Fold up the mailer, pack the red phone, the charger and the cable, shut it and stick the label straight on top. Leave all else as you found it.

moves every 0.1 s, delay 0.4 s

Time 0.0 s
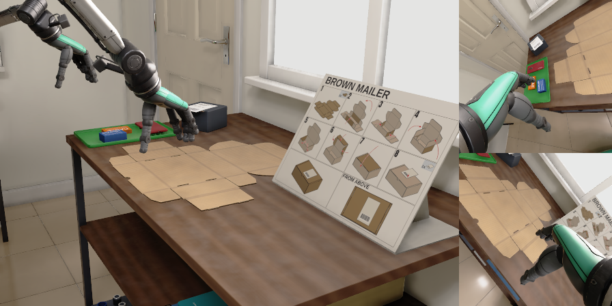C518 R465580518499600500562501578096t515488623i521606624m504606625r487607622l472604602e407474456 L395562608500600500438500421096t515512623i521394624m504394625r487393622l472396602e306532627

hold
R500496500e499495502 L500496500e501505498
R499488500e499485505 L499487499e503511493
R499479499e499476506 L499479499e503509488
R499474499501500499500e499472506 L499475499e503504485
R499474499e499471507 L499475499e504502484
R500477499500500500500e500473507 L499477500e504502484
R501483501e503478506 L500483501e503502484
R501491501499500501500e507484505 L501492501e502506484
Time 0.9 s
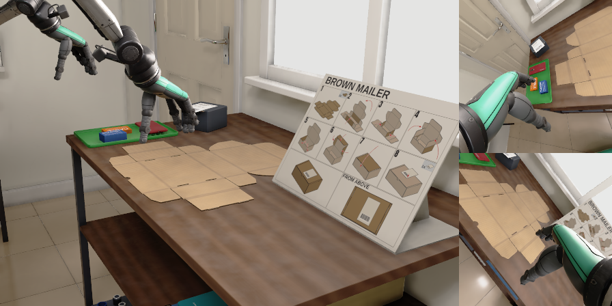C518 R464571519500600500562500578096t515488623i521606624m504606625r487607622l472604602e406465458 L395553607500600500438500422096t515512623i521394624m504394625r487393622l472396602e307535623

Re505493504 L501500501500499500500e502510488
L500502500e502508494
hold
R500499501
hold
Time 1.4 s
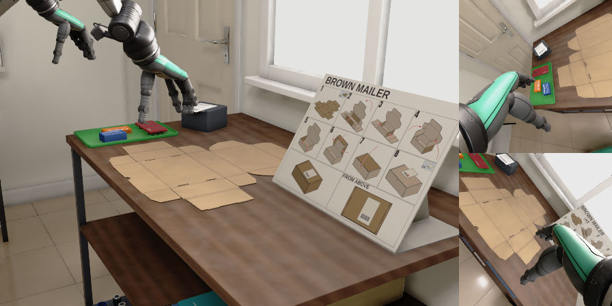C518 R465564518499600499562501578096t515488623i521606624m504606625r487607622l472604602e408454461 L395546608500600500438500422096t515512623i521394624m504394625r487393622l472396602e309537615

hold
L498501501499501500500
L495505504497502500500e493509499
L490510508495504500500e487517497
L485514512494505500500e481522496
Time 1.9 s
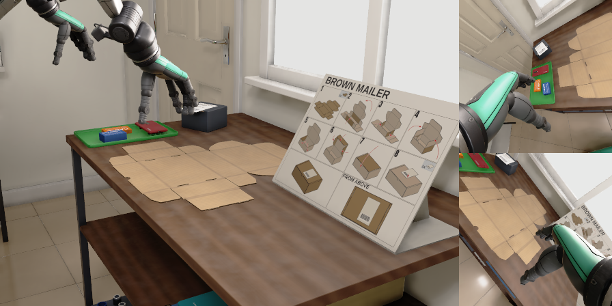C518 R465564519499600499562501578096t515488623i521606624m504606625r487607622l472604602e408455462 L395546608500600500438500421096t515512623i521394624m504394625r487393622l472396602e309538614

L479518516493505499500e475526494
L474521519493505499500e470529492
L468524522493506499500e465530489
L462527525495506499500e461530486
L457528527497505499500e457527483
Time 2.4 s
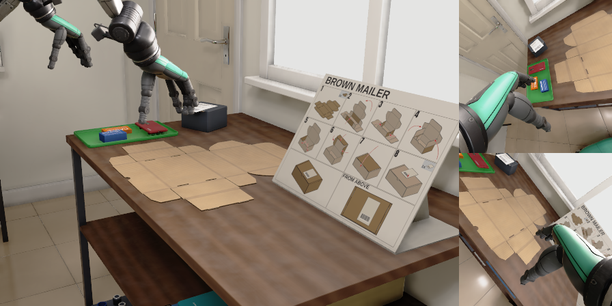C518 R465564518499600500562501578096t515488623i521606624m504606625r487607622l472604602e408455461 L389552612500600491432493427096t515512623i521394624m504394625r487393622l472396602e301547613

L453528526499504500500e456523481
L450526525502503501500e456518480
L449524523503503502500e457514480
L451520520504503503500e460509481
L456516516505503504500e465504483
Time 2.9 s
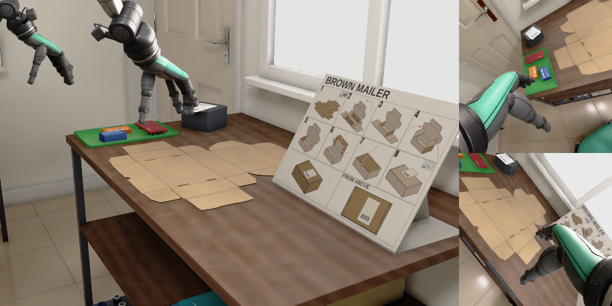C518 R465564519499600500562501578096t515488623i521606624m504606625r487607622l472604602e408455461 L371565624501598483426489434096t515512623i521394624m504394625r487393622l472396602e284560607

L462512513505503504500e471501486
L470509510505503503500e477500489
L480505506504502503500e485500492
L489502503502501502500
L496500501
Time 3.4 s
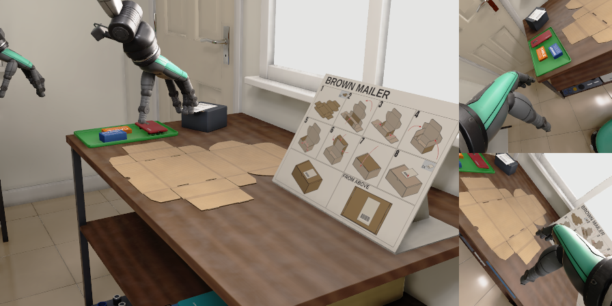C518 R465564519499600500562501578096t515488623i521606624m504606625r487607622l472604602e408455461 L345576636496599490422491438096t515512623i521394624m504394625r487393622l472396602e261567596

hold
L500500500
hold
hold
R500500501
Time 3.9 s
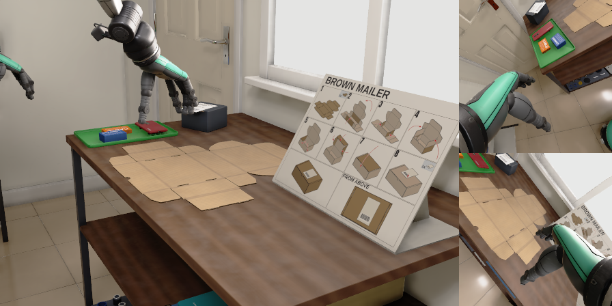C518 R465564519499600500562501578096t515488623i521606624m504606625r487607622l472604602e408455461 L337578638493600495421492440096t515512623i521394624m504394625r487393622l472396602e254567592

R500501503501499499500
R501503507502499498500
R501506511503498497500
R501507514503498496500
R502508517504498495500
R501509520505497494500
R501509523505498493500e515529482
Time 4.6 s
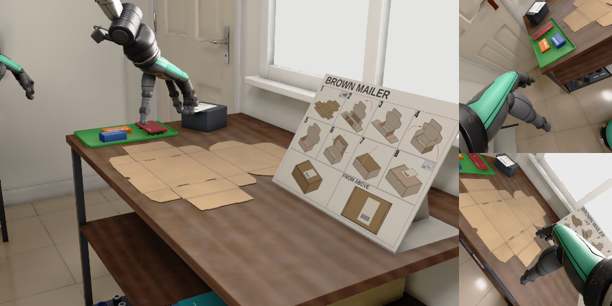C518 R465566522502600502561497580096t515488623i521606624m504606625r487607622l472604602e410457459 L337578638493600495421492440096t515512623i521394624m504394625r487393622l472396602e254567592

R501508525505499493500e516534483
R500509526504499493500e517538485
R499508527504500493500e516541485
R498506527504501493500e515546487
R497505526503501493500e513550489
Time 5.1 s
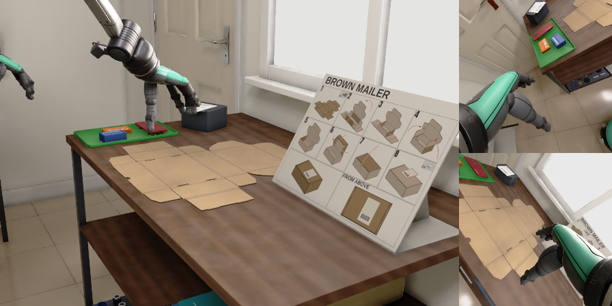C518 R466570533512599510556484581096t515488623i521606624m504606625r487607622l472604602e418471453 L337578638493600495421492440096t515512623i521394624m504394625r487393622l472396602e254567592

R495505525502502495500e511553492
R493505524500503496500e509554495
R491504522499503497500e506557500
R489504519498502499500e502555502
R487504517497501501500e499555507
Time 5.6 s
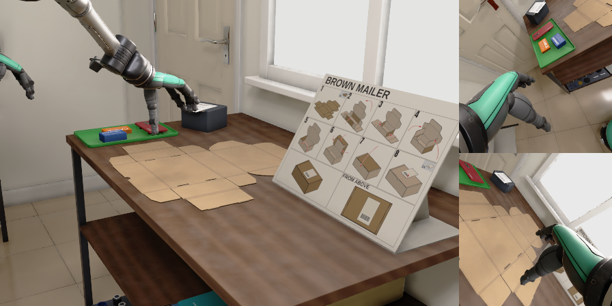C518 R465574548524596515555474579096t515488623i521606624m504606625r487607622l472604602e426496447 L337578638493600495421492440096t515512623i521394624m504394625r487393622l472396602e254567592

R485504514495501503500e496554511
R482504512495500504500e493552514
R480503511495499505500e490549516
R478504509494497507500e488547519
R478502508494495507500e487541521
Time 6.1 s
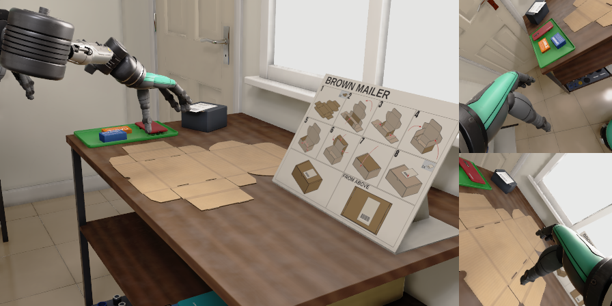C518 R460576557525596510557477578096t515488623i521606624m504606625r487607622l472604602e427520448 L337578638493600495421491440096t515512623i521394624m504394625r487393622l472396602e254567592

R477503507494495507500e485538522
R477501506495494507500e484534522
R478500504495493508500e484529521
R479500503496493507500e485525520
R481500503497493506500e486521518
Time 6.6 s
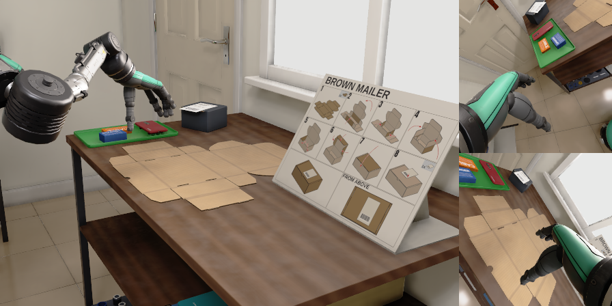C518 R447578563512599500555493584096t515488623i521606624m504606625r487607622l472604602e420550460 L337578638493600495421492440096t515512623i521394624m504394625r487393622l472396602e254567592

R484500502497494506500e488517516
R487499502498495505500e490512514
R490499501499496503500e492509510
R493499500499497502500e495506507
R496499500499498502500e498503504
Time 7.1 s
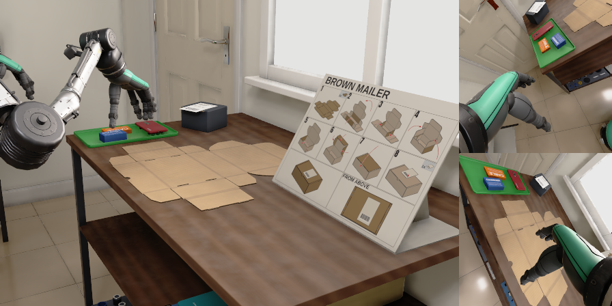C518 R435579564500600493543506590096t515488623i521606624m504606625r487607622l472604602e412563470 L337578638493600495421491440096t515512623i521394624m504394625r487393622l472396602e254567592

hold
R500500500
hold
hold
B501499498
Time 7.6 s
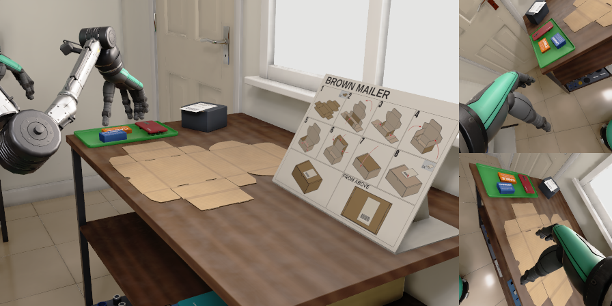C518 R432578565496600492538509592096t515488623i521606624m504606625r487607622l472604602e409566473 L337578638493600495421492440096t515512623i521394624m504394625r487393622l472396602e254567592

B505495489
B511488474
B518480458
B523474445
B527470437
B528468433
B527468434
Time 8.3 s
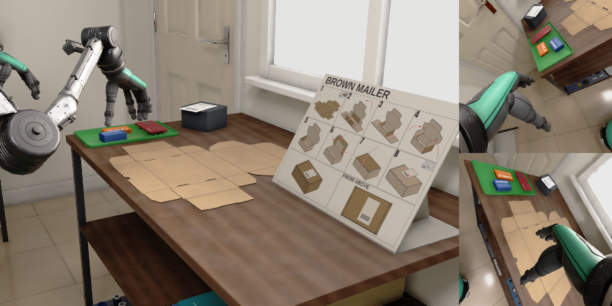C518 R436578561497600492542509590096t515488623i521606624m504606625r487607622l472604602e411566470 L344578638494600495418492443096t515512623i521394624m504394625r487393622l472396602e260567595

B525471439
B522476448
B516482462
B509490478
hold
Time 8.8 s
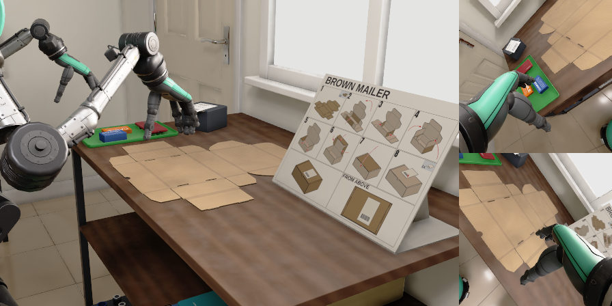C518 R469578528494600493564509577096t515488623i521606624m504606625r487607622l472604602e421566445 L400578626492600497407491465096t515512623i521394624m504394625r487393622l472396602e310567607

hold
hold
hold
hold
hold
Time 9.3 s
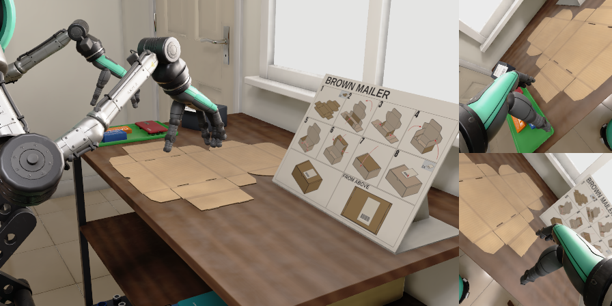C518 R478578513493600494571509570096t515488623i521606624m504606625r487607622l472604602e422566437 L419578617491600498404491475096t515512623i521394624m504394625r487393622l472396602e324567607

hold
hold
R515510507499497500500 L514511510501503501500
R531522514497495500500 L528522520501506503500
R538526518497494500500 L535527524501507503500
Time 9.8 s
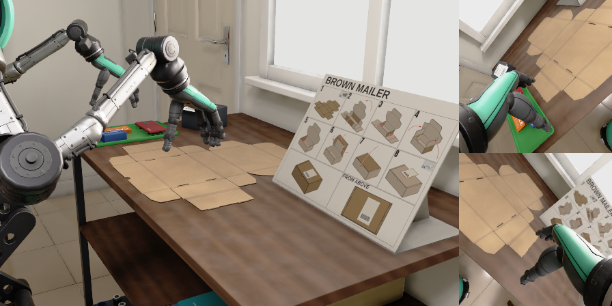C518 R478578513493600494571509570096t515488623i521606624m504606625r487607622l472604602e422566437 L419578618492600498404491474096t515512623i521394624m504394625r487393622l472396602e324567607

R538526519497494500500 L535526524501507502500
R536525518497494499500 L533525524502507502500
R534524517498494499500 L531525523502507502500
R530525514499494499500 L528526520502506502500
R524527512499495499500 L523528516502505501500
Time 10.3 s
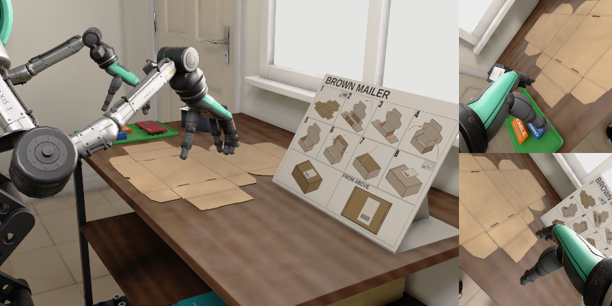C518 R491587519493599489565512575096t515488623i521606624m504606625r487607622l472604602e430565446 L430587626488599500402488482096t515512623i521394624m504394625r487393622l472396602e335565610

R515529508 L514529509501503500500
R506527503 L506527504
R501516501500500499500 L501517501
R500505500
hold
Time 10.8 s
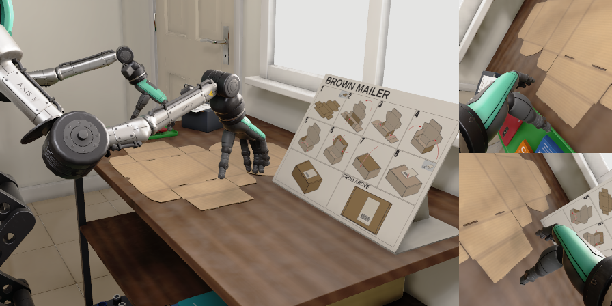C518 R506600526494599484558516580096t515488623i521606624m504606625r487607622l472604602e436562457 L444600636483599503402484492096t515512623i521394624m504394625r487393622l472396602e348563610

hold
hold
hold
hold
hold
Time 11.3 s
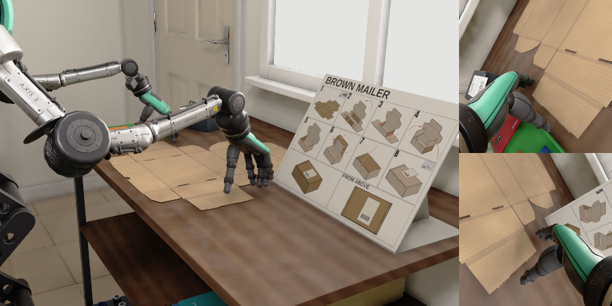C518 R508607527495599484558516580096t515488623i521606624m504606625r487607622l472604602e436563459 L445607638484599504402484492096t515512623i521394624m504394625r487393622l472396602e350563609

R500499500
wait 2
R500501499 L500502500
R500504499 L500505500
R499507500 L499507499
R499508500 L499507499
R499507500 L499507499
R500505500 L499506499
R500504500 L498504499
R500503500
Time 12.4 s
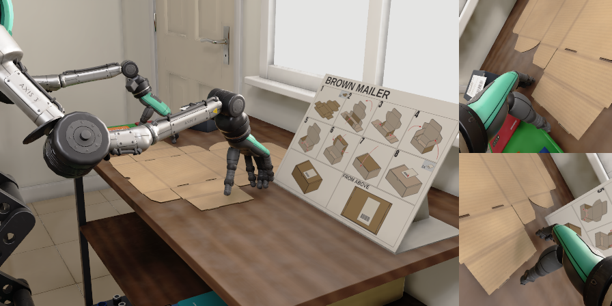C518 R508609527495599484558515580096t515488623i521606624m504606625r487607622l472604602e435563459 L446609638485599504401485492096t515512623i521394624m504394625r487393622l472396602e349564608

R494503497 L493504497m501499501
R485503491 L484503491
R478503487 L477503487
R476502485m501497501 L474503486m502504502
R476502486 L474503486m502505502
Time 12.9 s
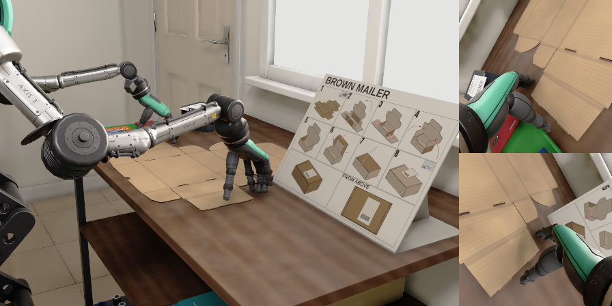C518 R508611527496599485558515580096t515488623i521606624m504606625r487607622l472604602e435564459 L445609638486599504401486492096t515512623i521394624m503394625r487393622l472396602e349564608

R477503486m501497501 L475503486m501506501
R477503486m501497501 L475503486m501506501
R476503486m501496501 L474503486499499502500m501506501
R476503486i500498501 L474503486i500501500m501506501
R476503486 L475503486m500506501
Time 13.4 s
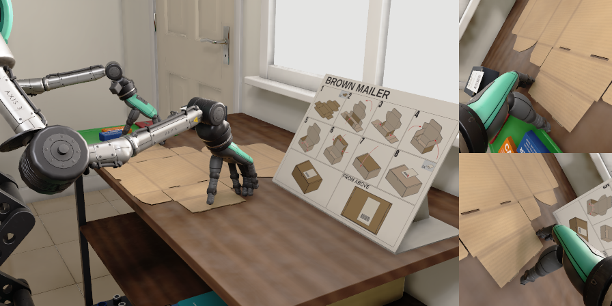C518 R496611520497599485558514580096t515488623i521607624m504608625r487607622l472604602e426567446 L434609631486599505401487492096t515512623i521393624m504390625r487393622l472396602e334567607

R476503485 L475503487
R476503485m500497501 L475503487
R476503485 L475503486i500501501
R476503486498499502500 L475503486
R482503489i500497501 L480503489
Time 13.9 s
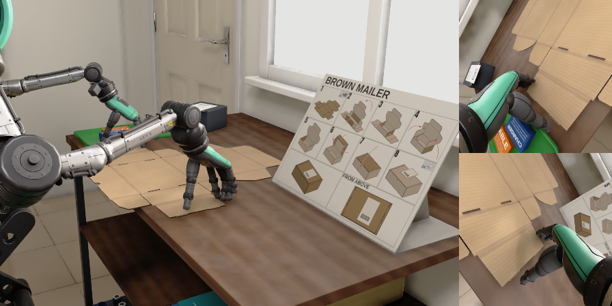C518 R484611513497599486558514580096t515488623i521607624m504607625r487607622l472604602e418568435 L421609623486599504401487492096t515512623i521394624m505394625r487393622l472396602e320567606

R490504494 L489503495
Lm500503500
Ri501498501
Li501500500m500502501
R502499500499500503500 L501498498500499501500
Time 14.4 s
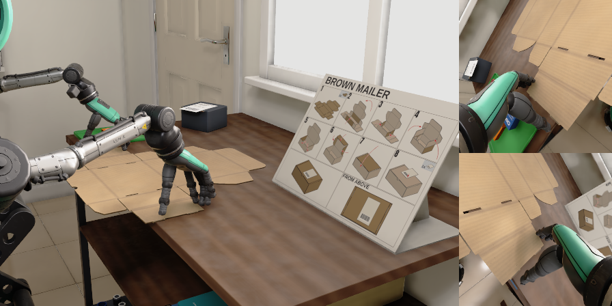C518 R473611507497599486557514581096t515488623i521606624m504607625r487607622l472604602e411566427 L410610617486599504401487492096t515512623i521395624m504395626r487393622l472396602e309565604

R507492503500501505500 L505489494500499500500
R511487505502503509500m500498500 L508483483501498497500
R513486506504504514500i500501500m500501499 L508484469501497494500i499499500m500498499
R513488506506505517500i499502499m500502499 L508490459501497494500
R513489506507505517500 L509496455501498495500
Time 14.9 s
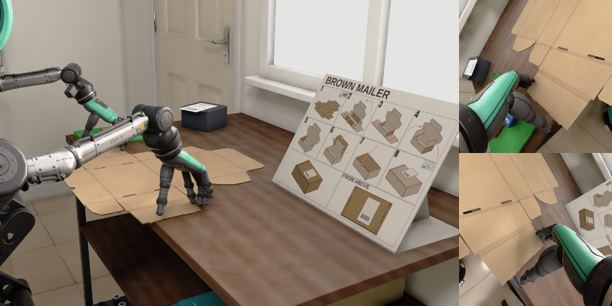C518 R473611507494599486557515581096t515488623i522605625m504605626r487607622l472604602e413566428 L410609616486599504401486491096t515512623i522395624m504396626r487393622l472396602e309566604

R513490506507505517500 L509500455500498496500m500499500
R514490506507506517500m500501500 L509501455500498497500
R513491506507506517500 L510502455501498497500
R512492507507505517500 L510502454501497497500
R512493507507505517500 L509502454500497497500
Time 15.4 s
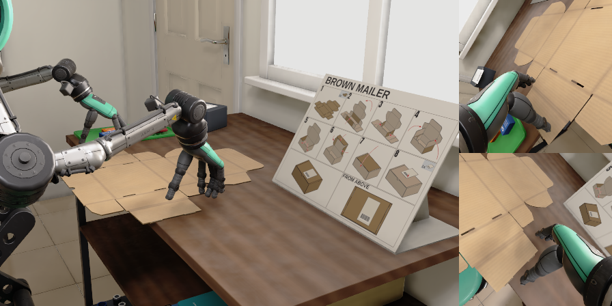C518 R479604511467594497558523578096t515488623i521603625m504606625r487607622l472604602e423566438 L415603597495600505401496487096t515512623i521395625m504394625r487393622l472396602e310571595

R512494508506506517500 L509501455500498497500
R512495508506507516500 L510502455500498496500
R511496509507508515500 L510502454500498496500
R510497509508508515500 L507506461501498497500
R509499510508509515500 L505513473
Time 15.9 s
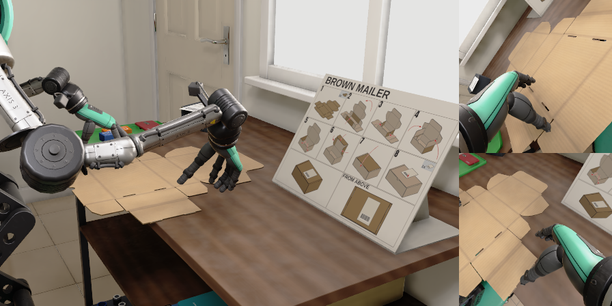C518 R485599515438578513557533575096t515488623i521602625m504606625r487607622l472604602e432564449 L420605572500600506402501482096t515512623i521395625m504394625r487393622l472396602e315578581

R509500511507509515500 L502516485501500497500
R509500512507509515500 L499513494503500493500
R508500512508509514500 L497508498506500490500
R508501512508510514500 L496505498507500489500
R508501512507510515500 L497504498507500489500
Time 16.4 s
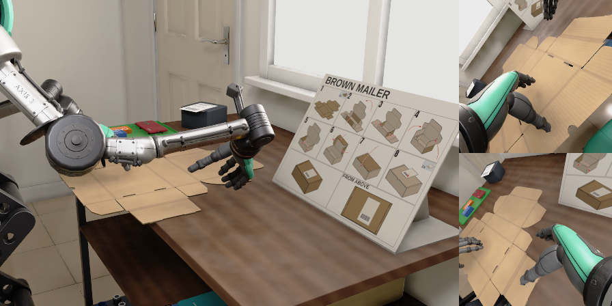C518 R490597520423556531557539572096t515488623i521602625m504606625r487607622l472604602e436562456 L424608554505600507403506479096t515512623i521395625m504394625r487393622l472396602e318581570

R507501512507509515500 L497504499506500489500
R507501512507509515500 L497504499506500489500
R508501512507509514500 L497504499507500489500
R502501517506507511500 L498503499505501491500
R491501524503503506500 L499502499503501495500
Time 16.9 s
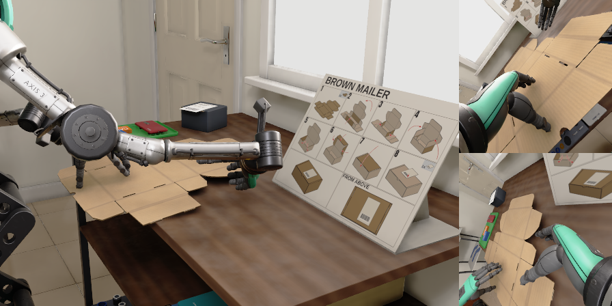C518 R495596528419527551558545568096t515488623i521602625m504606625r487607622l472604602e440559465 L424612552522596517405525480096t515512623i521395625m504394625r487393622l472396602e310579570

R484501530501500502500
R482500532501500501500
R482501531501500501500
R482501531501499501500
R486500524 L501499501498499503500
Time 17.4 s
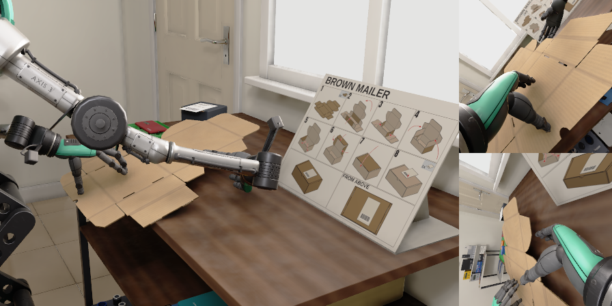C518 R495596539422503563556550566096t515488623i521602625m504606625r487607622l472604602e440559473 L423614551537589525411542484096t515512623i521395625m504394625r487393622l472396602e304577569

R493500511 L502499502496499508500
Ri501504499 L502499502495500511500
R500499500i501505498 L502499501494500512500
L503498501494499513500
Ri500503499 L503497502493500513500
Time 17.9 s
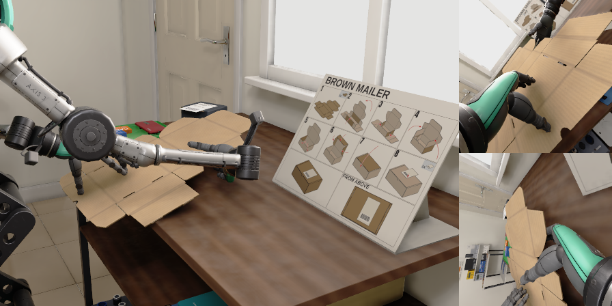C518 R486596554422501562554550568096t515488623i521602625m504606625r487607622l472604602e434564478 L423614552534591524409538482096t515512623i521395625m504394625r487393622l472396602e306577569

L503498502493500513500
L503499502493500514500
Ri500498501 L503500502493500515500e527505502
L503500502493500516500e532504509
Ri500497501 L502502501495500514500m500499501e527503509
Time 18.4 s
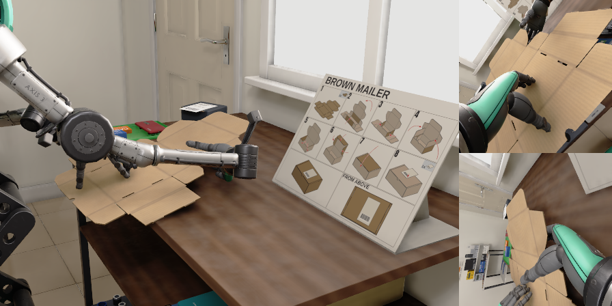C518 R486596554422501562554550568096t515488623i521609623m504606625r487607622l472604602e434564478 L424612552512598513403515479096t515512623i521395625m504394625r487393622l472396602e315580568

hold
Ri501498501 L499506500
Lm501498501
hold
hold
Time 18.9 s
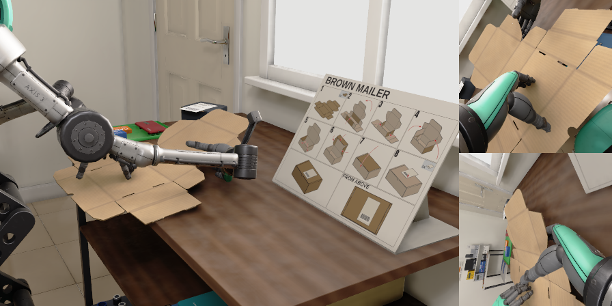C518 R486596554422500562554550568096t515488623i520607624m504606625r487607622l472604602e434564478 L425610552491600504403492479096t515512623i521395625m503395625r487393622l472396602e327582570

Ri501498501 L499508500
L499509500
L498510500m502497501
hold
hold
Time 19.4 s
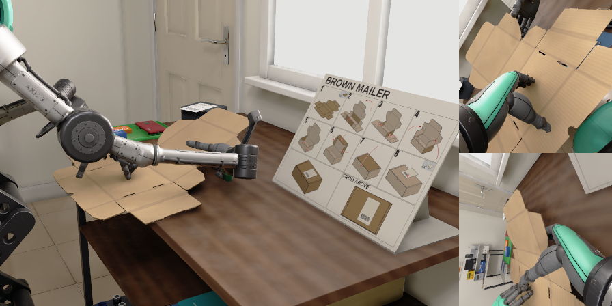C518 R486596554422501562554550568096t515488623i521607624m504606625r487607622l472604602e434564478 L425610552491600504403492479096t515512623i521395625m503395625r487393622l472396602e327582570

L499509500m502497501
hold
hold
hold
R492496499503495495500
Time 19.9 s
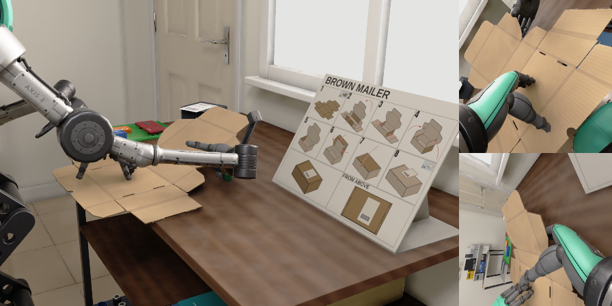C518 R486596554422501562554550568096t515488623i521606624m504606625r487607622l472604602e434564478 L425610552492600504403493479096t515512623i521395625m504394625r487393622l472396602e326582570

R485491497505490490500
R484490495506490487500 Lm502496501
R487489493507492486500i500498501
R486487490507494486500
R484485488508496486500
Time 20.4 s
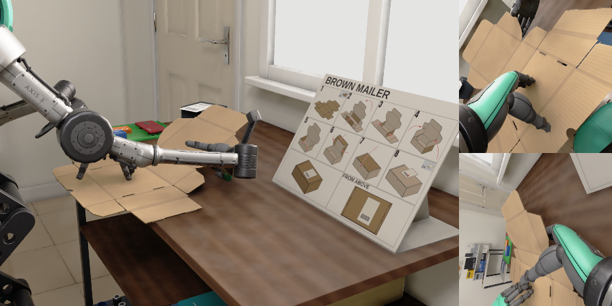C518 R484595553419503558553545571096t515488623i521606624m504606625r487607622l472604602e433565477 L425611552491600504403492479096t515512623i521395625m504394625r487393622l472396602e326582570

R479485485508498486500
R475485483508499486500
R472488482508499486500 Lm502495500
R472491481507499487500i501498501
R472495480505497487500
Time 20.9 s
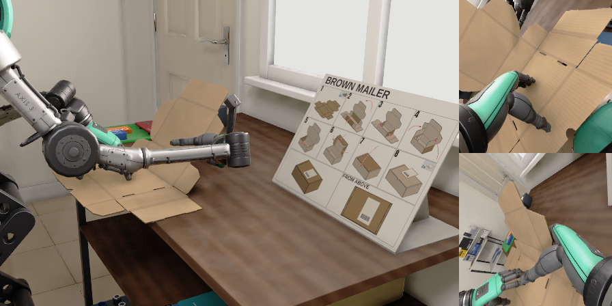C518 R475588548416518550553521582096t515488623i521606624m504606625r487607622l472604602e424572470 L425611552492600504403493479096t515512623i521395625m504394626r487393622l472396602e326582570

R473498480504496487500
R473502480503495487500 Lm502496499
R474505481502494488500
R477508482502494489500
R483509486502495491500
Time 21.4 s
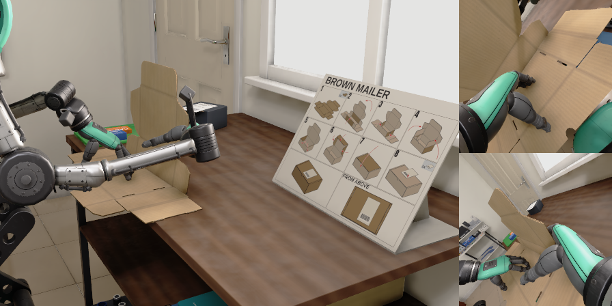C518 R459584538421535551554497584096t515488623i521606624m504606625r487607622l472604602e408579459 L425611552491600504403493479096t515512623i521395625m504394626r487393622l472396602e326582570

R501501500500499501500
R521492515498503511500i500499500
R531492523498505515500i499500500 Lm502497501
R532496524498506515500
R531500523497505515500i499502499
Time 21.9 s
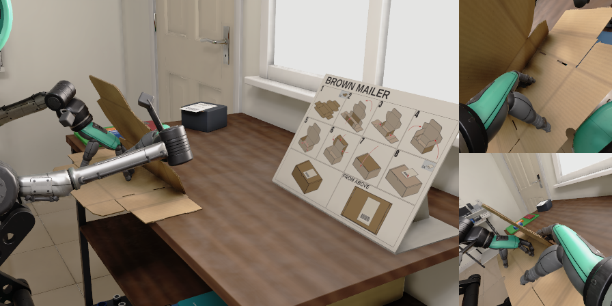C518 R448587529426548547545485588096t515488623i522605625m504607625r487607622l472604602e400580452 L425611552491600504403492479096t515512623i521395625m504393624r487393622l472396602e326582570

R532504522495504515500i500501499
R532508520494502515500
R532512517493501514500i500504499 Lm502496501
R534518511492500513500i500505498
R535521502492501511500 L499506500
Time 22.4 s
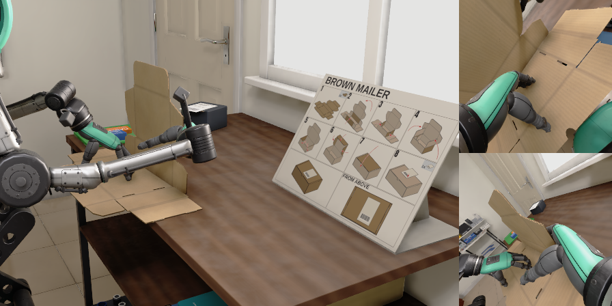C518 R463584540419529551554502584096t515488623i521603625m504607625r487607622l472604602e415577463 L425611552491600504403492479096t515512623i521395625m504393625r487393622l472396602e326582570

R530516483490503505500i500503499 L499500501499503503500e505499509
R522509466488505499500i500503499 L499494504499506503500
R515506465487505497500 L499494508499511502500m502498500
R510505473486503498500 L498497511499516500500m499502500
R505503485485500499500 L498500513499518499500m498504499
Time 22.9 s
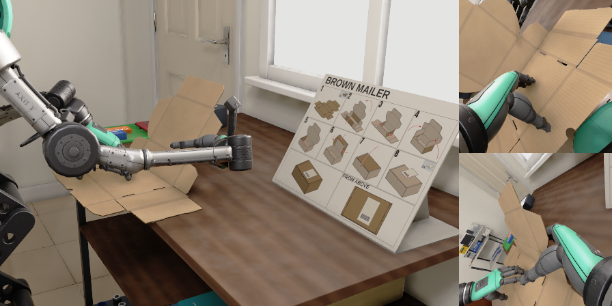C518 R481591545414516549552526581096t515488623i521603625m504607625r487607622l472604602e433566471 L424610552491600504403492479096t515512623i521395625m504393626r487393622l472396602e326582572

R501503494483498500500 L499501514499519498500
R500503497482498500500 L498501514499519498500
R500503498482498501500 L498501513499518499500
R499503498482498501500 L498501513499518499500
R499503499483498501500 L498502513499519499500
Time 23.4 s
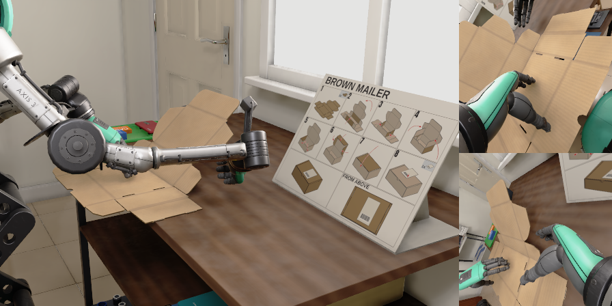C518 R487595531417531547556545570096t515488623i521606624m504607625r487607622l472604602e435564463 L424609557492599505401491505096t515512623i521395625m505393625r487393622l472396602e325579583

R499501499489498500500 L498501514499518499500
L498501514499518498500
L498501513499519498500
R500500500 L498501513499518499500
L498502512499518499500
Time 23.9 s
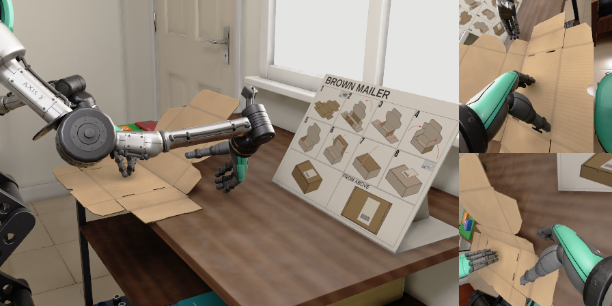C518 R487597529415542533553565555096t515488623i521606624m504607625r487607622l472604602e439561463 L423609564496600507407494537096t515512623i521395625m504394625r487393622l472396602e324575594

L498504511499517499500
L499508508499511499500
L499512504
L498510501500501501500
L498509500
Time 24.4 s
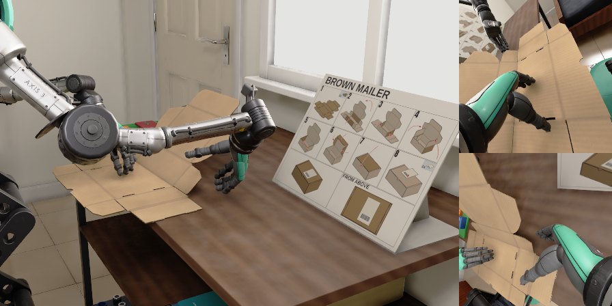C518 R487597529415543531553566553096t515488623i521606624m504607625r487607622l472604602e439560464 L422610572501600506427497569096t515512623i521395625m504394625r487393622l472396602e325568606

Lm500500502
hold
hold
Lm500500502
hold
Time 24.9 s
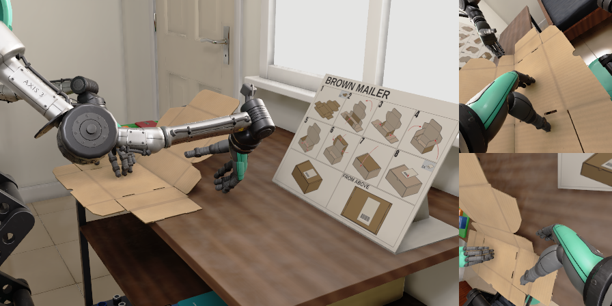C518 R487597529415543531553566553096t515488623i521606624m504607625r487607622l472604602e439560464 L422612573505600504432500574096t515512623i521395625m504394624r487393622l472396602e324568606

R501501500 Lm500500502
hold
Lm499500502
Lm499499502
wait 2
L499511500
L499512500
hold
L498513500
Lm499498501
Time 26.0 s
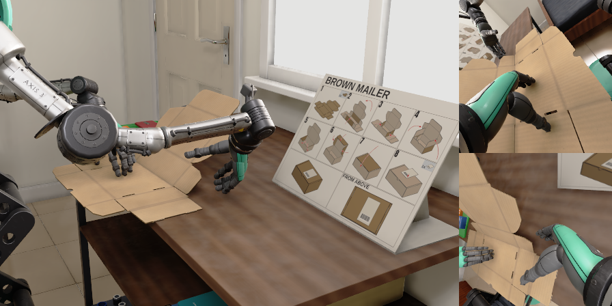C518 R487597529415543531553566553096t515488623i521606624m504607625r487607622l472604602e439560464 L422611573505600503433502574096t515512623i521395625m504394626r487393622l472396602e324568606

hold
hold
R492501511 Lm499497501
R482501519
R477500513 L498513500
R477500500501501500500
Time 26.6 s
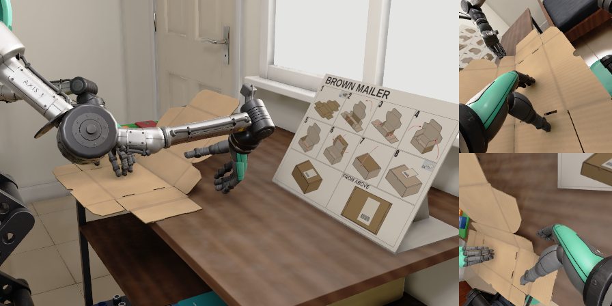C518 R487597529415543531553566553096t515488623i521606624m504607625r487607622l472604602e439560464 L423612573506600502433503574096t515512623i521395625m504395625r487393622l472396602e323568606

R479500489506502499500 Lm499497501
R480500484511503497500
R478497485511503496500
R477494489509503496500i500498501 Lm499496501
R476494496508503497500
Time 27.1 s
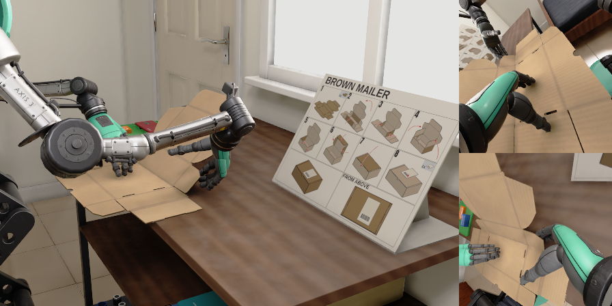C518 R476597533416544532554565553096t515488623i521607624m504607625r487607622l472604602e433566461 L422612573506600502433503574096t515512623i521395625m504394625r487393622l472396602e323568606

R476495503506503498500i501497501
R480494512501502500500i501497501
R485494519496501503500 Lm499495502
R490496524494500505500
R494499527494500506500 Lt501499500
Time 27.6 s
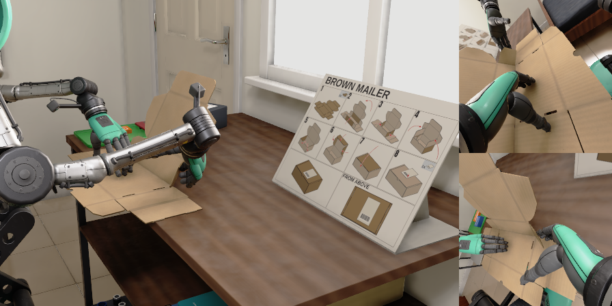C518 R463595528422543545563550560096t515488623i521607624m504607625r487607622l472604602e416574448 L423612573506600502433503574096t515513623i521395625m504394625r487393622l472396602e323568606

R497503528493499506500i501503499
R499506528492499507500
R502507524491499508500i501505498 Lm499495500
R505506518492499507500
R504501500500500500500i500505498 Lm498494500
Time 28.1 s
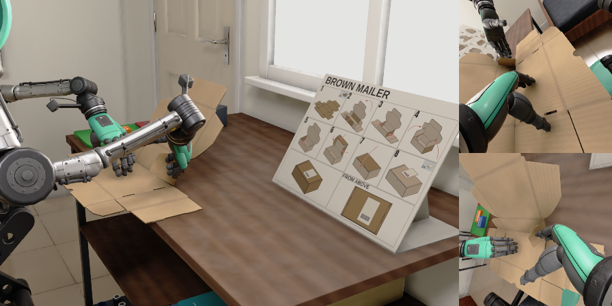C518 R456593541420542542560560554096t515488623i521602625m504607625r487607622l472604602e416575454 L422612573507600502433503574096t515512623i521395625m504394626r487393622l472396602e323568606

R504496481509501493500i500505498
R509495469511501491500i500504499
R515496466510501492500i500504499
R517500469508500493500i500503499
R515503473507500494500i499500500
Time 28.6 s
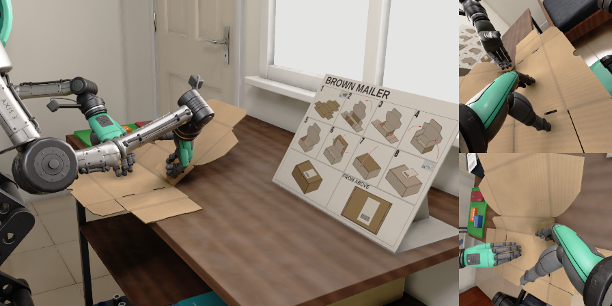C518 R457594544418540541557564552096t515488623i521603625m504606625r487607622l472604602e419574457 L422612573507600502433503574096t516512623i521395625m504394625r487393622l472396602e323568606

R505502479509500492500 Lt500499500
R495500484510501488500
R490498487511501486500 Lt500498500
R488498488511501486500 Lt500496500m499494500
R488498488511502487500 Lt500497501
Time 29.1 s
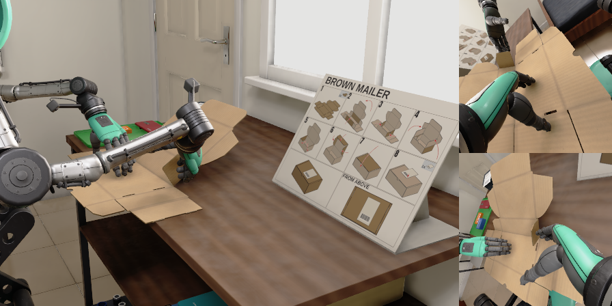C518 R463593530424544547565547560096t515488623i521606624m504606625r487607622l472604602e415574448 L422612573506600502433503574096t515512623i521395625m504394625r487393622l472396602e323568606

R488498488511502487500
R488498487511501487500
R488499488511501487500 Lt500498500
R488499488511501486500
R488499489511501486500
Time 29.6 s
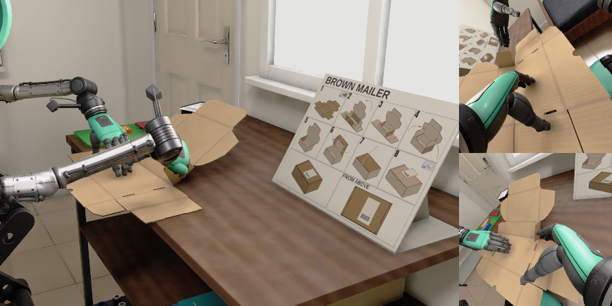C518 R456591522440552561576512564096t515488623i521606624m504606625r487607622l472604602e394577439 L422612573506600502433502574096t516510623i521395625m504393625r487393622l472396602e323568606

R487500490511501487500e468496501 Lt500497501m499495501
R487501491511502487500e472493496
R486502492511502487500e475492494
R485503494511501486500e476491495
R480504496510502485500e473488495
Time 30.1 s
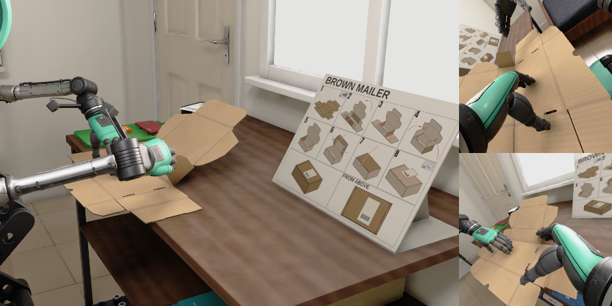C518 R449590516456553573576478561096t515488623i521606624m504606625r487607622l472604602e375576438 L422612573506600503433502574096t515509623i521395625m504393625r487393622l472396602e323568606

R474506499508504485500e469485495
R471508503508504485500e469485497 Lt500498500
R470510506508504485500e472486501
R470512507508504485500e474487503 Lm499495501
R470511507508504485500e478489505 Lt500499500
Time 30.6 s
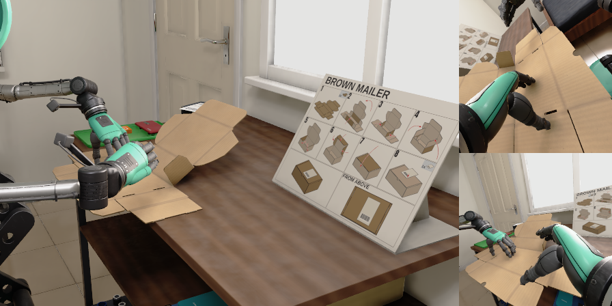C518 R441591514472548583569450552096t515488623i521606624m504606625r487607622l472604602e363571436 L422612573506600503433502574096t516509623i521395625m504394625r487393622l472396602e323567606

R470511507508504485500e482490505
R472511507507503485500e487492503
R484507505504502491500e494496502
R496503502e499499500
hold
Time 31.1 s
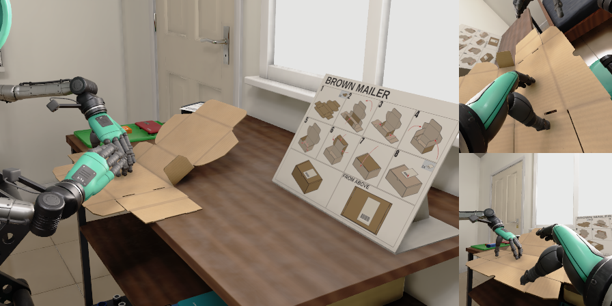C518 R422596518495539592553423535096t515488623i521606624m504606625r487607622l472604602e346563437 L422612573506600503433502574096t515509623i521395625m504393625r487393622l472396602e323568606

hold
hold
hold
R503501500
hold
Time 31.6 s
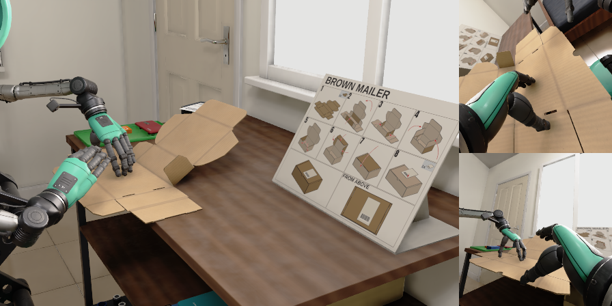C518 R418598519499536593547418532096t515488623i521606624m504606625r487607622l472604602e344562438 L422612573506600502433503574096t515509623i521395625m504394625r487393622l472396602e323567606

hold
Lt501499501
hold
hold
Lt501499500
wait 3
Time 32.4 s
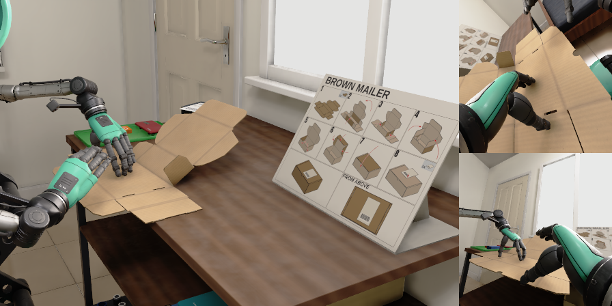C518 R418598519499536593547418532096t515488623i521606624m504606625r487607622l472604602e345562438 L422612573506600503433502574096t515509623i521395625m504394625r487393622l472396602e323567606

hold
Lm499494501
hold
hold
hold
Lm498494500
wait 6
Lm499494500
hold
hold
hold
hold
R501513506500500500500e509505496
R500526512e518510494
R501530515e520513498
R503526515e515513505
R508515516
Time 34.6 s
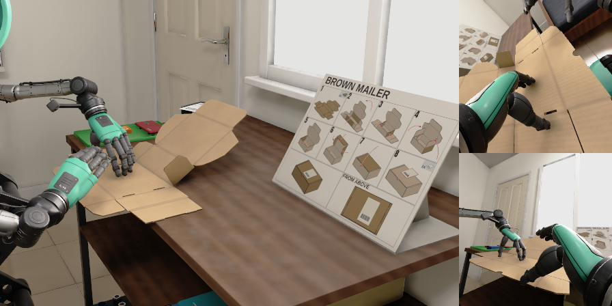C518 R418598519499536593547418532096t515488623i521606624m504606625r487607622l472604602e345562438 L422612573506600503433502574096t516509623i521395625m504393625r487393622l472396602e323567606

R513505518
R516500519
R515496518
R510487512e508501494
R505478506e506495483
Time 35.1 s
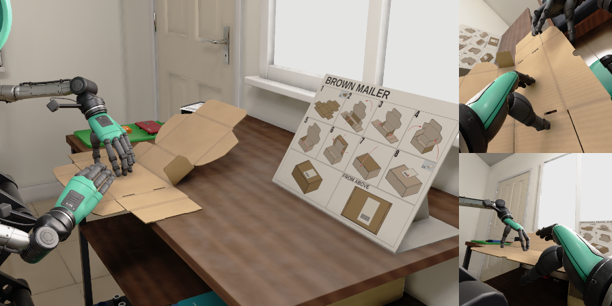C518 R420610527499535594547417531096t515488623i521606624m504606625r487607622l472604602e354569440 L422612573506600503433502574096t516509623i521395625m504393625r487393622l472396602e323568606

R502473502t499504501e501492483 Lm502496501
R503471502e498493488 Lt499500500m502497501
R506472504t499506502e501496491 Lm503498501
R511475507e506499493
R516478510t499507502e511503498 Lm504499501
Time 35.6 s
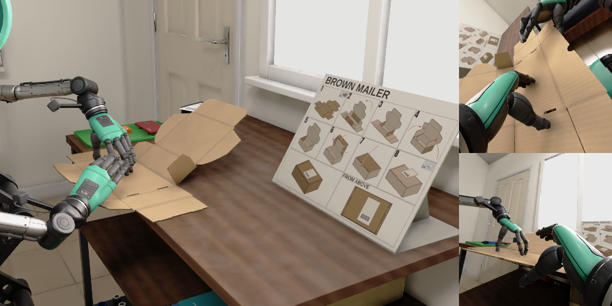C518 R424606533499536593547418532096t515484622i521606624m504606625r487607622l472604602e358570438 L423612573506600503432502573096t516507623i521395625m501392625r487393622l472396602e324568606

R519483512t500508502e512507504 Lm504499501
R521490514t500507502e515511508 Lm504500501
R523494515t499508502 Lm505500502
R523500514
R518504510 Lm505501502
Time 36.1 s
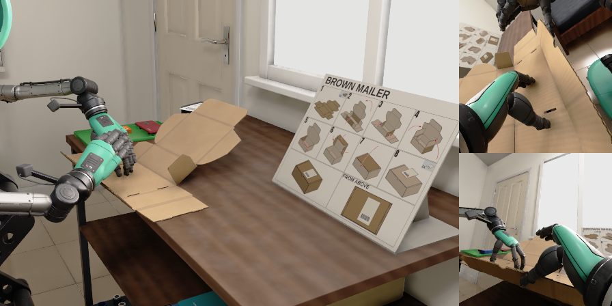C518 R429591536499536593547418532096t515486622i521606624m504606625r487607622l472604602e361570434 L423612573506600503432501573096t516507623i521395625m502391625r487393622l472396602e324568606

R500502499t497508502 Lt498500500
R481500488t496507502e481489490 Lm505502501
R473505482t496506501e477485486
R475511481t497505501e479486489
R486514478 Lt497500500m505503502
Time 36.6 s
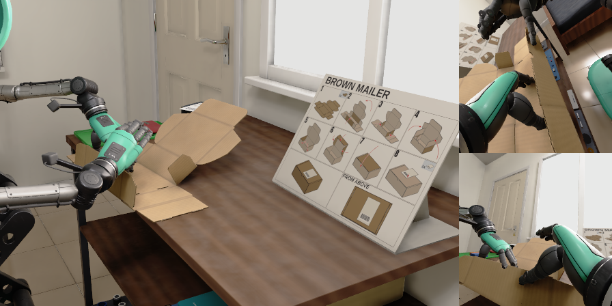C518 R438590542499536593547418532096t518488623i521606624m504606625r487607622l472604602e367574437 L423612574506600503431502573096t517507623i521395625m503391625r487393622l472396602e324568606

R499513474t499501500
R513510469t501496499 Lm505504502
R521509465t502494499
R525507464t502494499
R523506467 L496513499m505505502
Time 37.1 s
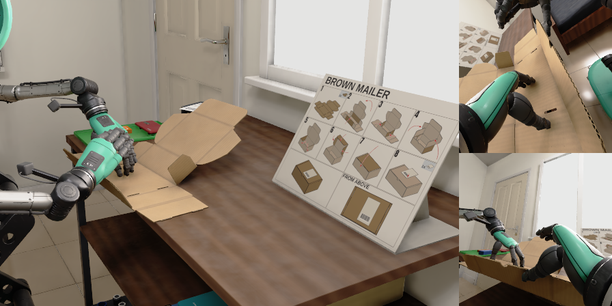C518 R428593532500536593547418532096t513494624i521606624m504606625r487607622l472604602e358567432 L423612574506600503431501573096t516508623i521395625m503392625r487393622l472396602e324568606

R514504480 Lt498499500
R506502494 Lm505505503
hold
Lm505506503
L496514498
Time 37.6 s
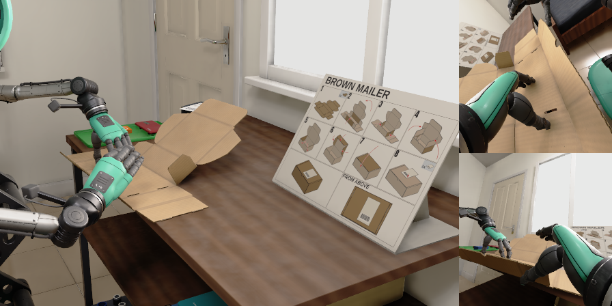C518 R438597513499536593547418532096t515488623i521606624m504606625r487607622l472604602e363567428 L423612574506600503431502573096t516509623i521395625m504392625r487393622l472396602e324568606

hold
R500500501 Lm504507503
R499500501
hold
Lm504507502
hold
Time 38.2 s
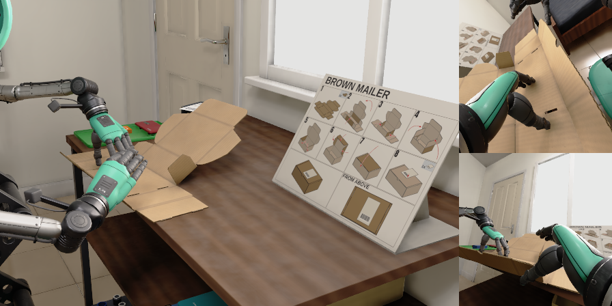C518 R439598513499536593547418532096t515488623i521606624m504606625r487607622l472604602e363567428 L423612574507600503431502573096t515509623i521395625m504392625r487393622l472396602e324568606

hold
L495514499
Lm504508503
hold
hold
hold
Lt499499500
hold
hold
Lm503509503
hold
hold
Lm503510502
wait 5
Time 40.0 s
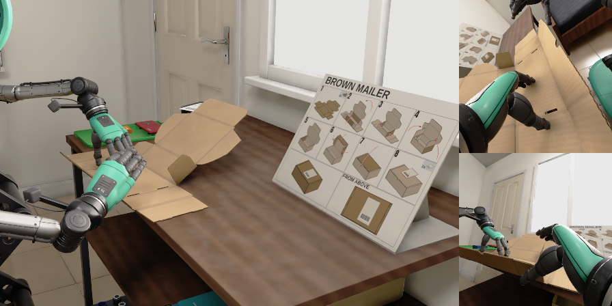C518 R438598513499536593547418532096t515488623i521606624m504606625r487607622l472604602e363567428 L423612573506600503432502573096t515509623i521395625m504393625r487393622l472396602e324568606

Lm504510503
hold
Lt500499500
Lm504511503
Lt500498500
Lt500499500
hold
Lm503511504
hold
Lm503511504
hold
R502500501
R510497504500499500500
R519493508500497500500 Lm503511502
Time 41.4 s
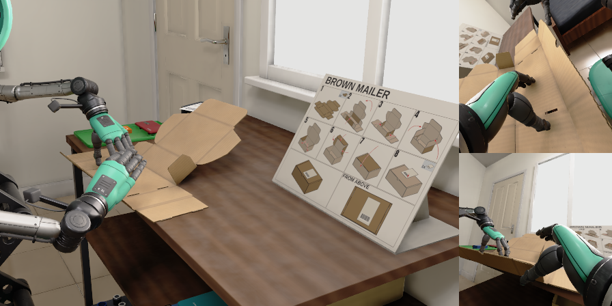C518 R438598513499536593547418532096t515488623i521606624m504606625r487607622l472604602e363567428 L423612573507600503432503573096t515510623i521395625m504393626r487393622l472396602e324568606

R522489511500497500500
R521487514500498500500
R515486517
R509486521t499501500e512503502
R502488523t499503501
R496491524
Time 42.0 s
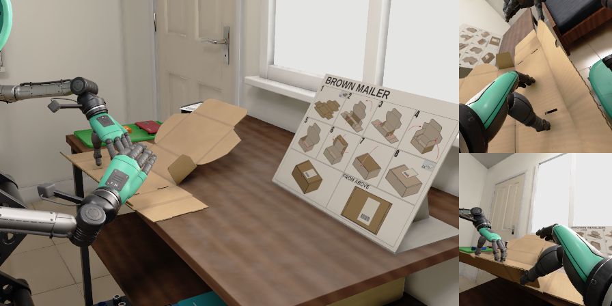C518 R444595516496535593546418533096t516487623i521606624m504606625r487607622l472604602e369569428 L423612573507600503432503573096t515510623i521395625m504393625r487393622l472396602e324568606

R488495523t501504501
R483499520
R480503517t502504501
R478507514e487499504
R479511510t503501501
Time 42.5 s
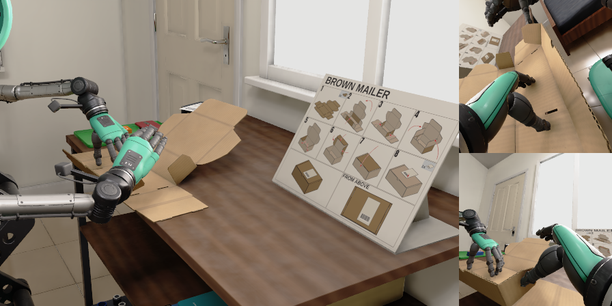C518 R447588528495536593545417534096t513486622i521606624m504606625r487607622l472604602e374572431 L424612573507600503432503573096t515510623i521395625m504394625r487393622l472396602e324568606

R483512505
R500502499
R520490493t502499499
R530488486t501498499
R530493479
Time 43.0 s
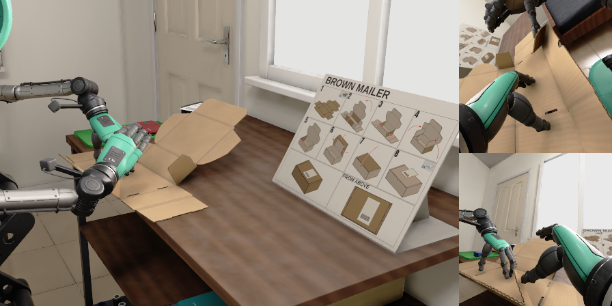C518 R436591535496536593545417533096t515490624i521606624m504606625r487607622l472604602e367572434 L424612573507600503432503573096t515510623i521395625m504394625r487393622l472396602e324568606

R521501475500499503500t499498500 Lm504511503
R512508475499498507500t498499500e509494486
R501514477498497511500e505491483
R493517479498496515500e501489483 Lm504511502
R488519480499495517500e499489484
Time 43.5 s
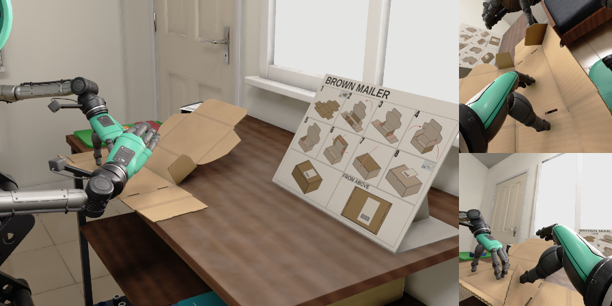C518 R446588528495535593546418534096t517489623i521606624m504606625r487607622l472604602e374571430 L424612573507600503432503573096t515510623i521395625m504394625r487393622l472396602e324568606

R487520480498495517500e497491489
R487520480498495518500e494494494 Lt501498501
R487519480498495518500
R487520481498495517500
R487520481498495517500
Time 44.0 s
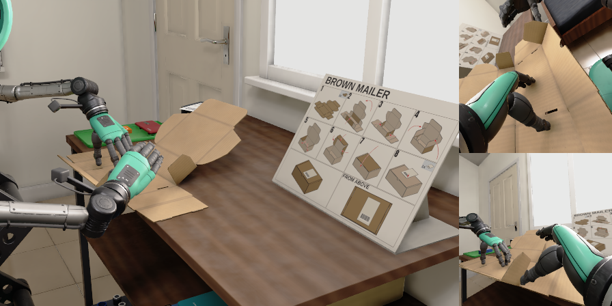C518 R443596516480535592562432539096t515488623i521606624m504606625r487607622l472604602e374566422 L424612573507600503432502573096t515510623i521395625m504393625r487393622l472396602e324568606

R488520481498495517500 Lm504512503
R489520481498495517500e502497497
R491520485498496518500e502501500
R495519491498497518500 Lt500498500
R499519495497498518500 Lm503512503
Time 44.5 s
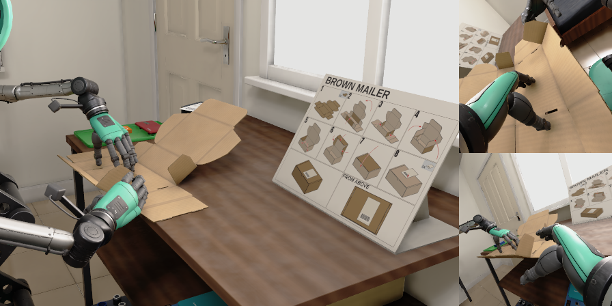C518 R435607504461528588577457548096t515488623i521606624m504606625r487607622l472604602e375563418 L424612573506600503432502573096t516510623i521395625m504394625r487393622l472396602e324568606

R501517498497499518500
R502518500498499518500
R503517501498499517500 Lt500497501m503512504
R502511500498499511500
R501505500
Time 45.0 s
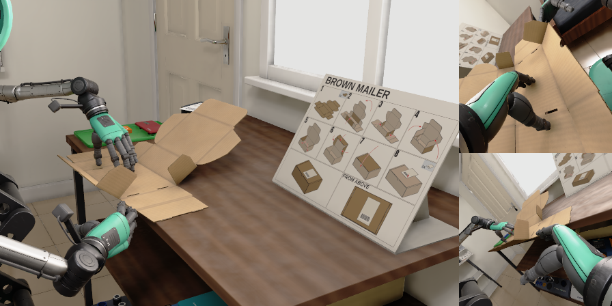C518 R431617498449516584584486553096t515488623i521606624m504606625r487607622l472604602e378563418 L424612573506600503432502573096t516509623i521395625m504393625r487393622l472396602e324568606

R501501501499500501500 Lm503512503
R501500501
hold
hold
Lt500498500m503512502
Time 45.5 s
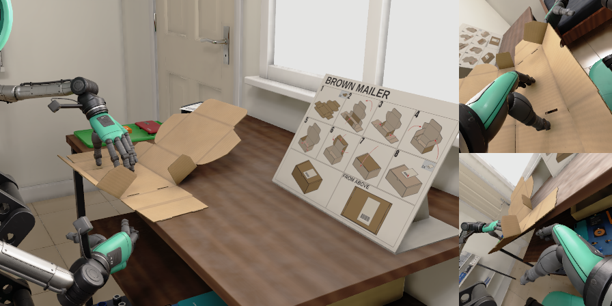C518 R432622498445506583584505554096t515488623i521606624m504606625r487607622l472604602e382565419 L424612573507600503432503573096t515509623i521395625m504394626r487393622l472396602e324568606

hold
hold
hold
Lt501498501
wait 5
Lt500499500
hold
Lm503511503
hold
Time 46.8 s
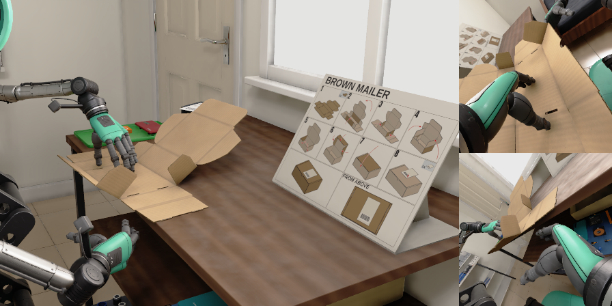C518 R432622498445507584584505554096t515488623i521606624m504606625r487607622l472604602e382565419 L424612573507600503432503573096t515509623i521395625m504394625r487393622l472396602e324568606

hold
hold
hold
hold
hold
hold
Lt501499500
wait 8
R508499509
R515497517
R512488515498500499500
R505478509495500497500e501486485
R500473505492500495500e499478477
R499471506491499494500i501500500e501475476
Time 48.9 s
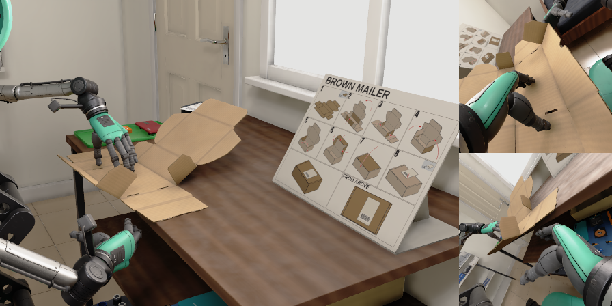C518 R435622502445507583584505555096t515488623i521606624m504606625r487607622l472604602e384566420 L424612573507600503432503573096t515509623i521395625m504393625r487393622l472396602e324568606

R498472511494496495500e507481482
R499475515497493496500e514488489
R501481517500490494500i503501500e520497498
R502487518502487493500
R502492517502485492500
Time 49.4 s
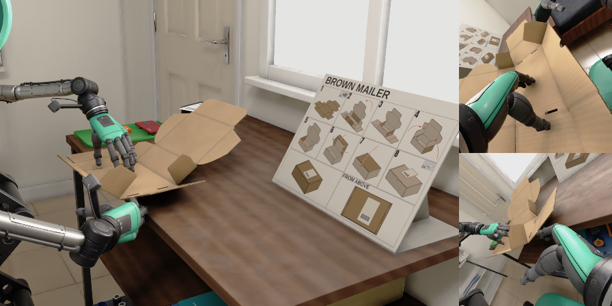C518 R435609506444521580583506556096t515488623i519605624m504606625r487607622l472604602e386556410 L424612573507600503432503573096t515510623i521395625m504394625r487393622l472396602e324568606

R501496516501486491500i502502499
R499498515499488488500
R497499513498492488500
R499500503499499497500i502504499
R502501492501506507500
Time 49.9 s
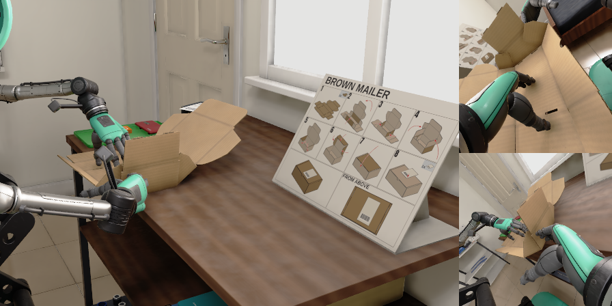C518 R435603514431529566568495573096t515488623i521605625m504606625r487607622l472604602e398557412 L424612573507600503432503573096t516510623i521395625m504394625r487393622l472396602e324568606

R504503486500509509500i501505498 Lt500498500
R505504485498508507500
R508506483493506500500i499503499 Lm503511502
R510508483489504495500e504481486
R507505489492502496500i499503499e505485490
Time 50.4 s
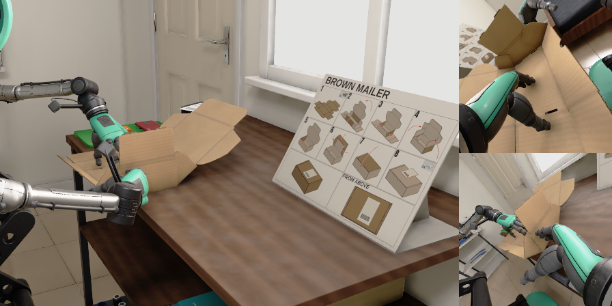C518 R435603513432531566568494573096t515488623i523606624m504606625r487607622l472604602e397557412 L424612573507600503432503573096t515510623i521395625m504394625r487393622l472396602e324568606

Ri499500500e502495497 Lm503512503
Ri499498501
hold
hold
hold
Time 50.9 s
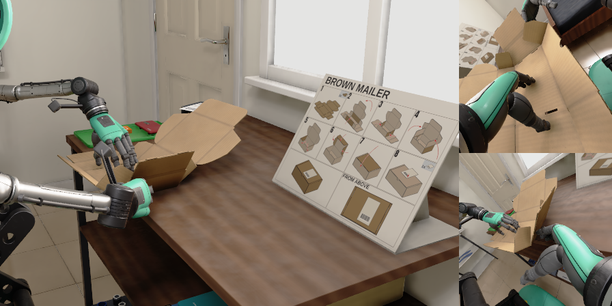C518 R439606506438540567573501568096t515488623i521608623m504606625r487607622l472604602e397550407 L424612573506600503432502573096t515510622i521395625m504393625r487393622l472396602e324568606

hold
hold
hold
hold
hold
hold
Lt501499501m503513504
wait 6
Lm503512502
hold
Lt501498500
Lm504511502
hold
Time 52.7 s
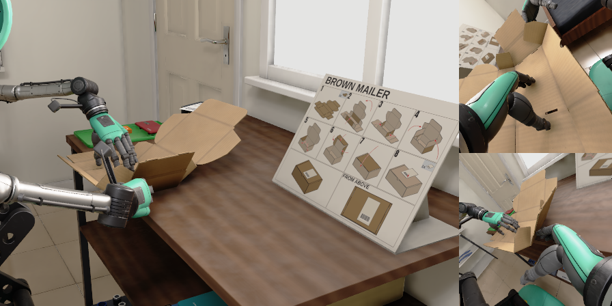C518 R439606507437540567573500568096t515488623i521606624m504606625r487607622l472604602e397551407 L424612573507600503432503573096t516510623i521395625m504394625r487393622l472396602e324568606

hold
Lt500499500m503512503
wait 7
R492500485504501496500
R483498471507501491500
R478493479505496489500
R478487496502490489500
R479484508500486489500e505489493
R479482512500486488500e509488493
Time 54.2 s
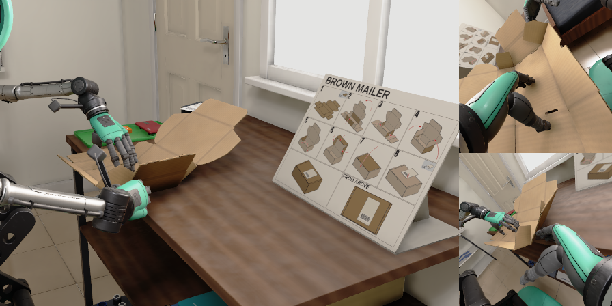C518 R435605500441541570574492567096t515488623i521606624m504606625r487607622l472604602e388550406 L424612573507600503432503573096t516510622i521395625m504394625r487393622l472396602e324568606

R479482513500486488500
R479482513500486488500
R480483514500486488500
R483486517499488489500
R491495526495493488500
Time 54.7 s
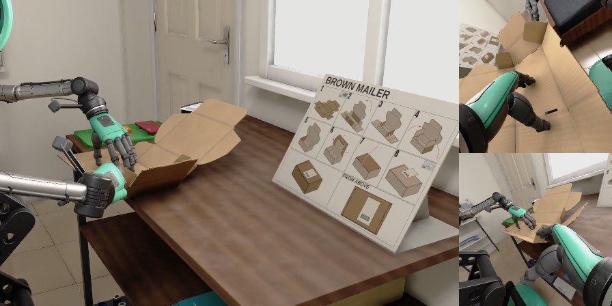C518 R424598502438552558556478580096t515488623i521606624m504606625r487607622l472604602e387545403 L424612573507600503432502573096t516510622i521395625m504394625r487393622l472396602e324568606

R500503536492500487500
R507508541491504487500
R510510541491505488500
R510515538492507487500e522522521
R509521535494509486500e494540524
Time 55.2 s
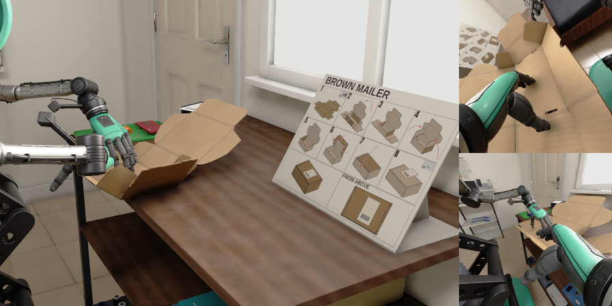C518 R416594514444572541533473591096t515488623i521606624m504606625r487607622l472604602e400541402 L423612573507600503432502573096t515510622i521395625m504393625r487393622l472396602e324568606

R508521530495511487500
R509517525495514488500
R511510522495516489500 Lm503512504
R512503519495516491500
R512500516494516492500
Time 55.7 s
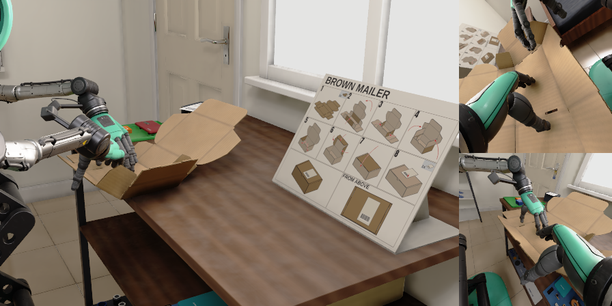C518 R421602532465587536537478590096t515488623i521606624m504606625r487607622l472604602e410551411 L424612573507600503432502573096t516510622i521395625m504394625r487393622l472396602e324568606

R510502513492516493500 Lm503512503
R507504511491516494500
R505505509490515495500t500503501
R502506507488514497500 Lm503512502
R500507505486513499500t500503501
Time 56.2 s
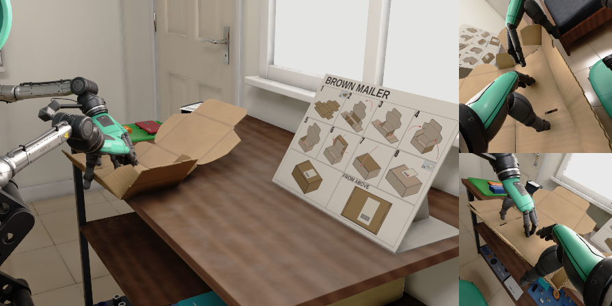C518 R428605542492595531559479578096t515486622i521606624m504606625r487607622l472604602e388572429 L423612573507600503432503573096t515509623i521395625m504394626r487393622l472396602e324568606

R497509504486511501500e491509531
R496510503486510502500e503507524
R494512502486508502500e512506519
R493513501487507503500e515505516
R496511500491505503500t501502501e510504511
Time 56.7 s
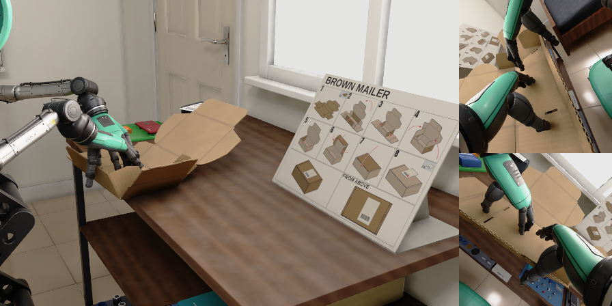C518 R429608545502599511575491565096t515488623i521606624m504606625r487607622l472604602e377579447 L423612573507600503432503573096t515510622i521395625m504394625r487393622l472396602e324568606

R499506501
hold
hold
Rt501501500
hold
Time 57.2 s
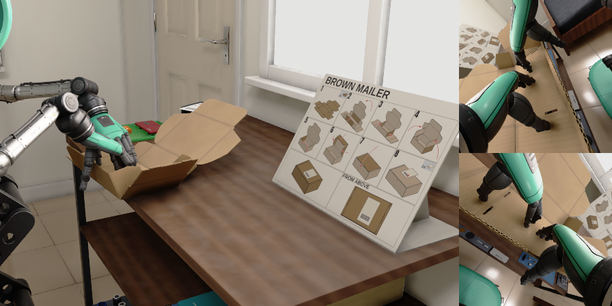C518 R426612544500600494582504557096t514488623i521606624m505606625r487607622l472604602e382581453 L424612573507600503432503573096t515510622i521395625m504394625r487393622l472396602e324568606

hold
Rt501501501 Lm504511502
Rt501501501m499499501
hold
R500506500
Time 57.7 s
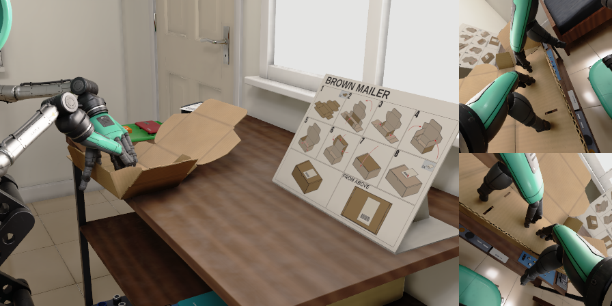C518 R426612544500600494582503557096t515488623i521606624m504607625r487607622l472604602e382581453 L423612573507600503432503573096t515510622i521395625m504394625r487393622l472396602e324568606

R500509500
R500511500m500500501
R500512499t500499500 Lt501499500
R500512499 Lm504512503
R500512499m500501501
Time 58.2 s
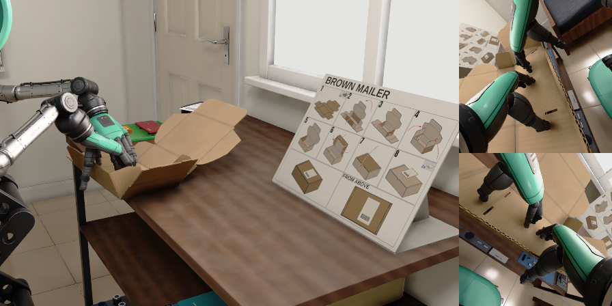C518 R426612544501600495582502557096t516489623i521606624m504606625r487607622l472604602e382581453 L423612573507600503432502573096t515509622i521395625m504393625r487393622l472396602e324568606

L495515499
R500512499
Rm501501502
Rt499501500m501502502 Lt502499500
hold
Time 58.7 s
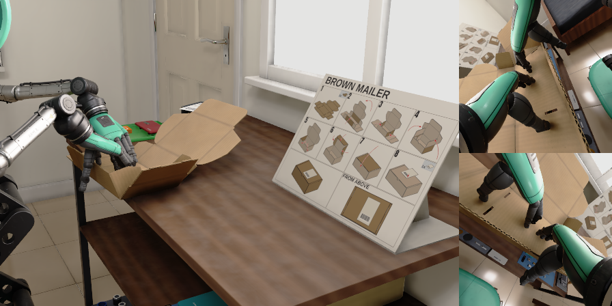C518 R426612544503600496582500557096t516487623i521606624m503606625r487607622l472604602e381581452 L423612573507600503432502573096t515509622i521395625m504393625r487393622l472396602e324568606

R501513499m502502502
Lt502499501
Lm504513504
R500513499m501504501
Rm501504501
R500514499 Lt502499500
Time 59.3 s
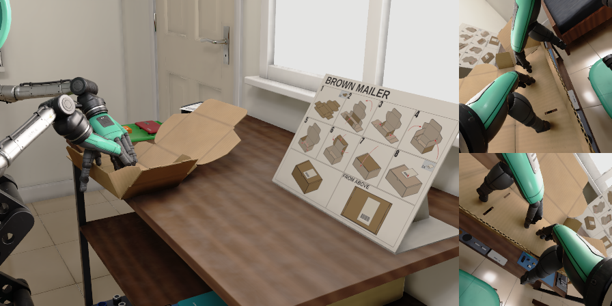C518 R426612544504600496582499557096t515488623i521606624m504605625r487607622l472604602e381581452 L423612573507600503432502573096t515509622i521395625m504393625r487393622l472396602e324568606

hold
Rm502505501 Lm504512502
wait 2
Rt501501500
Rt501502500m501506500 L495515500
hold
Lm505512503
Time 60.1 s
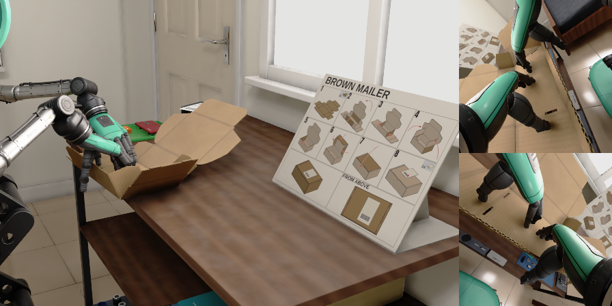C518 R426613544504600496582499557096t515488623i521606624m504605625r487607622l472604602e381581452 L423612573507600503432503573096t515510622i521395625m504394625r487393622l472396602e324568606

Rt500503501
hold
Rt500503501m501506501
Rt500503501
Rt500501500
Lm505513502
Rt499500499 L495514500
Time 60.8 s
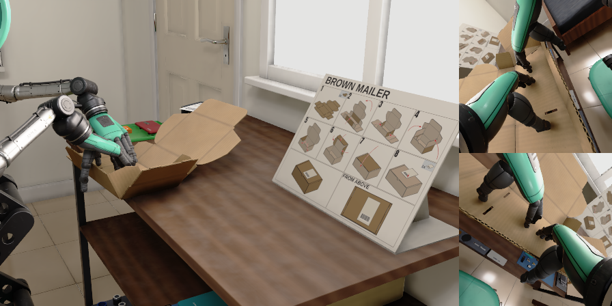C518 R426613544504600496582499557096t516491623i521606624m504606625r487607622l472604602e381581452 L423612573507600503432503573096t516509622i521395625m504393625r487393622l472396602e324568606

Rm502507501 L494503502501501507500
L493488505500500508500
L497482513498495510500t499502501
L500485519495490511500t498503500m498495499
L500491522494488512500m496490498
Rm501508500 L500493524493488512500t499501500m497490499
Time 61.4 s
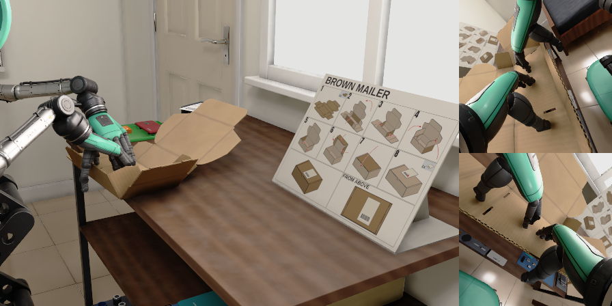C518 R426612544504600496582499557096t515492623i521606624m504605626r487607622l472604602e381581452 L421610574502600502432500573094t517509623i521396625m508403627r487393622l472396602e324567607

Rt501500500 L499494525493488512500m498494499
L499494525493487512500
Rm501509499 L500494525493487512500
L500494525493487511500
L499494525493487511500
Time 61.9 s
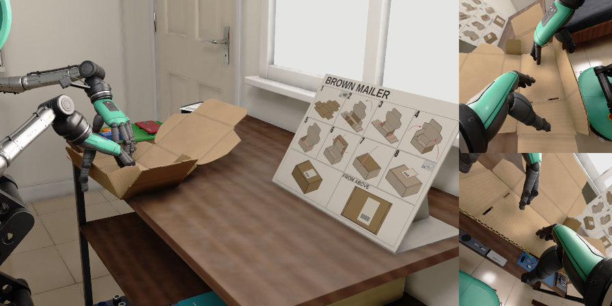C518 R426612544504600496582499557096t515492623i521606624m504605626r487607622l472604602e381581452 L419603584485598491420493559096t515512623i521396625m505395626r487393622l472396602e326565610

L499495524493487511500
L500496524493488511500
L500497524493488511500
Rm501504501 L501498522493487510500
L501499519492486509500
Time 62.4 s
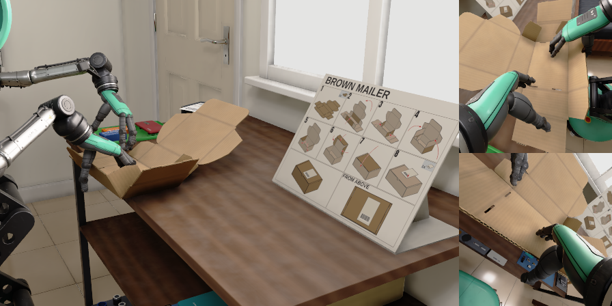C518 R426613544504600496582499557096t516492623i521606624m504609624r487607622l472604602e381581452 L418598597468590470410481538096t515512623i521396625m504394625r487393622l472396602e330562613

R500514499m501503501 L502500517492486508500
L501501516492486507500
L502502516492486507500
Rm502502502 L502503516491486508500
L502503515491486508500
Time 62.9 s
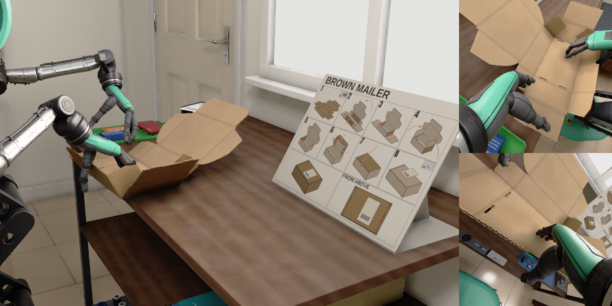C518 R426613544504600496582499557096t516492623i521606624m504609625r487607622l472604602e381581452 L417596607464578449407469519096t515512623i521396625m504394625r487393622l472396602e333560615

Rm502501502 L502502515492486507500
R500514499 L502502515492486507500
L503503515492486507500
Rm501501501 L504504513492486507500
Rm501500502 L505505510492486508500
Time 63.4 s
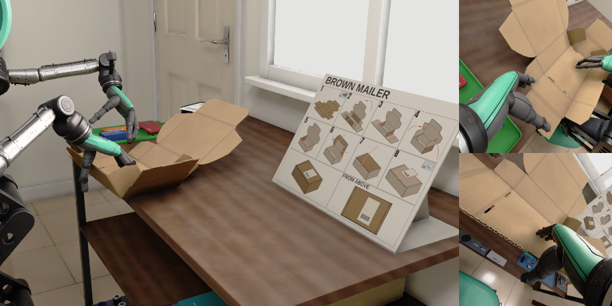C518 R426613544504600496582499557096t516492623i521606624m504608625r487607622l472604602e381581452 L418596615471563428409458500096t515512623i521396625m504394625r487393622l472396602e334560615

Rt499500501 L508506508493486508500
L512507505494486509500
L517509501495485510500
Rm501499502 L519511498495486509500
L514508498497491506500
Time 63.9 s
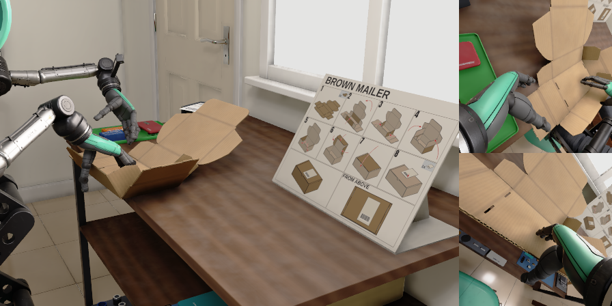C518 R426613545504600496582498557096t516491623i521606624m504608625r487607622l472604602e381581452 L420597620484548413418444484096t515512623i521396625m504394625r487393622l472396602e335560615

Rt500501500
Rm501498502 L502506498499499501500r499495499l497496498
Lr499494499
Rm502497502 Lr499493498l496495497
Rt501500500 Lr498492498l495494497
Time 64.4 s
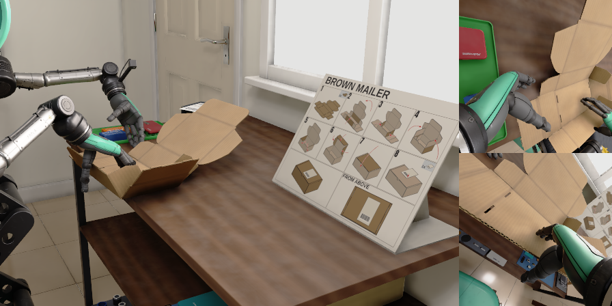C518 R426613545504600496582498557096t515491623i521606624m504608625r487607622l472604602e381581452 L427599620497541409430434473096t515512623i521396625m504394625r488397623l474399604e339561614

hold
Lr498491497
Rm501496501 Lr498491497l495493496
Lr498490497
Ll494493496
Rm501495502 Lr498490497
Rm501494503 Lr498490497l494493495
R500514499t499501500 Lr497489497
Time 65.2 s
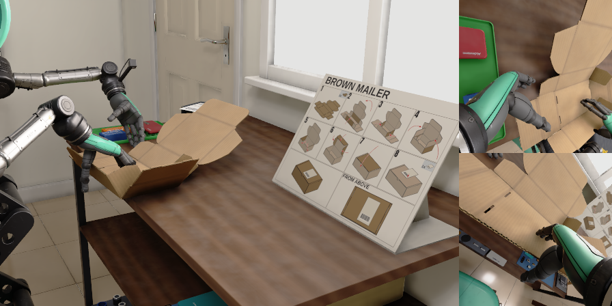C518 R426613544504600496582499557096t516492623i521606624m504608625r487607622l472604602e381581452 L427599620498541409430434472096t515512623i521396625m504394625r488396622l473398603e338561614

Lr497489496l494492495
Rm501493503 Lr497489496
Rt499500500m501493504 Lr497488496l494491494
hold
Rm501492504
hold
Lr497489496
Rm501492503 Ll494492494
Rt501500500
hold
Rm501491502 Lr497488496
hold
Ll494491494
hold
Rt499501500
Lr497488496
Rm501490503 Ll494493495
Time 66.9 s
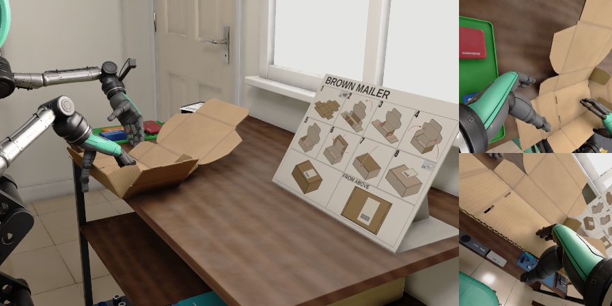C518 R427613545504600497582498557096t516491623i521606624m504607625r487607622l472604602e381581452 L427598620498541409430434472096t515512623i521396625m504394625r488394622l472396602e338561614

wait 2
Ll494492495
Rm500490503 Lr497487495l495493495
Rm500489503 Ll494492495
Ll495493495
Ll495494496
Ll495495497
Ll495496498
Ll495497499
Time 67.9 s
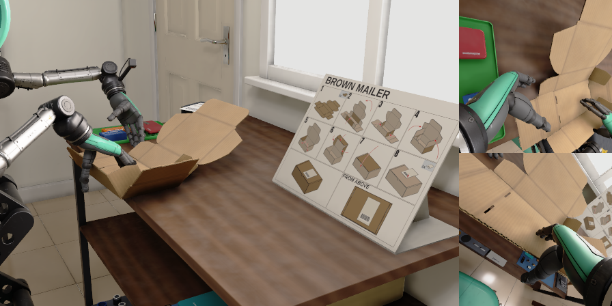C518 R427613545504600497582498557096t515491623i521606624m504607625r487607622l472604602e381581452 L427598620498541409430434472096t515512623i521396625m504394625r488394622l472395601e338561614

Rm501488503 Lr496486495l495498499
L501508500498501501500l495499500
Rm501488504 Ll495500500
Ll496501501
Ll496502501
Ll496502501
Lr496485494l496502501
Ll497502501
Rt500501500 Ll497503501
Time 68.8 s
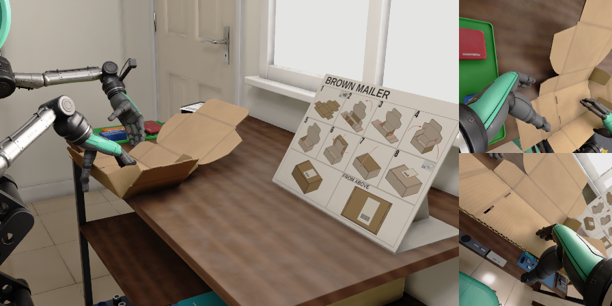C518 R427613545505600497582498557096t515491623i521606624m504606626r487607622l472604602e381581452 L427598620498541409430434472096t515512623i521396625m504394625r488394622l471398603e338561614

Lr495484494l497503501
Ll498502501
Rm501489502 Ll499501501
Ll501502501
Lr494483494l501504502
Ll504500500
Ll504495498
Ll503493497
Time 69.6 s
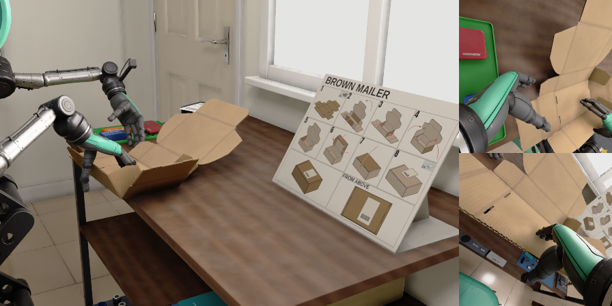C518 R427613545505600497582498557096t515492623i521606624m504606625r487607622l472604602e381581452 L427598620498541409430434472096t515512623i521396625m504394625r488394622l468403606e338561614

Lr493483493
Ll500496498
Lr493482493l499497498
hold
Rt501500500 Ll499500500
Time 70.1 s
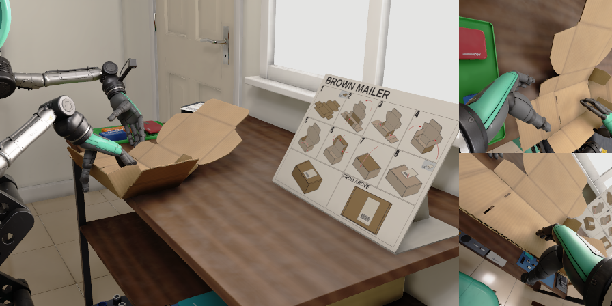C518 R427613545504600497582498557096t515492623i521606624m504606625r487607622l472604602e381581452 L427598620498541409430434472096t515512623i521396625m504394625r488394622l473399604e338561614

Lr492482493l499499500
Ll499499500
Ll499500500
Rm501489503 Lr493482492l499498499
hold
Rt499500500 Ll500499499
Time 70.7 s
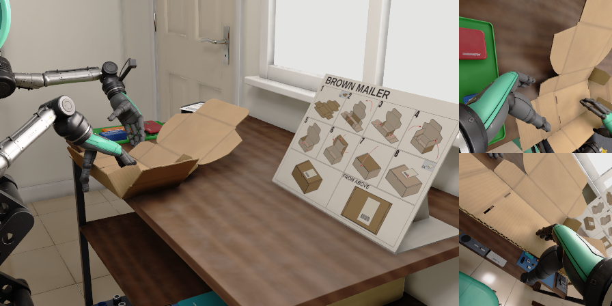C518 R427613545504600497582498557096t516492623i521606624m504607625r487607622l472604602e381581452 L427598620498541409430434472096t515512623i521396625m504394625r488394622l472397603e338561614

Lr493482492l499498499
hold
Lr492481493l499498499
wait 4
Lr492481491
hold
hold
hold
Ll498499499
hold
hold
hold
Ll499496498
Lr493480491
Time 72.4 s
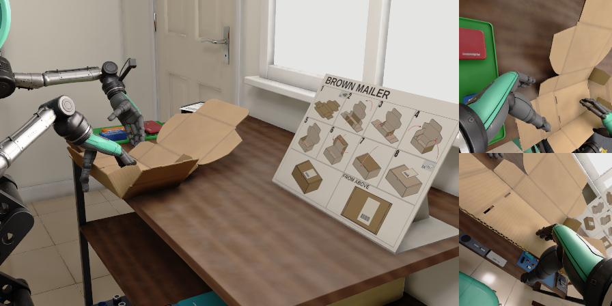C518 R427613545504600497582498557096t516491622i521606624m504607625r487607622l472604602e381581452 L427598620498541409430434472096t515512623i521396625m504394625r487394622l472396602e338561614

hold
hold
hold
Ll499497498
Rm501488503 Lr493481492
hold
Ll499497498
hold
Rt499501501m501488504
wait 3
Rt500501500 Ll499496498
Rm501488502
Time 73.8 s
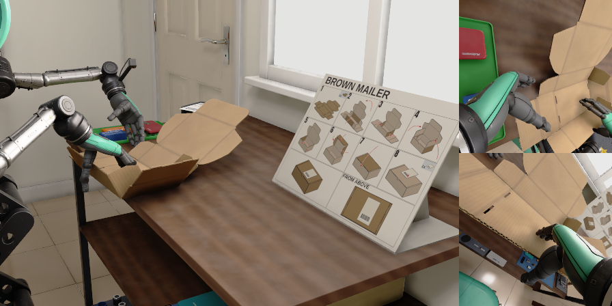C518 R427613545504600497582498557096t515491623i521606624m504607626r487607622l472604602e381581452 L427598620498541409430434472096t515512623i521396625m504394625r487393621l472396602e338561614

hold
Ll499498499
Lr493481493
hold
Ll498498499
hold
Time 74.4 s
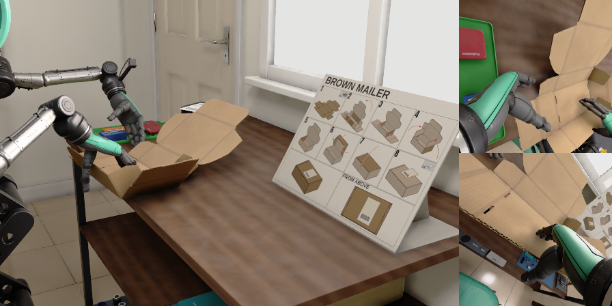C518 R427613545505600497582498557096t515492623i521606624m504606625r487607622l472604602e381581452 L427598620498541409430434472096t515512623i521396625m504394625r487393622l472395602e338561614

Rt501501500 Lr493480491
Lr493480490l498499499
Lr493479490
Rm501489502 L502509497r493480490l498500500
L509507488l497497498
L515506477498502501500
L508506472498503501500
Rm501489503 L496506474498502500500l500503502
L484505478497500496500r494487494l502504503
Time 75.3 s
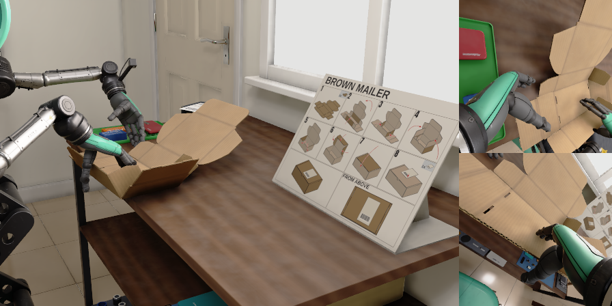C518 R427613545504600497582498557096t516492623i521606624m504606625r487607622l472604602e381581452 L428598620498541409430434472096t515512623i521396625m504394625r487393622l472394601e339562613

L477503481496499492500r493490495
L475501481497498491500r492496498
L478498480498497491500r492501501
L484496478499497492500r495504503
Rt499501500m501490504 L492494475499498494500r501509505
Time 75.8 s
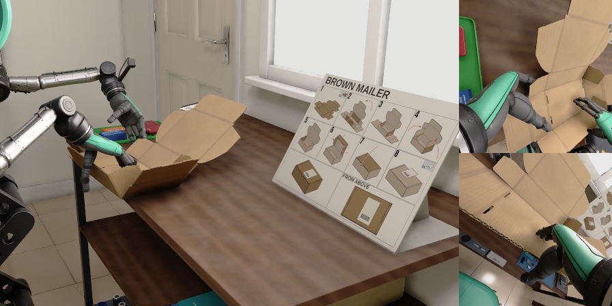C518 R427613545504600497582499557096t516492623i521606624m504606625r487607622l472604602e381581452 L427597608501542409426439471096t515512623i521395624m504394625r489376614l471395602e328566609

L502493475499499499500i501500500r506513506
L512493478498499504500r506513505
L519496481498500507500r504510503
L523499483498500508500
L525503485497500509500
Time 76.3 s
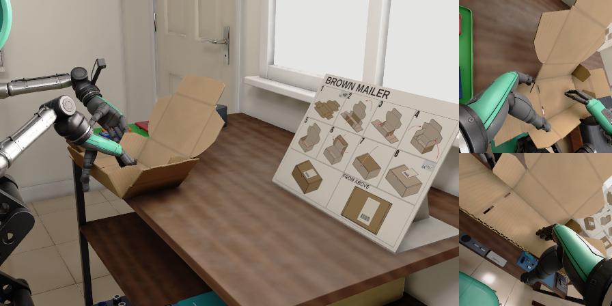C518 R427613545504600497582498557096t516492623i521606624m504606625r487607622l472604602e381581452 L419594596512540409419450468096t515512623i521394624m504394625r482381617l472396602e313568602

Rt500500501m501491503 L526506488496501511500
L524508492496502512500
L518507496498501510500i500497499
Rt501501500 L501501503501500499500
Rm501492502 L483495511503499489500i500498499
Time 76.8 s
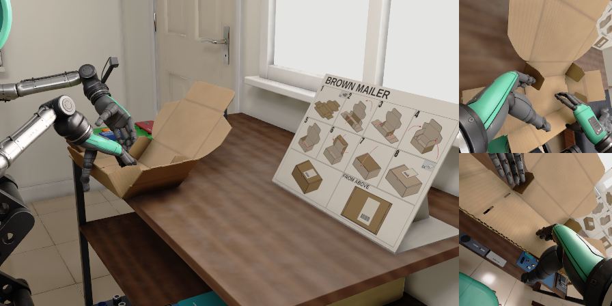C518 R427613545505600497582498557096t515492623i521606624m504606626r487607622l472604602e381581452 L429593586507538408428438470096t515512623i521396625m504394625r487393621l472396602e327570604

L474495521504499486500
R497515498 L473498528503499487500i499500500
R498514498 L472502528502499488500
L469505524502499489500
Rm501492503 L461505514503498486500i500501500
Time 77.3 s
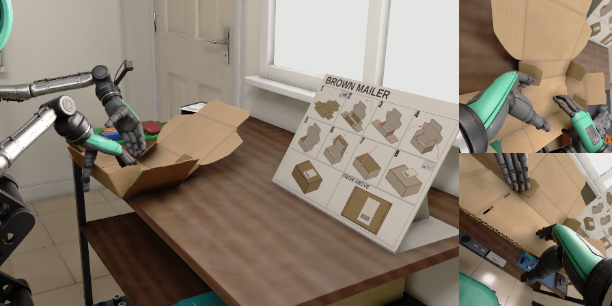C518 R427613545504600497582498557096t516491623i521606624m504606625r487607622l472604602e381581452 L429594588506538408427438470096t515512623i522394624m504394625r487393621l472396602e323569604

L453505504503497483500
Rm501493503 L449505499502497482500
L449505497502496483500
L454508489501495486500
L458511480499495489500
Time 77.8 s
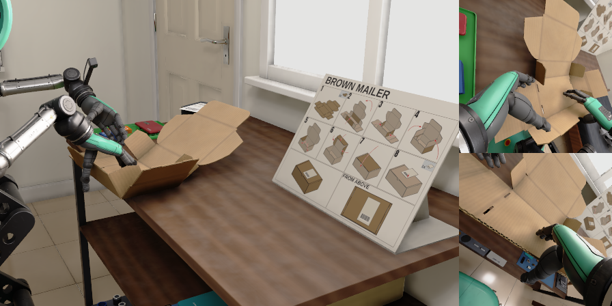C518 R427613545504600497582499557096t516491623i521606624m504605625r487607622l472604602e381581452 L414594599517540410417458465096t515512623i521394624m504394625r487393621l472396602e307567600

L461512472497495492500
L463513468496495493500
L467514466496496494500
Rt500501500m501493502 L473515466497496495500e488482464
L491516464e490485481
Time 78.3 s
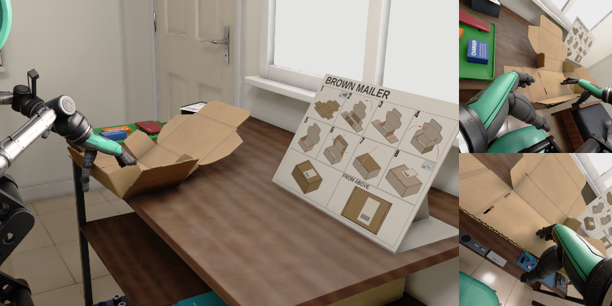C518 R427613545504600496582499557096t516491623i521606624m504606625r487607622l472604602e381581452 L388598595536536414412484456096t515512623i521394624m504394625r487393621l472396602e284564574

L507516464499501501500e495493494
Rm501493503 L510510477
hold
L501500500500501501500
L501500501
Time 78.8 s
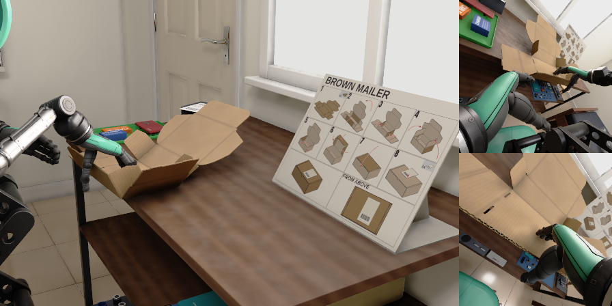C518 R427613545504600496582499557096t516492623i521606624m504606625r487607622l472604602e381581452 L374606574547527416414491449096t515512623i521394624m504394625r487393621l472396602e276555551

hold
hold
Rt499500500
L502500501
L503501501
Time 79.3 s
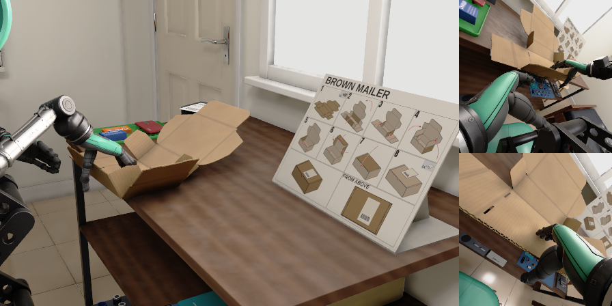C518 R427613545504600496582499557096t516492623i521606624m504606625r487607622l472604602e381581452 L376608570545528415413489451096t515512623i521394624m504394625r487393621l472396602e276555551

hold
Rm502494503
L501500501
Rt500501500
R498515498
Rt501500501
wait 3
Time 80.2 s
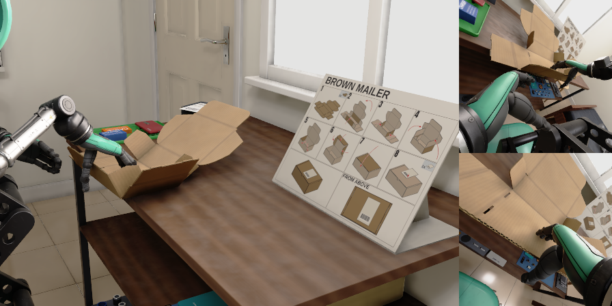C518 R427613545504600496582498557096t515492622i521606624m504606625r487607622l472604602e381581452 L376608571545528415413489451096t515512623i521394624m504394625r487393621l472396602e276555552

hold
Rt500501500
Rt500501500
hold
hold
Rm501494502
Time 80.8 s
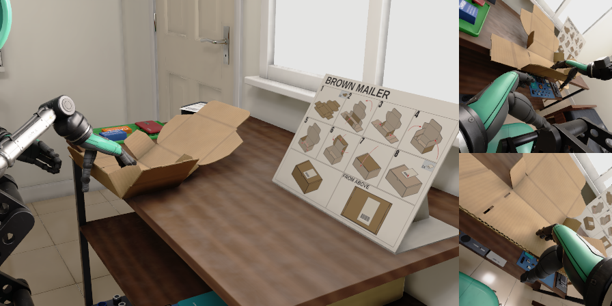C518 R427613545504600497582498557096t516491623i521606624m504606625r487607622l472604602e381581452 L376608570545528415413489451096t515512623i521394624m504394625r487393621l472396602e276555552

hold
hold
hold
Rm501494503
hold
hold
Rt499500500
hold
hold
hold
hold
hold
hold
Rt501500500
hold
hold
hold
hold
hold
Rm502494503
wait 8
Rt499500499
hold
Rt499501500
hold
Rm501494503
hold
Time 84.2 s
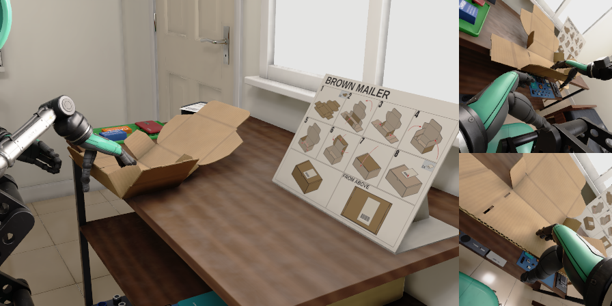C518 R427613545504600497582498557096t516492623i521606624m504606625r487607622l472604602e381581452 L376608570545528415413489451096t515512623i521394624m504394625r487393621l472396602e276555552

Rt501501500
hold
hold
hold
Rt501500501
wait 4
Rt500501500
hold
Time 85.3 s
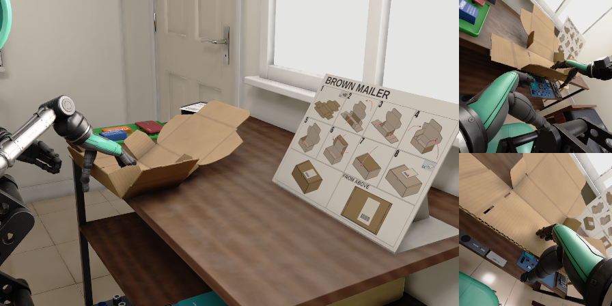C518 R427613545504600497582498557096t516492623i521606624m504607625r487607622l472604602e381581452 L376608570545528415413489451096t515512623i521394624m504394625r487393621l472396602e276555552

L504498502501499500500
L510492505502496501500
Rt499500500 L516487508504496502500
L519487511507499502500
L522489513509502501500
Rt500500499 L524490511510504500500
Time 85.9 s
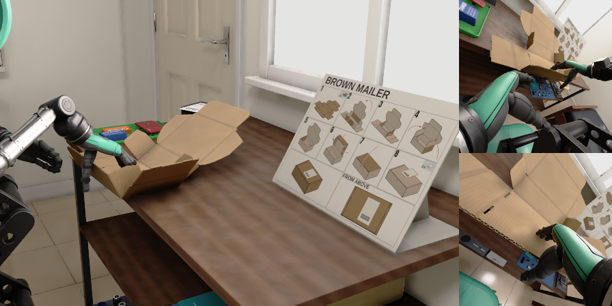C518 R427613545505600497582498557096t516493623i521606624m504606625r487607622l472604602e381581452 L378607571547529417415490449096t515512623i521394624m504394625r487393621l472396602e276555551

L526491506509504500500i500500501
Rt500501500 L526493498506502499500i501499500
L525495492503500498500
Rt500501501m502495503 L522498486502499497500i502497499
L519501481503500496500
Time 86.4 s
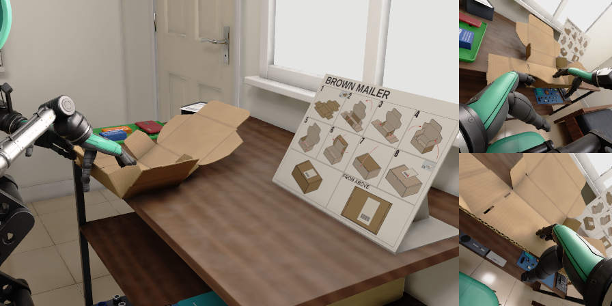C518 R427613545505600497582498557096t516492623i521606624m504606625r487607622l472604602e381581452 L389601576543543421413496451096t515512623i520396625m504394625r487393621l472396602e278559559

L514505478504500493500
L509508478505499491500i501496499
Rm502495502 L504511478505499491500e500497484
L501511479505500491500e497495491
R498514498 L497511482505500492500e497495491
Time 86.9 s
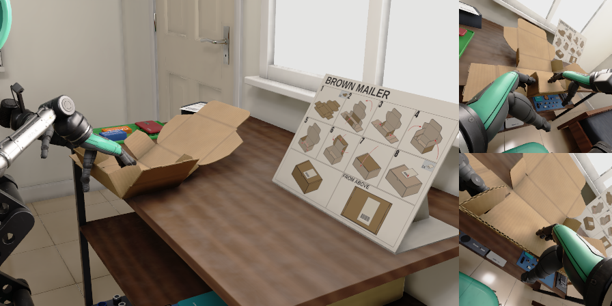C518 R427613545505600497582498557096t516493623i521606624m504606626r487607622l472604602e381581452 L399600568547544423413506450096t515512623i521395624m504394625r487393621l472396602e282563556

L497508491i500502501e498497495
L502496511497501505500i499502501m500502500
L503487528493501512500r500501501
L497486536492501513500
Rm501494502 L487490534493500511500
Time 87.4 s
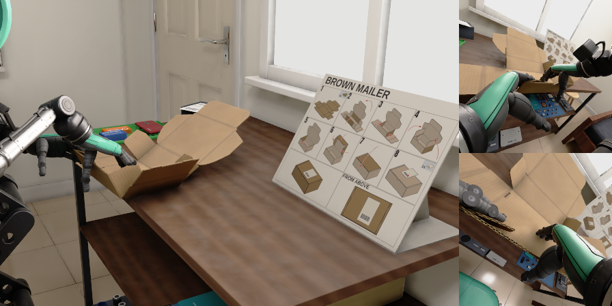C518 R427613545504600496582498557096t516493623i521606624m504607625r487607622l472604602e381581452 L399605559554543428416523450096t515512623i522392623m504392625r487393621l472396602e282561550

L477496528494499506500
L469503520494499502500
Rm501494503 L463510510493497498500
L464518504491497495500
L475530504486500494500
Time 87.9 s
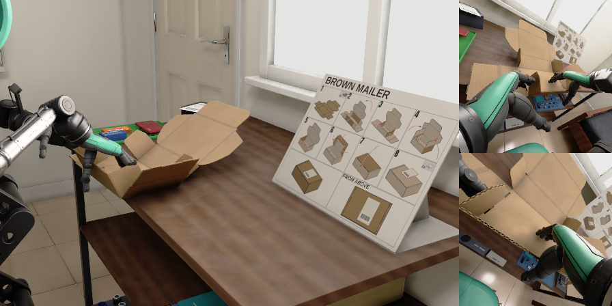C518 R427613545504600496582499557096t516493623i521606624m504607625r487607622l472604602e381581452 L393600574546543422414501450096t515512623i521394624m504394625r487393622l472396602e277557566

Rm501493503 L489539506483503493500
L496543507482505493500
L498538507485505495500m500499500
L499521504492503498500
hold
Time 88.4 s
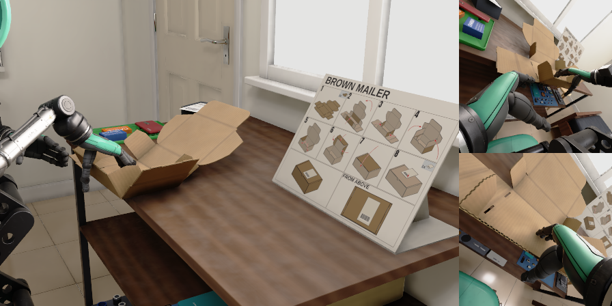C518 R427613545504600496582499557096t516493623i521606624m504607625r487607622l472604602e381581452 L378612578550521416414497449096t515512623i521394624m504394625r487394622l472396602e279560559

hold
hold
hold
hold
Rm501493503
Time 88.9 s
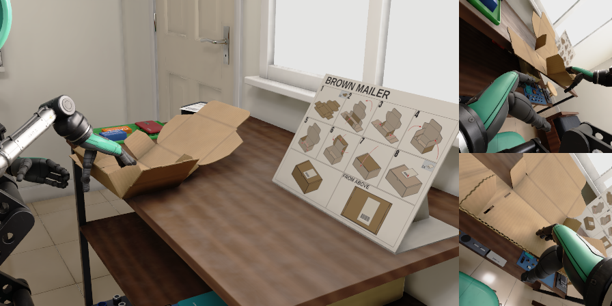C518 R427613545504600496582499557096t516493623i521606624m504607625r487607622l472604602e381581452 L377621580546507412412495453096t515512623i521394624m504393625r487394622l472396602e287567564

hold
hold
Rt501500500
hold
hold
Rm501493502
hold
hold
Rt499501500
hold
hold
hold
Rm502493503
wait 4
Rm501492503
hold
hold
hold
L513501507
L524500512
L524494511501500500500
L517487507503500501500
L511479502505500503500
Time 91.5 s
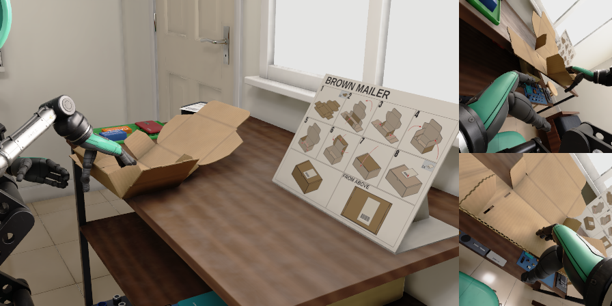C518 R427613545504600496582499557096t516493623i521606624m504607625r487607622l472604602e381581452 L378621580546507412412495453096t515512623i521394624m504393625r487394622l472396602e288568565

L507474499507500505500
L506472496508499505500
Rt501500500 L508473493508498503500i501500500e482485499
L512476489507500500500
L515480486506504497500i503499500
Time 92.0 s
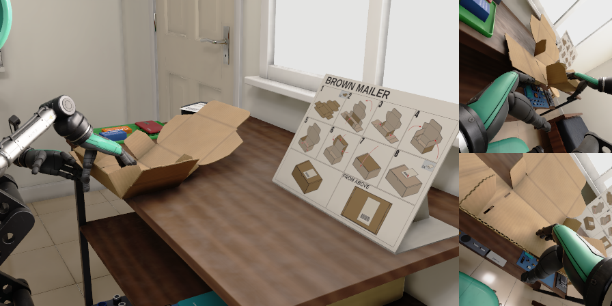C518 R427613545504600496582499557096t516493623i521606624m504606625r487607622l472604602e381581452 L387614583546513412412495453096t515512623i520394624m504393625r487394622l472396602e286566567

L517487486507508494500
L517493487509510494500
L515497489511510496500i503499500
Rt499500500 L511499492512508498500
L502501500502501500500
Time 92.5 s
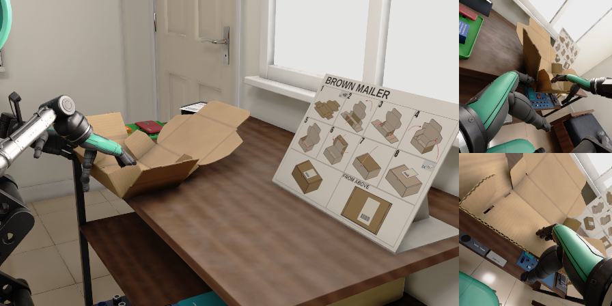C518 R427613545504600496582499557096t516493623i521606624m504607625r487607622l472604602e381581452 L392602578543526414411500455096t515512623i520395624m504393625r487394622l472396602e282563569

L493501507492494502500
Rt500501500 L487504512493491504500
L486506515499492506500
L488505521503495507500i499500500
L493503528503498507500
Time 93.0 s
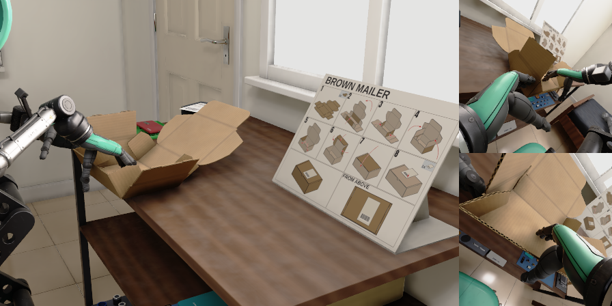C518 R427613545504600496582499557096t516492623i521606624m504606625r487607622l472604602e381581452 L396601574536534413407509464096t515512623i523394624m504393625r487394622l472396602e284564570

L502498537500502504500i499500500
L512495542496504502500i499500500
L525496539497504502500e525509542
L535498533500503503500
L541499529502503504500
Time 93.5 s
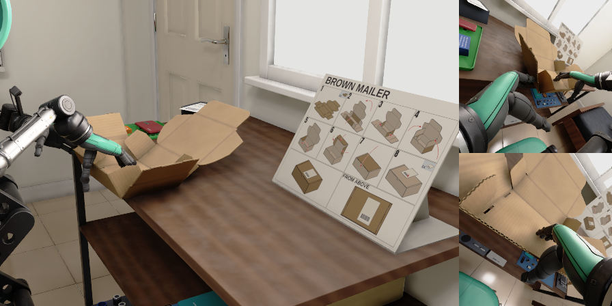C518 R427613545504600496582499557096t516493623i521606624m504607625r487607622l472604602e381581452 L390603586541537417411499455096t515512623i522394624m504393625r487394622l472396602e281561575

L543500527502503505500
L543501527503503505500
L544502527503502504500i500501500
L544501526503502504500
L541501524502502504500
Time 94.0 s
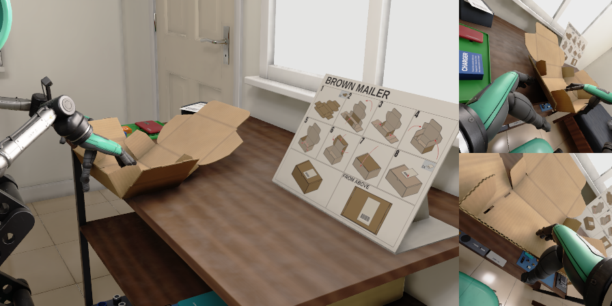C518 R427613545504600496582498557096t516493623i521606624m504607625r487607622l472604602e381581452 L405601604533538413408494462096t515512623i521394624m504393625r487394622l472396602e299565596

L526501515502501503500
L509501505501500501500
L501501501
hold
Rm501492502
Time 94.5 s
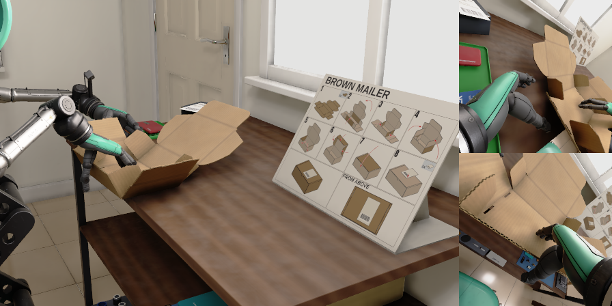C518 R427613545504600496582498557096t516493623i521606624m504606625r487607622l472604602e381581452 L427601618525543413406488467096t515512623i521395624m504393625r487394622l472396602e322566608

hold
hold
hold
hold
hold
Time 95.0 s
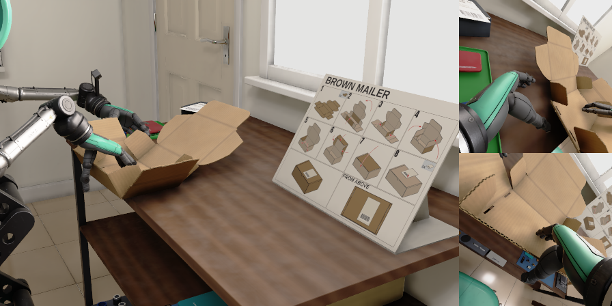C518 R427613545504600496582499557096t516493623i521606624m504606625r487607622l472604602e381581452 L428601618526544414407488466096t515512623i521395624m504393625r487394622l472396602e322566607

Rm501492503
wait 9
Rm501492503
hold
Rm501492504
hold
hold
hold
hold
hold
hold
Rm501492502
hold
hold
hold
Rm502493502
hold
hold
R500512496493492509500
R503509494491485512500
R504509493490482513500
R504509493490482512500
R505510493491481510500
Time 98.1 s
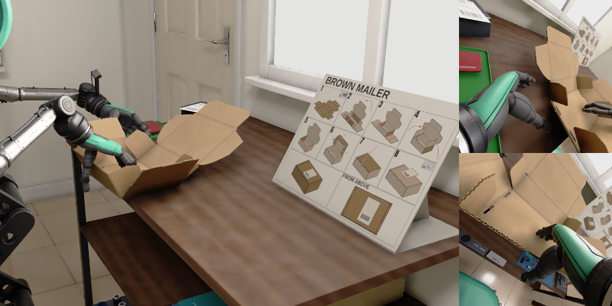C518 R427613545504600496581499558096t516493623i521606624m504607625r487607622l472604602e383581452 L428601618526544414407488466096t515512623i521395624m504393625r487394622l472396602e322566607

R505510494491481509500m503494503
R505510494490481508500
R506510495490480508500m503496503
R506510496490480508500m504498503
R506511496490480507500m504500502
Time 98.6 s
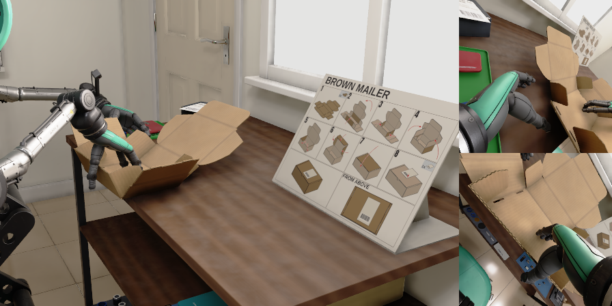C518 R430611542498599486561512578096t516493623i521606624m503604625r487607622l472604602e392581451 L428601618526544414407488466096t515512623i521395624m504393625r487394622l472396602e322566607

R506511496490480506500m504502502
R506511496490482506500m504505501 L503501499500501499500
R503511497492488505500t497501500m504507501 L513503492500503495500
Rm504509501 L524506484500504491500
R499512496m504511500 L527506480500505489500
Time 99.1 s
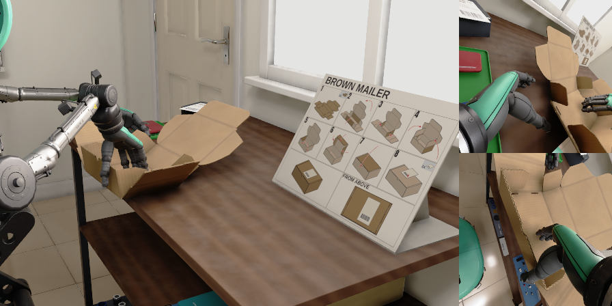C518 R435609541501597475526524593095t517492623i521606624m503599626r487607622l472604602e406579454 L428601618526544414407488466096t515512623i521395624m504393625r487394622l472396602e322566607

Rt495502500m504512500 L524503481499506490500
Rt494502500m504513499 L512494483495509496500
Rm504514499 L501486484492511502500
Rt494501500m504516499 L495484485493509509500
Rt494501500m504517498 L494485485495506513500i500501500
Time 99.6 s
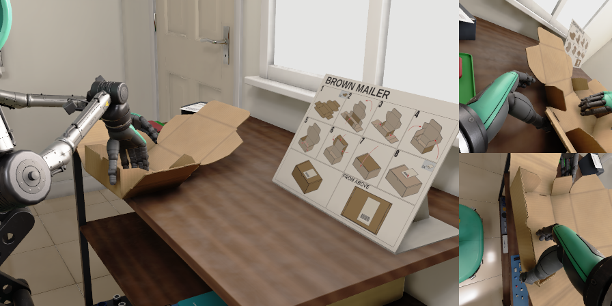C518 R437609541504596472514527595096t519492623i521606624m504599626r487607622l472604602e409578454 L437603611525540412404501473096t515512623i521395624m504393625r487394622l472396602e333570603

Rt494502500m504518498 L495486485496503515500
Rm504519497 L495488485497499516500i501500500
Rm504520497 L493492483498492513500t501500500i501500500e472496504
Rm504521497 L491496481498486509500i500501500e462498498
Rt495501500m504522496 L492499481498483507500t502501500i500503501e461498494
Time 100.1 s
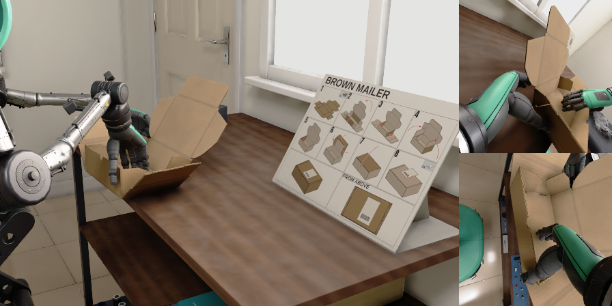C518 R437609540504596472514527595096t516492623i521606624m504600626r487607622l472604602e409578454 L435595602508531405402487488096t514512623i521395624m504393625r487394622l472396602e334568606

Rm504523496 L494500483498483507500i499505501
Rm504523496 L497502486498483505500i499506502
Rm504524495 L500504488498482503500i499507502
L502507489500482500500t501499500i500507502r500501500
Rm504525495 L502508489502483497500i500507502r500502500
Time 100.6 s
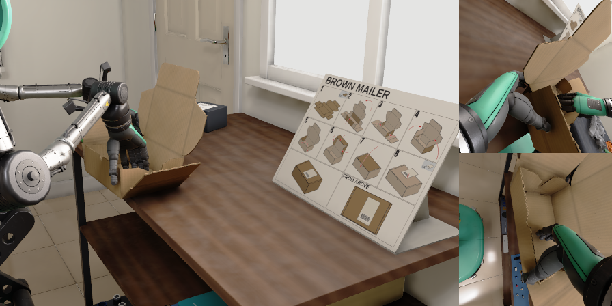C518 R437609540504596472514528595096t515492623i521606624m504601626r487607622l472604602e409578454 L431592592521530407411467469096t515513623i521395624m504393625r487394622l472396602e316566606

L501510488504486493500i500506502
Rm504526494 L501511489507489491500i499506501
Rt497502501m504526494 L501509492506494494500t498498501i499505501
Rm503526494
Rm503526494 Lt496498500
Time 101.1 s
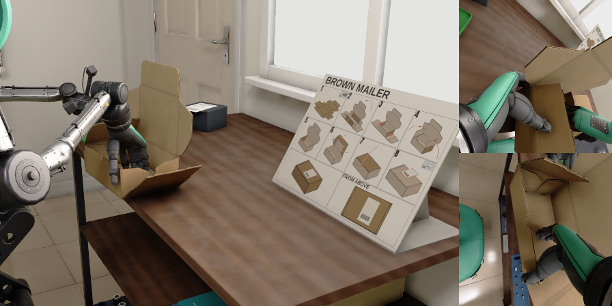C518 R437609540504596472514528595096t515492623i521606624m504601626r487607622l472604602e409578454 L432594587550529418425468443096t516513622i521402626m504393625r488393621l472396602e304567598

Rt498503500 L501505497500500501500t496498500
Lt495498500
Li499506501
Rm502524493
Rm501524494 Lt495497500
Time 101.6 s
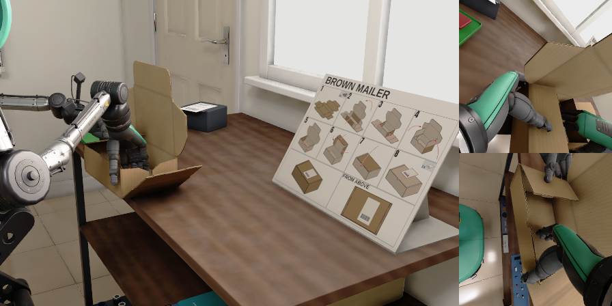C518 R437609540504596472514528595096t515491623i521606624m505604625r487607622l472604602e409578454 L432596585558530424427477435096t518513623i521402626m504393625r488394621l472396602e302568595

Rt498501501m501523494 Lt495496500i499506501
Lt495496500
Rm501521495 Lt495496500
Rm500520495 Lt494496500
Rm500519496 Lt495496500
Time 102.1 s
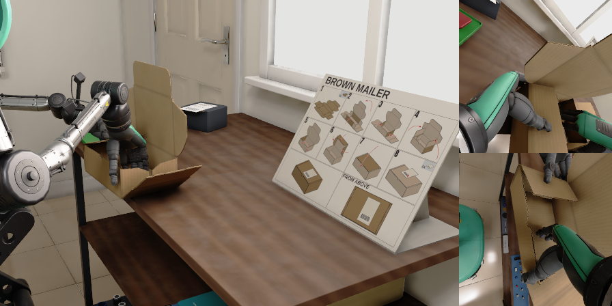C518 R437609540504596472514527595096t515492623i521606624m505607624r487607622l472604602e409578454 L432596585558529424427477435096t517512623i521403626m504393625r488394621l472396602e302568595

Rt499503500
Rm500517497
hold
Rm500516497
Rm500515497
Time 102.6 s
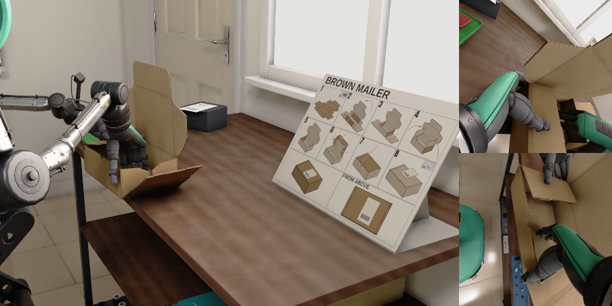C518 R436609540503596472513527595096t515490623i521606624m504609624r487607622l472604602e409578454 L432596585558529424427477435096t515510622i521403626m504393625r488394621l472396602e302568595

Rt499501501m500515498
Rm500514498
hold
Rm500513498
Lt497498500
Rt498503500
Rm500512499
hold
Rt499502501m500511499
Li498506501
hold
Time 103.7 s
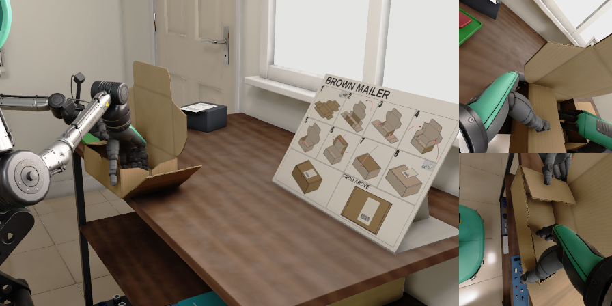C518 R436609540503596473513526596096t515491623i521606624m504609625r487607622l472604602e409578454 L432596585558529424427477435096t515509622i521403626m504393625r488394621l472396602e302568595

Rm500511499
Rt498503500m500510499
hold
hold
Rt499503501m499509499
hold
hold
Rm500508499 Lt498498500i499506501
hold
Lt498498501
Rt498503500m500507500
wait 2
Rm500507500
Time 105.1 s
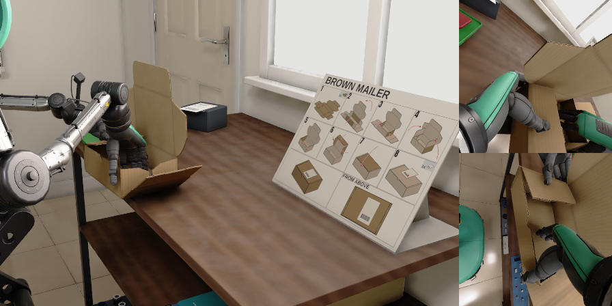C518 R436609540503596473513526596096t516490623i521606624m504608625r487607622l472604602e409578454 L432596585558529424427477435096t516509622i520403626m504393625r488394621l472396602e302568595

Rm500506500 Li500505502
Rt498502501
Rm500506501 L502505498501501501500
L504506502502505500500t497498500i499507501
Rm500506501 L506506505503508500500
L508506508504509500500i499504500
Rm501505500 L508504510503508499500t495498500i499500500
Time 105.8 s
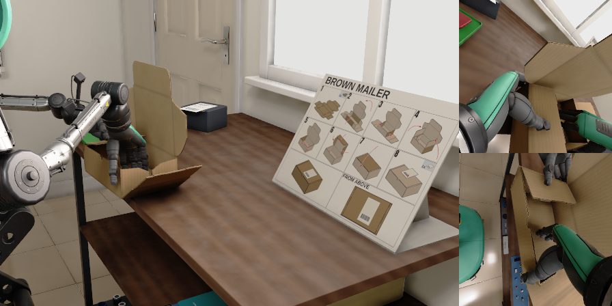C518 R436609541503596473513526596096t515490623i521606624m504608625r487607622l472604602e409578454 L432596585558529424427477435096t516510623i521401626m504393625r488394621l472396602e303568595

Rt499503500m501504500 L506504508502505499500
Rt499502500 L503503504t493497500i500498500
Rm500503501
Rt498502500 Lt492497500i501499500
Rt498503501 Li501499500
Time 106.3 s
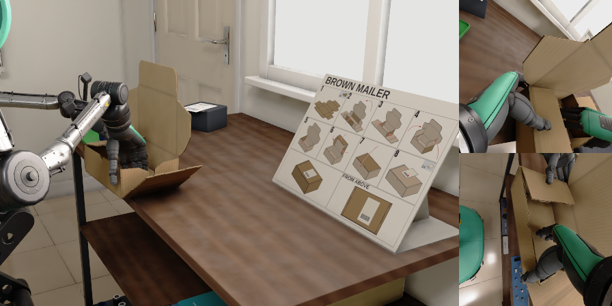C518 R436609540503596473513526596096t515490623i521606624m504608625r487607622l472604602e409578454 L434596588548532418419480445095t518510623i520407627m504393625r488394621l472396602e308567601

Lt492497500i501499500
Rm500503502 Lt491497500i501498499
Rm501502502
hold
Lt491497500i500499500
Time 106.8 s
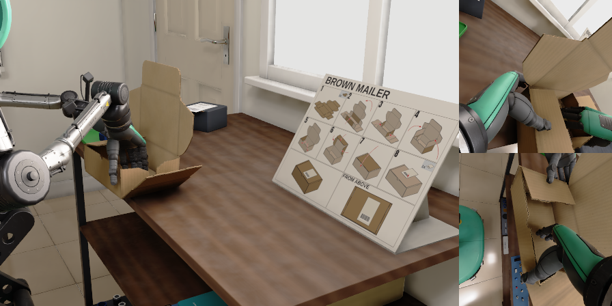C518 R436609540503596473513526596096t516490623i521606624m504608625r487607622l472604602e409578454 L434596588548532418419480445096t517510623i520404627m504393625r488394621l472396602e308567601

L501506502i500496500
Rt498503500m501501501 L501507502i500493499
L501507502
L501507502t490497499i500496498
Rm500501501 L501507502
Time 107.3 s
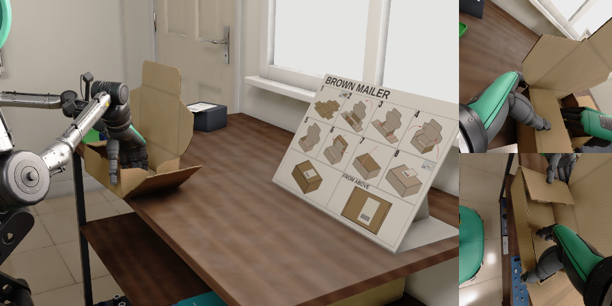C518 R436609540504596473513526596096t516490623i521606624m504608625r487607622l472604602e409578454 L434596588548532418419480445096t517510623i521400626m504393625r488394621l472396602e308567601

Li500498499
Rm500500502
Rt498502501 Lt490497500
Rm501500502 Li500495498
Lt491497500
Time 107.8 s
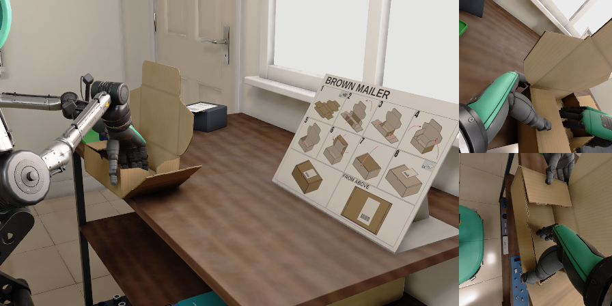C518 R436609540503596473513526596096t516491623i521606624m504608625r487607622l472604602e409578454 L434597588548532418419480445096t518510623i521397625m504393625r488394621l472396602e308567600

L501506502
Rm501500502 Li500496499
Rm501499502 L501507502
hold
L502507502
Rt497503500 L502507502
L501507502t490496500
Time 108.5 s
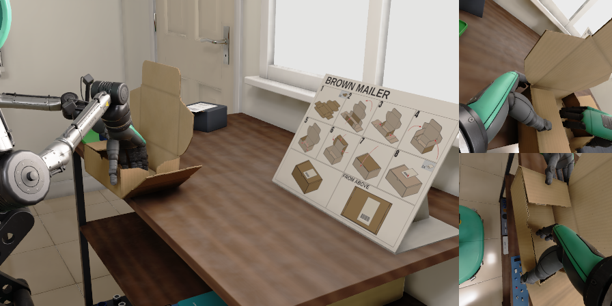C518 R436609541503596473513526596096t516490623i521606624m504607625r487607622l472604602e409578454 L434598588548532418419480445096t518510623i521397625m504393625r488394621l472396602e309568600

L501507502
Rt498502501m501498502 L501508501
Rt498502501
hold
hold
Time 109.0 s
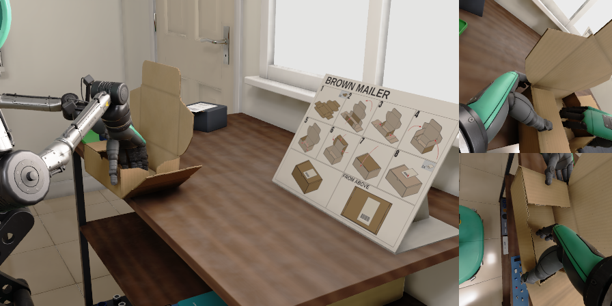C518 R436609541504596473513526596096t515491623i521606624m504607625r487607622l472604602e409578454 L434598588548532418419479445096t520511622i521394624m504393625r488394621l472396602e309568600

L502507501t487496500
Rt498504500m501497501
Rt498503500m501497502 L501507501
Rt499503500 L501507501
Rt499502500 Lt486495500
Rt499502501m501497502 L501507501
Rt498502501
Rm501496502
Lt485496500
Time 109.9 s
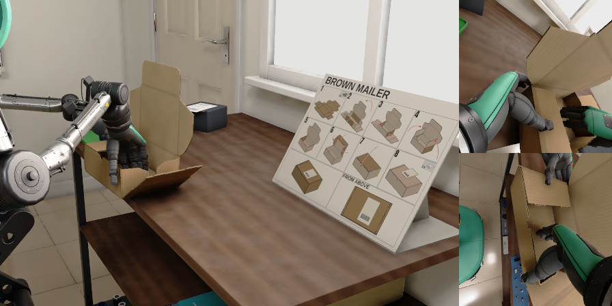C518 R436609541503596473513526596096t516489623i521606624m504607625r487607622l472604602e409578454 L434599588548531418419479445096t522511622i521394624m504393625r488394621l472396602e309568600

Rm501496503 L502508501
hold
L501507501t484495500
hold
Rt497504500
Rt497503500 Lt483495500
Rt498503500m501495502
L501508501
hold
L501507501
Lt482494500
hold
Lt482494500
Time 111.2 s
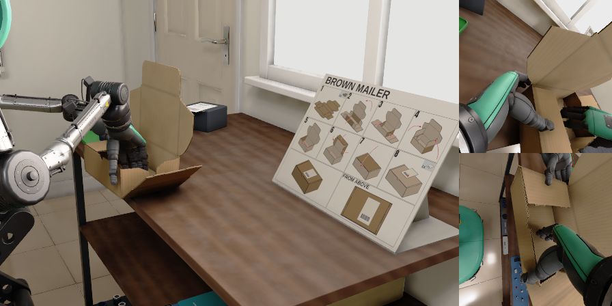C518 R436609541504596473513526596096t515489622i521606624m504607625r487607622l472604602e409578454 L435599588548531418419479445096t523512622i521394624m504393625r488394621l472396602e309568600

Rt497502501m502495503
Lt482494500
Lt481494500
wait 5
Rm501494502 Lt482493500
Lt483494500
Rt498503500 Lt481494499
hold
hold
Lt480494499
Rt497501500 Lt483494500
Lt484494500
Lt486494500
Rm502494502 Lt487495500
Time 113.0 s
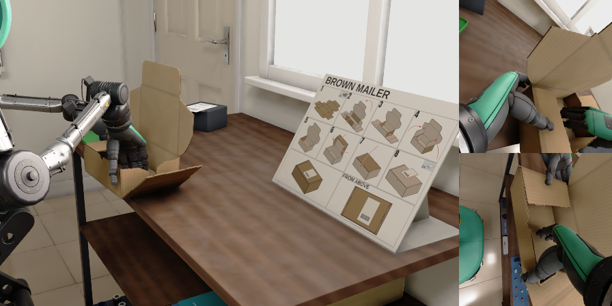C518 R436609541504596473513526596096t516491623i521606624m504607625r487607622l472604602e409578454 L435599588548531418419479445096t522512622i521394624m504393625r488394621l472396602e309568600

Lt488495500
L501507500t488495500
Lt489495500
hold
Rm502493503 L501507501
L501507501
L501507501
Rm501493503
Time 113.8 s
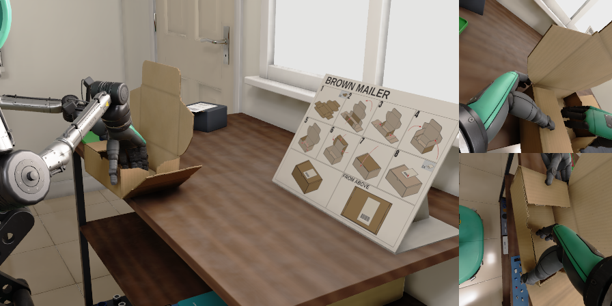C518 R436609541504596473513526596096t516490622i521606624m504607625r487607622l472604602e409578454 L434600588548532418419479445096t525512622i521394624m504393625r488394621l472396602e309568600

L501507500
L501508500
hold
hold
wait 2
L501508500
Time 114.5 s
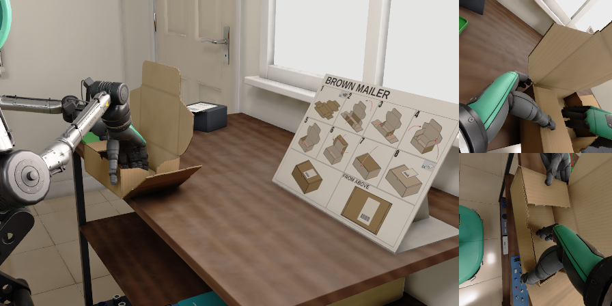C518 R436609541504596473513526596096t516490622i521606624m504607625r487607622l472604602e409578454 L434600588548531418419479445096t527513622i521394624m504393625r488394621l472396602e309568599

hold
hold
hold
hold
hold
L501508500
hold
hold
Rm502493503
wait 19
R505494498498499505500t498509503i500493501m501493501r500497500l500498501
R510475499503499506500t499507502i500488501m500490500r500491500l500494503
R516462498507496506500i500485501m499492499r500488500l500492504
R518462493507493507500t501500500i500487500m499490499r500488500 L500506500
R519466485508489506500t500499500i500488500m500489500r500488500l500495502
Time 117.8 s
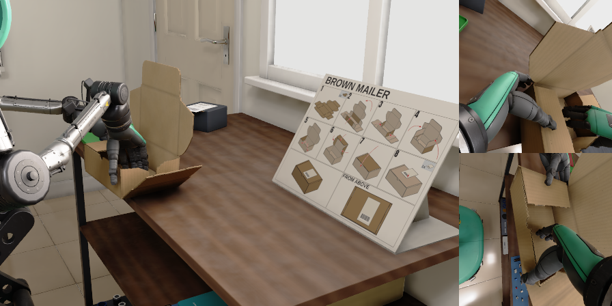C518 R437608540502596474512526596096t515492623i521604625m505602627r488606622l472604603e409578454 L434601589548531418419479445096t529513622i521394624m504393625r488394621l472396602e309569599

R521470479510487505500t500499500i500495500m500488500r500488500l501493503 L500507500
R522474476510487504500i500495500m500495500r500494500l501488503
R523478474510486504500m500495500r500495500
R525485470511486503500t500507501i500497500m500499500r500497500l500493500e504494487
R528493466511487503500t500520501i500492499m500496499r500497500
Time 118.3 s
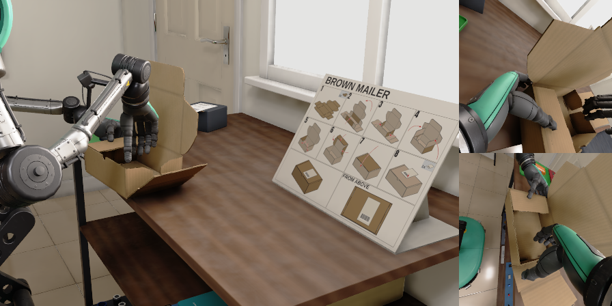C518 R445590536496599488498512599075t516496624i521584625m504588626r488589622l472595607e415575453 L435601589548531418419479445096t529514621i521394624m504393625r488394621l472396602e309568599

R529499464510488502500t500503500i500499500m500498500
R530501463510488501500t500502499
R530502463510487501500t500503499e510488485
R529501466510488502500t500508499e514485485
R518500479506493501500t500507500i500496500m500497499e510489490
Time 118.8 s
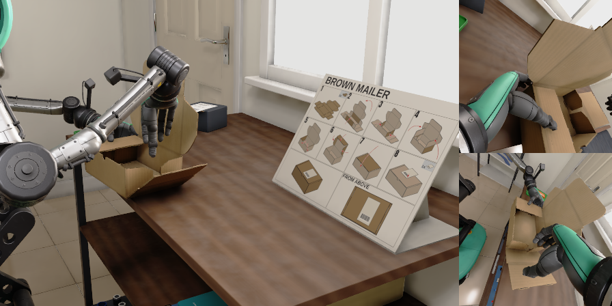C518 R460581519491599509471489595055t515508626i521577625m504581625r488581622l473582609e418571442 L435601589548531418419479445096t529514621i521394624m504393625r488394621l472396602e309569599

R506501493t501517499i500490499m500494499
Rt500503500i500499500m500499500
Rt499498500i500505500m500503500
Rt499493500
Rm500502500
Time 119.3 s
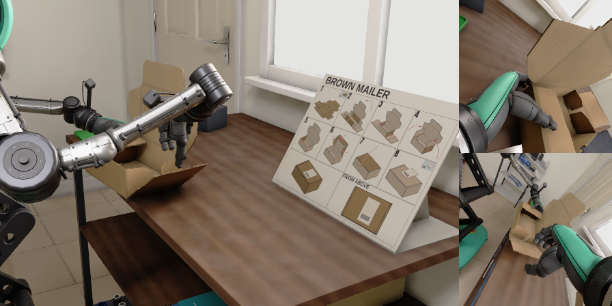C518 R471581505487597521457475587050t515513625i521577625m504579625r488581622l473582609e423565437 L435601589548531418419479445096t529514621i521394624m504393625r488394621l472396602e309569599

R507509497500497500500e506494497
R518525490501492500500e514488497
R526536485501489500500e518489504
R527539484501488499500
R519537491501491499500
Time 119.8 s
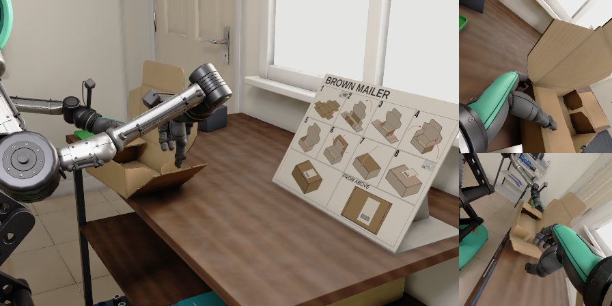C518 R472583505487597520455476586052t515514624i521580625m504580625r488581622l473582609e424564436 L435601589548531418419479445096t529514621i521394624m504393625r488394621l472396602e309569599

R505534502500495499500
R494523512500498500500
R487505518501500501500
R486490519502500502500
R486481518504500503500
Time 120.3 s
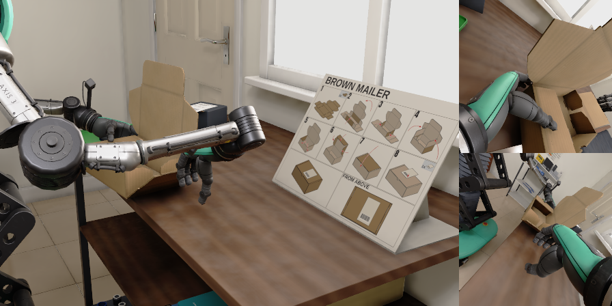C518 R482603499484597520441474577052t515513624i521580625m504580625r488581622l473582609e431561441 L435601589548531418419479445096t529514621i521394624m504393625r488394621l472396602e309569599

R487478517505500503500
R486479518503500503500
R486480519502500502500
R485481520
R484483522
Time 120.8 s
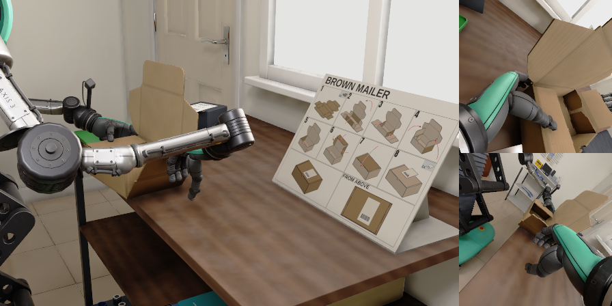C518 R474598509480595525442468575052t515513624i521580625m504580625r488581622l473582609e429564443 L435601589548531418419479445096t529514621i521394624m504393625r488394621l472396602e309569599

R483487523
R482491523
R482493524
R482496523501500501500
R483501522502500502500
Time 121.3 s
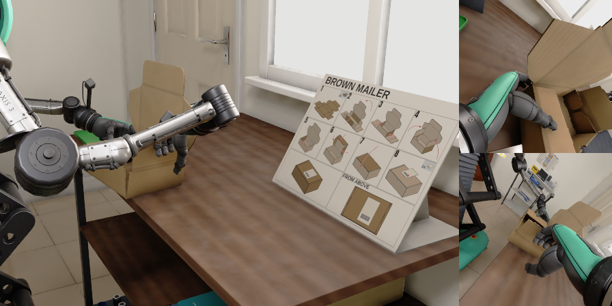C518 R466589519479594527442466574052t515513624i521580625m504580625r488581622l473582609e427566445 L435601589548531418419479445096t529514621i521394624m504393625r488394621l472396602e309569599

R485507520503500503500
R486512519504500503500m500502501
R488515516502500501500
R490518514498500498500
R492519511494500495500
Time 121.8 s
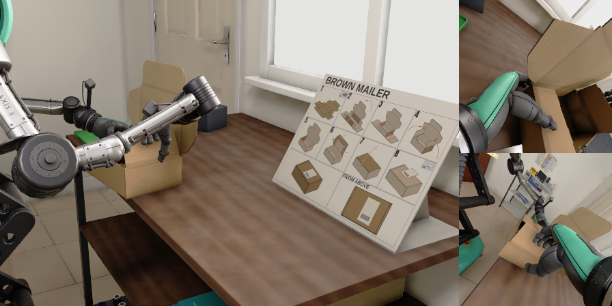C518 R456588533477593529443463573051t515513624i521580625m504579625r488581622l473582609e424570450 L435601589548531418419479445096t529514621i521394624m504393625r488394621l472396602e309569599

R495518508491500493500
R497517505489500491500m500503500
R497518504488501491500
R498518503488501491500
R499516502489500492500
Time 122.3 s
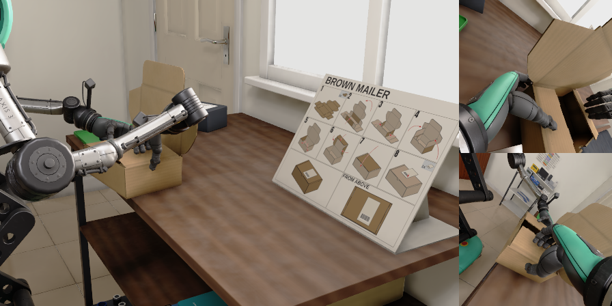C518 R451596539481595523441470575051t515513624i521580625m504579625r488581622l473582609e422572452 L435601589548531418419479445096t529514621i521394624m504393625r488394621l472396602e309569599

R500513501492500494500t500506500r500494500l500494500
R501508500496500496500t500511500r500489500l500489500
R502504499498500498500t501506499i500496500m500498500r500496500l500497500
R502502499499500499500t501503499
R502502499499500499500t500503499i500494500m500496500r500498499l500501500
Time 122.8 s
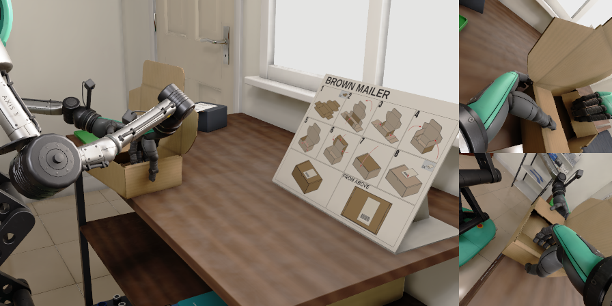C518 R450605540496600504439494579052t515514624i521581625m504582625r488580622l473581609e424571454 L435601588548532418419479445096t527513622i521394624m504393625r488394621l472396602e309569599

R502502499499500499500t500503500r500498500
R502502499498500499500t500503500i500495500m500497500r500499500l500498500
R501502499498500499500t500503500i500495500m500497500r500499500l500498500
R501503499499500499500t500503500i500495500l500498500
R502505499t500503500i500495500m500497500l500497500
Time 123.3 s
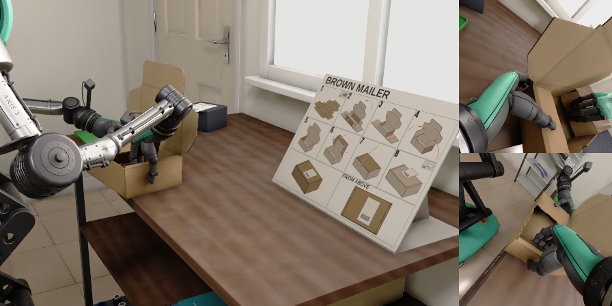C518 R451606539498600502439498579041t515522623i521578625m504579625r488576622l472576609e424571454 L435601588548532418419479445096t527513622i521394624m504393625r488394621l472396602e309569599

R502507498t500503499i500495499r500499500l500497500
R502507498t500503499i500495499m500497499l500497500
R502507498t500503500
R502506498i500496500m500498500r500499500
R502505498501500501500t500503500i500496500m500498500l500499500
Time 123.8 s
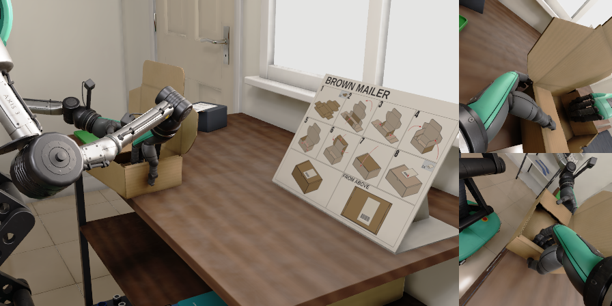C518 R452609538500600500439500579032t516527623i521573625m504575625r488574622l472572609e424571453 L435601588548532418419479445096t527513622i521394624m504393625r488394621l472396602e309569599

R502502498503500502500t500504499i500495499m500497500r500499500l500498500
R502501499503500502500t500506499i500494499m500497500r500499500l500497500
Rt500506499i500494499m500497500r500498500
Rt500506499i500494499m500497500
Rt500507498i500493499m500497500r500498500l500498500
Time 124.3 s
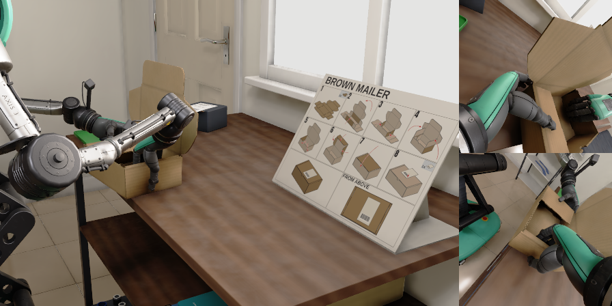C518 R452611537498600502439497579024t516531623i521570625m504571625r488573622l472570609e423571452 L435601588548532418419479445096t527513622i521394624m504393625r488394621l472396602e309569599

Rt500509498i500493499m500497500r500498500l500498500
Rt501510497i499493499m500497499l500497500
Rt501512496i499493498m500497499r500498500
Rt501513495i500493498m500497499r500498500l500497500
Rt501514495m500497499r500498499
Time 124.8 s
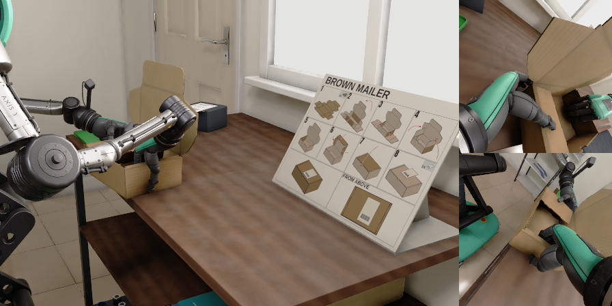C518 R453611537497600503439496579015t516535623i521564625m504566625r488570622l472566609e423571452 L435601588548532418419479445096t527513622i521394624m504393625r488394621l472396602e309569599

R500499500503500502500t501514495i500494499r500498499
R500498498506500505500t501515495m500498500r500498500
R500498499506500505500t501516494i499494498m500498500l500499500
R500498500504500503500t502516494i499492497m500497500r500499500l500498500
R500499501504499503500t502516493i500490496m500497499r500498500
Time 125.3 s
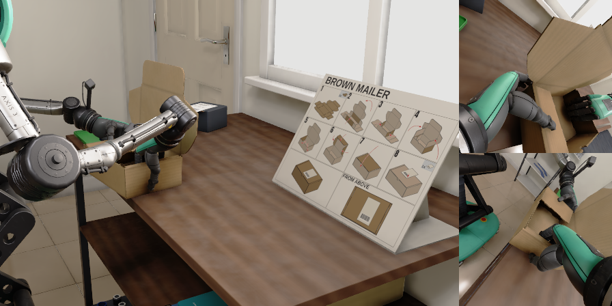C518 R453611537497600504439496579008t516538622i521560624m504562623r488567621l472563609e423571452 L435601588548532418419479445096t527513622i521394624m504393625r488394621l472396602e309569599

R500499501t502517493m500496499l501498500
R499498501499500499500t502519492i500489496r500498500
R499496502495500496500t502520491i499488496m500496499r500498499
R498496503492500494500t502521491i499487496m500495499r500497499l500498499
R498497503491500493500m500495498
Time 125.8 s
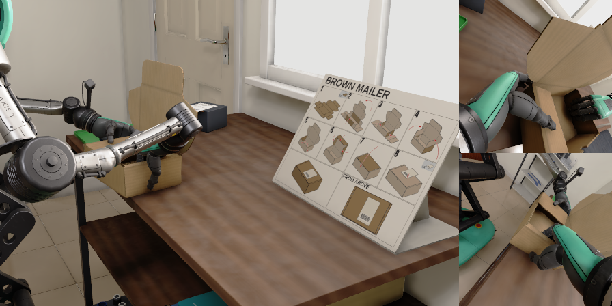C518 R453611536490599512439484578004t516540622i521560624m504561623r488565621l472562609e422571451 L435601589547532418419479445096t526513622i521394624m504393625r488394621l472396602e309569599

R499498502494500495500t502522490m500495498r500499500
Rt502523489i499486495m500494498
R500499501
R500499501
L500505500
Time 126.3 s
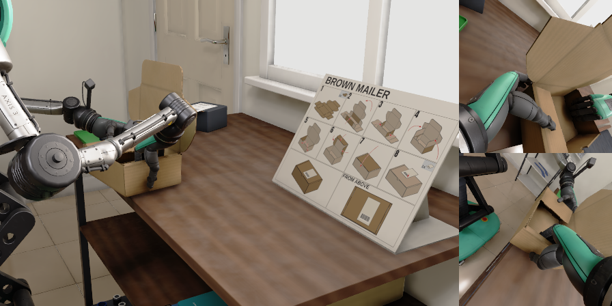C518 R453610536500600501439499579004t516540622i521559625m504560624r488561620l472560609e424570452 L435601589547532418419479445096t526513622i521394624m504393625r488394621l472396602e309569599

L497496502497499502500
L494485507492498506500
L486481519493500509500t492496500
L478484531495504511500t496493503i500505501m500503500r500502500l500501501
L477487536498506511500t500490503i500511501m500508500r500508500l501505503
L480490536501507508500t501488502i500515501m500513501r500513500l501509505
L487494530507506502500i500512500m500513500r500513500l500510505
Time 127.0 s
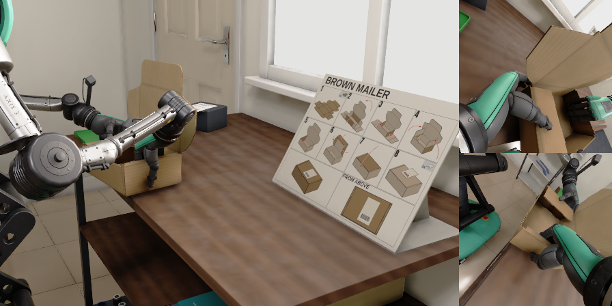C518 R453610536500600501438499579004t516540623i521559625m504559624r488562620l472560609e424570452 L433598590547529417421472446096t517510622i521394624m504393625r488394621l472396602e308566602

L494498523513505495500t500494499i500512500m500512500r500513500l500509504
L496499515515507492500t500493499i500510500m500512500r500513500l500510502
L494499509514509491500t500492499i500505500m500510500r500505500l500510501
L493498505512510490500t500496500i500503500m500505500r500505500l500505500
L493497503511511490500t500499500m499500500l500502500
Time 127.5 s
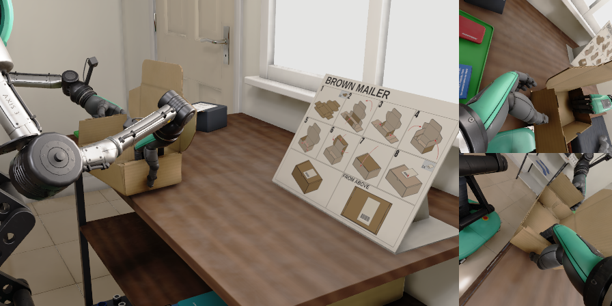C518 R453609537500600500438500579004t516540622i521559625m504559624r488562620l472560609e424570452 L423592607534537414421462452071t515496625i521411625m504408625r488408621l472406607e305556612

L492497501511512491500t500493500i500506500m500502500l500501500
L491496500511512491500t501500500i500501500m500501500
L491496500511512491500t500493500i500504500m500503500
L491496499511513491500t500501500i500498500m500501500
L491496499511513491500
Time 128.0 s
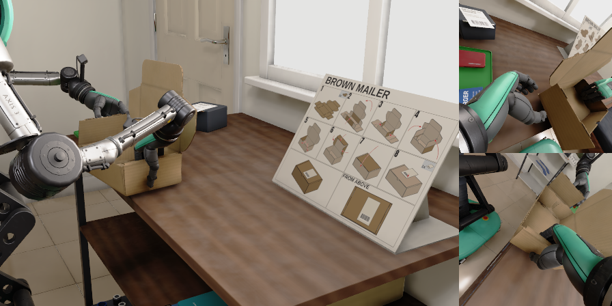C518 R453610537500600500438500579004t516540622i521559625m504559624r488562620l472560609e424570452 L419591612528552419409489461055t515489624i521419625m504418625r488419621l473416609e304557610

L491496498511512491500
L492496497512512492500
Rt502523490m501493497r500499500 L492496496512513493500
L492496497512513493500
L492496496512513493500
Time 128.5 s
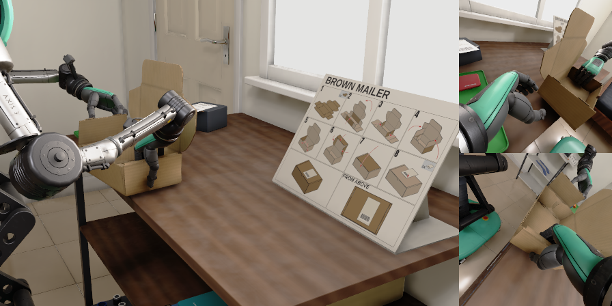C518 R453610537500600500438500579004t516540622i521559625m504559624r488562620l472560609e424570452 L414590612520565427402511484050t515486624i521421625m504420625r488419621l473417609e304558609

L492497495512512493500
L492498495512512493500
L493498496512513493500
L493498496512513493500
L493499496512513493500
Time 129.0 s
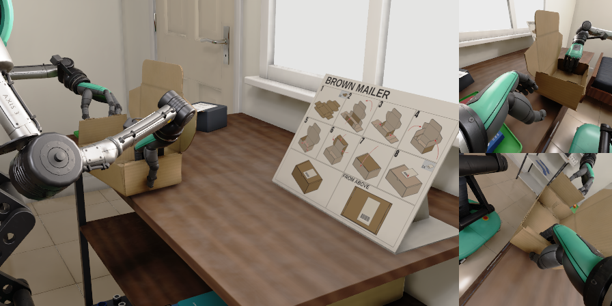C518 R453610536500600500438500579004t516540623i521559625m505559624r488561620l472560609e424570452 L409588610514578440404526511051t515486624i521420625m504420625r488419621l473417609e303557610

L492500495511514493500
L492500495510514493500
L492501496510514493500
L492502496511514493500
L492502496511514493500
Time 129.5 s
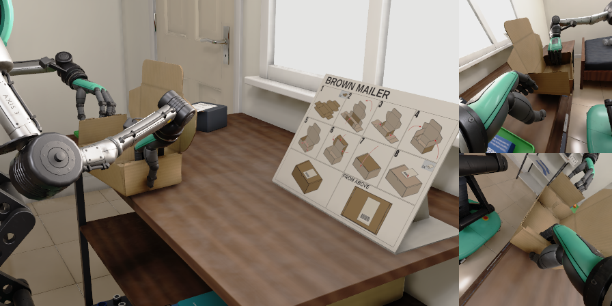C518 R453610536500600500438500579004t516540623i521559625m505559624r488561620l472560609e424570452 L405588608513589456415533540051t515486624i521420625m504420625r488419621l473417609e302556611

L492501496510514493500
L492501496510513493500
L495501497507509495500
hold
L500500500
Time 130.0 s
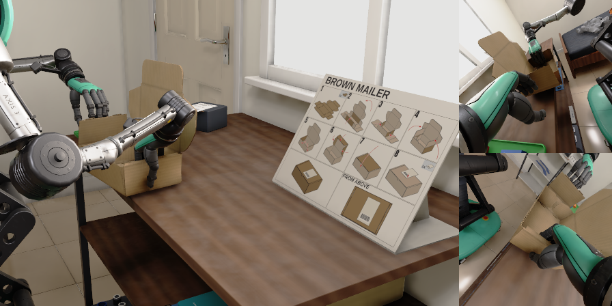C518 R453610536500600500438500579004t516540623i521559625m505559624r488561620l472560609e424570452 L401589606516594471434532567051t515486624i521420625m504420625r488419621l473417609e301555611

hold
hold
hold
L499499500
L498499499
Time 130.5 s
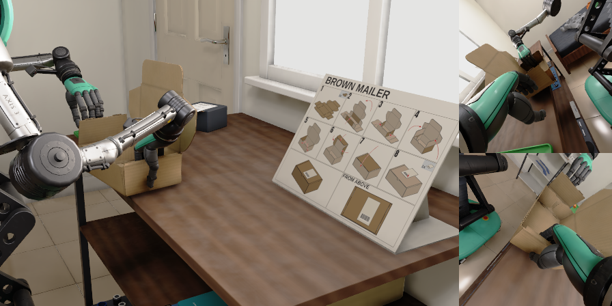C518 R453610537500600500438500579004t516540623i521559625m505559624r488561620l472560609e424570452 L399590606519595477443530576051t515486624i521420625m504420625r488419621l473417609e300554611

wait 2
Rm500492496r500499500l499500501 L502499499
L511498494501501502500
Rl501499500 L521497487502502503500
Rr500499500l501497499 L524496482499502501500
L521495479496501498500
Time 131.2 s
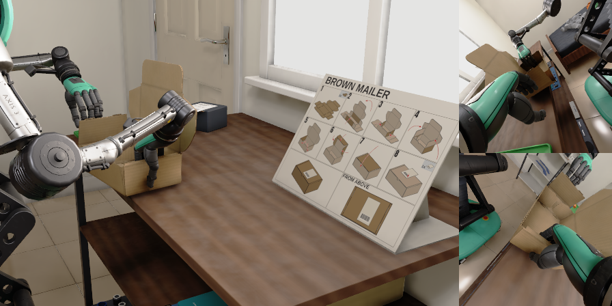C518 R453610536500600500438500579004t516540623i521559625m505559624r488561620l472560609e424570452 L399590605519595477443530576051t515486624i521420625m504420625r488419621l473417609e300554611

L518495477496500497500
L517496476497500497500
L518498476
L518500476m500499500
L517503476
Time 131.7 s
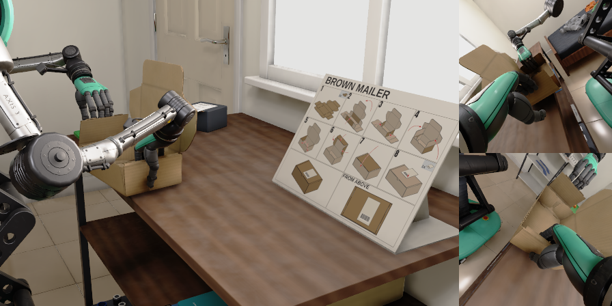C518 R453610536500600500438500579004t516540623i521559625m504559624r488560621l472559609e424570452 L409588597517595474444531577051t515486624i521420625m504420625r488419621l473417609e309558612

L515507479
L510512485i500499500
Rr500499500l501500500 L506516491
L503517495505500503500
L503516496510500507500
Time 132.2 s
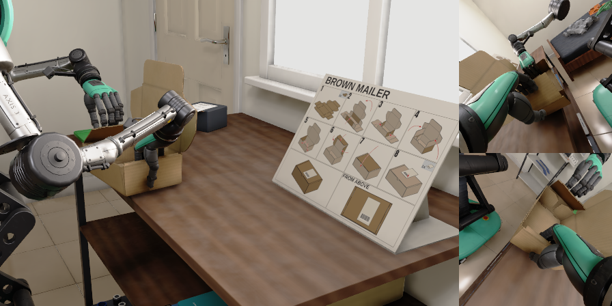C518 R453610536500600500438500579004t516540623i521559625m504559624r488560620l472559609e424570452 L418588584519594473445533577051t515486624i521421625m504420625r488419621l473417609e317563610

L503515496511500508500
Rt502523489r500499500l499500500 L502515497511500508500m500501500
L501515498510500507500
L501514499509500506500t500497500i500503500m500500501r500503500l500503500
Rr500498500l501499500 L500510500506500505500t500492500i500508500r500508500l500509500
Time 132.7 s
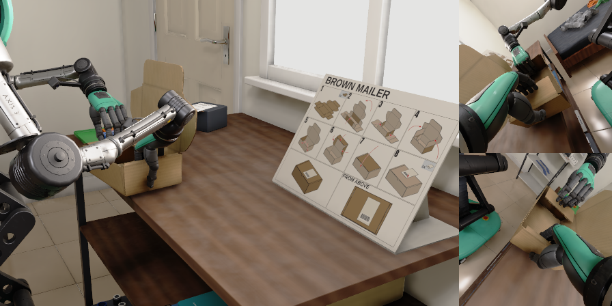C518 R453610536500600500438500579004t516540623i521559625m504559624r488560621l472559609e424570452 L421596580514597480444525579052t515486624i521420625m504419625r488419621l473417609e320564609

L499504500503500502500t500498500i500501500m500501500r500505500l500505500
L499502501502500501500t500495499i500502499m500502499
L499502501502500501500
L499502501t500494500i500504500m500504500l500502500
L499502501501500501500t500496500
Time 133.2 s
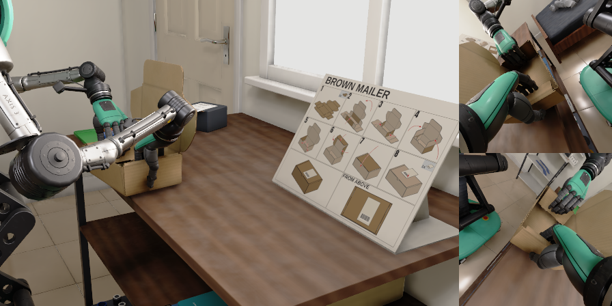C518 R453610536500600500438500579004t516540623i521559625m504559624r488559621l472559609e424570452 L421604580502600496442504581046t515482624i521423625m504419626r488424621l473423609e326565610

L499502502502500501500t500497500i500504500m500503500l500503500
L499502502502500501500t500497500i500505500m500504500l500503500
L498504502t500497500l500503500
Rr500497499l499499500 L498506502t500497500i500505500m500504500
L498506502t500497499i500505499m500504499l500503500
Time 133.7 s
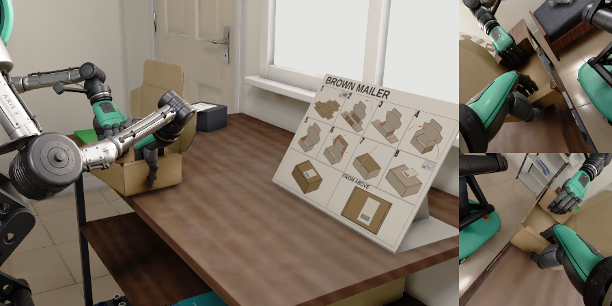C518 R453610536500600500438500579004t516540623i521559625m504559624r487559621l472559609e424570452 L421605580500600499442501581038t515476624i521424625m504423625r488425621l473425609e326565610

L498506502t500497499i500505499l500503500
L498507502m500503500l500503500
L499507502i500503500
L499504502498500499500t500498500i500503500r500501500
L498501502496500498500t500496500i500504500m500502500
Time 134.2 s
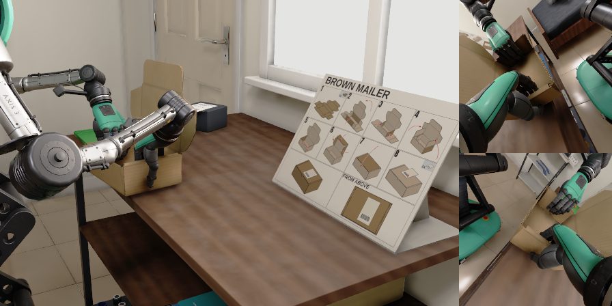C518 R453610537500600500438500579004t516540623i521559625m504559624r487559621l471559609e424570452 L420607581500600500442500581028t515472623i521429625m504428625r488425621l473430609e326565610

L497500503496500497500t500495499i500505499m500502499l500501500
L498499503496500496500t500494499i500506499m500503499r500501500l500502500
L499499502496500497500t500494499i500507499m500504499l500502500
L499499501496500498500t501495499i500507499r500501500
L499499501496500498500t501494498i500509498m500505499r500502500l500502500
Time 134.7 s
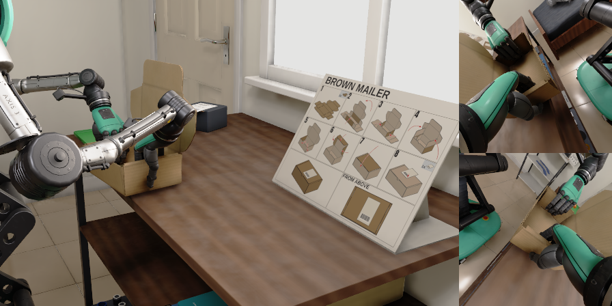C518 R453610537500600500438500579004t516540623i521559625m504559624r487559621l471559609e424570452 L419609582502600497442504581023t516468623i521431625m504430625r488426621l473432609e323565610

L499499501497500497500t501493498i500510498m500505499
L499499501497500497500t501492498m500505499r500502500l500501500
L499498502t501491497i500510498m500505499r500502500l500501500
L500497501502500502500t501489496i499511497m500506498
L501497499507500505500t501489496i499512497m500506498r500502500l500502500
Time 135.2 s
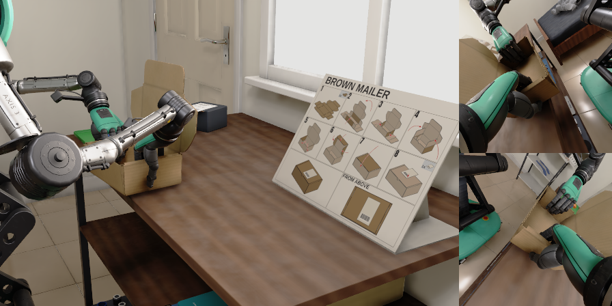C518 R453610537500600500438499579004t516541623i521559625m504559624r487559621l471559609e424570452 L419609583507599489442513581016t516464622i521432625m504432625r488428621l473434609e321565609

L502496499509499506500t501488495i499512496m500506498r500502500
L501496499509499506500t501487495i500512496m500506498r500502500
L501497499506500504500t501485494i500512496r500502500l500501500
Lt502485494i500512497m501505499r500503499l500501500
Lt502484494m501505499l500501500
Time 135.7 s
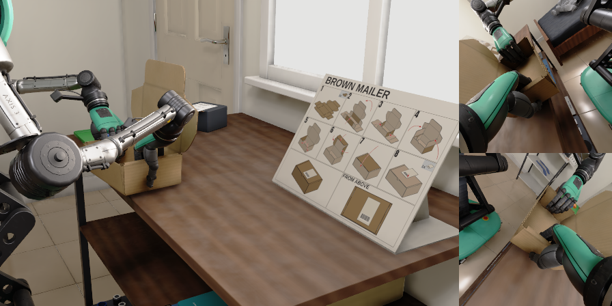C518 R453610537500600500438500579004t516540623i521559625m504559624r487559621l471559609e424570452 L419608583505600492442509581013t516462622i521435625m504434625r488430621l473434609e322564610

Lt502483493i499512497m500505499r500502500l500502500
Ri500487495m500492496r501497499l501498500 Lt502482492i499512496m500505499
Lt502481491i499513495m500506498r500501500
L500499499t502481491r500502500l500502500
L500499498
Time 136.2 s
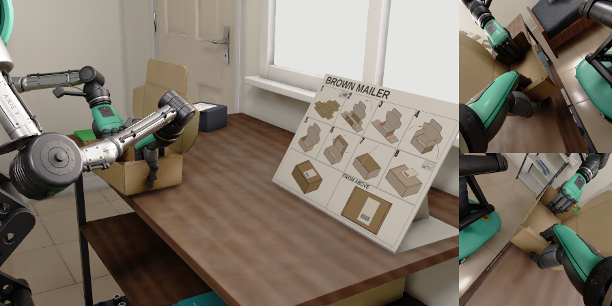C518 R453610536500600500438500579004t516540623i521559625m504559624r487559621l471558609e424570452 L419608583499600501441499581006t516460622i521439625m504438624r488434620l473437609e325564611

Lt503480491i500513496r500502500
Lr500502500
Ll500502500
hold
R504499503500501500500 L505499502t502479490i500513495m500506498r500502500
R512499508500502500500 L513499507500502500500
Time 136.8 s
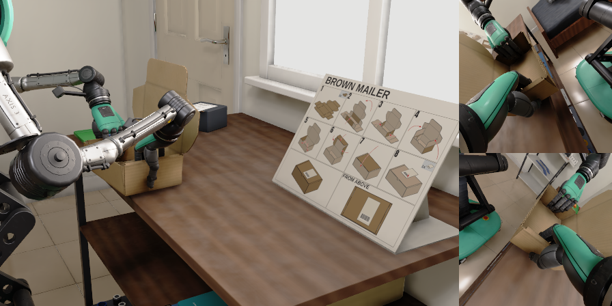C518 R453610536500600500438500579004t516540623i522559625m504558624r488558621l472557609e424570452 L419608583499600501441499581004t516459622i521440625m504439624r488438621l473439609e325564611

R518499512500503500500 L518500511
R520499513500503500500l499500500 L520500512500502500500
R521499513500503500500 L520500512500502500500r500502499l500502499
R520499513500503499500 L520499511500503500500
R520499512500504499500 L520499511500503500500
R520499512501504500500 L520499512500502500500
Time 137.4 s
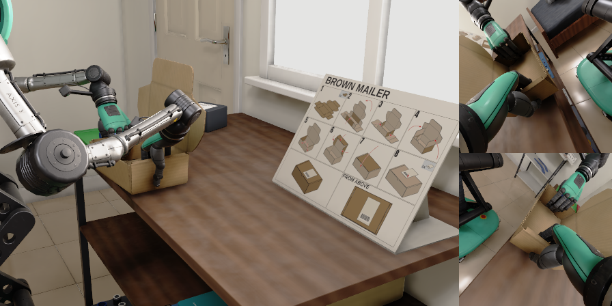C518 R459610540499600500441500580004t516539623i522558625m504558624r488558621l472558610e428569457 L425608586499600500443499582004t516459622i521440625m504440624r488439621l473440610e332564611

R515499510i499490496l500498499 L520500512500502500500
R507499505 L519500512500502500500
R501499502500501499500 L515499508501502500500m500504499
R499499500
L502499500
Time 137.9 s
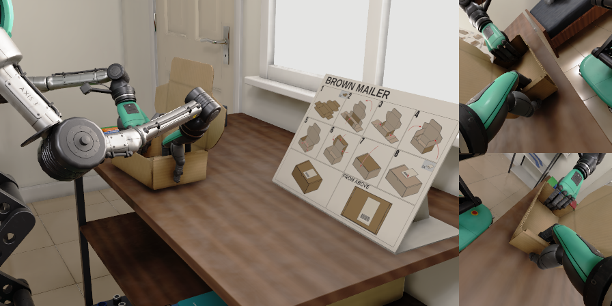C518 R470609546499600500445500583004t515539623i522557625m504559624r488559621l471559610e433566466 L436607593499600500447500585004t516459622i521440625m504440624r488440620l473442609e345563610

Ri499489496l501499500 L500499499500500499500
hold
hold
R499499500500501500500t501513495i500494498m500497498r500499500
R499499500500503500500t501500500i501500500m500499500r500499500l499500500 L500500499
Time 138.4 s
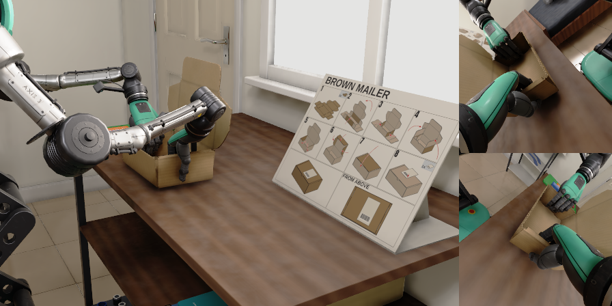C518 R471609547500600500445500584004t516539623i521558625m504558623r488558621l471558609e433566466 L441607596499600501449499586004t516460622i521441625m504440625r488440620l473441609e349562610

R499499500500503500500t500499500i500501500m500501500r500501500l500501500
R500495500500503500500t500499500i500502500m500502500r500502500l500502500
R500479500t500500499i500503500m500503500r500503500l500503500
R500464499t500499499i500503500m500503500r500503500
R502461496497500498500t500498499i500503500m500503500r500503500l500503499
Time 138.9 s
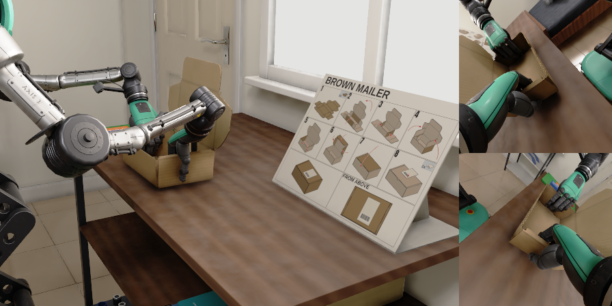C518 R471609547500600500448500585007t516536624i522559625m504558624r488558621l471558609e433566466 L441607596499600500449499586004t516459622i521441625m504440625r488440621l473441609e349562610

R504468492493500496500l500503499
R505484492493501496500t500499500
R505499493496501497500r500499499l500498499
R504505495m500496499r501497498
R503506496i499495498m500495498r501496498 Lt502480491i499515495m501507498
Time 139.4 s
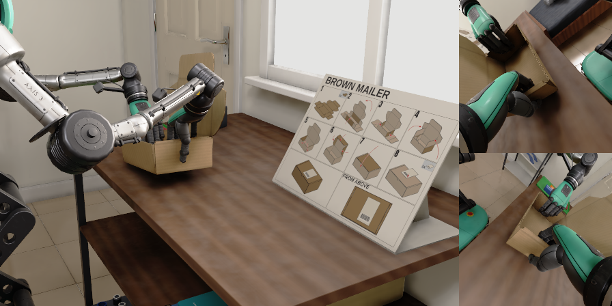C518 R471594546503600495449506586016t516534623i522565625m504565624r488565622l471566609e437563465 L442607595500600500449500586005t516459622i522440625m504439625r488439621l473441609e349562610

R503506496499501500500i499494498m500494498r501495498l500496500
R503505497r500494498l500496500
R503503497i500493499m501494498l500495500
Rm501494497r500494499l501494499
Rm501493497
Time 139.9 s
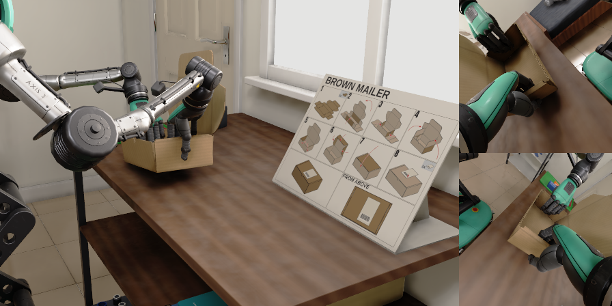C518 R472596544505600491449510585018t516534623i521567625m503567624r488567621l471567609e437562465 L442607594500600499449501586005t516458622i522439625m504438625r488438621l473441609e350562610

Ri499493498r500494499l501495499
R503498497
R503489497m500494498r500495498l500495500 L497502505
R502481498m500494498
R498485503500502499500l501495499
R494494508i500493498
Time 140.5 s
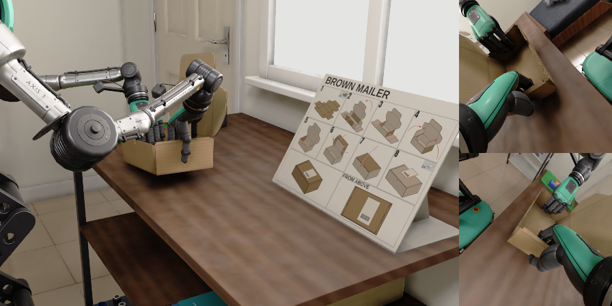C518 R472597545504599491449510585016t516533623i521564625m504564624r488564621l471564609e437562465 L442607594500600499449501586005t516458622i522439625m504438625r488438621l473440609e350562610

R491498512
R489499515500502500500
R488500516500502500500i500499499r500501501l500499500
R487502516500502500500i500501500m500502501r500503501l499503501
R489506512t501509498i500503501r500504501l499504501 Lt502476488i498512495m500504498
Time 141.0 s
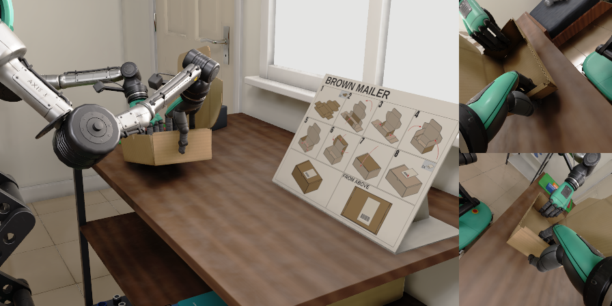C518 R470591548505599491450511586012t516534623i521561624m504561623r488561620l471561609e437562468 L441607595500600500449500586005t516459623i522440625m504439625r488439621l473441609e349562610

R493509507t501515498i500503502m500502502 Li499510496m500503498
R495510505t502521496i500503501
R496509504t503525495i500503501 Lt503474487m500502499
R496508503t503529494i500501500
R496507503t504532493
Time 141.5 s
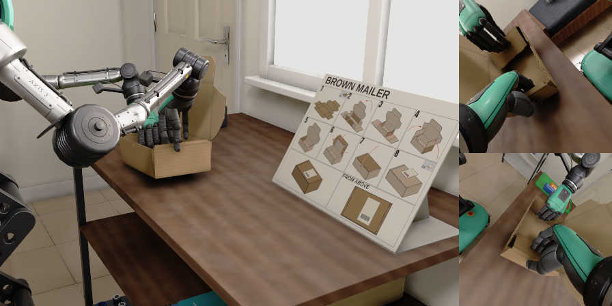C518 R465592554505599490452512587027t514518625i521560624m504560623r488563621l471562609e436563471 L440608597499600501449499586005t515462623i521443624m504442624r488441620l473442609e349562610

Rt504534491m499501500 Li499508497
Rt504536490 Lm500501500
R495502505t505538488 Lt504473487
Rt505539487m500499500 Li499506498m500503499
Rt506539487m500498500 Lt504472488
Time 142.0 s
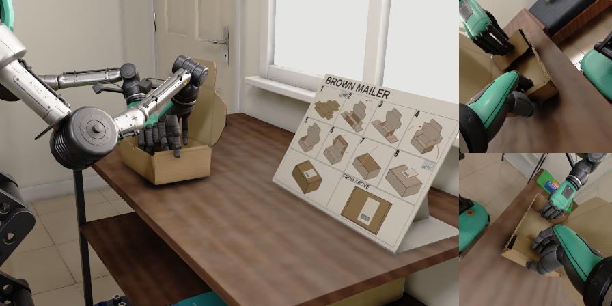C518 R465596554505599490453512587029t514518626i521563625m504561624r488564621l471563609e435564470 L440608597499600501448498586005t515463623i521444624m504443624r488441620l473442609e349562610

Rm500497500 Lt504472488i500508496
R495501505m500496499 Lm500501499
Rm501495499
Rt505536487m501494498
hold
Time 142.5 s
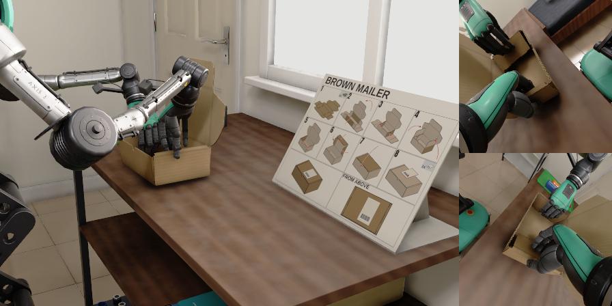C518 R465596554506599490453512587025t514524625i521563625m503564624r488564621l471563609e435564470 L440608598498600502448498586006t515466624i520446623m504445623r488441620l473442609e349562610

R495502505m500494497
R495504505m500493497
hold
hold
Rt504536486
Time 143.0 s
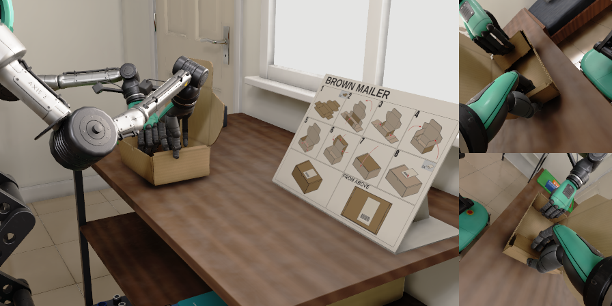C518 R466596554506599490453512587023t515525625i521563625m504563624r488564621l471563609e435564470 L440608598498600502448498586005t515467624i521448622m504446622r488441620l473442609e349562610

hold
hold
hold
hold
hold
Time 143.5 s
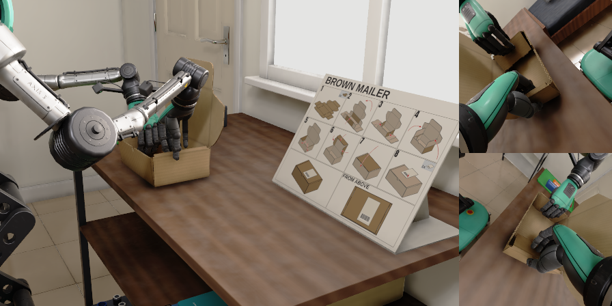C518 R466597553506599490453512587022t515525625i521563625m504561623r488564621l471563609e435564470 L440608598498600502448498586005t515467624i521448622m504446622r488441620l473442609e349562611

R494503506t503535486m500496499
R494504506
R494504506
Rt504536486m501496499
hold
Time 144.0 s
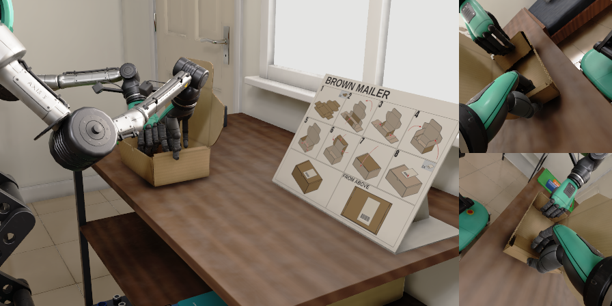C518 R466597553506599490453512587020t515526625i521563625m504561623r488564621l471563609e435564470 L440608598498600502448498586006t515468625i521448622m504446622r488441620l473442609e349562611

hold
hold
R494502506m500497499
R494504506t504536485
Rm500498499
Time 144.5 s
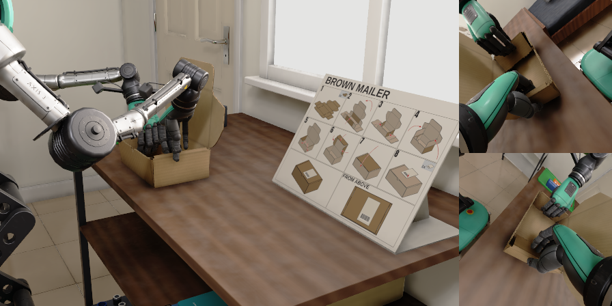C518 R466598553506599490453512587020t515526625i521563625m504560623r488564621l471563609e435564470 L440608598498600502448498586006t515468625i521449622m504446622r488441620l473442609e349562611

hold
hold
R494503506
R494504506t504536485m500498500
R494504506
R494504507
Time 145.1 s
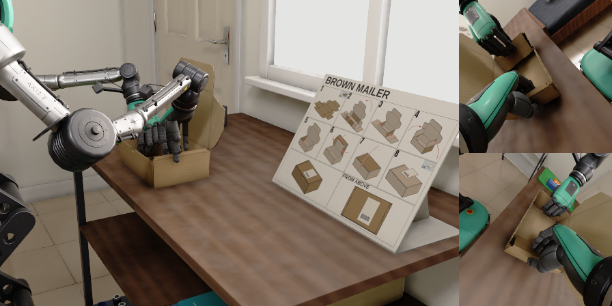C518 R466599553506599490453512587020t515527625i521563625m504560623r488564621l471563609e435564470 L440608598498600502448498586006t515469625i521449622m504446622r488441620l473442609e349562611

hold
Rt504536484
R495504506t504533485i500501500m500501500r500502500l500503500
R497503503502499502500t503529487i500505501m500506501r500505501l500508500
R499503500503499502500t503528488m500508501l501508500
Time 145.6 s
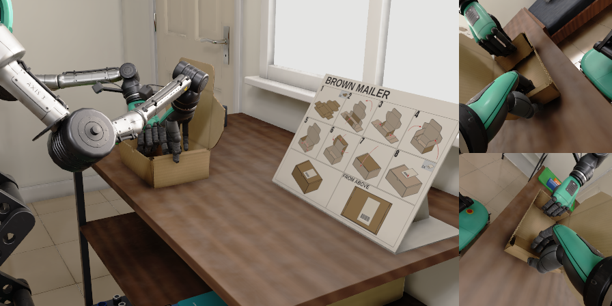C518 R466599553506599490453512587019t515527625i521563625m504560624r488564621l471563609e435564470 L440608598498600502448498586007t515469625i521450621m504446622r488441620l473442609e349562611

R501502498503498502500t503525490i500504501m500508502
R502501497503498502500t503522492i500502500m500505501
R502501496t503520493m500503501
R502501495502499502500t503517495
R501506497502499502500t502514496 Lt503472488i499507497
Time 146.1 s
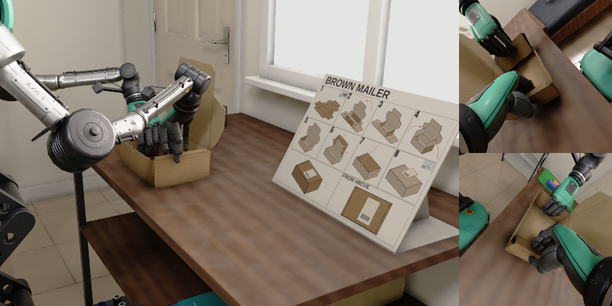C518 R467599552505600492452509587021t514532622i521567626m504568625r488568622l472571609e435564468 L440608598498600501448498586006t515468625i521449622m504446622r488441620l473442609e349562611

R500511499502499501500t502511497m500499500 Li499509496
R499516500502499501500t502508498 Lm500501499
R499520500502500502500t501505499m500498500r499501500
R498520500503500502500t501503500m500498500
R498519500t500500501m500497500r500499500l500497500
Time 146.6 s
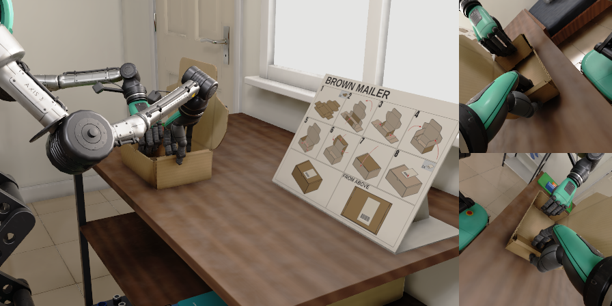C518 R469601549503600496450505587019t515536622i521570626m504571626r488569622l472571609e434565466 L440608596499600501449499586005t515465624i520447622m504445622r488441620l473442609e349562610

R499513500501500501500i500496499m500498499l500494500 Lt503474489i500510496
R499508500t501513496i499491498m500496499r500497499
R500505500t503525490i499487497m500495498r500496499 Lt503475489
R500504499t503527488i499489497m500493498r500496499
R499504500t503525489i500491497m500494498l500498500
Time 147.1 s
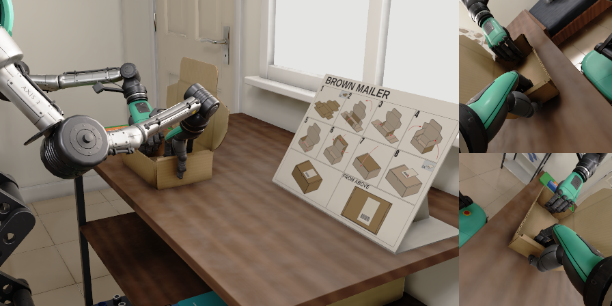C518 R469609549500600499450501587022t515532624i521569625m504569626r487569622l472570609e432566466 L441607596499600501449499586004t515465624i520446623m504445622r488441620l473442609e349562610

R498503501i500493498m500495499r500498500
R498503500503499501500t503519492r500498500l500498500
R499502499505499503500
R500502498505500503500t503520491i500491497m500496499r500498500l500498500
R500502497505500503500t503520491i500490497m500495498l500498500 Li500511495
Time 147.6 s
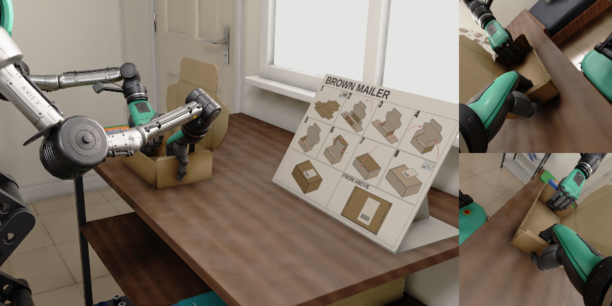C518 R470610548500600500450501587005t515541621i521560624m504562623r488564621l472564609e432566465 L441607596499600501449499586005t515465624i520447623m504445622r488441620l473442609e349562610

R500502497504500503500
R501502498503500503500r500497499l501497499
R501501498503500502500m501494498
R501501498503500502500i499489496
R501501497504501502500 Lt503474490i499513495m500504500
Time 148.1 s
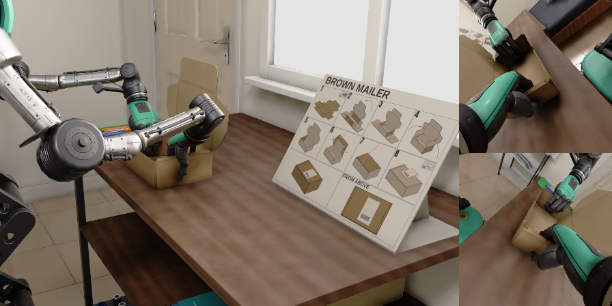C518 R470610547496600508450491586004t516542621i521561624m504562624r487563621l472563610e431567464 L441607596499600501449499586004t515465624i520446623m504445622r488441620l473442609e349562610

R501501498503501502500l500498500
R501500499500500500500
R501499499497500497500 Li500515493m500504498
R501499500495501496500t502518492m500493497l500497499
R501499500495501497500
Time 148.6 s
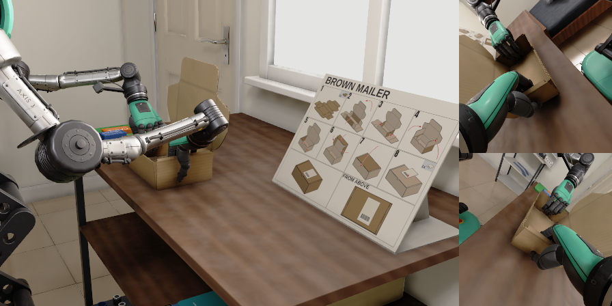C518 R470610546492599514450484585004t516543621i521561625m504562624r487563621l473564609e431568463 L441607596499600500449499586004t515464624i520446623m504444623r488441620l473442609e349562610

R500499500495501497500
R500499499495501497500
hold
R501499499
hold
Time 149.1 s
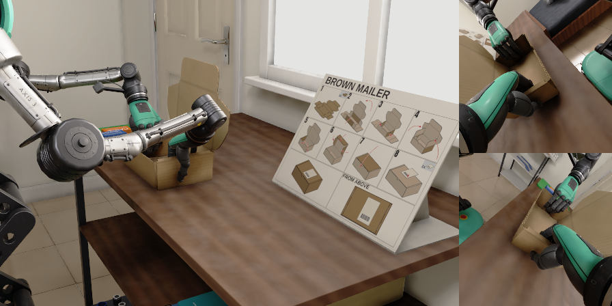C518 R470610546496600506450493586004t516543621i521561625m504562624r487563621l472563609e432567463 L441607595499600500449499586004t515464624i520446623m504445623r488441620l473442609e349562610

Ri500488496m500492496
hold
R501499499499500499500 L499500502
R502499498498500499500 L499500503
R503500498497501499500 L499500504500501500500
R503501497497501498500 L499501505t503477490i499517492m501505498
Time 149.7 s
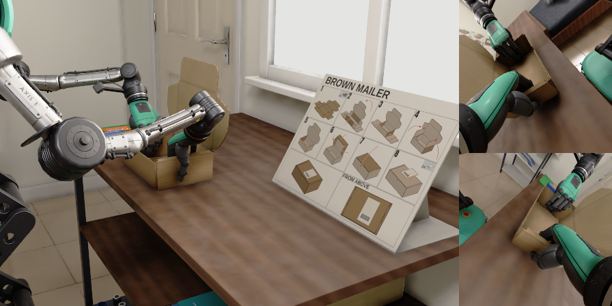C518 R471610546498600503450496586004t516543621i521561625m504562624r487563621l472563609e432567464 L441607595499600500449500586004t515464624i520445623m504444623r488441620l473442609e349562610

R502501497497500498500 L499502504502500502500
R502503497496501498500 L498503503504500503500
R502504498496501497500m501490496r501496499l500499500 L498504503505500502500
R502505498496501497500 L498505503505500502500m500507497
R502507498495501497500 L499507503505500503500
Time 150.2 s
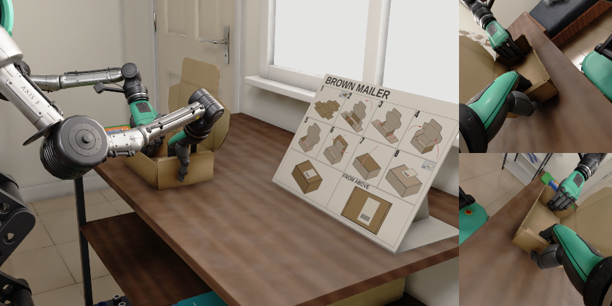C518 R471610546500600499449501586004t516544621i521562625m504563624r487563621l472563609e433566464 L441608596499600500450499586004t513462624i516444623m504443624r488441620l473442609e350562610

R502508497495500498500 L499508503505500504500
R502508497496500499500 Lt505478491i503519492
hold
hold
Rt501517492l500499500
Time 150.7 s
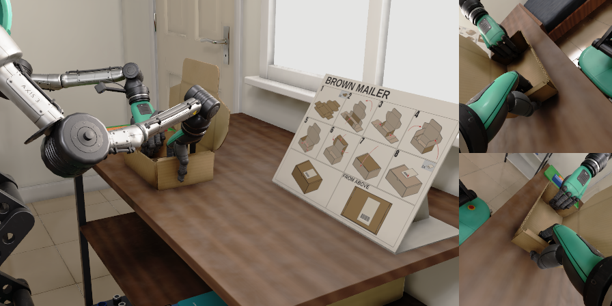C518 R471610546505600494450508586004t516543621i521562625m504562624r488562621l473562609e433565465 L442608596496600507450492586004t513463624i517445623m504443624r488441620l473442609e352562610

hold
Lt503479491i498518491
hold
R502508498499501500500 L497507503499500501500
R502507499501501501500 L497506503498501500500t502479492i496517492
R501507500502501502500 L498505503498501499500
R501506501501501502500 L499505503498501499500t502484494i498514494m500505498
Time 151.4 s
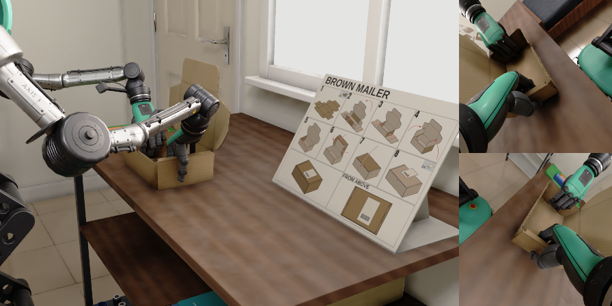C518 R471610546505600492449509586004t516543621i521562625m504562624r488562621l473561609e434565466 L442608596495599509450490586004t515463624i523445624m504443623r488441620l473442609e352561610

R501506501500501501500t500518492i499489497l500499500 L501504504497500499500t502495498i504506498m500502499
L501503504497500499500t502501500i505500500m500499500r500499500l500499500
L500503503497500499500t501501500i503499500r500498500l500498500
L499498502497500499500t500502500i501498500m500498500r500497500l500497500
L500480502t500502500i501499500m500498500r500497500l500497500
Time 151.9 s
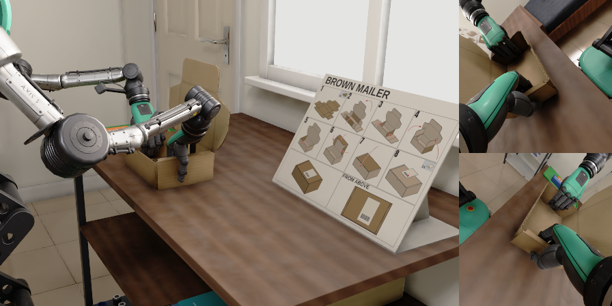C518 R471610546503600496450505586004t516542622i521561624m504561624r488561621l473561609e433566465 L442608596498600504450495587005t514463624i520444624m504443624r488441620l473442609e352562610

L501462503t500504500i501497500m500496500r500496500l500496500
L500457504503500502500i501498499r500499500
L498465505506500504500r500501500
L498482505506500504500r500502500
L499498505505500503500t500502500i499500501r500500501l500498500
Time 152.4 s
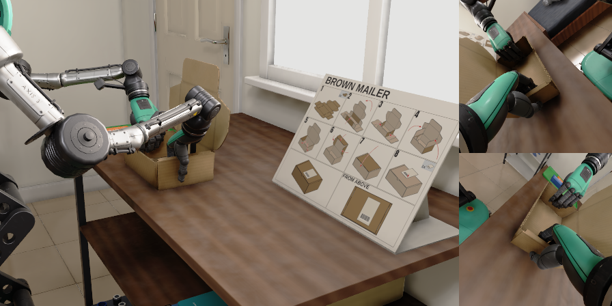C518 R471610547503600496450505586004t516542622i521560625m504561624r488561621l473561609e433566465 L442600597500600501450499587012t515467624i524440624m504439624r488437620l473438609e351560612

L500506503i498499501r500499501
L501507501i498498501m500499501r500498501l500498500
L501507500i498498501
Ri499491497m500492496l501499500 L500508501500500501500
L500509501i499495502m501497502
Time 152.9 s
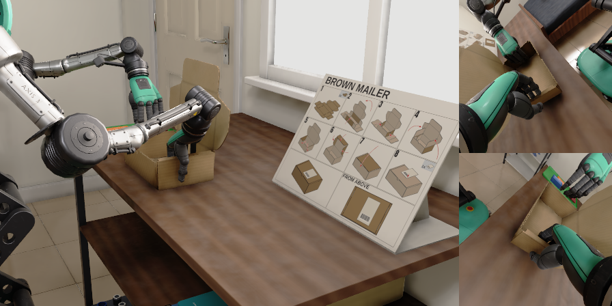C518 R471610547503600496450505586004t516542622i521560625m504561624r488561621l473561609e433566465 L440592599495599510451489586017t515470624i523438624m504437624r488437621l473434609e353557614

hold
Li500492502m501495503
Li500491502m500494503
Li500490502
Li500490503m500493504
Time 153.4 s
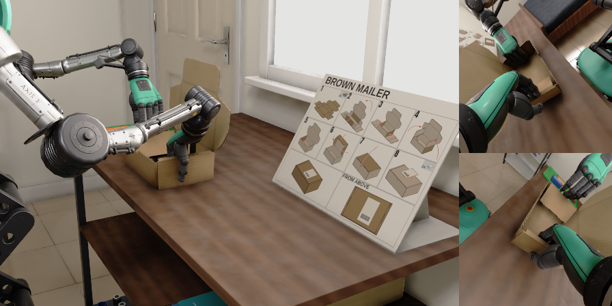C518 R471610547503600496450505586004t516542622i521561625m504561623r488561621l473561609e433566466 L441592599495599509451490586015t515470624i521441624m504439623r488436621l473434609e353557614

L500505501i501490503
L500488500i501489503
L501470498500499501500t500503501i501486502m500491503r499497500l499497500
L500467494499495499500t500509501i500488500m500491500r499491500l499491500
Rl499499500 L497477490497490498500t500514500i499491498m500489498r500490500l500488500
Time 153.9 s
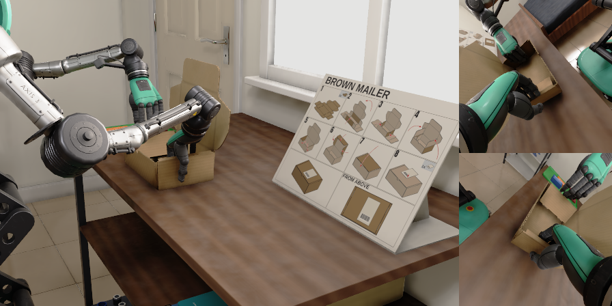C518 R471610547503600496450505586004t516542622i521560625m504561623r488561621l473561609e433566466 L440592599495599509451489586018t515470624i521438625m504437625r488436621l473434609e353557614

L495489486495486496500i499496499m500493498r500489500
L494496484495484495500i500499499l500494500
L494499482495483495500r500496500
L494500481494482495500
L494501481494482495500l500499500
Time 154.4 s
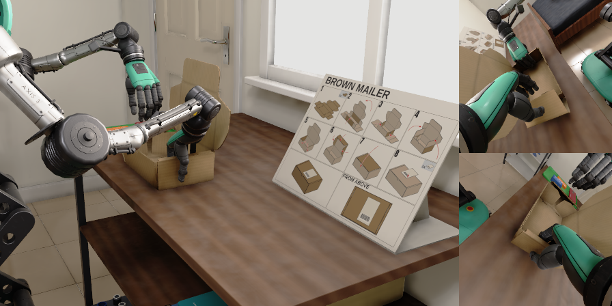C518 R471610547503600496450505586004t516542622i521560625m504561623r488561621l472560609e433566465 L439580595497600505439494579046t515483624i521421626m504422626r488425621l473422609e349557616

L494501481494482495500
L494501481495483495500
L495501482495483495500
L496502481494482495500
L498503480495482495500
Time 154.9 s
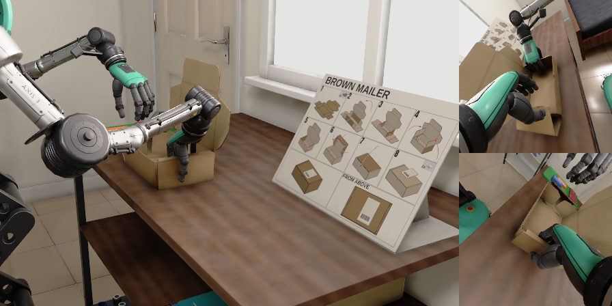C518 R471610547503600496450505586004t516542622i521560625m504561623r488561621l472560609e433566465 L436579585506600496419507558049t515485624i521421625m504421625r487421621l472419609e338562613

L500505478497482495500
L502506474499482495500
L505506472500482495500
Rt501519492i500492498l500498499 L508507472500482494500
L509508472500482494500
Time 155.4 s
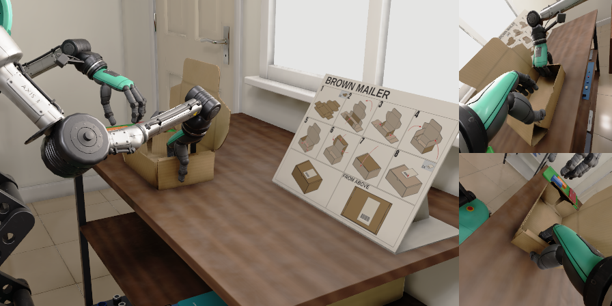C518 R471610547503600496450505586004t516542622i521560625m504561623r488561621l472560609e433566465 L433580574518598490406520526049t515485624i521421625m504421625r488421621l472419609e327568606

L509508472500482495500
L510509472501482495500
L511509471501481495500e505508459
L510509471501481495500e511505472
L510508472501482494500e516503480
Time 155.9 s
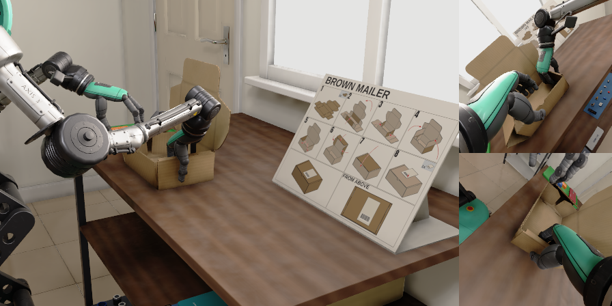C518 R471610547503600495450505586004t516542622i521561625m504561623r488561621l472560609e433566465 L437584557531595497405531490049t515485624i521421625m504421625r488421621l472419609e325580581

L513509476501485495500e517502478
L516509480500488496500e516500475
L519511485500493498500
L520511491
L514508497
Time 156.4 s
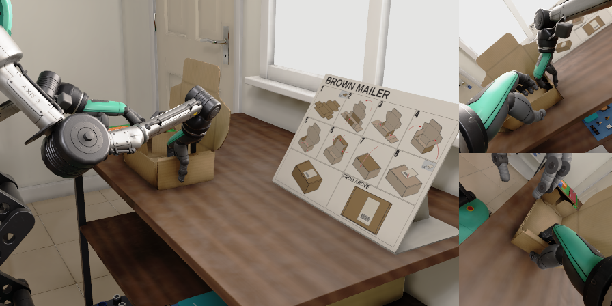C518 R471610547503600495450505586004t516542622i521561625m504561623r488561621l472560609e433566465 L443589543540591510418540460049t515485624i521421625m504421625r488421621l472419609e331582564

hold
hold
hold
hold
hold
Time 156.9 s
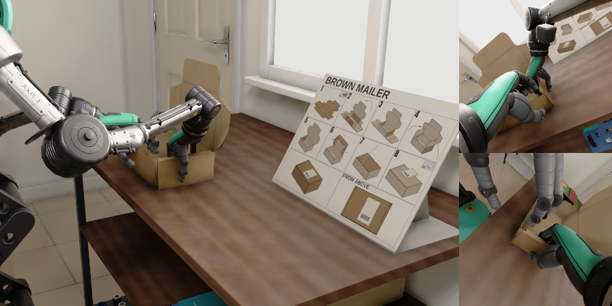C518 R471610547503600495450505586004t516542622i521561625m504561623r488561621l472560609e433566466 L451593538541591513421542455049t515485624i521421625m504421625r488421621l472419609e337582558

L501501501
L502501502
hold
L501501501
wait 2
Rr500497499l501499500 L506503502
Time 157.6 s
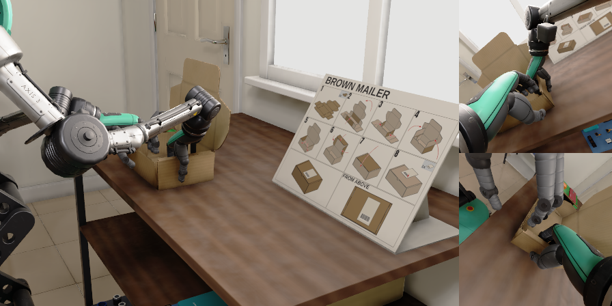C518 R471610547503600495450505586004t516542622i521561625m504561623r488561621l472560609e433566466 L451593539541591512421542455049t515485624i521421625m504421625r488421621l472419609e337582559

L511506503
L510507503
L505506502
L502506501
L501506500
L500506500
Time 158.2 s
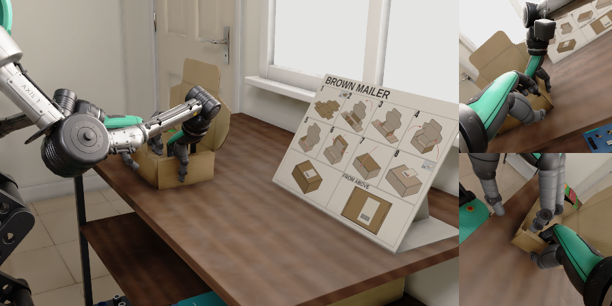C518 R471610547503600495450505586004t516542622i521561625m504561623r488561621l473560609e433566466 L454596540540591512421541455049t515485624i521421625m504421625r488421621l472419609e339582559

L500507500
L501509501
L501511501i500502501
Li500503501
hold
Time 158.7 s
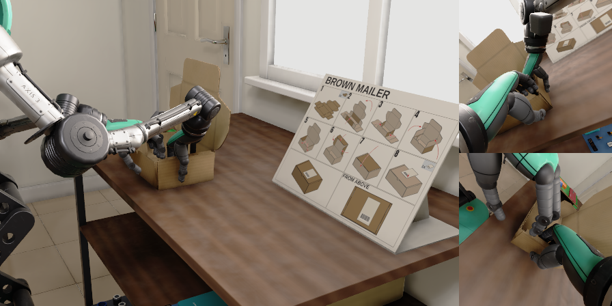C518 R471610547503600496450505586004t516542622i521561625m504561623r488561621l473560609e433566466 L454597540542590513421543455050t515485624i521419625m504421625r488421621l472419609e338582559

Li500505500
Li500505500
Li500506500
L502512501
L501514501i500507500
L500515501
L500516501i500508500
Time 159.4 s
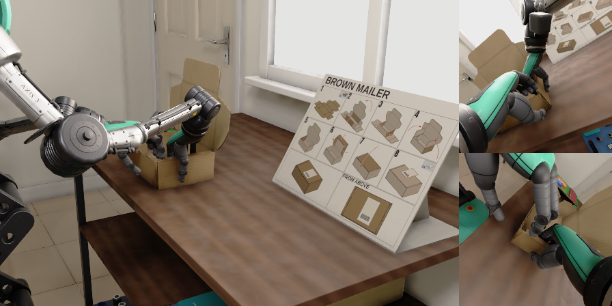C518 R471610547503600495450506586004t515542622i521561625m504561623r488561621l473560609e433566466 L454598539543589513422544455050t515485624i521419625m504421625r488421621l472419609e338582559

L501516501i500510500
Li500511500
Li500513500
hold
Li499515500
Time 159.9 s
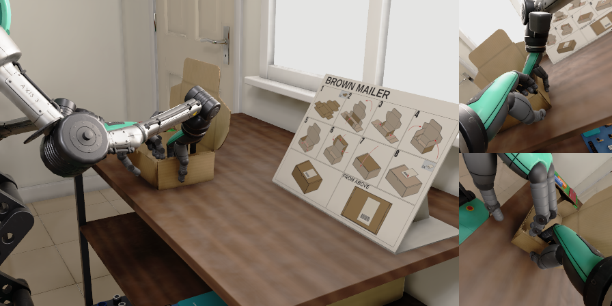C518 R471610547503600495450506586004t515542622i521561625m504561623r488561621l473560609e433565466 L453598539544589513423545455051t515485624i521416625m504421625r488421621l472419609e337582559

L501517501499500505500
L501519501i500516499
L501520502499501505500i500517499
L501521502500501505500i500518499
Li500519498
Li500520498
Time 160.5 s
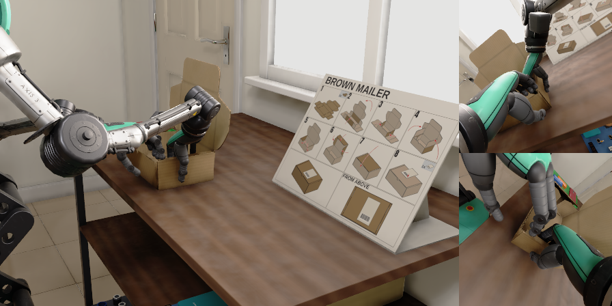C518 R471610547503600495450506586004t515542622i521561625m504561623r488561621l473560609e433566466 L453598539545588514423546456051t515485624i520417626m504421625r488421621l472419609e337582559

Rt502519492i500492498m501491496r500497499l499499500 Li500521498
Li500522497
Rt502515494i500494498m500492496r500498499
Rt501510496i500496498m500493497 Li500523497
Rt501507498i500497499m500495498r500499499 Li500524497
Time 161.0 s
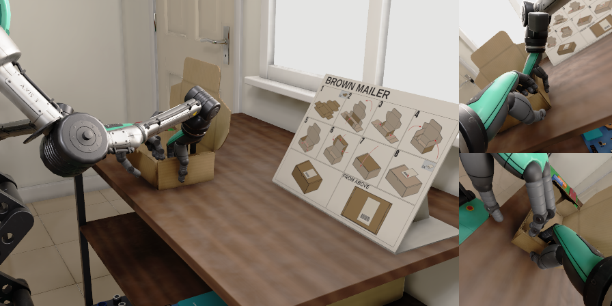C518 R471610547503600495450506587004t515542622i521561625m504561623r488561621l473560609e433566466 L453599539547587515424549457051t515485624i521416626m504421625r488421621l472419609e336582560

Rt500504499m500496499 Li499524496
Rt500503499i500498500m500497499r500501500 Li499525496
R501504500500500501500t501503499i500499499m500498499l501499500
Rt501504499i500498500m500498500 Li499526496
Ri500499500r500502501l500499500
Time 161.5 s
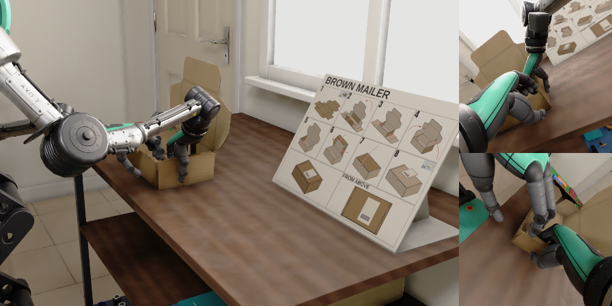C518 R471611547503600495450506587005t515540623i521561625m504561623r487561620l472560609e433566466 L453599539547587515424549457051t515485624i522417626m504421625r488421621l472419609e336582560

Rt500503499 Li499527496
Li499527495
Li499528495
Rt501505498i499498499
Rt501509497i499496499m501497499r500499500 Li499529495
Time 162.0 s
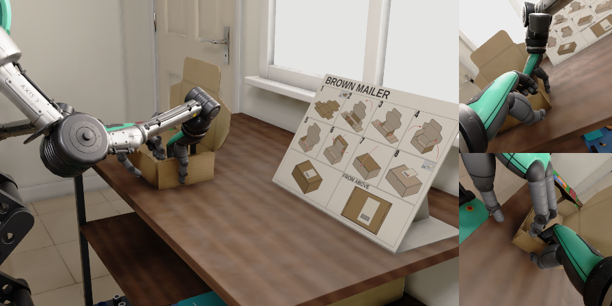C518 R471611547503600496450505587006t515540623i522561625m504561624r487563621l472560609e433566466 L454599539547587515424549457050t515485624i521418625m504421625r488421621l472419609e336582560

Rt501510497
Li500530494
Rr500499500l501498499
Li500530494
Ri500496499m500496499r500499500
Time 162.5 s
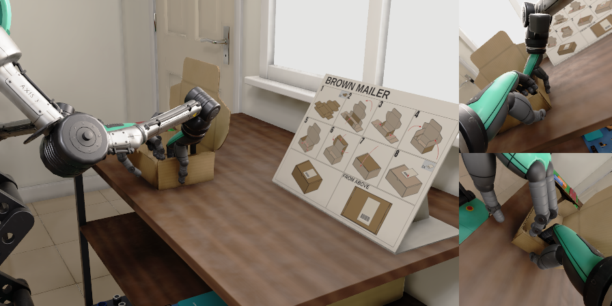C518 R471611547503600496450505587006t515540623i521561625m504561624r487563621l472560609e433566466 L454598539547587515424549457050t515485624i520419625m504421625r488421621l472419609e337582560

Rl500499500 L500519500
L501510501i499530493
L501501501499498508500
L500498501
L499500501499499505500
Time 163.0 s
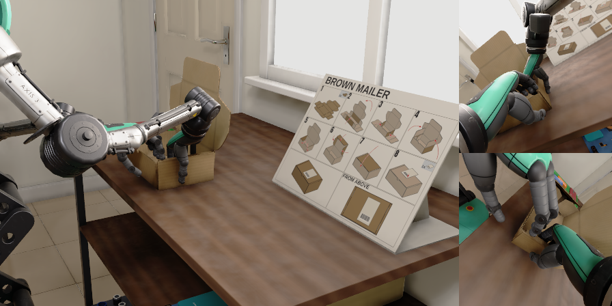C518 R471611547503600496450505587005t515540623i521561625m504561624r487562621l472559609e433566466 L454598540547587515424549457050t515485624i521420626m504421625r488421621l472419609e337582560

L498506501i500512497e502500502
L499507501500500502500i500495502
L498511500i500491503
L498514500i500487504
L499517501i501484504
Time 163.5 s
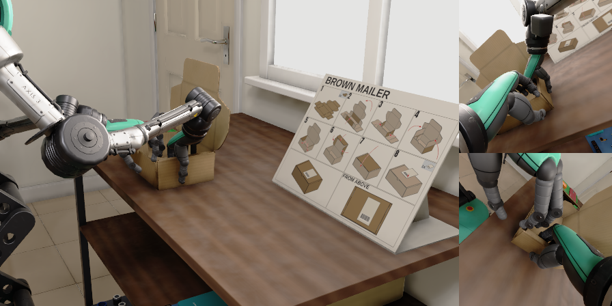C518 R471611547503600496450505586005t516540623i521561625m504561624r487562621l473560609e433566465 L454597540542590515422544455038t515485624i520443621m504421625r488421621l472419609e339582559

L500519501i501484503
Li501485503
R501504500t502510496m500496498r500499500 L503517503i501485502
Li500485502
Li500485502
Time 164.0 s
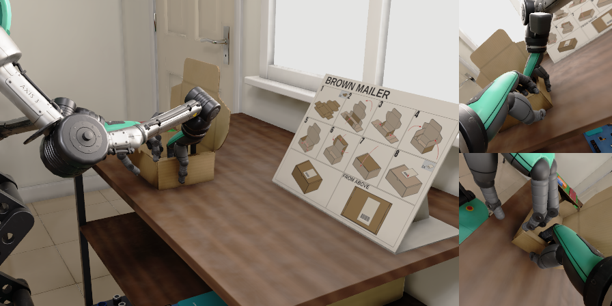C518 R471611547503600496450505587005t515540623i521561625m504561624r487562621l472559609e433566466 L453598540543589515423545455043t515485624i521432623m504421625r488421621l472419609e338582559

L504514504i501484502
L503508504499500504500i501484502
L503500504498500503500i501483502m500503499
L503492503498500502500i501483501
Rt505510497r500499500l501499500 L502486501
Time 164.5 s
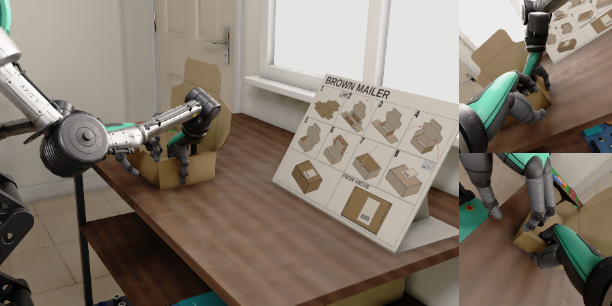C518 R471611547503600496450505587005t514540623i521561625m504561624r487561621l472559609e433566466 L452599539544589516423546456047t515485624i521426624m504419626r488421621l472419609e337582559

L501489500499500500500
Li500504499m500499500
Li499511500
Li499511500
L500500500
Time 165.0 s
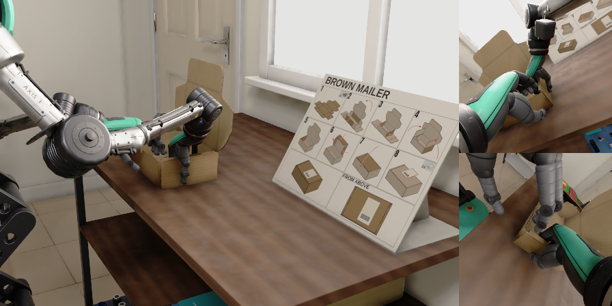C518 R471611547503600496450505587005t515540623i521561626m504560624r487561621l473559609e433566466 L453595540542590514422544455055t515485624i522408626m504422625r488421621l472419609e338582559

hold
L499499500
hold
L499500500
hold
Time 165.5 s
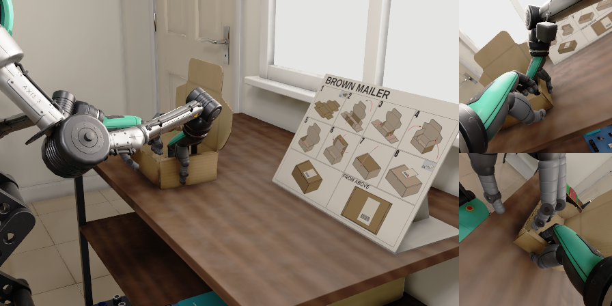C518 R471611547503600496450505587005t515540623i521561626m504560624r487561621l473559609e433566465 L453595539542590513422543455049t515485624i521421626m504421625r488421621l472419609e337582559

Rt504511496r500498500
hold
L503501502500501500500
L509504505500503500500
L510507505500503500500
L505507503
L501508501
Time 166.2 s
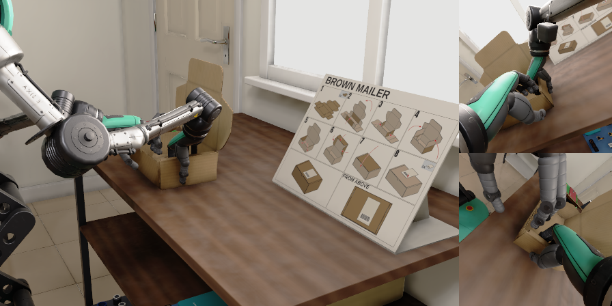C518 R471611547503600496450505587005t515540623i521561626m504560624r487560622l473559609e433566466 L452594539542590513422543455049t515485624i521421626m504421625r488421621l472419609e337582559

L499508500
L499509500
L499512500
L499515500i501503499
L499517500i501505499
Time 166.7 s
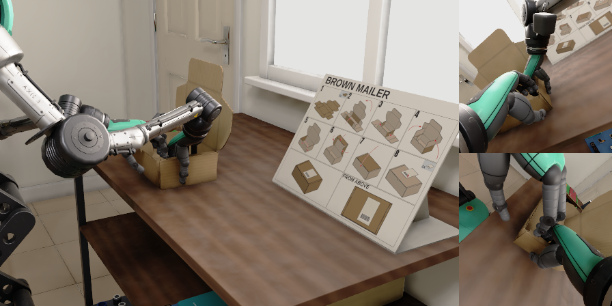C518 R471611547503600496450505587005t515540623i521561626m504560624r487560622l473559609e433566466 L455597541543589512421544458050t515485624i521419626m504421625r488421621l472419609e338582561

L500517501i501507500
L501516501i500510501
Li500512501
Li500514501
Li500515500
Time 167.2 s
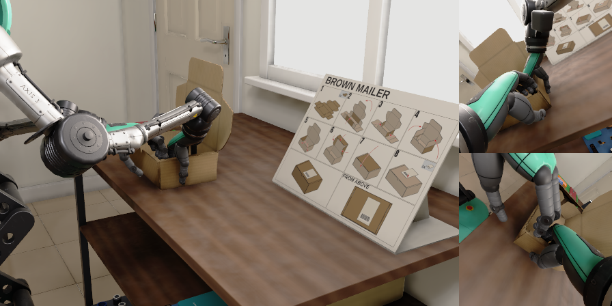C518 R471611547503600495450506587005t515540623i521561626m504560624r487560622l473559609e433566466 L454599541546588513422547458053t515485624i521414624m504421625r488421621l472419609e337582561

Rt505519492i500492497m500494498r501497499l500499500 L500509502i500517500e503500503
Rt506525488i499488496m500493497r501496499 L496497500i500518500
Rl500498499 L490487502499503506500t500507500i499511500m500493500r500493500l501495501e499500510
Rt505525488 L482481510499507505500e495499529
Rm501493497 L475479520499510505500i499494500
L471482528499513506500i500490500l499498499
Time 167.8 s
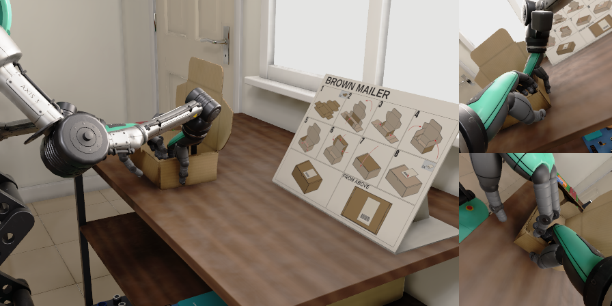C518 R471611547503600496450505587005t515541623i521561625m504560624r487560622l473559609e433566466 L454599541546588513423547458052t515485624i522414625m504421625r488421621l472419609e337582562

Rl500500501 L473485531500515506500t500502500i500490500r500499500l499497499
L479488531501516506500t500507501i500488500m500494501r500493500l500495499
L486490530501517505500t500512501i500486500m500488501r500488500l500492497
L493493529501518504500t500512500i500489500m500487500r500487500l500491496
L496495528501518503500i500491500l499492497
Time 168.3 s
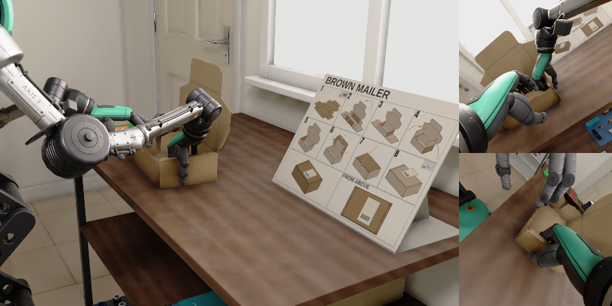C518 R471611547503600495450505586004t516542623i521561626m504560624r488559622l473557609e433566465 L442589550539592505412539472060t515492624i521419626m504414625r487414621l473413609e328580581

L498495528501518503500
L499496529502518503500
L499496529502518503500
L499496529501518503500
L499496529501518503500
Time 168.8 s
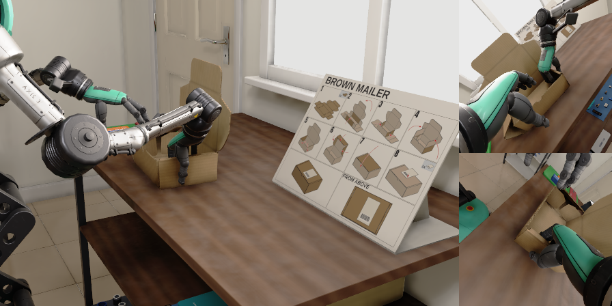C518 R471611547503600496450505586004t517542623i521561626m505560624r488559622l473558610e433566465 L436585565532595496405532503090t515505625i521400626m504400625r487399622l472401605e323567606

L500497529501518504500
L501498529501518504500
L503499527500518502500
L505500524498518500500
Rt503524488m500492497 L507502521497517499500
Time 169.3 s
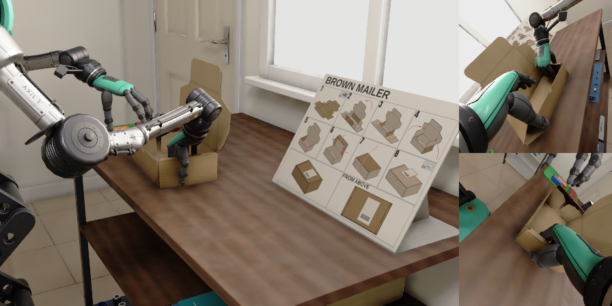C518 R471611547503600496450505586004t517542623i521561626m505560624r488559622l473558610e433566465 L435583580524597491410526536091t515506624i521399626m504400625r487399622l472400605e323549623

L508504519495517497500
L510506517494517495500
L511507517494517495500
L512507516495517496500
L512507515495517495500
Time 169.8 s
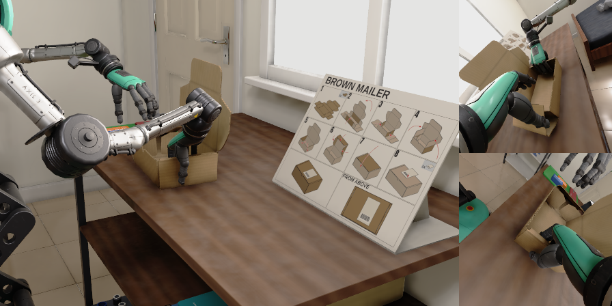C518 R471611547503600495450505586004t516542623i521561626m504560624r488559622l473558610e433566465 L437583594519596482427526563091t515506624i521399626m504400625r487399622l472400605e330548625

L510511512496514496500
L506518508497508498500
L503517504499504499500
L501509502
hold
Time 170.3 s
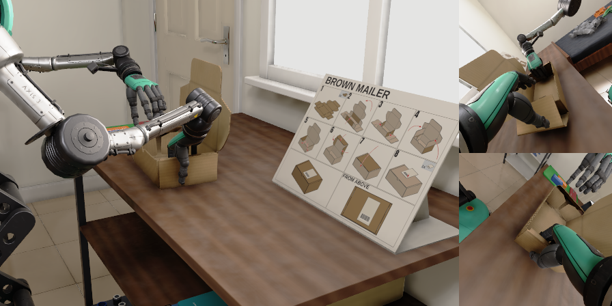C518 R471611547503600496450505586004t516542623i521561626m504560624r488559622l473558610e433566465 L444586602520592465453540578091t515506624i521399626m504400625r487399622l472400605e346552620

hold
L505504498500501500500
L510507496499503500500t500497500i500502500m500503500r500503500
L512508494499504500500t500496500i500504500m500504500r500505500l500502501
L512507493499503500500t500499500i500506499m500507500r500507500l500505502
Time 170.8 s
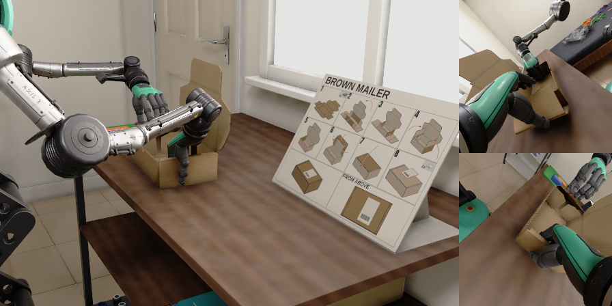C518 R471611547503600496450505586004t516542623i521561626m504560624r488559622l473558610e433566465 L445591604519591463458542580091t515506624i521399626m504400625r487399622l472400605e350553619

L509503491500502500500t500501500i500510499m500510500r500510500l500508504
L507499490t500502500i500510500m500512500r500512500l500507503
L506501489503500501500i500512500m500512500r500512500l501509502
L505506489506500503500t500491501i500501500m500499500r500503500l501505501
L504508492511500504500t501479502i500504500m500498500l500502500
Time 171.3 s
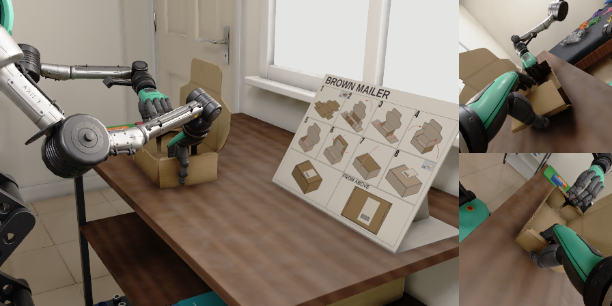C518 R471611547503600496450505586004t516542623i520561626m504560624r488559622l473558610e433566465 L450594601517590460462543582084t515505624i521406625m504406625r487406622l472404606e358553615

L503507496514500506500t501469501i500508500m500500499r500497500
L501508498514500506500t501471500i500511500m500504500
L501510499513500506500t501476496i500513498m500509499r500501500l500501500
L500513498512500505500t502475492i500516497m500514499r500506500l500506500
L501515496510500504500t502476492i500518497m500517498r500512500l500512500
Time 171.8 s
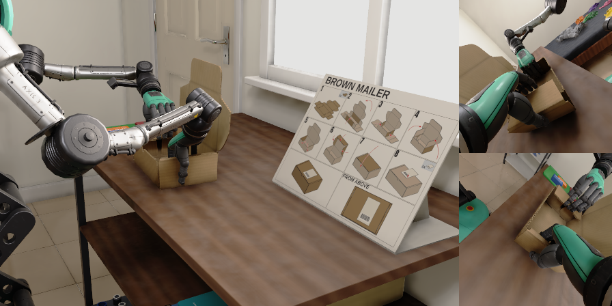C518 R471611547503600495450505586004t516542623i520561626m504560624r488559622l473558610e433566465 L452597596512595472461531587065t515495626i521417625m504414625r487415622l473413609e360552615

Rt502525488i500488496r500497499 L501512496506500503500t502478493m500513499r500516500l500515500
L501507496502501502500t502478493i500509498m500509499r500515500l500514500
L501505496501501501500t502478494i500506499m500506500r500512500l500512500
Rt502525487i500490496 L501505496t501485496i500502500m500503500
L501505496500500500500t501491498i500499501m500500501
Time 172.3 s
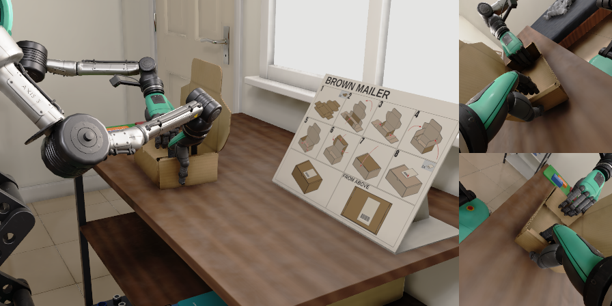C518 R471611546503600495450506587004t516541623i520560625m504559624r488558622l473557610e433566465 L452603598503600494458506590023t516473623i521438623m504432623r487423622l473422609e362551615

L501506496500500501500t500497499i500496501m500497501
L500505496501501501500t500500501i500495501
L500504498t501496500i500498501
L499505500500500500500t502485496i500505499m500502500
L499507501t503476492i500510497m500504499r500503499
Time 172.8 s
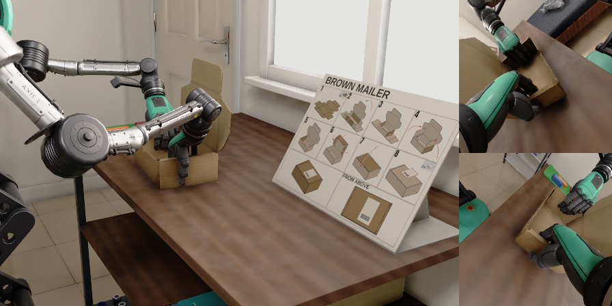C518 R471611546503600495450506587004t516541623i522561625m504559624r488558622l473557610e433566465 L452604598501600497458503591016t516471623i521441624m504438624r487438622l473436609e362550615

L499507501r500504499
L500508499t502477492i499511497m500507498l500504500
L500509498t502480493r500502499l500505500
L499510499i499510497r500502499
L499509499497500500500i500508497m500502500
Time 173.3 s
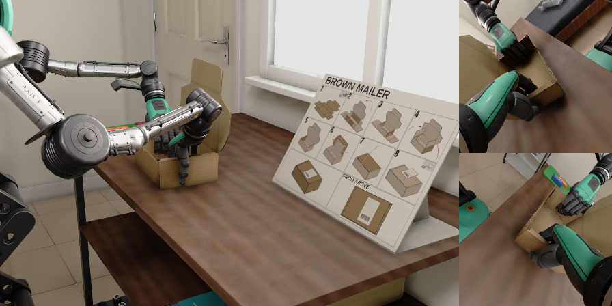C518 R471612546503600495450506587004t516541623i522561625m504559624r488558622l473557610e433566465 L451606599500600499458501591012t516467622i521442623m504439624r487440621l473436609e362551615

L499506500495500499500t502480493i500509497m500504500l500503500
L498505500494500498500
L498505501495500498500t502481494i500510497m500505499
L498506500495501498500m500505497
L499506500495501499500t502482493i500511496l501502499
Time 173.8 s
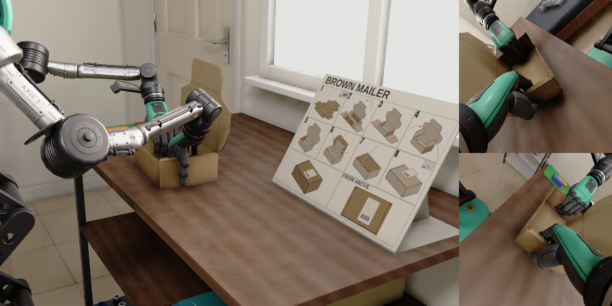C518 R471611546503600495450506587004t516541623i522561625m504559624r488558622l473557610e433566465 L451608600501600496458504591005t516464621i520445623m504444623r487443620l473441609e362552614

L499506500496500499500m501506497l501503499
L498505500496500499500
L498505500496500498500
L498505500497499499500t502483494r501502500e498500501
L499505500500499501500
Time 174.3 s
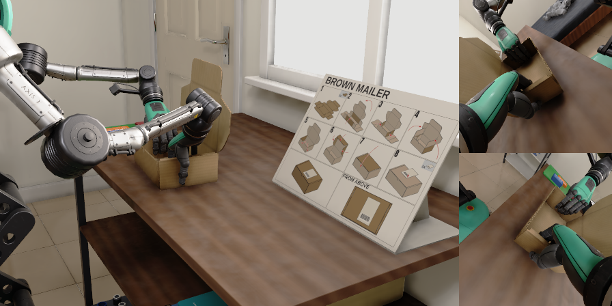C518 R471612546503600495450506587004t516541623i522561625m504559624r488558622l473557610e433566465 L451608600505599488459513590004t516463622i521445624m504444623r487442620l473443609e361553614

L499505499504500502500
L499505499506500503500
Rt501526487i499491497 L499506499507499504500t501484494m500507496r500502499
L499506499507500504500
L499506500506500503500
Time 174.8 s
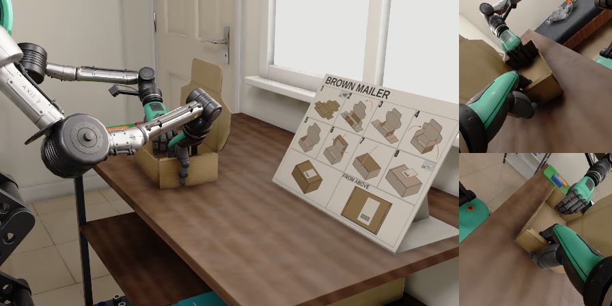C518 R471612546503600495450506587004t516541623i522561625m504559624r488558622l473557610e433566465 L451607600506599486459515590004t516463622i521445624m505444624r488443621l473442609e361552615

L499506501504500502500
hold
hold
R497501501500498500500 L494505499500498500500
R496501499500495500500 L490505497500496500500
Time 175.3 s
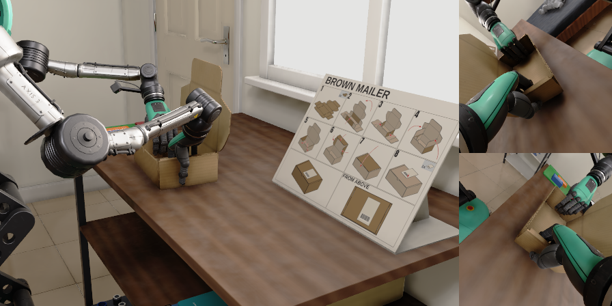C518 R471611546503600495450505587004t516541623i521561625m504559624r488558622l473557610e433566465 L451608600501600497459503591004t516464622i521445624m505444623r488444620l473444609e362550615

R496501498500494501500 L488505495500495501500
R497500497500494501500 L488504494499495501500
R498500498500496500500i500489497 L489504494499496500500
L490504494500496500500i499509496m500507496r500502499
L493504496
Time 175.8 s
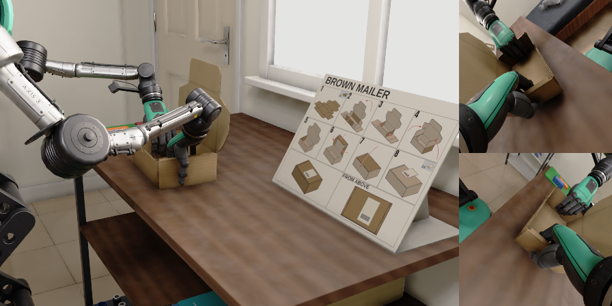C518 R470611546503600496446505584004t516542623i521562625m504560624r488558622l473557610e433565465 L449608599501600499455501589004t516464622i521445624m505444623r488444620l473444609e358551617

hold
hold
R500500500501503501500t501519491i499492497m500494497r500498499
R501499500502506502500t500507497i500497499m500498499r500499500
R501498500503508502500t500499500i500501500m500501500r500501500 Lt502483494m500508496l501501500
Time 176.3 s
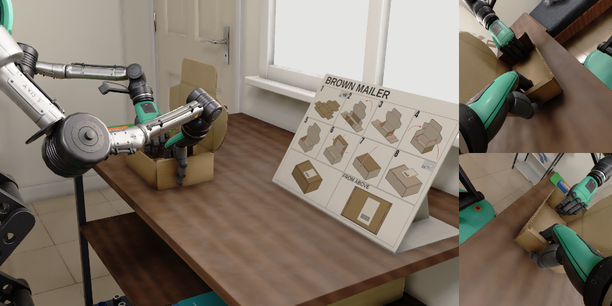C518 R470611545503600496442505582004t516542623i522562626m504560624r488559622l473557610e434565465 L445608597501600499450501587004t515464622i521445624m504445623r488444620l473444609e353552618

R501494499503508501500t500499500i500502500m500501500l500501500
R501478499t500499500i500503500m500502500r500501499l500502500
R501465500t500499500i500503500m500502500r500502499l500502500 Lt503481494i499511497m501511495
R501473500t501497500i500504500m500503500r500503499l500502500e512490493
R501489500i500501500l500501499e517484486 Lt503479493l499500500
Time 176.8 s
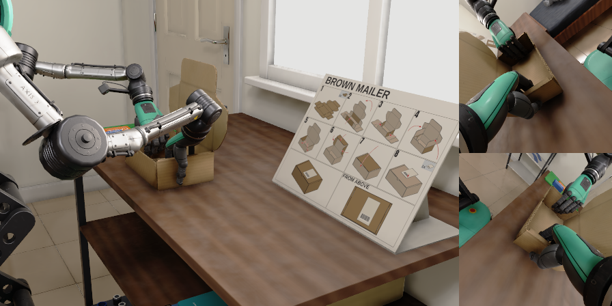C518 R470611545501600499448501586006t516540623i522562626m504561624r487560622l472559610e432566464 L445608597501600499450501587004t515464622i521445624m504445623r488444620l473444609e353552618

Rm500501500r501502500l500500499e519480483 Li500511495m500511494r500499501
Rm500499500r501500500l501499499e519477484
Rm500497500e518477486
Rt499497500m500498500r499500500l500501500e517476488
Rt499496500r499501500l500504500e516476490 L498504502
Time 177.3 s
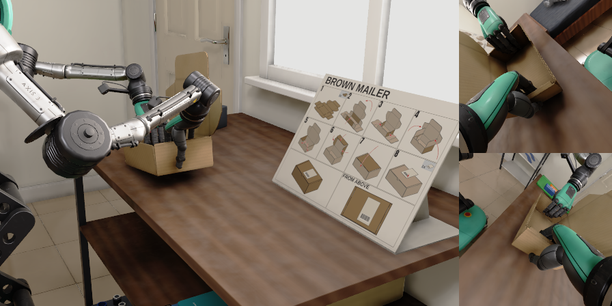C518 R470600545501600500451501587014t516537623i522566626m504565624r487564621l472565610e436562459 L445608596501600498450502587004t516465624i520446625m505446623r488445619l473445609e353552618

Re514476492
R500499500t499497501i499499500m500501501l500502500e513477494
Rt500497501l499500500e512476496
R500496501t500494501i499503500m500505501r500503500l499503500e511477497
R498481501500501501500t500489500i500509500m500510500r500509500l500509500e508481495 Lt501480492m501512493r500501500l500501500
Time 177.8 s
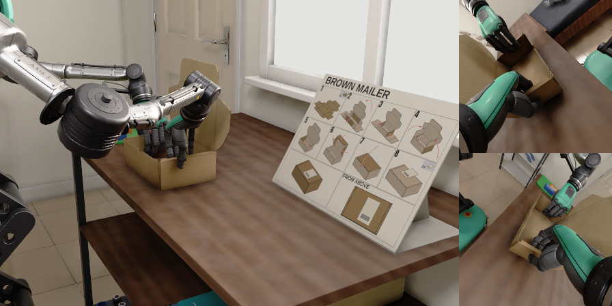C518 R470600545501600500452501588015t516534623i522565626m504563624r487565621l473565609e446550452 L445608596501600499450502587004t516464623i520445624m504446623r488444620l473445609e353552618

R495470501501503501500t500485500i500514500m500513500r500513500l500512500e504486491
R490475502503509501500m500511500l500510500
R487488501504515501500
R484495501504517502500i500501500
R482496503505518502500
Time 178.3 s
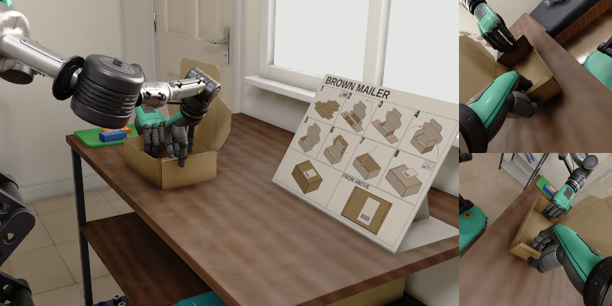C518 R469597545500600500453500588027t515526624i521568626m504568625r487569621l473571609e452538450 L445608596501600499450502587004t516464623i520445624m503446623r488444620l473445609e353552618

R481496503505518502500
R481496503505517502500
R481496503505517502500
R481497503505517502500
R482497504504518502500
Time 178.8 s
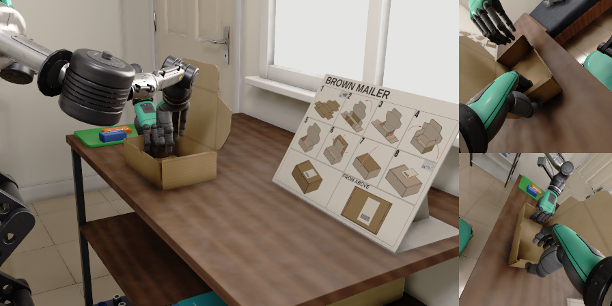C518 R461589546499600508480492598049t515515624i521579626m504579625r487579621l473581609e449535438 L445608596501600499450501587004t516464623i520445624m502446623r488444621l472446609e353552618

R483498506504518502500
R483499508505517502500
R482500510505517501500
R481501513505518499500
R481502517505518497500e491530518
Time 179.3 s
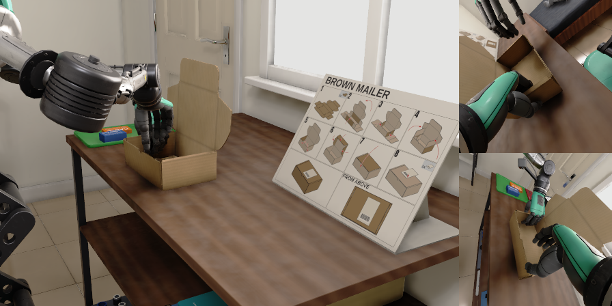C518 R451587549500599517513483598049t515514624i521579626m504579625r487579621l473581609e445537433 L445608596501600499450501587004t516464623i520445624m502446623r488444621l472446609e353552618

R481504520504518497500
R481505522504518497500
R482505522504518497500
R482506522504518497500
R482506523504518497500
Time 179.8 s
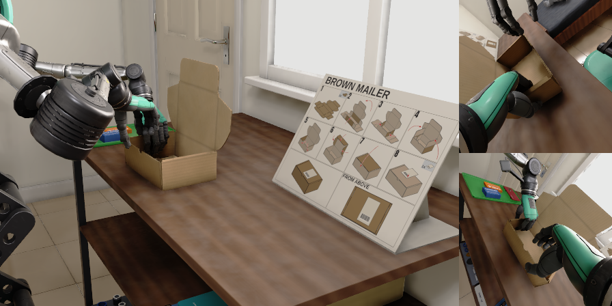C518 R442587555506597525541475588049t515514624i521579626m504579625r487579621l473581609e441548437 L445608596501600499450501587004t516464623i520445624m502446623r488444621l472446609e353552618

R481506523504518497500
R481506523504517497500
R483507523504516497500e475516539
R488508522503513497500e480510535
R494508522502509498500e484506529
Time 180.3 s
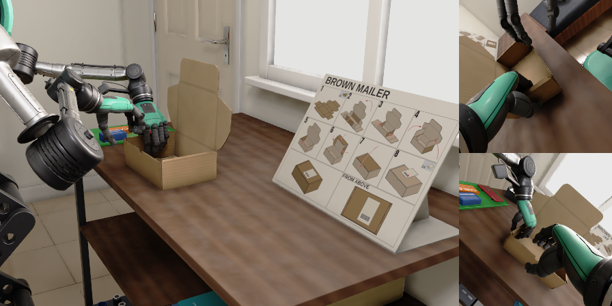C518 R431589568521593529568465564049t515514624i521579626m504579625r487579621l473581609e428569459 L445608596501600499450501587004t516464623i520445624m502446623r488444621l472446609e353552618

R501510522501505499500e491502523
R505510520 Lt500480492m503513492r500501500l500501500
R505506512
hold
Lm496511494r500502500l500501500
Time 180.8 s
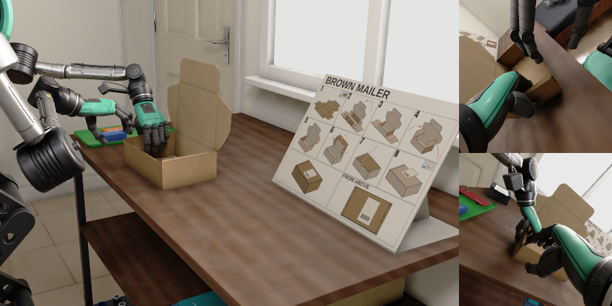C518 R426593580532590528579458544049t515514624i521579626m504579625r487579621l473581609e418575477 L445608596501600499450501587004t516464623i520445624m502446623r488444621l472446609e353552618

hold
hold
Lt501480492i500511496m501512493r500502499l501502499
R500500501
R499500501
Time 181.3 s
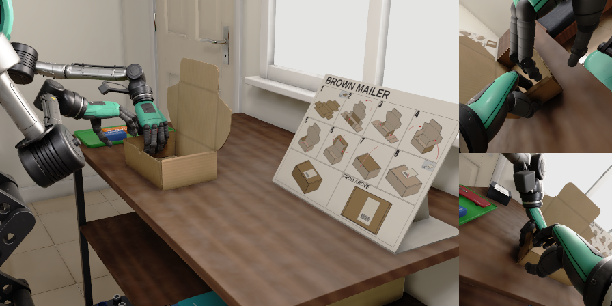C518 R427595584533590528580458544049t515514624i521579626m504579625r487579621l473581609e418574479 L445608596501600499450501587004t516464623i520446624m505446623r488445621l472446609e353552618

hold
hold
hold
R502502501501496501500 Lt500484495i499509497m500509495l501500500
R503504501502493501500 Lt500486495i499507497m500508496
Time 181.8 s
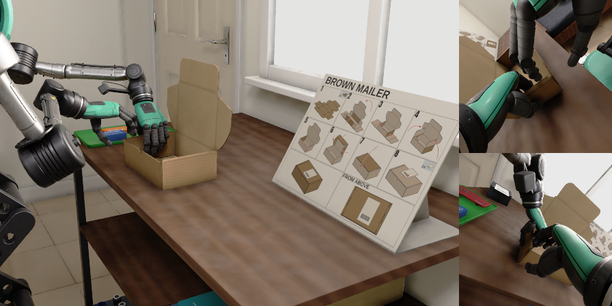C518 R427595584533590528579458544049t515514624i521579626m504579625r487579621l473581609e418574479 L445608596501600499450501587004t516465623i521446625m505446623r488446621l472447609e353552618

R503506500502495500500 Lt500488496i500506498m500507497r500501500
R501508500501498500500 Lt500489496m500506497
R500509499 Lt500490497i500505499m500505498
R499509500
R499511499
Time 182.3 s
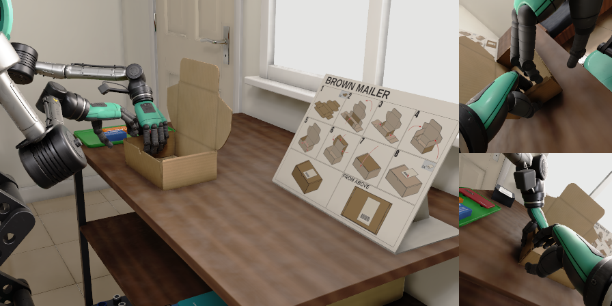C518 R428597584530590532577457548049t515514624i521579626m504579625r487579621l473581609e420574476 L445608596501600499450501587004t515465623i520446625m505446623r488446621l473447609e353552618

R500513499 Li500505498m500505498l499500500
R501512500i499495500 Lt501491497
R502511500i499493500 Lr501502499
Ri499491500
Ri499489500
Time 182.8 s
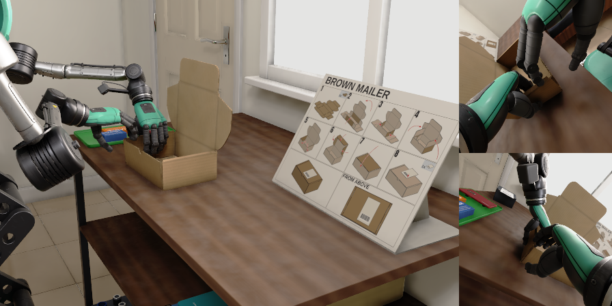C518 R427599584531589534576455548052t515514624i522584625m504579625r487579621l473581609e419575474 L445608596501600499450501587005t515465623i521445626m505446623r487446621l473447609e353552618

R503511500i499488499
R503513500i499487499
R502516499i499486499
Ri499485500 Lm500504498l501501500
Ri499484500
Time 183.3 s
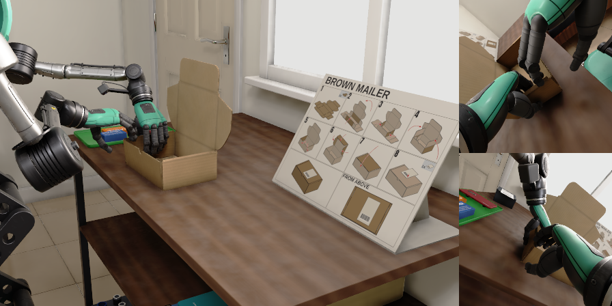C518 R427599584532588535575454547052t515514624i521585625m504579625r487579621l473581609e419575474 L445608596501600499450501587005t515465623i521445625m505446623r488446621l472446609e353552618

Ri499481499
Ri499480499
Ri500479499 Lm500505498
R503513499i500478498 Lt502489497i500506498
R502502498i499477498 Lt503480492i499511495m500508496r500503498l501501499
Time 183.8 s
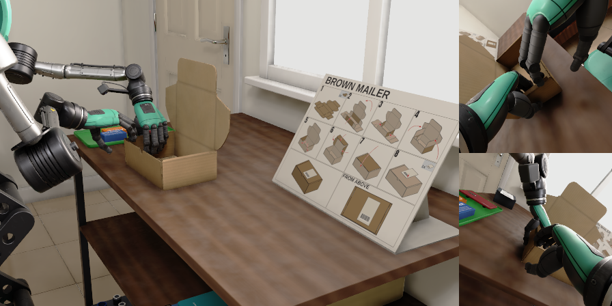C518 R426600584532588536575453547053t515514624i521586625m504579625r487579621l473581609e418575474 L445608596501600499450501587005t515465623i521445625m504445623r488446621l473447609e353552618

R501491496495500504500t500496500i498481498m500505500r500505500l500505500e506497501 Lt503477491i499512494m500509495
R504485491495495504500t500491500i498488499m500509500r500509500l500509499 Lt503477491i499513495m501510495
R509485485494490503500i499500500
R513486481494486503500i501515501 Ll499500500
R516489479493484503500i501517501
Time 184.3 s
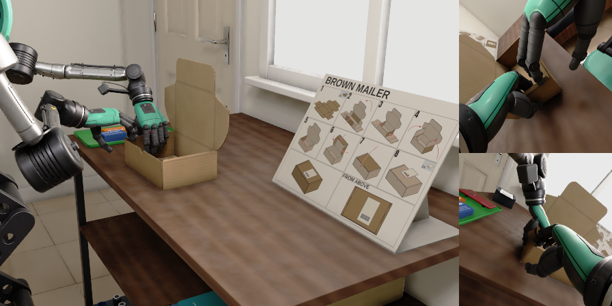C518 R427598584531589533576456548048t515514624i521573625m504580625r487580621l472583610e420574474 L445608596501600499450502587004t516464623i521445625m504446623r488446620l473447609e353553618

R516490479493483503500i501513500r500501500
R516490480493483503500e528474470
R516491480493483503500e527470472
R516491481493483503500i500501500
R518492485493483502500 Li499514494m499511494
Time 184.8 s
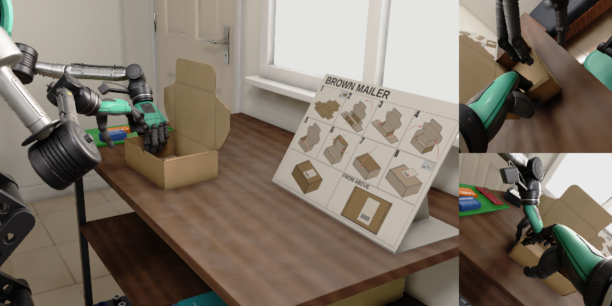C518 R433591573518594529562466571066t515506624i521585626m504588625r487588621l473590609e432567460 L445608596501600499450501587004t516464623i521445625m505446623r488446620l472447609e353552618

R519494491493483502500
R521496497493483501500
R523497503493483500500
R524498507493483500500 Lt502478492
R524499510493483500500
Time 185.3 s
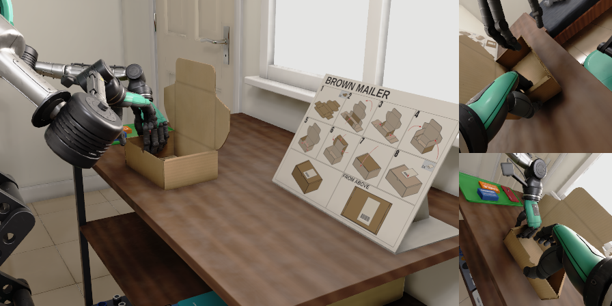C518 R441587564507598520537479591067t515505624i521588625m504588625r487589621l473590609e444551448 L445608596501600499450501587004t516465623i520446625m503447623r488446620l472447609e353552618

R524500511493483500500
R523501511493484499500
R521505510494485499500 Lm503511493
R518511508495487500500
R510526505497492500500
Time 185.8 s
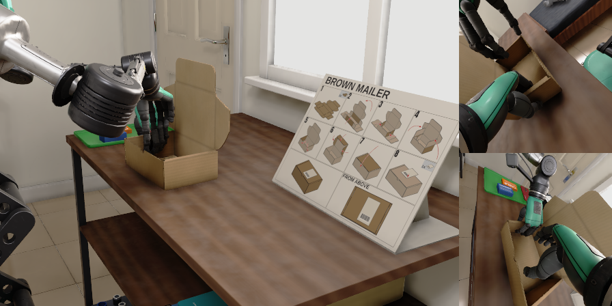C518 R454586567503600508506492599067t515505624i521588625m504588625r487589621l473590609e452541455 L445608596501600499450501587004t515465623i520446625m502447623r488447620l472447609e353552618

R503541502
R500547500
R500544500e493513504
R500533500
R500522500
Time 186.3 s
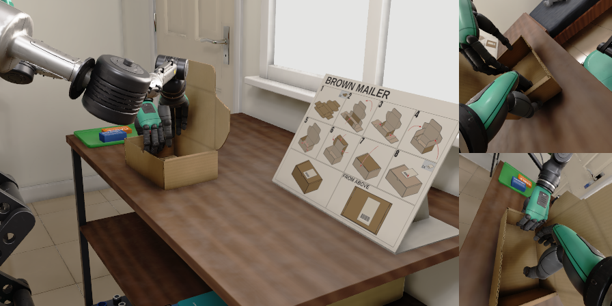C518 R462597570502600501487500599067t515505624i521588625m504588625r487589621l473590609e452542464 L445608596501600499450501587004t516465623i520446625m504447623r488447620l472447609e353552618

R500511499
hold
hold
Lm501512492
R500501500
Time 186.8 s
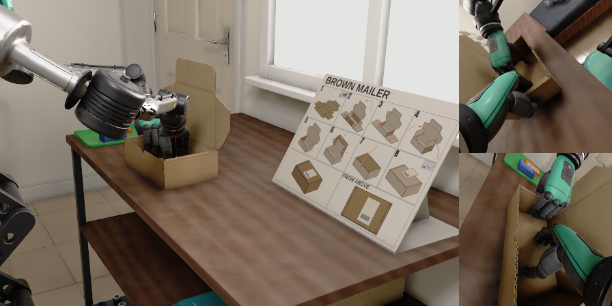C518 R462613570502600501487499599068t515505624i521588625m504588625r487589621l473590609e449547466 L445608596501600499450501587004t516465623i520446625m504447623r488447620l472447609e353552618

R500503500
R500506500
R500509500t499501501
R500510500
R500511499
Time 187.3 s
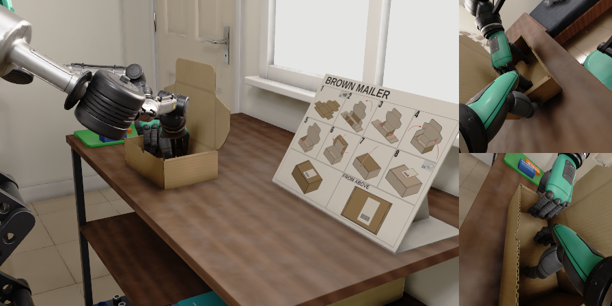C518 R462613570503600501488499599068t515505624i521588625m504588625r487589621l473590609e449547466 L445608596501600499450501587004t516465624i521446625m508447622r488447620l472447609e353552618

Ri500502500
Rt499504500
R501511498500500500500m500501500
Rt500503500i499500500m500499500
Rt500508500i500497500m500498500
Rt500506500i500498500 Lt501483494i500510496m497510495
R500512498t500505500i500499500m500499500 L499502500501498501500t500494499i500503499m499503499r500501500
L500500500503496502500t500501500i500499500m501500500r500499500l500499500
Rt500504500 L501499500504495502500t500501500i499499500m502499500r500499500l500498500
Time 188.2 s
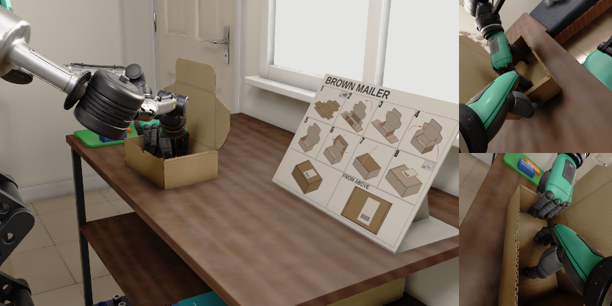C518 R462613570503600501488500599068t515504624i521587625m504588625r487589621l473590609e449547467 L445608596501600499450501587004t516465624i521446625m508447622r488447620l472447609e353552618

Ri500501500 L501494500503495502500t501501500i500498500m501498500r500498500l500497500
L501477500502497501500t501502500i500498500r500498500l500497500
Rt500503500m500501500 L501460502501498500500m501499499r500498500
L498456507500498499500t500507499i500490500m500493500r500491500l500492500e494483513
L495460514498496499500t499512500i500487500m499486501r500488501l499484501
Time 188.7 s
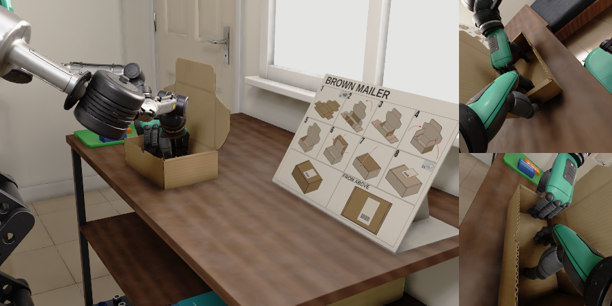C518 R462613570503600501488499599069t515503624i521586625m504587625r487589621l473590609e449547466 L445607596498600504445496583008t516468624i521444625m508445623r488445620l472445609e352552619

Rt500502501 L487471526496492498500t499516500i500484500m498481502r500484501l500480501
L480480537494489496500t499517501i500481501m499482502r500482501l499480501
L477485542494487495500t500517500i500479500m497483501r500479500l501483500
L477485542494487495500t500518500i500479500m497481501r500483501l501485497
L478485542494487495500t500512500m498485500r500485500l501490497
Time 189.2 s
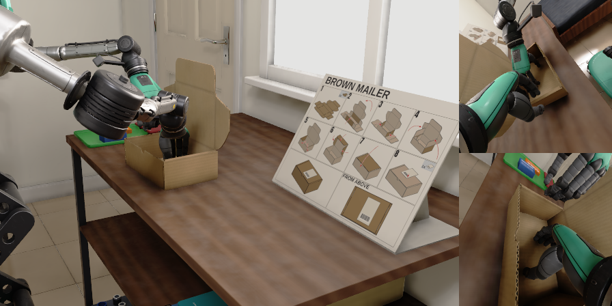C518 R462613570503600501488499599069t516503624i521587625m504588625r487589621l473590609e449547466 L441586602501600502438498579034t515480624i521431625m507430624r488431621l472428610e346544625

L482486541494486495500t500498500i500502500m499500500r500500499l500499500
L498492537494486494500t500499500i500501500m500500499r500498499l500499500
L515497533495485494500t500505500i500495500m500495500r500494500l500494497e499499501
L527500529496484493500t500513499i500490500m500486500r500486500l500489495
L533501523496484493500t500512498i500491499m500487500r500490500
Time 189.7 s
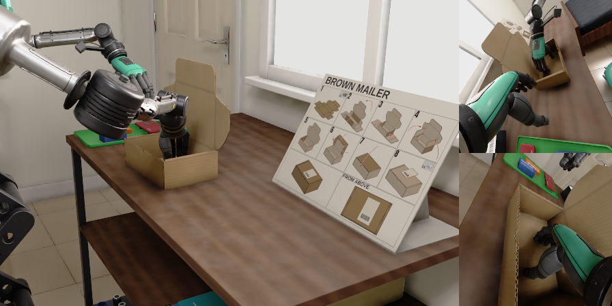C518 R462613570503600501488500599069t515503624i521586625m504588625r487589621l473590609e449547467 L429577624512599492421514560079t515500625i521407626m504406626r488407622l472407608e325537630

L533503504497488495500i500493498r500493500
L528505484499494497500r500496500l499496498
L518505473t500501500
L508502471
L495502477
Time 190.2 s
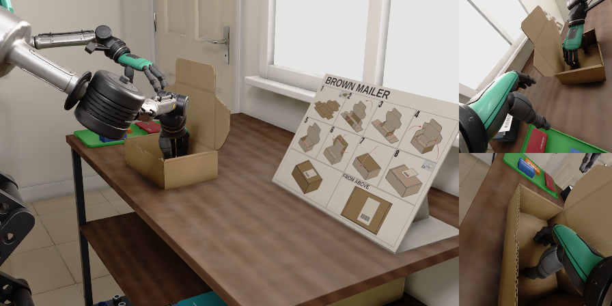C518 R462613571503600501488500599069t515503624i521586625m504588625r487589621l473590609e449548467 L442576636526596489411529535096t515511623i521397625m504394626r488395622l472398603e330540629

L486501484500499500500
L484501486
L486502485
L490502485500501500500
L494501485
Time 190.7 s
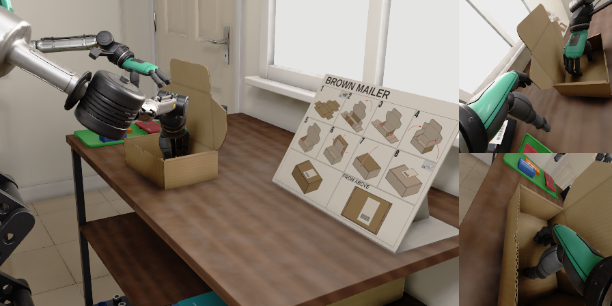C518 R462613570503600501488500599069t515503624i521586625m504588625r487589621l473590609e449548467 L444577623528596490410529533096t515512623i521394624m504394625r488393622l472395602e327541629

L498500485i501501500
L501500486i502501500
L504499486i503499500e502498501
L506499486i503499500
L508499486i503499500
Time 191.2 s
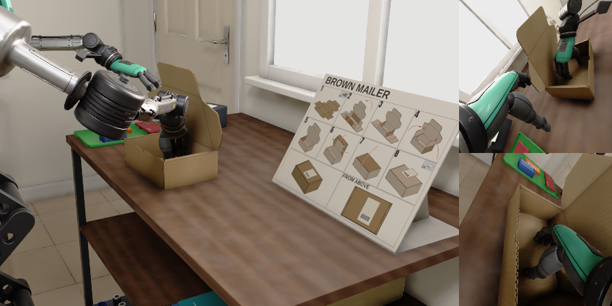C518 R462613571503600501488500599069t515503624i521586625m504588625r487589621l473590609e449548467 L438577615528596490410530533096t515512623i519396624m504394625r488393622l472395602e321539629

L510499486i504500500
L512499485i504500500
L512500488
L502500504i503499500
L490502521t500498501i500502502m502501500r500503500l500502501
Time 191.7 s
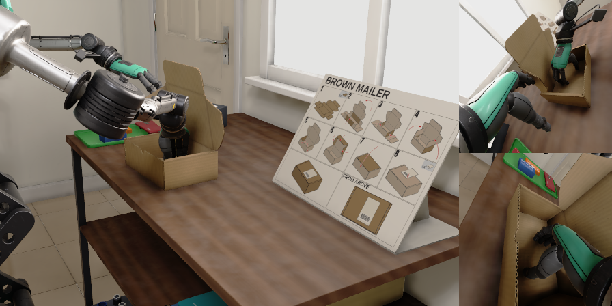C518 R462613571503600501488500599069t515503624i521586625m504588625r487589621l473590609e449547467 L441577609528596490410529533096t515512623i520400625m504394625r488393622l472395602e323539629

Rt500504500 L489502533t500496501i499500500m501504499r500505500l500504502
L491502532t500495502i498499500m500504500r500505500
L482502514500501503500i499499499m499500500r500503500l500502501
L470501495500501504500t500491502i499503500m500501500
L463501485501501505500t500499500i500499500m500501500l500499500
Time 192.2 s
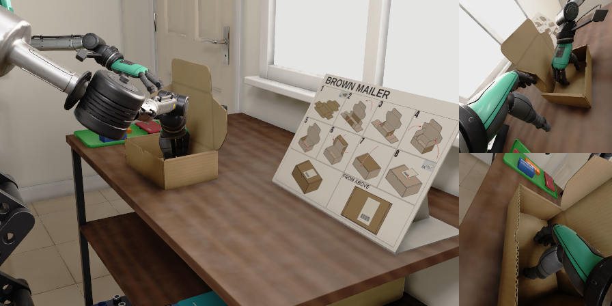C518 R462613570503600501488500599069t515503624i521586625m504588625r487589621l473590609e449547467 L439577614528595490411530534096t515511623i522402626m504397625r488396622l472398603e322538629

Rt500503500 L464501484501502505500t500495501i500502501m500503500l500500501
L478501490t500504499i500498500m500501500
Lt500503499
R500512498 Li500498499
hold
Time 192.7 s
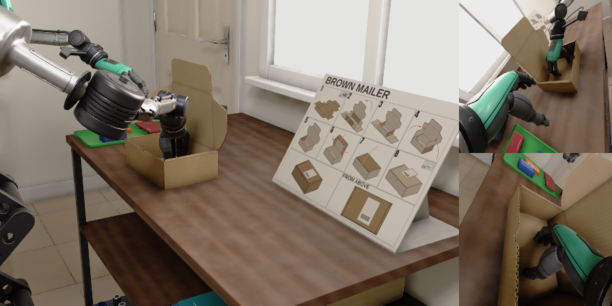C518 R462613570503600501488499599069t515503624i521586625m504588625r487589621l473590609e449547466 L423577613522597491410524536088t515504625i521401626m504399625r488399622l472398604e309526630

hold
hold
L502501502
L503501502
hold
hold
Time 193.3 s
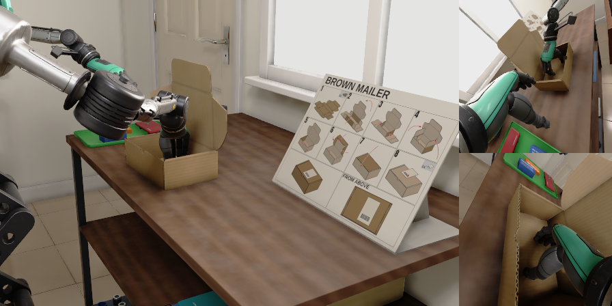C518 R462613570503600501488499599069t515503624i521586625m504588625r487589621l473590609e449547466 L421577612521597490410523536092t515506624i521400625m504400625r488399622l472401605e308525630

L501501501
hold
R499502497 L503501498t500494500i500506500m500506500r500505500l500505502
R497483496 L506502492501502501500t500488500i500511500m500511500r500511500
R495463497 L508502486501503501500t500496501i500501500m500501500r500506500l500502501
R495452496i500501500l500498501 L508501484501503501500t500487501i500506501m500503500r500506500l500502501
R494454494t500496500i500505500m500504500r500504500l500503499 L507501484501503501500t500497500i500504500m500504500
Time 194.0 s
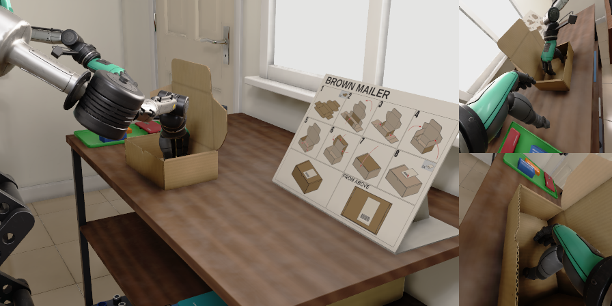C518 R462613570503600500488500599068t515505624i521588625m504589625r487589621l473590609e449547466 L422578612521597490410523536089t515505624i521402625m504401625r488400622l472403606e308525630

R495457492t500492500i500509500m500508500r500508500l500507497 L507502485501503501500t500501499i500503500m500505500r500504500
R501467483501500501500l500507498e505485480 L508503485501503501500t500502499i500501499m500504500
R507481468504500501500l500505498e500488464 L508502485t500493500i500503500m500503500
R512490458506501502500e493491453 L509502485501502500500t500499500i500501500m500501500
R512494454506501502500l500500501e488490451 L509501485501503501500t500495500i500503500m500502500
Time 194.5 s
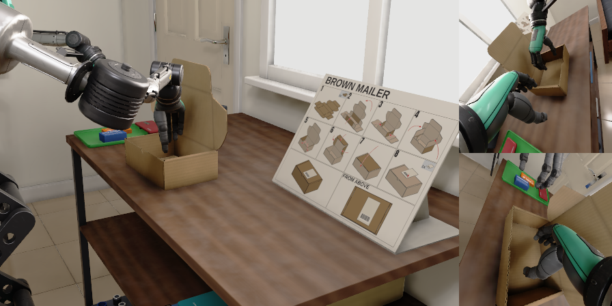C518 R459591567503600501488499599075t515502624i521593625m504592625r487593622l473593608e453540460 L426579604518598491411520542069t515494625i521411626m504410625r488410622l473409609e314532630

R512495454506501501500 L513502484501503502500t500503500i500499500m500499500
R512496454506501502500 L520504480503503502500m500499500
R516496456506501502500 L529506476504502504500m500499500
R522496459506502502500l499502499 L535505474504502505500
R527496462505502502500 L538505473504502505500
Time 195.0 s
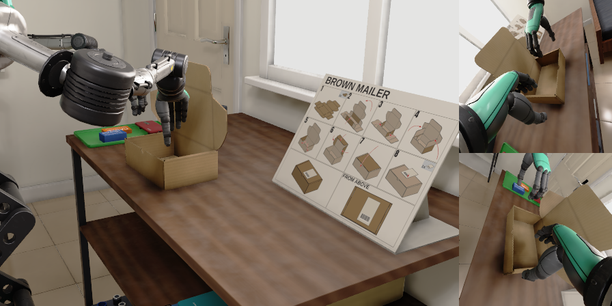C518 R464584546502599511489489599084t515497624i521596625m504596625r487596621l473597606e448534436 L431580596515598492413517547063t515491625i521414626m504413625r488412622l473409609e322539629

R530496464505503503500 L538506473505502505500
R532496467505503503500t500496500i500504500m500504500r500504500l499505498 L535509475505502504500
R534497472504503502500t500491499i500506500m500510500r500507500l499509495 L529515479504501503500
R535497485504503501500t500491499 L518526486502501502500e521506488
R537498504504503500500i500504499m500506500r500506500e512510517 L507537494
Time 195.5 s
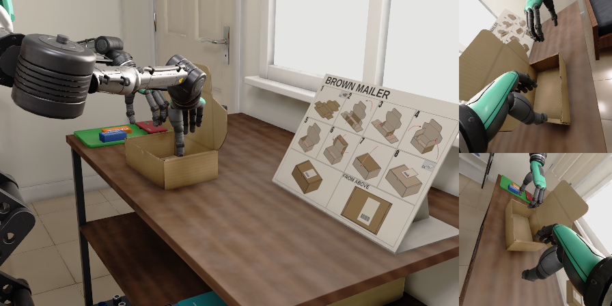C518 R476581525499597522494477597084t515497624i521596625m504596625r487596621l473595607e440527419 L449584582506600499414505551067t515494625i521412626m504412625r488412622l473409609e348550622

R539499517503502500500i500504499r500504500 L501544500
R540498522502502499500 L499544501
R540499522502503499500 L499537501
R540498522503503499500 L499526500
R531499517502502499500 L499515500
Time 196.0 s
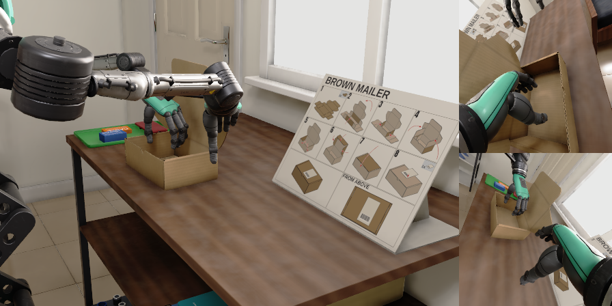C518 R496580521498595530499470595096t515487623i522605624m504606625r487606622l472601604e443530424 L458599576502600503415500553067t515494625i521412626m504412625r488412622l473409609e358554615

R514499509 L499505500
R503499502 Lt500501500
Lt500496500i500502500m500502500
Lt501492500i500505500m500503500
Lt501490500
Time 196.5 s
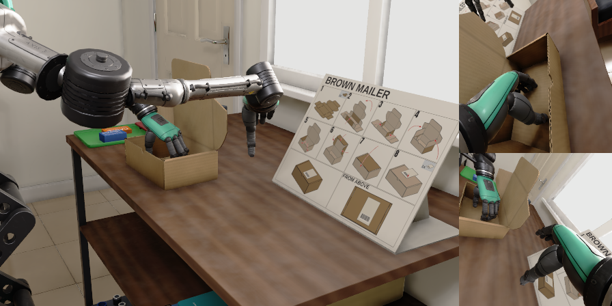C518 R513579530500594534502466594096t515487623i522606624m504606625r487607622l472601604e450535441 L458611576503600502415501553067t515494625i521413626m504412625r488412622l473409609e357557612

L499503501t501492500
L499505500t500496500i500501500
L499508500t500498500m500499500
L499509500t500499500i500499500
L499510501t501500500i500498500
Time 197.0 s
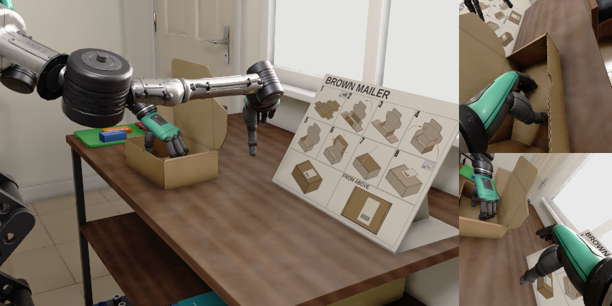C518 R513579530500594534502466594096t515487623i522606624m504606625r487607622l472601604e450535441 L458611576503600503415501553061t515491625i521415626m504414625r488412622l473409609e357558612

L499511501m500499500
Lt500501500i500497500
L498511501
Lm500499500
Lt500501500i500496500
hold
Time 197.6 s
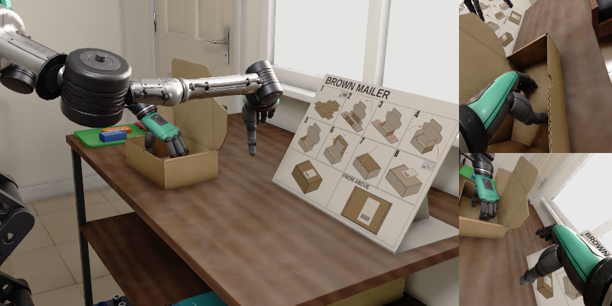C518 R513579530500594534502466594096t515487623i522606624m504606625r487607622l472601604e450535441 L458611576503600503415501553063t515493624i521417625m504413625r488412622l473409609e357558612

R500501504
R490501518500501500500
R479502530e500500500 L498512501
R475501525501500499500e499498495
R477500511 Lm500499500
R480501498
R482501492
R482502492
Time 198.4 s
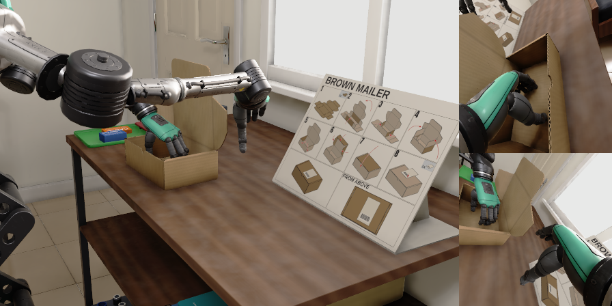C518 R507579538501594534503466594096t515487623i522606624m504606625r487607622l472601604e450536441 L458611576503600502415501553063t515493624i521417625m504413625r488412622l473409609e357558612

R482502494i500499500
R483502497
R485501501
R487500504
R488499506
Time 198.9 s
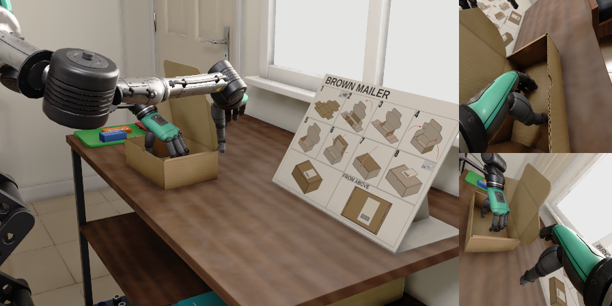C518 R495579536502594535503465594096t515487623i521606624m504606625r487607622l472601604e446534431 L458611576503600502415501553063t515493624i521417625m504413625r488412622l473409609e357558611

R489499509i502501500
R491499511i503501500
R491499513
R491499515i504505498
R492500518i504505498
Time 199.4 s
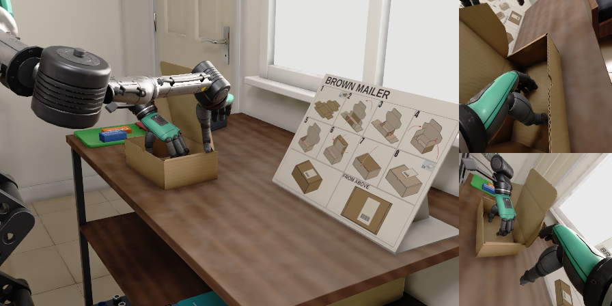C518 R487579537502594535503465594096t515487623i519602625m504606625r487607622l472601604e445533428 L458611576503600503415501553063t515493624i521417625m504413625r488412622l473409609e357558611

R495500516
R505500499i504504499
R518501481t500503501i501493502m500497500r500497500l500496502e498495493
R529501478t500508502i499490502m500491500r500491500l500495503
R533499486499500502500t500511501i498492501m500488500r500488500l500495503
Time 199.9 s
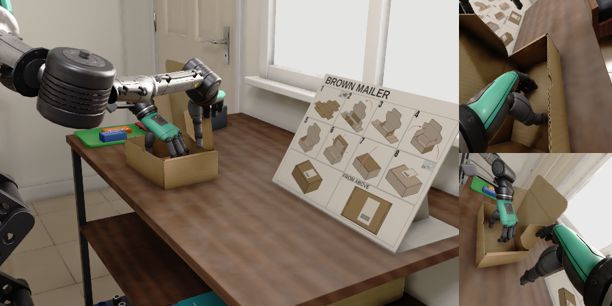C518 R483579544502594535503465594096t515487623i521602624m504606625r487607622l472601604e446533431 L458611576503600503415501553063t515493624i521417625m504413625r488412622l473409609e357558611

R530495498498500508500t500506501i498496500m500490500r500495500
R525490509497501513500t500504499i499497499r500495500l500498501
R522488514496501516500t500504500
R521487515495500516500i500499500
R522487515495500516500t500504500i500498500m500498500
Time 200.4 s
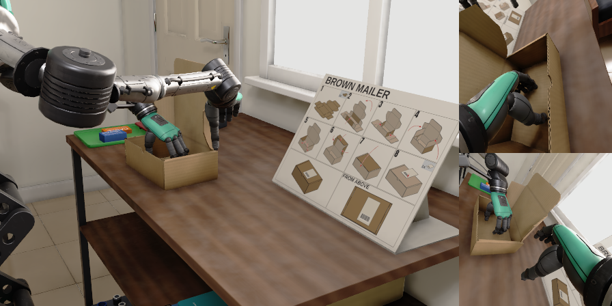C518 R496578537497594534504466594082t515497625i521594626m504594625r487596622l473594607e447533434 L458611576503600503415501553063t515493624i521417625m504413625r488412622l473409609e357558612

R520488514496501515500t500501500i500501500m500499500
R512493509498501510500i500501500
Ri500501500m500501500
hold
hold
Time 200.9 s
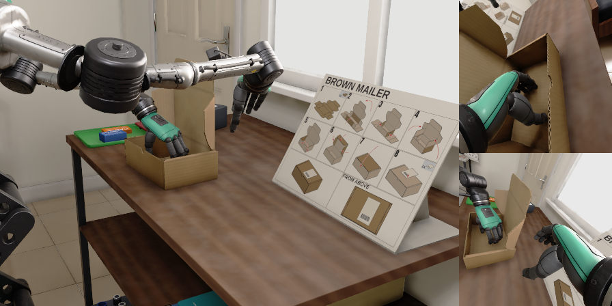C518 R506570544469591527514476596074t516502625i521591625m504591625r487593622l473594608e456531456 L458611576503600503415501553063t515493624i521417625m504413625r488412622l473409609e357558612

R502501501
hold
L497500502t500501500i500495500m500499500r500499500
L496478502t500504500i500492500m500496500r500497500l499497499
L496457501t500507500i500492500m500494500r500494500l499495498
L493448501t500507500i500493500m500494500r500494500l500495498
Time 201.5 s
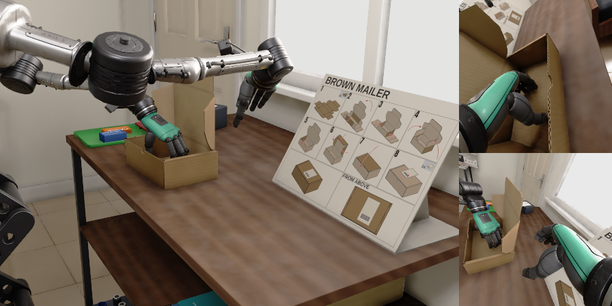C518 R507569544466590527515477596075t515502625i521592625m504592625r487593622l473594608e456531458 L458611576503600503415501553063t515493624i521417625m504412625r488412622l473409609e357558612

L484458506
R499500500 L474474516
L465488525
L459495529500500501500
L458498532500497501500
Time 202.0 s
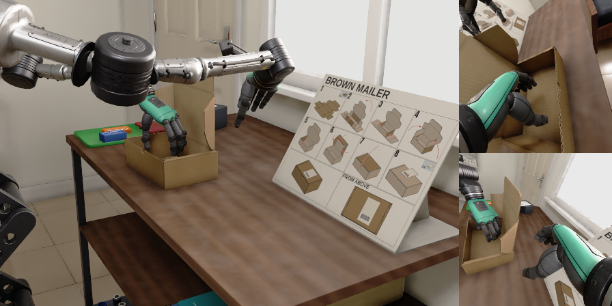C518 R507570545466590527515477596075t515502625i521592625m504592625r487593622l473594608e456531458 L456597576503600503415501553077t515499624i521407625m504407625r488406622l472406607e356554616

L461499537500492501500
L467500541499487501500
L473501544499484501500e462473510
L479503547499482501500
L486504549500482501500
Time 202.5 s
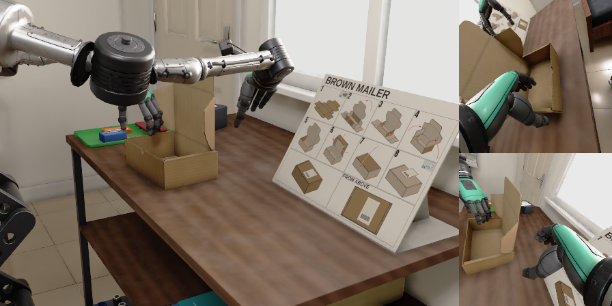C518 R507570545466590527515477596075t515502625i521592625m504592625r487593622l473594608e456531458 L435589591503600503413501550081t515501624i521405625m504405625r488405622l473404607e331545627

L492505551500482501500
L496505552500482501500
L498506552499482501500
L499506553500481500500
L501506552500481500500
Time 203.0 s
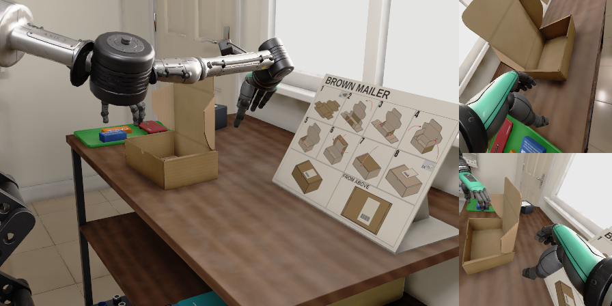C518 R507570545466590527515477596075t515502625i521592625m504592625r487593622l473594608e456531458 L424590614501600502403501523081t515501624i521405625m504405625r488405622l473404607e317535630

L506506550500482500500
L512507549500482501500
L517508548500482501500
L521509547501482500500
L523509547501482500500
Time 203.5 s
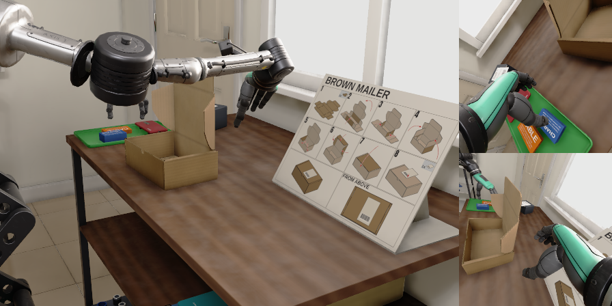C518 R507570545466590527515477596075t515502625i521592625m504592625r487593622l473594608e456531458 L423592642500600501401500488081t515501624i521405625m504405625r488405622l473404607e316533630

L518506536501486500500
L509502516501493500500
hold
hold
L500500499
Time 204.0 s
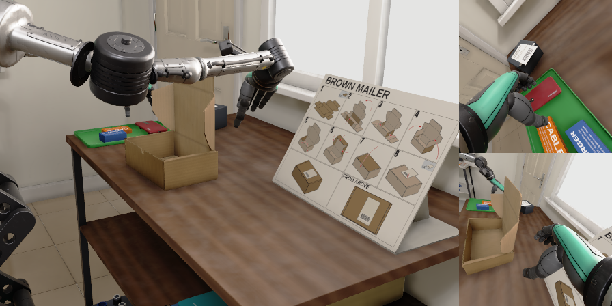C518 R507570545466590527515477596075t515502625i521592625m504592625r487593622l473594608e456531458 L433597669499600499410499456081t515501624i521405625m504405625r488405622l473404607e332541629

hold
hold
L500500498
hold
hold
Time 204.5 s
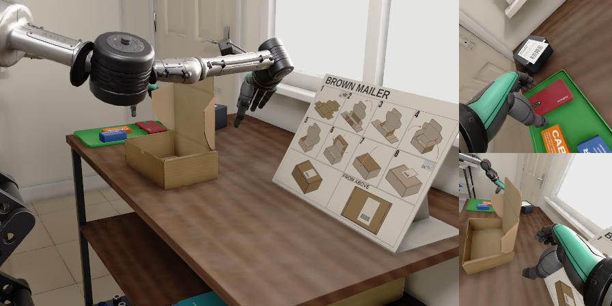C518 R507570544466590527515477596075t515502625i521592625m504592625r487593622l473594608e456531458 L435597673500600499413499450081t515501624i521405625m504405625r488405622l473404607e337542628

hold
L505509499501501501500
L509519499502501501500
L507521499
L503518500
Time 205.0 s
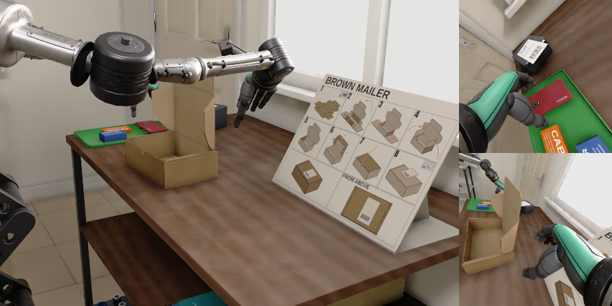C518 R507570545466590527515477596075t515502625i521592625m504592625r487593622l473594608e456531458 L435597673500600499413499450081t515501624i521405625m504405625r488405622l473404607e336542628

L500517499
L499515500
L500510500
hold
hold
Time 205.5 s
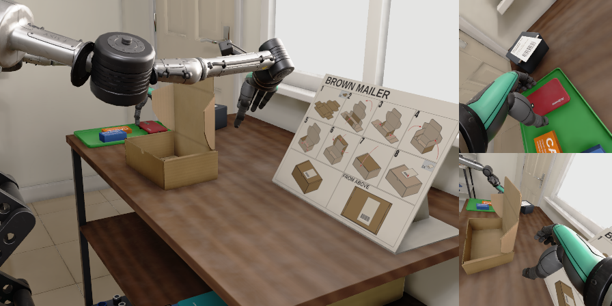C518 R507570545466590527515477596075t515502625i521592625m504592625r487593622l473594608e456531458 L438606673499600501413499451081t515501624i521405625m504405625r488405622l473404607e341546625

Lt500496500i500504500m500503500r500502500l500502501
L499500500t500494500i500506500m500505500r500504500l500504502
Lt500494500i500506500r500505500
Lt500494500i500506500m500505500r500505500l500504502
Lt500495500i500506500m500505500r500505500l500504501
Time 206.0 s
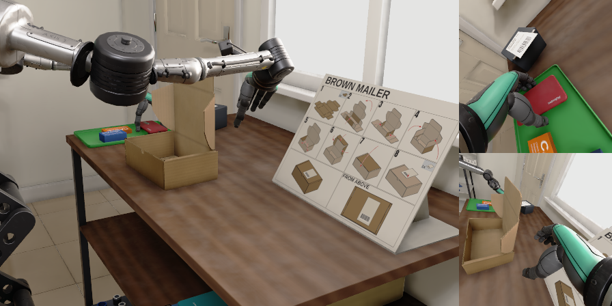C518 R507570545466590527515477596075t515502625i521592625m504592625r487593622l473594608e456531458 L438610673499600501413500451079t515500624i521406625m504406625r488405622l473404607e342547625

Lt500499500i500506500m500505500r500505500l500504501
Li500501500m500505500r500505500l499503500
Lt500496500i500502500m500500501r500506500l499503499
Lt501487500i500505500m500501500
Lt501479499i500509500m500502500r500501500
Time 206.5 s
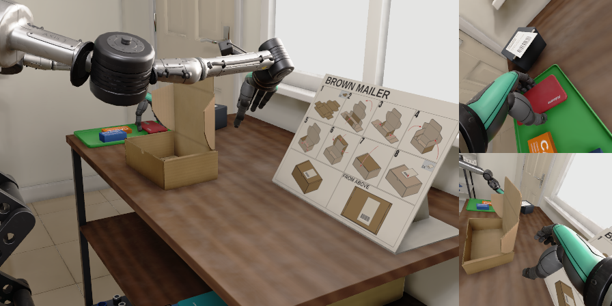C518 R507570545466590527515477596075t515502625i521592625m504592625r487593622l473594608e456531458 L438610673499600501413500451066t515494624i521414625m504413625r488413622l473414610e342547625

Lt501478499i500510500m500503500r500502500
Lt500479498i500511500m500505500l500501500
hold
hold
Lt499480498
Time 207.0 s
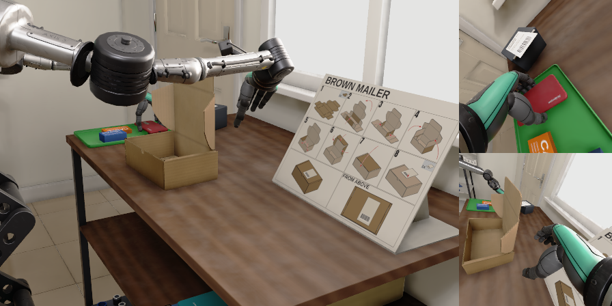C518 R507570545466590527515477596075t515502625i521592625m504592625r487593622l473594608e456531458 L438610673499600501413500451062t516492625i521415625m504414625r487414622l473418609e342547625

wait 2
L497482496499500499500
L492465490498499499500e479486510
L484464477e467483511
L476474464499499499500
L472480458
L473481458499499500500
L478483456
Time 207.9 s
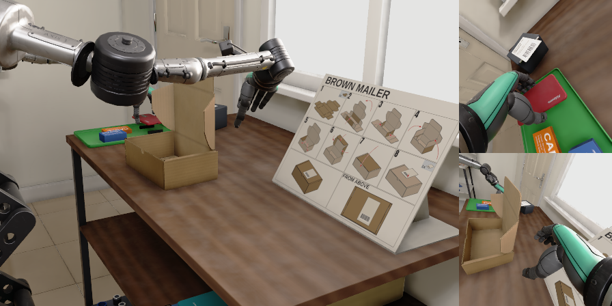C518 R507570545466590527515477596075t515502625i521592625m504592625r487593622l473594608e456531458 L434599668500600500413500450062t515492624i521414625m504414626r487414622l473418609e333542628

L483486454499499500500
L491489451
L498491448
L503493446500499500500
L505493447
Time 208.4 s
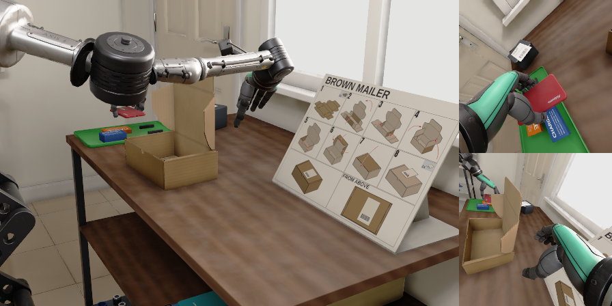C518 R507570545466590527515477596075t515502625i521592625m504592625r487593622l473594608e456531458 L421591644500600500414500449062t515492624i521415625m504414626r487414622l473418609e315533630

L508494448499499500500e519520495
L512496449499499500500e526525493
L518497451500499500500e534530489
L524498453500499500500
L528498455
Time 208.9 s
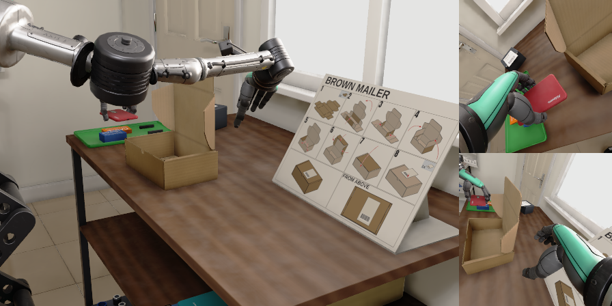C518 R507570545466590527515477596075t515502625i521592625m504592625r487593622l473594608e456531458 L421588619500600500415500447062t515492624i521415625m504414626r487414622l473418609e316537629

L529499456499499501500
L531499458
L534499461
L539500467500500499500e546507476
L543503473e544501476
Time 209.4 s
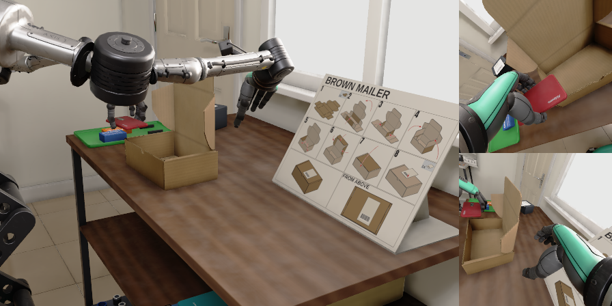C518 R507570545466590527515477596075t515502625i521592625m504592625r487593622l473594608e456531458 L435588590500600499416499445062t515492624i521415625m504414626r487414622l473418609e340556619

L541509480t498480498i500512499m501506499r501503500
L534517486
L521531493
L509541499500500499500
L501540501
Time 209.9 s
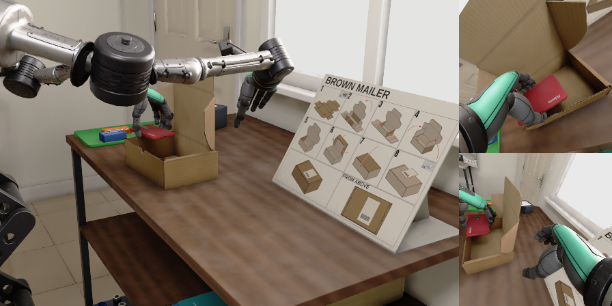C518 R507570545466590527515477596075t515502625i521592625m504592625r487593622l473594608e456531458 L456589574499600499416499445062t515492624i521415625m504414626r488414622l473418609e364560605

L499530502t501479498i500510500
L499516501
L499505500
hold
hold
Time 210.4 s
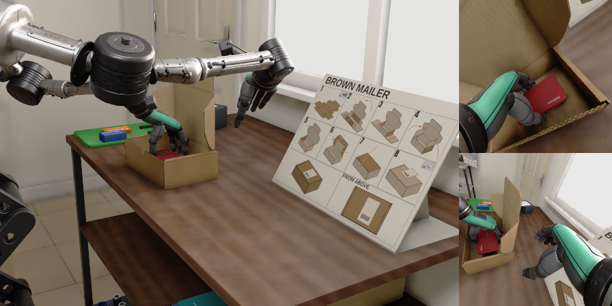C518 R507570545466590527515477596075t515502625i521592625m504592625r487593622l473594608e456531458 L462606572500600499416499445062t513492624i521415625m505414625r488414622l473418609e366563599

hold
Lt502480498i499511499m499505499
L499499501
hold
hold
hold
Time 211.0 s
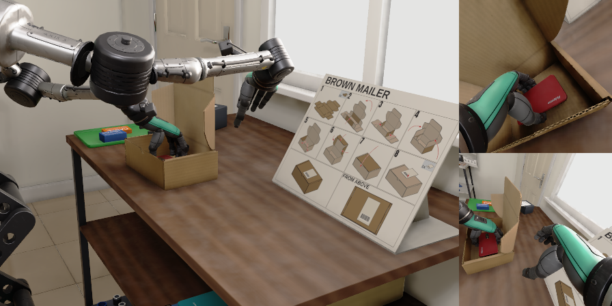C518 R507570545466590527515477596075t515502625i521592625m504592625r487593622l473594608e456531458 L462609572500600499416500445062t514492624i521415625m504414625r488414622l473418609e365564599

hold
L500501500
L500503500
L500504500
L500504500
L500503500
L499503500
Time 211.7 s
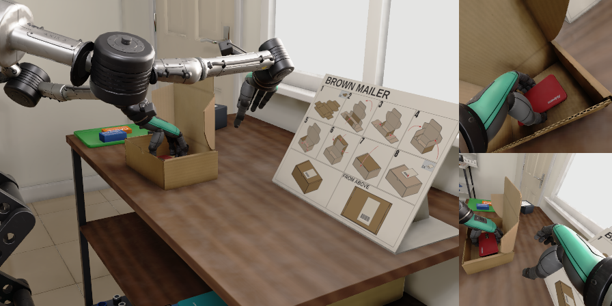C518 R507570545466590527515477596075t515502625i521592625m504592625r487593622l473594608e456531458 L462609572500600499416500445062t515492624i520415625m504414625r488414622l473418609e365564599

L499503500
L500499500t500490500i500505500m500502500r500501500
L500499500t499500500i500500501m500500501r500500501
Lt500501500i500499500m500499500r500499500l500499500
Lt500501500i500499500m500498500r500498500l500498500
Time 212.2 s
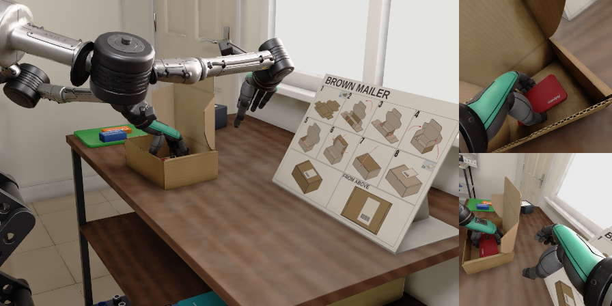C518 R507570545466590527515477596075t515502625i521592625m504592625r487593622l473594608e456531458 L462611572501600499416500445062t515492625i520415625m504414625r488414622l473418609e364564598

Lt500501500i500498500m500497500r500497499l500497500
Lt500502500i500497500m500497500r500497500l500497500
Lt500507500i500492500m500492500r500492500l500492499
L499500500t500507500l500491498
Lm500494500
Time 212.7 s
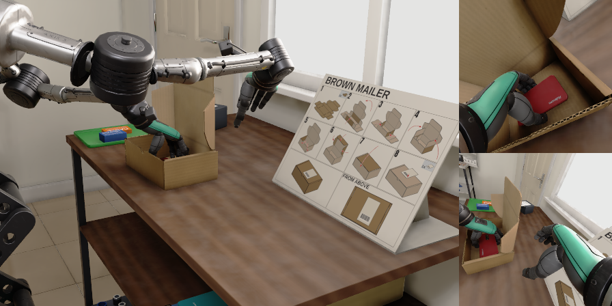C518 R507570545466590527515477596075t515502625i521592625m504592625r487593622l473594608e456531458 L462611572500600499416500445066t515495624i520413625m504413625r488413622l473417609e364564598

Ll500495498
Lm501498500
hold
hold
L499478500502500502500t500495500i500505500m500505500r500503500l500502501
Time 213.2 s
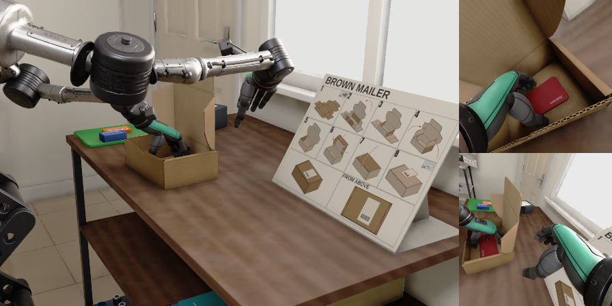C518 R507570545466590527515477596075t515502625i521592625m504592625r487593622l473594608e456531458 L462611572500600499416500445082t515502624i521405625m503405625r488404622l473406607e364564598

L497456500503500503500t500490500i500510500m500511500r500509500l500507503
L495449500502500502500t500489500i500511500m500512500r499511500l500509503
L489455504t500498500i500501500m500501500r499506500l500506502e503490511
L478469512t500491500i500504500m500502500r500504500l500505500e489493518
L468484521t500497500i500502500m500503500e474497523
L461493527t500497500m500502500e463498526
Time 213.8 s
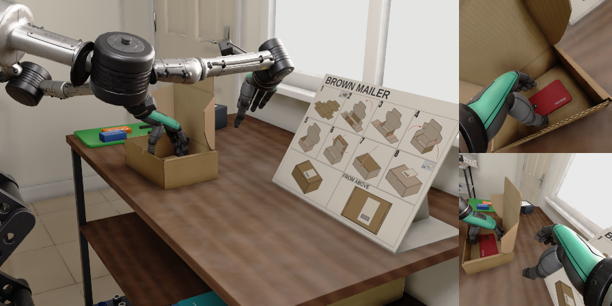C518 R507570545466590527515477596075t515502625i521592625m504592625r487593622l473594608e456531458 L461600572498600502416499445069t515495625i521412625m504411625r488410622l473408608e367562600

L459497529t501490499i500507500m500505500e457496526
L462498529500502501500t500499500i500501500m500501500e456492525
L467499528500506501500t500502500e457487524
L475500525500512501500
L481500522500516500500t500503500
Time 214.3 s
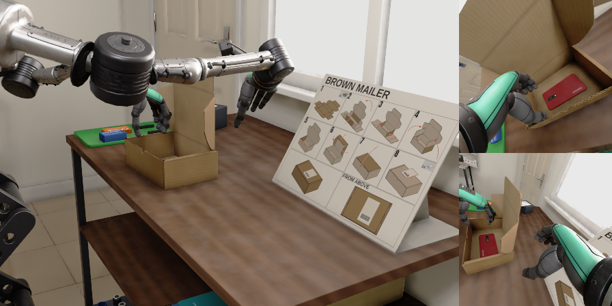C518 R507570545466590527515477596075t515502625i521592625m504592625r487593622l473594608e456531458 L445588582498600502416500445057t515489625i520417626m504416625r488416622l473415609e352559612

L485500521500518500500
L486500521500518501500
L487501521500518501500
L487501521500518500500
L488501522499518500500
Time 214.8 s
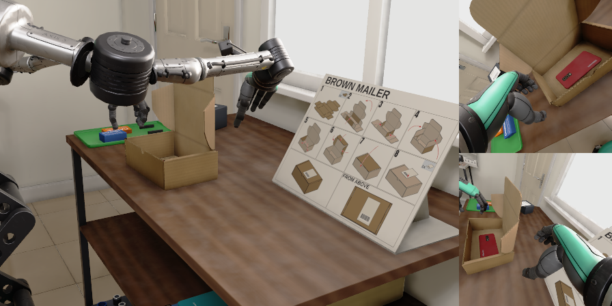C518 R507570545466590527515477596075t515502625i521592625m504592625r487593622l473594608e456531458 L431588596498600503407499462056t515489625i520418626m504417625r488416622l473415609e331550624

L489502522499518500500
L491503523500518500500
L491504524500518500500
L492504524500518500500
L492504524500518500500
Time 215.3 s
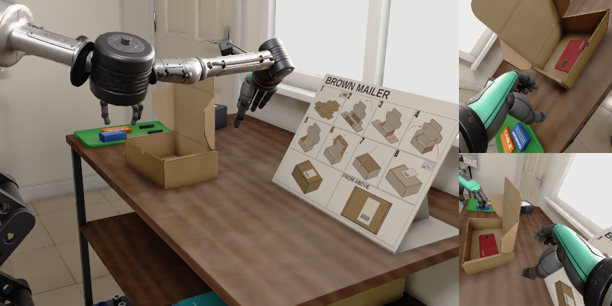C518 R507570545466590527515477596075t515502625i521592625m504592625r487593622l473594608e456531458 L424588607498600503400499496057t515489625i520418626m504417625r488416622l473415609e318537629

L492504523500518500500
L492503523500519500500
L492504522500519501500
L492504522499518501500
L491505522499518500500
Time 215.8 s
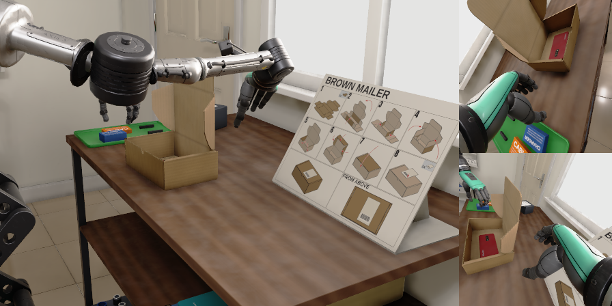C518 R507570545466590527515477596075t515502625i521592625m504592625r487593622l473594608e456531458 L420590620500600504404499529057t515489625i520418626m504417625r488416622l473415609e314530631

L489506522500519500500
L487506522500519500500
L487505522500518500500
L487506520500518500500
L487506518500517500500
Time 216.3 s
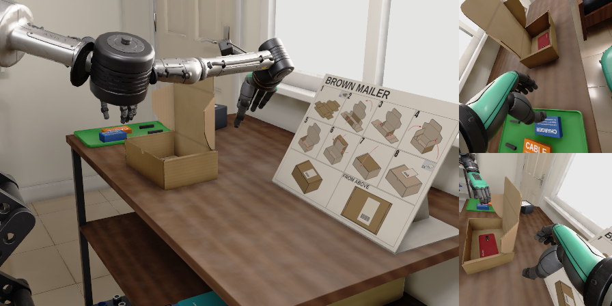C518 R507570545466590527515477596075t515502625i521592625m504592625r487593622l473594608e456531458 L416592633502600503420499560057t515489625i520418626m504417625r488416622l473415609e317533631

L492503511501510501500
L497501504501504501500
hold
hold
L504510501499500502500
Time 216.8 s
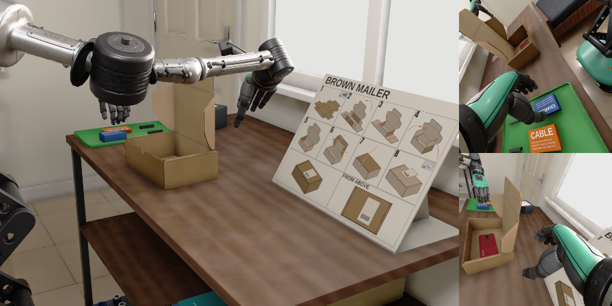C518 R507570545466590527515477596075t515502625i521592625m504592625r487593622l473594608e456531458 L409595644504600503444500583057t515489625i520418626m504417625r488416622l473415609e322536630

L507521503498500503500
L505523501
L502520500
L500518500
L499516500
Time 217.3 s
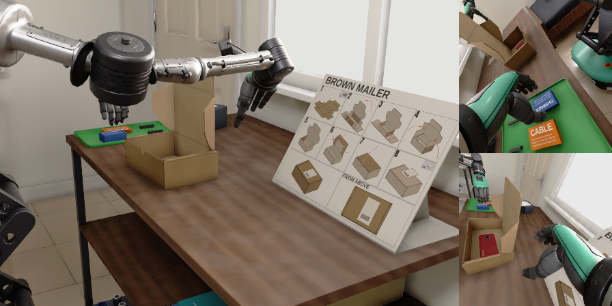C518 R507570544466590527515477596075t515502625i521592625m504592625r487593622l473594608e456531458 L410599644501600502445499584057t515489625i520418626m504417625r488416622l473415609e327539630

L499509499
hold
hold
Lt500497500i501502500m500503500r500503499l500504500
Lt500495500i501505500m500505500r500505499l500506500
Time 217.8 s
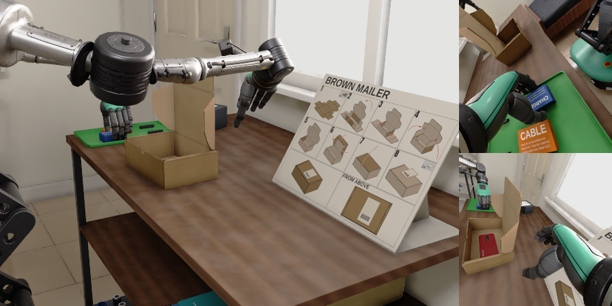C518 R507570545466590527515477596075t515502625i521592625m504592625r487593622l473594608e456531458 L411608645500600501445499584057t515489625i520418626m504417625r488416622l473415609e329542628

L500500500i500505500r500505500l500506500
Lt500496500i500505500m500505500r500505500l500506500
Lt500496500i500505500m500505500r500505500l500506500
Lt500496500i500505500m500505500r500505500l500506500
Lt500501500i500501500m500505500r500505500l500506500
Lt500493499i500503499m499500500r500505500l500501500
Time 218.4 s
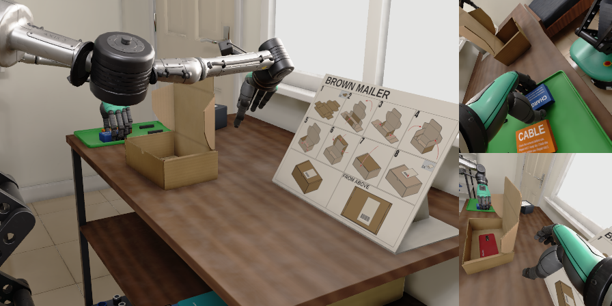C518 R507570545466590527515477596075t515502625i521592625m504592625r487593622l473594608e456531458 L411609645500600501445499584048t515485625i521422626m504422625r488421621l473421609e329542628

Lt501485497i500506498m500501499r500501500
Lt501478496i499509498m500502499r500501500
Lt500481496m500504499r500502499
Lt500481496i500512498m500505499l500501500
hold
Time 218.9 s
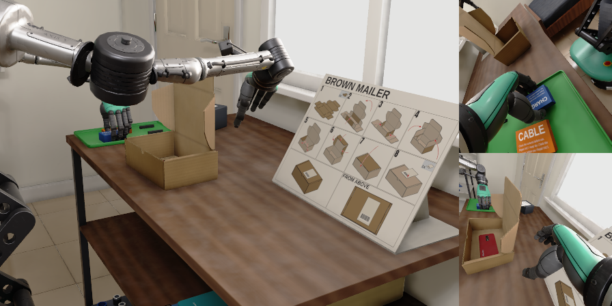C518 R507570545466590527515477596075t515502625i521592625m504592625r487593622l473594608e456531458 L411609645500600501445499584043t516484625i521426625m504426625r488427622l473429609e329542628

hold
Lr500502500
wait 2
L502480498500498500500e495490505
L504463495500495500500e489483507
L507463490500490500500
L510473484500485500500
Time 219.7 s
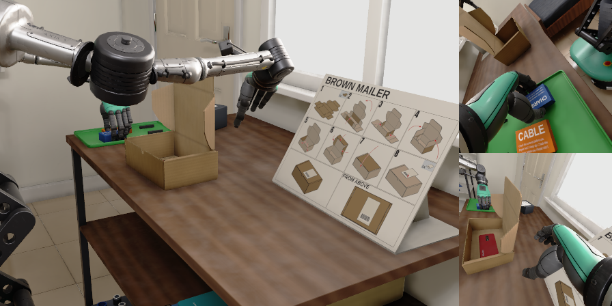C518 R507570545466590527515477596075t515502625i521592625m504592625r487593622l473594608e456531458 L411609645500600501445499584041t516481624i521425625m504425625r487426622l473428609e329542628

L511478481500482500500t499482496r501503499
L511480480500481500500
L511483478500482499500
L509486475500482499500
L508490473500481500500
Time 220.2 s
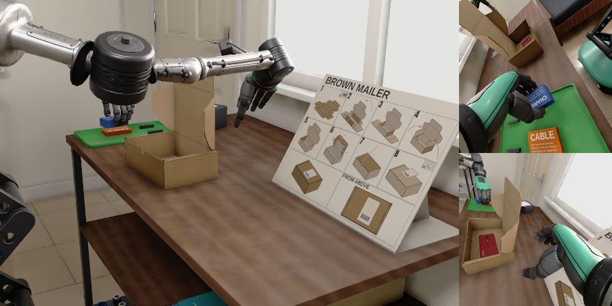C518 R507570545466590527515477596075t515502625i521592625m504592625r487593622l473594608e456531458 L414594639500600502431499573041t516481624i521425625m504425625r487426622l473428609e322535631

L507492472500481500500
L507494471500482499500
L507495470500482499500
L508496470500481500500
L510497470500481500500
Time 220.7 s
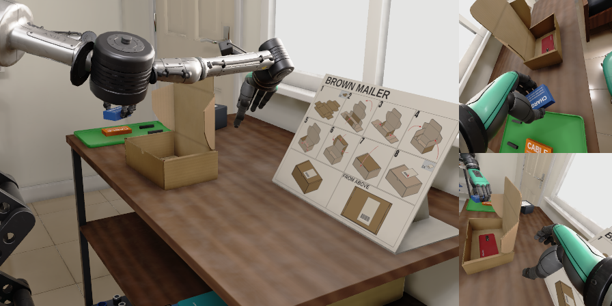C518 R507570545466590527515477596075t515502625i521592625m504592625r487593622l473594608e456531458 L419587626499600502410498544041t515482624i521426625m504426625r488426621l473428609e316530631

L512497471500482500500
L514497472500482499500e518516498
L516498474500481499500e523520496
L517499474500481500500
L517498473500481500500
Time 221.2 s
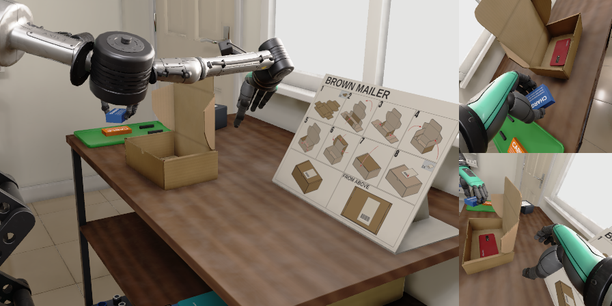C518 R507570545466590527515477596075t515502625i521592625m504592625r487593622l473594608e456531458 L423585610498600501401498511041t515482624i521426625m504426625r488426621l473428609e319534630

L517498473500481499500
L517499474500482499500
L517499474500482500500
L518500474500482500500
L520500474500483500500
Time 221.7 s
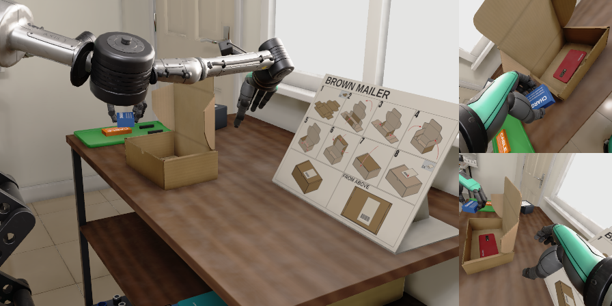C518 R507570545466590527515477596075t515502625i521592625m504592625r487593622l473594608e456531458 L432585595499600501403499476041t515482624i521426625m504426625r488426621l473428609e334547625

L528500472500489500500
L536501469e545504474
L541501469
L541502470
L537508474
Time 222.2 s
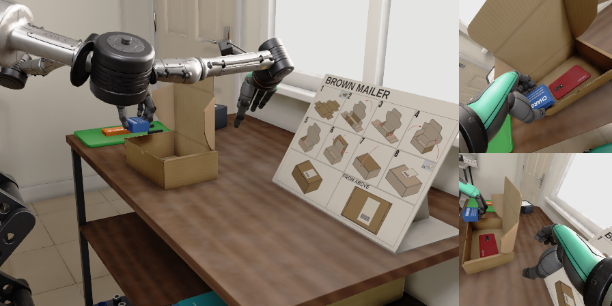C518 R507570545466590527515477596075t515502625i521592625m504592625r487593622l473594608e456531458 L443585581499600500416499446041t515482624i521426625m504426625r488426621l473428609e355558613

L531515479
L520529489
L509540497
L502539501500501500500e494507496
L500529501e495505499
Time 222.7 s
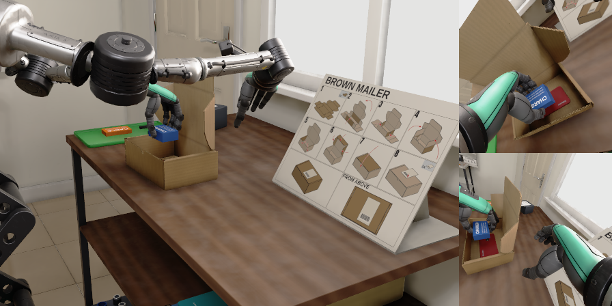C518 R507570544466590527515477596075t515502625i521592625m504592625r487593622l473594608e456531458 L464588566498600500416498445041t515482624i521426625m504426625r488426621l473428609e375557598

L499516501e496503500
hold
hold
hold
hold
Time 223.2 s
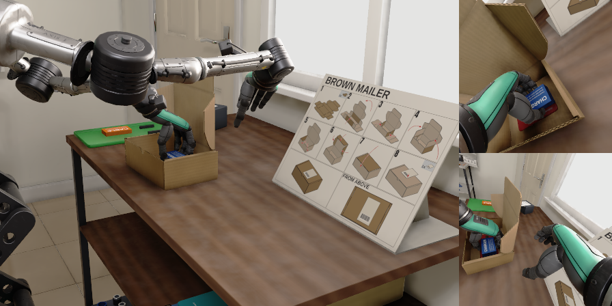C518 R507570545466590527515477596075t515502625i521592625m504592625r487593622l473594608e456531458 L468605564498600500416498446041t515482624i521426625m504426625r488426621l473428609e374560594

L500502500i499511499m501505499r499502500
L500503500
L500504500
L500503500
L499503500
L499504500
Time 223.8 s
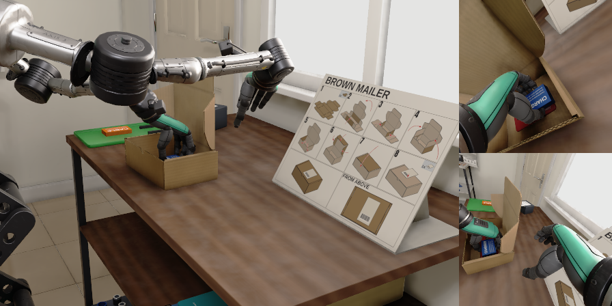C518 R507570545466590527515477596075t515502625i521592625m504592625r487593622l473594608e456531458 L468606564498600500416498446041t515482624i521426626m504425625r487426622l473428609e374560594

L500504500
L500503500t500486498i500508499m500504499
L500502500t500495500i500503500m500501500r500501500
L500500500t500501500i500499500m500499500r500499500l500499500
Lt500501500i500498500m500498500r500498500l500498500
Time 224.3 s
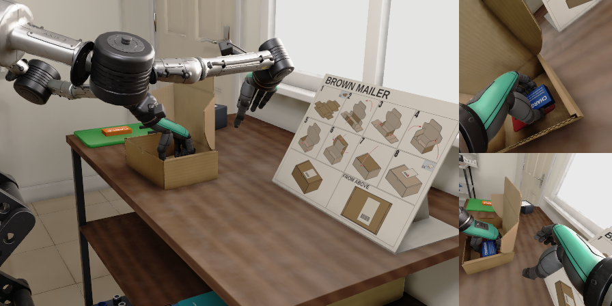C518 R507570545466590527515477596075t515502625i521592625m504592625r487593622l473594608e456531458 L468608564498600500416498446041t515482624i521426626m505425625r487426622l473428609e373561594

Lt500501500i500498500m500498500r500497500l500497500
Lt500502500i500498500m500497500r500497500l500497500
Lt500505500i500494500m500495500r500494500l500493500
Lt500507500i500493500m500494500r500493500l500491500
Lt500504500
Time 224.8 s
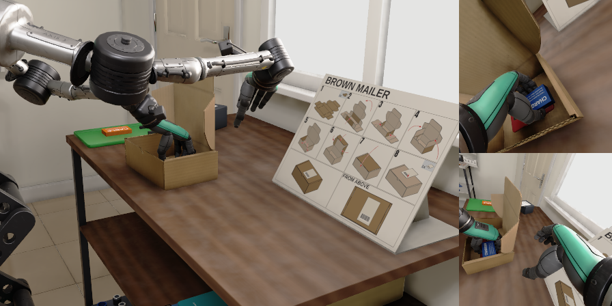C518 R507570545466590527515477596075t515502625i521592625m504592625r487593622l473594608e456531458 L468609564498600500416499446046t515484624i521424626m504424625r487424622l473426609e373561594

Li500498499
Ll500497500
hold
hold
L498477500499500501500t500501500i500499500m500498500r501499500l500498500
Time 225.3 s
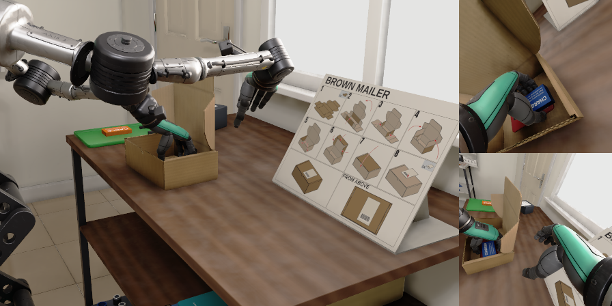C518 R507570545466590527515477596075t515502625i521592625m504592625r487593622l473594608e456531458 L468609564498600500416498446058t515490624i521417625m504417625r487416622l473417609e373561594

L496456501
L492452504499500501500
L485461508
L475475519e484495523
L466489528e471498529
L461496534e463500530
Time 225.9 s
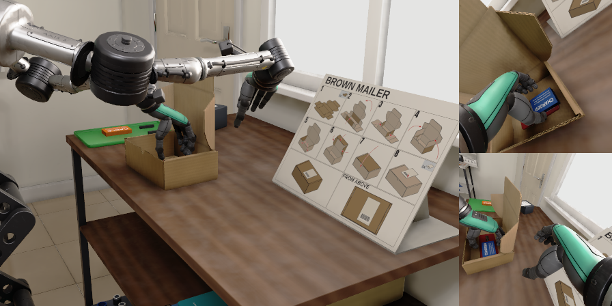C518 R507570545466590527515477596075t515502625i521592625m504592625r487593622l473594608e456531458 L466595564497600499416497446060t515491624i521416625m504415625r488415622l473413609e374559596

L460499535e459499529
L460499535e456495528
L461499535500499501500
L466499533500494501500
L472500531500489501500
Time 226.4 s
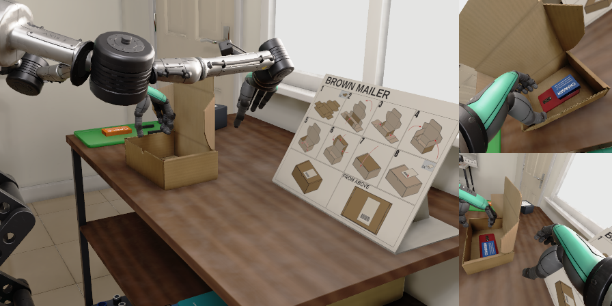C518 R507570545466590527515477596075t515502625i521592625m504592625r487593622l473594608e456531458 L448588579497600499416497446060t515491624i521416625m504415625r488415622l473413609e358558611

L477500530501485500500
L480500530501482500500
L483501530500482501500e487494506
L485501530500482501500e490493505
L487501532501481500500e492495504
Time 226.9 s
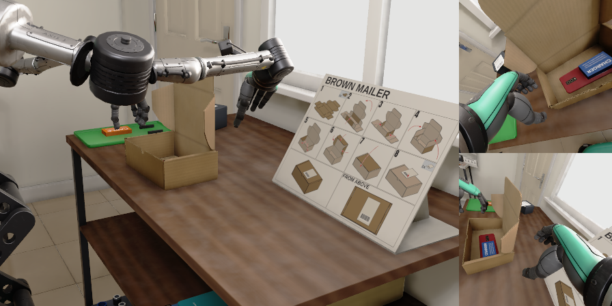C518 R507570545466590527515477596075t515502625i521592625m504592625r487593622l473594608e456531458 L433587595497600498423497437060t515491624i521416625m504415625r488415622l473413609e341555619

L490502533501481500500
L492503534500482501500
L494503533500482500500
L494503534501482500500
L494503534501482500500
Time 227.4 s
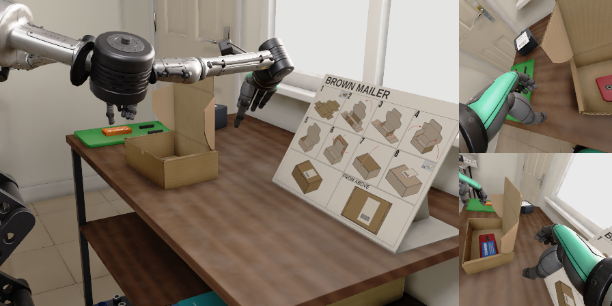C518 R507570545466590527515477596075t515502625i521592625m504592625r487593622l473594608e456531458 L424588612498600498449497414060t515491624i521416625m504415625r488415622l473413609e333552622

L494503533501482500500
L495503533501482500500
L495503534501482500500
L494503534501482500500e507497501
L492503532501481500500
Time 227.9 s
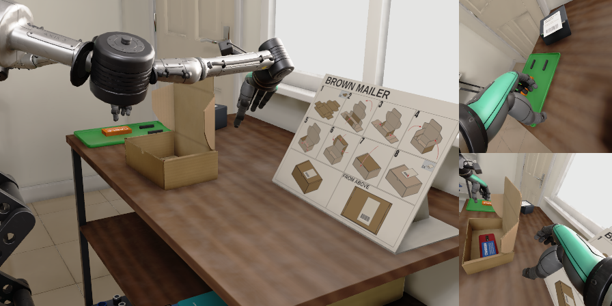C518 R507570545466590527515477596075t515502625i521592625m504592625r487593622l473594608e456531458 L421590632499600497485497401060t515491624i521416625m504415625r488415622l473413609e333551623

L491504531501481500500
L489506530500482500500
L485507530500482500500
L482508530501482500500
L483508526501483501500
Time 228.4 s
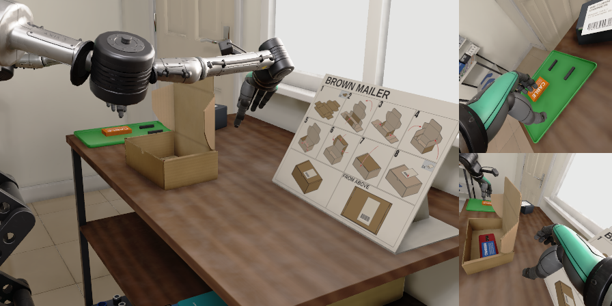C518 R507570545466590527515477596075t515502625i521592625m504592625r487593622l473594608e456530458 L418591649500600498517498401060t515491624i521416625m504415625r488415622l473413609e336551623

L489505515501490500500
L496502505501497500500
hold
hold
hold
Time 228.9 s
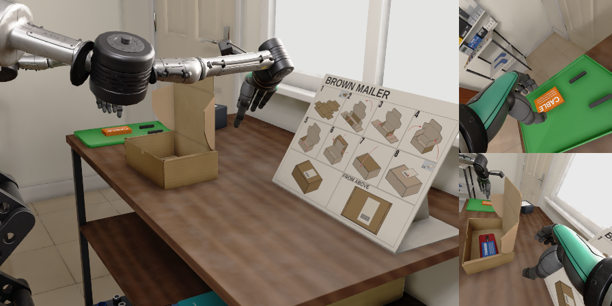C518 R507570545466590527515477596075t515502625i521592625m504592625r487593622l473594608e456531458 L410596664501600498548498412060t515491624i521416625m504415625r488415622l473413609e338551622

hold
L502511500
L504522500500501500500
L503524500
L501519500e502503498
L500517500e501502499
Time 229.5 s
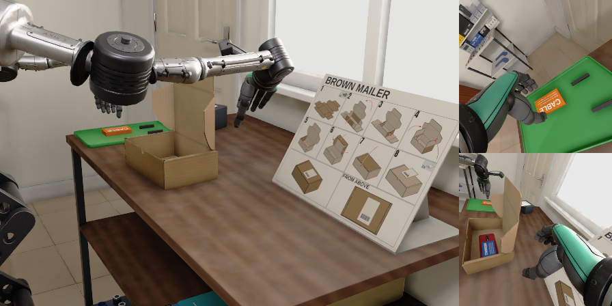C518 R507570545466590527515477596075t515502625i521592625m504592625r487593622l473594608e456530458 L410596665501600499548498412060t515491624i521416625m504415625r488415622l473413609e338552622

L500515500
L500510499
hold
hold
Lt500497500i500503500m500503500r500503500l500503500
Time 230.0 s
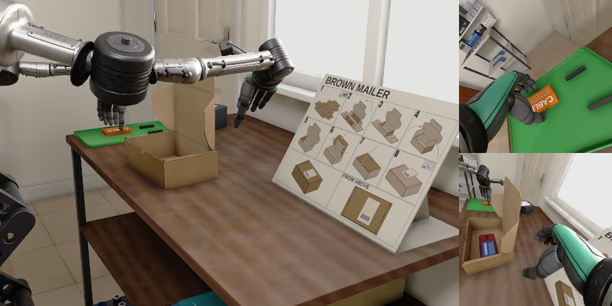C518 R507570545466590527515477596075t515502625i521592625m504592625r487593622l473594608e456531458 L411607665501600499547498412060t515491624i521416625m504415625r488415622l473413609e340554620

Lt500495500i500505500m500505500r500505500l500506500
Li500505500m500505500
Lt500496500i500505500m500505500r500505500l500505500
Lt500496500i500505500m500505500r500505500l500505500
Lt500496500i500505500m500505500r500505500l500505500
Lt500501500i500499500m500505500r500505500l500505500
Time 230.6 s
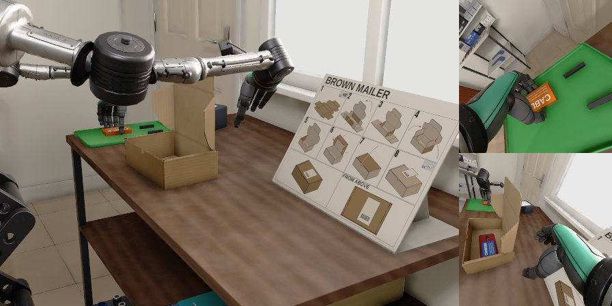C518 R507570545466590527515477596075t515502625i521592625m504592625r487593622l473594608e456531458 L411609665501600499547498412054t515487624i521419625m504419625r488419622l473417609e340555620

Lt500493499i500502500m500501499
Lt501485498i500505499m500501499r500501500
Lt501478497i500509499m500503499r500502499
Lt500481497
Lt500481497i500512499m500507499l500502500
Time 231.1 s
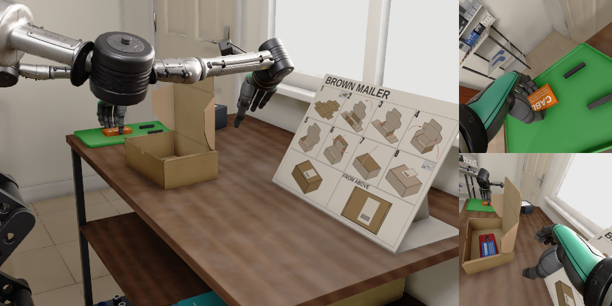C518 R507570545466590527515477596075t515502625i521592625m504592625r487593622l473594608e456531458 L411609665501600499547498412048t515487625i521423625m504425626r488425622l473425609e340555620

Li499512498
hold
Lt500481496r500502500
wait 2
L501480497500502500500
L502462493500505500500
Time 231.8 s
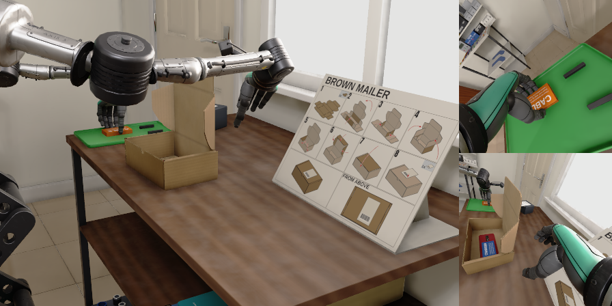C518 R507570545466590527515477596075t515502625i521592625m504592625r487593622l473594608e456531458 L411609665501600499547498412045t515484625i521424625m504424625r488425621l473428609e340555620

L504460485500510500500
L506468476499515500500
L508475471499518500500
L508480469499518500500
L507485466500518500500e491495504
L507490464500518500500e492495503
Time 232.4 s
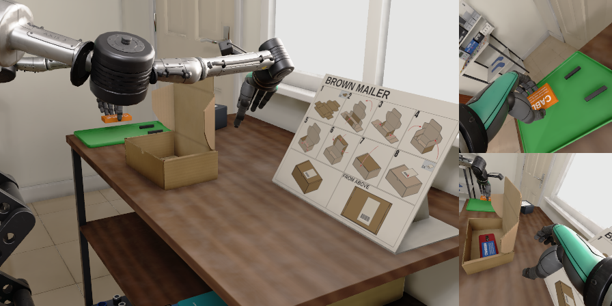C518 R507570545466590527515477596075t515502625i521592625m504592625r487593622l473594608e456531458 L413594658501600499534498406045t515484624i521424625m504424625r488425622l473428609e336551622

L507494462499519500500
L507496462499518500500t499481496
L507496461499518500500
L507496460499518500500
L507497461499518500500
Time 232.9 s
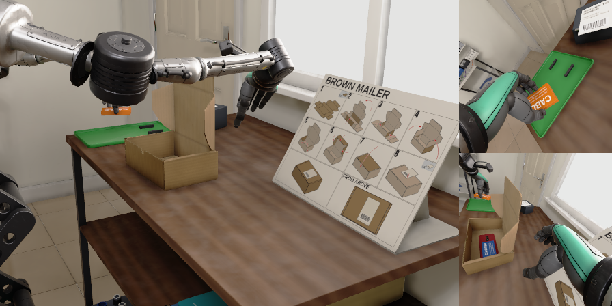C518 R507570545466590527515477596075t515502625i521592625m504592625r487593622l473594608e456530458 L416587639500600499499499400045t515483624i521424625m504424625r488425622l473428609e331549624

L508497461499518500500
L510497462500518500500
L512497463500519499500
L516498464499519499500e512503497
L519499465499518500500e517504496
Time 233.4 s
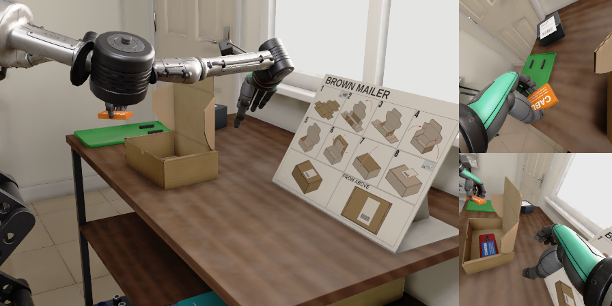C518 R507570545466590527515477596075t515502625i521592625m504592625r487593622l473594608e456531458 L420586618499600498466498406045t514484624i521424625m504424626r488425622l473428609e332551622

L521499466499518500500e520506494
L522500467500518500500e520506493
L523500468500518500500e520505493
L524499469499517499500e521503492
L529501474499513499500
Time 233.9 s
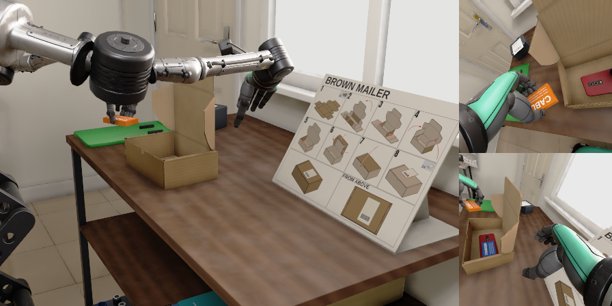C518 R507570545466590527515477596075t515502625i521592625m504592625r487593622l473594608e456531458 L429585598499600499435498424045t514484624i521424625m504424626r488425622l473428609e340554620

L535502480500509500500
L538508488500505500500
L536516494
L523530499
L510540501
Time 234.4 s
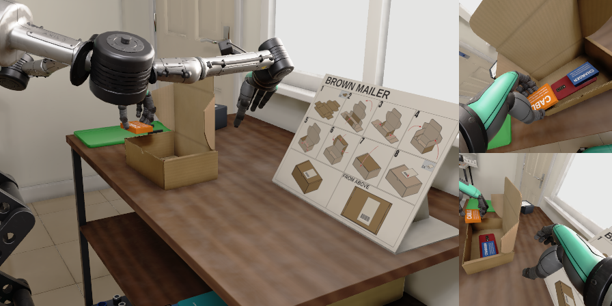C518 R507570545466590527515477596075t515502625i521592625m504592625r487593622l473594608e456530458 L444586583498600499417498444045t514484624i521424625m504424626r488425622l473428609e354556614

L502538502
L499529501
L499516501
hold
hold
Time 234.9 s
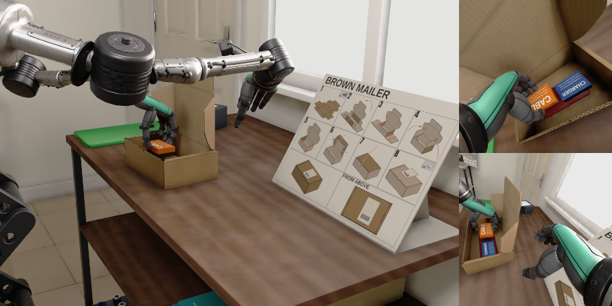C518 R507570545466590527515477596075t515502625i521592625m504592625r487593622l473594608e456531458 L455600582498600499416497445045t514484624i521424625m504424626r488425622l473428609e360559608

hold
L500501500
L500503500e501498502
L500504500t501481496i500510498
L500503500
L499503499
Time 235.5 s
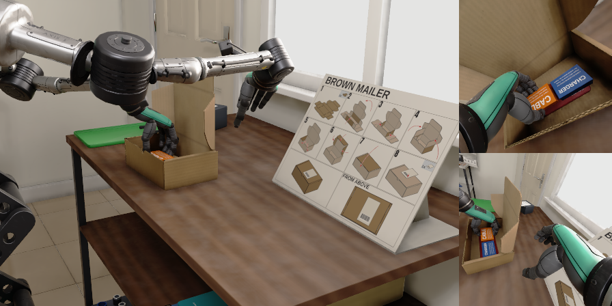C518 R507570545466590527515477596075t515502625i521592625m504592625r487593622l473594608e456530458 L455606582498600499417498445045t514484624i521424625m504424626r488425622l473428609e358561607

L499504500
L500504500
L500504500
L500503500t501490499i500505499m500503499r500501500
L500499500t500499500i500499500m500499500r500500501
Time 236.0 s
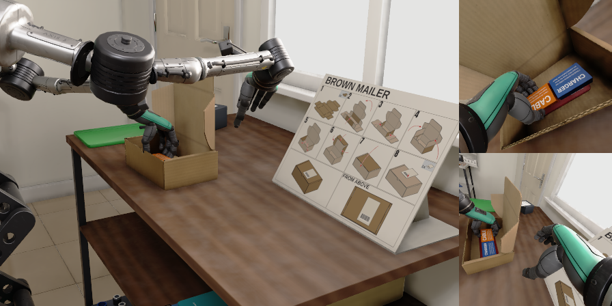C518 R507570545466590527515477596075t515502625i521592625m504592625r487593622l473594608e456531458 L455608582498600499417498445045t514484624i521424625m504424626r488425622l473428609e358561607

Lt500501500r500499500l500499500
Lt500501500i500498500m500498500r500498500l500498500
Lt500501500i500498500m500498500r500497499l500497500
Lt500502500i500497500m500497500r500497500l500496500
Lt500506500i500493500m500493500r500492500l500490500
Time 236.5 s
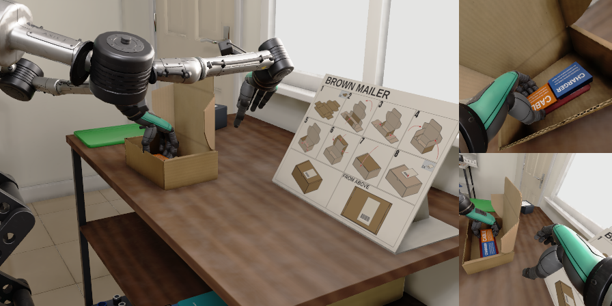C518 R507570545466590527515477596075t515502625i521592625m504592625r487593622l473594608e456531458 L455608582499600499417498445047t515485624i521423625m504423625r487424622l473428609e358561607

Lt500505500i500494500l500489500
hold
Ll500496500
hold
hold
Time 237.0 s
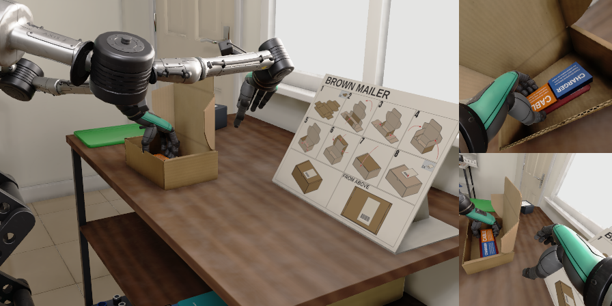C518 R507570545466590527515477596075t515502625i521592625m504592625r487593622l473594608e456531458 L455608582498600499417498445060t514491624i521416625m504416625r487416622l473417609e358561607

hold
L500479500501501499500
L501457499502502497500
L503449497503504495500
L504450496504506493500t500497500i500503500m500503500r500503500l500503500e505488510
L505450496505506492500t500494500i500506500m500505500r500505500l500505500e506487510
L505450496505505491500m500505500e507487508
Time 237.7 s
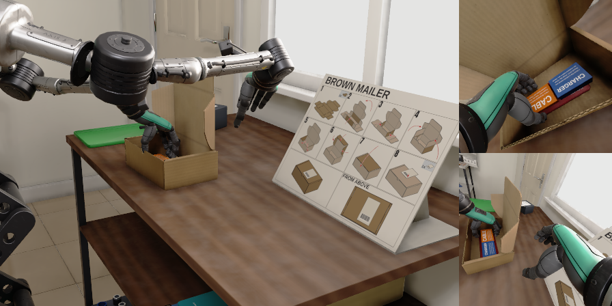C518 R507570545466590527515477596075t515502625i521592625m504592625r487593622l473594608e456531458 L456602582500600500416500446062t515492624i521415625m504415625r487415622l473412609e359560608

L505450497505503491500t500495500i500504500m500505500r500505500l499504500
L506450497505501491500m500501500r500503500
L506451498505500491500t501490499i500505500m500503499
L506451498505500491500t500499500i500501500m500501500
L506451498505500491500e514484503
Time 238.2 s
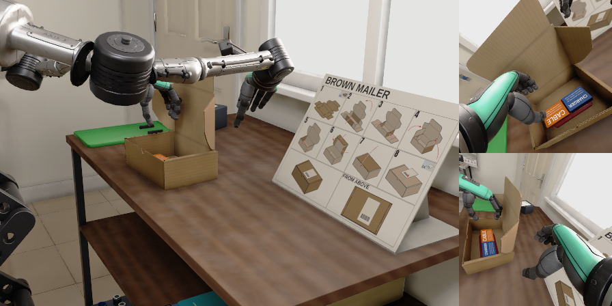C518 R507570545466590527515477596075t515502625i521592625m504592625r487593622l473594608e456531458 L458577580513599507413515454052t515487624i521420625m504419625r487419622l473417609e361555612

L508454500504500491500
L515467507503500494500
L523482513502500497500t500498500i500502500m500503500r500503500l500502500
L527495517t500493500i500508500m500505500r500505500l500508500
L527503517t500496500i500510500m500505500r500505500l500510500
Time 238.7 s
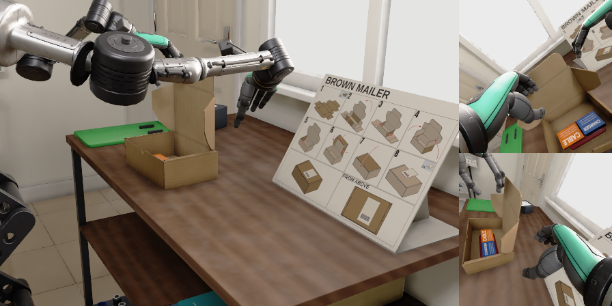C518 R507570545466590527515477596075t515502625i521592625m504592625r487593622l473594608e456530458 L462548579532593517417536457045t515483624i521423625m504422625r488422622l472420609e369546614

L520512513t500496500i500504500m500505500r500506500l500504500
L511516508t500496500i500503500m500505500r500506500l500503500
L504512503m500504500
L500504501t501500500i501500500m500501500
Lt501495499i500503500m500502500
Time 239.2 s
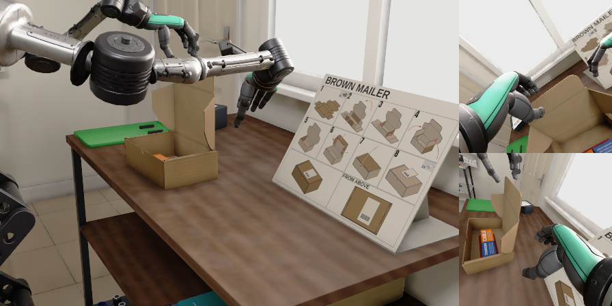C518 R507570545466590527515477596075t515502625i521592625m504592625r487593622l473594608e456530458 L475542586535592519418540458035t515479624i521431625m504427625r488427622l472428609e374543612

Lt500498500i500502500m500502500r500503500l500503500
Lt500496500i500504500m500505500r500506500l500505500
Lt499497500i500504500m500505500l500506500
Lt500496500i500504500m500505500r500506500l500506500
Lt500496500i500505500m500505500r500506500l500506500
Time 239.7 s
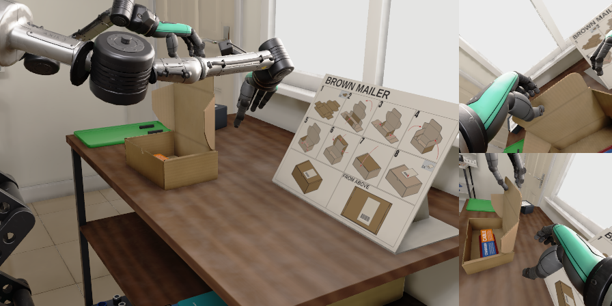C518 R507570545466590527515477596075t515502625i521592625m504592625r487593622l473594608e456530458 L477546588536592519419540458027t516474624i521433625m504432625r488432622l472430609e373545612

Li500505500m500505500r500506500l500506500
Lt500496500i500505500m500505500r500506500l500506500
Lt500496500i500505500m500505500r500506500l500506500
Lt500495500i500505500m500505500r500505500l501505500
Lt500495500i500505500m500505500
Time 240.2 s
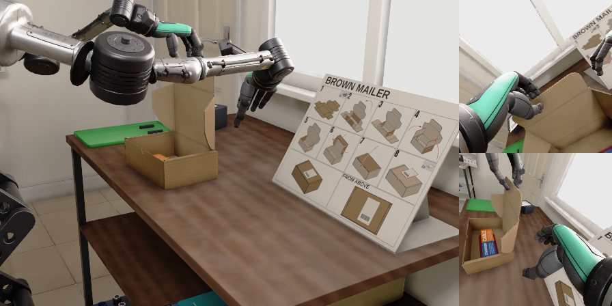C518 R507570545466590527515477596075t515502625i521592625m504592625r487593622l473594608e456530458 L477546588536592519419540458016t515470624i521438625m504439625r488440622l472438609e373545612

Lt500495500i500505500m500504500
Lt500496499i500502499m500501499r500504499l500504500
Lt501489496i499506497m500502498
Lt502481492i499509495m500504497l500502499
Lt502478491i499509496r501503499l501502499
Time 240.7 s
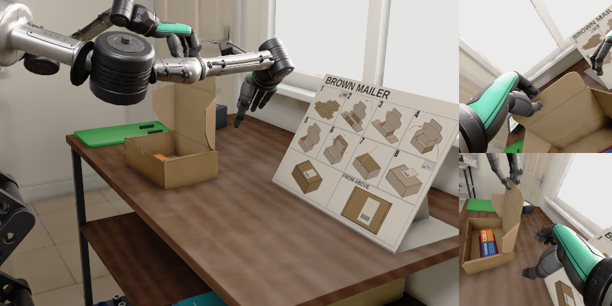C518 R507570545466590527515477596075t515502625i521592625m504592625r487593622l473594608e456530458 L477546588536592519419540458003t515465625i521446626m504447626r487448622l473446610e373545612

Li499509496m500504498l501503499
Li499510496r501504498l501502499
hold
Ll502502499
hold
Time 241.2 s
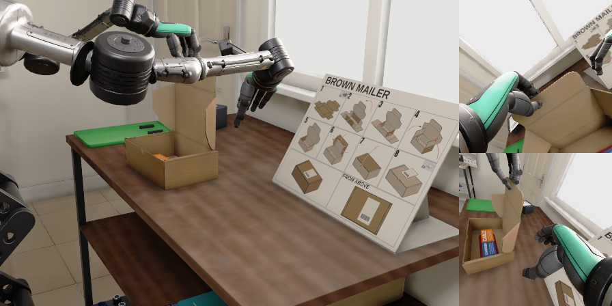C518 R507570545466590527515477596075t515502625i521592625m504592625r487593622l473594608e456530458 L477546588536592519418540458000t515462624i521448625m504449624r487450622l472448610e373545612

hold
hold
hold
hold
L500499499
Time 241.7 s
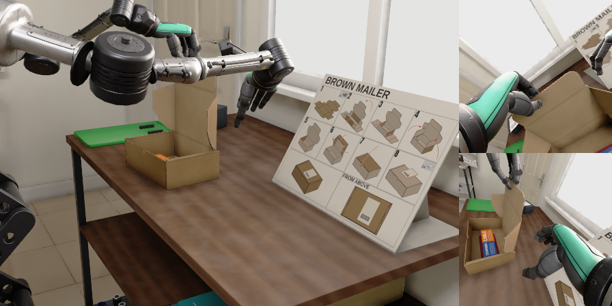C518 R507570545466590527515477596075t515502625i521592625m504592625r487593622l473594608e456530458 L477546588536592518418540458000t515462624i520448625m504449624r487451622l473449609e373545612

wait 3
L493500495503500494500e492503505
L485501490506500488500
L482504489507500486500t501480492l500501500
L483506489507499486500
L484509490508499486500
L485512490508500486500
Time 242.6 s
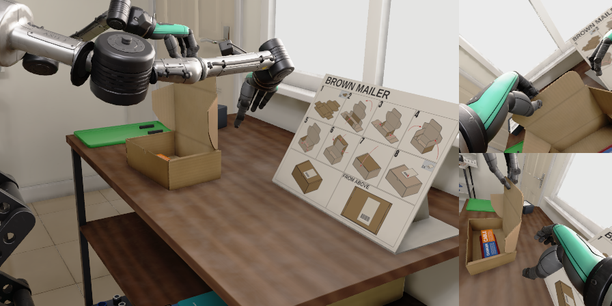C518 R507570545466590527515477596075t515502625i521592625m504592625r487593622l473594608e456531458 L474546586543587522422549461000t515462624i520448625m504449624r488451622l473449609e369546614

L487516492507500486500m501504498r500503499l501503499
L489520494507500485500
L491523495507499485500t501483494m501505498r501504498e483512497
L494526497507499486500
L498528499508499486500t502483493
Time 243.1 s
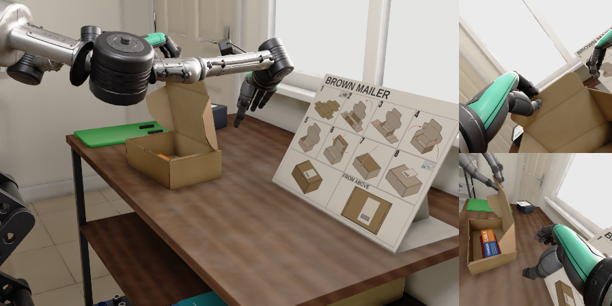C518 R507570544466590527515477596075t515502625i521592625m504592625r487593622l473594608e456531458 L466549581565568534439573470000t515461623i520447625m504449624r487450622l472448610e359554614

L500528501508500485500
L501525501507500485500r501504498l499500500
L501524501507500485500
L502523501507500485500t502481492i500510496l500501500
L504521502507500486500t502485494i500507497m500504498r500503499l500501500
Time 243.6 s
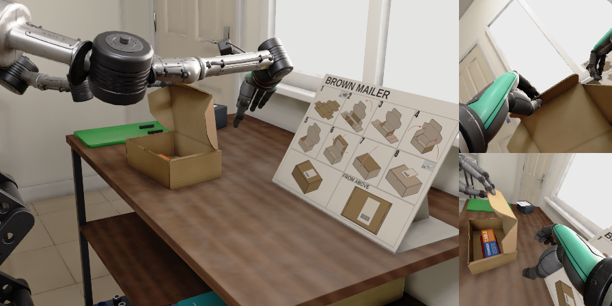C518 R507570544466590527515477596075t515502625i521592625m504592625r487593622l473594608e456530458 L463557579580544542460590481000t515460623i521447625m505448625r487449622l473450609e353558613

R499501502 L504515502504500492500t501494498i500502499m500502499r500501500
R498501504 Lt500499500i499499500m500501500r500501500l500499500
R497501505 L502506501t500501500i499499500m500500499r501500500l500498500
R497500505 L500504500498501502500t500499500m500501500
R497500505 L494497497495500508500t501499499i500500499m500501499r500500499l500498500
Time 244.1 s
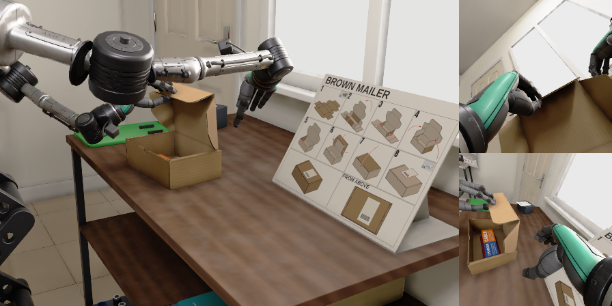C518 R507570545466590527515477596075t515502625i521592625m504592625r487593622l473594608e456531458 L464565579588513546488599495001t515462624i521448625m504446625r487447623l472451609e354563607

R497500505 L488489493492499514500t501502499i500497499m500498499r500496500l500495500e489497509
R496501505 L484485491491499517500t500510499i500488500m500489499r500490499l499487500e489496509
R496500505 L484484491490499517500t500504500i500493500m500494499r501495498l500493500e491497506
R496500505 L485483493490499517500t500506501i501490500m500491500r500492498l500493500e495498504
R497500504 L487483496491500516500t500508501i501491500m500492500r501495499l500489500e498496505
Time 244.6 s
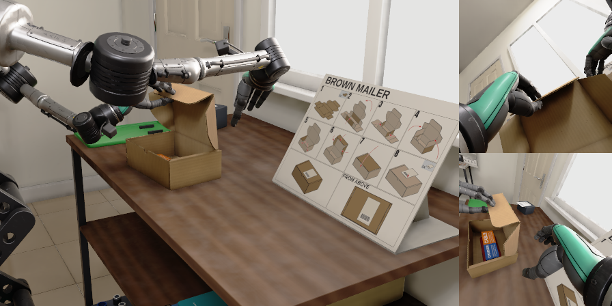C518 R505570547466590527515477596075t515502625i521592625m504592625r487593622l473594608e456531459 L461564577586525545478597489005t515464624i520444625m504444625r487444623l473448609e351563609

R497501504 L492481503491503516500t500514500i500488500m500491500r500487500l499487501
R497500504 L496477511491506515500t500517500i500486500m500486500r500485501l500484500
R496501504 L499476515491507514500t500518500i500485500m500484500r500481500l499480500
R496500505 L500477517491508514500t500516500i500485500m500483500r500485501l500483499
R497500505 L501480520491509514500t500510500r500488500l501490498
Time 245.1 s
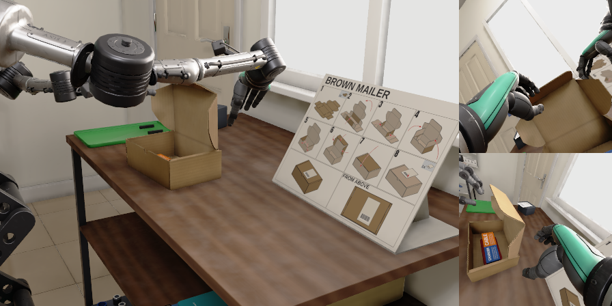C518 R503570550466590527515477596075t515502625i521592625m504592625r487593622l473594608e456531459 L454556574573558537449582474034t515477624i521427625m504429625r488431621l472430610e348560613

R497500504 L501484523491511513500i500495500l501495498e487468524
R496500504 L500490528492513512500
R496500505 L500495532492514510500
R496500505 L500498534492514509500
R496500505 L501499534492515510500
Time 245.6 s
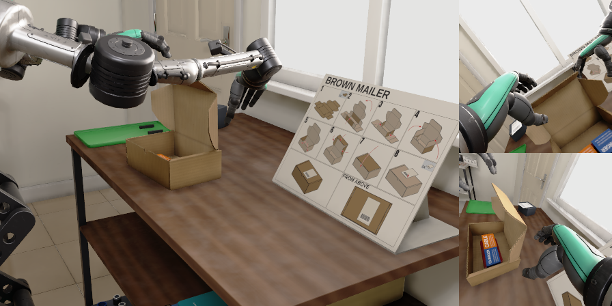C518 R501570552466590527515477596075t515502625i521592625m504592625r487593622l473594608e456532459 L453546582561578517427563472074t515498624i521409625m504409625r488409622l472409608e346550622

R497500505 L503501533492515510500
R497500504 L505504531492515509500
R497500504 L507508527492515509500
R497500504 L509510521493515508500
R496500505 L510513516493516508500
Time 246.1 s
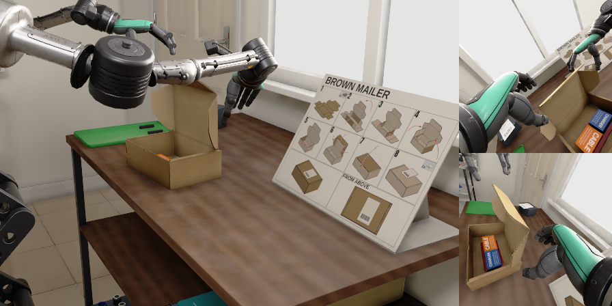C518 R499571555466590527515477596075t515502625i521592625m504592625r487593622l473594608e456532460 L453544598545589491411544486076t515499624i521408625m504408625r488407622l472406607e334533632

R496500505 L512515513493517508500
R497500504 L512516511494517507500
R497500504 L511519507495515506500
R496500504 L510524503496510504500
R496500504 L508531498498505502500
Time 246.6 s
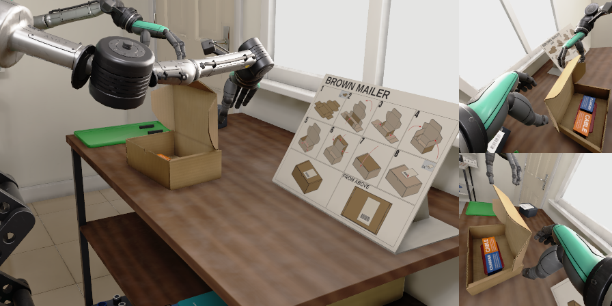C518 R498571557466590527515477596075t515502625i521592625m504592625r487593622l473594608e456533461 L457548610525591468405529508076t515499624i521408625m504408625r488407622l472406607e338529633

R496500504 L505536494
R497500504 L503535493
R498500503 L502522495
L500508498
hold
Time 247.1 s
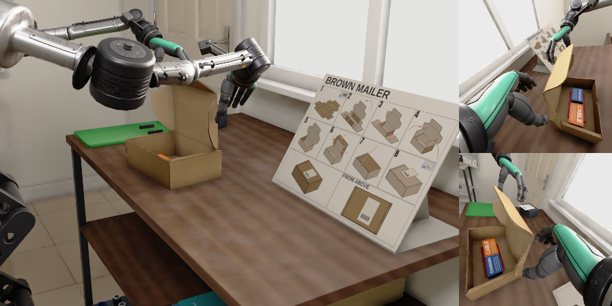C518 R496571560466590527515477596075t515502625i521592625m504592625r487593622l473594608e455533462 L462564611510590458406523525076t515499624i521408625m504408625r488407622l472406607e353536627

hold
hold
hold
hold
R499499499 L500500500
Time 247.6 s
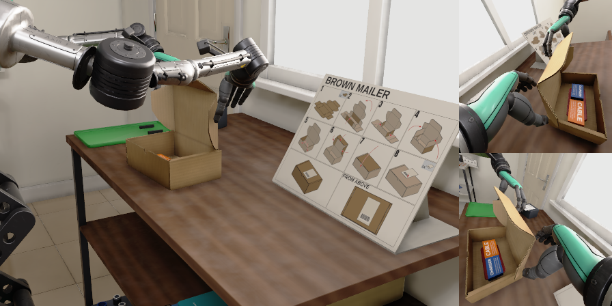C518 R495571561466590527515477596075t515502625i521592625m504592625r487593622l473594608e455533462 L463569610511590458406523525076t515499624i521408625m504408625r488407622l472406607e353539626

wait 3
R496500506500497500500 L499499492500498500500
R491500513500495500500 L499499484500496500500
R486499514 L500499481500496500500
R484499511 L502499481
R485499510t500501500e501498499 L505499482t501499500e504498500
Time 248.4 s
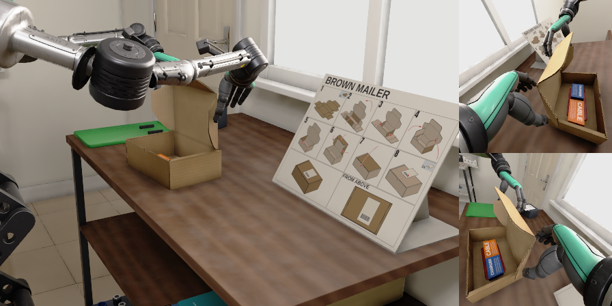C518 R494571561466590526513477596075t515502625i521592625m504592625r487593622l473594608e455533463 L463569609511590459406523524076t515499624i521408625m504408625r488407622l472406607e353539626

R486499510501500499500 L506499483501500499500
R486500502504500494500t501502500 L498500486504500494500t502498500
R485503493508500489500 L489502488508500489500t502497500
R485504489510500487500t503503500 L485503489510500486500
R485505489510500487500 L485505488510500486500t502497500
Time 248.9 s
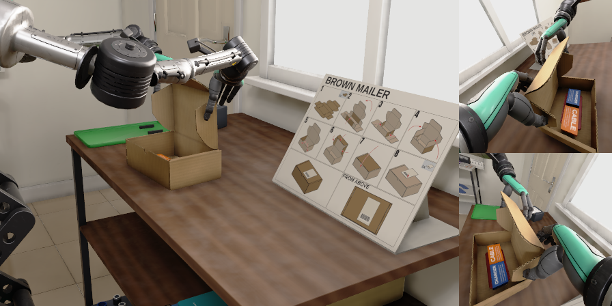C518 R487571568466591525510477597077t513500624i521592625m504592625r487593622l473594608e456533464 L464570599513591460405523521077t514500624i521408625m504408625r488407622l472406607e352539627

R487507490510500487500 L486507490509500486500
R487509490510500487500t502502501 L486509491509500486500t503498501
R487513489510500487500t502502501 L485512491510500486500
R487516486510500487500 L483516491510500487500t502498501i500503501
R488520482510500487500 L479521493509500487500
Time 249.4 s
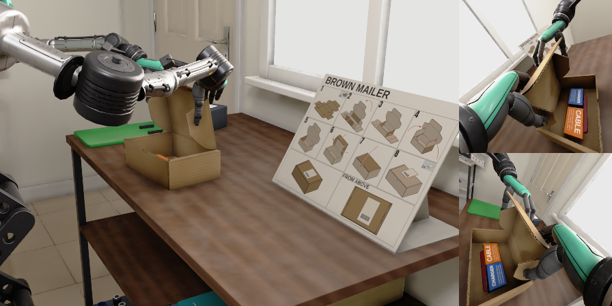C518 R481573564485591539503461592076t514501624i521592625m504592625r487593622l473594608e452537451 L459572594532591474411539525076t514499624i521407625m504408625r488407622l472406607e342540628

R489523480509500488500 L478523495508501489500
R494516487505500493500e487509486 L485516497505501494500i501504500
L495507500502500498500i501505500
R501501500t499499500 L500503501
Lt499500500
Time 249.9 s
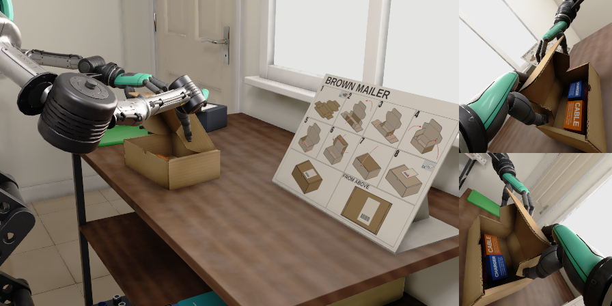C518 R474582556509582556490444583075t516503625i521592625m504592625r487593622l473594608e441546434 L449580591556582490424556535076t516498625i520406625m504408625r488407622l472406607e324544627

L499499502500499501500t499501499i500503500m500503500r500502500l500505502
L496487511499495502500i500502500m500505500r500504500
L495473519498490504500i500501500m500505500
L496464517498487506500t500488501i500508501r500504500
L497461510497484506500t501475499i500514500m500505500e499505497
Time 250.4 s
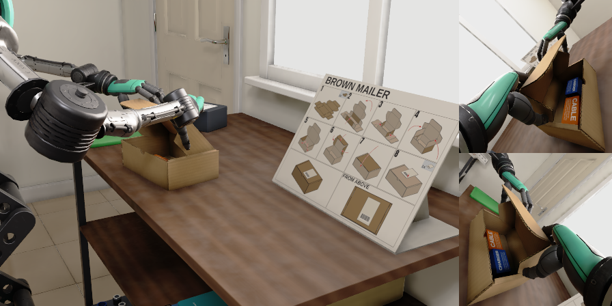C518 R474584555510581557489444582075t516502625i521592625m504592625r487593622l473594608e440546433 L448582591558581492425557535075t516498625i521407625m504409625r488408622l472407608e323545626

Ri501498501 L498460505497483506500t500498500i500501500m500501500e506507497
L500462502497483506500t499506500i500498500e515509497
L502471496497483506500
L505480489497483506500
L508487483497483507500
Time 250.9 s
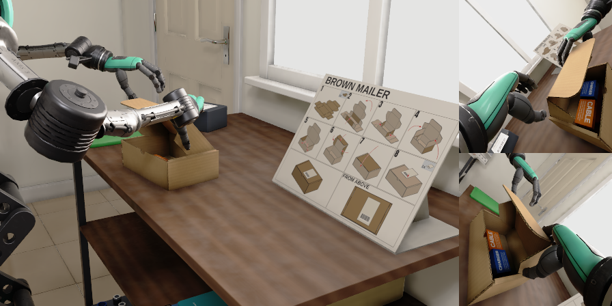C518 R474583555510581557490444582076t515502625i521593625m504592625r487593622l473594608e440546433 L446564597550586501414550513050t516482624i521418625m504416625r488413622l472411609e320546625

L509492480497484507500
Ri501497500 L510497477497484506500
L510501475497484506500
L509506471497485506500
L509511467498486506500
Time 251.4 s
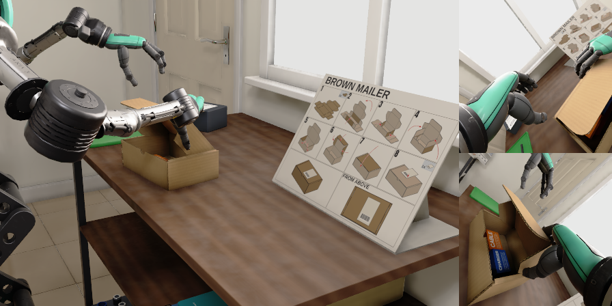C518 R474583555510581557490444582075t515502625i521593626m504592625r487593622l473594608e440546433 L448554592538592509410539482063t515492625i521414626m504415625r488413622l472411609e339556619

L509515466498486506500
L508515468498487506500
Ri500497500 L505509480499492504500
hold
hold
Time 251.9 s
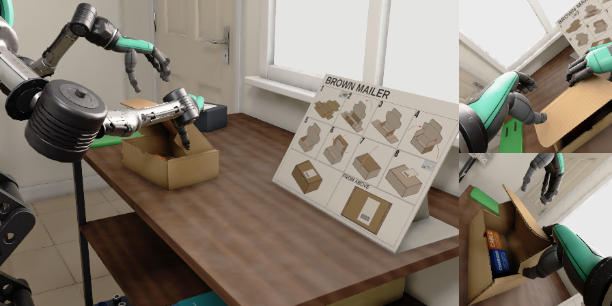C518 R474583555510581557490444582075t515502625i521592625m504592625r487593622l473594608e440546433 L452558578526596512414529457063t515492625i521414626m504415625r488413622l472411609e357561608

L499500500
hold
Ri501497500
L500500499
L500500499
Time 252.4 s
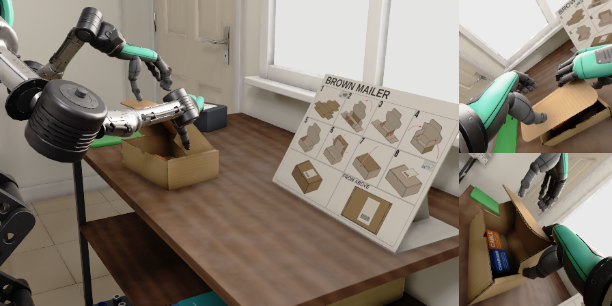C518 R474583555510581557490444582075t515502625i521592625m504592625r487593622l473594608e440546433 L453561571520597513418524448063t515492625i521414626m504415625r488413622l472411609e366563599

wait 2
Ri501497501 L501505500
R502499500t500496500i501500501m500503500r500503500l500503499 L501511501e494501504
R514495501496498503500t500491499i501505501m500509500r500508500l499507497 L500509501
R527492504491496506500t500487498i500512499m500513500r500512500l500508496
R528498508488495508500i499512498r500508500l500507496
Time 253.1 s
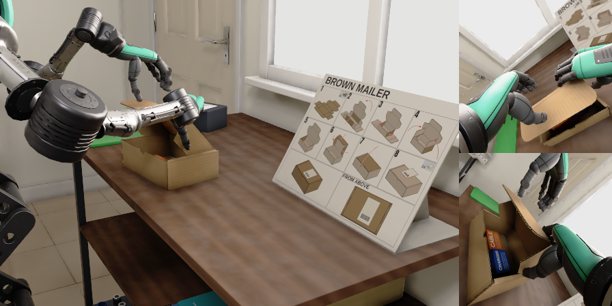C518 R474584555510581557490444582075t515502625i521592625m504592625r487593622l473594608e440546433 L454561571520597513418524448063t515492625i521414626m504415625r488413622l472411609e366563599

R522507511487495510500r500506500l500505497
R517512513486496510500m500502500
R516514514486496510500i500501500l499504498 Lt500500499
R514517514486496509500
R511521515487495507500
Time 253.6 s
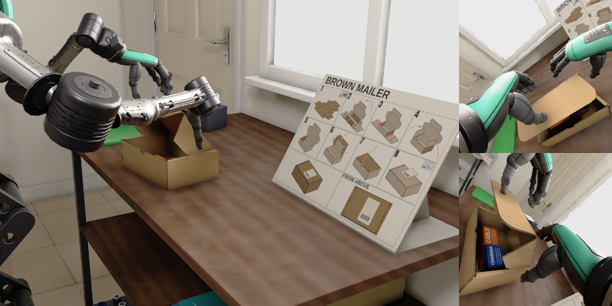C518 R483583557499589546489454588096t515489623i521604624m504605625r487604622l473600604e448544445 L454564571520597513418524448063t515493625i521414626m504415625r488413622l472411609e365563600

R506529517489491503500
R501535517491489500500
R493529509494492498500
R489519500 L500501500499501500500
R493509496499499499500 L501508499498501502500t500500501
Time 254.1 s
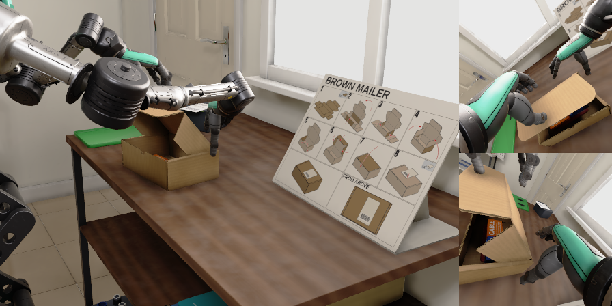C518 R490593564480596521486475596096t515488623i521606624m504606625r487607622l472604602e452541473 L454564571520597513418524448063t515492624i521414626m504415625r488413622l472411609e365563600

L502517500498500504500
R500500499500500500500 L505520504497500505500
L507520507497500505500
R500500500 L508518507497500505500
L508518506497500504500
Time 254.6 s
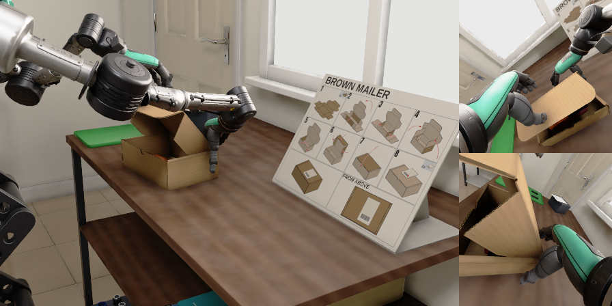C518 R487604566479597512476483595096t515488623i521607624m504606625r487607622l472604602e450542480 L454567571518598511417521449063t515492624i521414626m504415625r488413622l472411609e364564600

Ri501499501 L503518502498500502500
L496520497t500497500
Ri501498501 L493521495501500498500t500495500
L492521495503500496500
L492520494505500493500t500494500
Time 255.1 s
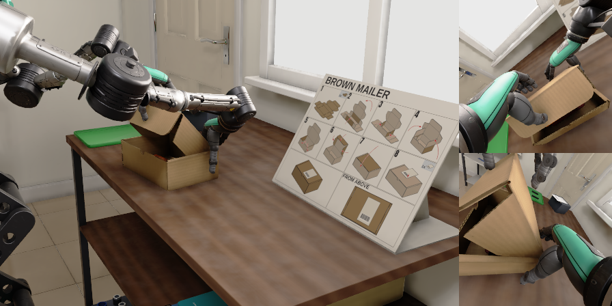C518 R487605566479597512476483596096t515488623i521607624m504606625r487607622l472604602e450542480 L457577574509599505416510447066t515495625i521414626m504415625r488413622l472411609e364565598

L491520493506500492500t499493500
L493515495503500495500
Lt499492500e496500503
Li500504500m500505501
Ri501500500 Lt500493500i500505500
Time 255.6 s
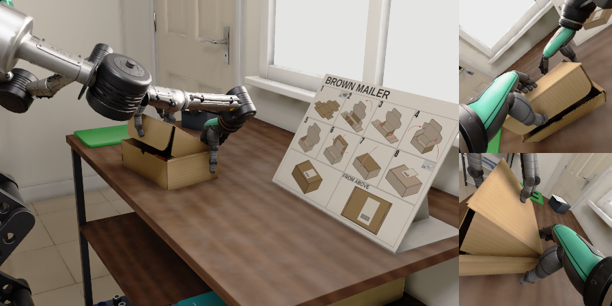C518 R487604566479597512476483596096t515488623i521606624m504606625r487607622l472604602e450542480 L454586571514599509416517448068t515496624i521413625m504413625r488413622l472411609e357568598

Li500506500m500507501
hold
Li500507500m500508500
Lm500509500
Lt500492500i500507500
Li500507500m500510500
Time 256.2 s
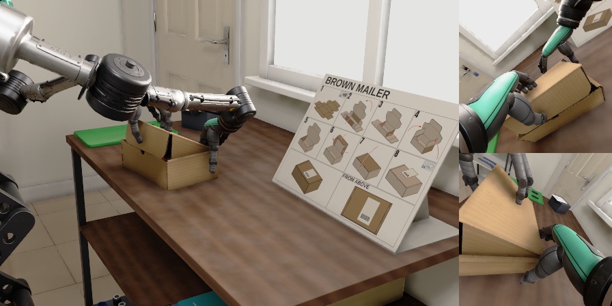C518 R487605566479597512476483596096t515488623i521606624m504606625r487607622l472604602e450542480 L453588570520597512418524448067t515494624i521413625m504411625r488413622l472411609e354569599

Li500508500
Lm500511499
hold
Lt500491500i500508500m501512499
Li501509500
Lm501513499
Lt501490501
Lm500514499
Lt500489501i500509501
Lt500488500m500514499
Ri501500500
Li499509500m500515498
Lt500487500
hold
Ri501500499 Lt501487499m501516497
hold
Ri501500500 Lt501486499i500509499
Ri501498501 Lm501516497
Ri500496502
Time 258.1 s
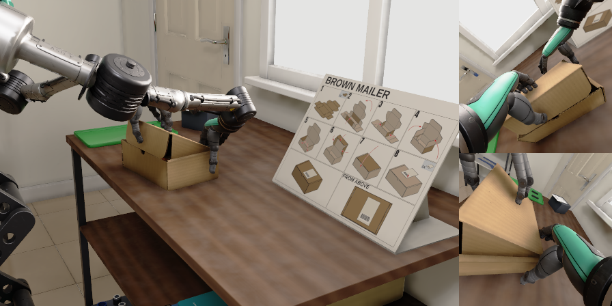C518 R487605566479597512476483596096t515488623i521605624m504606625r487607622l472604602e450543480 L453588570520597512418524448066t515494625i521414626m504412626r488413622l472411609e355569599

Ri500494502 Lt501485499m501517497
Ri500494502
Ri500494501
Ri500495501
Ri500495501 Lt500485499m500518497
Lt500484499
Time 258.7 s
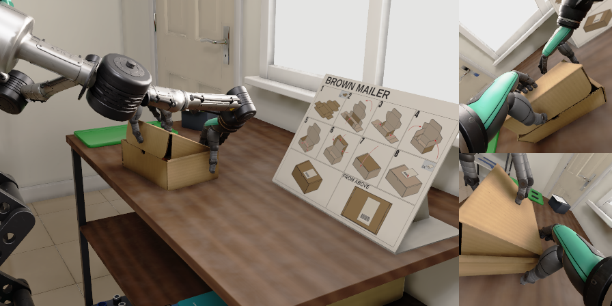C518 R487604566479597512476483596096t515488623i521601625m504606625r487607622l472604602e450542480 L453588570520597512418524448065t515494624i521414625m504413625r488413622l472411609e355569599

hold
Ri501496501 Li500508500
hold
Ri501496501 Lm501519497
Ri501496501 Lt501483500
Ri501496501
Ri501496501
Li500508501
hold
Lt500488499i500501501m500512498
Lt500489499i499500500m500511499
Lt500490499i500499500m500509499
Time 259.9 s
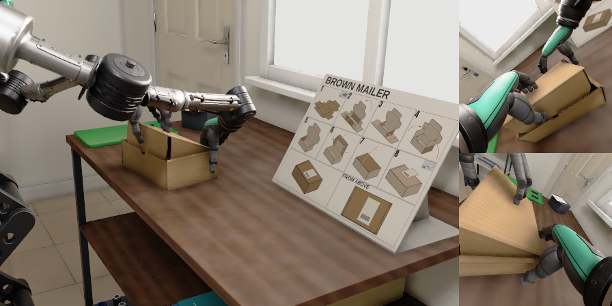C518 R487604566479597512476483596096t515488623i521596626m504606625r487607622l472604602e450542480 L453589570520597512417523449055t515489625i521420625m504419624r488413622l472411609e354569599

Lt500491499i500498500
Ri501498500 Lt500492498i500497499m500508499
Lt500493498i500496499m500507499
Lt500494499m500506499
Li500498500m500505500
Ri501498501 Lt500494500i500499500m500504500
Lt500494500m500503500
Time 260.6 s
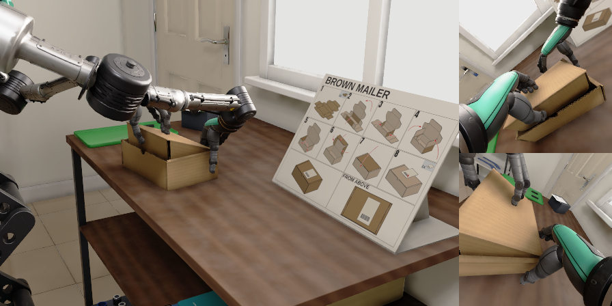C518 R487604566479597512476483596096t515488623i521596626m504606625r487607622l472604602e450542480 L453589570520597512417523449055t515488624i521417626m504419625r488413622l472411609e354569599

Ri501497501 Lt500495500m500502500
Lm500501500
L501501501498500504500t499495500m500501501
L502500501494500510500m500500501
Ri501498500 L503500501491500514500m500500501
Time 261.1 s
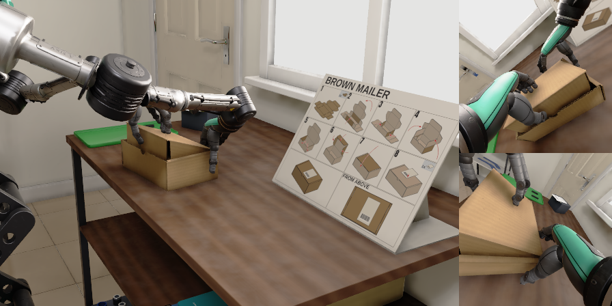C518 R487604566479597512476483596096t515488623i521597626m504606625r487607622l472604602e450542480 L453589570519597512417523449059t515490624i521415625m504418625r488413622l472411609e354569599

L503501501490501516500m500499501
L502504501490501516500m500498501
L501510500490500516500t500495500m500497501
L501511500492500512500m500496502
Ri501498501 L500507500496500506500t500500501
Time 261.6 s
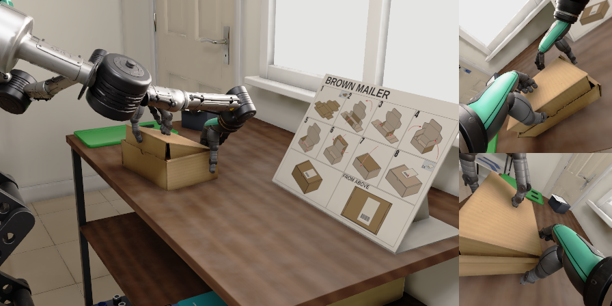C518 R487604566479597512476483596096t515488623i521596626m504606625r487607622l472604602e450542480 L453588570505600503415506447060t515491624i521415625m504418624r488413622l472411609e360568597

Lt500504500m500496501
Lt500505500
hold
Lm500496500
hold
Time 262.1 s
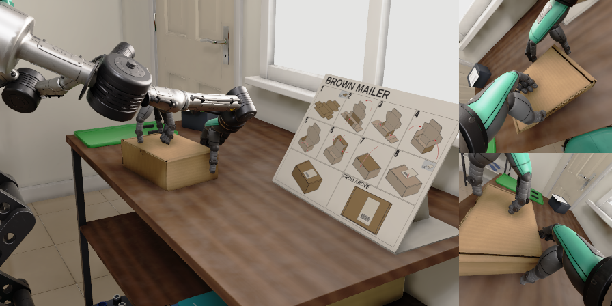C518 R487605566479597512476483596096t515488623i521596626m504606625r487607622l472604602e450542480 L453592570486599491416483448058t515488625i521414625m504416626r488413622l472411609e364567594

Ri501499500
Ri501500500 Lm500496500
hold
Ri500501500
Lm500497501
hold
Li500499501
hold
Ri501501500
Li500500499
Ri501501499 Lm500498500
Ri500501499
Ri500502499
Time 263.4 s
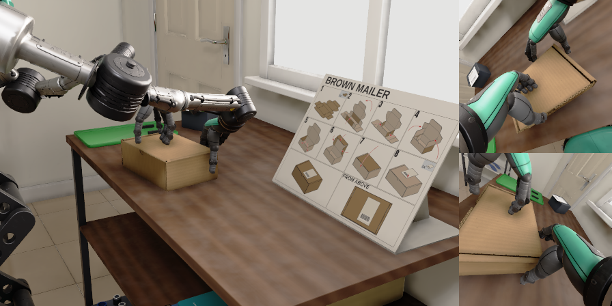C518 R487605566479597512476483596096t515488623i521598626m504606625r487607622l472604602e450542480 L453592569486599491416483448063t515492624i521414626m504413626r488413622l472411609e364567594

hold
Ri500505499 Lm500498500
Ri500506499
Lm500499500
hold
hold
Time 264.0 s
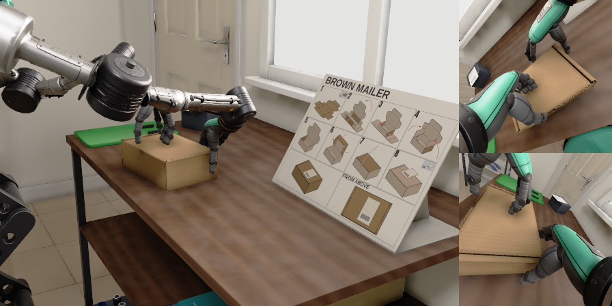C518 R487605566479597512476483596096t515488623i521600625m504606625r487607622l472604602e450543480 L453592569486599491416483448063t515492624i521414625m504413625r488413622l472411609e364567594

hold
hold
hold
Lm500500501
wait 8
R507485502499499499500t500504501i500499500m500499500r500499500l500499500 L498486505501500500500t500501500i500499501
R513469504498498498500t500511502i500494501m500493500r500493500l500495503 L496473514502499498500t500507500i500493501m499493500r500494500l500495498
R511460503498496497500i500492501m500488500r500488500l500492504e509476506 L493477529504497495500t500512500i500489500m500489499r500488500l500492497e491493518
R505461498497495497500t500510501i500491501m500488500r500489500e510477498 L489490541506496494500t501515499i500486499m500485499r500488499l500488495e479496523
R499466492495494495500t500511500i500488500m500488500r500489500l500493503 L487495546507495493500t501514498i500490499m500486499r500489500e472497523
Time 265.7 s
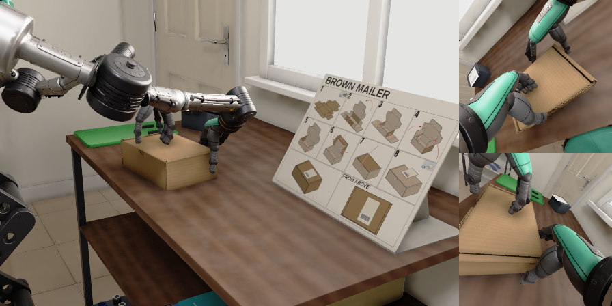C518 R487604566479597512476483596096t515488623i521606624m504606625r487607622l472604602e451541481 L452591570485599491416483448063t515492624i521414625m504413626r488413622l472411609e364566595

R492475487493494493500t500501500i500499500m500501500r500495500 L487496546507495492500m500491500r500493500l500493496e470497522
R486485482492493491500t500507500i500496500m500498500r500495500l500494502 L488496545507495492500i500496499r500494500l499495497
R481493477492493489500t500502500m500497500r500499500l500495502 L488497546507495492500
R478496476492493488500r500496500 L489497546508496492500
R478497477492493490500t500501500i500496500m500495500 L490496545508496492500i500499500r500499500
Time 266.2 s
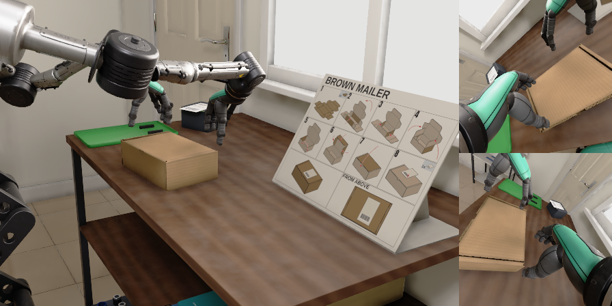C518 R491585565486599504467492594071t515504625i521591626m504590625r487591622l472594607e456531477 L448583589497600500419497442096t515510623i521398625m504395625r488398622l473400604e353564606

R486498486494495494500t500505500i500498500m500499500r500498500 L495497545507495493500
R496499495t500517499i500492500m500496500 L501497545508495492500
Rt500499500i500499500m500499500 L508498544508495492500
Rt500495500 L513498543508495492500e499495505
L517497542508494491500e505496504
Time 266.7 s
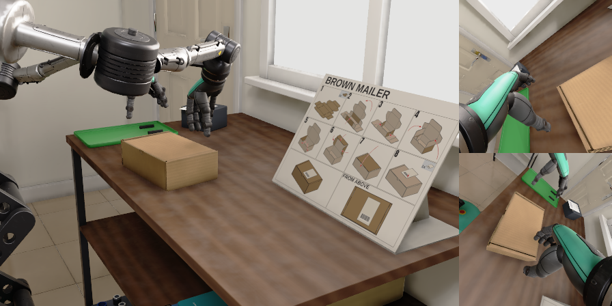C518 R481582552506599489456513589065t515507625i521588626m504587625r487587622l472589609e457528462 L443581614511598514425518436096t516512623i521394624m504393625r488393622l472398604e338561614

L519497542509495491500
L519498542509495491500
L519498542508495491500
L520498541508495491500
L519498539508495491500
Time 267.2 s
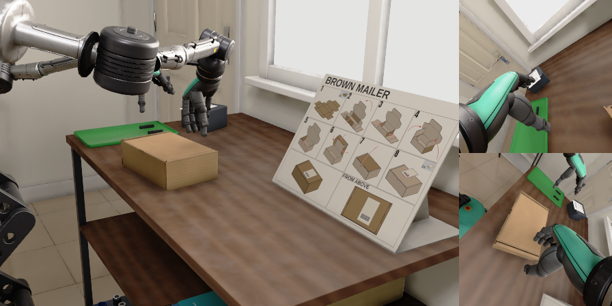C518 R481582552506599487455514588062t515509625i521586626m504586625r487587622l472589609e457528463 L450579639524592530436538433096t516512623i521394624m504393625r488393622l472398604e338558617

L512498523505497494500
L504499507
hold
hold
hold
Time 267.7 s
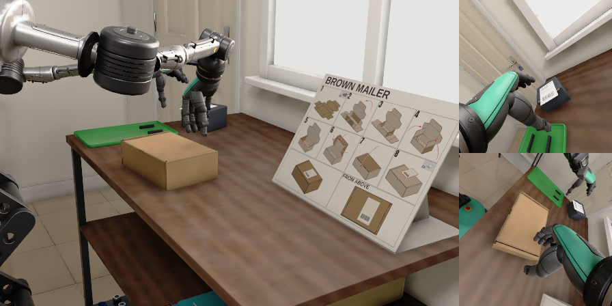C518 R481582552506599487455514588063t515508625i521586626m504586625r487587622l472589609e457528463 L460578662534583545449556434096t516512623i521394624m504393625r488393622l472398603e346559615

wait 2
Lm500501500
Li499500500m500511501r500505501l500499499
Li497500500m500539491r500528499l501513505
Li495500499m501557468r501560477l505544501
Lm502546453r502558451l506560476
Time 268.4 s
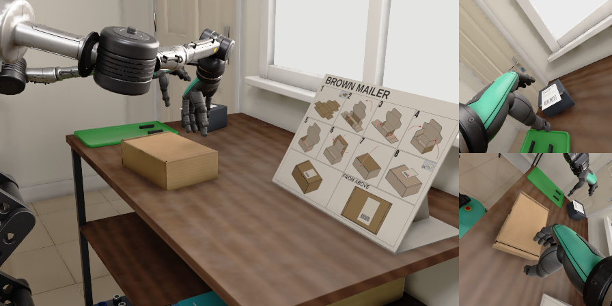C518 R481582552506599487455514588063t515508625i521586626m504586625r487587622l472589609e457528463 L461577662535582545450557435096t516512623i521394624m504393625r488393622l472397603e346559615

Lm502522461r504532448l505545453
Lm501505480l502515459
Li499500500l501499479
Ll501500495
Lr500500499l501500497
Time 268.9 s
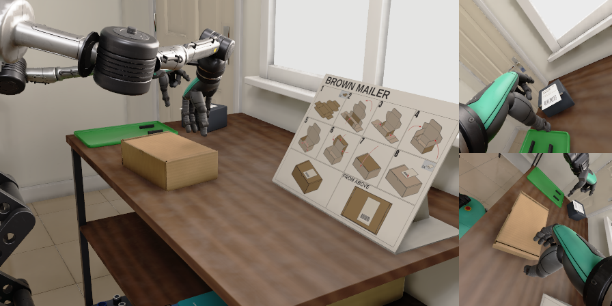C518 R481582552506599487455514588063t515508625i521586626m504586625r487587622l472589609e457528463 L461577662535582545450557435073t516512623i516395623m505454586r490459586l477456593e346559615

hold
hold
hold
hold
hold
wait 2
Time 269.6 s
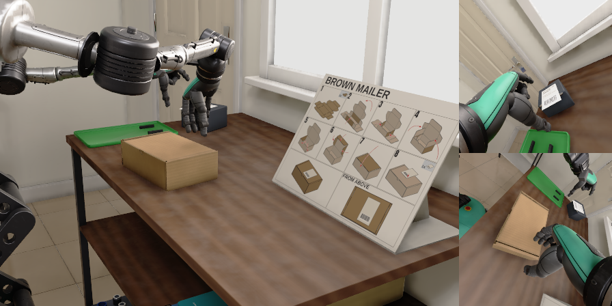C518 R481582552506599487455514588063t515508625i521586626m504586625r487587622l472589609e457528463 L461577662535582545450557435072t516512623i515394623m506456575r490460566l479461560e346559615

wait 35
L500509501506500495500t499494502i500506502
L501519501513501490500t499486502i500514502
L501524500515502488500t500483501i500517501e495514486
L501523500514502487500t500488500i500513500e499512486
L501523500514502487500t500491500i500511500e505510486
L502524500514502488500t500489500i500512500
R500500500 L505519503511502491500t500496500i500502500
L507513506507501494500t500492500i500505500m500500498r500500499l500500498
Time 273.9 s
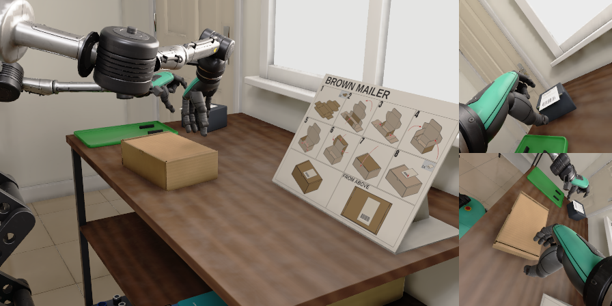C518 R481582552506599487455514588063t515508625i521586626m504586625r487587622l472589609e457528463 L462585664548565559461576448046t515496624i515412625m506456575r490460566l479461560e344564609

L508507510504501497500t500498500m500500499r500501500l500500499
L510504511t500497500r500500501
L510502513t500501500i500501500m500500501r500500501l500500501
L510502512t500496499i500505499m501500500r500499500l501500500
L506501508t500498500i500501500m500500501
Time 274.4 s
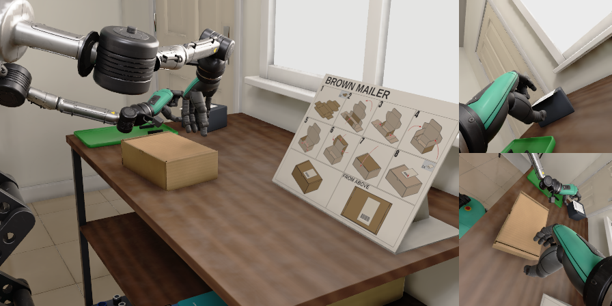C518 R481582552506599487455514588063t515508625i521586626m504586625r487587622l472589609e457528463 L465594667557546568471589464031t515485625i515423625m506456573r490460565l479461559e353565605

Lt500497500i500503500
Lt500499500i500498500
Lt500498500i500502500
Lt500493500i500507500l500500501
Lt500495500i500505500
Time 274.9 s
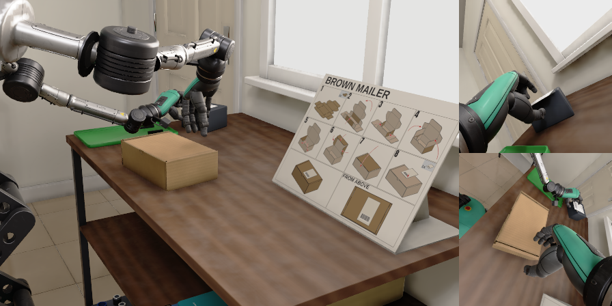C518 R481582552506599487455514588063t515508625i521586626m504586625r487587622l472589609e457528463 L469594672557546568471589464027t515483624i515426625m506457574r490459566l479461559e360562605

Lt500495499i500504499m500500499r500500499l500500499
Lt500499500i500501500m500500499r500501500l500500499
Lt500497500i500503500m500499500l500500501
Lm500500501r500500501l500500501
Lt500496500i500503500
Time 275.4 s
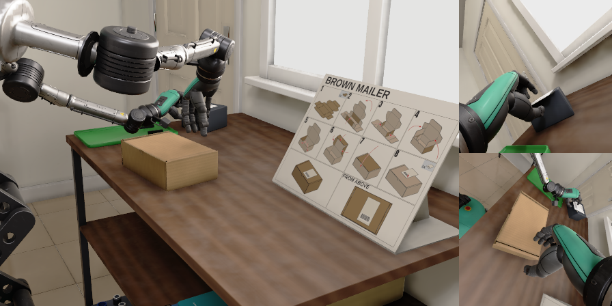C518 R481582552506599487455514588063t515508625i521586626m504586625r487587622l472589609e457528463 L469594672557546568471589464017t515476624i515431625m506456574r490459566l479461559e360562605

Lt500499500i499500500
Lt500495499i500504499m500500498r500500499l500500499
Lt500501500i500499500m500500499
Lt500497500i501503500
Lt499500501i499499501m500500501l501500500
Lt500499500i500501500
Lt500494499i500506499m500500498r500500498l500500499
Lt500496500i500504500m500500501r500500501l500500501
Lt500497500m500500501r500500501l500500501
Lt500498501i500503501
Lt500497500i501504500
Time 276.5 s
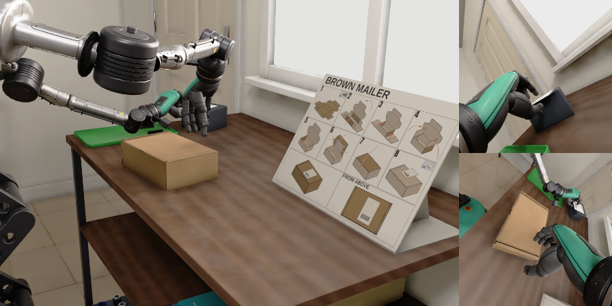C518 R481582552506599487455514588063t515508625i521586626m504586625r487587622l472589609e457528463 L469594672557546568471589464010t515470624i515435625m506457574r490460565l479461559e360562605

Lt500496500i501505500
Lt500495500i501506500
Li500505500
Lt499496500i500506500
Lt499496500i500503500
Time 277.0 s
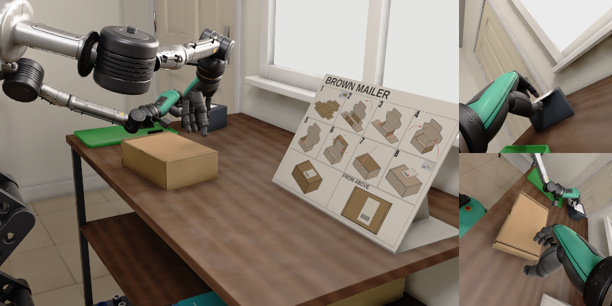C518 R481582552506599487455514588063t515508625i521586626m504586625r487587622l472589609e457528463 L469594672557546568471589464001t515465624i516442626m506457574r490460566l479461560e360562605

Lt500495498i501505498m500500499r500500499l500500499
Lt501491496i501509496m500500497r500500497l500500497
Lt501489495i502512495l501500497
Lt501490496m500500497r500500497
Lm500500497r500500497l501499497
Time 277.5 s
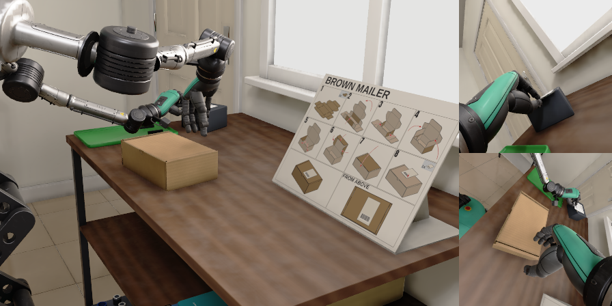C518 R481582552506599487455514588063t515508625i521586626m504586625r487587622l472589609e457528463 L469594672557546568471589464000t515461625i516447626m506457574r490460566l479461560e360562605

Lm500500497
L500499499m500500497r500500497l500500498
L500493500m500500497r500500497l500500498
L499487500
L498483498m500500497r500499498l500499498
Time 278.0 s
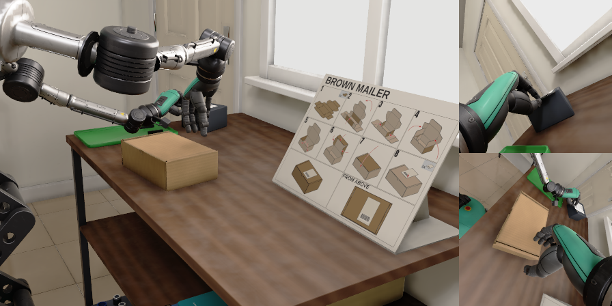C518 R481582552506599487455514588063t515508625i521586626m504586625r487587622l472589609e457528463 L469594672557546568472589464000t515460624i516447625m506456570r490460561l479460555e360562605

L497480497
L495475494
L493472492m500499498r499499499l500499499
L491471491500499500500
L491471490
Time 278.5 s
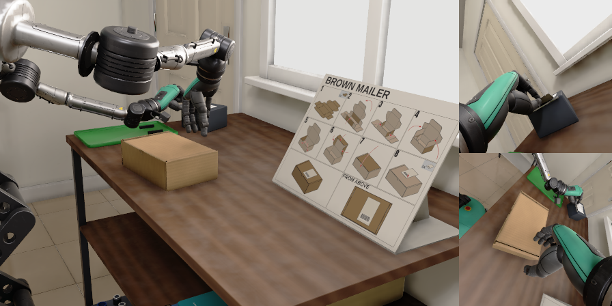C518 R481582552506599487455514588063t515508625i521586626m504586625r487587622l472589609e457528463 L468588672557546568471589464000t515459623i517448625m506456565r491459558l479459552e356562607

L491471489r500499499
L492473490
L495483494
hold
hold
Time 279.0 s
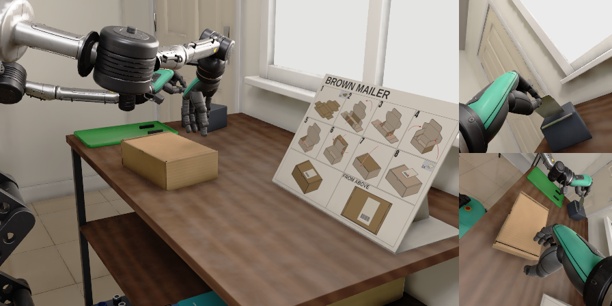C518 R481582552506599487455514588063t515508625i521586626m504586625r487587622l472589609e457528463 L464573666557547568471588463000t515459623i517448625m506455563r490458557l478458551e345564609

hold
hold
hold
L500499500
L500499501
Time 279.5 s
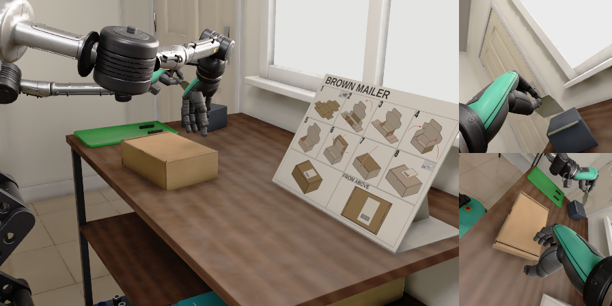C518 R481582552506599487455514588063t515508625i521586626m504586625r487587622l472589609e457528463 L463568664557547568471589464000t515459623i517448625m506455563r490458556l478458551e343564610

hold
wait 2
L498499480499501499500
L497499460499503498500e489507494
L497499452499503498500e490508492
L497499453498503498500t502491497r500499499e492509490
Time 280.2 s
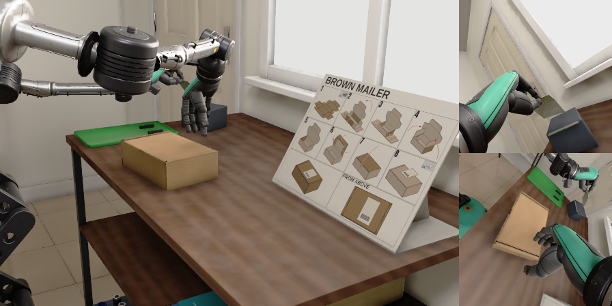C518 R481582552506599487455514588063t515508625i521586626m504586625r487587622l472589609e457528463 L463568665557546568471589464000t515459623i517448625m506455563r490458556l478458551e343564610

L497499453498503498500e493510488
L497500454499503499500e495510488
L497499454499503499500e496509487
L498499453498503498500e498509486
L498499453498503498500
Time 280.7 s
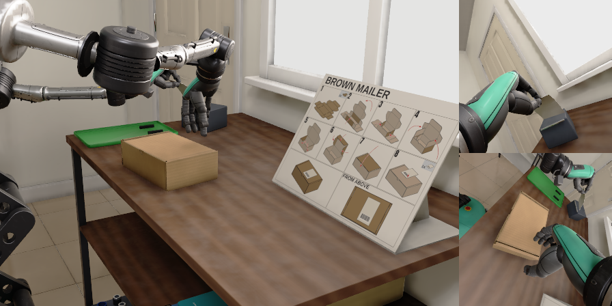C518 R481582552506599487455514588063t515508625i521586626m504586625r487587622l472589609e457528463 L461568643562547564472588463000t515459623i517448625m506455563r490457556l478458551e338569605

L497500453499503498500
L497500454498503498500
L498499454498503499500
L497499454499503499500
L497500454499503498500e503506484
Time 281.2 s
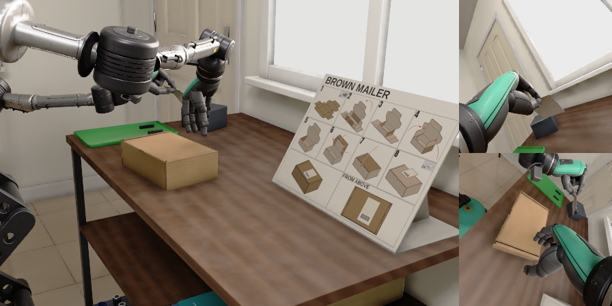C518 R481582552506599487455514588063t515508625i521586626m504586625r487587622l472589609e457528463 L460568617566547559472588462000t515459623i517448625m506455563r490457556l478458551e337574597

L498500453498504498500
L498499454498504498500
L497500455498503498500
L497502458499503499500
L498509468499502499500
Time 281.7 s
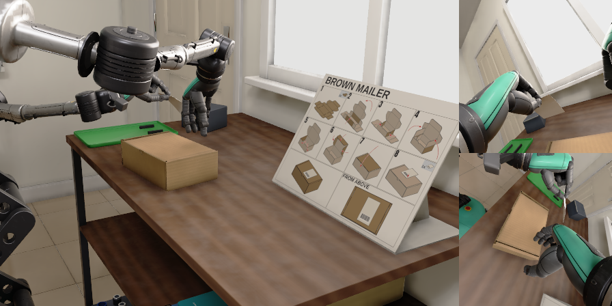C518 R481582552506599487455514588063t515508625i521586626m504586625r487587622l472589609e457528463 L458569594570546554472588461000t515459623i517448625m506455563r490457556l478458551e338577589

L498516479
L497521488
L496521494500501500500
L495520496
L494519495
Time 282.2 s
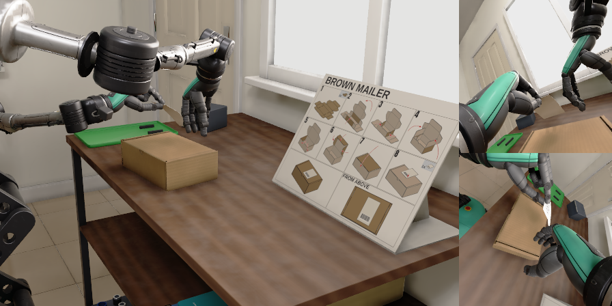C518 R481582552506599487455514588063t515508625i521586626m504586625r487587622l472589609e457528463 L457571570575546549473587460000t515459623i517448625m506455563r490457556l478458551e339580577

L493517494
L493515495
L493515496
L494513496
L497507497
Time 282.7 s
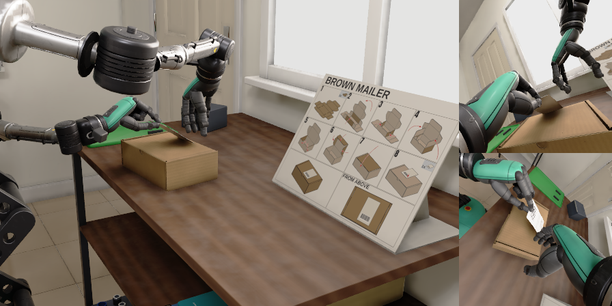C518 R481582552506599487455514588063t515508625i521586626m504586625r487587622l472589609e457528463 L455582566575546548472587460000t515459623i517448625m506455563r490457556l478458551e337581576

hold
L500500500
hold
R498500503
R490501515
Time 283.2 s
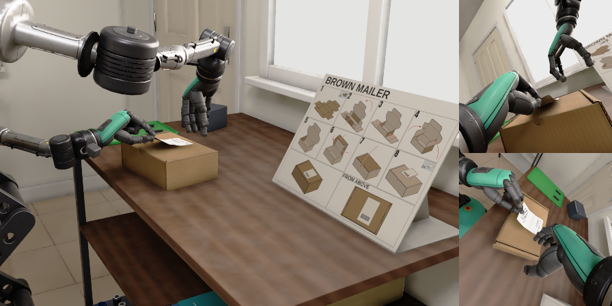C518 R481582552506599487455514588063t515508625i521586626m504586625r487587622l472589609e457528463 L452589565575546548472587460000t515459623i517448625m506455563r490457556l478458551e336581575

R482502527500499500500
R478502534
R479503533500499500500e498500526
R485509524e498501520
R491515514 Lt503491497
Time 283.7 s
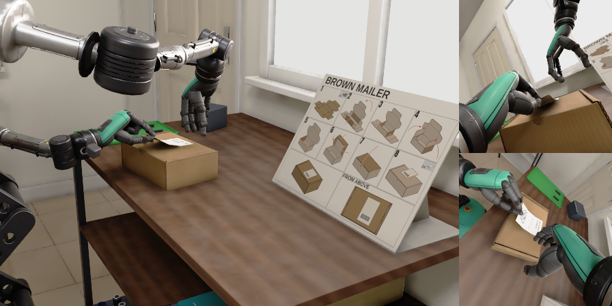C518 R478582556506599487455514588063t515508625i521586626m504586625r487587622l472589609e457529467 L452589564575546548472587460000t515459623i517448625m506455563r490457556l478458551e336581575

R496518506
R498517502501499500500
R500516500
R500512500
R499506500
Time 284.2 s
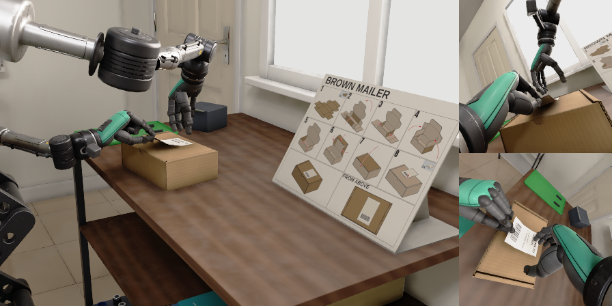C518 R470587569506599487453514587063t515508625i521586626m504586625r487587622l472589609e456531477 L452589565575546548472587460000t516459623i517448625m506455563r490457556l478458551e336581575

hold
Rm500501500
hold
hold
R500504499m500501500
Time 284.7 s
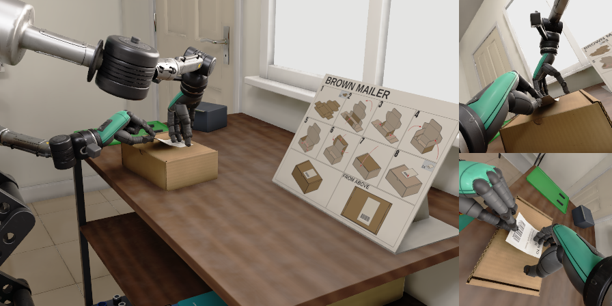C518 R470593569506599488453513587062t515508625i521586626m504585625r487587622l472589609e455533477 L452589565575546548472587460000t516459624i517448625m506455563r490457556l478458551e336581575

R500506499
R500507499
R500508499
R500509499m500502501
hold
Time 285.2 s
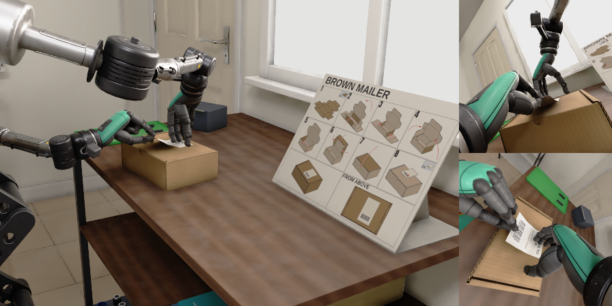C518 R470594569506599489453513587062t515508625i521586626m504585625r487587622l472589609e455534477 L452589565575546548472587460000t516459624i517449625m506455563r490457556l478458551e336581575

Rm500503501
Ri501503500m500504501
hold
Rm500505501
Lt503488496i502513495
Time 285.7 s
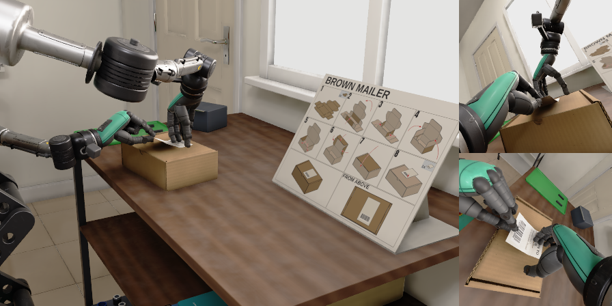C518 R470594570506599490453511587061t515508625i521584625m504584625r487587622l472589609e455534477 L452589565575546548472587460000t516459624i517449625m506455563r490457556l478458551e336581575

R501510498i500504500 Lt504479491i504522489m500500501r500500501
Rm500506502 L501500500500499500500t503480492i504520491
Rm499506502 Lt501493498i501507498m500499500r499500500
Ri500504500 Lt500501500i500499500m500500499r500500499
R500510499m499507502 Lt501502500i500498500
Lt501503500i500498500
Ri500505501 L501501501t501503500i500497500
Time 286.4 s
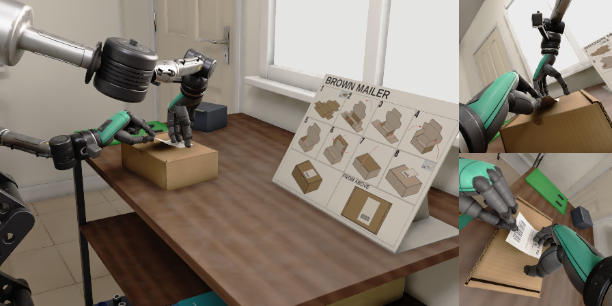C518 R470594570506599491453511587062t515508625i521585625m504584625r487587622l472589609e455534477 L452589564574545549473588460000t515458624i517448625m506455564r490457556l478458551e336581575

Ri500505500m499508502 Lt501506500i499493500m500500502r500500501l500501501
Lt501507500r500503503l501502503
Lt501507500i499495500m500501507r500502506l501502505
Ri500506500m499508502 Lt501505500m500501504r500501504l500501503
Rm499509502 Lt501504500m500502505r500500503l500500502
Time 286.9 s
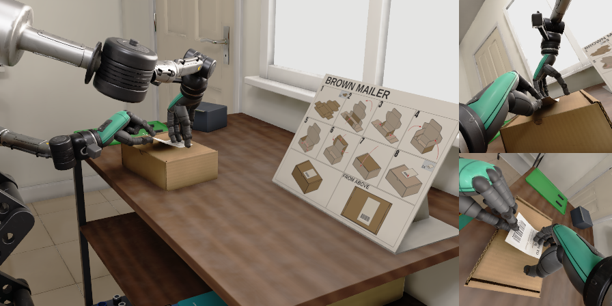C518 R470594570506599491453511587062t515508625i521585625m504585625r487587622l472589609e455534477 L452589564574545549473588460000t515463624i517445625m506455563r490457556l478459551e336581575

Li500499500m500501504r500499504l500500502
Rm499510502 L500500500500500501500t501504501i499496500
L499498499504503505500t502504501m500500502r500500502l500500502
L497497498507506509500t502504500i499496500m500499502r500500502l500500502e492497514
L494496496506506509500t502502500i500498500r500501501
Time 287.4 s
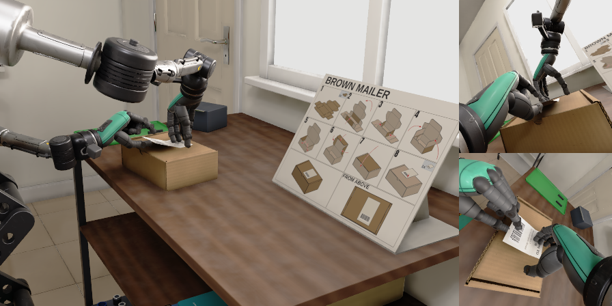C518 R470594570506599491453511587062t515508625i521585625m504585625r487587622l472589609e455534477 L452589564574545549473588460008t514472624i516439625m507457571r490460562l478461556e336581575

Ri500506500m499510502 L490496493503505507500t501500499
Rm499510502 L488496492500502506500t499496500l501500501
Rm499510502 L486495492498501505500t499500500i500495500
L482493497497501504500t499507500i500490500
Rm500510502 L478493505497501504500t500513500i500485500
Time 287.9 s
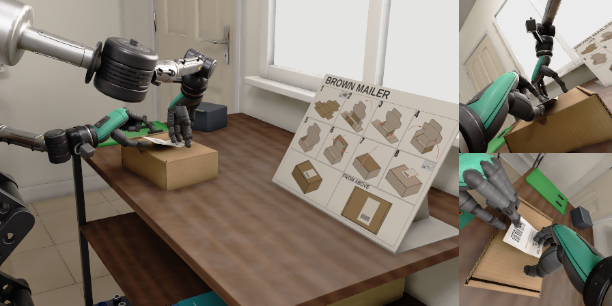C518 R470594570506599491453511587062t515508625i521586625m504585625r487587622l472589609e455534477 L450587563573549548461587470016t516476624i515435625m507457574r490460566l478461559e334580579

L475494518497503503500t500517500i500483500
L472496530498504503500t500517500i500483500
Ri501504500 L471497535499505502500t500518500i500483500
L471497535499505502500t500517499i500484499e468471542
L471496534498505502500t500515498i500487498e470465542
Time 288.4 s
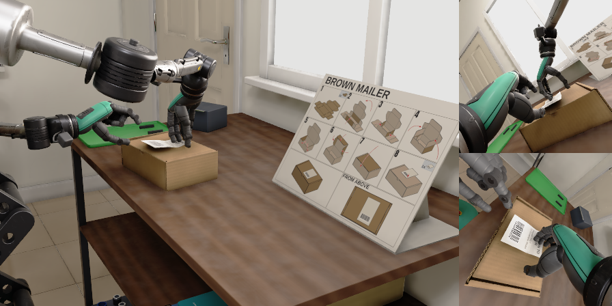C518 R470594569506599491453511587063t515508625i521587625m504586625r487587622l472589609e455534477 L437584563570558543452582468034t515486625i515419625m507456574r490460566l479461560e321578583

Rm499510502 L472496534498505502500i500492498e471459540
Ri500503500 L471497535499504502500e474452539
L473497532499504502500t500501500
L484498520
Rm499511502
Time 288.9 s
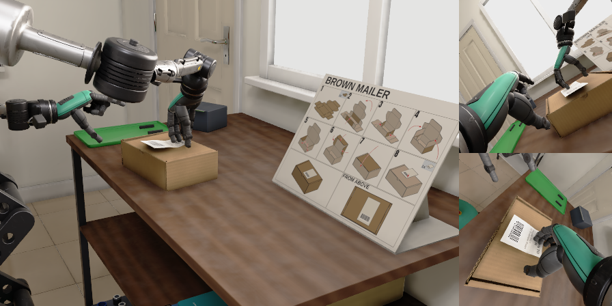C518 R470594570506599491453511588063t515508625i521587625m504586625r487587622l472589609e455534477 L421582581571562534445579471070t515511623i515396624m507456574r490460566l479461560e303561606

hold
hold
hold
Ri500502500
L502501502
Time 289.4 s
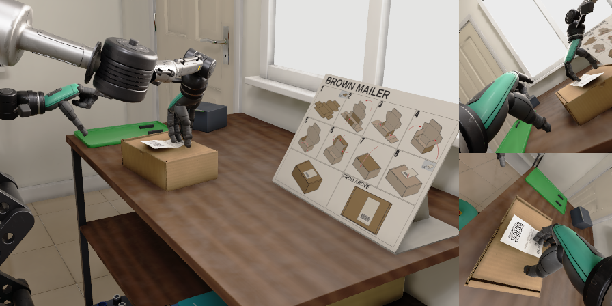C518 R470594570506599491453511587063t515508625i521587625m504586625r487587622l472589609e455534477 L413581589571563530443577472072t515512623i515394623m507456574r490460566l479461560e298546616

L502502503
Ri501502500
hold
hold
Rm499512502
hold
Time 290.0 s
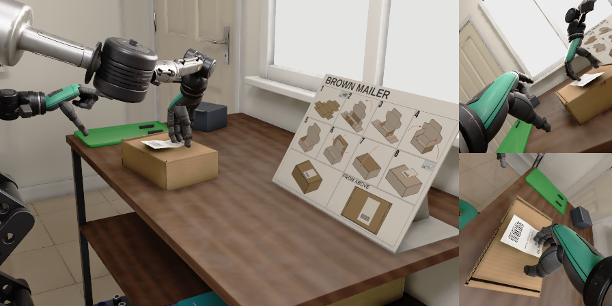C518 R470594570506599491453511587063t515508625i521587625m504586625r487587622l472589609e455534477 L413581590571563531443577472072t515512623i515394623m507456574r490460566l479461560e298547616

Ri501501500
hold
hold
Ri500501500
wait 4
Ri500500499
Ri500500499m500513502
Ri500499500
hold
hold
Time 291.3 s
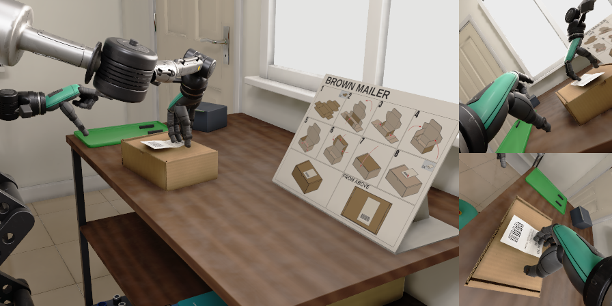C518 R470594570506599491453511587063t515508625i521587625m504586625r487587622l472589609e455534477 L413581590571563531443577472072t515512623i515394623m507456574r490460566l479461560e298547616

hold
hold
hold
Rm499514502
hold
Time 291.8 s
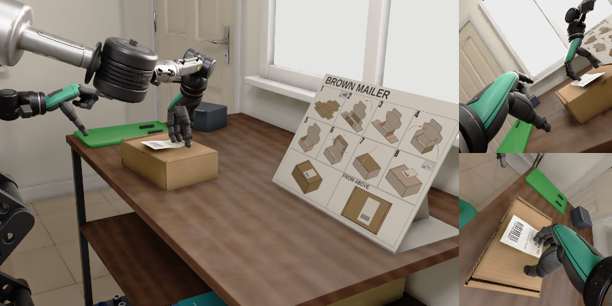C518 R470594570506599491453511588063t515508625i521586625m504586625r487587622l472589609e455534477 L413581590571563531443577472072t515512623i515394623m507456574r490460566l479461560e298547616

hold
hold
hold
hold
hold
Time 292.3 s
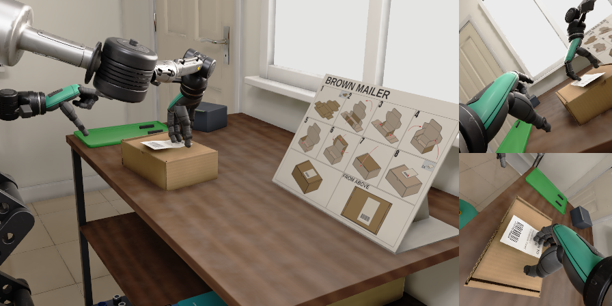C518 R470594570506599491453511588063t515508625i521586625m504586625r487587622l472589609e455534477 L413581590571563531443577472072t515512623i515394623m507456574r490460566l479461560e298547616

hold
Rm499514502
hold
hold
hold
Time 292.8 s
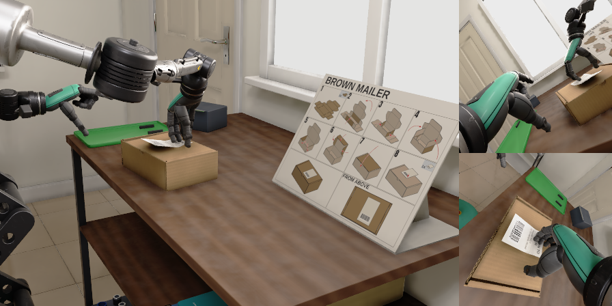C518 R470594570506599491453511587063t515508625i521586625m504586625r487587622l472589609e455534477 L413581590571563531443577472072t515512623i515394623m507456574r490460566l479461560e298547616

hold
R499510498m499515502
R494507493
R486505488497501499500
R481504485m501512502
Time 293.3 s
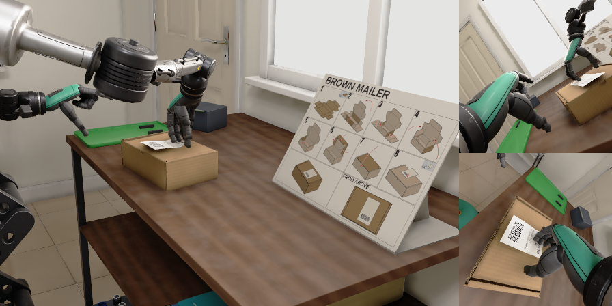C518 R470594570506599491453511587063t515508625i521586625m504586625r487587622l472589609e455534477 L413581590571563531443577472072t515512623i515394623m507456574r490460566l479461560e298547616

R480504484497501499500m502507501
R480504484m503502501 L500500500
R480504484497500500500m503496500
R482503487m503493500
R483502492498500500500m503491500
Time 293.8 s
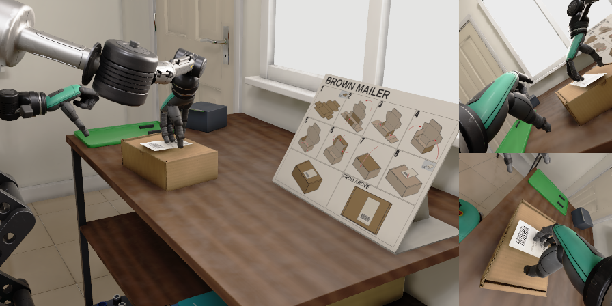C518 R465593565508599491454512588069t515508625i521586625m501598627r487587622l472589609e455534471 L414581590571563531443577472072t515512623i515394623m507456574r490460566l479461560e298547616

R485502502m502493500
R487502512m501494500
R496501516499500500500m500496500
R507501515m500498500
R514502514m499500500
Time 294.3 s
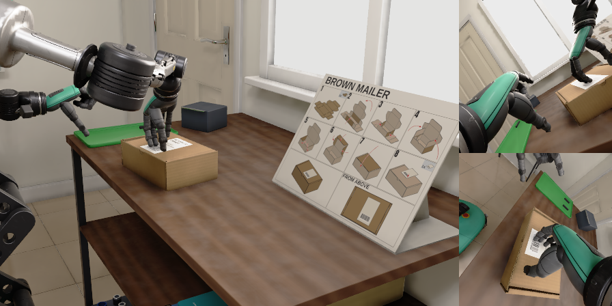C518 R454594560508599489455514589065t515508625i521586625m505590626r487587622l472589609e455535463 L414581590571563531443577472072t515512623i515394623m507456574r490460566l479461560e298547616

R517502513
R519501513
R519502513m499503500
R519502510m498503500
R518502504
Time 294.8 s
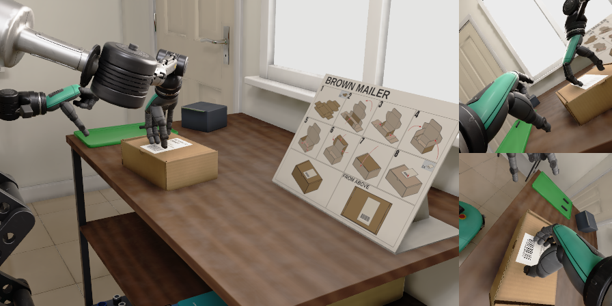C518 R457594568508599488455514588062t515508625i521586625m505584625r487587622l472589609e455535470 L414581590571563531443577472072t515512623i515394623m507456574r490460566l479461560e298547615

R517502495m499503500
R516503486
R516503481m499501501
R514503480i499500501
R509503481m500499501
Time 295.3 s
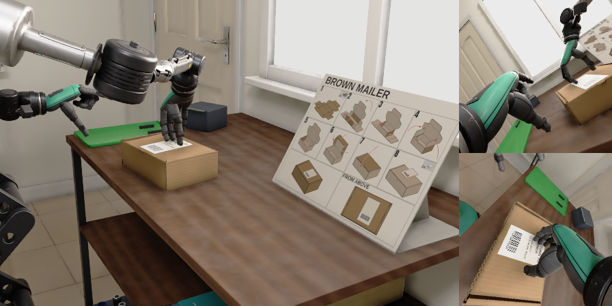C518 R467594572508599489455514588063t515508625i521586625m504586625r487587622l472589609e454535478 L414581590571563531443577472072t515512623i515394623m507456574r490460566l479461560e298547615

R501503482m500498501
R492503483i501499500m501497501
R486504483i501498499
R482503484m501498500
R481503484
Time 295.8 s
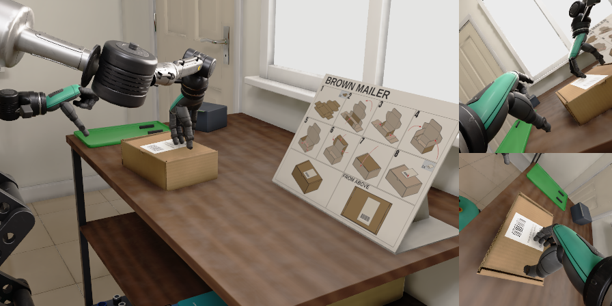C518 R472593563508599489455513589065t515508625i520587626m503588626r487587622l472589609e455535470 L414581590571563531443577472072t515512623i515394623m507456574r490460566l479461560e298547615

R482503485
R483502486i500501500
R488502490m501501500
hold
Rm501502500
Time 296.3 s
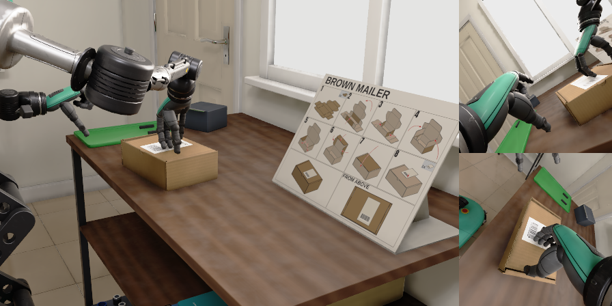C518 R464594556509599489456514589062t515508625i521585625m504585625r487587622l472589609e455536461 L414581590571563531443577472072t515512623i515394623m507456574r490460566l479461560e298547616

Ri500501501
hold
Rm500502501
Ri501501500m499500500
hold
hold
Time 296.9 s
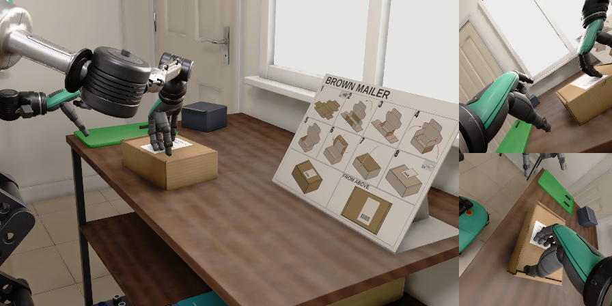C518 R460594553508599489456514589063t515508625i520585626m505586625r487587622l472589609e454536457 L414581590571563531443577472072t515512623i515394623m507456574r490460566l479461560e298547616

hold
Ri501502500
hold
R500501499
R500492498
R500481496t500497500i501505500m500503500r500503500l500503499
R505479488500502500500t500491500i500509500m500509500r500509500l500507497
R511484478501505501500t500486499i499510500m500514500r500514500l500510496
R516490468502507501500t500484498i499511500m500516500r500516500l500512494
R518494463502508502500t500488498i499508499m500512500l500509495
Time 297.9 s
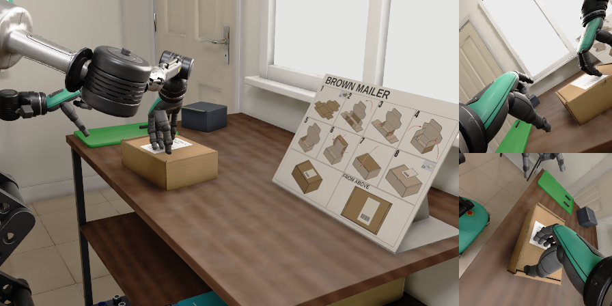C518 R460592552508599488455514588064t515508625i522587626m504586625r487587622l472589609e454536457 L414582590571563531443577472072t515512623i515394623m507456574r490460566l479461560e298547615

R519495461502509502500i500507499m500506500e491487463
R519495461502509502500e489487464
R520495461503509502500r500501500e486489466
R519496461502508502500e485489468
R519495461502508501500
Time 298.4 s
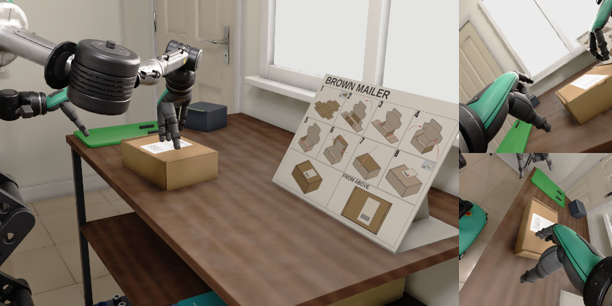C518 R468585535505599491467510594096t515488623i521602625m504606625r487606622l473601604e451530439 L414582590571563531443577472072t515512623i515394623m507456574r490460566l479461560e298547615

R518495463502508501500
R512497476501505501500
R504499491
hold
hold
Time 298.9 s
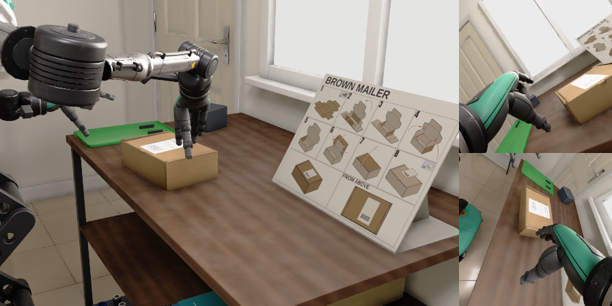C518 R478582514501600496483504598096t515488623i521606624m504606625r487607622l473601604e443523422 L414582590571563531443577472072t515512623i515394623m507456574r490460566l479461560e298547615

hold
Rl499503498
hold
hold
hold
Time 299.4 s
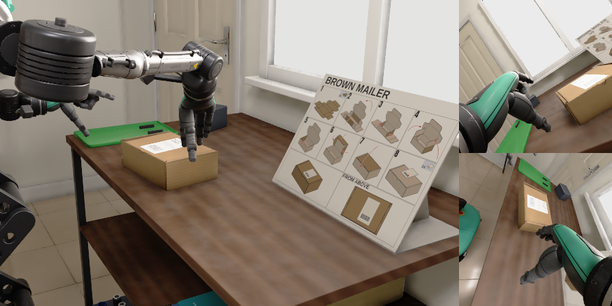C518 R479582512500600496484504599096t515488623i521606624m504606625r487607622l473601604e442523421 L414582590571563531443577472072t515512623i515394623m507456574r490460566l479461560e298547615

hold
hold
hold
hold
hold
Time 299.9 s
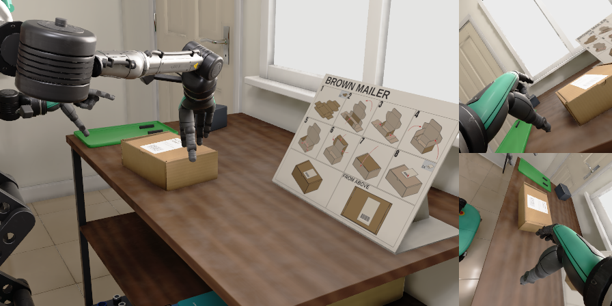C518 R479582512500600496484504599096t515488623i521606624m504606625r487607622l473601604e442523421 L414582590571563531443577472072t515512623i515394623m507456574r490460566l479461560e298547615

hold
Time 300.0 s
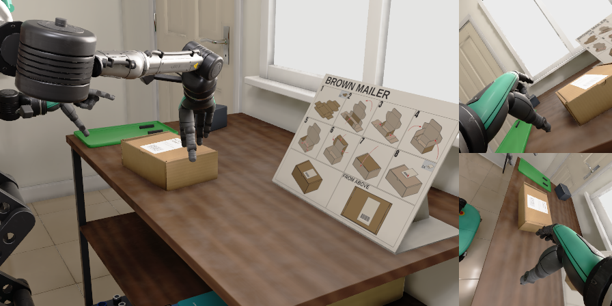C518 R479582512500600496484504599096t515488623i521606624m504606625r487607622l473601604e442523421 L414582590571563531443577472072t515512623i515394623m507456574r490460566l479461560e298547615

hold
hold
hold
hold
hold
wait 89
done
